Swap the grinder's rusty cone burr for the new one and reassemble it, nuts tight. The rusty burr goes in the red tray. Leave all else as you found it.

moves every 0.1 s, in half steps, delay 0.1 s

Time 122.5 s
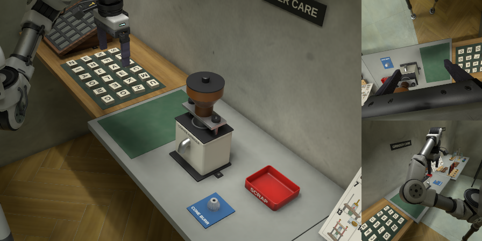C538 R456652516500600500439499579110e397637569

hold
R500494500
R500480500e500482500
R500464500e500464500
R500450500e500452500
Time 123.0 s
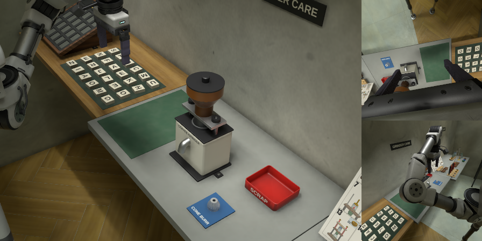C538 R456649517500600500439499579110e397636569

R500448500e500452498
R500452500e500454498
R500464500e500460502
R500480500e499474504
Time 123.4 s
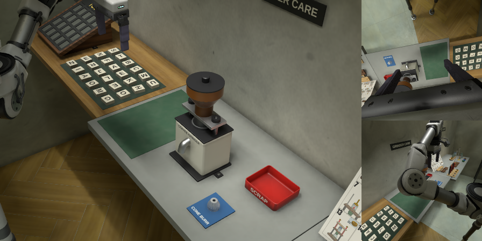C538 R456639517500600500439499579110e397626569

hold
hold
R500500500
hold
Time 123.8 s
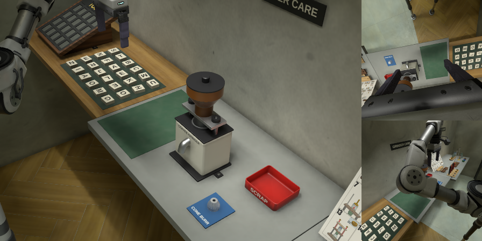C538 R456638517500600500439500579110e397623569

hold
B500498500
B499494500
B497488500
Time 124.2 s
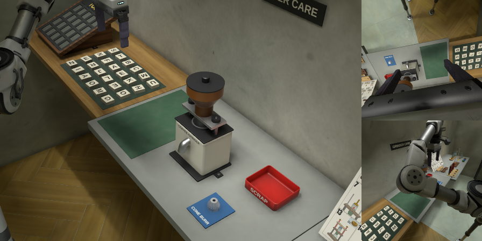C538 R456638516500600500439500579110e397623569

B495482500
B494476500
B494471500
B493467500
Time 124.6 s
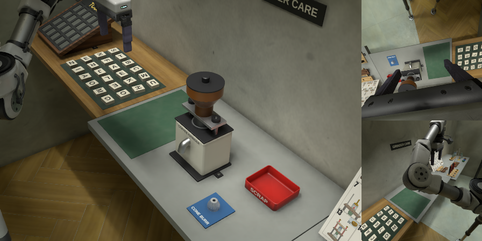C538 R459638509500600500439500579110e400623563

B492463500
B491460500
B490458500
B489456500
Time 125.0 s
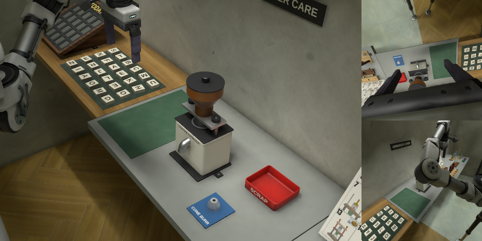C538 R466638495500600500439500579110e406623549

B489455500
B490454500
B490455499
B490456499
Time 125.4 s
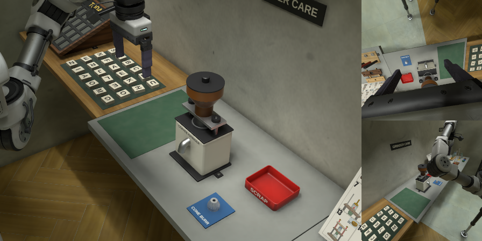C538 R474638477500600500439499579110e414623532

B490459500
B491461500
B492464500
B493468500
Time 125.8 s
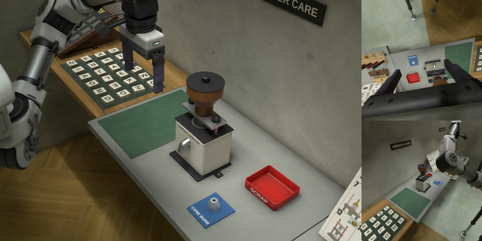C538 R481638462500600500439499579110e421623516

B494473500
B495478500
B496484500
B498489500
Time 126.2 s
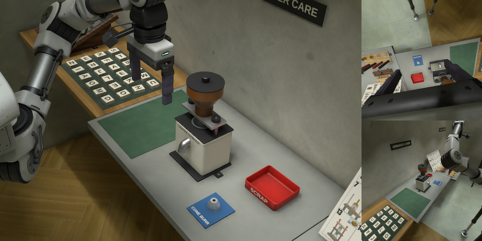C538 R486638452500600500439499579110e427623505

hold
hold
hold
hold
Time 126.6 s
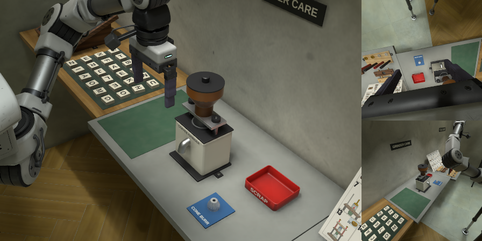C538 R487638450500600500439499579110e428623503

hold
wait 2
E501500
E514500
E542500
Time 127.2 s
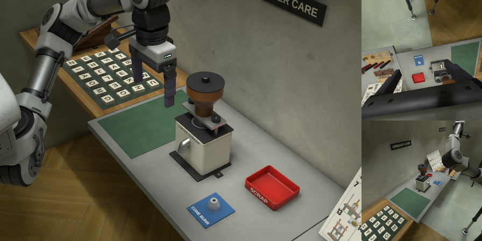C538 R486638450500600500439499579110e428623503

E575500
E599500
E603500
E584500
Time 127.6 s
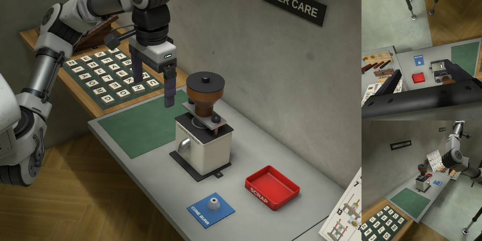C538 R486638450500600500439499579110e428623503

hold
hold
hold
hold
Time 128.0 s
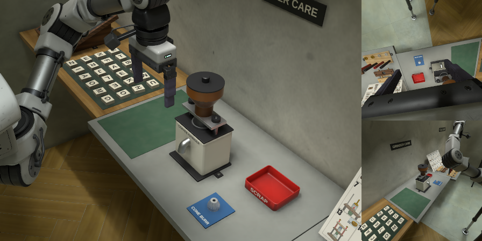C538 R486638450500600500439499579110e428623503

hold
hold
hold
R510504521500500500460e494504503
R521510545500500500460e487508507
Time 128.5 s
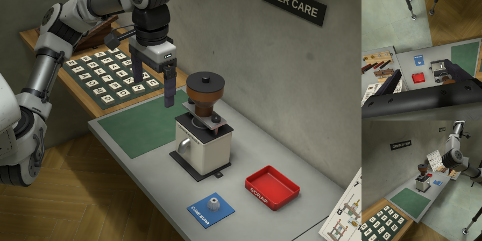C538 R487638450500600500439499579110e428623503

R534516577500502500460e483514512
R543520597e485516513
R550524610e490518513
R553524612500500500460e499516510
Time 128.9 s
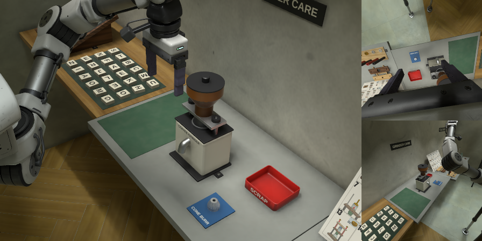C538 R494641466499600500440500580089e425625505

R554524614501500499463e507516507
R553524615e514516505
R553524615501502499500e521518504
R553524612e530516501
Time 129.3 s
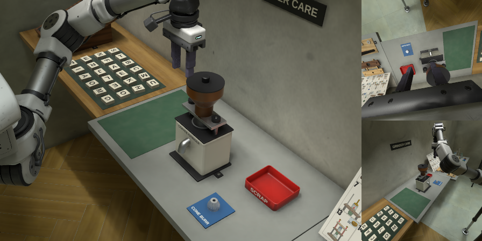C538 R504646490500600500440500580045e426629506

R553524610
R548524605
R538518584503502500500
R528514558
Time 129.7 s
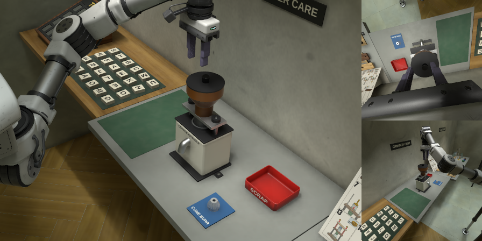C538 R514650511500600499441500580045e433632506

R516506529
hold
R501498501500500500500
hold
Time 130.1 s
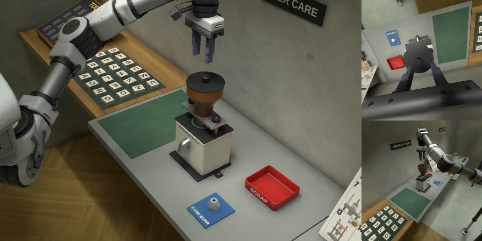C538 R517651517500600500441500581045e437633505

hold
R508524494
R515548490
R518570490e490518510
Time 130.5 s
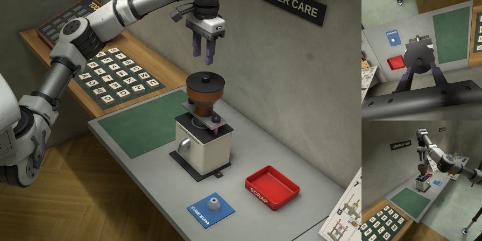C538 R518654516499600500441500581045e438633505

R515574493e483514509
R507560496
R501540499
R500518500
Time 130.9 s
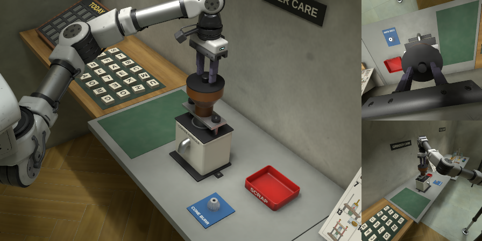C538 R520668515499600500441500581045e436638508

R500506500
hold
R500500500499500499460
R500500500499500499460
R500500500500500500460
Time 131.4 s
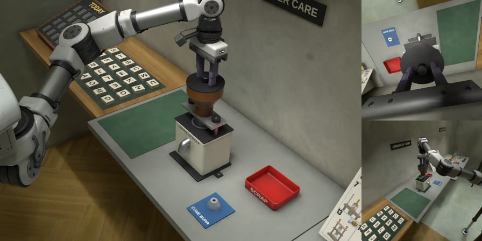C538 R520669515500600500441500581045e435639508

hold
hold
R500500500500500500469
hold
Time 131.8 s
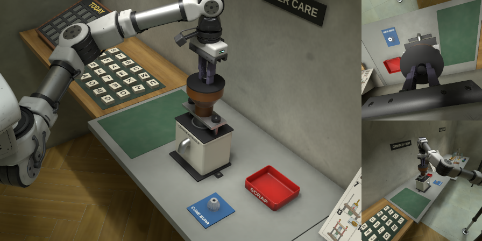C538 R520669515500600500441500581023e435639508

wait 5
R499478501500498500500
R494458506500494500500
R473448516501486499500
R450458532500478500500
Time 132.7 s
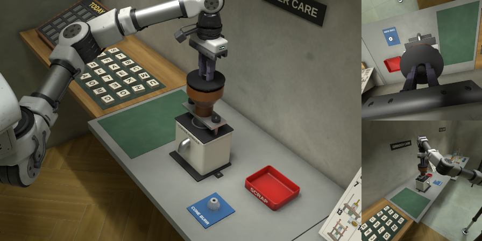C538 R520665516500600500440500580022e436637507

R422480552500472500500
R403504562500470500500
R394526567500470500500
R396538567499472501500
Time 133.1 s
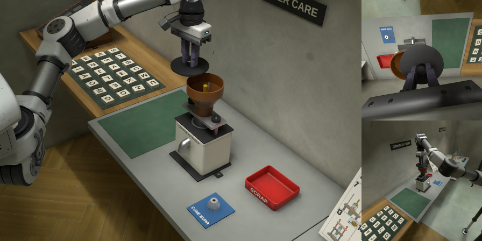C538 R506660524500600500427500568022e423635510

R401548565499474501500
R405556561500476500500
R406566559500476500500e408514497
R409572557500478500500e414506491
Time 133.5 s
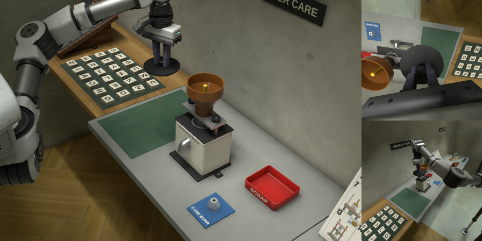C538 R485670537500600500415500553022e404640512

R415578554500478500500
R420586551500478500500
R426594548500480500500
R433598543501482501500
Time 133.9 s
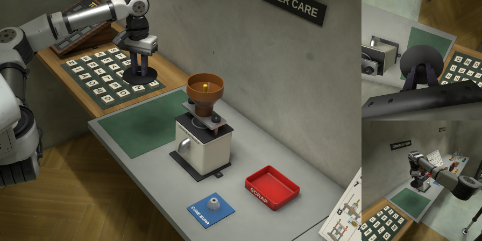C538 R466688550500600500407500537022e385647511

R441604538501482501500
R448610533500482500500
R457616528500484500500
R465620522500486500500
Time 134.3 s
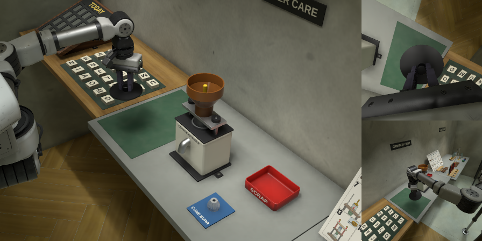C538 R455707557500600500404500526022e378655511

R475620515500488500500
R485614507500490500500
R493590504501494501500
R499562501
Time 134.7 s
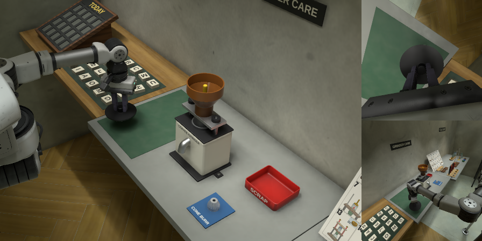C538 R449731560500600499402500518022e375667510

R500540500
R499528499
R500514500
hold
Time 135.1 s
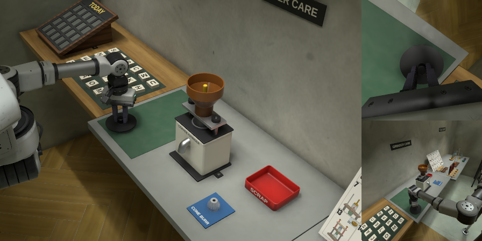C538 R449741560500600500401500517022e375672510

hold
R500504500500498500523
hold
hold
hold
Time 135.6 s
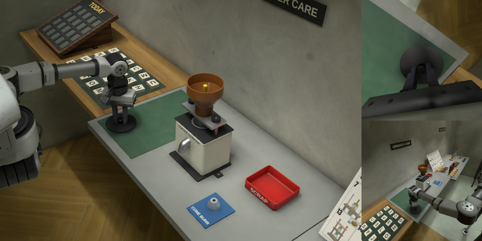C538 R449742560500600500401500516022e375672510

hold
hold
R501486499
R503464500500498500500
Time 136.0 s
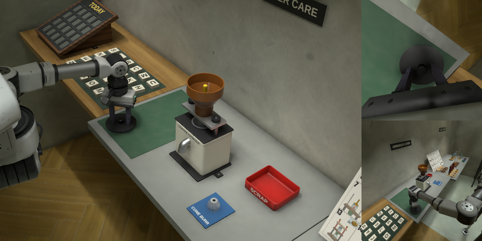C538 R449742560500600500401500516045e376672510

R508434494500492500500
R518406484500488500500
R529390473500484500500
R542386465499482499500
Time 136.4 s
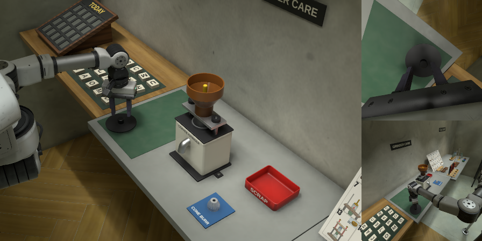C538 R451730559500600500401500511045e376666510

R549392458499480499483
R554396452500480500500
R559400448500480500500
R564404445500480500500
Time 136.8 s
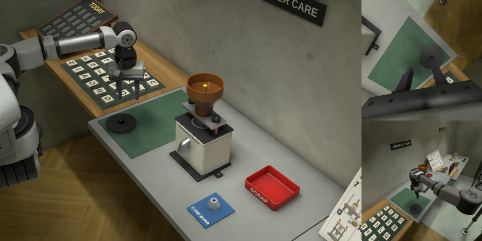C538 R460708551500600500400500498043e380654511

R566410444500480500500
R568412441500480500500
R571414438499478499500
R573418437499478499500
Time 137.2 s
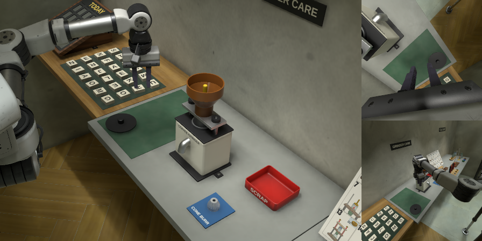C538 R475687537500600501402500482028e392641511

R575424434497478500500
R578428431500478500500
R581432431500474500500
R584440428500472500500
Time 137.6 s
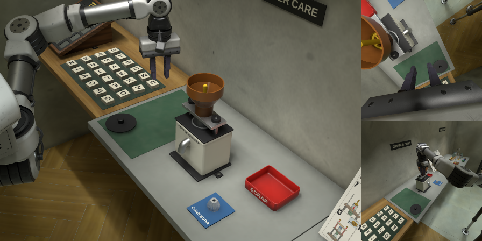C538 R491671524500600500406500466028e406631509

R581458428500472500500
R575484434500472500500
R557508450499476499500e554510499
R533528471499480499500e531530511
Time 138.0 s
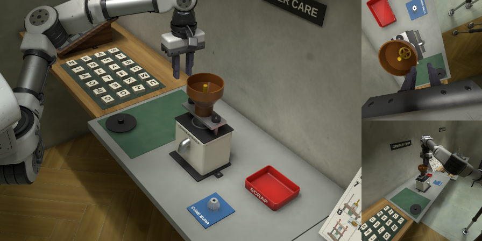C538 R505664511500600500413500450028e418626506

R514532488500488500500e511528511
R503520497
hold
R500500500
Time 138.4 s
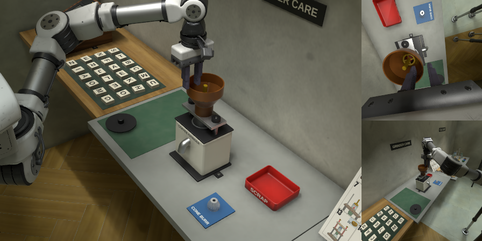C538 R510669507500600500419500442028e422630508

hold
R500508500
R500524500
R500534503
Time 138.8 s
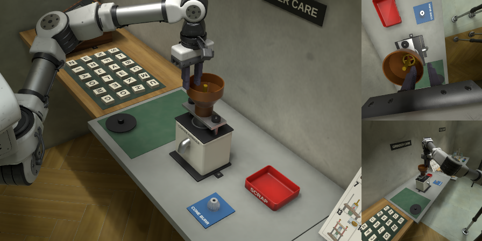C538 R510669507500600500419500442028e422631508

R500536503
R500528500
hold
hold
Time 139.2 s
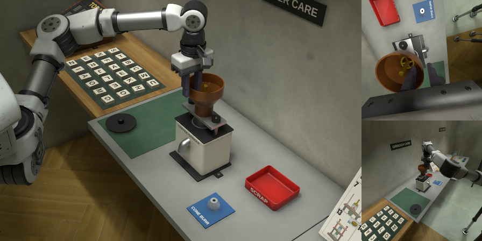C538 R510676508500600500419500442028e421634509

hold
R500500500499500499472
hold
R500500500500500500500
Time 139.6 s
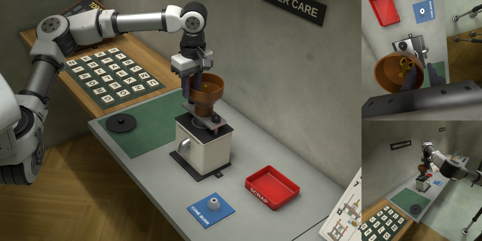C538 R510677508500600500419500442028e421634510

hold
hold
hold
hold
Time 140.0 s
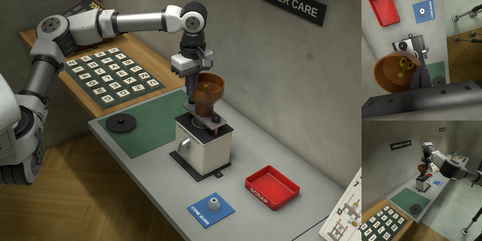C538 R510676508500600500419500442001e421634510

hold
R500476500
R499452501
R499434501
R499434507
R496452530
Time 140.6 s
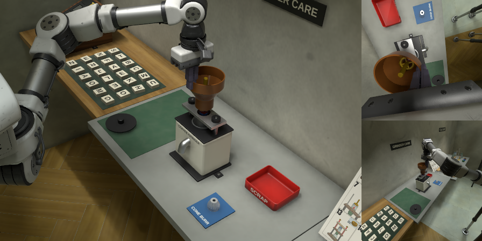C538 R510669508500600500419500442001e422631508

R491476558
R484506588
R482528608
R481548615
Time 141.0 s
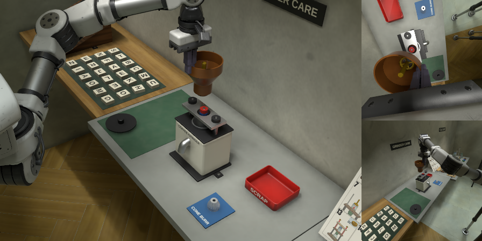C538 R508663518500600500418500442001e422630507

R481560612
R480570606
R482580599
R484592588
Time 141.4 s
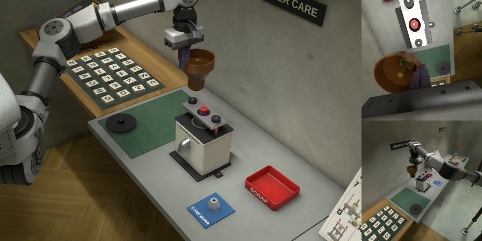C538 R504674541500600499419500442001e422637511

R487600579
R490608568
R491614555
R495616537
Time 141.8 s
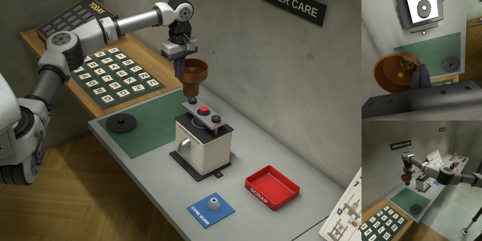C538 R501694558500600499419500442001e424648514

R498612525
R499592513
R500566506
R500540500
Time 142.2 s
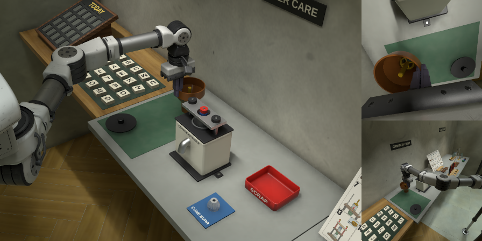C538 R500716564500600499419500442001e424660515

R499528499
R500514500
hold
hold
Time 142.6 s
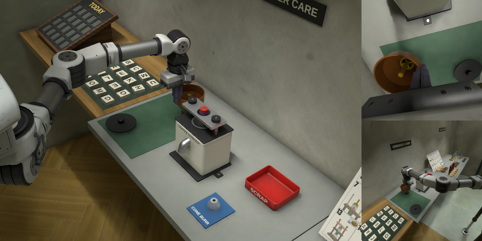C538 R500721564501600500419501442001e424662516

R501510501499500501527
hold
hold
R500506500
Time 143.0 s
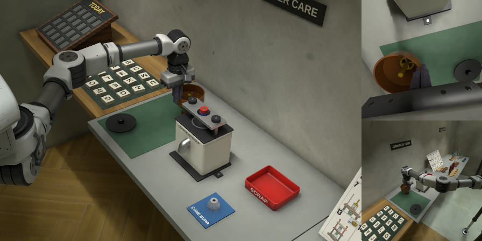C538 R500722564500600500419500442008e424663516

hold
hold
R500486500
R501464501
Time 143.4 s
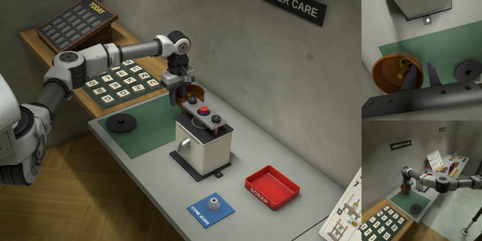C538 R500723564500600499419500442028e424663516

R501430499500506500500
R504404493500518500500
R514394474500536500500
R526402447500560500500
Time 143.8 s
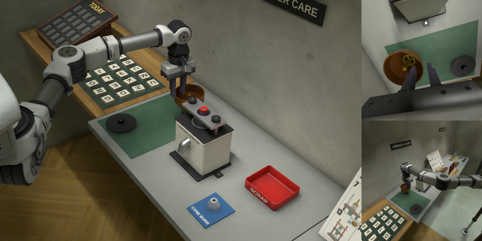C538 R500710563500600500416500446028e425657515

R540418419500576500514
R547438400500582500500
R553456390500580500500
R555468386500580500500
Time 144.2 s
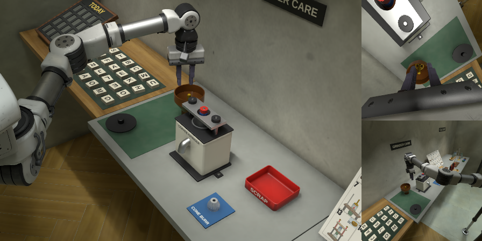C538 R507693549500600500400500491028e426648513

R556478385500580500500
R555484383499582499500
R555490383497584500500
R555496386499586501500
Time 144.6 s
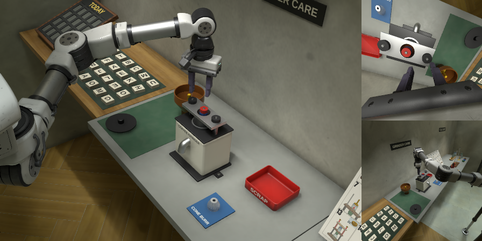C538 R518688525500600501412500547042e431646512

R547502403500582500500
R534506430500574500500
R519506460499554499500
hold
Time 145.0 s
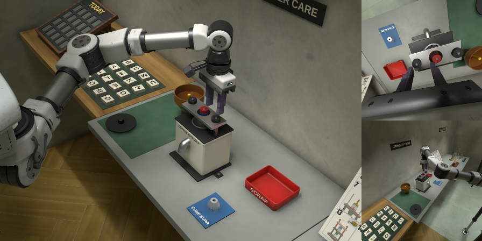C538 R528688506500600501451499587042e440647509

R501502496500506500500
hold
hold
R499516501
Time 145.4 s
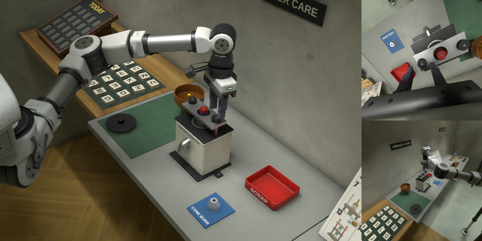C538 R529689503500600500462500593042e441647509

R497532503
R497540503500498500500
R499534501
R500520500
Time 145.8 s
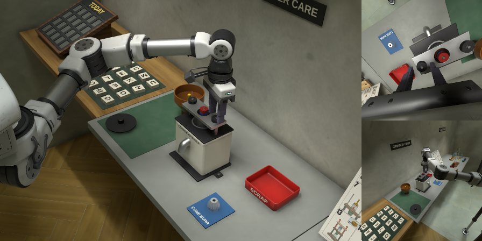C538 R528694504500600500462500592042e440650510

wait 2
R500500500500500500460
R500500500500500500460
R500500500500500500460
hold
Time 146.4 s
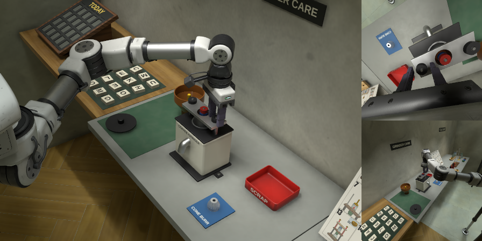C538 R529696504500600500461500592042e440651510

hold
R500500500500500500471
hold
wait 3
R500500500500454500500
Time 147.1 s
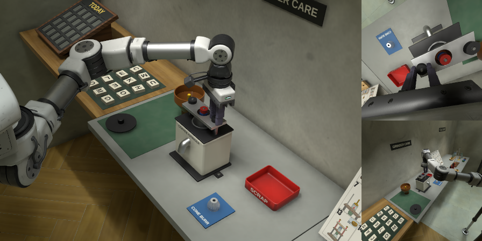C538 R528696504500600500461500592026e440651510

R500500500500408500500
R500500500500382500500
R500500500500380500500
R500500500500380500500
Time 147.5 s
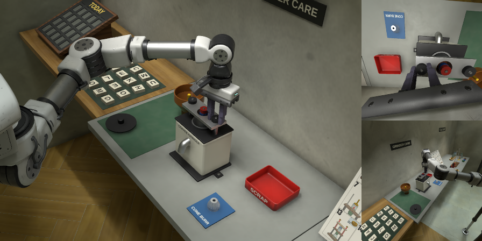C538 R528696504500600500410500544026e440649510

R500500500500382500500
R500500500500382500500
R500500500500380500500
R500500500500380500500
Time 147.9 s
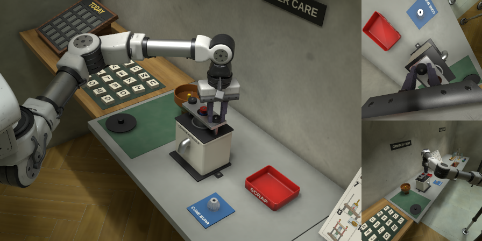C538 R528696504500600500404500473026e439646509

R500500500500380500500
R500500500500380500500
R500500500500380500500
R500500500500382500500
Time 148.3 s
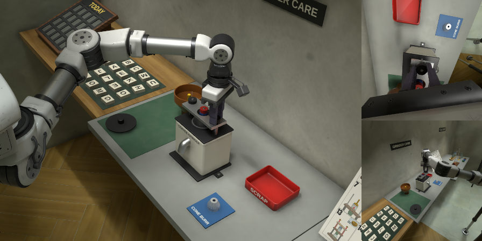C538 R528696504500600500456500410026e439643508

R500500500500382500500
R500500500500380500500e500484494
R500500500500380500500e499494499
R500500500500380500500
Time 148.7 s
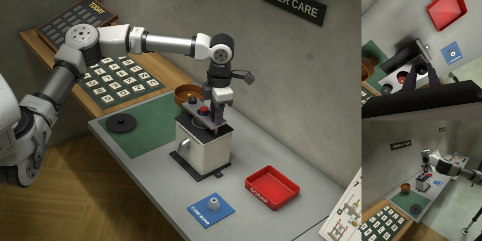C538 R528696504500600500537500407026e439639507

R500500500500380500500e503500500
R500500500500380500500e501506501
R500500500500382500500
R500500500500382500500e500498500
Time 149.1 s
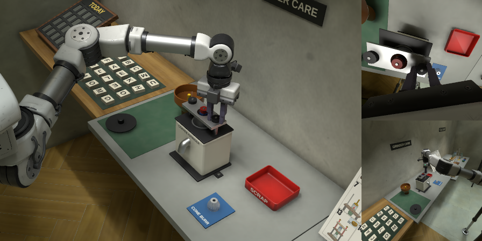C538 R528696504500600500594500465026e438639507

R500500500500380500500e501502501
R500500500500380500500
R500500500499380501500
R500500500499380501500
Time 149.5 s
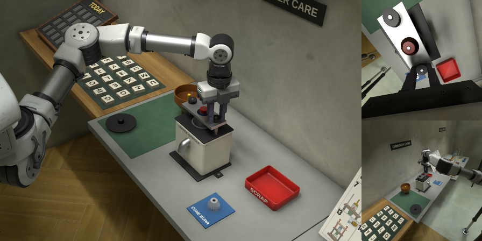C538 R528696504501600500589500546026e438638507

R500500500499388501510
R500500500499428501500
R500500500500470500500
hold
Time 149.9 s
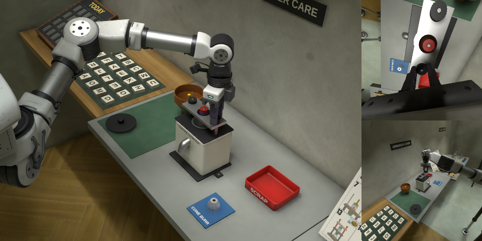C538 R528696504500600500544500590028e439633505

hold
hold
R500500500499508501500
R500500500499546501500
R500500500500590500500
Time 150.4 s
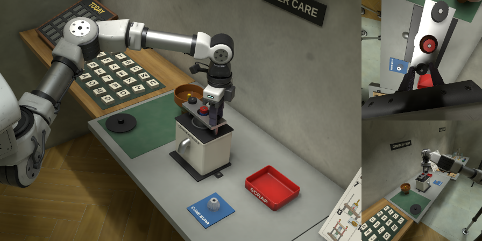C538 R528696504500600500547500588036e439634505

R500500500500614500500
R500500500500620500500
R500500500500620500500e500530511
R500500500501620499500
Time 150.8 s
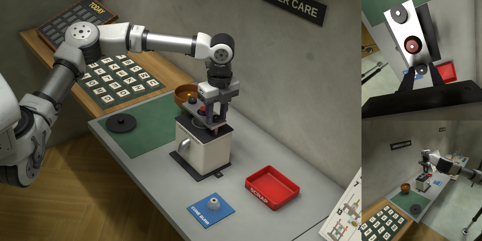C538 R528696504500600500592501539036e439637506

R500500500500618500500
R500500500500618500500
R500500500500620500500
R500502500500620500500
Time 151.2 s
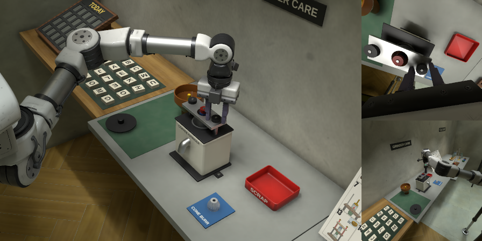C538 R529696504500600500591500458036e439642508

R500500500500620500500
R500500500500620500500
R500500500500620500500
R500500500500618500500
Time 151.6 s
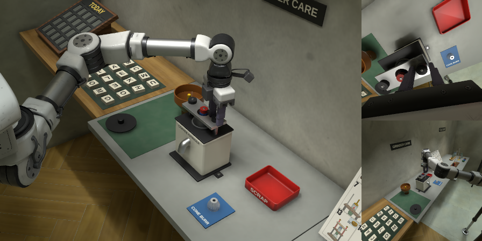C538 R528696504500600500519500402036e439647509

R500500500500618500500
R500500500500620500500
R500500500499620501500
R500500500500620500500e506522503
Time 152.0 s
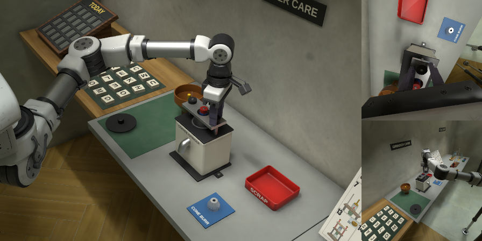C538 R528696504500600500448500414036e439649510

R500500500500620500500
R500502500500620500500
R500500500500618500500
R500500500500618500500
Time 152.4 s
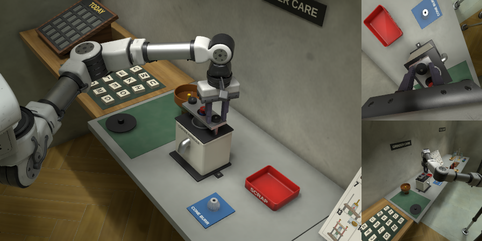C538 R528696504500600500402500481036e440653510

R500500500500620500500
R500500500500620500500
R500500500500620500500
R500500500500612500500
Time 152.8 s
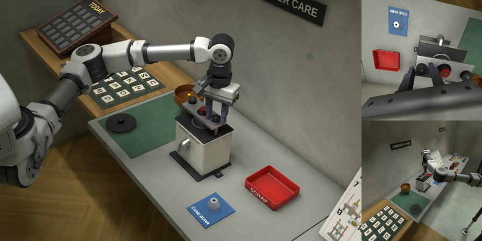C538 R528696504500600500420500560036e440655511

R500500500500572500500
R500500500500530500500
hold
R500500500500500500464
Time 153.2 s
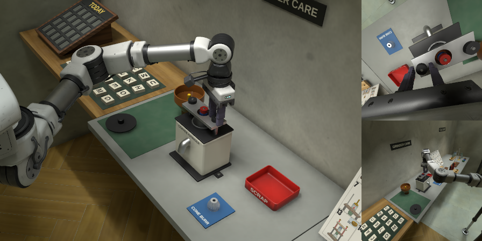C538 R528696504500600500462500593036e440655511

hold
hold
hold
hold
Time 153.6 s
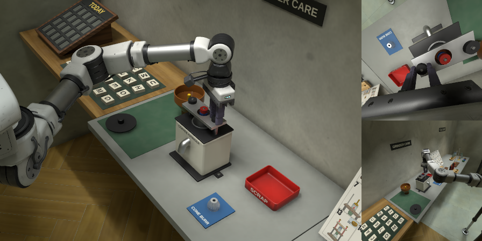C538 R529696504500600500462500593027e440655511

hold
R500500500500454500500
R500500500500406500500
R500500500500382500500
R500500500500382500500
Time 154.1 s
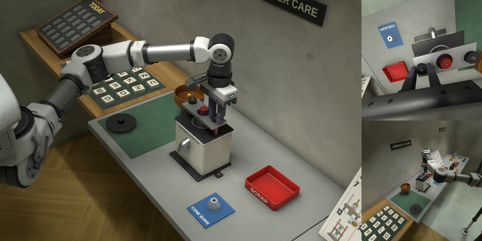C538 R529696504500600500436500577026e440655511

R500500500499380501500
R500500500499380501500
R500500500500380500500e500498500
R500500500501380501500
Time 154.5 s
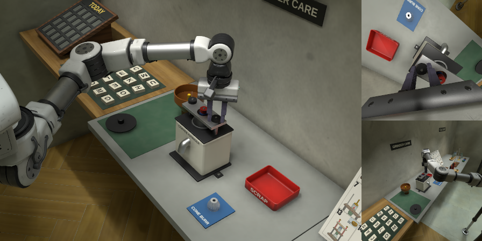C538 R528696504500600500400500494026e440652510

R500500500500380500500
R500500500500380500500
R500500500499382501500
R500500500500382500500
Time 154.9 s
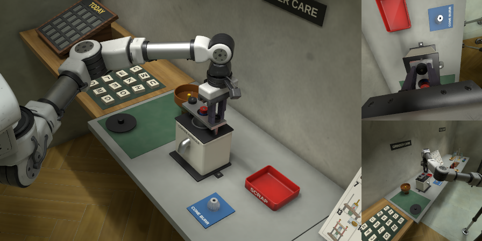C538 R528696504500600500430500429026e440651510

R500500500500380500500
R500500500500380500500
R500500500500380500500
R500500500500380500500
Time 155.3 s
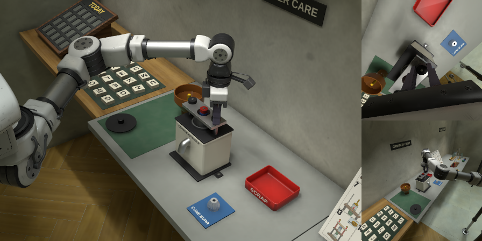C538 R528696504500600500506500400026e439648510

R500500500500380500500
R500500500500380500500
R500500500500380500500
R500500500500380500500
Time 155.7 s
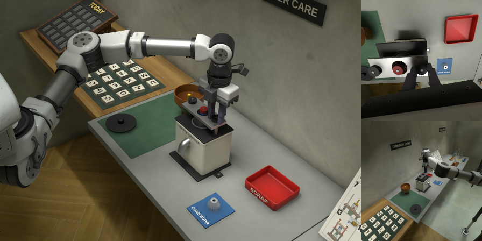C538 R528696504500600500578500438026e439644509

R500500500500380500500
R500500500500382500500
R500500500500382500500
R500500500500380500500
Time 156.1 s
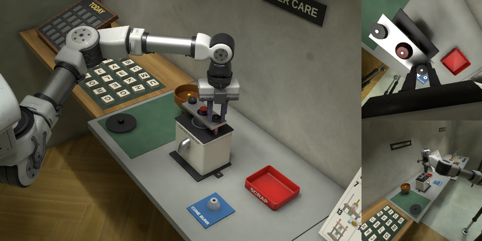C538 R528696504500600500599500516026e439640507

R500500500500380500500
R500500500500388500510
R500500500500426500500
hold
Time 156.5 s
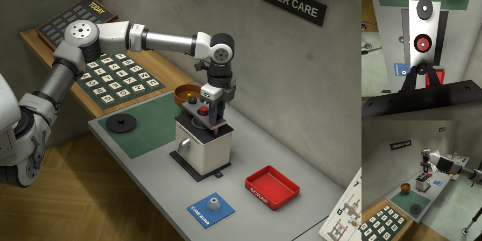C538 R528696504500600500555500583026e439635505

hold
hold
hold
R500500500500508500500
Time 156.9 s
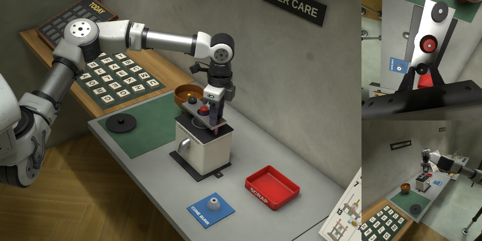C538 R528696504500600500544500590036e439634505

R500500500500546500500
R500500500500588500500
R500500500500614500500
R500500500500620500500
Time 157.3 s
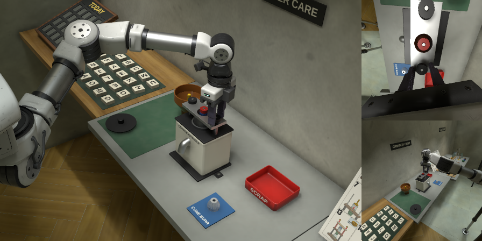C538 R528696504500600500568500573036e439636506

R500500500500620500500
R500500500500618500500
R500500500500618500500
R500500500500620500500
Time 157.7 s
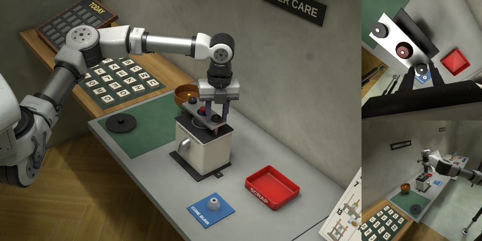C538 R528696504500600500600500498036e439640508

R500500500500620500500
R500500500500620500500
R500500500500620500500
R500500500500620500500
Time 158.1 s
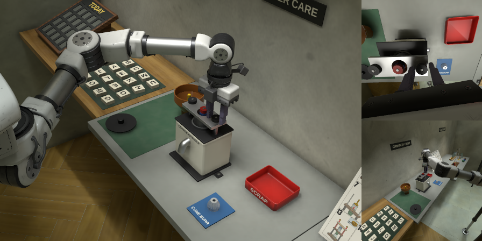C538 R528696504500600500565500424036e439644509

R500500500500620500500
R500502500500620500500
R500502500500618500500e504522504
R500500500500618500500
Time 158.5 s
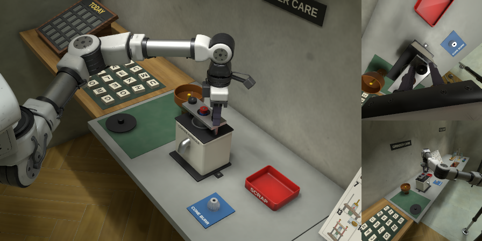C538 R528696504500600500487500401036e439648509

R500500500499620501500
R500500500500620500500
R500500500500620500500
R500500500500620500500
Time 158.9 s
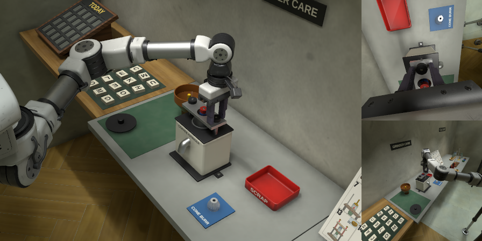C538 R528696504500600500418500443036e440651510

R500500500500620500500
R500500500500618500500
R500500500500618500500
R500500500500620500500
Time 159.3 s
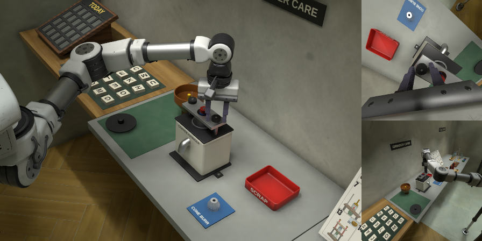C538 R528696504500600500403500523036e440653510

R500500500500620500500
R500500500500612500500
R500500500500572500500
R500500500500530500500
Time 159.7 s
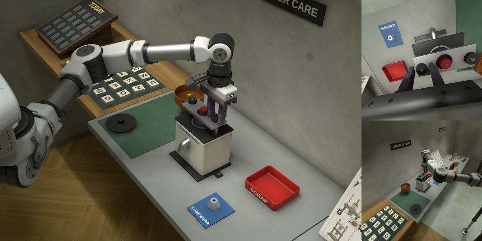C538 R528696504500600500457500590036e440655511

hold
R500500500500500500464
hold
hold
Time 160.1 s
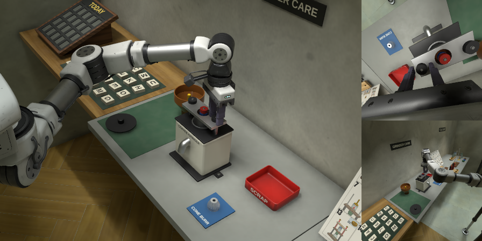C538 R528696504500600500462500593036e440655511

hold
hold
hold
R500500500500454500500e503504500
R500500500500406500500
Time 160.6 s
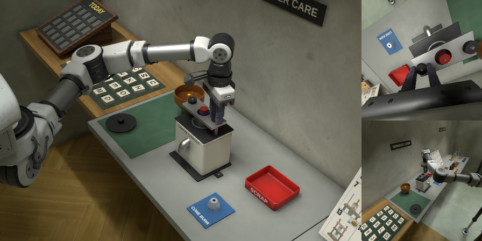C538 R528696504500600500462500593027e440655511

R500500500500382500500
R500500500500382500500
R500500500499380501500
R500500500499380501500
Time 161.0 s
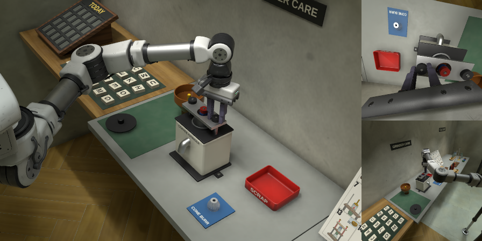C538 R528696504501600500411500545027e440654511

R500500500500380500500
R500500500500380500500
R500500500500380500500
R500500500499380501500
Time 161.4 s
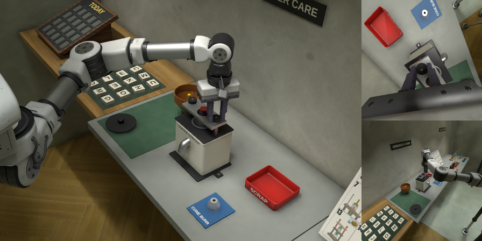C538 R528695504501600500407500463027e440652510

R500500500499382501500
R500500500500382500500
R500500500500380500500
R500500500499380501500
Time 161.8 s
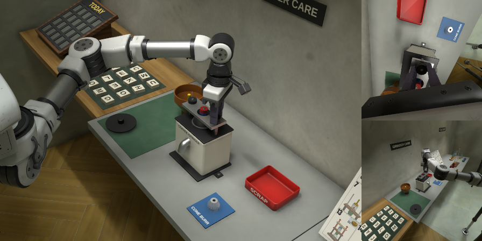C538 R528695504500600500475500403027e439648510

R500500500499380501500
R500500500500380500500
R500500500500380500500
R500500500500380500500
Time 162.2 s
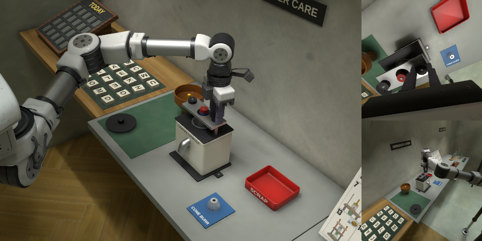C538 R528695504500600500546500411027e439645509

R500500500500380500500
R500500500500380500500e499484496
R500500500500380500500
R500500500500382500500
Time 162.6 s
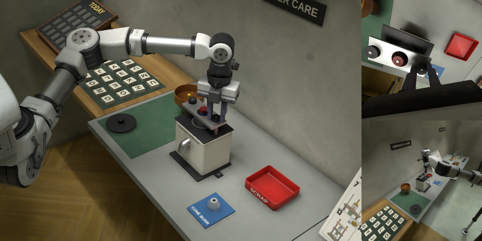C538 R528695504500600500597500475027e439641508

R500500500500382500500
R500500500500380500500
R500500500500380500500
R500500500500388500510
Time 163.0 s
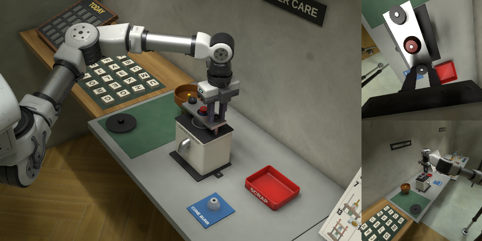C538 R528695504500600500583500555027e439637506

R500500500500426500500
hold
hold
R500500500500508500500
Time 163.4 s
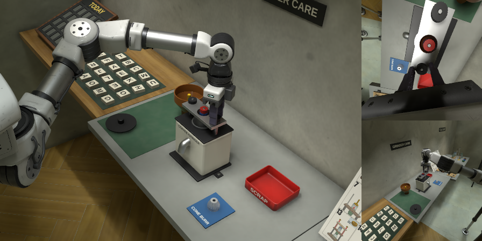C538 R528695504500600500543500590037e439634505

R500500500500546500500
R500500500500590500500
R500500500500614500500
R500500500500618500500
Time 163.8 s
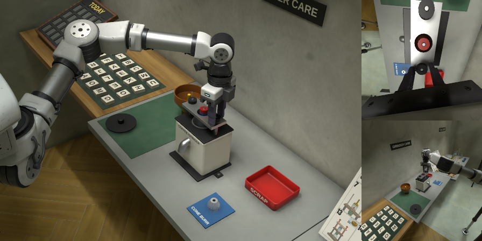C538 R528695504500600500569500573037e439635506

R500500500500620500500e502528510
R500500500500620500500
R500500500500620500500
R500500500500620500500
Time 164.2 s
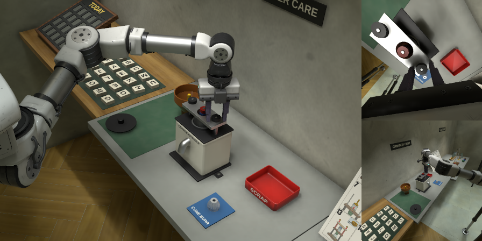C538 R528695504500600500600500498037e439641508

R500500500500620500500
R500500500500618500500
R500500500500618500500
R500500500500620500500
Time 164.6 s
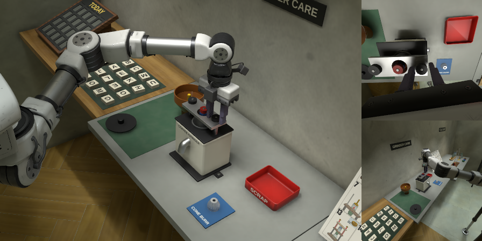C538 R528695504500600500565500424037e439645509

R500500500500620500500
R500502500500620500500
R500500500500620500500
R500500500500620500500e504522504
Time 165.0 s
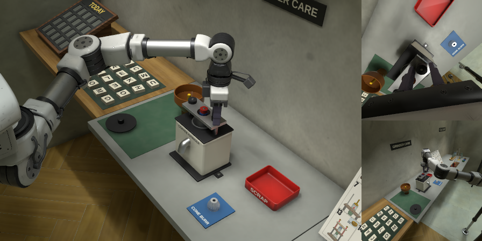C538 R528695504500600500488500401037e439648510

R500500500500618500500
R500500500500612500500
R500500500499574501500
hold
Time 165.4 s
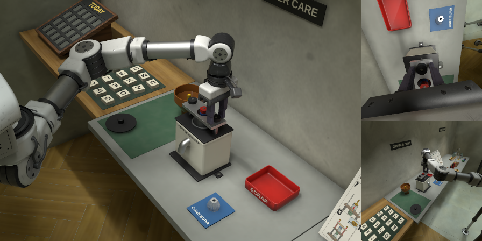C538 R528695504500600500419500441037e440651510

R500500500500504500500
R500500500500500500463
hold
hold
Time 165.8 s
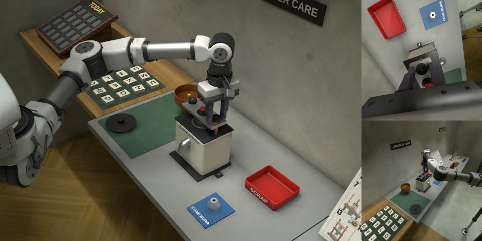C538 R528695504500600500412500453037e440652510

hold
hold
hold
R500500500500492500500
R500500500500452500500
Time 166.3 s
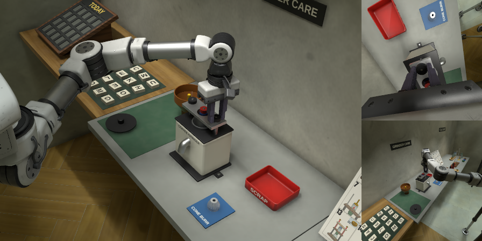C538 R529695504500600500412500453027e440652510

R500500500500410500500
R500500500500386500500
R500500500500382500500
R500500500501380501500
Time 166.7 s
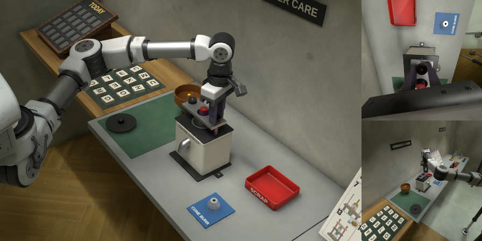C538 R529695504500600499446500416027e440650510

R500500500501380501500
R500500500500380500500
R500500500500380500500
R500500500501380501500
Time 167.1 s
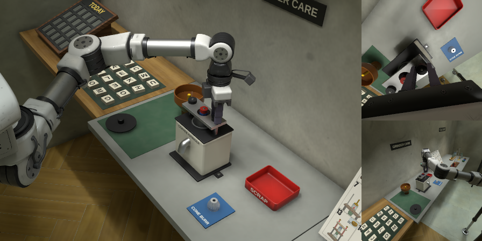C538 R529695504500600499527499404027e439647509

R500500500501382501500
R500500500500382500500
R500500500501380501500
R500500500501380501500
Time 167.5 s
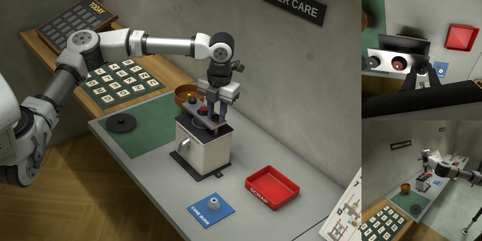C538 R529695504500600499589499455027e439643508

R500500500500380500500
R500500500500380500500
R500500500500380500500e501482493
R500500500500382500500
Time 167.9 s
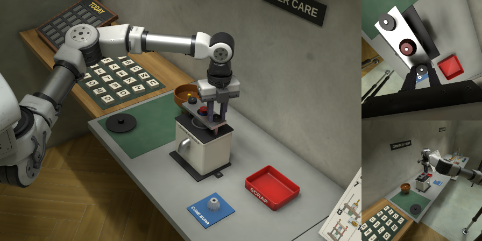C538 R528695504500600500593500537027e439638507

R500498500499388501500
R500494500500426500500
R500488500500470500500
R500490500
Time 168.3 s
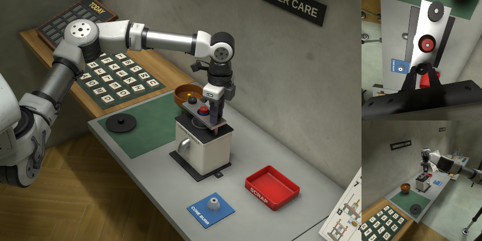C538 R528695504500600500545500589027e439634505

hold
hold
hold
R500482500500506500500
R496464501500518500500
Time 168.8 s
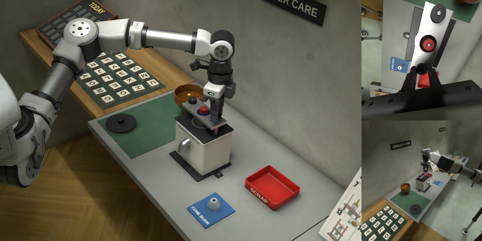C538 R529693504500600500544500590027e439634505

R482462510500552500500e485510510
R464474520500586500500e468532525
R445488531500604500500e448536531
R433496535500608500500e437528528
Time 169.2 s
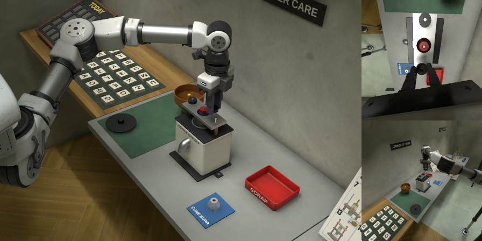C538 R525687505500600500571500570027e435635507

R424506538500610500500
R421514541500612500500e423520520
R419522544500612500500e418518515
R416528544500612500500e418532515
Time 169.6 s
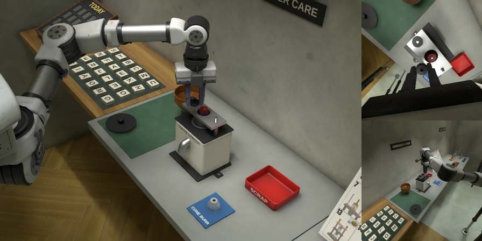C538 R510688513501600500600499501027e421641512

R416538544501612501500
R416546544501612501500
R420556542500612500500
R423566539500610500500
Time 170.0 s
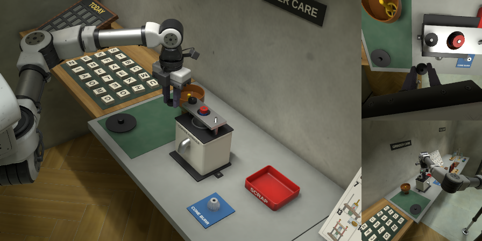C538 R493695522500600500572500430027e404648515

R428582536500610500500
R438594532501608501500
R456610522501594501500
R475618512500576500500
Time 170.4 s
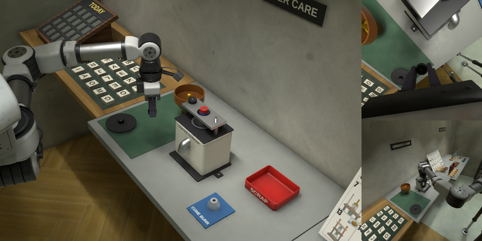C538 R479711529500600500503500400027e390660515

R489618503500544500500
R496608501500518500500e501560499
R500582500
R501558499
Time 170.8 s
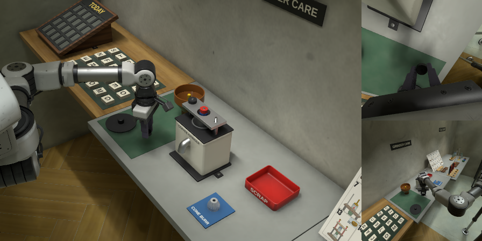C538 R475734531500600500468500405027e387673514

R500536500
R500526500
R500514500
hold
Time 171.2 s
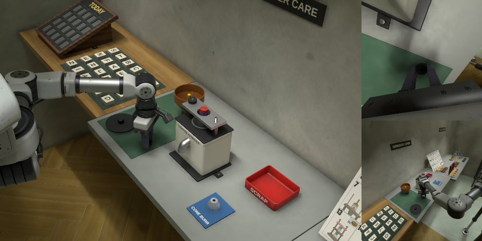C538 R475744531500600500468500405027e387677514

hold
R500502500500500500510
R500502500500500500509
hold
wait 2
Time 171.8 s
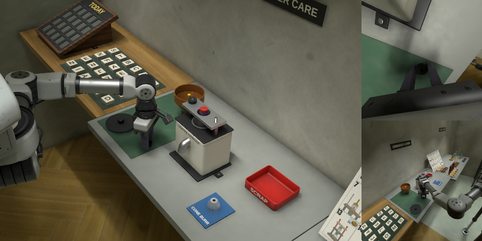C538 R475744531500600500468500405036e387678514

hold
R500488500
R500468500
R500438500
R500408500
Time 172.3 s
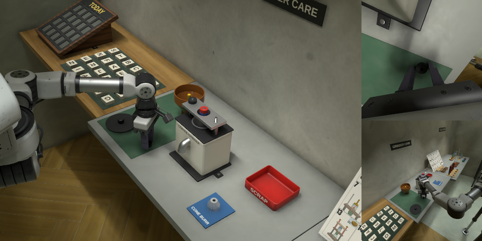C538 R475742531500600500468500405036e387676514

R501388501500510500500
R507382501500528500500
R516384498500546500506e517448503
R527384498500562500500e534454505
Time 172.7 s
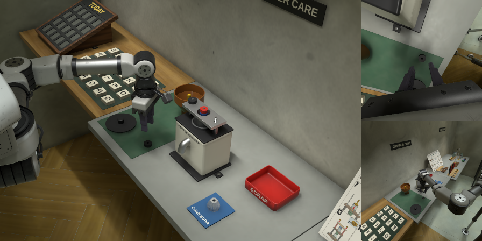C538 R476721531501600500460500408036e387666514

R540392497501576501500
R555404495501590501500
R565422493499600501500e569440500
R573440493499604501500e572446497
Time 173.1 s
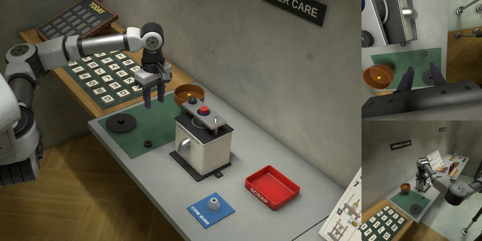C538 R483699530500600501420501440042e396656515

R573458493500604500500e576472499
R575474492500606500500e578494500
R572486492500606500500e572484495
R569494492501606499500e566482492
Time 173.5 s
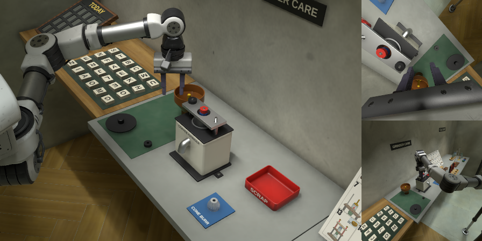C538 R498689529500600500400500509042e411649515

R556500493501602499500
R544504495500596500500
R527504498500572500500
R511502500501536499500
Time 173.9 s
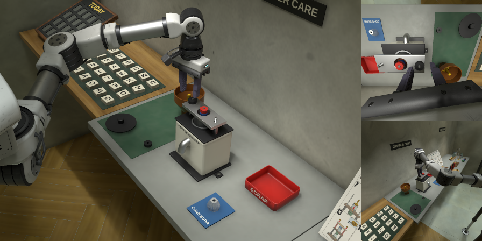C538 R510689527500600500430500572042e423648514

R501500501501510499500
hold
R500500500
R500508500
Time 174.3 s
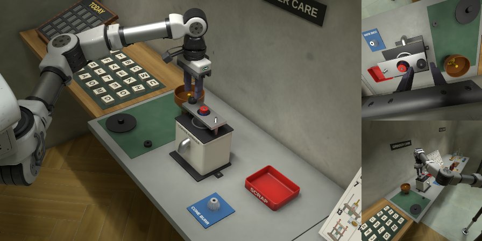C538 R512689527500600500443500582042e425649514

R499522499500498500500
R499534499
R499536499500498500500
R500528500
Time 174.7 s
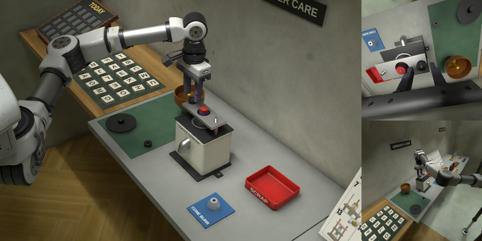C538 R512692527500600500442500582042e424650514

hold
hold
hold
R500500500500500500460
R500500500500500500460
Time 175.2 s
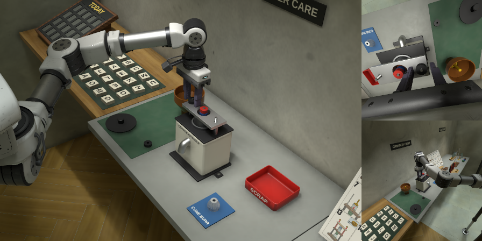C538 R511696527500600500442500581042e423652515

R500500500500500500460
hold
R500500500500500500462
hold
hold
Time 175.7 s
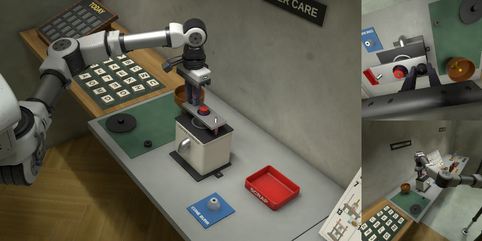C538 R512696527500600500442500581027e423652515

R500500500
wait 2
R500500500500454500500
R500500500500408500500
R500500500500382500500
R500500500500380500500
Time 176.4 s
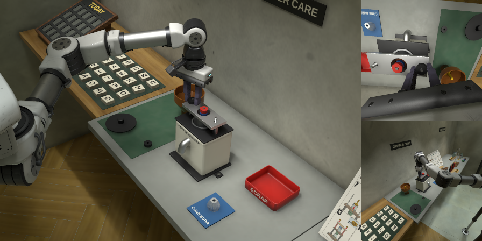C538 R512696527500600500415500552027e423651514

R500500500500380500500
R499500501500382500500
R499500501500382500500
R499500501500380500500
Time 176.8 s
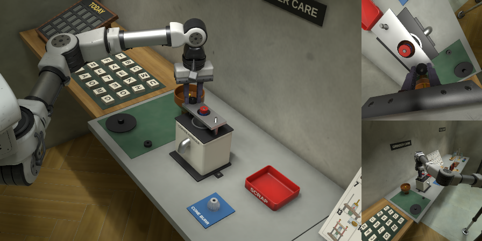C538 R512696527500600500404500472027e423648514

R500500500500380500500
R500500500500380500500
R499500501500380500500
R499500501500380500500
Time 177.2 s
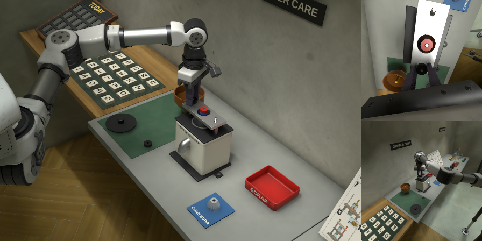C538 R512696527500600500467500406027e423644513

R499500501500382500500
R500498500500382500500
R500498500500380500500
R500498500500380500500
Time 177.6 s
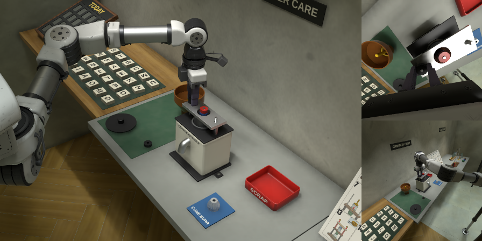C538 R512696527500600500538500407027e423642512

R500498500500380500500
R500498500500382500500e497492497
R500498500500382500500
R500498500500380500500e497498500
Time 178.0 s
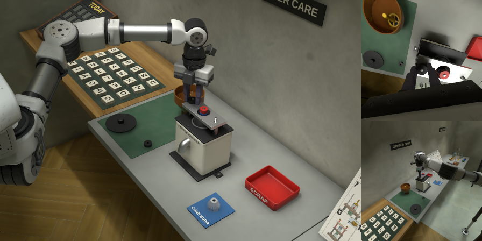C538 R512696527500600500594500466027e423638511

R500498500500380500500e497508503
R500498500500380500500
R500498500500380500500e500494497
R500498500500380500500e499504501
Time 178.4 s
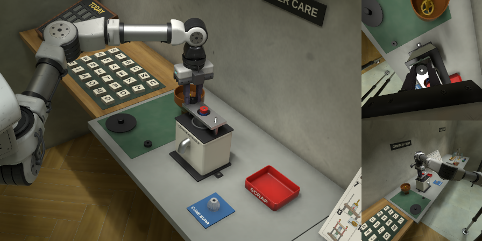C538 R512696527500600500583500556027e423638511

R500498500500382500500
R500498500500390500510
R500498500500426500509
hold
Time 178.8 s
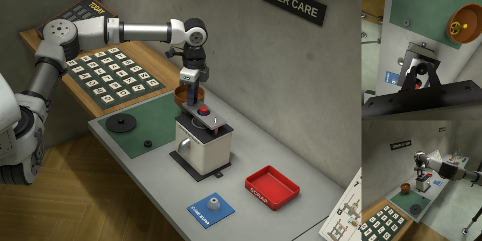C538 R512696527500600500529500596027e423637511

hold
hold
hold
R500502500500508500500
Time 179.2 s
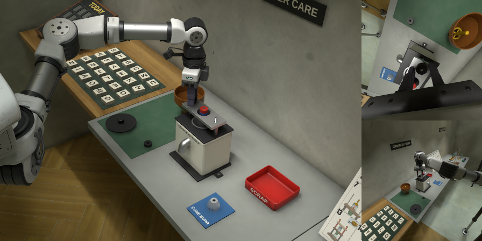C538 R512695527500600500523500597036e423636510

R500502500500546500500
R500500500500588500500
R500500500500614500500
R500500500500620500500
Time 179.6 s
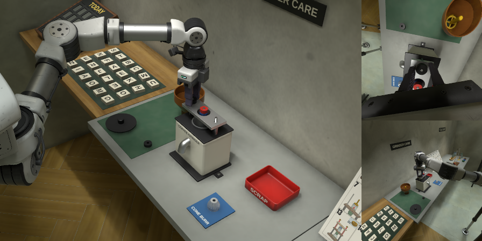C538 R512696527500600500560500580036e423638511

R500502500500620500500e497528509
R500500500500620500500
R500500500500618500500
R500500500500618500500
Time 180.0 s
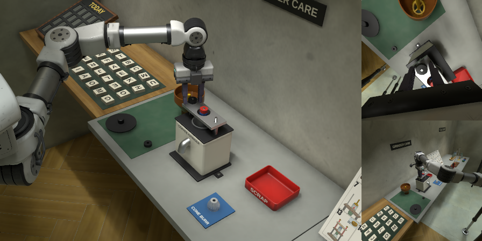C538 R512696527500600500600500509036e423643512

R500500500501620499500
R500500500500620500500
R500500500500620500500
R501500499500620500500
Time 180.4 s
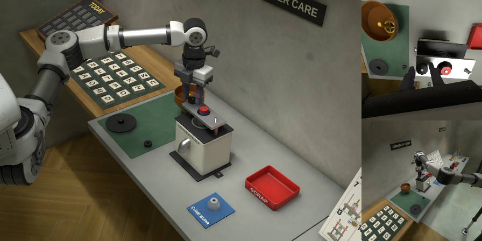C538 R511696527500600500574500432036e423646513

R500500500500620500500
R499500501500618500500
R500500500500618500500
R500500500500620500500
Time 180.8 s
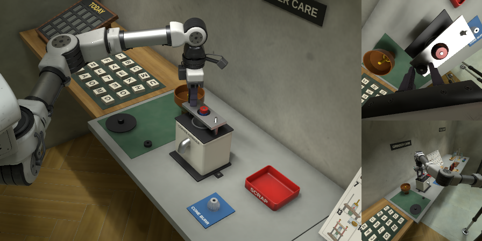C538 R512696527500600500499500400036e423649514

R500500500500620500500
R500500500500620500500
R500502500500620500500e503518503
R500500500500620500500
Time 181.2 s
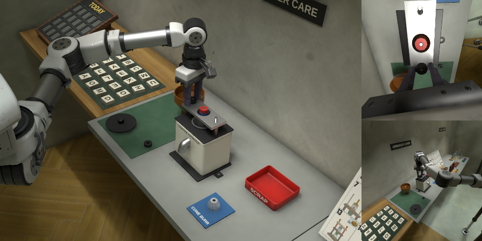C538 R512696527500600500425500434036e424651514

R500500500500618500500
R500500500500618500500
R500500500500620500500
R500500500500620500500
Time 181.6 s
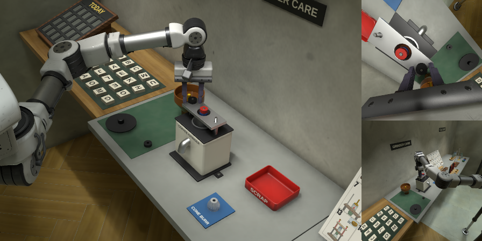C538 R512696527500600500401500511036e424654515

R500500500500620500500
R500500500500612500500
R500500500500574500500
hold
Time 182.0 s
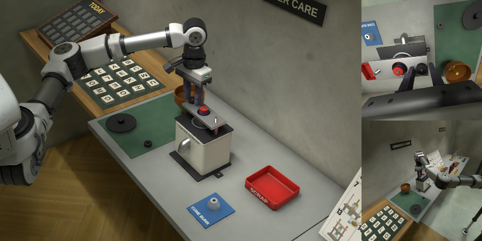C538 R512696527500600500439501579036e424656515

hold
R500500500501500501464
hold
hold
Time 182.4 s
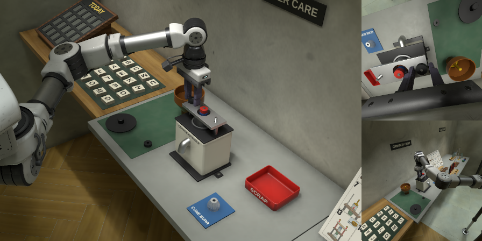C538 R512696527500600500444500583036e424656515

hold
hold
hold
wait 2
R500500500500452500500
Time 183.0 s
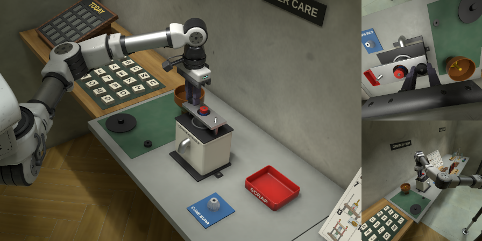C538 R512696527500600500444500583027e425655515

R500500500500406500500
R500500500500382500500
R500500500500382500500e497498500
R500500500500380500500
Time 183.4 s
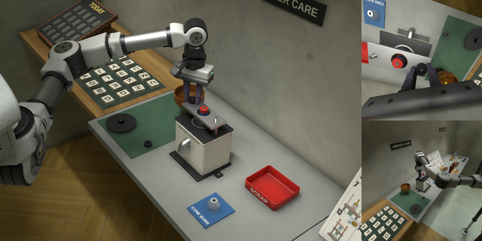C538 R512696527500600500406500534027e424654515

R500500500500380500500
R500500500501380499500
R500500500501380499500
R500500500500380500500
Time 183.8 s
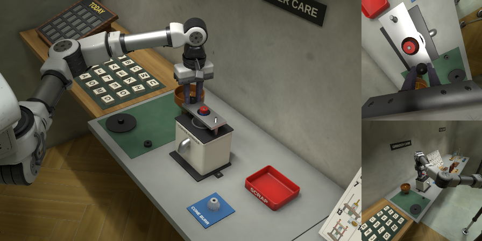C538 R512696527500600500412500453027e424653515

R500500500500380500500
R500500500500382500500
R500500500500382500500
R500500500500380500500
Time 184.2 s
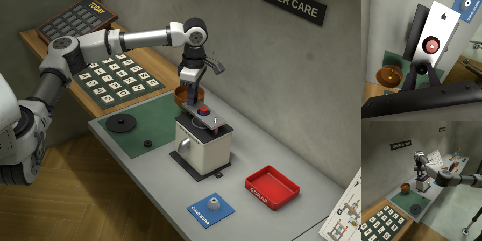C538 R512696527500600500475500403027e424651514

R500500500500380500500
R500500500500380500500
R500500500500380500500
R500500500500380500500
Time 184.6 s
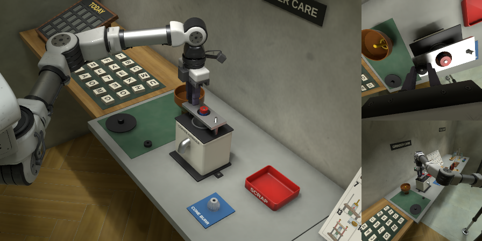C538 R512695527500600500556500417027e423648514

R500500500500380500500
R500500500500380500500
R500500500500380500500e500488497
R500500500500380500500
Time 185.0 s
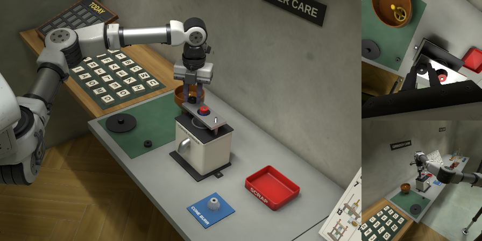C538 R512695527500600500599500486027e423644513

R500500500500382500500
R500500500500382500500
R500500500500380500500
R500500500500380500500
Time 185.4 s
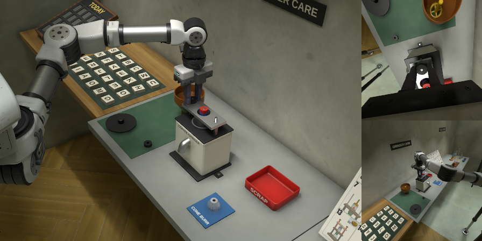C538 R512695527500600500577500564027e423641512

R500500500500388500510
R500500500500426500509
hold
hold
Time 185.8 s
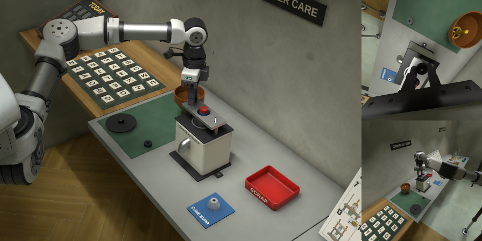C538 R512695527500600500523500597027e423637510

hold
hold
R500500500500508500500
R500500500500546500500
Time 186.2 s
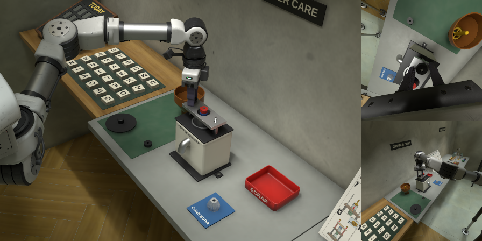C538 R512695527500600500524500597036e423637510

R500500500500588500500
R500500500500614500500
R500500500500620500500
R500500500500620500500
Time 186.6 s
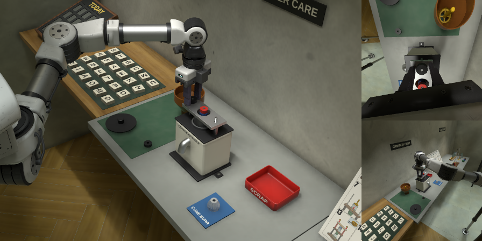C538 R512695527501600500582500558036e423640512

R500500500501620501500
R500500500500620500500e502526507
R500500500500620500500
R500502500500618500500
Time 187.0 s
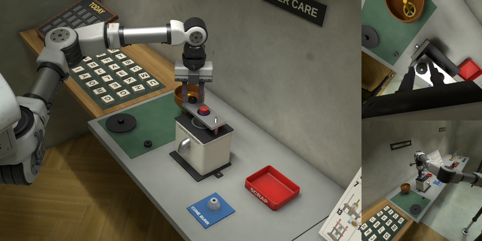C538 R512695527500600500599500488036e423644513

R500500500500618500500
R500500500500620500500
R500500500500620500500
R500500500500620500500
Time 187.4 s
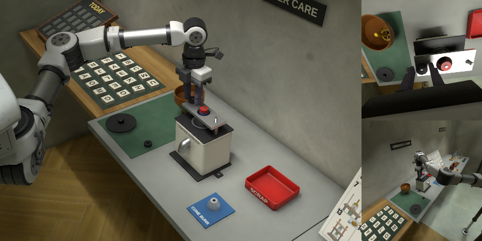C538 R512695527500600500549500413036e423648514

R500500500500620500500
R500500500500618500500
R500500500500618500500
R500500500500620500500
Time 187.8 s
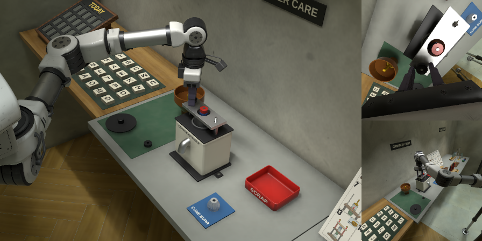C538 R512695527500600500478500402036e423650514

R500500500500620500500
R500500500500620500500
R500500500500620500500
R500500500500620500500e503518503
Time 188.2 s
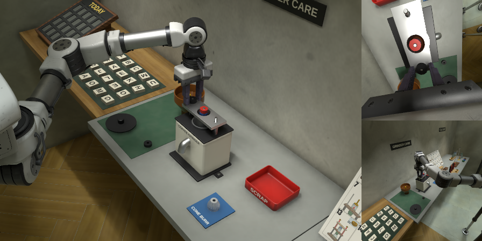C538 R512695527500600500413500451036e424652515

R500500500500618500500
R500502500500618500500
R500500500500620500500
R500500500500620500500
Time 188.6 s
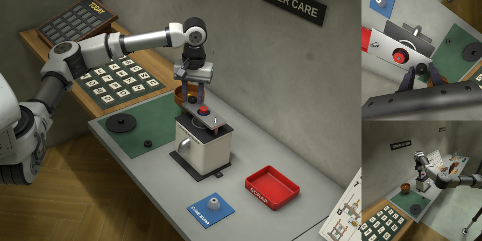C538 R512695527500600500405500532036e424655515

R500500500500612500500
R500500500501572501500
R500500500501530501500
hold
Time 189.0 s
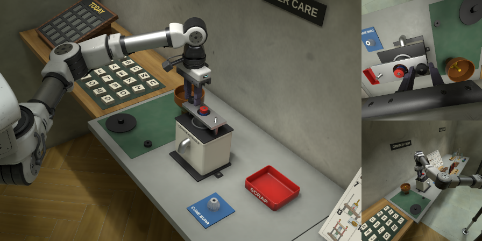C538 R512695527500600500443500582036e425656515

R500500500500500500464
hold
hold
hold
hold
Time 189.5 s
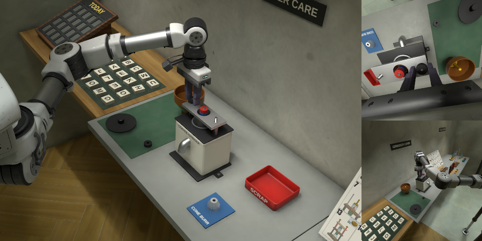C538 R512695527500600500443500582027e425656515

hold
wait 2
R500500500500454500500e493472496
R500500500500408500500
R500500500500382500500
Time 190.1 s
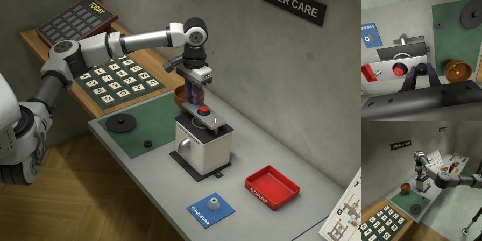C538 R512695527500600500428500569027e424654515

R500500500500380500500
R500500500501380499500
R500500500501380499500
R500500500500380500500
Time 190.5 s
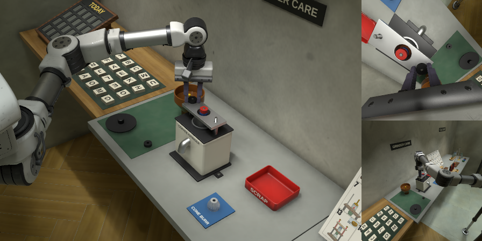C538 R512695527500600500402500483027e424649514

R500500500500380500500
R500500500500382500500
R499500501500382500500
R499500501500380500500
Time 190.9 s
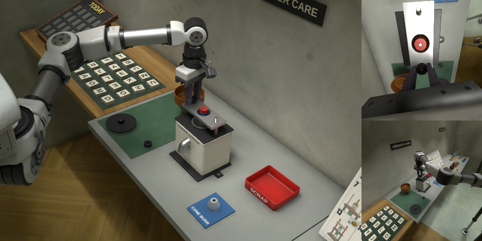C538 R512695527500600500438500422027e424647514

R499500501500380500500
R500500500500380500500e497490497
R500500500500380500500
R500500500500380500500
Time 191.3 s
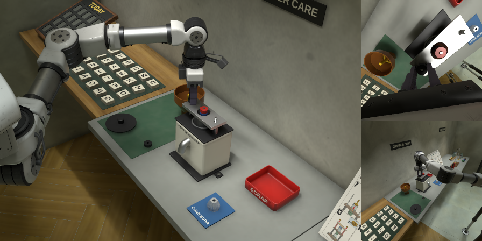C538 R512695527500600500517500401027e423644513

R500500500500380500500
R500500500500380500500
R500500500500380500500
R500500500500380500500
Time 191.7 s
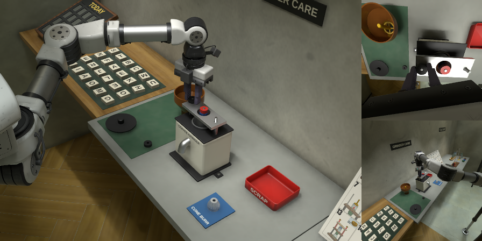C538 R512695527500600500585500447027e423641512

R500500500500380500500
R500500500500382500500e500492497
R500500500500382500500e500500500
R500500500500380500500e499510504
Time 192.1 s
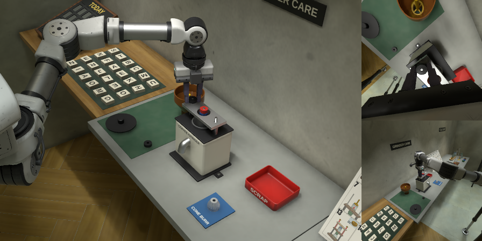C538 R512695527500600500596500527027e423637510

R500500500500380500500
R500500500500380500500
R500500500500388500510
R500500500500426500500
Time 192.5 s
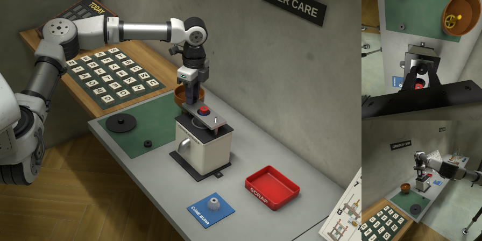C538 R512695527500600500544500590027e423636510

hold
hold
R500500500500508500500
R500500500500546500500
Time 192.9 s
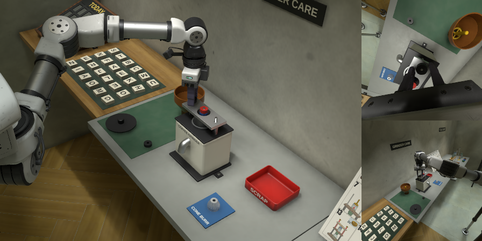C538 R512695527500600500523500597037e423634509

R500500500500590500500e499526510
R500500500500614500500
R500500500500618500500
R500500500500620500500
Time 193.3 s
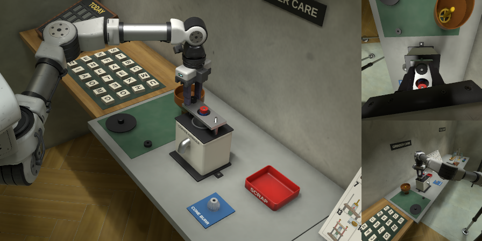C538 R512695527500600500575500566037e423638511

R500500500500620500500
R500500500500620500500
R500500500500620500500
R500500500500620500500
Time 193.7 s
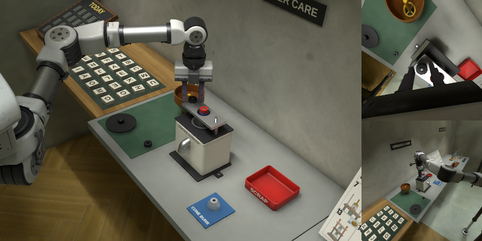C538 R512695527500600500599500488037e423642512

R500500500500618500500
R500500500500618500500
R500500500500620500500
R500500500500620500500
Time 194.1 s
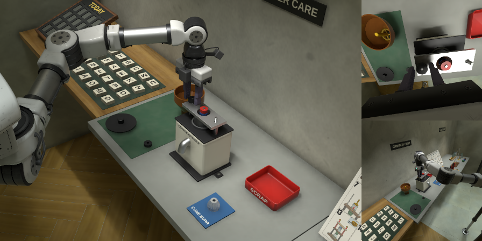C538 R512695527500600500558500418037e423646513

R500500500500620500500
R500500500500620500500
R500502500500620500500
R500502500500618500500
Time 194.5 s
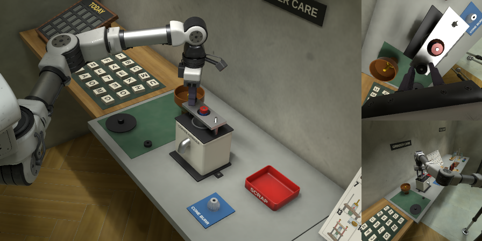C538 R512695527500600500478500403037e424649514

R500500500500610500500
R500500500500572500500
R500500500500532500500
hold
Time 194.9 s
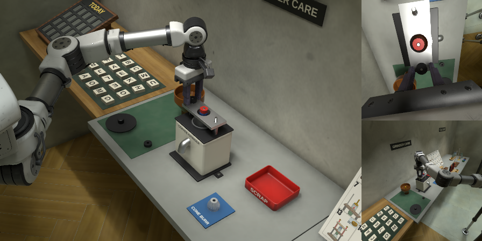C538 R512695527500600500425500434037e424651514

R500500500500500500463
hold
hold
hold
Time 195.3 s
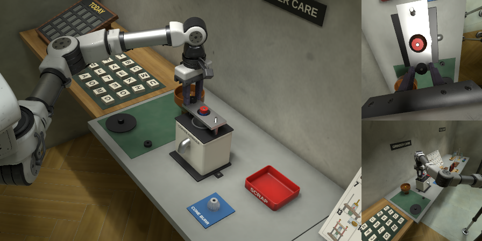C538 R512695527500600500424500435030e424651514

hold
hold
R500500500500492500500
R500500500500454500500e500502500
R500500500500410500500
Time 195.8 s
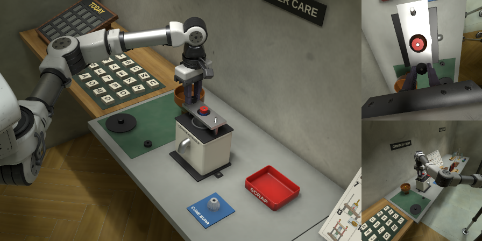C538 R512695527500600500425500434026e424651514

R500500500500386500500
R500500500500380500500
R500500500500380500500
R500500500500380500500
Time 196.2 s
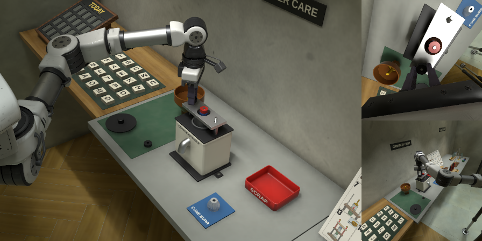C538 R512695527500600500486500401026e424649514

R500500500500380500500
R500500500500380500500
R500500500500382500500
R500500500500382500500
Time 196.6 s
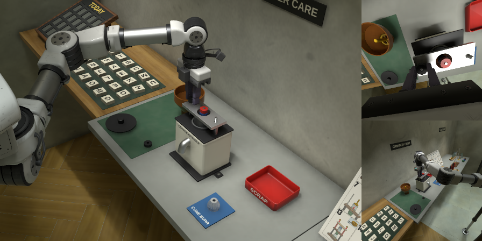C538 R512695527500600500564500423026e423646513

R500500500500380500500
R500498500500380500500
R500498500500380500500
R500498500500380500500
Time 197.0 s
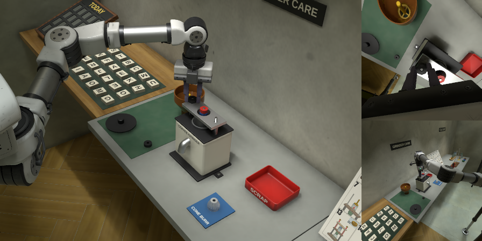C538 R512695527500600500600500496026e423642512

R500498500500380500500
R500500500500380500500
R500500500500382500500e500482494
R500500500500388500500
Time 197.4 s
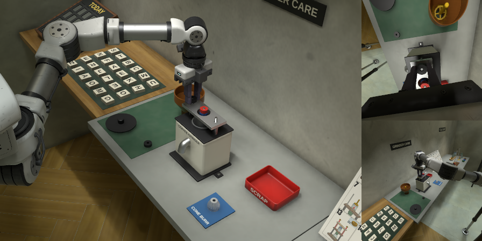C538 R512695527500600500569500572026e423637511

R500494500500428500500
R500488500500470500500
hold
hold
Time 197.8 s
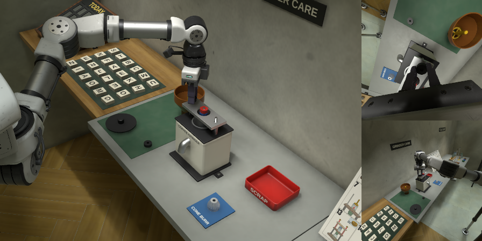C538 R512694527500600500523500597026e423635510

hold
R499476501500502500500
R492456503500504500500
R475458509501508501500
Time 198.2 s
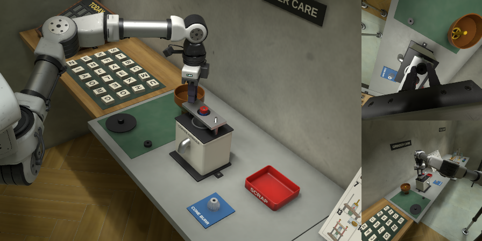C538 R512692527500600500524500597026e423634509

R455482515500512500500
R434520522500516500500
R418554530500518500500
R413582530500518500500
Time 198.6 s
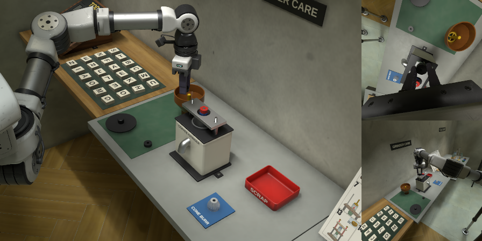C538 R503688530500600500531499595026e416632509

R417592528499516501500
R421598527500516500500
R425602525500514500500e435552509
R427606524500514500500e438556507
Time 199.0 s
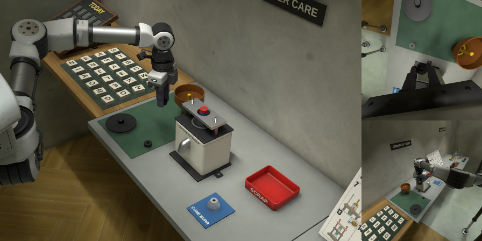C538 R486706536500600500542500591026e400639512

R431606522500514500500
R438608521500514500500
R448604516500514500500
R465586510501510501500
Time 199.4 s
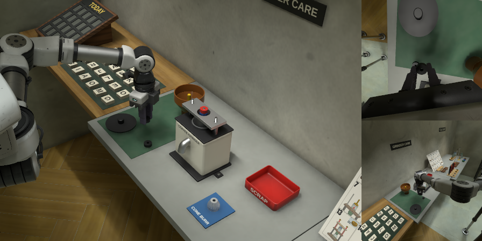C538 R472728541500600500551500586026e389650513

R482564505501508501500
R494544500
R500530500
R500516500
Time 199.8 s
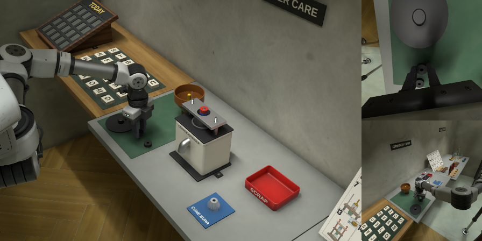C538 R467742542500600500556500583026e386657513

hold
hold
R500500500500500500510
hold
hold
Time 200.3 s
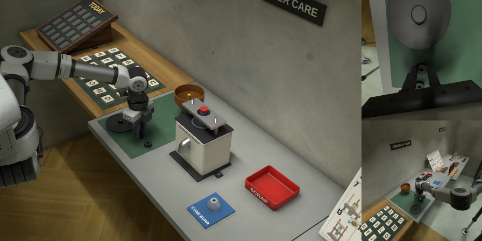C538 R467744542500600500556500583026e387658514

hold
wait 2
R501488501
R501468501
R503436500500502500500
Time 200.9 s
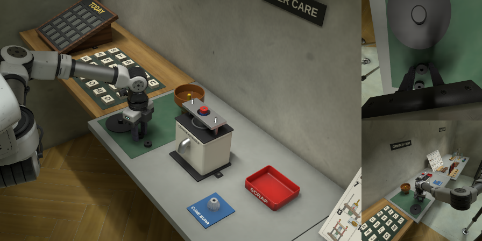C538 R467743542500600500556500583036e387658514

R506408497500504500500
R514390494500506500500
R522384488500506500500
R534386483500508500540e518454493
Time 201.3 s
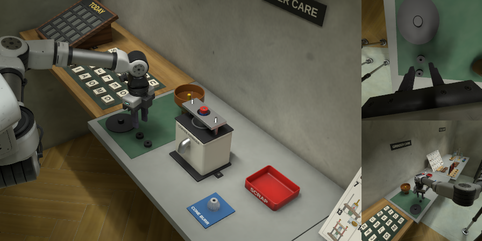C538 R469727541500600501558499581036e386649512

R546390478500508500500
R558400472499510499500
R570410465500512500500e555476503
R580422461499514501500e567496509
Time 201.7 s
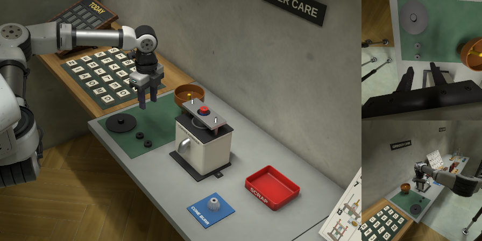C538 R478704537500600501563499578050e392639510

R590436453499514501500e579494507
R595450450500514500500e588488501
R601462448500516500500
R604478447500518500500
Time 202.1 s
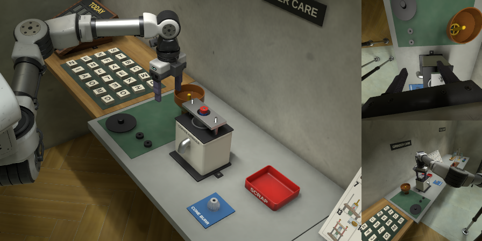C538 R495690528500600500570500571076e407637512

R604492447500518500500
R588506455500516500500
R562516468501514499500
R534516482501510499500
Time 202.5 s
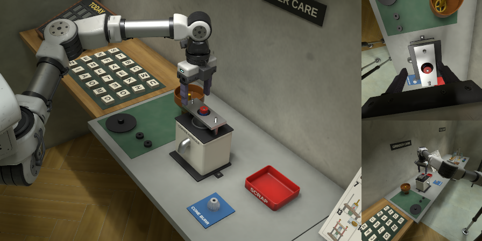C538 R515688518499600500578500562076e427637510

R515508493
R504502499499502499500
hold
hold
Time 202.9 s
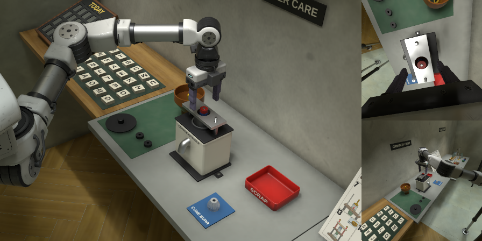C538 R520690515500600500581500558076e430638509

R500518500
R501536499
R501546499
R500540500
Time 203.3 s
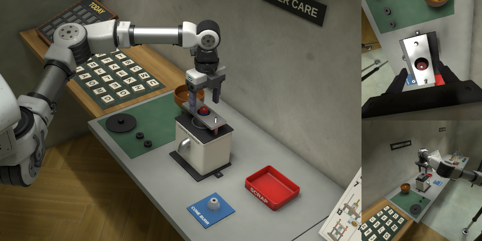C538 R520694515500600500581500558076e430641510

R500526500
hold
hold
R500500500500500500460
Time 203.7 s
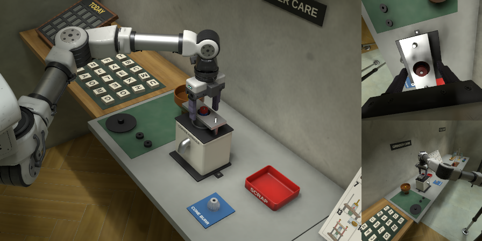C538 R520699515500600500581500558076e430642511

R500500500500500500460
R500500500500500500460
R500500500500500500460
R500500500500500500460
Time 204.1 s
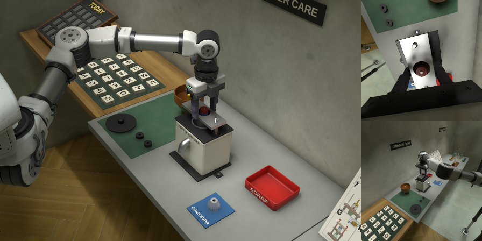C538 R520699515500600500581500558058e430642511

R500500500500500500490
R500500500500500500490
R500500500500500500490
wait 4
R500474500
R499450501
R492432509
R479432519
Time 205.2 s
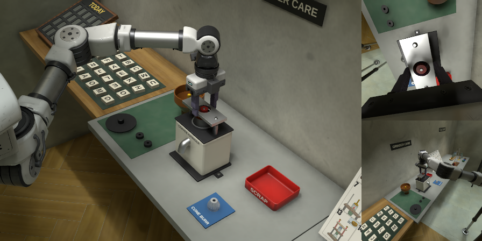C538 R520694515500600500581500558057e430640510

R453444546
R428462569
R409486585
R407506588e422514514
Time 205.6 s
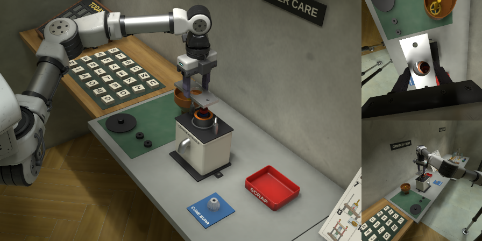C538 R512683524500600500581500558057e423635510

R408528586
R414548581
R422570572
R434588562
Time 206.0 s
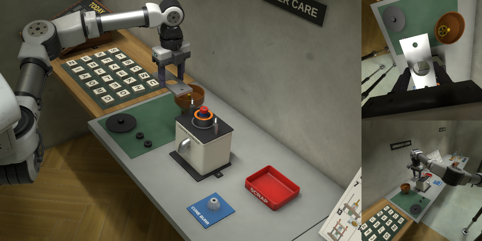C538 R493688541501600500581500558057e408639512

R453606543
R469618526
R486626512
R496628501
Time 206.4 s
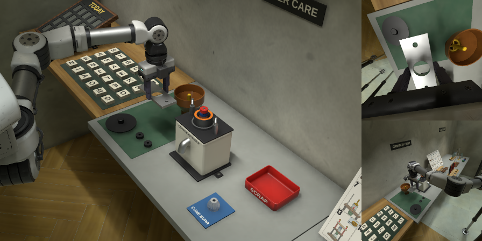C538 R482709551500600500581500558057e400649515

R501624499
R501614499
R500588500
R500560497
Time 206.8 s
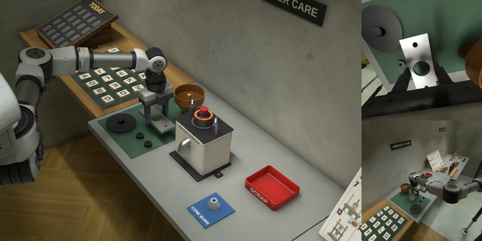C538 R482737551500600500581500558057e400664517

R499538499
R501526499
R500514500
hold
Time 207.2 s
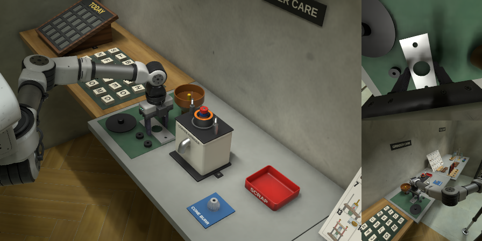C538 R482744551501600500581500558057e401667517

hold
R500506500500502500519
hold
hold
hold
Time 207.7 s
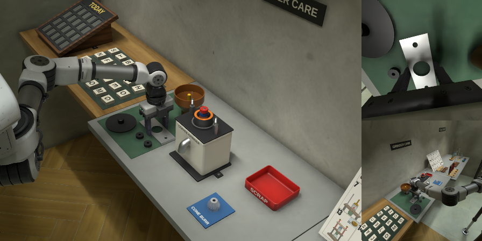C538 R482744551501600500582500558060e401667517

hold
hold
R499488499e493498499
R497466500e493488499
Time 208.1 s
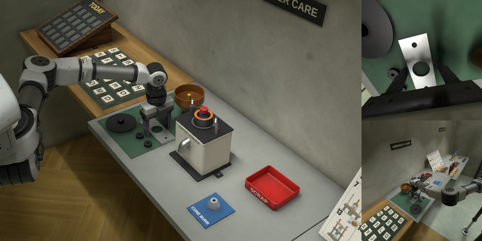C538 R482745551500600500582500557076e401667517

R499432501500502500500e493472499
R500400500500508500500
R504378496500518500500
R508374491500530500500
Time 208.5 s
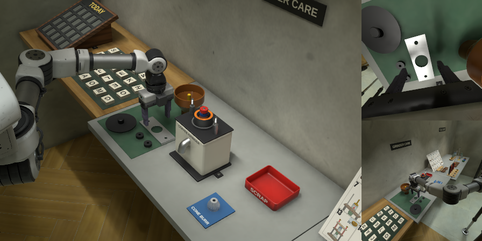C538 R482729551500600500584500554076e400662516

R517376486500544500500
R526380476500558500500
R540386464500572500500
R553398451499586501500
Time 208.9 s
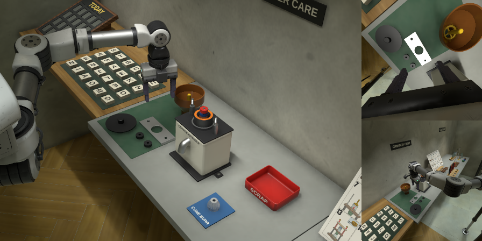C538 R486704547501600500597499523076e401650515

R566418441500598503500
R575440431500606500500
R579462427500610500500
R578482425500612500500
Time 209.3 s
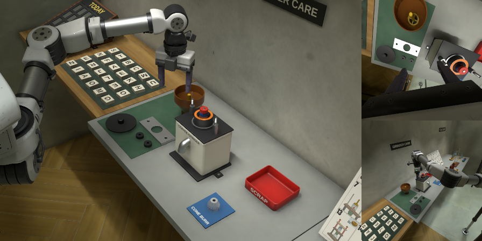C538 R500689534500600500589500455076e412643514

R577498427500614500500
R574510432500612500500
R563514444500606500500
R545516457500598500500e542524497
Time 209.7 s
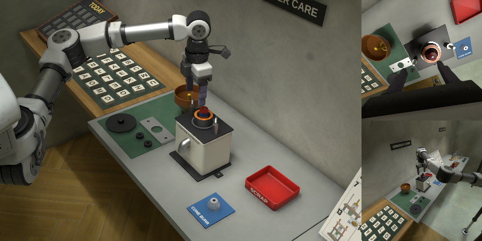C538 R515688520500600500531500405076e425644513

R526512473500572500500e524520498
R511506489499536499500e511510500
R503500497499510499500e504506501
hold
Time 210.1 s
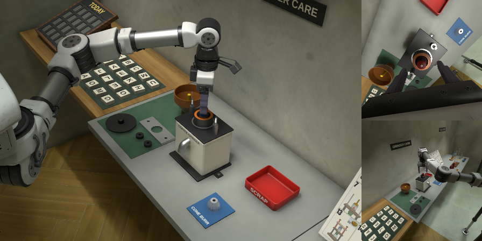C538 R520690515500600500490500401076e432648512

hold
hold
R500516500
R500532500
R500548500
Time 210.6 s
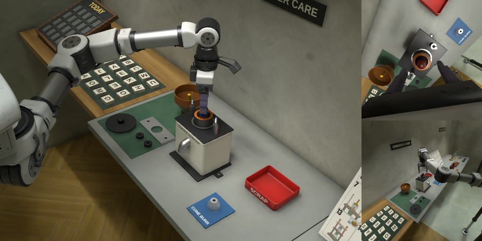C538 R520691515501600500490500401076e431649512

R500554500
R500550500
R500538500
R500520500
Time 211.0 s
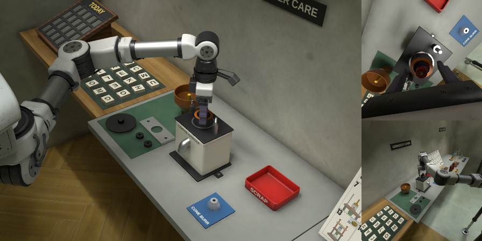C538 R520701515500600500490500401076e431654513

hold
hold
R500500500501500501460
R500500500501500501460
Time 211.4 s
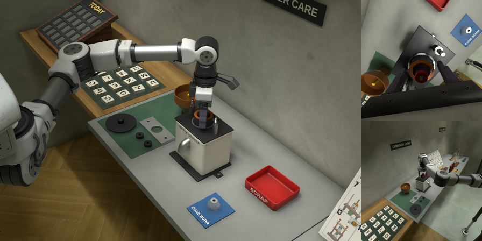C538 R520704515501600500490500401076e430655514

R500500500500500500460
hold
R500500500500500500460
R500500500500500500490
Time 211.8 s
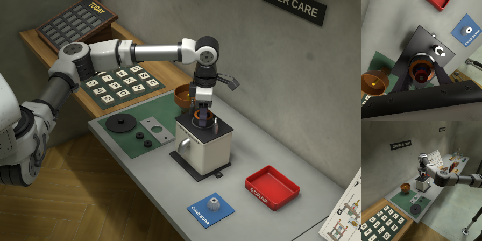C538 R520704515500600500490500401056e430655514

R500500500500500500490
R500500500500500500490
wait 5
R500478500
R500450500
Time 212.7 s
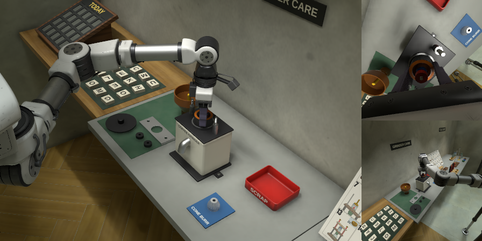C538 R520704515500600500490500401056e430655514

R500416500500502500500
R497396503500506500500
R486404517500520500500
R472430534500536500500
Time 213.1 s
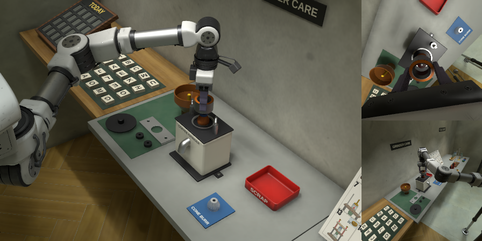C538 R520687516500600500487500401056e431648512

R449466562500548500500
R432492582500554500500e439488508
R424518593500554500500e434500511
R422532592500552500500e438514512
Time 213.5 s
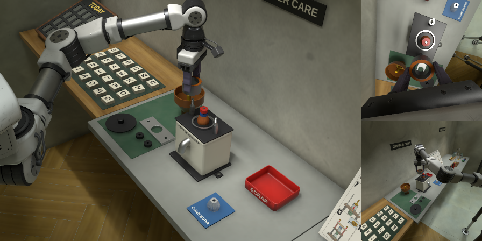C538 R509681529500600500454500411056e424644513

R425546589500550500500
R426552587500548500500
R429558585501544501500
R431562580501542501500
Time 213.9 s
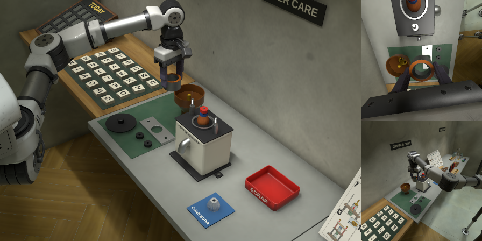C538 R493691547501600500427500432056e412649515

R433568577500542500500
R435572576500542500500
R439580572500542500500
R442584569501542501500
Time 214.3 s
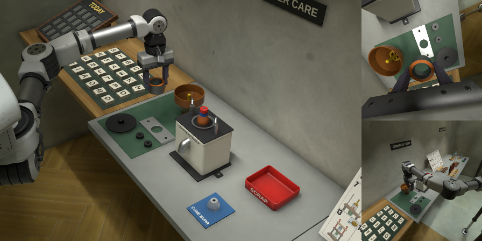C538 R480705563500600500410500456056e404657516

R447592563501540501500
R451596556500538500500
R461598543500536500500
R472592532500532500500
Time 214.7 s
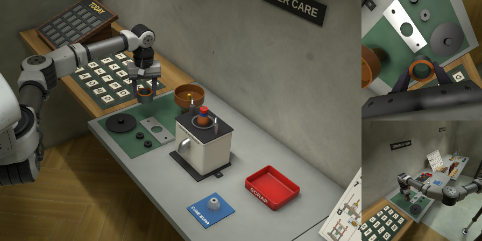C538 R469725576500600500402500482056e401666517

R486570517501522501500
R494548509500514500500
R499530501501508499500
R499524499
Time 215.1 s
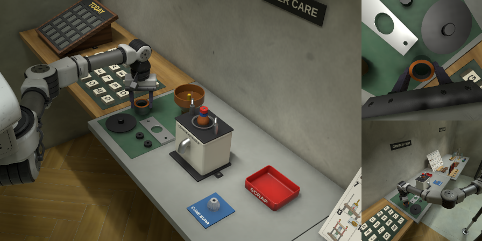C538 R467739579500600500400500497056e402674517

R499514499
hold
hold
R500508500500500500519
hold
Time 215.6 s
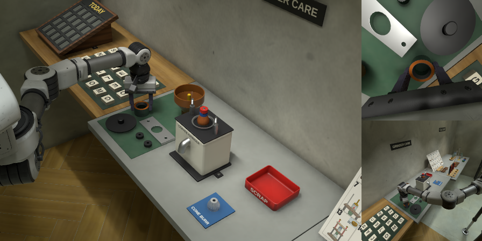C538 R466740579500600501400500498056e402675516

hold
hold
R500498500
hold
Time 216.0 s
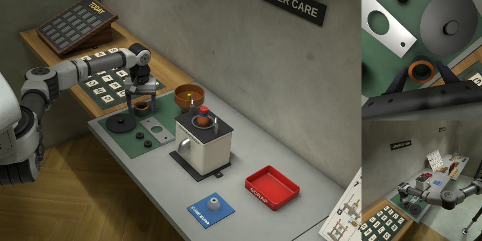C538 R466742579500600500400500498075e402676516

R500486500
R500464500
R503432497500504500500
R508404491500512500500
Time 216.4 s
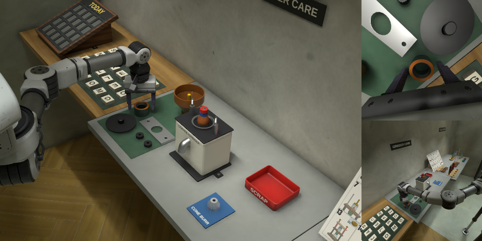C538 R466738579500600501400500498075e401674517

R518388481500520500500
R529386467500526500500
R542396451499528501465
R551406438499530501500
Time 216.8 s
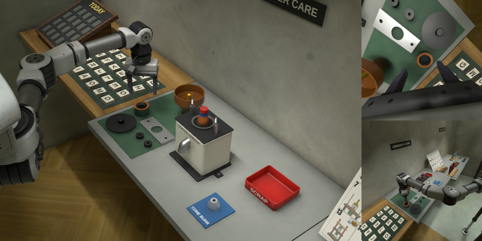C538 R470717575501600501400501510075e401664517

R561418428500534500500
R565428421500536500500e524472498
R572438417499536499500
R576450413497536500500
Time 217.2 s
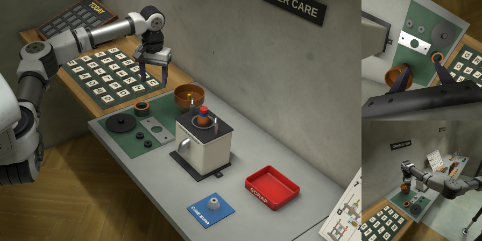C538 R481700561500600501405500533057e404655516

R576458410499536501500
R578464405500536500500
R578472405500538500500
R581478405499540499500
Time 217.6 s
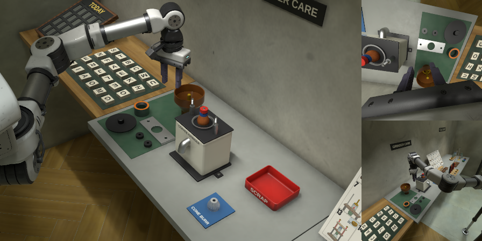C538 R497691543500600501417500555040e413651515

R581486405499540499500
R579492407500542500500
R567500420500542500500
R547508443500538500500
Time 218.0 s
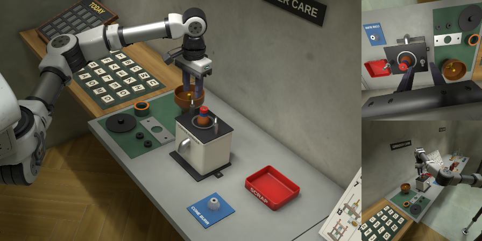C538 R513688524500600500436500577040e426649513

R526512467499528499500
hold
R503502497500504500500
hold
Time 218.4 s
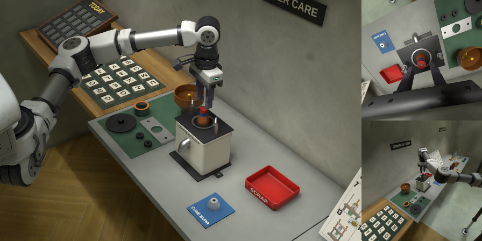C538 R520689515501600500453500588040e432650512

hold
R500516500
R500530500
R500538500
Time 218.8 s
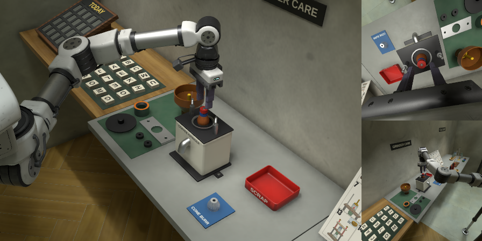C538 R520690515500600500453500588040e432650512

R501532501
R500520500
R500508500
R500502500
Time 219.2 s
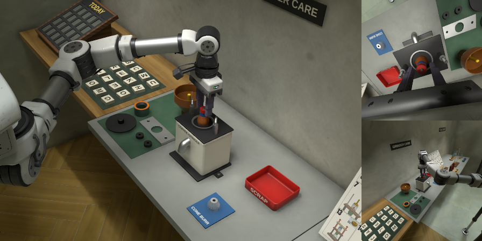C538 R520696516500600500453500588040e431653513

R500500500500500500460
hold
hold
hold
hold
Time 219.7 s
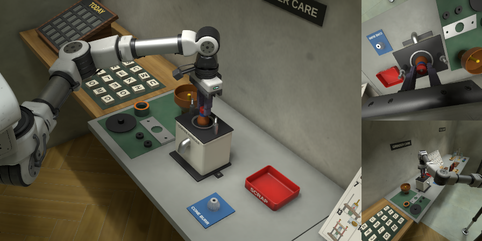C538 R520696515500600500453500588024e431653513

R500500500
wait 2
R500500500500452500500
R500500500500406500500
R500500500500382500500
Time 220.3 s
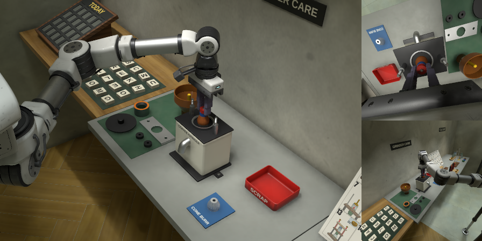C538 R520696515500600500436500577024e431653513

R500500500500382500500
R500500500500380500500
R500500500500380500500
R500500500500380500500
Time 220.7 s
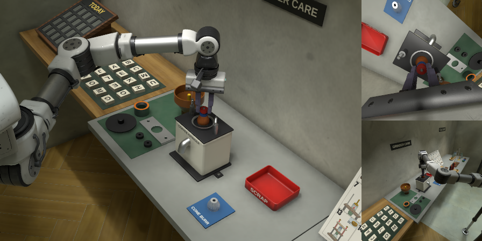C538 R520696516500600500400500504024e431651513

R500500500500380500500
R500500500500380500500
R500500500500382500500
R500500500501382499500
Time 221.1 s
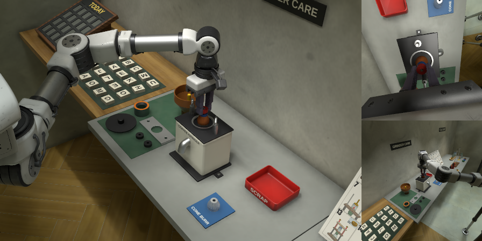C538 R520696515500600500438500422024e431647512

R501500501501380499500
R501500501500380500500
R501500501500380500500
R501500501501380499500
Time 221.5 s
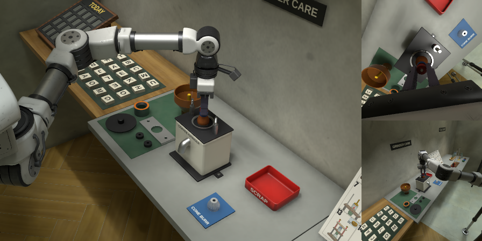C538 R520696515500600500506500400024e431644511

R501500501501380499500
R501500501501382499500
R501500501500382500500
R501500501500380500500
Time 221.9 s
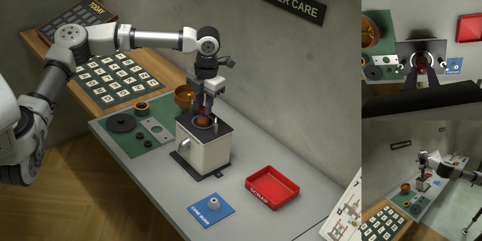C538 R520696515500600500578500437024e430640510

R501500501500380500500e499498499
R501500501501380499500e499504501
R501498501500380500500
R501500501500380500500e500500500
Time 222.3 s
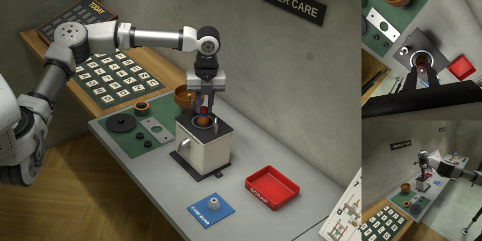C538 R520696515500600500596500527024e430638509

R501498501500380500500e499504501
R501498501500382500500
R500498500500388500510
R500498500500426500500
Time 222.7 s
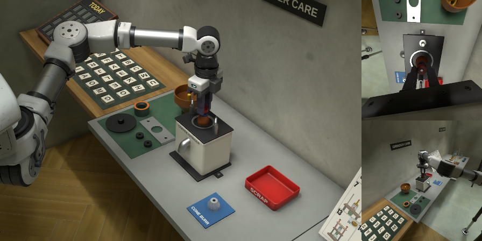C538 R520696515500600500554500584024e430638509

hold
R500500500
R500502500500508500500
R500502500500546500500
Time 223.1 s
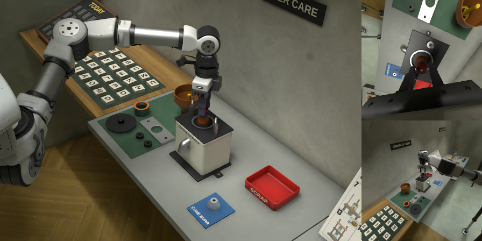C538 R520696516500600500534500594034e430635508

R500500500500590500500
R500500500500614500500
R500500500501618499500
R500500500501620501500
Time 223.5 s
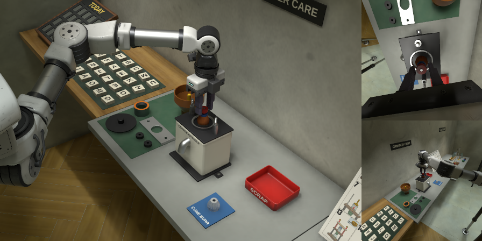C538 R520696515500600500582500557034e430638509

R500500500501620501500
R500500500500620500500
R500500500500620500500
R500500500500620500500
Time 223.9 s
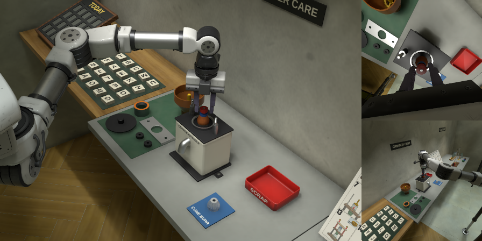C538 R520696515500600500597500477034e430642511

R500500500500620500500e502526507
R500500500500618500500
R500500500500618500500
R500500500500620500500
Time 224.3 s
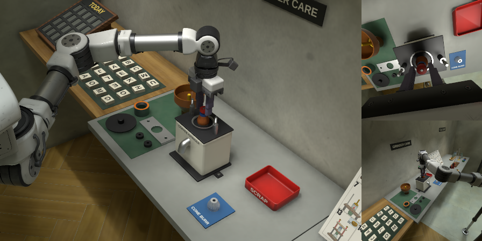C538 R520696515500600500539500408034e431648512

R500500500500620500500
R500502500500620500500
R500502500500620500500
R500500500500620500500
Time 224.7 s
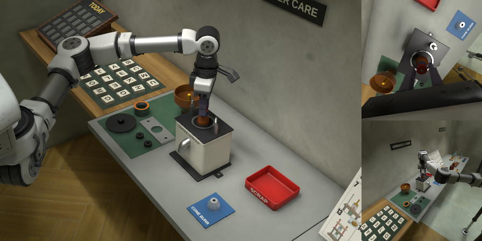C538 R520696516500600500467500406034e431650513

R500500500500618500500
R500500500500618500500
R500500500500620500500
R500500500500620500500
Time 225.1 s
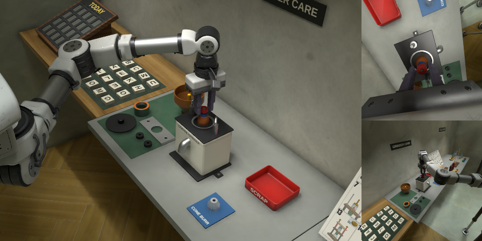C538 R520696516500600500408500461034e431652513

R500500500500620500500
R500500500501620501500
R500500500501620501500
R500500500500620500500e501514501
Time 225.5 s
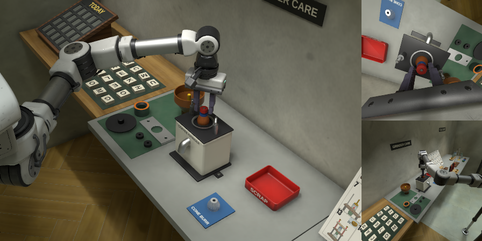C538 R520696516500600500410500543034e432654513

R500500500500612500500
R500500500500572500500
R500500500500530500500
hold
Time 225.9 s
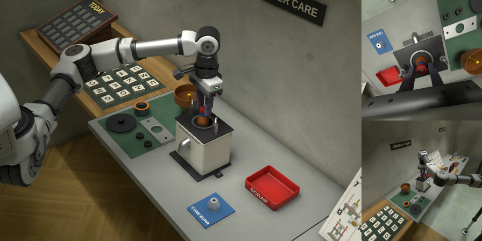C538 R520696515500600500453500588034e432656513

R500500500500500500466
hold
hold
hold
hold
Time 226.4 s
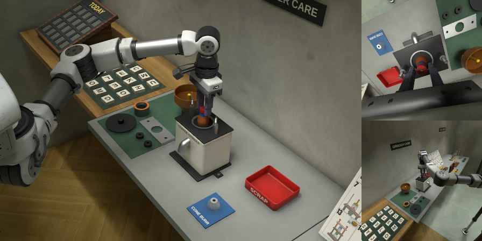C538 R520696515500600500453500588033e432656513

hold
hold
hold
R500500500500452500500
R500500500500406500500
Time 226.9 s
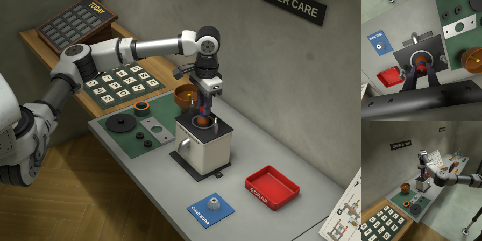C538 R520696515500600500452500588024e432656513

R500500500500382500500
R500500500500382500500
R500500500500380500500
R500500500500380500500
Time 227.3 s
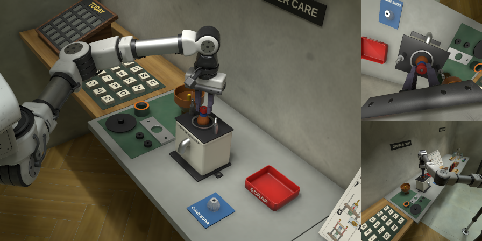C538 R520696516500600500401500515024e432654513

R500500500500380500500
R500500500500380500500
R500500500500380500500e497498500
R500500500500382500500
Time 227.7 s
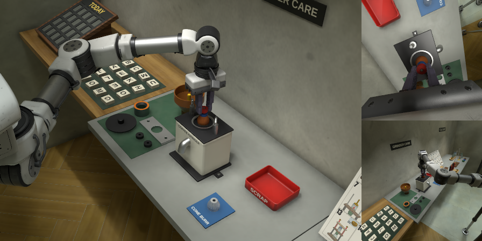C538 R520696515500600500417500445024e431652513

R500500500500382500500
R500500500500380500500
R501500501500380500500
R501500501500380500500
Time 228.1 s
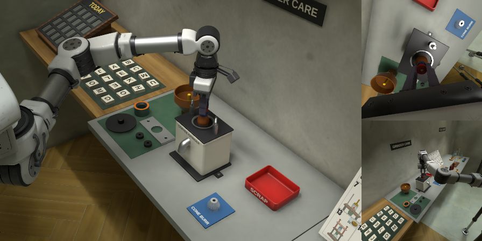C538 R520696515500600500485500401024e431651513

R501500501500380500500
R501500501500380500500
R501500501500380500500
R501500501500380500500
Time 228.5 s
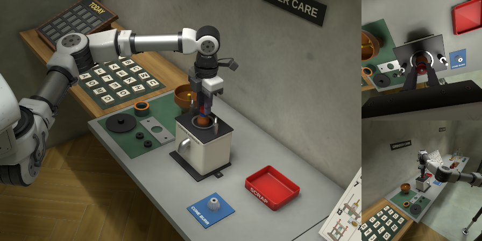C538 R520696515500600500563500423024e431647512

R501500501500380500500
R501500501500380500500
R501500501500380500500
R501500501501380499500
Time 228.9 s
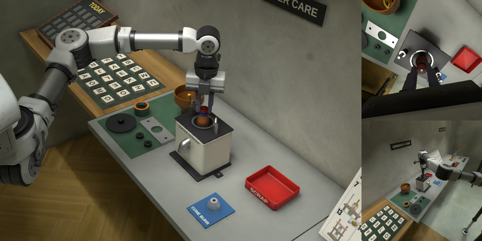C538 R520696515500600500600500495024e431644511

R501500501501380499500
R501500501500380500500
R501500501500382500500
R501500501500388500510
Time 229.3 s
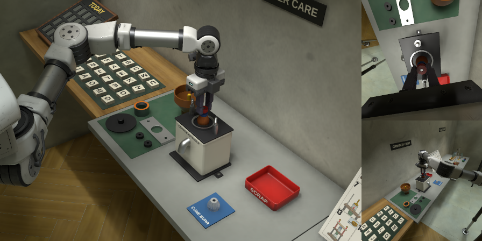C538 R520696515500600500570500571024e430639510

R500500500500426500500
hold
hold
hold
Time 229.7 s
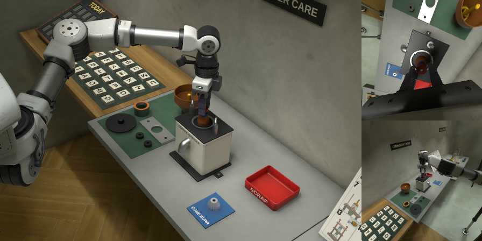C538 R520696516500600500534500594034e430636509

hold
R500500500500508500500
R500500500500546500500
R500500500500588500500
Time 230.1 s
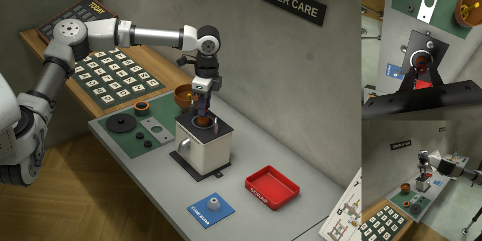C538 R520696515500600500538500592034e430636509

R501500501500614500500
R500500500500620500500
R500500500500620500500
R500500500500620500500
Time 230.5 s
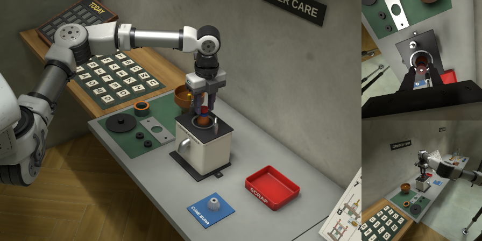C538 R520696515500600500592500538034e431640510

R500500500500618500500
R500500500500618500500
R500500500501620499500e499526507
R500500500500620500500
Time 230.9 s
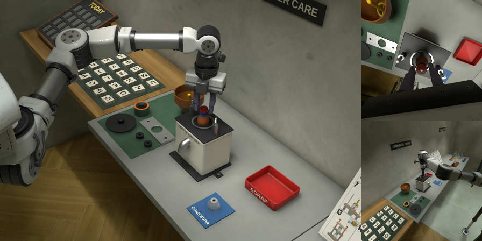C538 R520696516500600500591500458034e431644511

R500500500500620500500
R500500500500620500500
R500500500500620500500
R500500500500618500500
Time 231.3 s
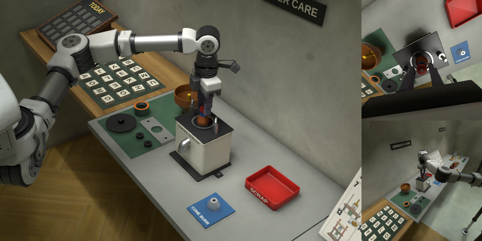C538 R520696516500600500528500404034e431648512

R500500500500618500500
R500500500500620500500
R500500500500620500500
R500502500500620500500
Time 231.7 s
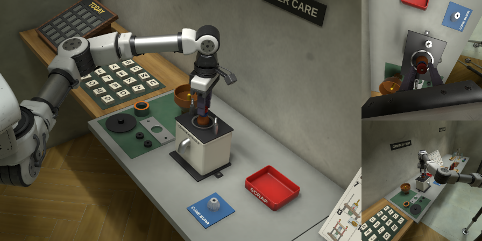C538 R520696516500600500448500415034e431651513

R500502500500620500500
R500500500500620500500
R500498500500620500500
R500500500500618500500
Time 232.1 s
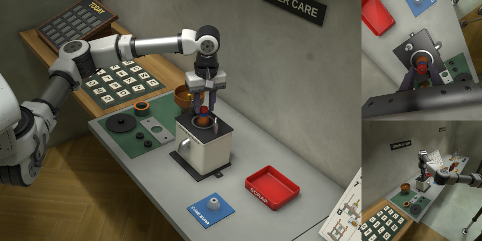C538 R520696516500600500402500482034e431653513

R500502500500618500500
R500500500500620500500
R500500500501620499500
R500500500501612499500e504512501
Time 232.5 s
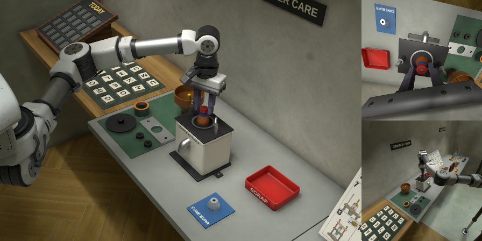C538 R520696516500600500421500561034e432655513

R500500500501572501500
R501500499501530501500
R500500500500506500500
R500500500500500500466
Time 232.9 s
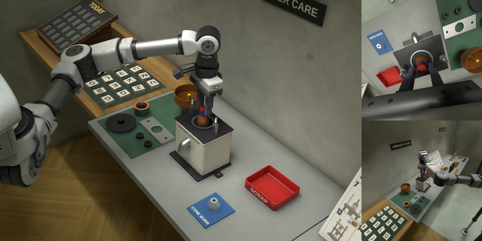C538 R520696515500600500453500588034e432656513

hold
R500500500
hold
hold
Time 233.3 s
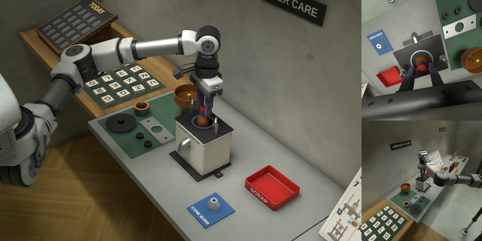C538 R520696515500600500453500588030e432656513

hold
hold
hold
R500500500500454500500e496484499
R500500500500408500500e496464496
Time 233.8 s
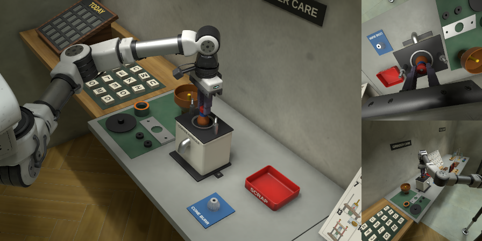C538 R520696515500600500451500587024e432656513

R500500500499382499500
R500500500499380499500
R500500500500380500500
R500500500500382500500
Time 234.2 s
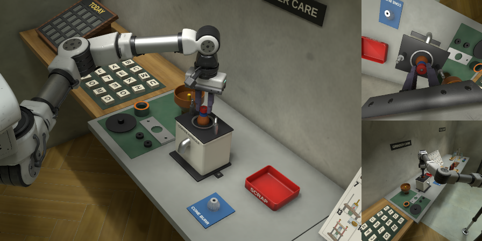C538 R520696516500600500401500515024e431650513

R500500500500382500500
R500500500500380500500
R500500500500380500500
R501500499500380500500
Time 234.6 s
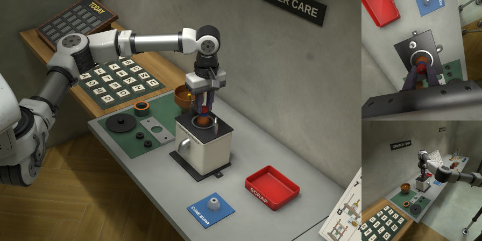C538 R520696516500600500416500445024e431648512

R501500499501380499500
R501500501501380499500
R501500501500380500500e499494499
R501498501500380500500
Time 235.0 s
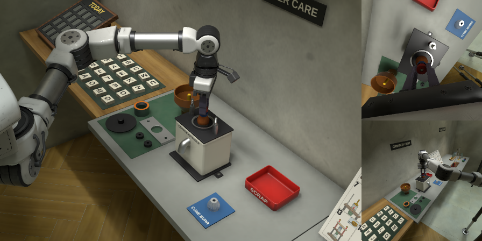C538 R520696515500600500485500401024e431644511

R503498500501380499500
R501498501501380499500
R501498501501382499500
R501498501500382500500
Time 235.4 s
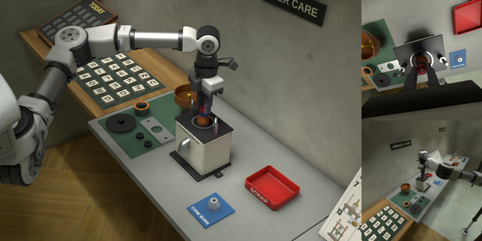C538 R520696515500600500564500423024e430642511

R501498501501380499500
R501498501501380499500
R501498501500380500500e501490496
R501498501500380500500e501512504
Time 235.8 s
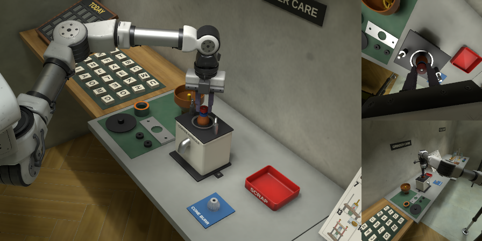C538 R520696515500600500600500495024e430637509

R501498501500380500500
R501498501500380500500e500494497
R501498501500380500500
R500498500500388500510
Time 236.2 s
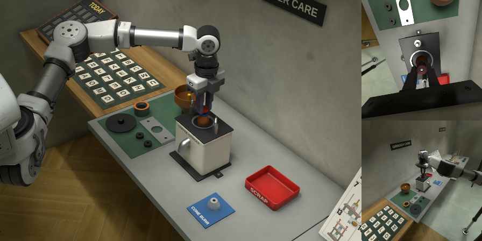C538 R520696515500600500570500571024e430637509

R500498500500428500500
R500498500500470500500
hold
R500500500500508500500
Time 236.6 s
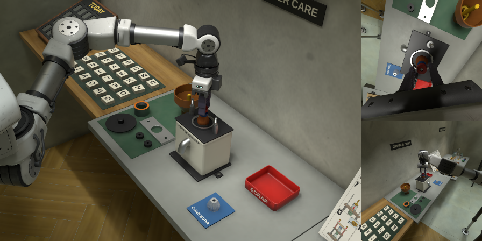C538 R520695515500600500534500594034e430634508

R500500500500548500500
R500500500500590500500
R500502500500614500500
R500502500500618500500
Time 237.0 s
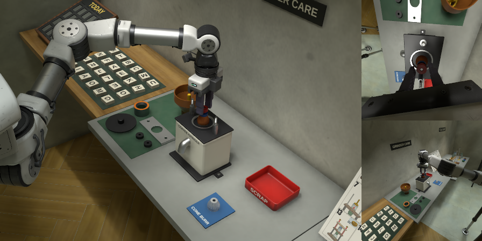C538 R520695515500600500569500573034e430636509

R500500500501618501500
R500500500501620499500
R500500500500620500500
R499500501500620500500
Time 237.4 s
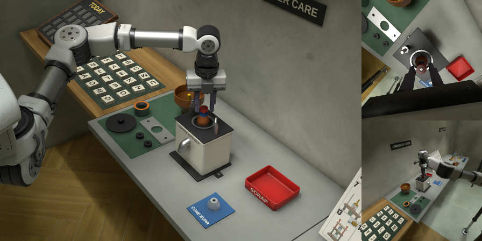C538 R520695515501600500600499498034e430641510

R500500500500620500500
R500500500500620500500
R500500500500618500500
R500500500500618500500
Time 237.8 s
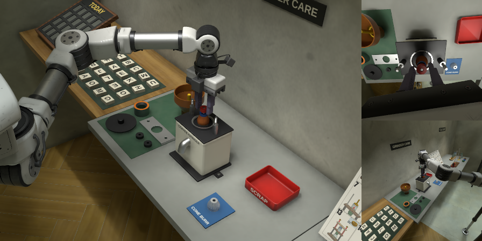C538 R520695515500600500565500424034e430645511

R500502500500620500500
R500502500500620500500e503526506
R500500500500620500500
R500500500500620500500
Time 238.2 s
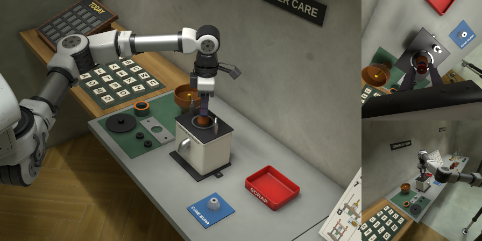C538 R520696516500600500487500401034e431648512

R500500500500620500500
R500500500500612500500
R501500499500572500500
R500500500500530500500
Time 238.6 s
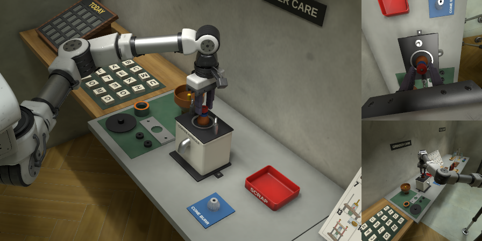C538 R520696516500600500420500440034e431652513

R500500500
R500500500500500500466
hold
hold
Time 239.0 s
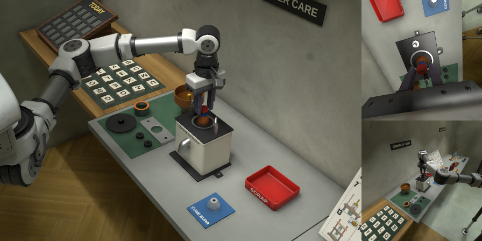C538 R520696515500600500417500444033e431652513

hold
R501500501500492500500
R501500501500452500500
R500500500501410499500
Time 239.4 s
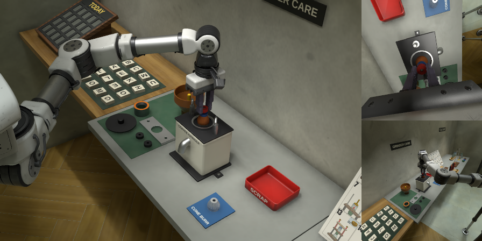C538 R520696515500600500420500441023e431652513

R500500500501386499500
R500500500500382500500
R500498500500380500500
R500498500500380500500
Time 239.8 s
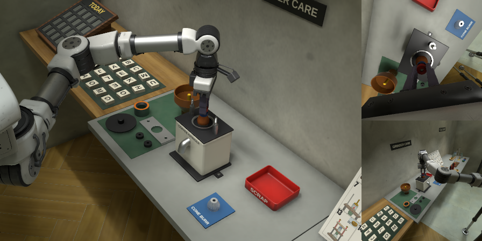C538 R520696515500600500485500401022e431649513

R500498500500380500500
R500498500500380500500
R500498500500380500500
R500498500500380500500
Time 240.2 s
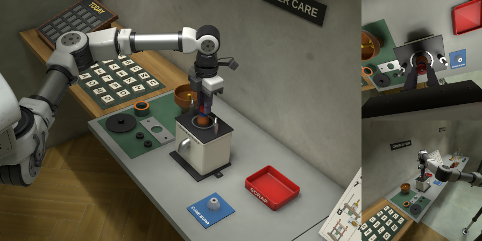C538 R520696515500600500563500423022e431646512

R500498500500380500500
R500498500500380500500
R500498500500382500500
R500498500500382500500
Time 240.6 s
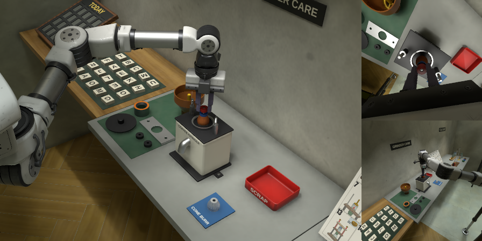C538 R520695516500600500600500496022e430642511

R500498500500380500500
R500498500500380500500e500484494
R500500500501380499500
R500500500500388500500
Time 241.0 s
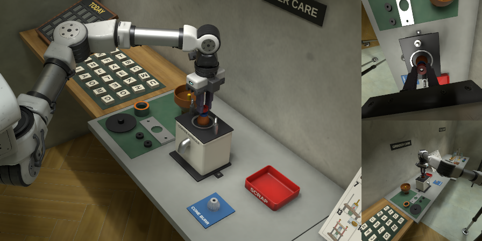C538 R520695515500600500570500571022e430638509

R500494500500426500500
R501488499
hold
R500496500
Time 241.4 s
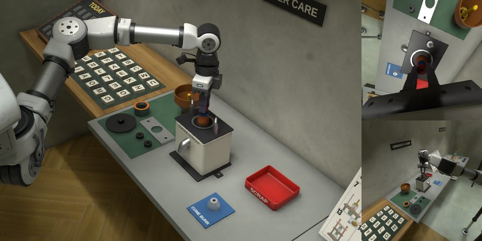C538 R520694515500600500534500594022e431634508

hold
hold
R497476503
R490456504
R468454510e469498506
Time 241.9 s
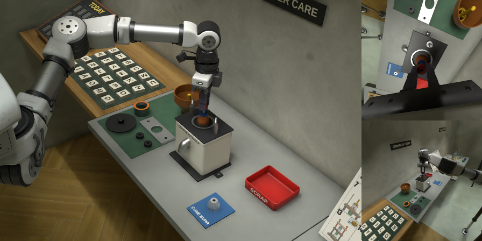C538 R520691516500600500534500594022e430634508

R442474516e444510515
R414506528e415512518
R397534531e398512516
R392556531
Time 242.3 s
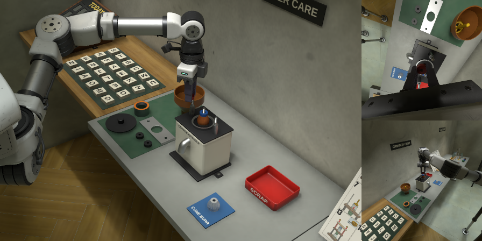C538 R507688520500600501534499594022e420633510

R394568531
R399576530
R403580528
R407584527
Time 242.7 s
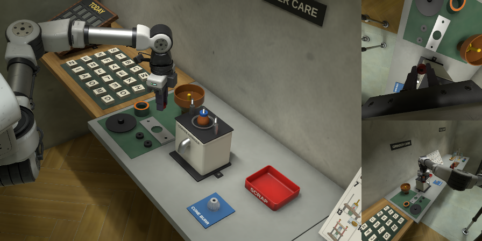C538 R485702526500600500534500594022e399638511

R410588527
R414594525
R418596524e436534488
R427600521e450538491
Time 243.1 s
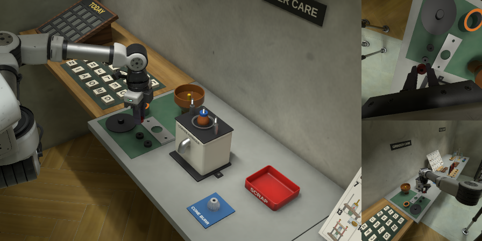C538 R465723532500600500534500594022e380648510

R438600518e457538492
R461584512e475538498
R482564505
R496542501
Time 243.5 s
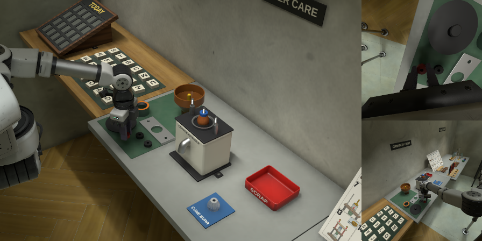C538 R456739534500600500534500594022e374654509

R500530500
R500516500
R500506500
hold
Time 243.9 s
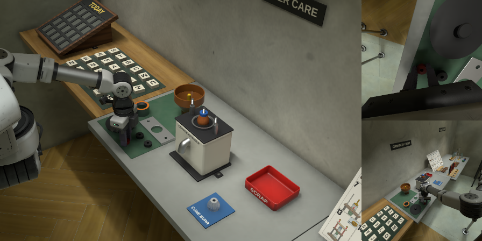C538 R456744534500600500534500594022e375657509

hold
R500500500500500500512
hold
hold
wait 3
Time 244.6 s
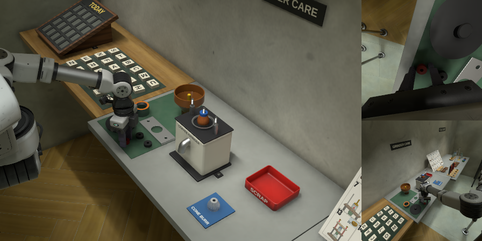C538 R456744534500600500534500594034e375657509

R501488501
R503466500
R507434498500502500500
R517406494500504500500
R532390492500506500500
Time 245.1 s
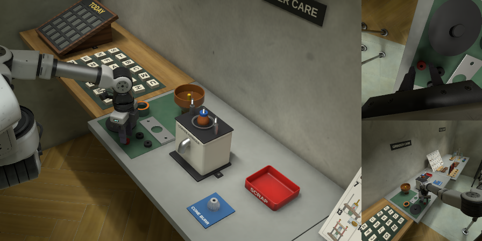C538 R457738534500600500535500594034e375654509

R546386487500506500500
R561392484500506500506
R572400478500508500500
R582408476500508500500
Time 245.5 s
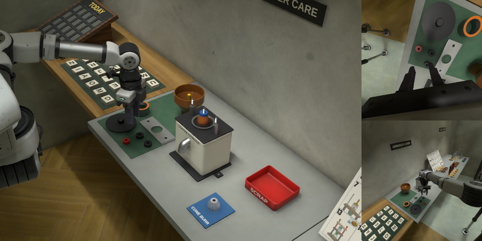C538 R465715532500600500538499592034e380642508

R590416473500508500500
R597426472500508500500
R603434469500510500500e592498514
R607444467500510500500e601518517
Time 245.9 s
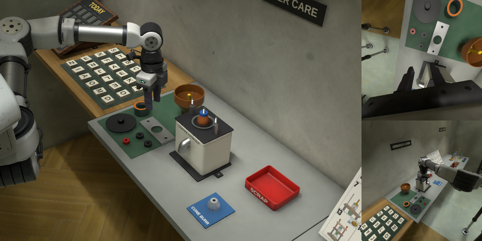C538 R483698526500600501544499590040e395634509

R611454469500510500500e606514508
R613468467500510500500
R611480466500512500500
R593500470500510500500
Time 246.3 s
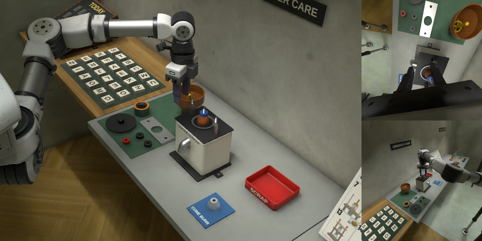C538 R506688520500600500550500586040e417636511

R562518482500508500500
R530524492501506499500
R511514497
hold
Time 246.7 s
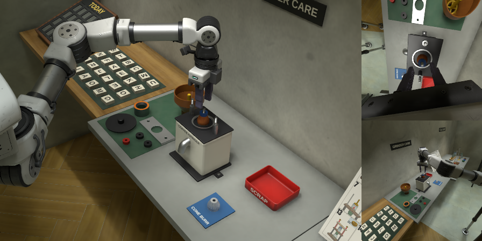C538 R520690516500600500556500583040e431638509

R500500500
hold
hold
R500518500
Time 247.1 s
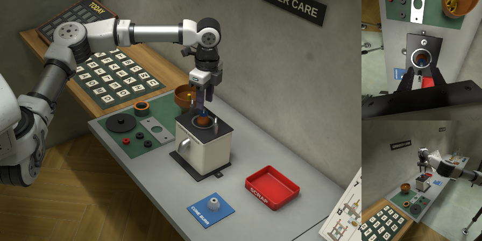C538 R520690515500600501556499583040e431638509

R500536500
R499544501
R499538501
R500524500
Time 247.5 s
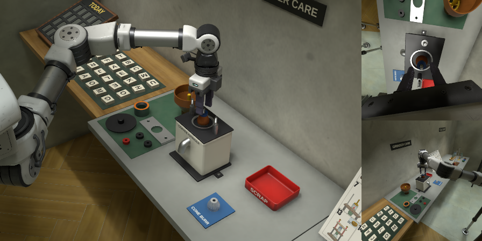C538 R520696516500600501556499583040e430641510

hold
hold
R500500500500500500460
hold
hold
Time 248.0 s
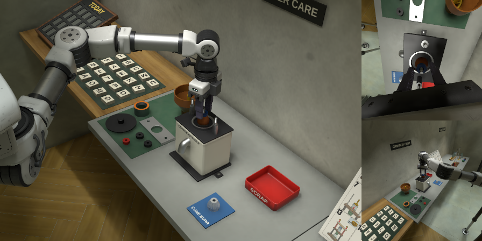C538 R520699516500600501556499583040e430642511

hold
hold
hold
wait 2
R500476500
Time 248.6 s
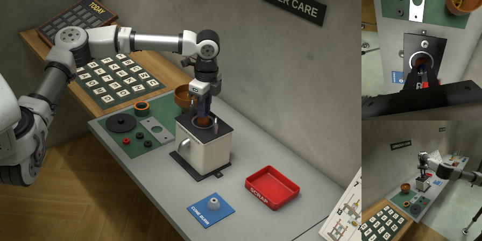C538 R520699516500600501556499583022e430642511

R500452500
R500434500
R494436500
R475458503
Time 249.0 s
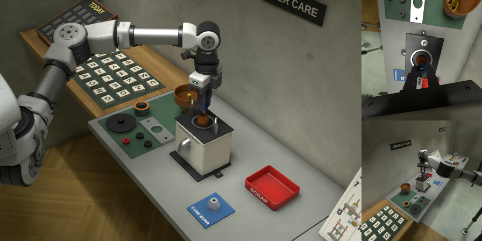C538 R520691516500600501556499583022e430638509

R451486508
R421518513
R401540516
R393558516497500500500e391528517
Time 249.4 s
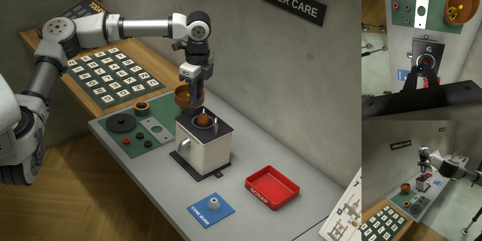C538 R511687517500600501556499583022e421635510

R394568514
R400576514
R404582513
R411586511
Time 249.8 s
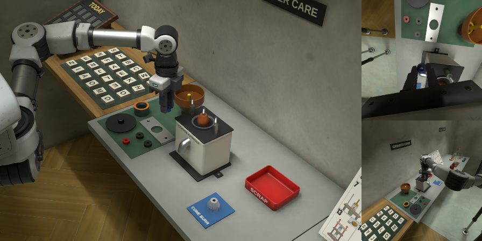C538 R490700520501600500556500583022e400641512

R417594511
R425600511
R434606508
R451606505
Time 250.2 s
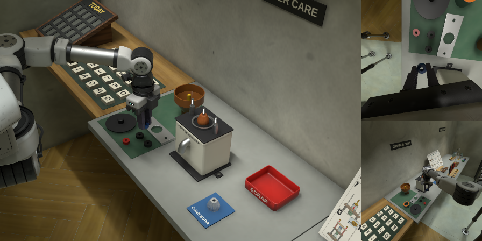C538 R472719522500600500556500583022e384649511

R466600503e473552499
R480578503e487546502
R490554502
R499534501
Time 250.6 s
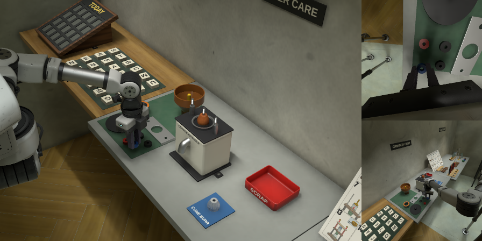C538 R464740523500600499556500583022e378661511

R500526500
R500514500
R500506500
hold
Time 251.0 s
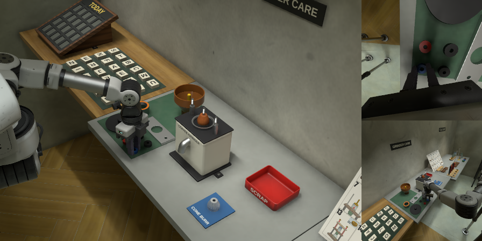C538 R464745523500600500556500583022e378662511

hold
R500502500500500500518
hold
hold
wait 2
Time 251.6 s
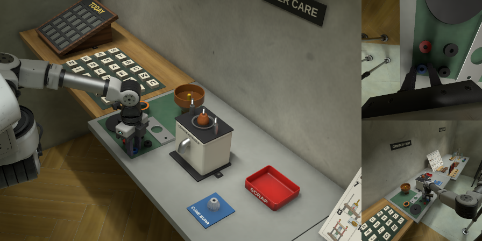C538 R464745523500600500556500583036e378662511

hold
R500488500
R500468500
R506438500500502500500
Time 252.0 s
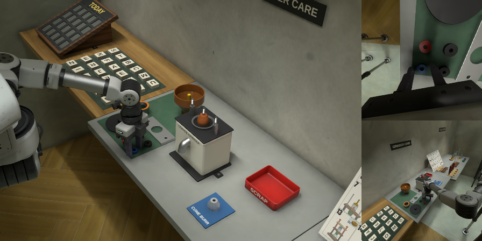C538 R464743523500600500556500583040e378662511

R511410500500506500500
R521394498500508500500
R532390495500508500500
R548392494500508500510
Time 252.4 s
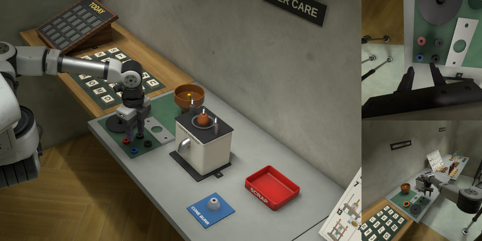C538 R467725523500600500559500581040e378653510

R558398492500510500500
R568404490500512500500
R578412489500512500500
R586420489500514500500e585474507
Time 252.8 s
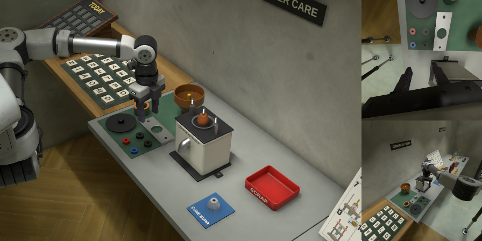C538 R479704521500600500565500576050e388643511

R593430487500514500500e592480506
R600440486500514500500e600484503
R606448486500516500500
R607464484500518500500
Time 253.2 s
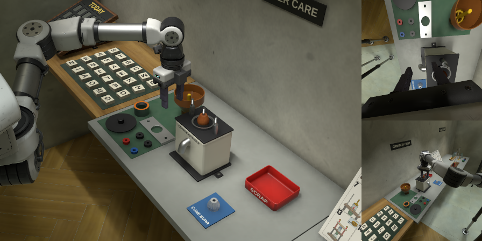C538 R499690518500600500572500569050e406638512

R604482484500518500500
R585502487500516500500
R556520493501512499500
R527524498501508499500
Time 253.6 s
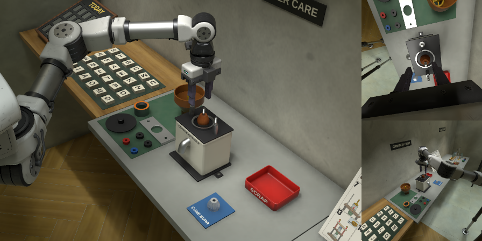C538 R519688516500600500580500559050e430639510

R508514500
hold
hold
R500518500
R500538500
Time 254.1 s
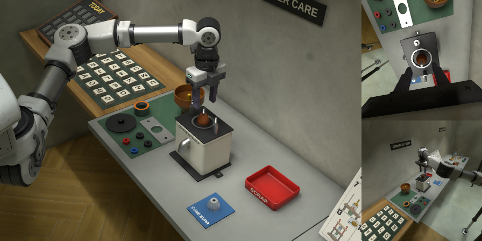C538 R520690515500600500581500558050e431640510

R500556500
R500560500
R499556499
R499544499
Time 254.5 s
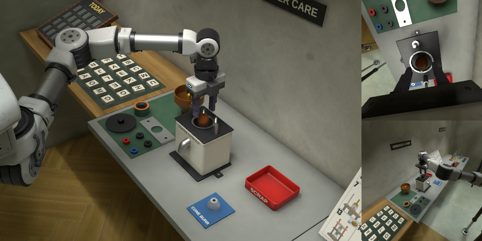C538 R520700516500600500581500558050e430644511

R500524500
hold
hold
R500500500500500500476
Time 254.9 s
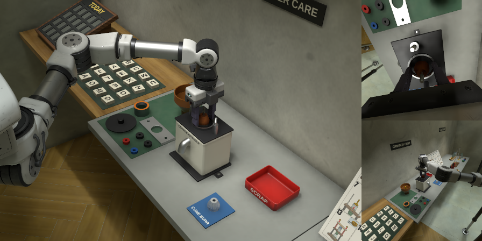C538 R520706515500600500581500558050e430647512

hold
hold
hold
hold
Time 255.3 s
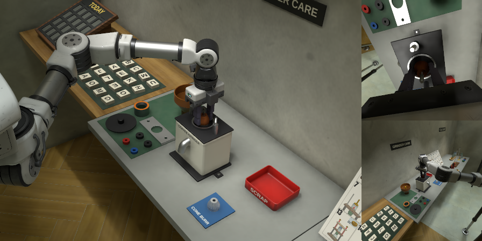C538 R520706515500600500581500558036e430647512

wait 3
R500476500
R500450500
R500420500
R500408500
R503418500
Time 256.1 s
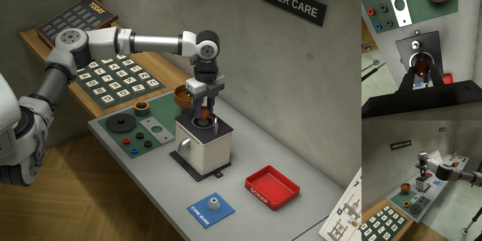C538 R520697515500600500581500558036e430643511

R510444493
R532470478
R559486459
R583500444
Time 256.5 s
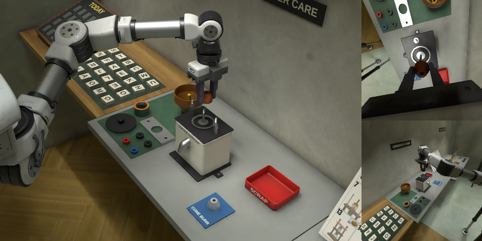C538 R523684514501600500581500558036e433637508

R595512433
R601524431
R599536432
R595546433
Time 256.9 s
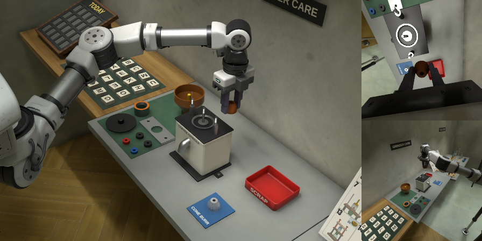C538 R541686501500600500581500558036e452639501

R592556436
R585570441
R577582446
R564596457
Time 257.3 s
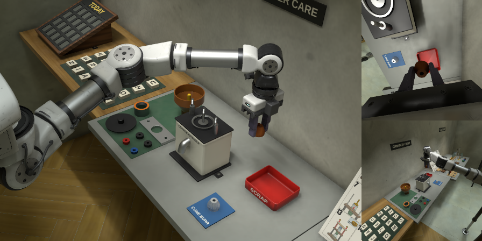C538 R560697488500600500581500558036e470646490

R553604462
R538612475
R525610483
R511592494
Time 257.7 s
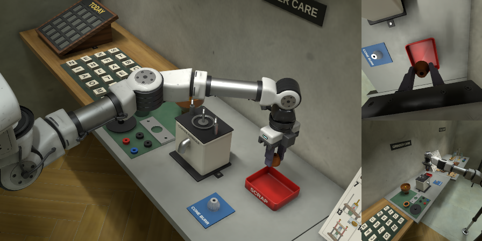C538 R572721480500600500581500558036e482661480

R503564497
R499530501
R500510500
hold
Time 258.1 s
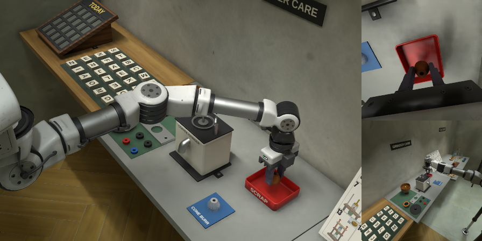C538 R573732480501600500581500558036e483665480

hold
R499518501
R499538501
R500550500
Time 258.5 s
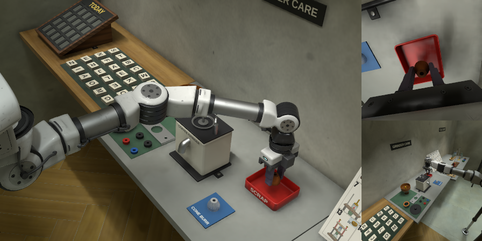C538 R573733480501600500581499558036e483666480

R501544499
R499534499501498501500
R499524501
R500514500500500500500
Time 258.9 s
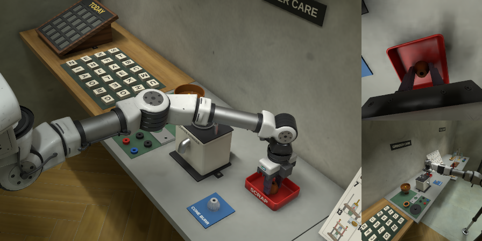C538 R573742480500600500581500559036e484670479

hold
hold
R500508500500500500514
hold
hold
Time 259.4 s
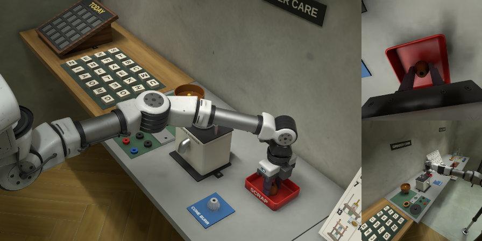C538 R573743480500600500581500559036e484671478

hold
hold
hold
R500490500
R500468500
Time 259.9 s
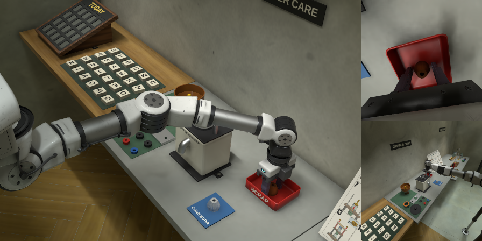C538 R573744480500600500581500559050e484671478

R501446501
R500436500
R490444496500502500500
R470464488500506500500
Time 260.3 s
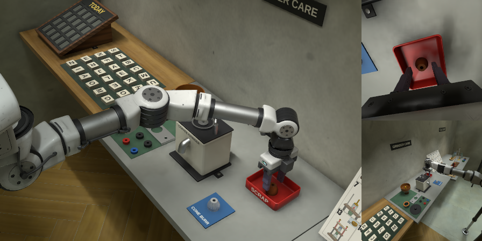C538 R573735480501600500581499559050e483667479

R440482478500510500500
R412494467500512500500e428482578
R392500459497512500500e418482579
R385506455497512500500e419482569
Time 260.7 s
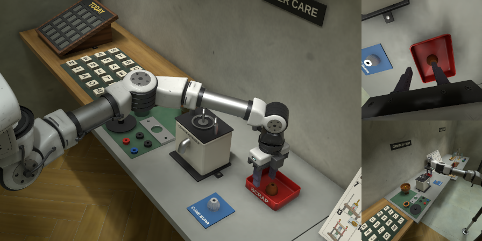C538 R559730474501600501585499553050e469660494

R383510454499512501500e422482558
R386514454500512500500
R402514461499512501500
R426510473499512501500
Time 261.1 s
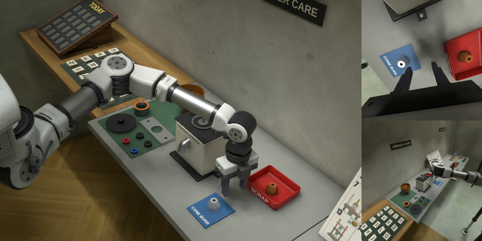C538 R536733465501600501589499546050e455657504

R456506482499508501500
R480504492
hold
hold
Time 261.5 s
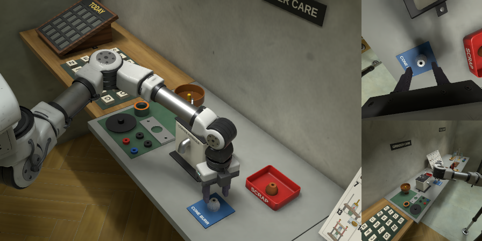C538 R528734462501600500591499542050e451656506

hold
R499510504500496500500
R496522507500492500500
R496536507500488500500
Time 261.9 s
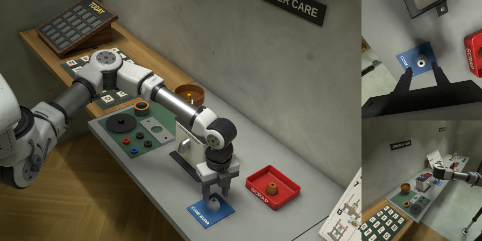C538 R528734462500600500591500542050e451657506

R499544501500486500500
R500542500500486500500
R500532500500490500500
R500516500500494500500
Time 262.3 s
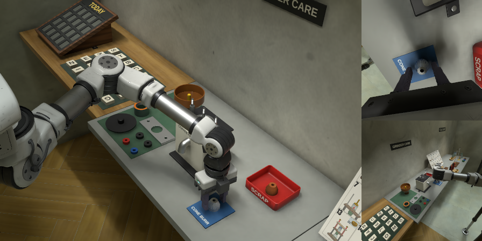C538 R527742463500600500586500550050e452660506

hold
hold
R500500500500500500476
hold
hold
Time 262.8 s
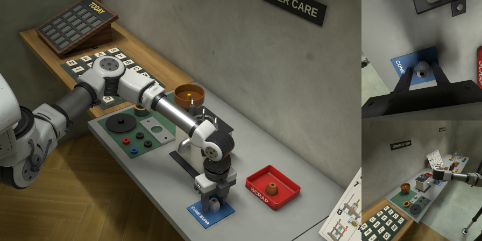C538 R527744463500600500585500553050e452661506

hold
hold
hold
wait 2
R500476500
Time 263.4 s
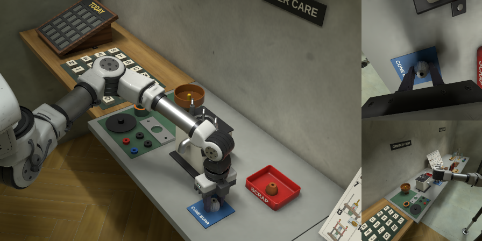C538 R527744463500600500585500553036e452661506

R501446501
R500408506
R499384510
R498372523
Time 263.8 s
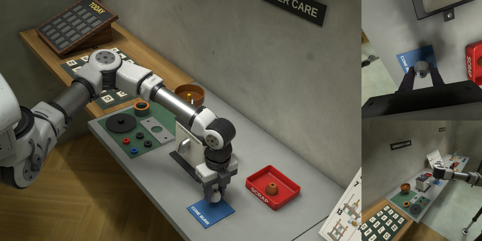C538 R527732464500600500585500553036e451656506

R496374533
R494380550
R491388564e463458503
R490400582e459470508
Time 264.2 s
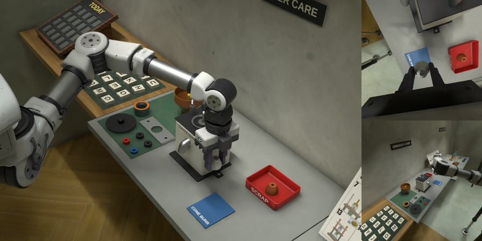C538 R526707472500600500585500553036e444644506

R487416596
R486436609
R483454618
R484474623
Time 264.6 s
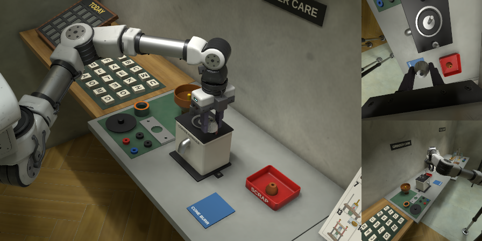C538 R523691491500600500585500552036e436638508

R483490620
R486506595
R490512565
R496510533
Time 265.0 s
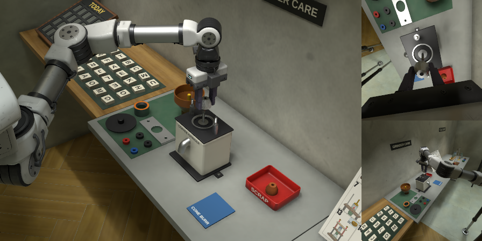C538 R520689513500600499585500553036e431639510

hold
hold
hold
hold
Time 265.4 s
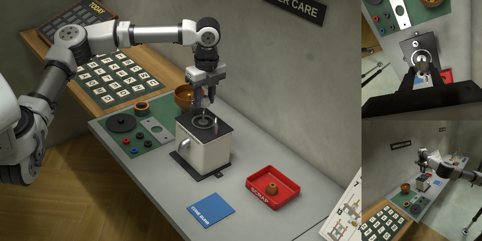C538 R520690516500600500585500553036e430640510

R500508497
R500520497
R501530499
R500536500
R500546500
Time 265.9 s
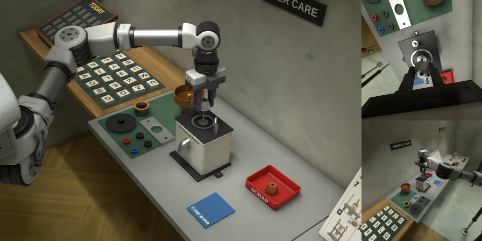C538 R520694515500600500585500552036e430642511

R500554500
R500550500
R500538500
R500520500
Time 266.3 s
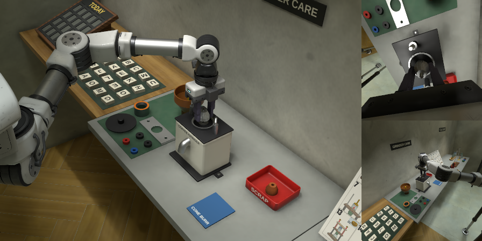C538 R520704515500600500585500553036e430646512

hold
hold
R500500500500500500510
R500500500500500500503
R500496500
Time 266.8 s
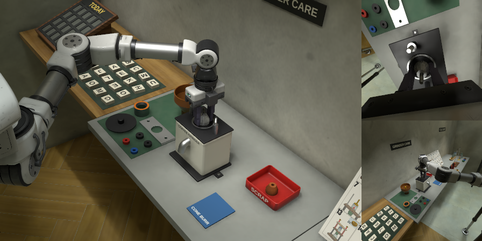C538 R520706516500600500585500553036e430648512

R500476500
R499448501
R490416502
R480402503e486462492
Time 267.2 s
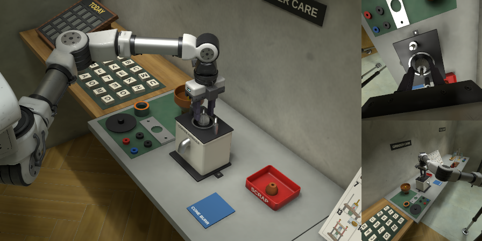C538 R520700516501600500585500553039e430645512

R460420506
R441454509
R418502513
R404540513
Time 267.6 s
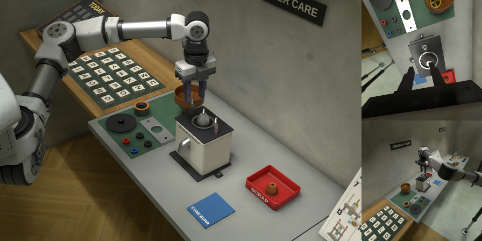C538 R511686517501600500585499553039e423639511

R400570514
R404582513
R410590513
R414594511
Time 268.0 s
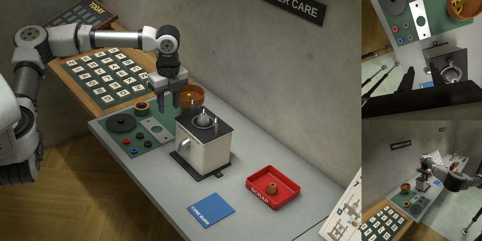C538 R491700519501600500585499553039e403643513

R417596511
R421598510
R424598510
R431594508
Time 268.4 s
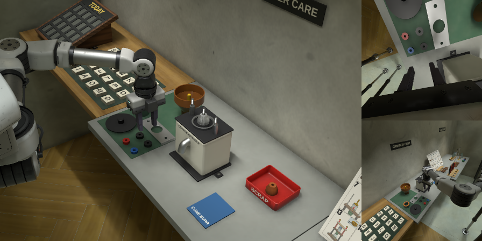C538 R474720522500600500585500553039e387652513

R446576506e452542489
R466556503
R483530503
hold
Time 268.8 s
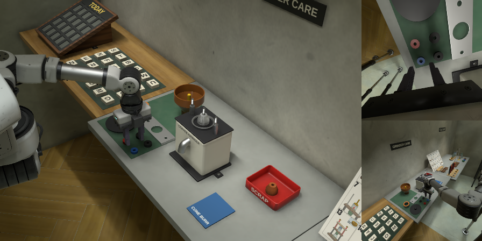C538 R464735523500600500585500553039e376661510

hold
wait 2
R501520499
R501540499
R501550499
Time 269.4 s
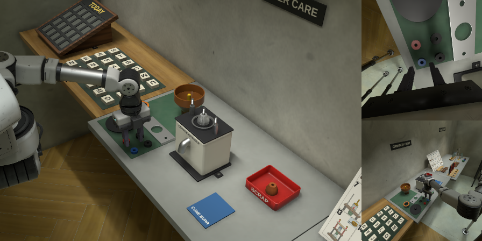C538 R464736523500600500585500553039e376661511

R501544501
R500528500
hold
hold
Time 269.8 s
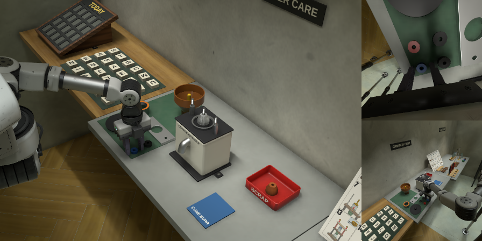C538 R464745523500600500585500553039e378665511

R500500500500500500461
hold
hold
hold
hold
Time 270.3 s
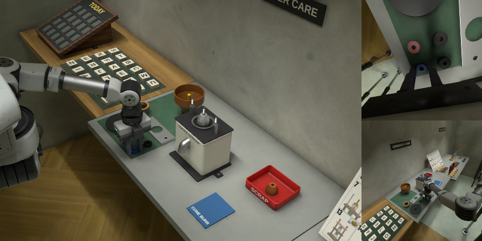C538 R464745523500600500585500553025e378665511

hold
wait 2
R500474500
R503446500
R516412498
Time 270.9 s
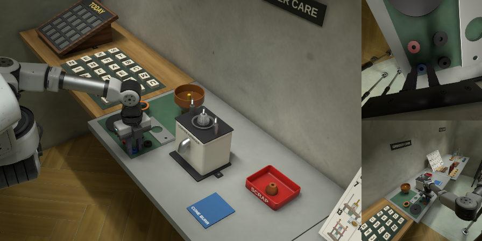C538 R464743523500600500585500553024e377665511

R531394497
R549386495
R564388492500500500500
R576396487
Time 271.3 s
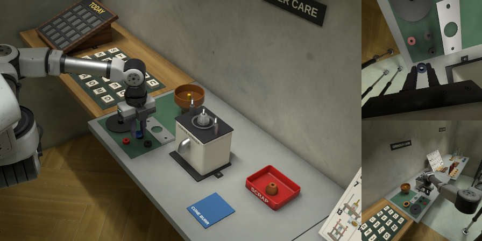C538 R470723522500600500585500553024e381654511

R585404487
R593412487e592466508
R600418486
R607426484
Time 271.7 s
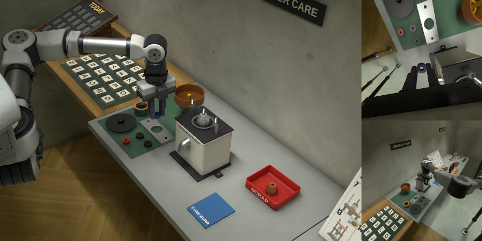C538 R487703520500600500585500553024e397645513

R610436484
R610450484
R606468486
R578494489
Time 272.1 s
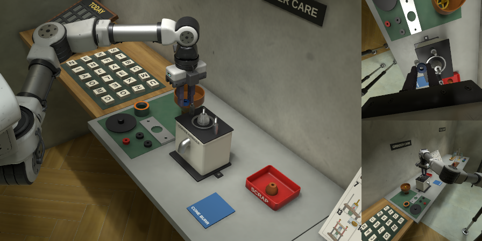C538 R509689517500600500585500552024e419640512

R548516494
R518518498
hold
hold
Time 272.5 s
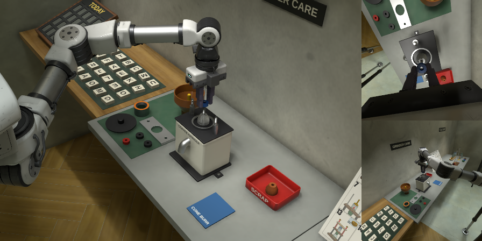C538 R520690515500600500585500553024e431640510

hold
R499510501
R499520501
R499530501
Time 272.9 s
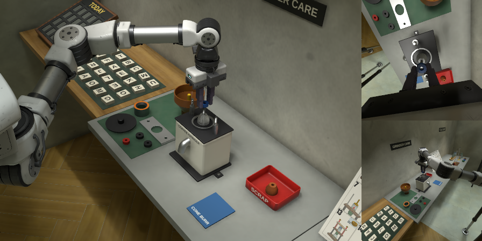C538 R520691515501600500585499552024e431641510

R500532500
R500532500
R500530500
R500520500
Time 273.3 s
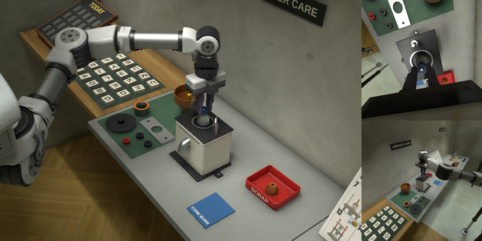C538 R520697515501600500585499553024e430643511

hold
hold
R500502500500500500516
hold
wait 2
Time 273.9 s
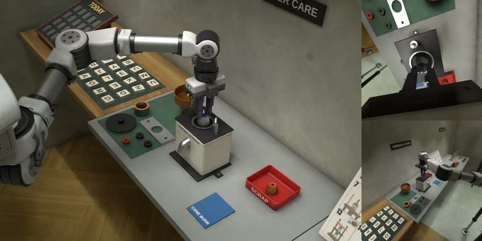C538 R520699515501600500585499553024e430644511

hold
hold
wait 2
R500488500
R499466501
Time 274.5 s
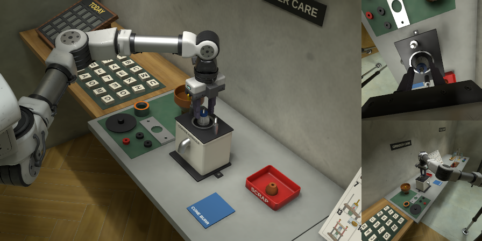C538 R520699515501600500585499553040e430644511

R487446504
R468436510
R441452518
R414482525
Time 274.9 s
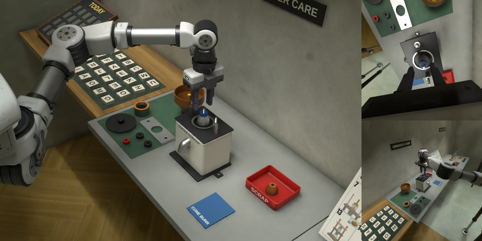C538 R517690516501600500585499552040e428640511

R397518531e403512514
R393542533
R396560533
R399570530
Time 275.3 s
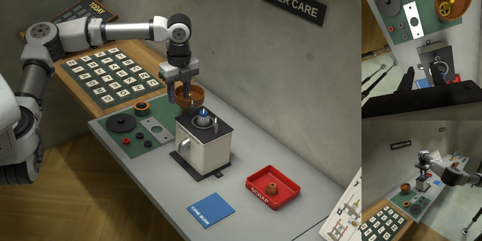C538 R498691522501600500585499553040e409641513

R403574528
R407578527
R410584527
R413586527
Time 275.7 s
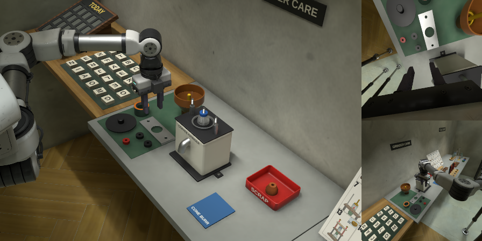C538 R478706528501600500585499553040e389648512

R417590525
R425592522
R442584516
R462566510e472538492
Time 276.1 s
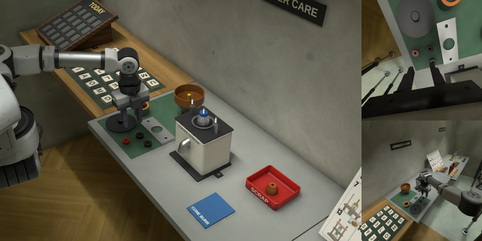C538 R461725533501600500585499553040e375656509

R482542505
R493520502
hold
hold
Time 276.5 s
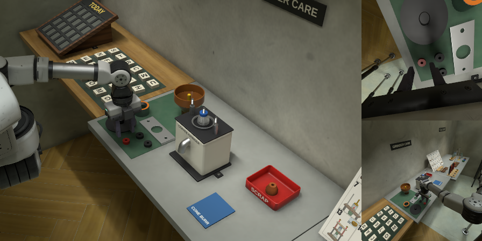C538 R456734534500600500585500553040e371662508

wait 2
R501520501
R501540501
R501550499
R500544500
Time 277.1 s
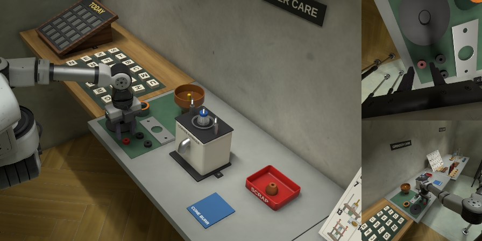C538 R456738534500600500585500553040e371664509

R500528500
hold
hold
R500498500500500500460
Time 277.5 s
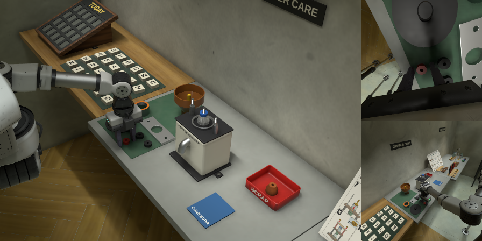C538 R456744534500600500585500553040e372667509

hold
R500500500
hold
hold
hold
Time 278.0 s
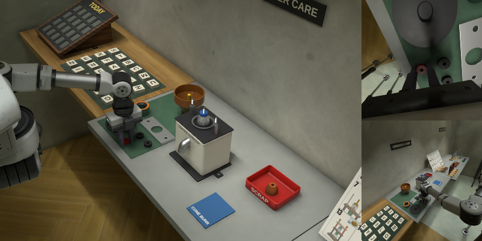C538 R456744534500600500585500553023e372667509

hold
hold
R501476499500498500500
R507450498500496500500
R521420495501494501500
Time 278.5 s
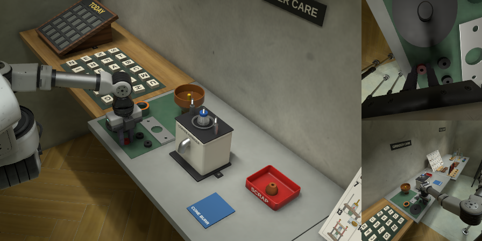C538 R456743534500600500585500553022e372666509

R539404488500490500500
R559396482500488500500
R570400479500488500500
R580406478499488501500
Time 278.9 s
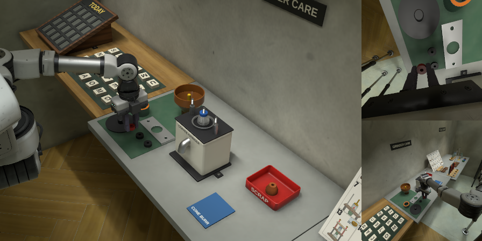C538 R463725532500600501581499558022e377656510

R584410476500486500500
R590414473500486500500
R591420472500488500500
R596426470499488499500e591470504
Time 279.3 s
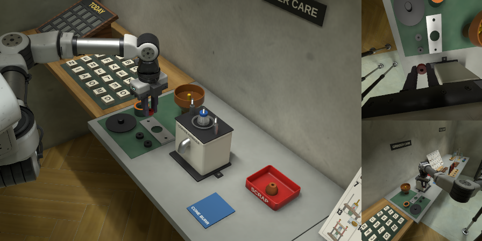C538 R480706527500600501575500566022e392647513

R600430472499486499500e595472500
R603436472500484500500e602470493
R604444470500484500500e604472487
R601464470501484499500e599484484
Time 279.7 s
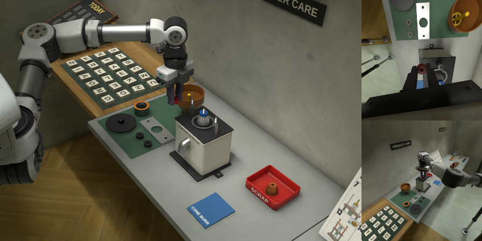C538 R501691521500600500569500573022e412640513

R590484473501484499500
R563510481500486500500
R535524490500490500500
R511522497
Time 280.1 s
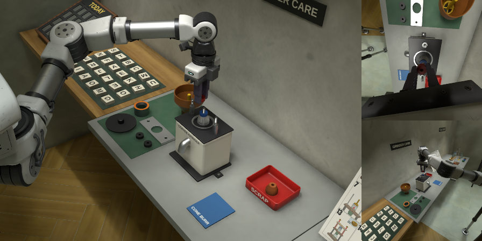C538 R519687516500600500561500580022e430638510

hold
hold
R500500500
hold
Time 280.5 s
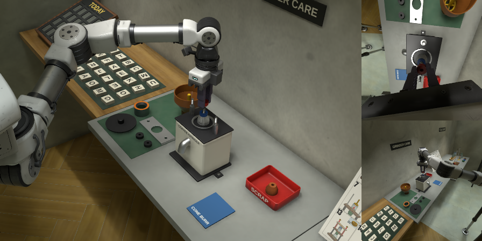C538 R520690516500600500559500581022e431639510

R500508500500496500500
R499514499500494500500
R499518499500492500500
R500518500500492500500
R500520500500492500500
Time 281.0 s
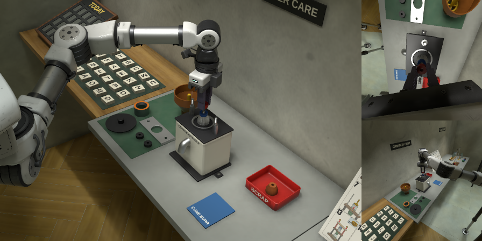C538 R520692515500600500556500583022e431640510

R500518500500494500500
R500512500
hold
hold
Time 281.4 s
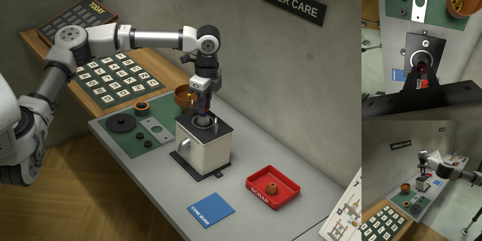C538 R520695515500600500552500585022e430641510

R500502500500546500500
R500502500500592500500
R500502500500618500500
R500502500500620500500
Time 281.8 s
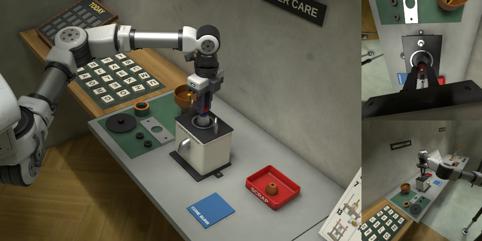C538 R520695515500600500575500566022e430643511

R500502500500620500500
R500502500500620500500
R500502500500620500500e503524506
R500502500500620500500
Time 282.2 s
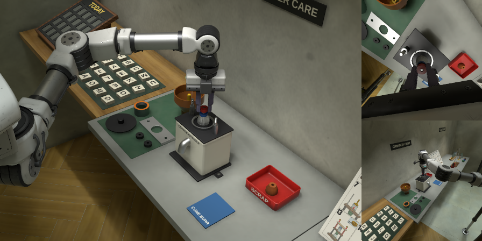C538 R520695515500600500599500489022e431646512

R500502500500620500500
R500502500501620501500
R500502500501620501500
R500502500500620500500
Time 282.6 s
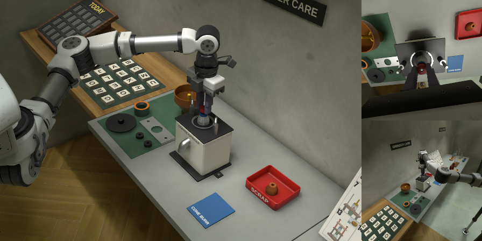C538 R520696515500600500558500419022e431650513

R500502500500620500500
R500502500500620500500
R500502500500620500500
R500502500500620500500
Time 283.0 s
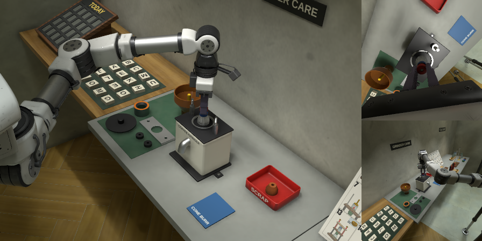C538 R520696515500600500478500402022e431652513

R500502500500620500500e503520503
R500502500500620500500
R500502500500620500500
R500502500500620500500
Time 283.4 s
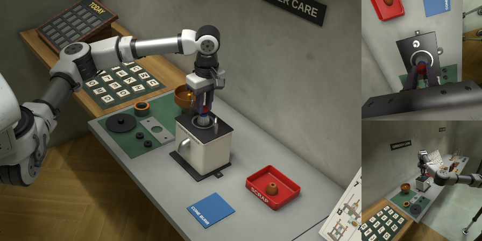C538 R520696515500600500413500451022e432655513

R500502500500620500500e499486499
R500502500500620500500
R500502500500618500500
R500502500500618500500
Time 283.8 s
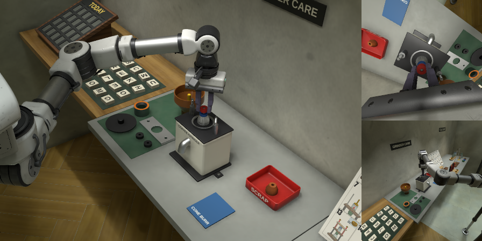C538 R520696515500600500409500542022e432654513

R500502500500620500500
R500502500500614500512
R500502500500574500500
hold
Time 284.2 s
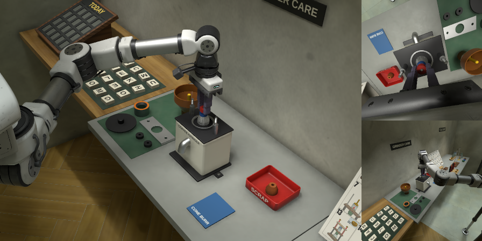C538 R520696515500600500459500591022e432655513

hold
R500500500500492500500
R500500500500454500500
R500500500500410500500
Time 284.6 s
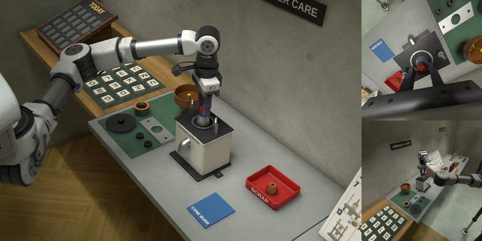C538 R520696515500600500470500595034e432656513

R500500500500386500500
R500498500500382500500
R500498500500380500500
R500500500500380500500
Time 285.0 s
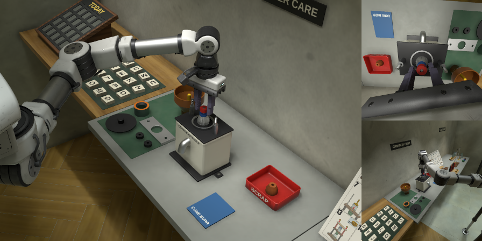C538 R520696515500600500415500553034e432654513

R500500500500380500500
R500500500500380500500
R500498500500380500500
R500500500500382500500
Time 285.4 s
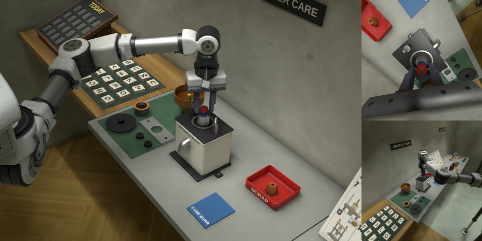C538 R520696515500600500404500472034e431651513

R500500500500382500500
R500500500500380500500
R500498500501380499500
R500500500501380499500
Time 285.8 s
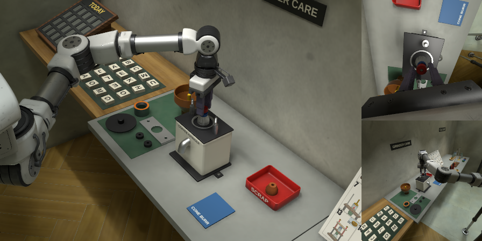C538 R520696515500600500456500410034e431648512

R500500500500380500500
R500500500500380500500
R501500499500382500500
R500500500500382500500
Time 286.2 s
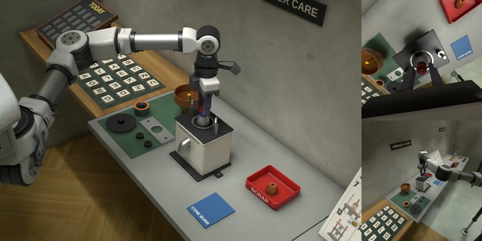C538 R520696515500600500547500412034e431644511

R500500500500380500500
R500498500500380500500
R500498500501380499500
R500498500501380499500
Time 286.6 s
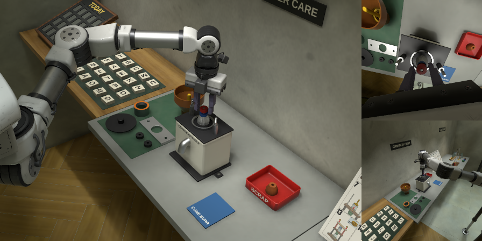C538 R520696515500600500594500466034e431641510

R500500500500380500500e500486494
R500500500500382500500e501506501
R500502500500382500500
R500500500500388500500
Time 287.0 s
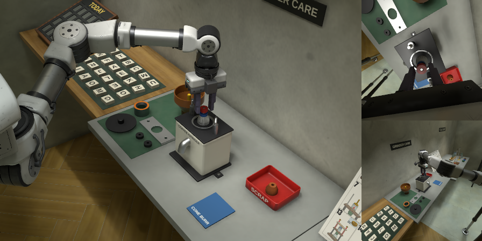C538 R520696515500600500588500547034e431638509

R500498500500426500500
R500500500500470500500
hold
R500500500500500500466
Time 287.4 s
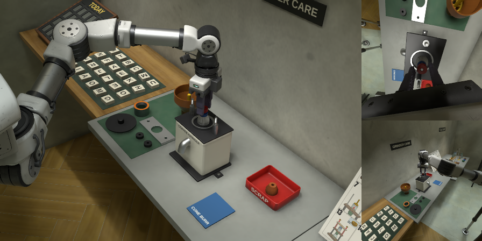C538 R520696515500600500552500585034e431636509

hold
hold
hold
hold
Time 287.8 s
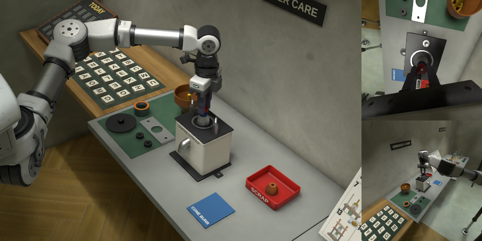C538 R520696515500600500552500586024e431636509

hold
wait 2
R500500500500548500500
R500500500500594500500
R500500500500618500500
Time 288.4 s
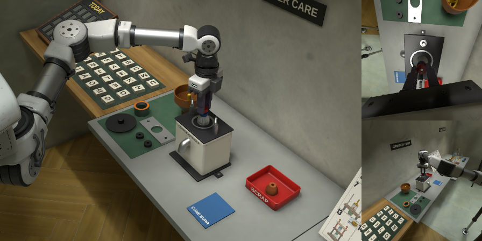C538 R520696515500600500568500573023e431637509

R500502500500618500500
R500502500500618500500
R500502500500620500500
R500502500500620500500
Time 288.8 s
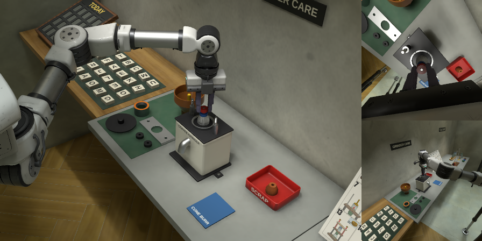C538 R520696515500600501600500499023e430641510

R500502500500620500500
R500502500499620501500
R500502500499620501500
R500502500500620500500e503524506
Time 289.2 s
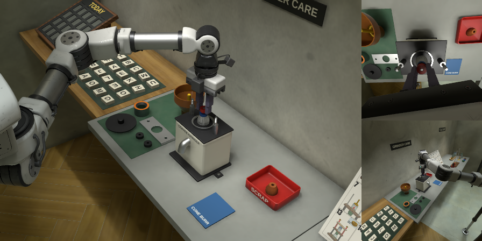C538 R520696515500600500566500425023e430645512

R500502500500618500500
R500502500500618500500
R500502500500620500500
R501502499500620500500
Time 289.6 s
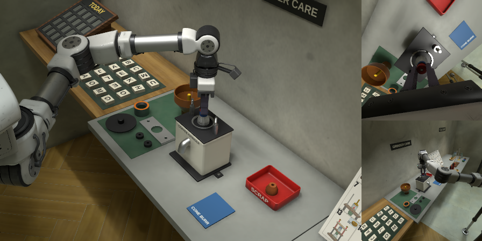C538 R520696515500600500489500401023e431649512

R501502499500620500500
R501502499500620500500
R500502500500620500500
R500502500500620500500
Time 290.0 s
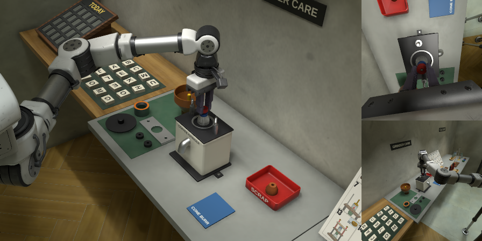C538 R520696515500600500418500442023e431651513

R500502500500620500500
R501502499500620500500
R501502499500620500500
R500502500500620500500
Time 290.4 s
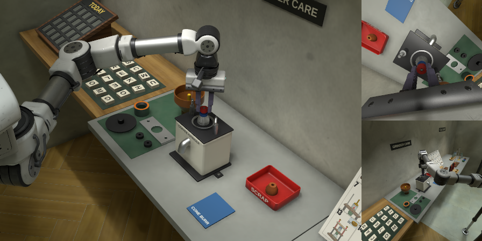C538 R520696516500600500405500532023e432654513

R500502500500620500500e504514501
R500502500500620500500
R500502500500612500511
R500502500500572500500
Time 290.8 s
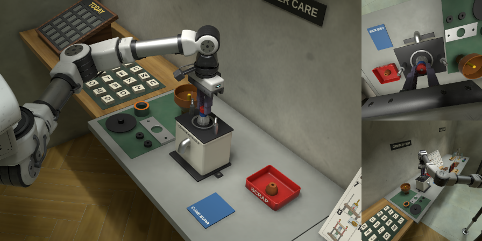C538 R520696515500600500451500587023e432656513

R500502500500530500500
hold
hold
hold
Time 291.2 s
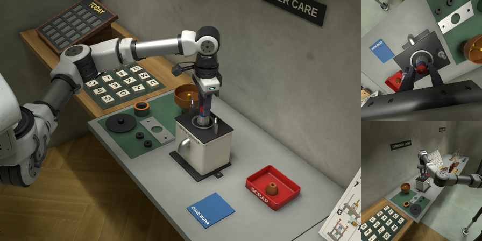C538 R520696515500600500472500596034e432656513

R500500500500492500500
R500500500500452500500
R500500500500410500500
R500498500500386500500
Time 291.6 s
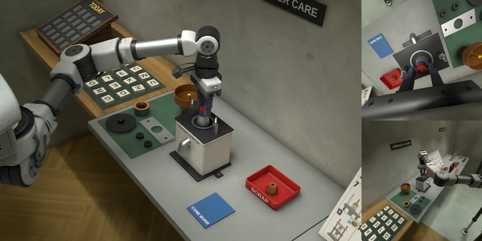C538 R520696515500600500452500588034e432656513

R500500500500382500500
R500500500500380500500
R500500500500380500500
R500500500500380500500e500496500
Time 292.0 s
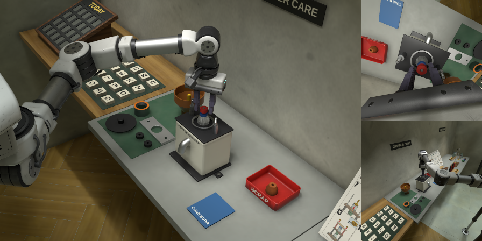C538 R520696515500600500401500514034e432653513

R500500500500380500500
R500500500500380500500
R500500500500382500500
R500500500500382500500
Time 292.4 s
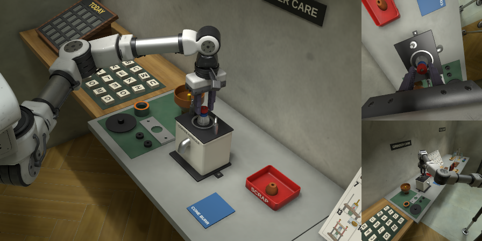C538 R520696515500600500417500444034e432652513

R500500500501380499500
R500500500501380499500
R499500499500380500500
R500500500499380499500
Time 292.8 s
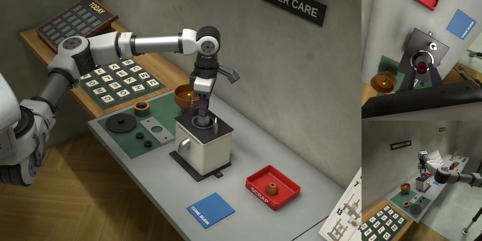C538 R520696515500600500486500401034e431650513

R500500500501380499500
R500500500500382500500
R500498500500382500500
R500500500500380500500
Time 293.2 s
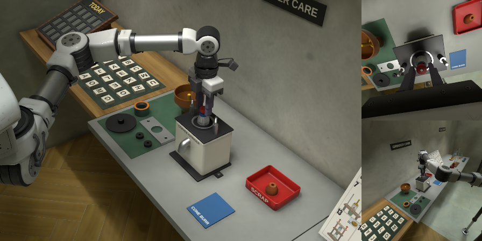C538 R520696515500600500564500423034e431647512

R500500500500380500500
R500500500500380500500
R500498500501380499500
R500500500501380499500
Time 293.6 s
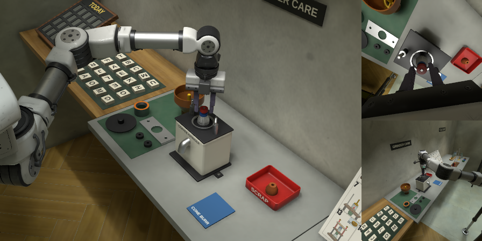C538 R520696515500600500600500497034e431643511

R500500500500382500500
R500500500500382500500e503486494
R500500500500388500500
R500500500500426500500
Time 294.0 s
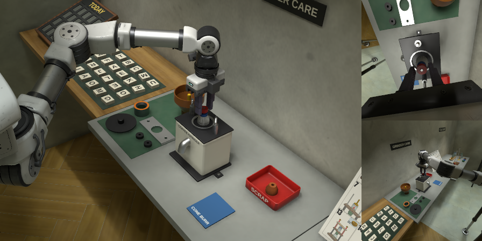C538 R520696515500600501570500572034e430639510

hold
hold
R501500499500500500466
hold
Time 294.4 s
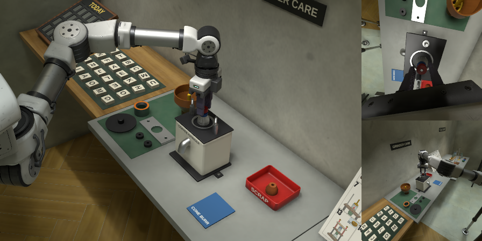C538 R520696515500600500552500585034e431637509

hold
hold
hold
hold
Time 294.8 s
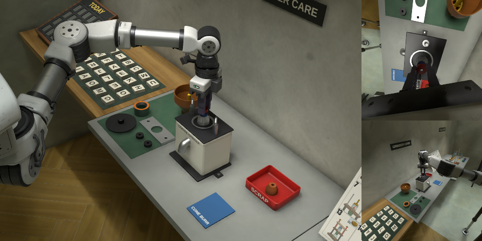C538 R520696515500600501552500585023e431637509

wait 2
R500500500500546500500
R500500500500594500500
R499500501500618500500
R499500501500618500500
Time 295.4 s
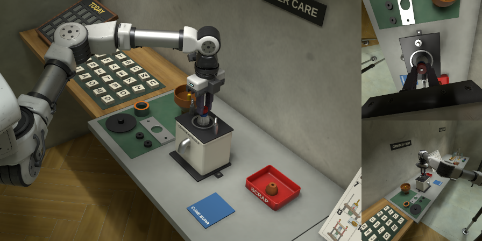C538 R520696515500600501582500558023e431639510

R500500500499620501500
R500500500499620501500
R500500500500620500500
R501500501500620500500
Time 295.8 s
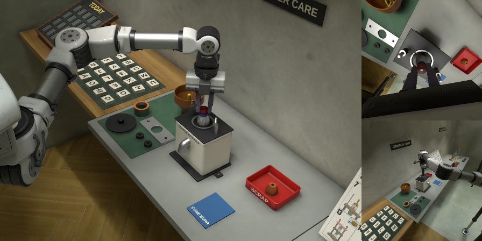C538 R520696515500600500598500478023e430643511

R501500501500620500500
R501500501500618500500
R501500501500618500500
R501500501500620500500
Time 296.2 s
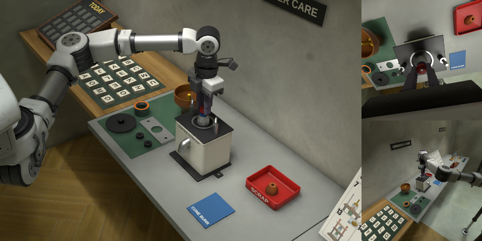C538 R520696515500600500549500413023e431647512

R503500500500620500500
R503500500500620500500
R501500499500620500500e501522504
R501500499499620499500
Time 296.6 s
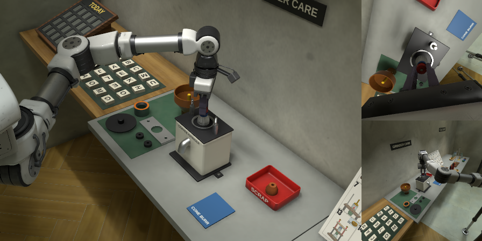C538 R520696516500600501468500405023e431649512

R501500499500620500500
R501500499500620500500
R501500499500620500500
R501500499499620501500
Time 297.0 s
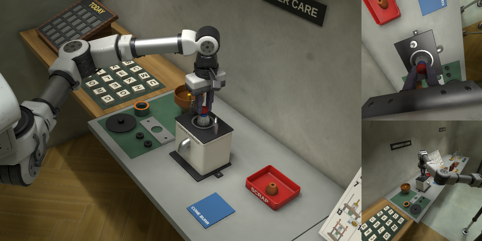C538 R520696516500600501408500460023e431653513

R500500497499620501500
R500500497499620501500
R500500497500620500500
R500500497500620500500
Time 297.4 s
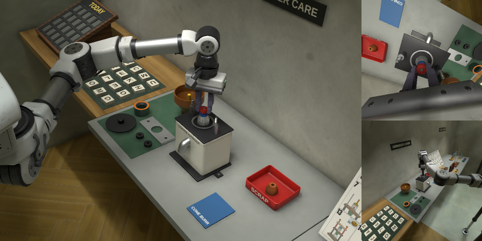C538 R520696516500600500409500542023e432655513

R500502497499620501500
R499502499499612501511
R499500499500574500500
R499500499500530500500
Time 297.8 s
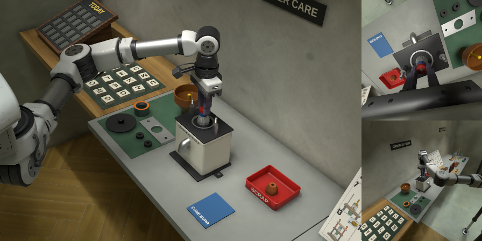C538 R520696516500600500466500594023e432656513

hold
R500502500500492500500
R500502500500454500500e503504500
R500500500500410500500e499486499
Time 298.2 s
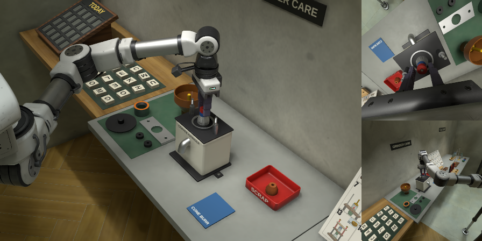C538 R520696515501600500467500595034e432656513

R500498500500386500500e496466496
R499498501500380500500
R500500500500380500500
R500500500500380500500
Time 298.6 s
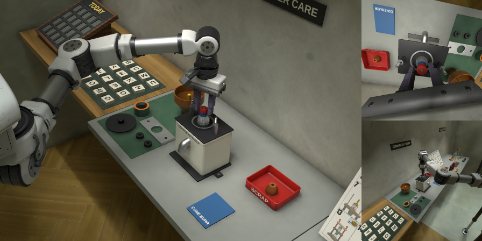C538 R520696515500600500410500544034e431652513

R500500500500382500500
R500500500499380499500
R500500500499380499500
R500500500500380500500
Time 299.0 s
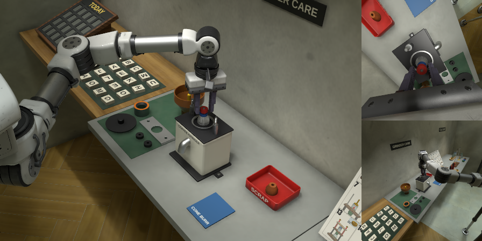C538 R520696515500600500407500462034e431649512

R500500500500382500500
R500500500500380500500
R500500500500380500500
R500500500500380500500e500488497
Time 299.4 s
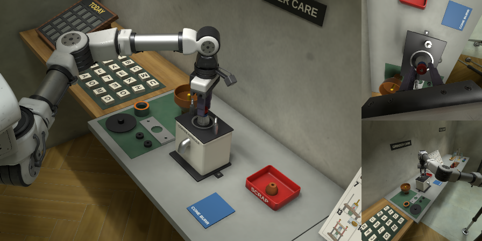C538 R520696515500600500466500406034e431646512

R500500500500382500500
R500500500501380499500
R500498500501380499500
R500498500500380500500
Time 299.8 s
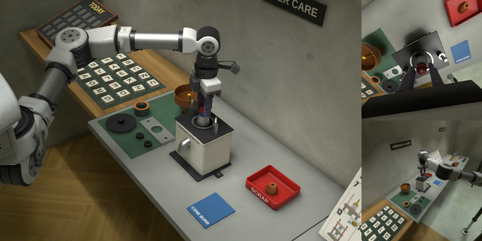C538 R520696515500600500547500412034e430643511

R500500500500382500500
R500500500500382500500
R500500500500380500500e500486494
R500500500500388500500
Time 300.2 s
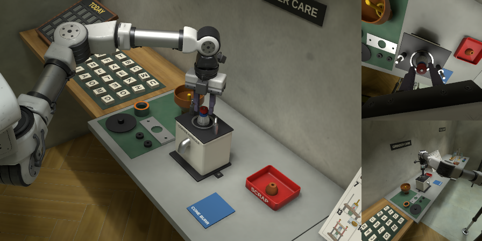C538 R520696515500600500597500475034e430638510

R500502500500426500500e500500500
hold
hold
R500500500500500500466
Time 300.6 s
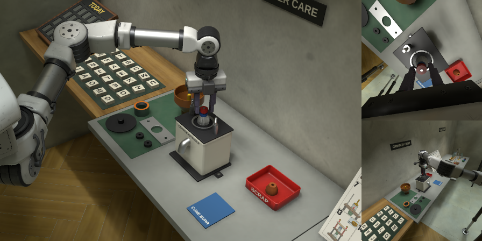C538 R520696515500600500598500519034e430638509

hold
hold
hold
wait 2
R500500500500508500500
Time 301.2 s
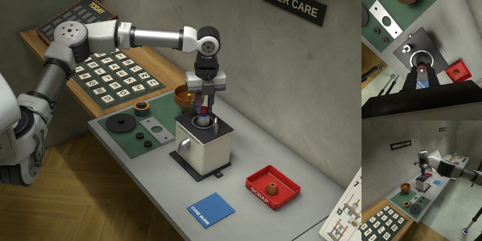C538 R520696515500600500598500519024e430638509

R500500500500548500500
R500500500500590500500
R500500500500614500500
R500500500500618500500
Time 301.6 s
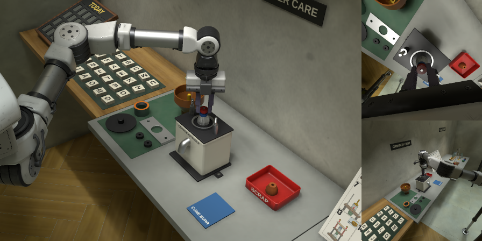C538 R520696515500600500599500488024e430639510

R500500500500620500500
R500500500500620500500
R500500500500620500500
R500500500500618500500
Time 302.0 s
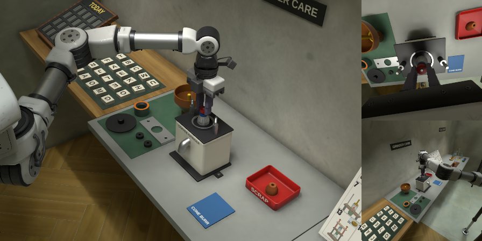C538 R520696515500600500558500418024e430643511

R500500500500620500500
R501500499500620500500
R501500499500620500500
R501500499500620500500
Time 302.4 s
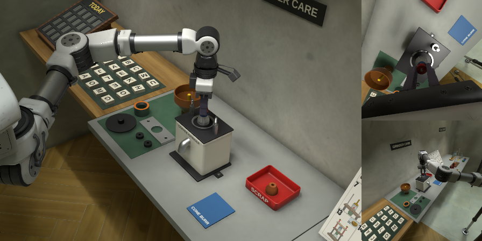C538 R520696515500600500478500402024e430647512

R500500500501620501500
R500500500500620500500
R500500500500620500500
R500500500500620500500
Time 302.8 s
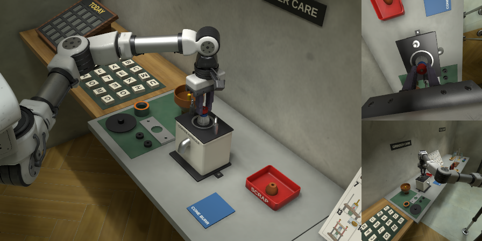C538 R520696515500600500413500451024e431650513

R500502500501622501500
R501502499501624501500
R500502500500622500500
R500502500499614501500
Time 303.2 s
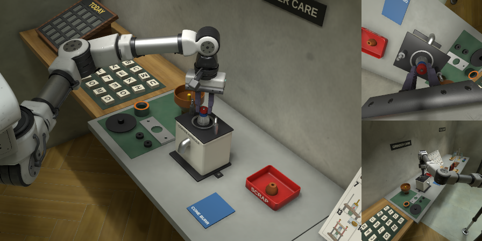C538 R520696515500600501405500531025e431652513

R500500500500576500500
hold
R500500500500508500500
hold
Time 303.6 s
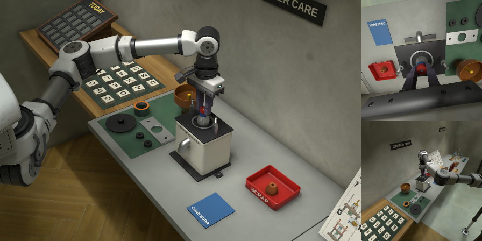C538 R520696515500600500434500575024e431654513

hold
R500500500500502500510
hold
hold
hold
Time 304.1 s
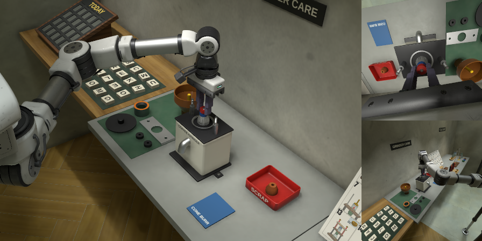C538 R520696515500600500435500576026e431654513

R500496500500500500500
R499478501500498500500
R496456504500494500500
R483440520500488500500e487454493
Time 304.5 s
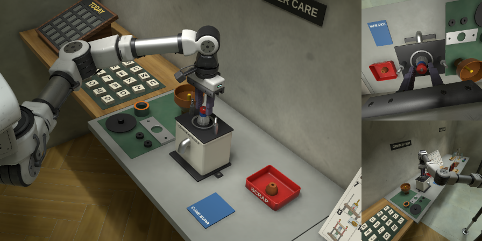C538 R520695516500600500435500576034e432653513

R468440539500480500500e474450495
R446462565500476500500e453468502
R432492582500472500540
R425520592500472500540
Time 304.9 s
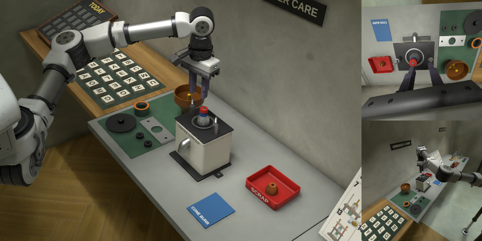C538 R514684523500600500426500567034e427645512

R424538590500474500540
R425550589500476500535
R428556586500476500500
R429560585500478500500
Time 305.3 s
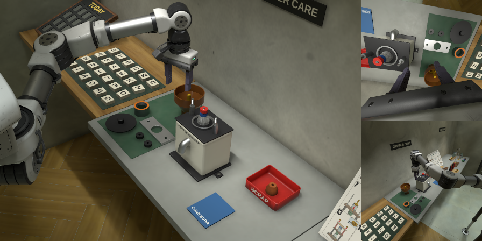C538 R499691541500600500415500552069e414648515

R431564580501478501500
R432568579501478501500
R435572576500478500500
R436576577500478500500
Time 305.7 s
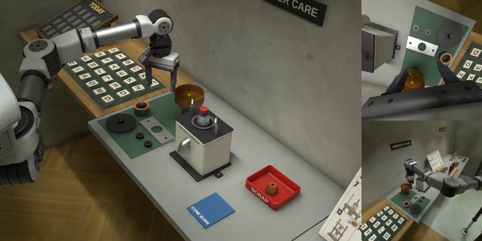C538 R484703557500600500408500538075e405655516

R437580573500478500500
R442582569501478501500
R447582560501478501500
R464570543501480501500
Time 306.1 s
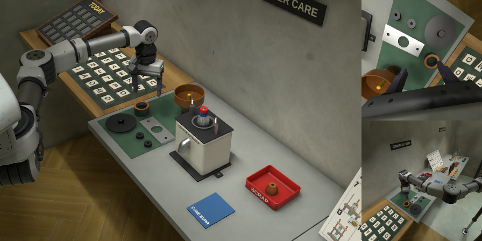C538 R472719573500600500403500523075e401663517

R479552524501484499500
R493528510
hold
hold
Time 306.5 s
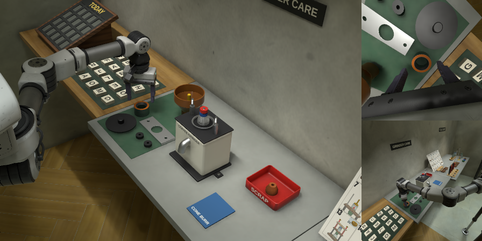C538 R466731579500600500401500512075e401669517

hold
hold
R501520499
R503540500
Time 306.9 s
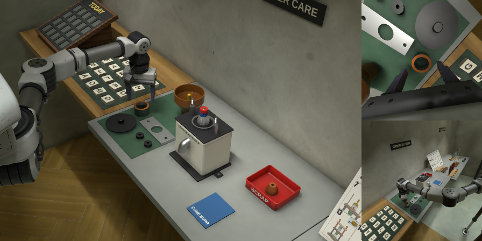C538 R466731579500600501401500512075e401669517

R503550500
R500544500
R499528499
hold
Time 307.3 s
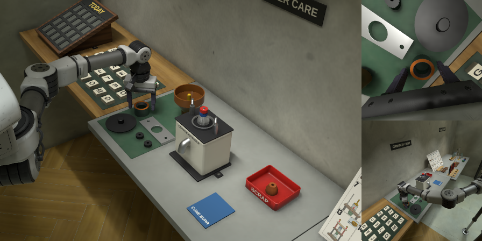C538 R467740579500600500401500513075e402673517

hold
R500500500499500501460
R500500500499500501460
R500500500500500500460
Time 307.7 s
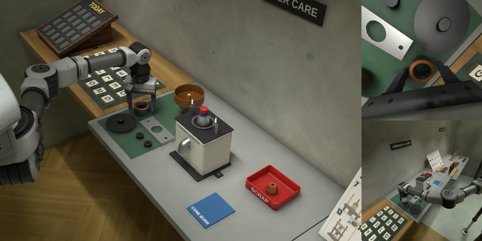C538 R467740579500600500401500512075e402674517

hold
R500500500500500500460
R501500501500500500490
R500500500500500500490
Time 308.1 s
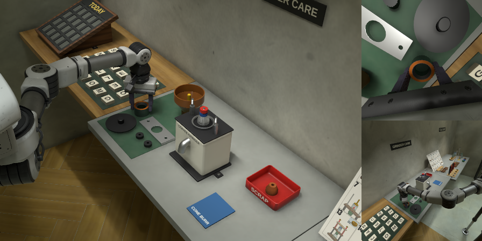C538 R466740579500600500401500512057e402674517

R500500500500500500490
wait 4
R501476499500498500500
R503448497500496500500
R510412493501492499500
R517390480500486500500
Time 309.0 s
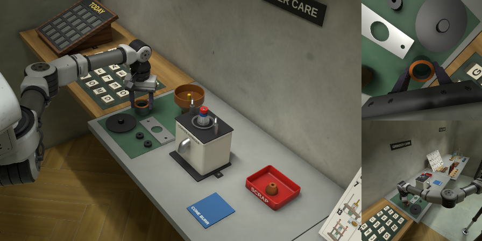C538 R467736579500600500401500511057e402671517

R531382466500484500500
R540386453500482500500
R550398443500480500500
R556406434500478500500
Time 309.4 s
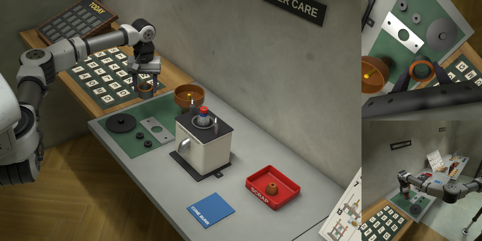C538 R472714572500600500400500500057e402660516

R563416427500478500500
R568424421500478500500
R571434415500478500500
R574442413500476500500
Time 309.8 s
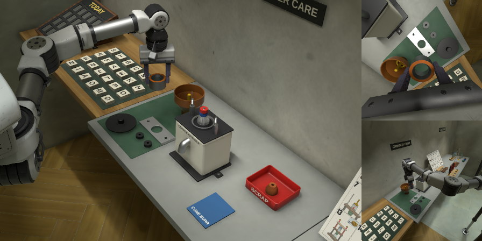C538 R485697558500600501401500485057e406650515

R576448410499476499500
R578454408499476499500
R579462407500474500500
R579472404500472500500
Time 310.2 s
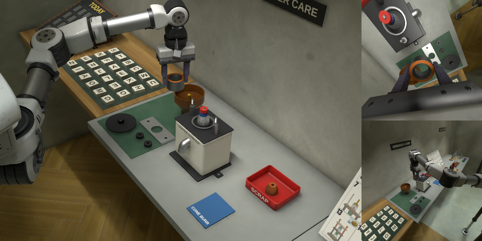C538 R500687540500600500405500469057e415644514

R578484405500472500500
R572498411499472499500
R556512434500474500500
R533522460500478500500
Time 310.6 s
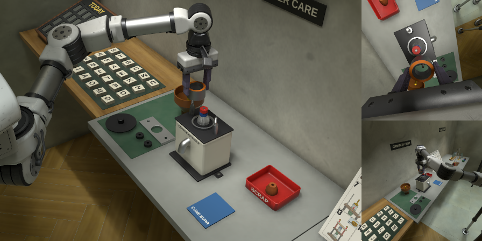C538 R516683521500600500413500451057e428640511

R514516483
R504506496
hold
hold
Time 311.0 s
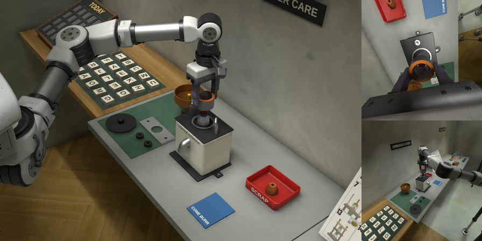C538 R520687515500600500418500442057e432641510

R500518500500498500500
R500540500
R499556501
R497558500
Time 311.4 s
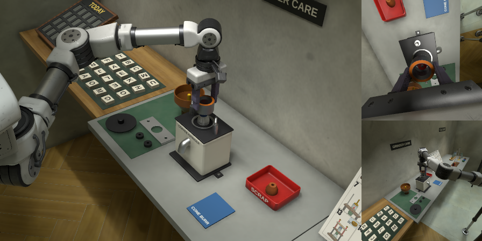C538 R520692515500600500419500441057e432643511

R499548499
R501536499
R500526500
R500520500
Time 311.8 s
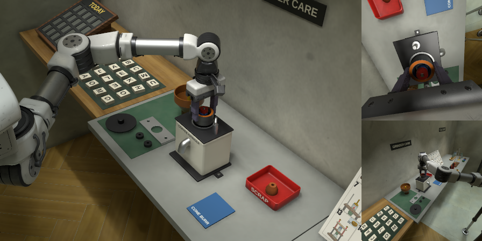C538 R520702515500600500419500442057e431648512

R499512499
hold
hold
R500500500
R500502500501500499518
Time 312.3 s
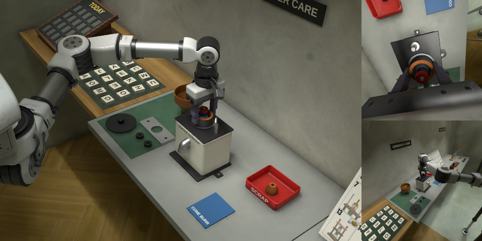C538 R520704515500600500419500441057e431649512

hold
hold
hold
hold
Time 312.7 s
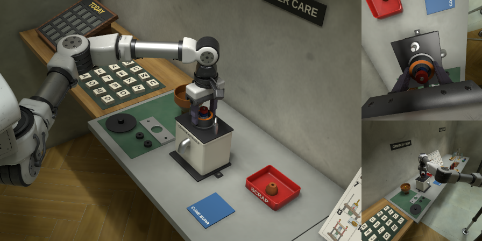C538 R520704515500600501419500442061e430649513

hold
R500496500
R499476501
R496456504
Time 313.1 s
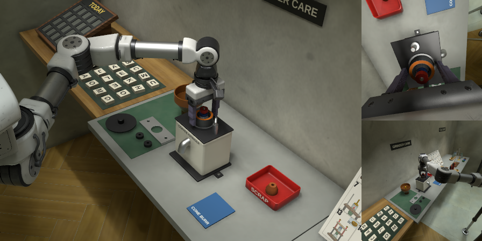C538 R520703515500600501419501442075e430648512

R482450519
R462462536
R439490558
R422516572499502501500
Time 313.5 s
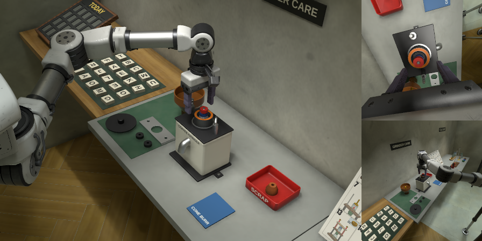C538 R515695520500600501419501442075e427645512

R414540581
R415554579
R419566575
R423572573
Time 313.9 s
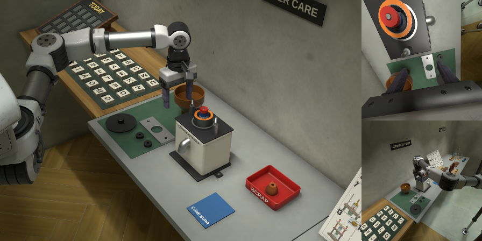C538 R498703536500600500418500442075e413649515

R428580569
R434586562
R454588542
R474584524
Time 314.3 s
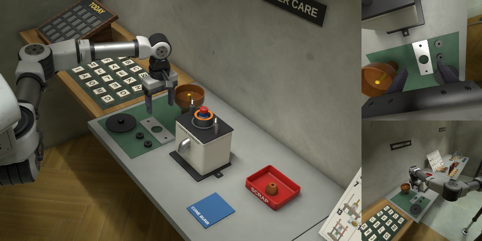C538 R483722550500600500418500442075e400660516

R489572509
R494558503
R500534500
hold
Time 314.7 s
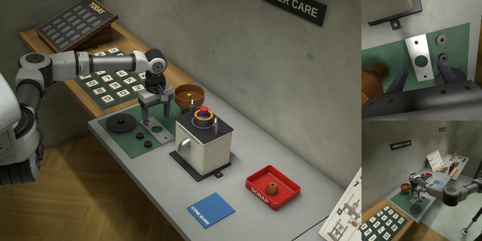C538 R481734551500600500418500442075e399665516

hold
hold
R501518499
R501540499
R501552499
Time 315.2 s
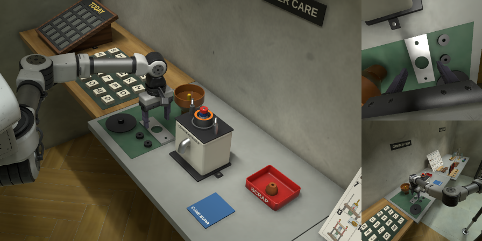C538 R482737551500600500418500442075e400666517

R501546499e503532500
R501526499
hold
hold
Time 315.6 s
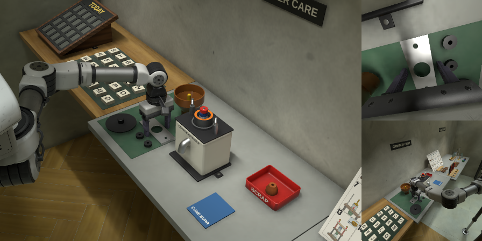C538 R482744551500600500418500442075e400672517

R500500500500500500460
R500500500500500500460
R500500500500500500460
hold
R500500500500500500460
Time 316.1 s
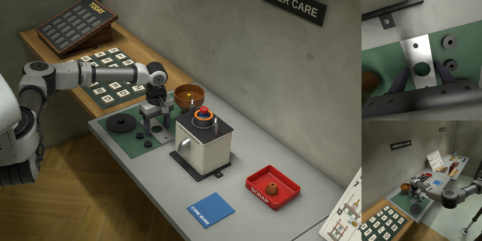C538 R482744551500600500418500442058e400672517

R500500500500500500460
R500500500500500500490
R500500500500500500490
R500500500500500500490
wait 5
R500476500
R500448500
R500412503
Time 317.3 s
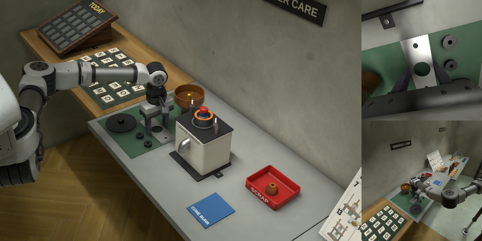C538 R482742551500600500418500442057e400669517

R500388500
R503374500
R504372496
R511374491
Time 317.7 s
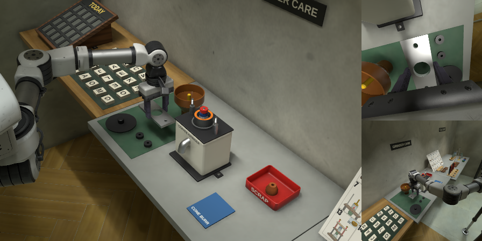C538 R482722551500600500418500442057e399660516

R520376483
R533382468
R549394455
R566416441
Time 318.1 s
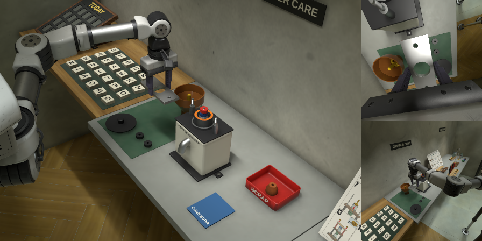C538 R486697547500600500418500442057e403648514

R578438428
R586468419
R591490415
R589514417
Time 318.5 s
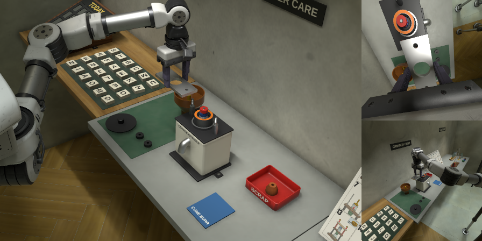C538 R503684531499600500418500442057e419640512

R582526421
R566530438
R545522457
R522512480500498497500
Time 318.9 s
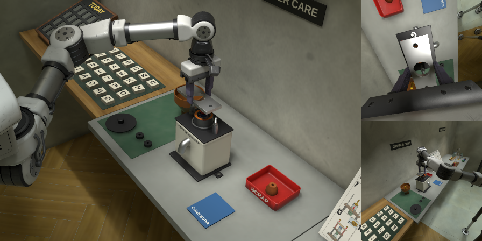C538 R518688518499600500418500442057e429641511

hold
hold
hold
R500508500
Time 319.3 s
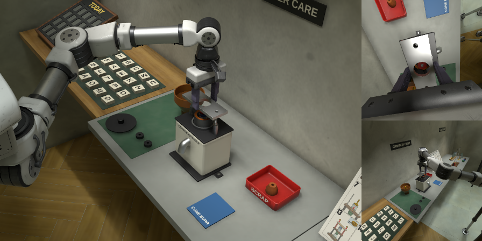C538 R520690515501600500419501441057e431642511

R499516499
R499522499
R500520500
R500514500
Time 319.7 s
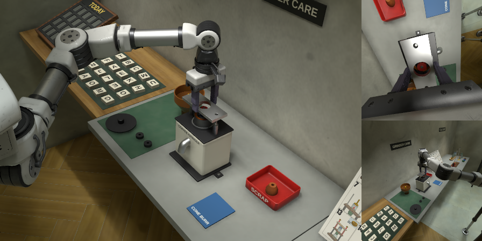C538 R520693515500600500419501442057e431644511

R500504500
hold
hold
hold
R500504500
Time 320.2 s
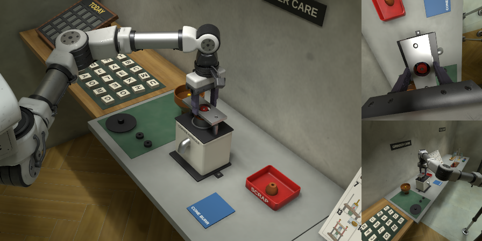C538 R520695515501600500419501442057e431644511

R499510499
R499512499
R500512500
R500512500500502500500
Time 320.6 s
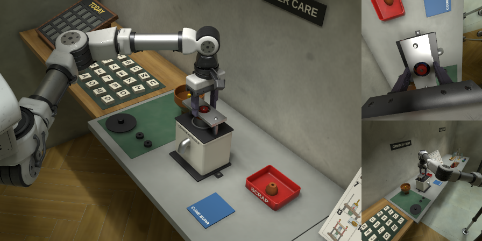C538 R520696515500600500419501442057e430645511

R500514500
hold
R500504500
hold
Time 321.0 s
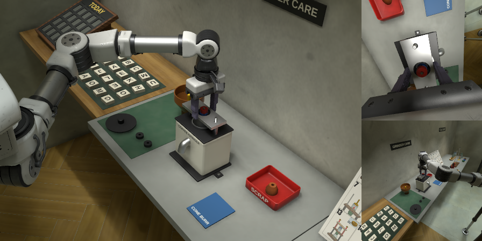C538 R520699515500600500418500442057e430646512

hold
R500502500500500500519
hold
hold
hold
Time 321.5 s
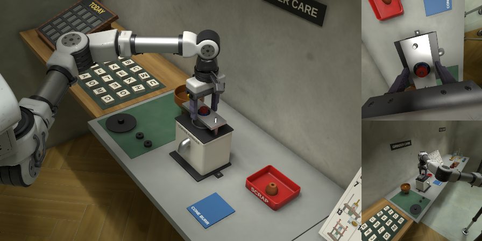C538 R520699515500600500418500442074e431646512

hold
hold
R499488501500496500500
R499466501500490500500
R489440506500478500500
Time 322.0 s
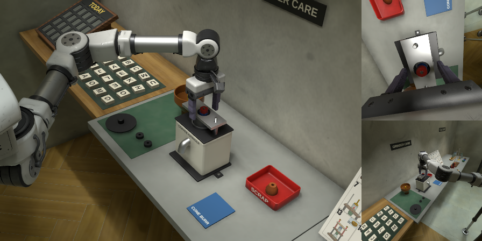C538 R520698515500600500419500441076e430646512

R476424513500464500500
R455434523500448500500
R434466534500434500500
R417508542500428500466
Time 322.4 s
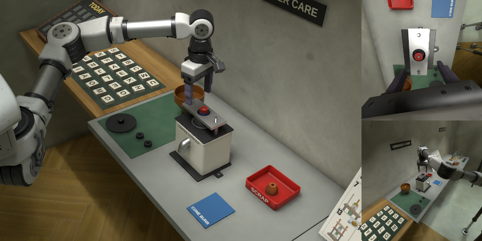C538 R514685518500600500439500420076e426639510

R410542547500426500500
R410566547500430500500
R413578544500434500500
R417584542500438500500
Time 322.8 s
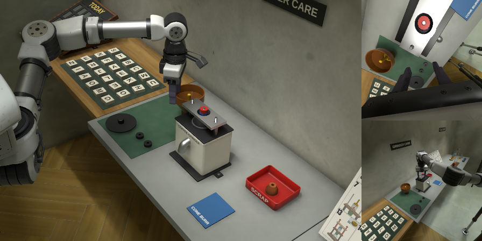C538 R496694528500600501486501401048e409639512

R421588541500440500500
R426594537499440499500
R428596536500442500500
R433598532500442500500
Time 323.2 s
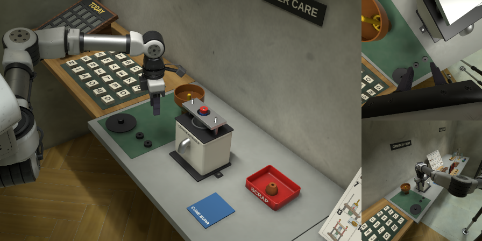C538 R480712535501600500529500404042e395644513

R440596531500442500500
R451586525500446500500
R466566517500454500500
R483540509500468500500
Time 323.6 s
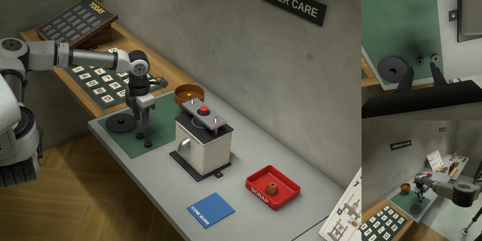C538 R468731541500600500563500422042e386652512

R493518504500484500500
hold
hold
hold
R501518499
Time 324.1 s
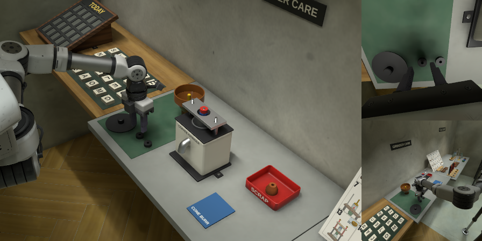C538 R467734542500600500571500430042e385654512

R504540499
R504552499
R500546500
R499528499
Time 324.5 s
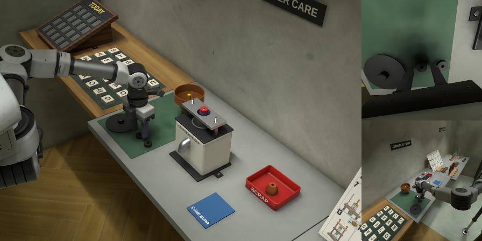C538 R467743542500600500571500430042e386658513

hold
hold
R500498500500500500460
R500498500500500500460
R500500500500500500460
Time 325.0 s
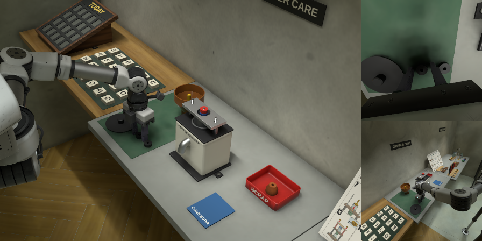C538 R467744542500600500571500430042e386659514

R500500500500500500461
hold
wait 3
R503478500500492500500
R507452498500480500500
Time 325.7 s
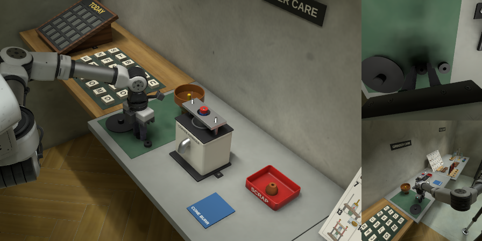C538 R467744542500600500571500430027e386658513

R520420494500462500500
R537402488500444500500
R551392482500434500500
R559392479500432500500
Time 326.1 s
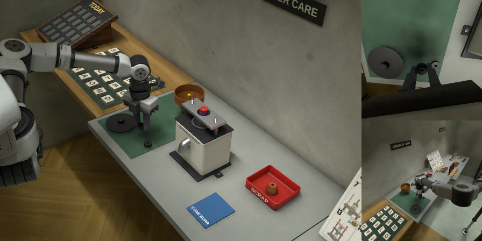C538 R471730541500600500586500449027e388651513

R566396478500430500500
R572400478500428500500e558460498
R576404476500426500500e561478500
R577408475499424499500e568494505
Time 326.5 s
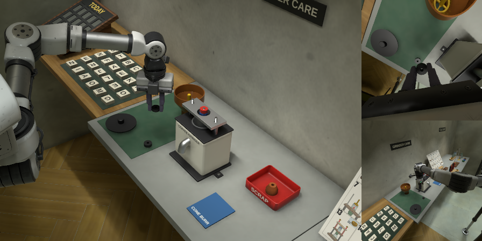C538 R484709536500600501600500496027e398639512

R583412472499418499500e575484497
R586420472500414500500e582484493
R582442473500412500500e580488492
R570470476500414500500e572494492
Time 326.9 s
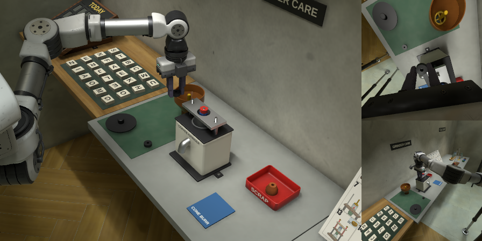C538 R501690531500600500587500550027e413636511

R548500485500430500500
R527520493500450500500
R508522497500474500500
hold
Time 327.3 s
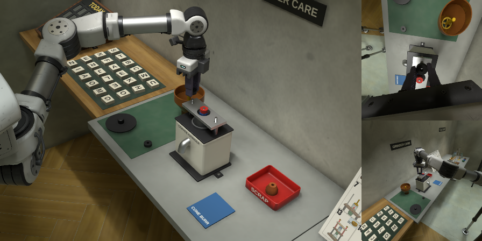C538 R512688527500600500553500585027e424636510

hold
hold
R499510501500494500500
R499522501500490500500
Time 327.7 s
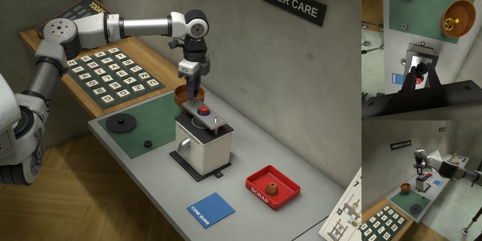C538 R512690527500600500549500587027e424636510

R499528501500488500500
R500526500501490499500
R500518500501492499500
hold
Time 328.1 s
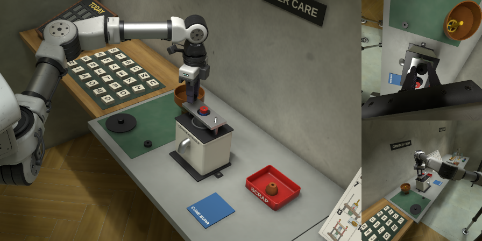C538 R512694527500600500542500591027e423638511

hold
R500500500500546500500
R500500500500594500500
R500500500500618500500
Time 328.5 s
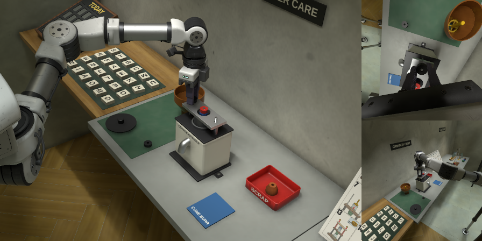C538 R512695527500600500550500587027e423638511

R500500500500618500500
R500500500500620500500
R500500500500620500500
R500500500500620500500
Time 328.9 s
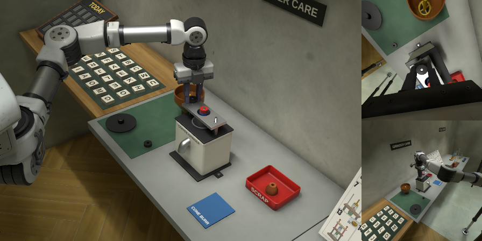C538 R512695527500600500598500522027e423642512

R500500500500618500500
R499500501500618500500
R499500501500620500500
R499502501500620500500
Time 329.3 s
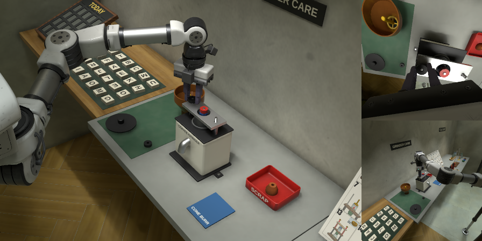C538 R512695527500600500582500442027e423646513

R500502500500620500500
R500502500501620501500
R499502501500620500500e501520504
R499502501500620500500
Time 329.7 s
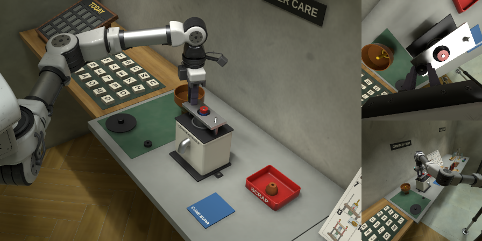C538 R512695527500600500511500401027e423649514

R499502501501620501500
R499502501500620500500
R499502501500618500500
R499502501500618500500
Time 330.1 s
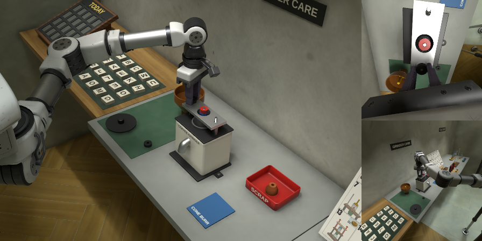C538 R512695527500600500434500425027e424652514

R499502501500620500500
R499502501501620499500
R499502501501620499500
R499502501500620500500
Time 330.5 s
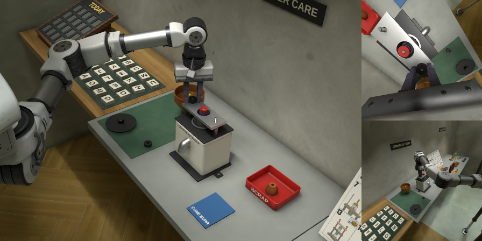C538 R512695527500600500400500499027e424654515

R500502503500620500500
R500502503500620500500e501514501
R499502501500612500510
R499502501500572500500
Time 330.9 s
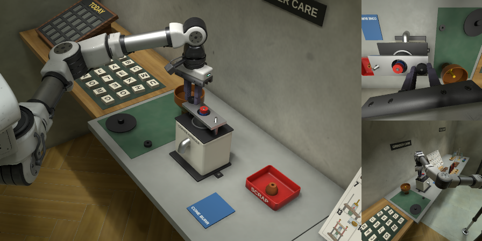C538 R512695527500600500433500574027e424656515

R499502501500530500500
hold
hold
hold
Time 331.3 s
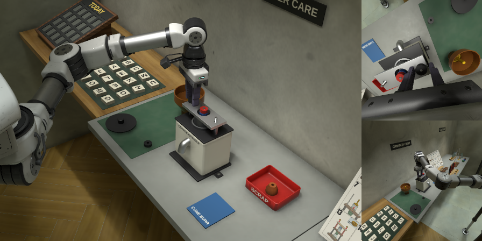C538 R511696528500600500460500592037e424656515

R501498499501492499500
R503498500501454499500
R501500501500410500500e496472496
R500500500500386500500
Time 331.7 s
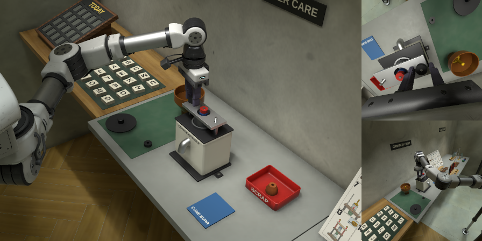C538 R512695527501600500449500586037e424656515

R497500500500382500500
R499500499500380500500
R500500500499380499500
R503500500499380499500
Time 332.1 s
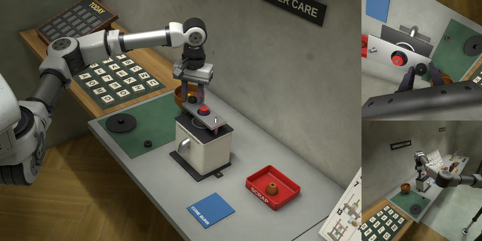C538 R511696527500600501403500522037e423651514

R500500500500380500500
R500500500500380500500
R500500500500382500500e499478496
R500500500500382500500
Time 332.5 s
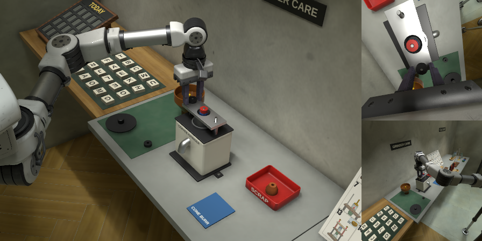C538 R512695527500600501418500442037e423649514

R500498500500380500500
R500500500501380499500
R500500500500380497500e497498500
R500500500499380499500
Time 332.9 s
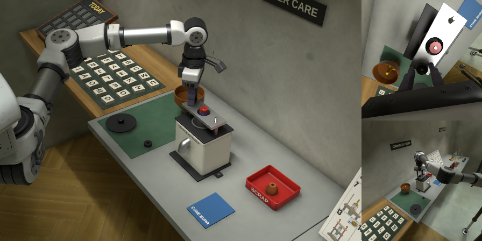C538 R512695527500600501488501401037e423644513

R500500500499380499500
R500500500500382500500
R500500500500382500500
R500500500500380500500
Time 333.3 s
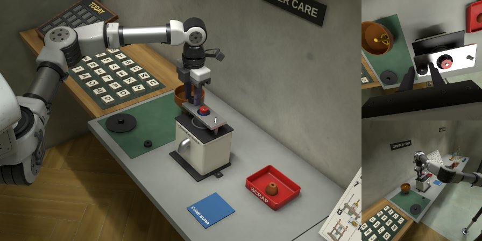C538 R512695527501600500566500425037e423643512

R501500499500380500500
R501500499500380500500
R500500500500380500500e501482493
R499500501500380500500e500494497
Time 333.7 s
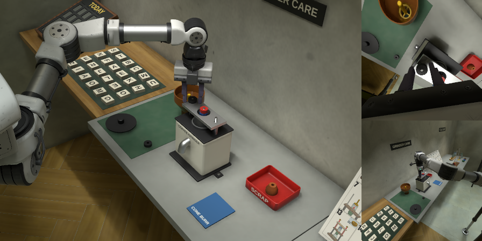C538 R512696527500600500600500499037e423638511

R500500500500382500500e497510503
R500498500500382500500
R500500500500388500500
R500500500500426500500
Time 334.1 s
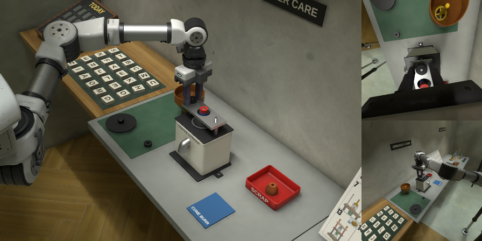C538 R512696527500600500568500573037e423638511

hold
hold
R500500500500500500463
hold
hold
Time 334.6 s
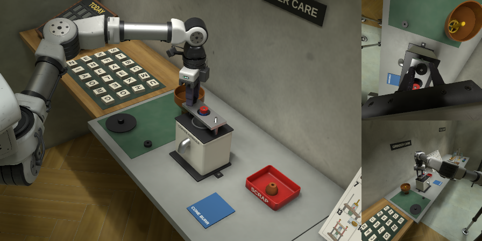C538 R512695527500600500541500591037e423636510

hold
hold
hold
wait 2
R500500500500546500500
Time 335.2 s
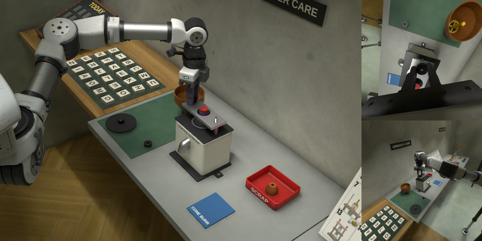C538 R512695527500600500541500591027e423636510

R500500500500594500500
R500500500500618500500
R500500500500618500500e497532511
R500500500500620500500
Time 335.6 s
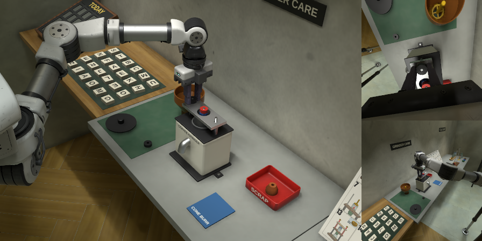C538 R512695527500600500586500551027e423639511

R500500500500620500500
R500500500500620500500
R500500500500620500500
R500500500500620500500
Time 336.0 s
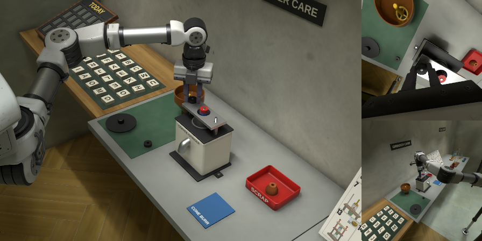C538 R512695527500600500595500470027e423644513

R499502501500618500500
R499502501500618500500
R499502501501620501500
R499502501501620501500
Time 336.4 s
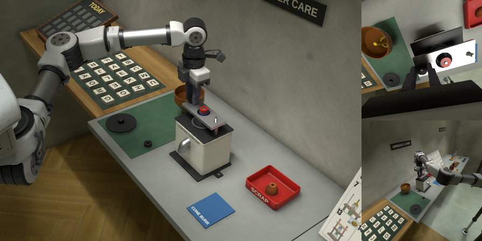C538 R512695527501600500542500409027e423647514

R499502501501620501500
R499502501501620501500
R499502501501620501500
R499502501501620501500
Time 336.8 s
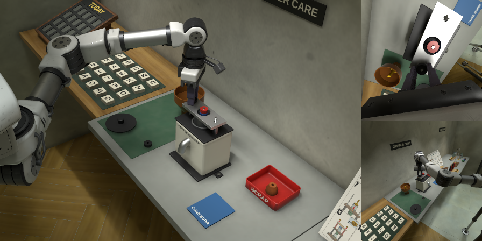C538 R512696527500600500460500408027e423650514

R499502501500620500500
R499502501501618499500
R499502501501618499500
R499502501500620500500
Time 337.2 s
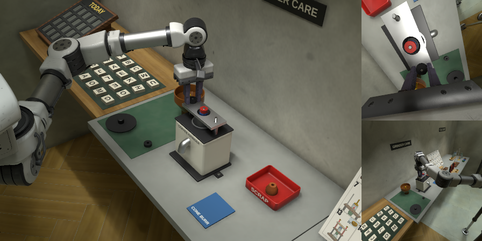C538 R512696527500600500405500468027e424652515

R499502501500620500500
R500502503500620500500
R500502503500620500500e501516501
R500502503501620499500
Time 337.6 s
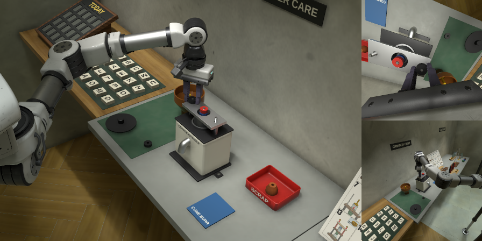C538 R512696527500600500413500549027e424654515

R499502501501612499510
R499502501500572500509
R499502501500530500500
hold
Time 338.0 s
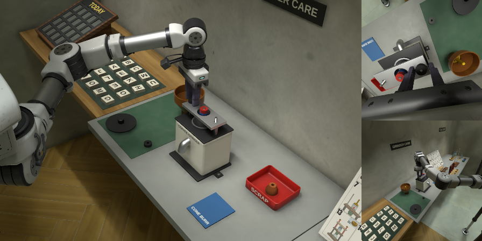C538 R511696527500600500459500591037e424656515

R503500500501492499500
R503498500500452500500
R500500500500410500500
R500500500500386500500
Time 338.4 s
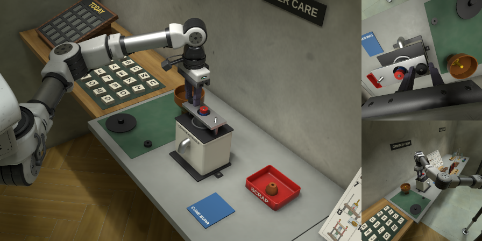C538 R512696527500600500442500581036e424656515

R500500500500382500500
R500498500500380500500
R500500500500380500500
R500500500500380500500
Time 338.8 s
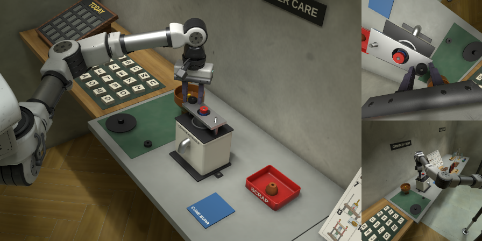C538 R512696527500600500401500512036e424654515

R500500500500380500500
R500500500500380500500
R500500500501382499500e497496500
R500500500501382499500
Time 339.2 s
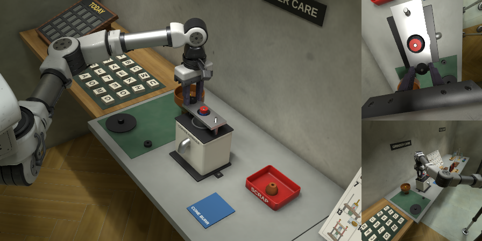C538 R512696527500600500425500434036e424651514

R500500500499380499500
R500500500499380499500
R500500500500380500500
R500500500500380500500
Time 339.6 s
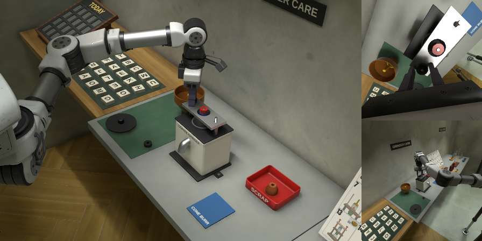C538 R512696527500600500499500400036e423650514

R500500500500380500500
R500500500500382500500
R500500500500382500500
R500500500501380499500
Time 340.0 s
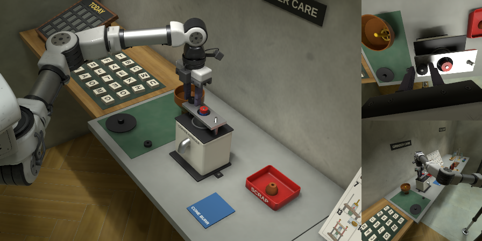C538 R512696527500600500573500432036e423647513

R500498500501380499500
R500500500500380500500
R500500500500380500500
R501500499500382500500
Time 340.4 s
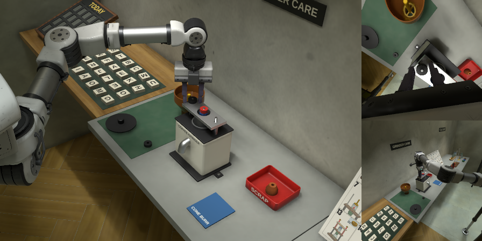C538 R512696528500600500600500509036e423643512

R500498500500382500500
R500498500499380499500
R500500500499388499500
R500500500500426500500
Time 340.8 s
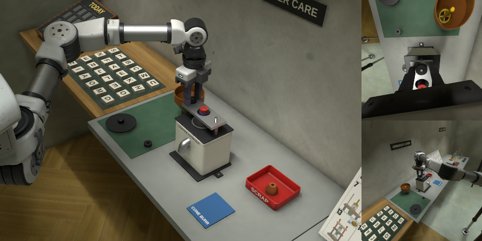C538 R512696527500600500560500580036e423639511

hold
R500500500
R500500500500500500464
hold
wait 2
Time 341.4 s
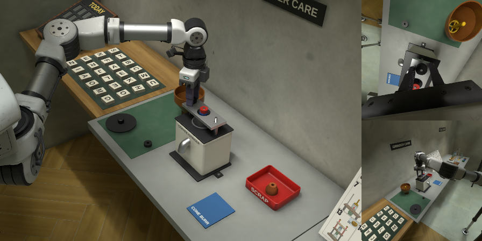C538 R512696527500600500541500591036e423637510

hold
hold
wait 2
R499500501500548500500
R499500501500594500500
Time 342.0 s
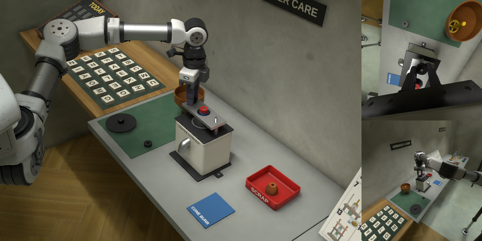C538 R512696527500600500541500591027e423637510

R499500501500618500500
R500500500500618500500
R500500500500618500500
R500502500500620500500
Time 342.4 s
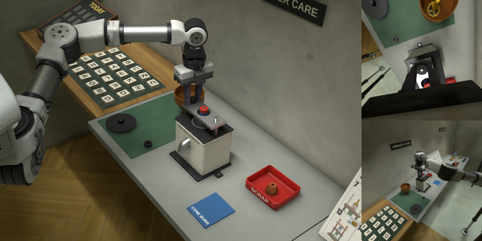C538 R512696527500600500591500541027e423640512

R499502501500620500500e500526508
R499502501500620500500
R499502501500620500500
R499502501500620500500
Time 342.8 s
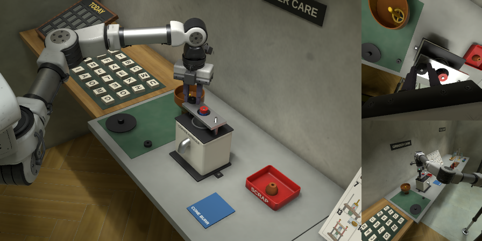C538 R512696527500600500587500451027e423646513

R500502500500618500500
R500502500500618500500
R499502501500620500500
R499502501500620500500
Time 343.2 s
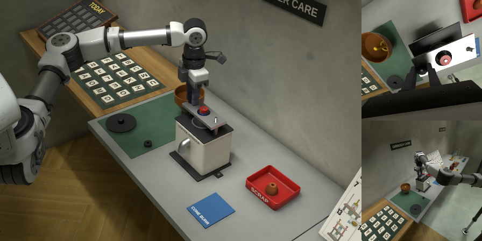C538 R512696527500600500532500405027e423648514

R499502501500620500500
R499502501500620500500
R499502501500620500500
R499502501500620500500
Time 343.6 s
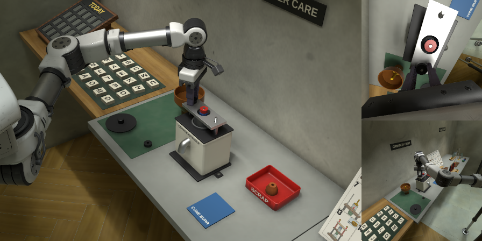C538 R512696527500600500442500419027e424651514

R499502501500620500500
R499502501500620500500e503518503
R499502501500618500500
R499502501500618500500
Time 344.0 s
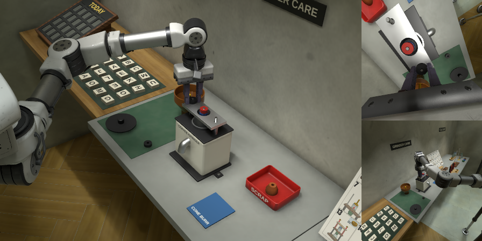C538 R512696527500600500402500479027e424653515

R499502501500620500500
R499502501500620500500
R499502501500620500500
R499502501500612500510
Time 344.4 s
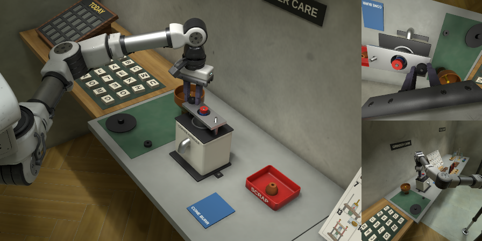C538 R512696527500600500419500558027e424655515

R499502501500574500509
hold
hold
R500500500501492499500
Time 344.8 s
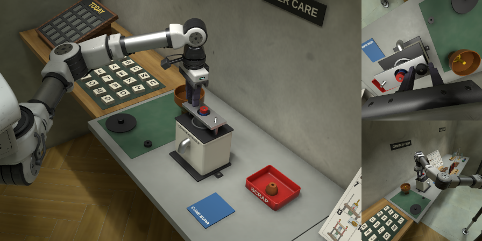C538 R511696528500600500460500592036e424656515

R501500499501454499500
R500500500500410500500
R500500500500386500500
R500500500500382500500
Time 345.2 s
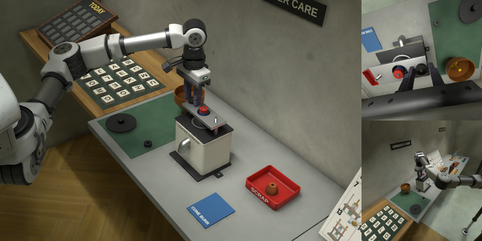C538 R511696527500600500434500575036e424655515

R501500499499380499500
R500500500499380499500
R500500500500380500500e499496499
R500498500500380500500
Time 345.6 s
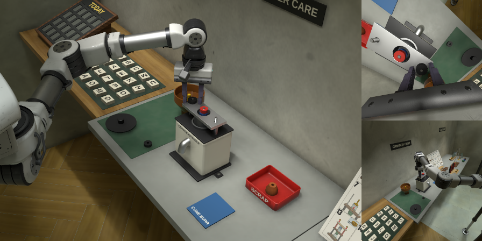C538 R511696527500600500400500491036e424653515

R501500499500380500500
R500500500500380500500
R500500500500382500500
R500498500500388500500
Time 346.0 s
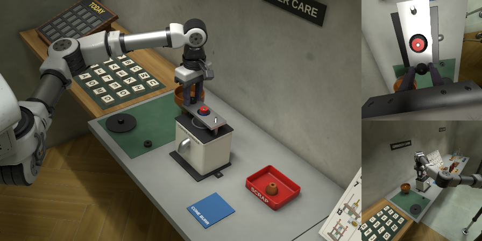C538 R512696527500600500432500426036e424652514

R500500500500426500500
R500500500
hold
R500500500501500499464
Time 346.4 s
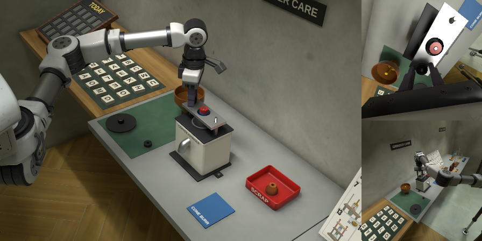C538 R512696527500600500479500402036e424650514

R500500500
hold
hold
hold
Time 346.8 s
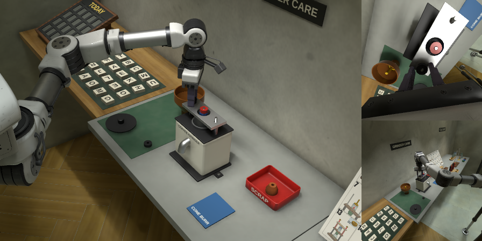C538 R512696527500600501479501402036e423650514

hold
R501500501500508500500
R501500501500546500500
R501500501500590500500
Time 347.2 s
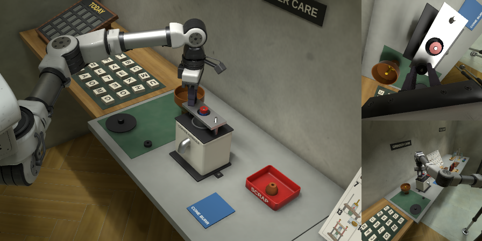C538 R512696527500600501478501403027e423650514

R500500500500616500500
R500500500500620500500
R500500500500620500500
R500500500500620500500
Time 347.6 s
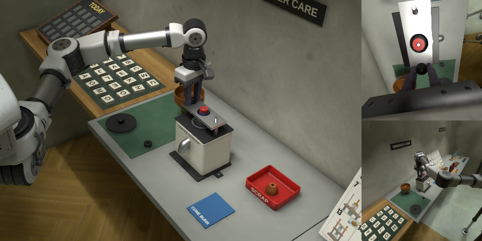C538 R512696527501600500414501449027e423653515

R500500500501620501500
R500500500501620501500
R500500500501620501500
R500500500501620501500e504512501
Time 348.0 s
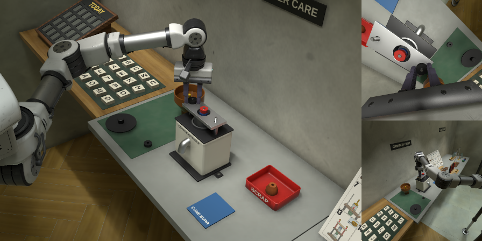C538 R512696527501600500402501520027e424654515

R499500501501620501500
R499500501501612501500
R499500501501572501500
R499500501501530501500
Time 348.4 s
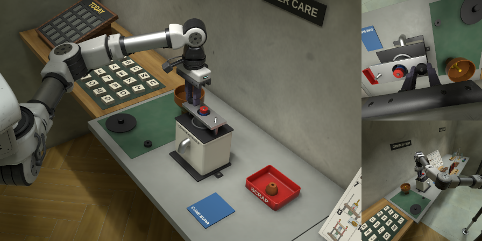C538 R512696527501600500448501585027e424656515

hold
hold
R499500501501500501510
R499500501501500501509
hold
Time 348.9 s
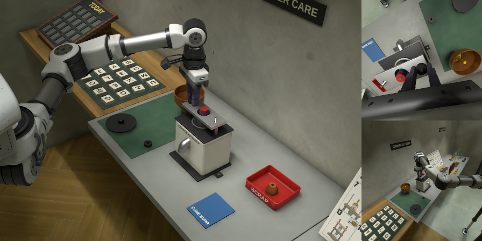C538 R512696527501600500460501592027e424656515

hold
R500498500500498500500
R499480499500490500500
R494460500500476500500e494462494
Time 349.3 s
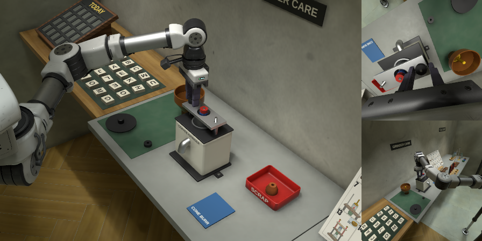C538 R511696528500600500460500591036e424656515

R476452502500446500500e477450495
R455460506500420500500e453454496
R435486507500404500500
R425514508500398500506
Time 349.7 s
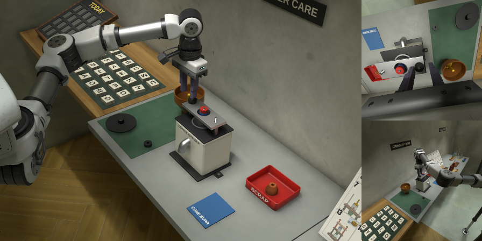C538 R507688528500600500431500573036e420648514

R417542508499394499500
R415560510499394499500
R420580508499398499500
R429592507500406500500
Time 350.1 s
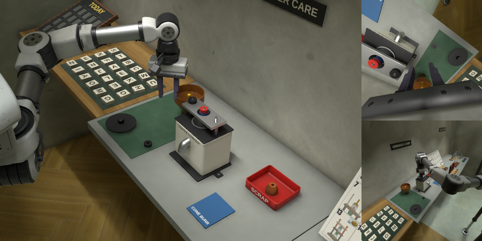C538 R491695530501600501400501508041e402649515

R441604507499416501500
R453608505500426500500
R467610502500438500500
R480606500500450500500
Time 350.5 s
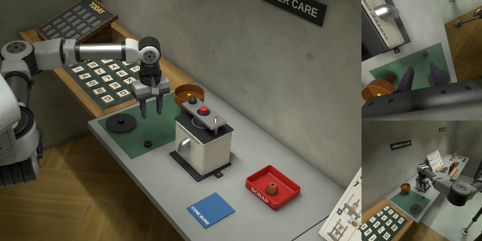C538 R478715531500600500413500450042e390656514

R492586500500468500500
R497560500
R500530500
R500510500500500500500
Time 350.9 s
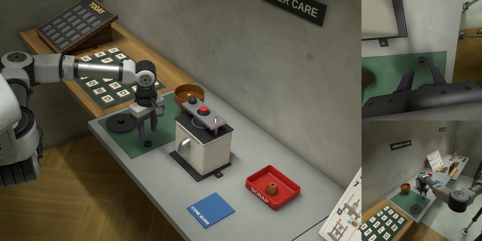C538 R475733531500600501428500430042e388663514

R500500500
hold
R500502500
R500520500
R499538499
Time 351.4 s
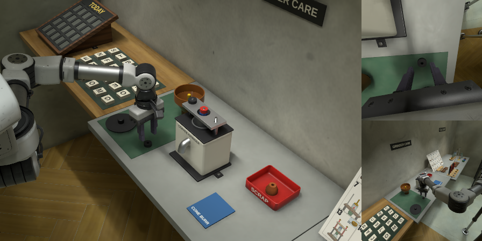C538 R475735531500600501428500430042e388664514

R499548499
R500544500
R500528500
hold
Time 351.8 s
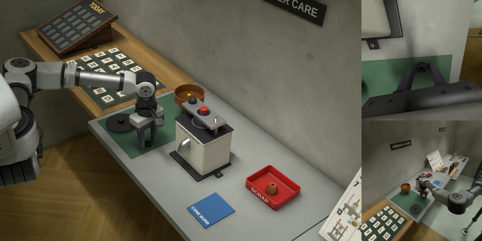C538 R475743531500600500428500430042e388668515

R500500500
R500500500500500500460
R500500500500500500460
R500500500500500500460
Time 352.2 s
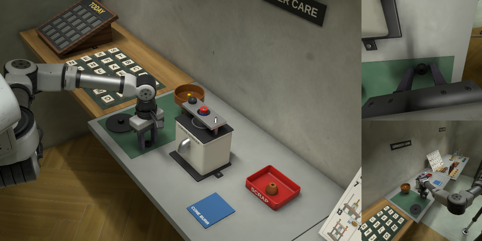C538 R475744531500600501428500430042e388669515

R500500500500500500464
hold
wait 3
R500478500
R500452500
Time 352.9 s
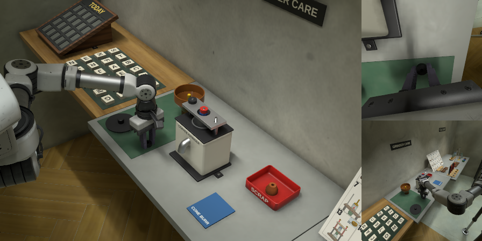C538 R475744531500600501428500430025e388669515

R500420500500498500500
R501400499499490499500
R510386496499462499500
R521384490500432500500
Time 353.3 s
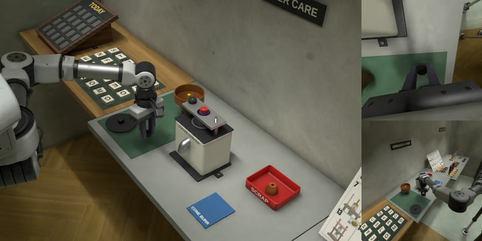C538 R475730531500600500430501428025e387662514

R538392481499410501500
R552404475500400500500
R562420468500396500500
R567432465500394500500
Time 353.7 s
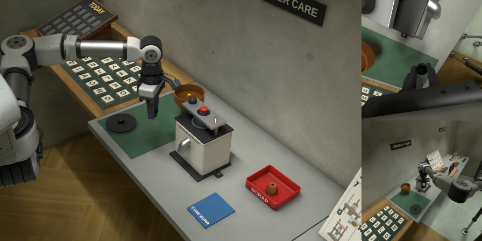C538 R482708527500600500480500402025e393648513

R572442464499394499500
R574450463499394499500
R574458461499392499500e571482496
R574464461500392500500e573492496
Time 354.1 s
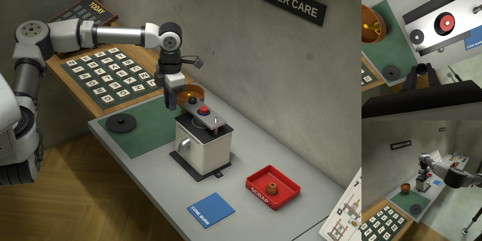C538 R496695520500600500551500414025e407638512

R576472462500394500500e575500495
R576476462500394500500e573498490
R573482462500394500500e570492485
R569488464500394500500e568488482
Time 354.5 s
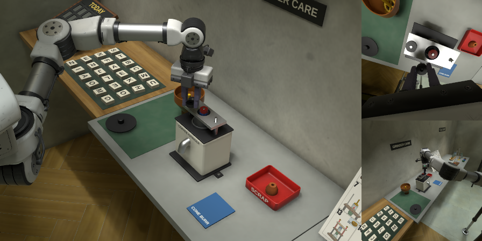C538 R512689512500600500596500472025e422637511

R563496466501394499500e561504486
R556504471501396499500e554506488
R541512478500404500500e539502488
R527516487500418500500
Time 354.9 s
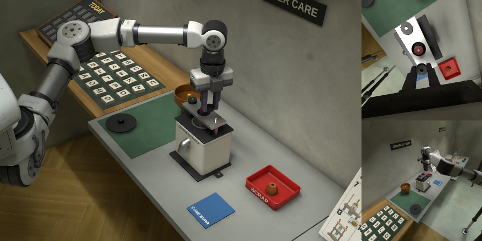C538 R525688505500600500590500544025e435637507

R511512494500450500500
R504504499
hold
R500500500500500500500
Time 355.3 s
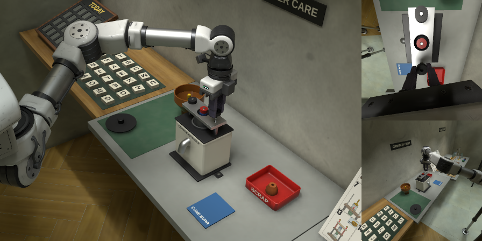C538 R528690504500600500567500574025e439636506

hold
R500502500
R500512500500494500500
R501522499500490500500
R501528499500488500500
R500524500500488500500
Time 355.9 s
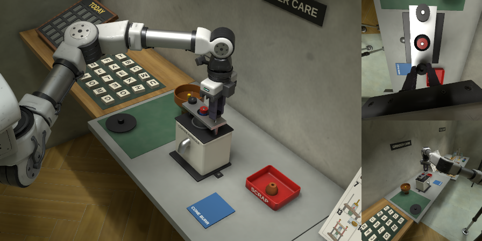C538 R528692504500600500564500577025e439637506

R500516500
hold
hold
R501504499500546500500
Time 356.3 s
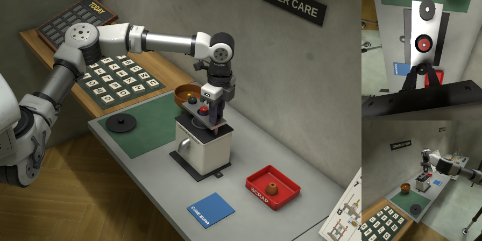C538 R528695504500600500560500580025e439638507

R501504499500592500500
R501504499500618500500
R501504499500620500500
R501504499500622500500
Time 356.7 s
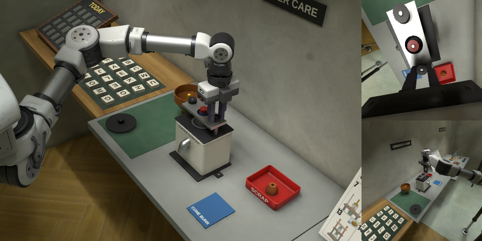C538 R528695504500600500591500542025e439640508

R500504497500622500500
R499504499500622500500
R499504499500622500500
R499504499500622500500
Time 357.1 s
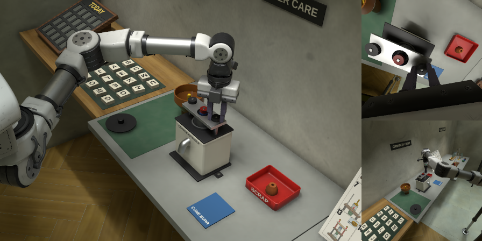C538 R529695504500600500592500460025e439644509

R499504499500622500500
R499504499500622500500
R499504499500620500500
R499504499500620500500e500526506
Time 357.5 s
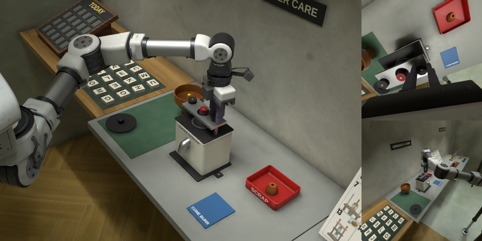C538 R529695504500600500532500405025e439647509

R499504499500622500500
R499504499500622500500
R499504499500622500500
R499504499500622500500
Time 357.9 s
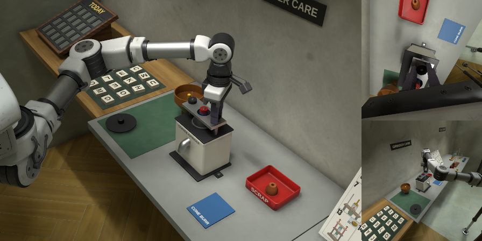C538 R529695504501600500451500413025e440651510

R500504500500622500500
R500504500501622501500
R500504500501620501500
R500504500500620500500
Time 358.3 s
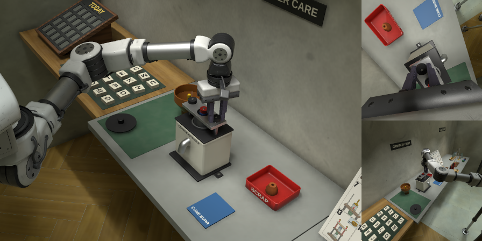C538 R529695504500600500402500478025e440653510

R500504500500622500500
R500504500500622500500
R500504500500622500500
R500504500500622500500
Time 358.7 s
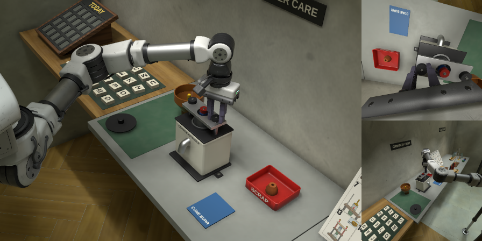C538 R528695504500600500419500558025e440655511

R500504500500614500511e501516501
R500504500500574500500
R500504500500532500500
hold
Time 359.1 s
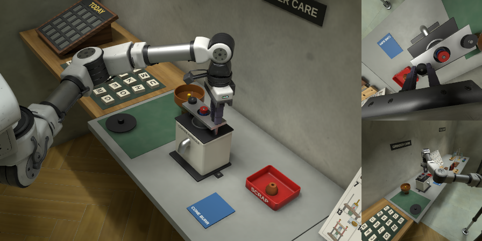C538 R528695504500600500477500597025e441657511

hold
hold
R500500500501492499500
R500500500500454500500e496480499
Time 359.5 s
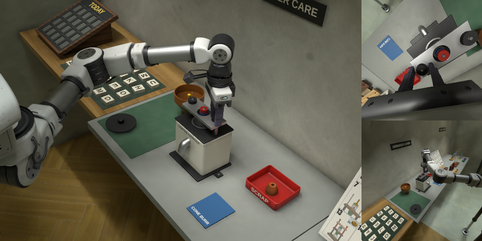C538 R528696504500600500480500598036e441657511

R500500500500410500500e494466497
R500498500500386500500
R500498500500382500500
R500500500500380500500
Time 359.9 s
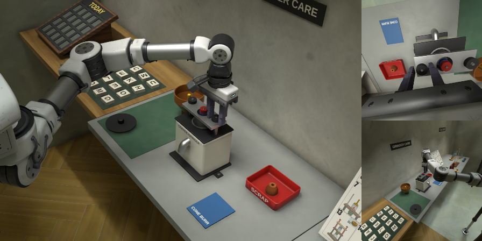C538 R528696503500600500427500569036e440652510

R500500500500380500500
R500500500500380500500
R500500500499380499500
R500500500499380499500
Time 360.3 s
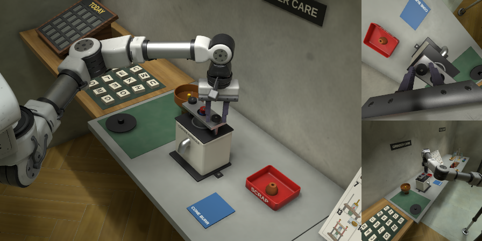C538 R528696504500600500400500491036e440650510

R500500500500382500500
R500498500500382500500
R500498500500380500500
R500500500500380500500
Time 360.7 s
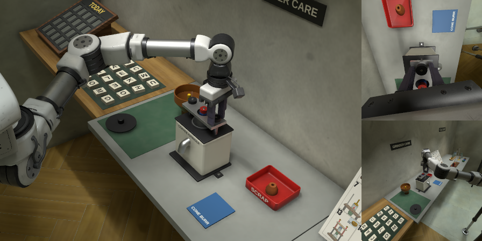C538 R528696504500600500448500414036e439646509

R500500500500380500500
R500500500500382500500e497490497
R500500500500380500500
R500500500500380500500
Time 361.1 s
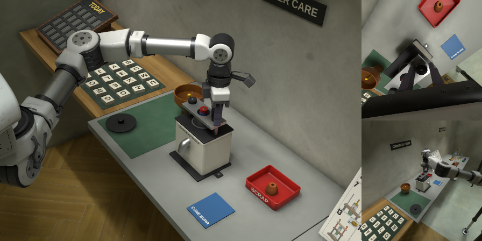C538 R528696504500600500518500402036e439643509

R500498500501380499500
R500500500501382499500
R500500500500382500500
R500500500499380499500
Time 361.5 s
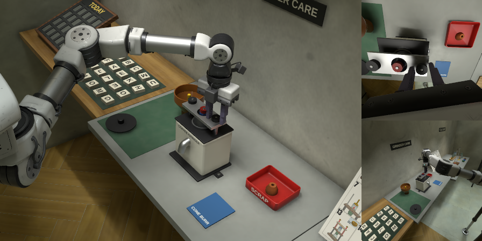C538 R528696504500600500590500457036e439639507

R501498499499380499500e500490497
R500500500500380500500e501512504
R500500500500380500500
R500502500500380500500
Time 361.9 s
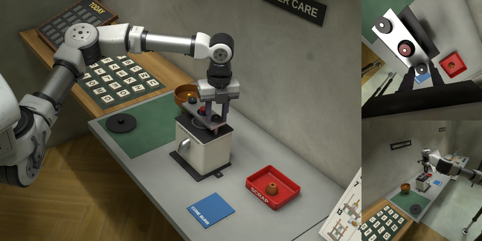C538 R528696504500600500596500529036e438638507

R500498500500388500500e500484494
R500500500500428500500
R500500500500470500500
hold
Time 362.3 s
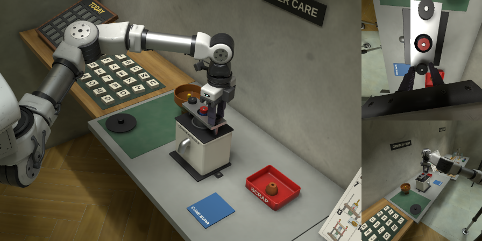C538 R528696504500600501560499580036e439636506

R500500500500500500464
hold
hold
hold
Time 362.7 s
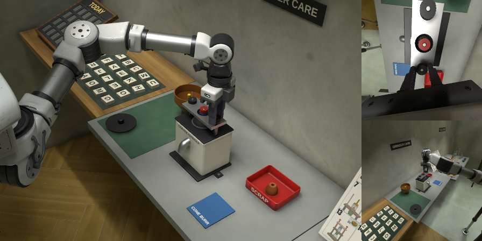C538 R528696504500600501559499581026e438636506

hold
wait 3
R500500500500548500500
R500500500500594500500
R500500500500618500500
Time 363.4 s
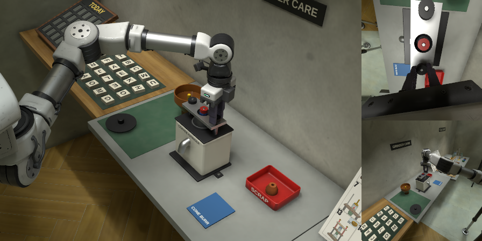C538 R528696504500600500567499574025e438636506

R500500500500618500500
R500500500500620500500
R500500500501620501500
R500500500501620501500
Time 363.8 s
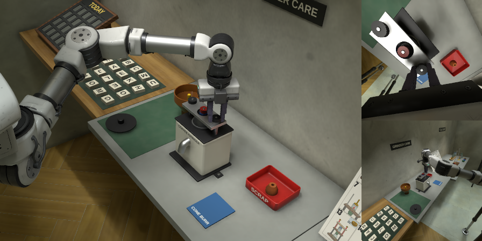C538 R528696504501600500600499500025e438641508

R500500500501618501500
R500500500501618501500
R500500500501620501500
R500500500501620501500
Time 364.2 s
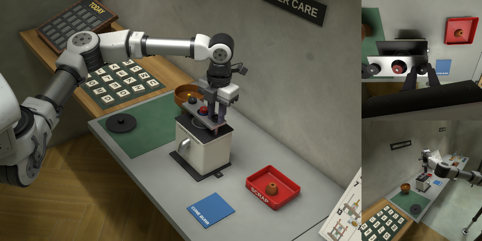C538 R528696504501600500567499426025e439645509

R500500500503620500500
R500500500503620500500e501522504
R500500500501620499500
R500500500500620500500
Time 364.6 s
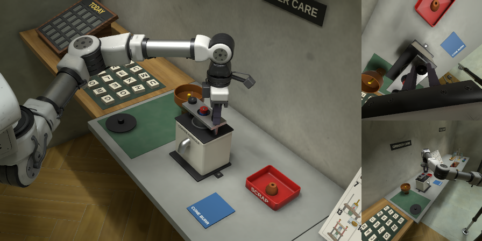C538 R528696504500600500490500401025e439649510

R500500500500620500500
R500500500501620499500
R500500500501620499500
R500500500500620500500
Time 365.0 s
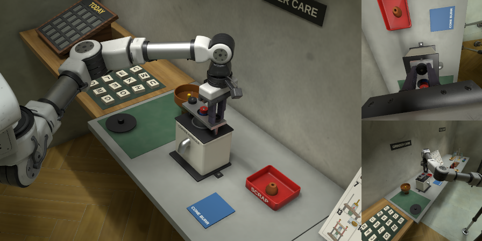C538 R528696504500600500419500441025e440652510

R500500500500618500500
R500500500500618500500
R500500500500620500500
R500500500500620500500
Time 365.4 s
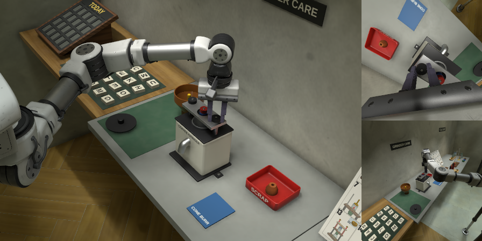C538 R528696504500600500402500520025e440654510

R500500500500620500500
R500500500500620500500
R500500500500612500511
R500500500500574500500
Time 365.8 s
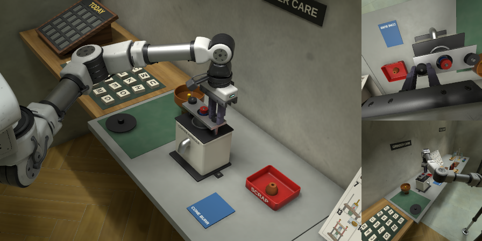C538 R529696504500600500450500586025e441655511

hold
hold
hold
hold
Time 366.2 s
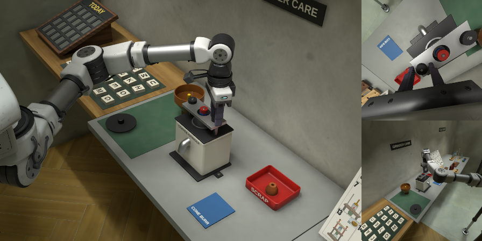C538 R529696504500600500480500598036e441656511

R500502500500492500500
R500500500500454500500e500502500
R499500499500412500500
R500500500500386500500
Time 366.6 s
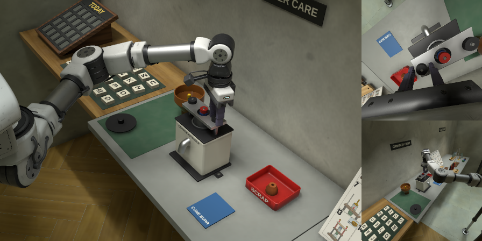C538 R529696504500600500461500592036e441656511

R500500500500380500500
R500500500500380500500
R500500500500380500500
R500500500500380500500
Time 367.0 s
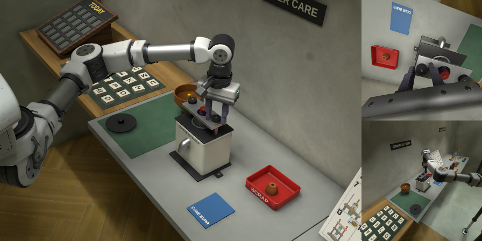C538 R528696504500600500406500533036e440654510

R500500500500380500500
R500500500500382500500
R500500500501382499500e497494500
R500498500501380499500
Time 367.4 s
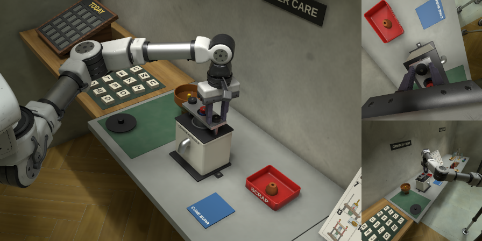C538 R528696504500600500412500452036e440652510

R500500500499380499500
R500500500499380499500
R500500500500380500500
R500500500500380500500
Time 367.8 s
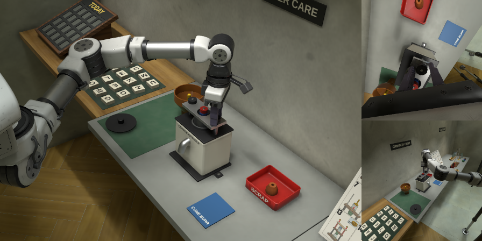C538 R528696504500600500477500403036e439650510

R500500500500382500500
R500500500500382500500
R501498499500380500500
R501500499500380500500
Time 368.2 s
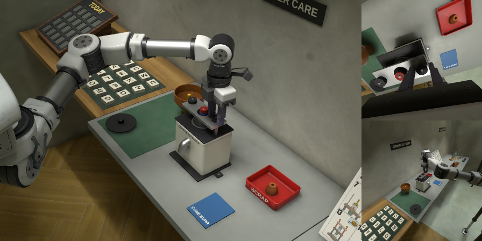C538 R528696504500600500557500418036e439647509

R500500500500380500500
R499500501500380500500
R500498500501380499500
R500500500501382499500
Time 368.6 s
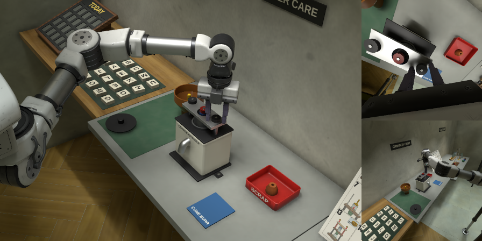C538 R528696504500600500599500488036e439642508

R500500500500382500500
R500500500499380499500
R500500500499388499500
R500500500500428500500
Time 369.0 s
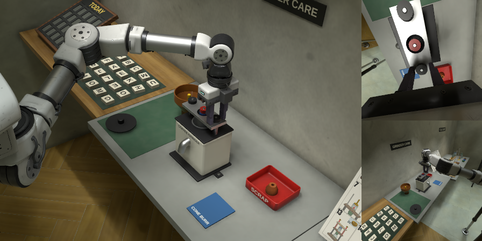C538 R529696504501600500576499565036e439638507

R500500500500470500500
hold
R500500500500500500464
R500500500
hold
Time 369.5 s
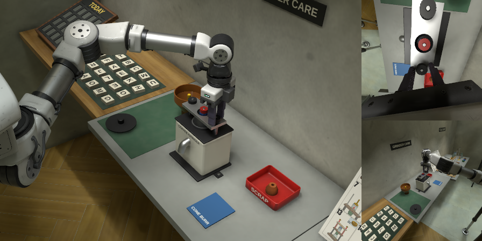C538 R528696504501600500559499581036e438636506

hold
hold
hold
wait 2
R500500500500546500500e499518507
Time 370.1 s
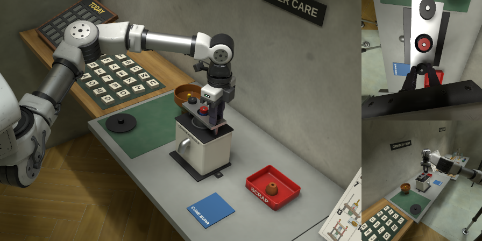C538 R529696504501600500559499580026e438636506

R500500500500594500500
R500500500500618500500
R500500500500618500500
R500500500501620501500
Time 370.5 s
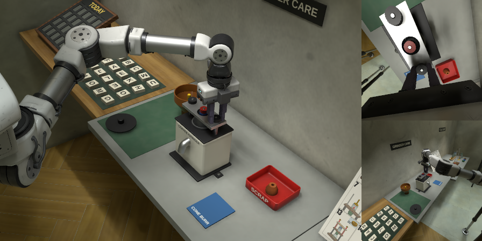C538 R528696504501600500595499531026e438640507

R500500500501620501500
R500500500501620501500
R500500500501620501500
R500500500501620501500
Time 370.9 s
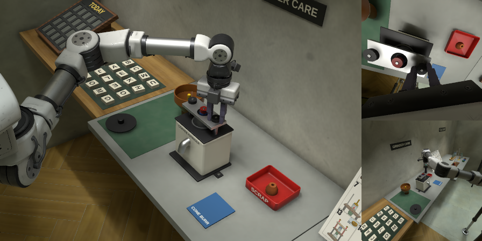C538 R528696504501600500587500450026e439644509

R500500500501620501500
R500500500500620500500
R500500500500620500500
R500500500500618500500
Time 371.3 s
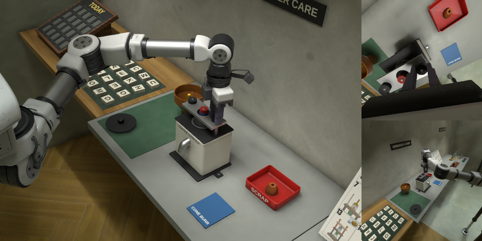C538 R528696504500600500521500402026e439647510

R500500500500618500500
R500500500501620501500
R500502500501620501500e503520503
R501502499500620500500
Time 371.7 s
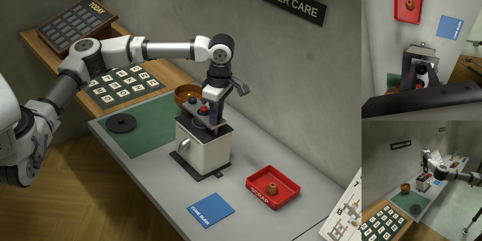C538 R528696504500600500441500419026e439650510

R501502499500620500500
R501502499500620500500
R499502499500620500500
R499502499500620500500
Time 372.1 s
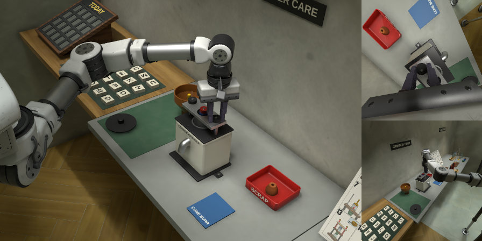C538 R528696504500600501401500489026e440653510

R499502499500620500500
R499502499500620500500
R499502499500620500500
R499502499500620503500
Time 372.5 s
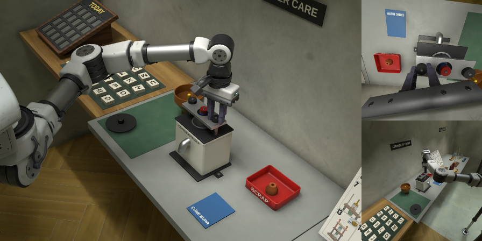C538 R529696504501600500426500567026e440655511

R499502499500612503510
R499502499501572501500e506512500
R499502499500530500500
hold
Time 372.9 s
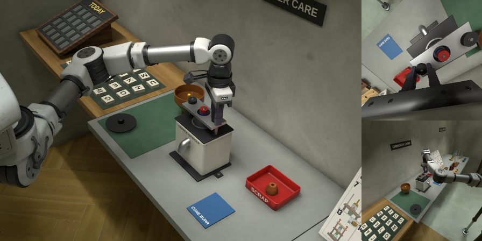C538 R529696504501600500479500598025e441656511

hold
hold
R500500500500492500500
R500500500500454500500
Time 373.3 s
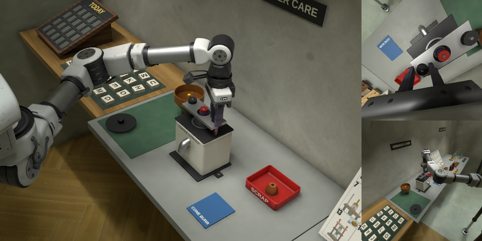C538 R528696503500600500480500598036e441657511

R500498500500410500500
R500498500500386500500
R500500503500380500500
R499502501500380500500
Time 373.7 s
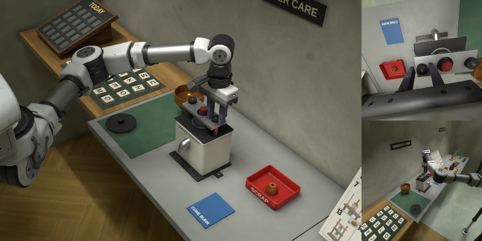C538 R528696503500600500427500569036e441656511

R500500500500380500500
R501500499500380500500
R500500500500380500500
R500500500499380499500
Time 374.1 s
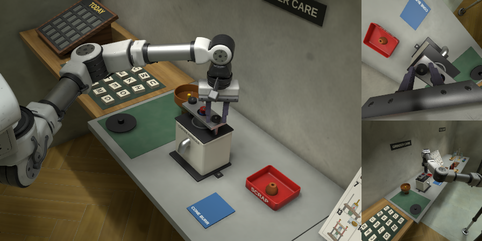C538 R529696504500600500400500491036e440654510

R500500500499382499500
R500500500500382500500
R500500500500380500500
R500498500500380500500
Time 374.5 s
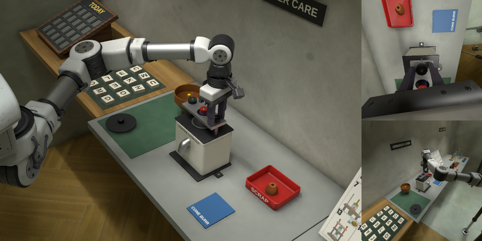C538 R528696504500600500439500420036e440651510

R500500500500380500500
R500500500500380500500
R500500500500380500500
R500498500500382500500
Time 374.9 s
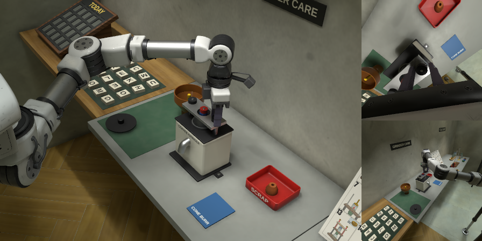C538 R528696504500600500519500402036e439648510

R500500500501382499500
R500500500501380499500
R500500500500380500500e497488497
R500500500499380499500
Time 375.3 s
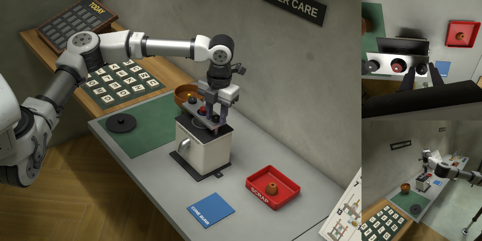C538 R528696504500600501586500448036e439645509

R500500500499388499500
R500500500500428500500
R500500500500470500500
hold
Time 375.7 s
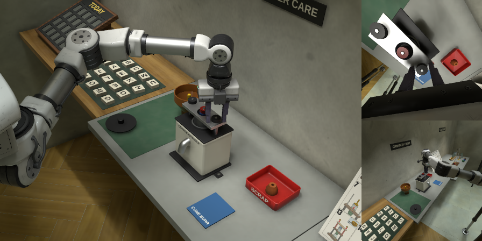C538 R528696504500600500600500509036e438642508

R500500500500500500464
hold
hold
hold
hold
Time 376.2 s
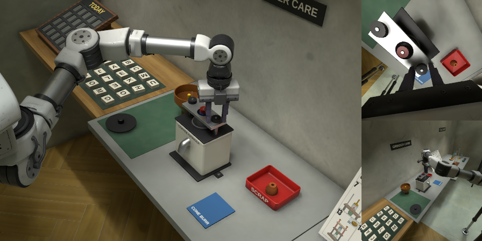C538 R528696504501600500600499510028e439642508

hold
R500500500500508500500
R500500500500546500500
R500500500500590500500
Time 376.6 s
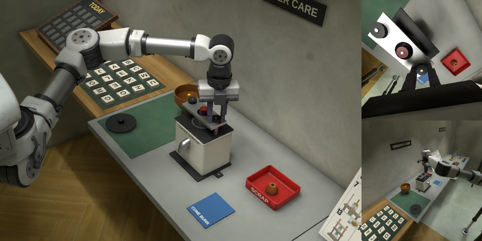C538 R528696504501600500600499505026e439642508

R500500500500614500500
R500500500501618501500
R500500500501620501500
R500500500501620501500
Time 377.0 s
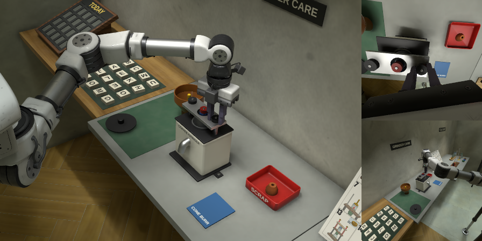C538 R528696504501600500575500434026e439645509

R500500500501620501500
R500500500501620501500
R500500500500620500500
R500500500500620500500
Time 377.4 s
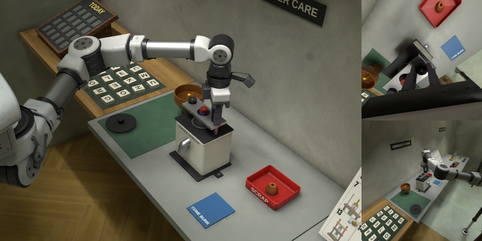C538 R528696504500600500500500400026e439648510

R500500500500620500500e503520503
R501500499500620500500
R501500499500620500500
R501500499500620500500
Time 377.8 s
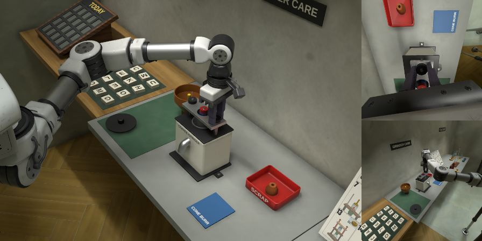C538 R528696504500600500426500433026e440652510

R500500500500620500500
R500500500500622500500
R499500501500622500500
R500500500500622500500
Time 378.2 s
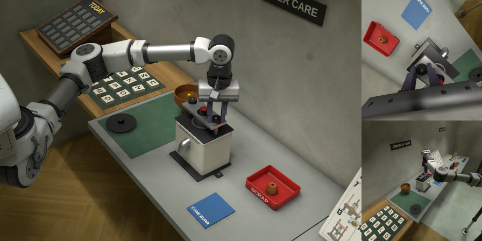C538 R528696503500600500400500509026e440654510

R500502500501622499500
R500502500501616499500
R500502500500578500500
hold
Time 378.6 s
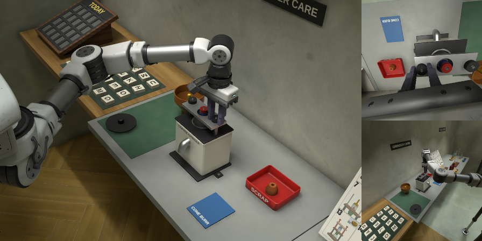C538 R528696504501600500436500577027e440655511

hold
hold
R500500500500544500500
R500500500500580500500
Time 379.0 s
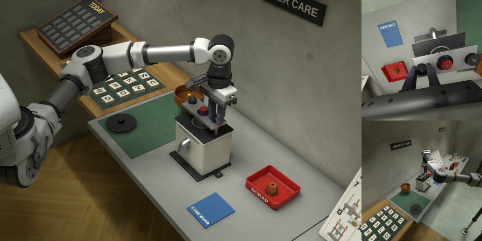C538 R528696504500600500443500582025e440656511

R500500500500568500500
hold
hold
R500500500500504500500
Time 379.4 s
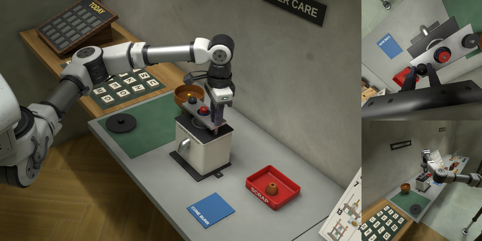C538 R528696504500600500475500597027e440656511

hold
R500500500500504500510
hold
hold
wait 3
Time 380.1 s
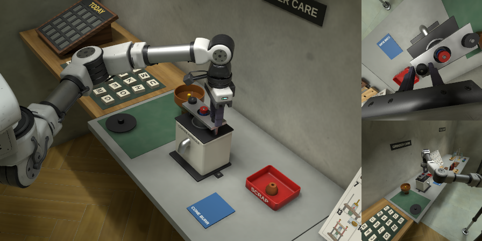C538 R528696504500600500476500597037e440656511

R500498500
R500484500500494500500
R499468501500482500500e499470496
R490462513500448500500e487452496
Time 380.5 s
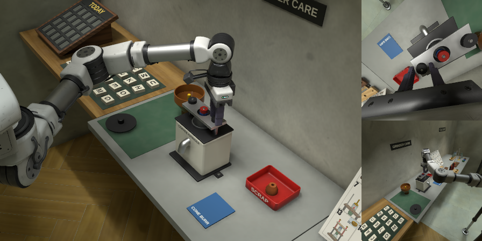C538 R528694504500600500474500597037e441656511

R483468526500412500500e479458499
R475476537500390500500
R471482541500386500500
R465488547500386500500
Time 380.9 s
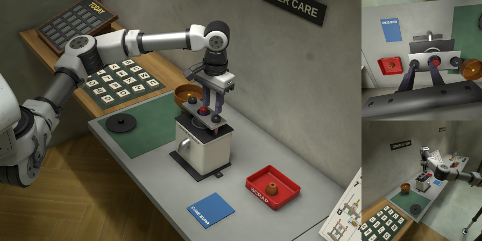C538 R525688509500600500423500564037e437648510

R465492547500388500500
R465498550500386500500
R467502549500386500500
R467512546500386500500
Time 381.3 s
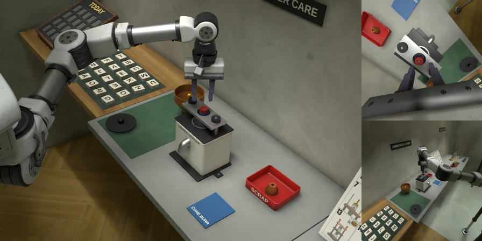C538 R518687519500600500401500489037e430644511

R471520541500388500500
R476530533500398500500
R485536521500416500500
R493534510500446500500
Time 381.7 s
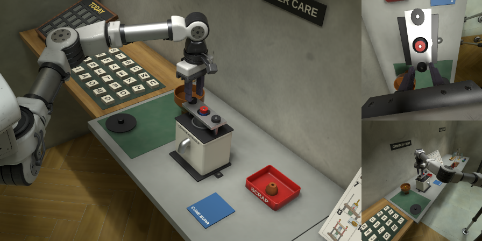C538 R512692526500600500434500425037e424644512

R497528503500476500463
R500516500500494500500
hold
hold
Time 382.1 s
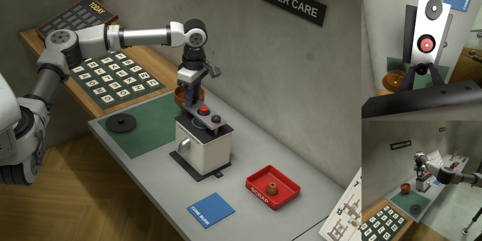C538 R512697527500600500448500414037e423645513

hold
hold
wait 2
R500500500500546500500
R500500500500592500500
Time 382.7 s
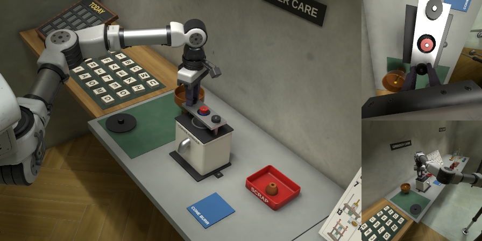C538 R512697527500600500448500415027e423645513

R500500500500618500500
R500500500500620500500
R500500500500622500500
R500500500500622500500
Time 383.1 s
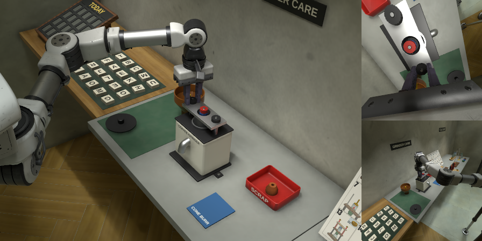C538 R512697527500600500405500469025e423648514

R500500497500624500500
R499500499500616500500
R500500500500576500500
R500500500500532500500
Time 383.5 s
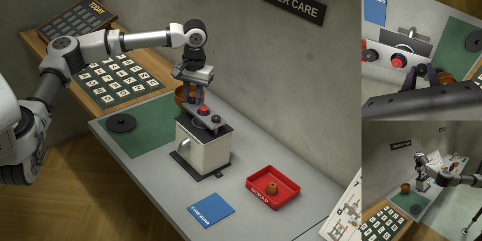C538 R512697527500600500413500549026e423651514

hold
hold
R500500500500504500510
hold
hold
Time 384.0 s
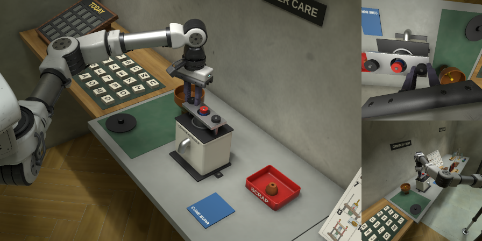C538 R512697527500600500420500559026e424651514

hold
R499498501500500500500
R499480501500496500500
R497460506500488500500
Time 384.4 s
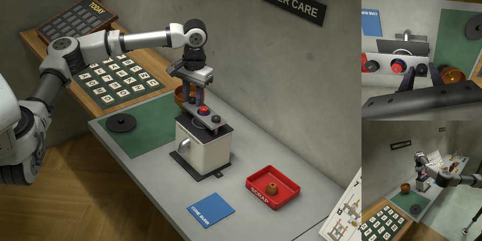C538 R512696527500600500420500560036e424651514

R492458523500468500500
R485472547500444500500
R476500577500424500500
R469526598500414500492
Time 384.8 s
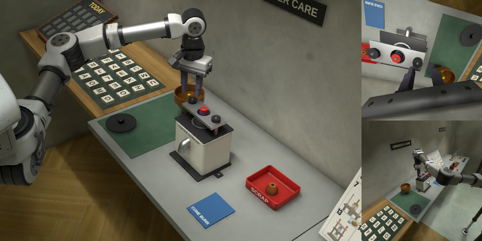C538 R510689532500600500409500542036e423647514

R466548607500414500500
R468560602500416500500
R472572592501420501500
R476578577501426501500
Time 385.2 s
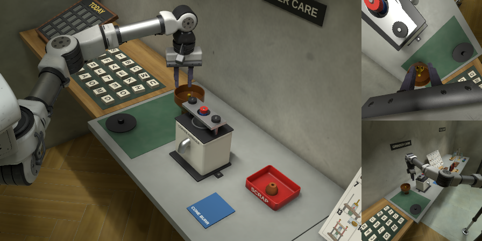C538 R504697552501600499401500483028e423651514

R484570551503444500500
R491552527501462499500
R497528511501480499500
hold
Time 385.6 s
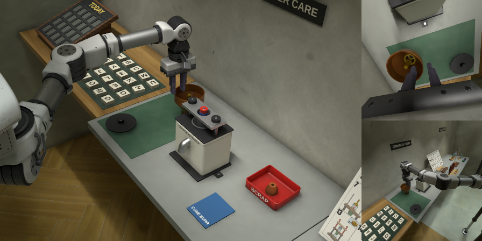C538 R500711564500600500417500445028e424657515

hold
hold
R499518499
R499538496
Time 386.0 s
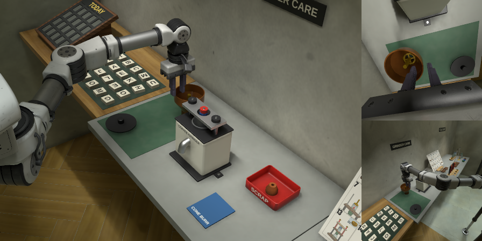C538 R500712564501600500419501442028e424658515

R499550496
R500544500
R500528500
hold
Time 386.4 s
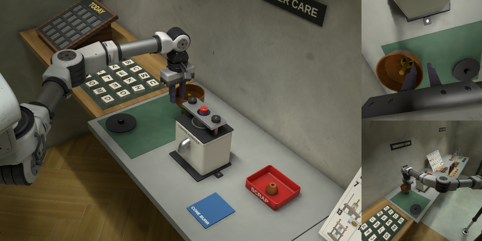C538 R500720564501600500419501442028e423662516

hold
R500500500500500500472
hold
hold
hold
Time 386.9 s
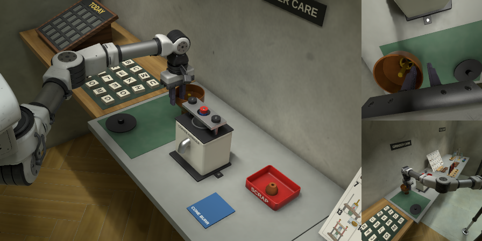C538 R500722564501600500419501442028e423663516

hold
hold
hold
hold
R500478500
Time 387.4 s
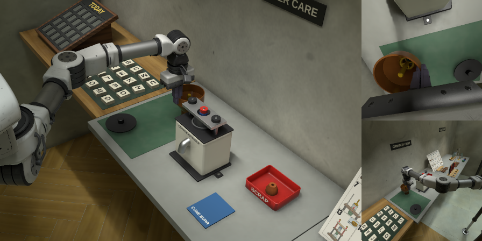C538 R500722564501600500419501442001e423663516

R501454499
R501420496
R501400487
R504388479
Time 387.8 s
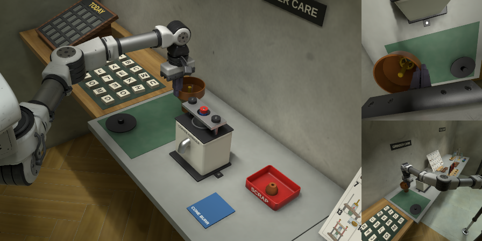C538 R500711563501600500418501442001e423659515

R505386469
R508390457
R509396448
R512404433
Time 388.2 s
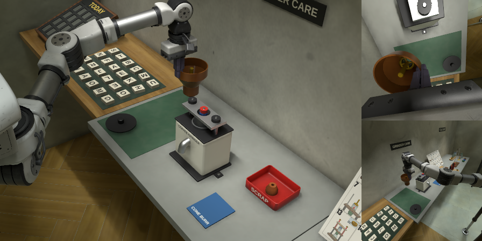C538 R501688556501600500418501442001e423647514

R513414421
R516426409
R517438402
R518452395
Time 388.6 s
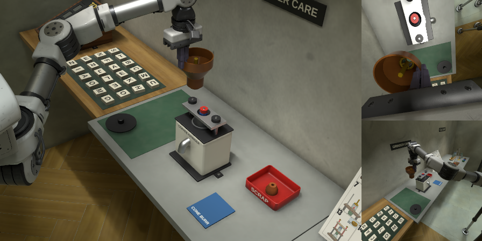C538 R504672539500600500418501442001e422637511

R518466389
R518482389
R517494396
R514506419
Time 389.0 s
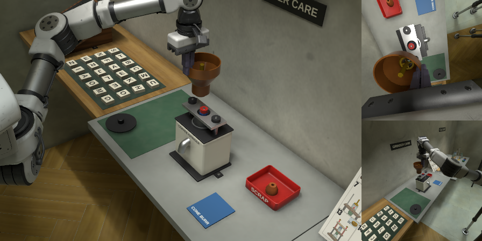C538 R507666517500600501418500442001e421632509

R509514448
R504514476
hold
hold
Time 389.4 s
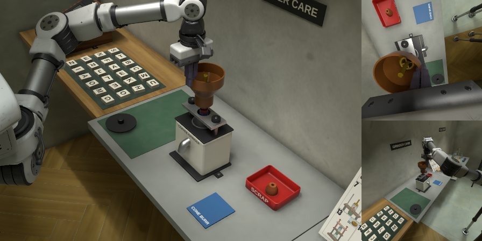C538 R509668507500600500418500442001e422631508

hold
R500516500
R500530500
R500534500
R500528500
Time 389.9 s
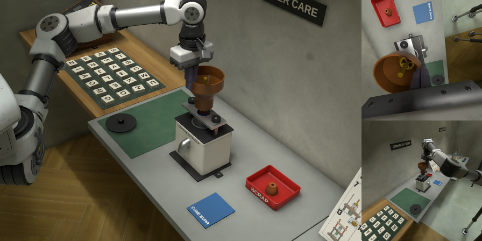C538 R509671507500600500418500442001e421633509

R500524500
R500520500
R500512500
hold
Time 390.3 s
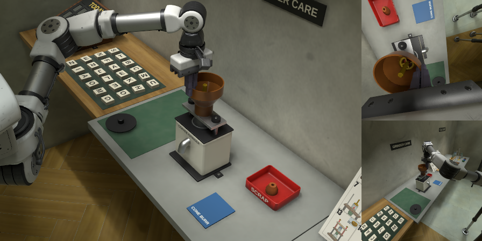C538 R509676507500600500418500442001e421635510

hold
R500502500500500500527
hold
hold
hold
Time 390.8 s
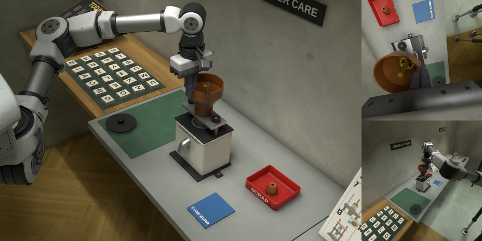C538 R509677507500600500418500442005e421635510

hold
hold
R500488500
R500464500
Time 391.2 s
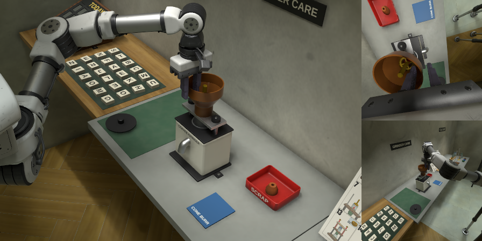C538 R509677507500600500418500442028e421635510

R496442504
R487430513
R471448527
R450480546
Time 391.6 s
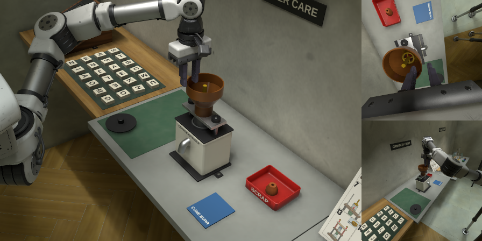C538 R507665509500600500418500442028e421631508

R433520560500500500517
R423550568
R422570569
R423578568
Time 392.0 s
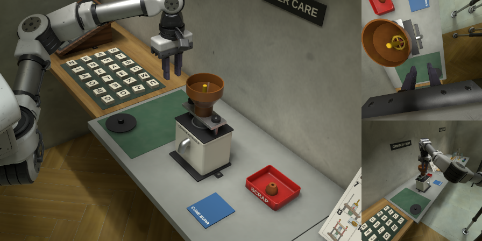C538 R494670521501600500418501442028e409634510

R427582563
R429584562
R432588562
R433588560
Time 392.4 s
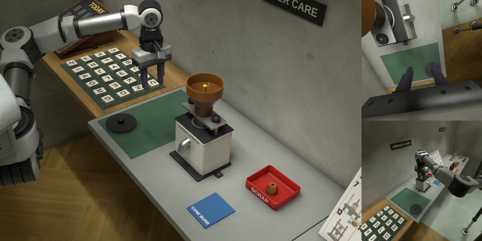C538 R477690536500600500418500442045e391646512

R434590559
R434592556
R434594556
R437594556
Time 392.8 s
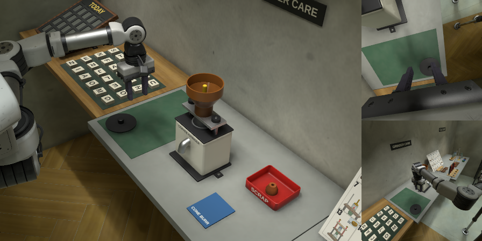C538 R464708547500600500418500442045e381656512

R439594555
R440592553
R448582545
R462562533
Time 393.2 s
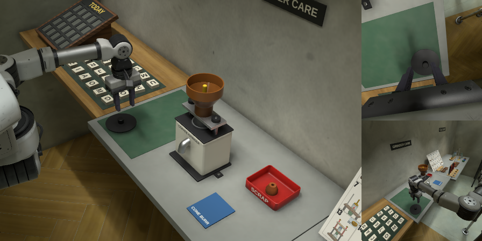C538 R453725557500600500418500442045e376664511

R479538519
hold
hold
hold
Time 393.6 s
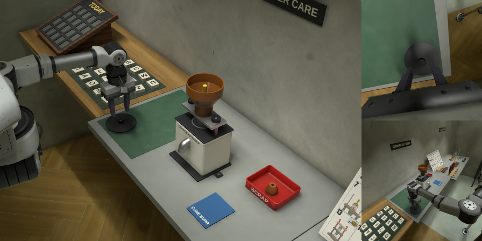C538 R449732560501600500418500442045e375668510

R500500500
R500504500
R500520500
R501538499
R501550499
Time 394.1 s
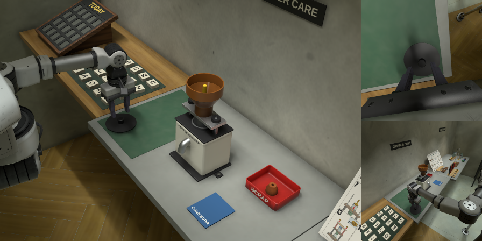C538 R449735560500600500418500442045e375670510

R501546499
R499528499
hold
R500500500
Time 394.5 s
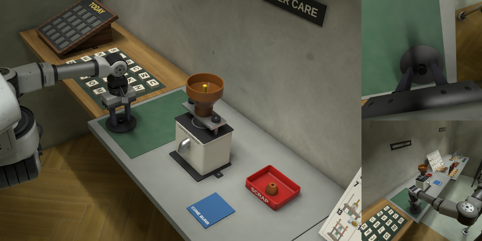C538 R449742560500600500418500442045e375673510

R501500501500500500460
R501500501500500500460
R500500500500500500460
hold
R500500500500500500465
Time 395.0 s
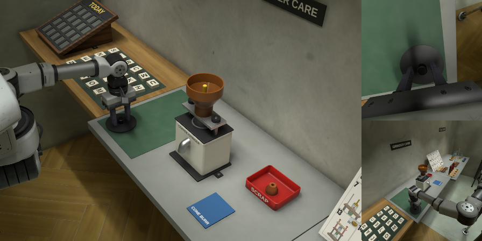C538 R449742560500600500418500442035e375673510

R500500500
hold
hold
R500478500
R501450499
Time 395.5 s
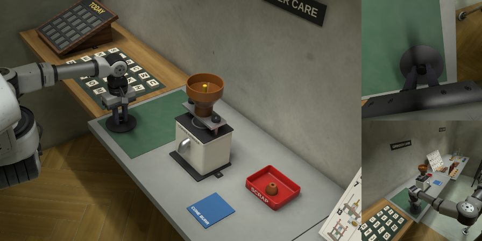C538 R449741560500600500418500442022e375672510

R506418497
R511398491
R521384487
R529382481
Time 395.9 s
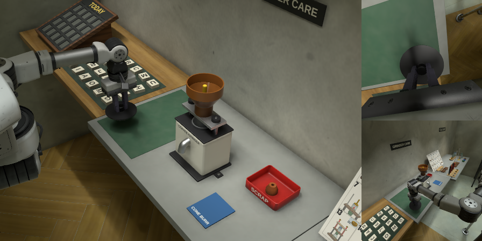C538 R451724559500600500418501442022e375665510

R539386477
R546390472
R553396468
R559400462
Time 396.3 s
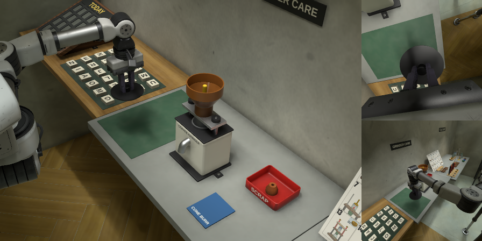C538 R459701554500600500418500442022e379653511

R566406458
R571412455
R577418452
R580424449
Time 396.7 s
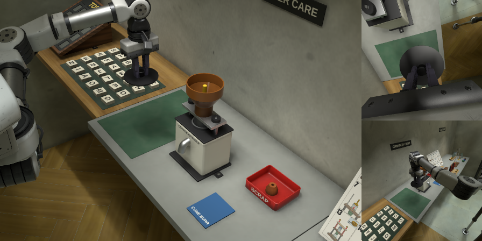C538 R473683545500600500418500442022e390643511

R583428446
R585434444
R590440442
R592448442
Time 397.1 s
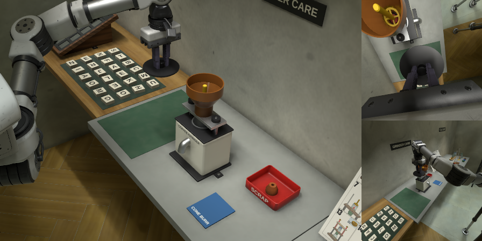C538 R490668534500600500418500442022e404635511

R595458439
R597468438
R595486439
R587502445
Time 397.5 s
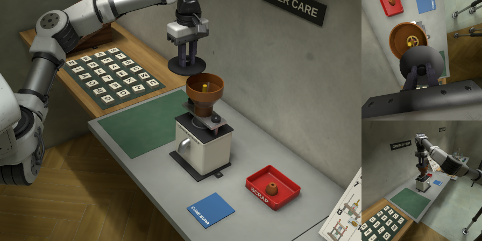C538 R509660522500600500418500442022e422630507

R559522462
R534530480
R511524494
hold
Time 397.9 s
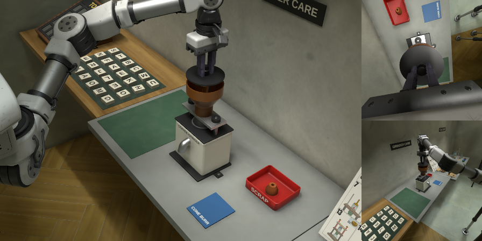C538 R520664515500600500418500442022e434630505

hold
hold
R500510500
R501518499
R500524500
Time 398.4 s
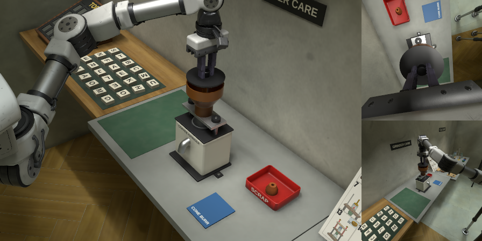C538 R520666515500600500418501442022e434632506

R500522500
R500514500
hold
hold
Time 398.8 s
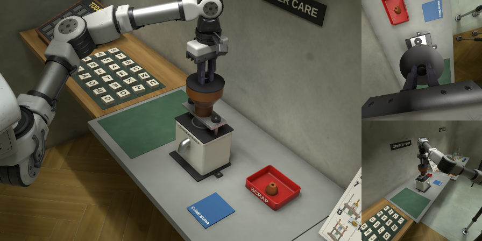C538 R520670515500600500418500442022e433633507

R500502500500500500523
hold
hold
hold
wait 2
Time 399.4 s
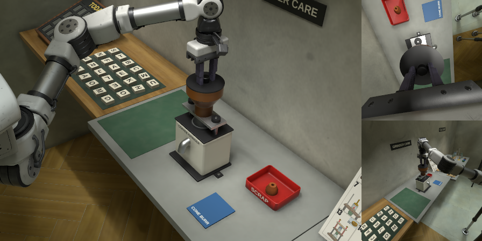C538 R520670515500600500418500442040e433633507

hold
hold
R499490499
R497472497
R488450483
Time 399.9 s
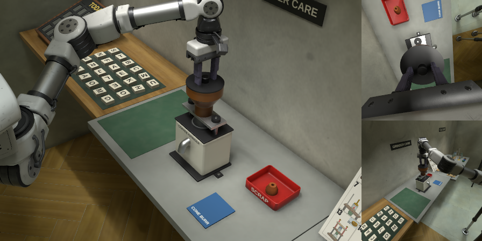C538 R520668515500600500418500442045e433633507

R472436459
R457436436
R446442420
R442454413
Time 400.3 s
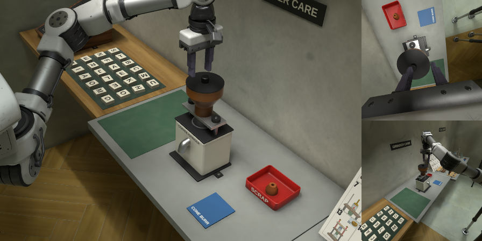C538 R514657505500600500418501442045e429627505

R442464413
R448474424
R461484443
R477492466
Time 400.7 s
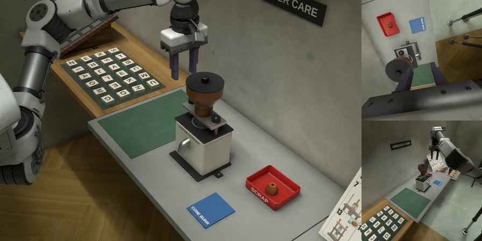C538 R503650489500600501418501442045e420621503

R490498485
hold
R500500500
hold
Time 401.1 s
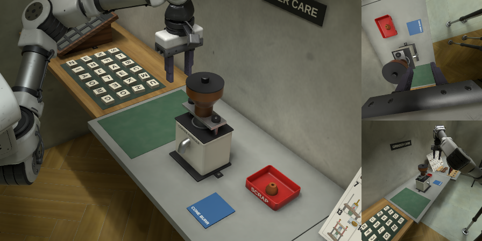C538 R501649486500600500418500442045e417620503

hold
hold
hold
hold
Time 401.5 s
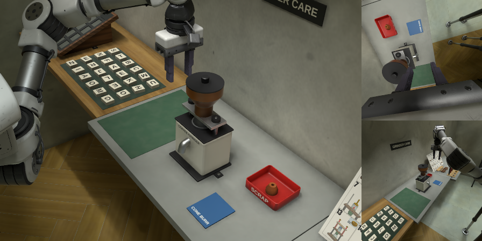C538 R501649486500600500418500442045e417620503

hold
hold
hold
hold
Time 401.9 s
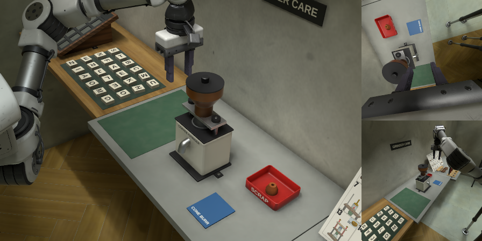C538 R501649486500600500418500442045e417620503

done
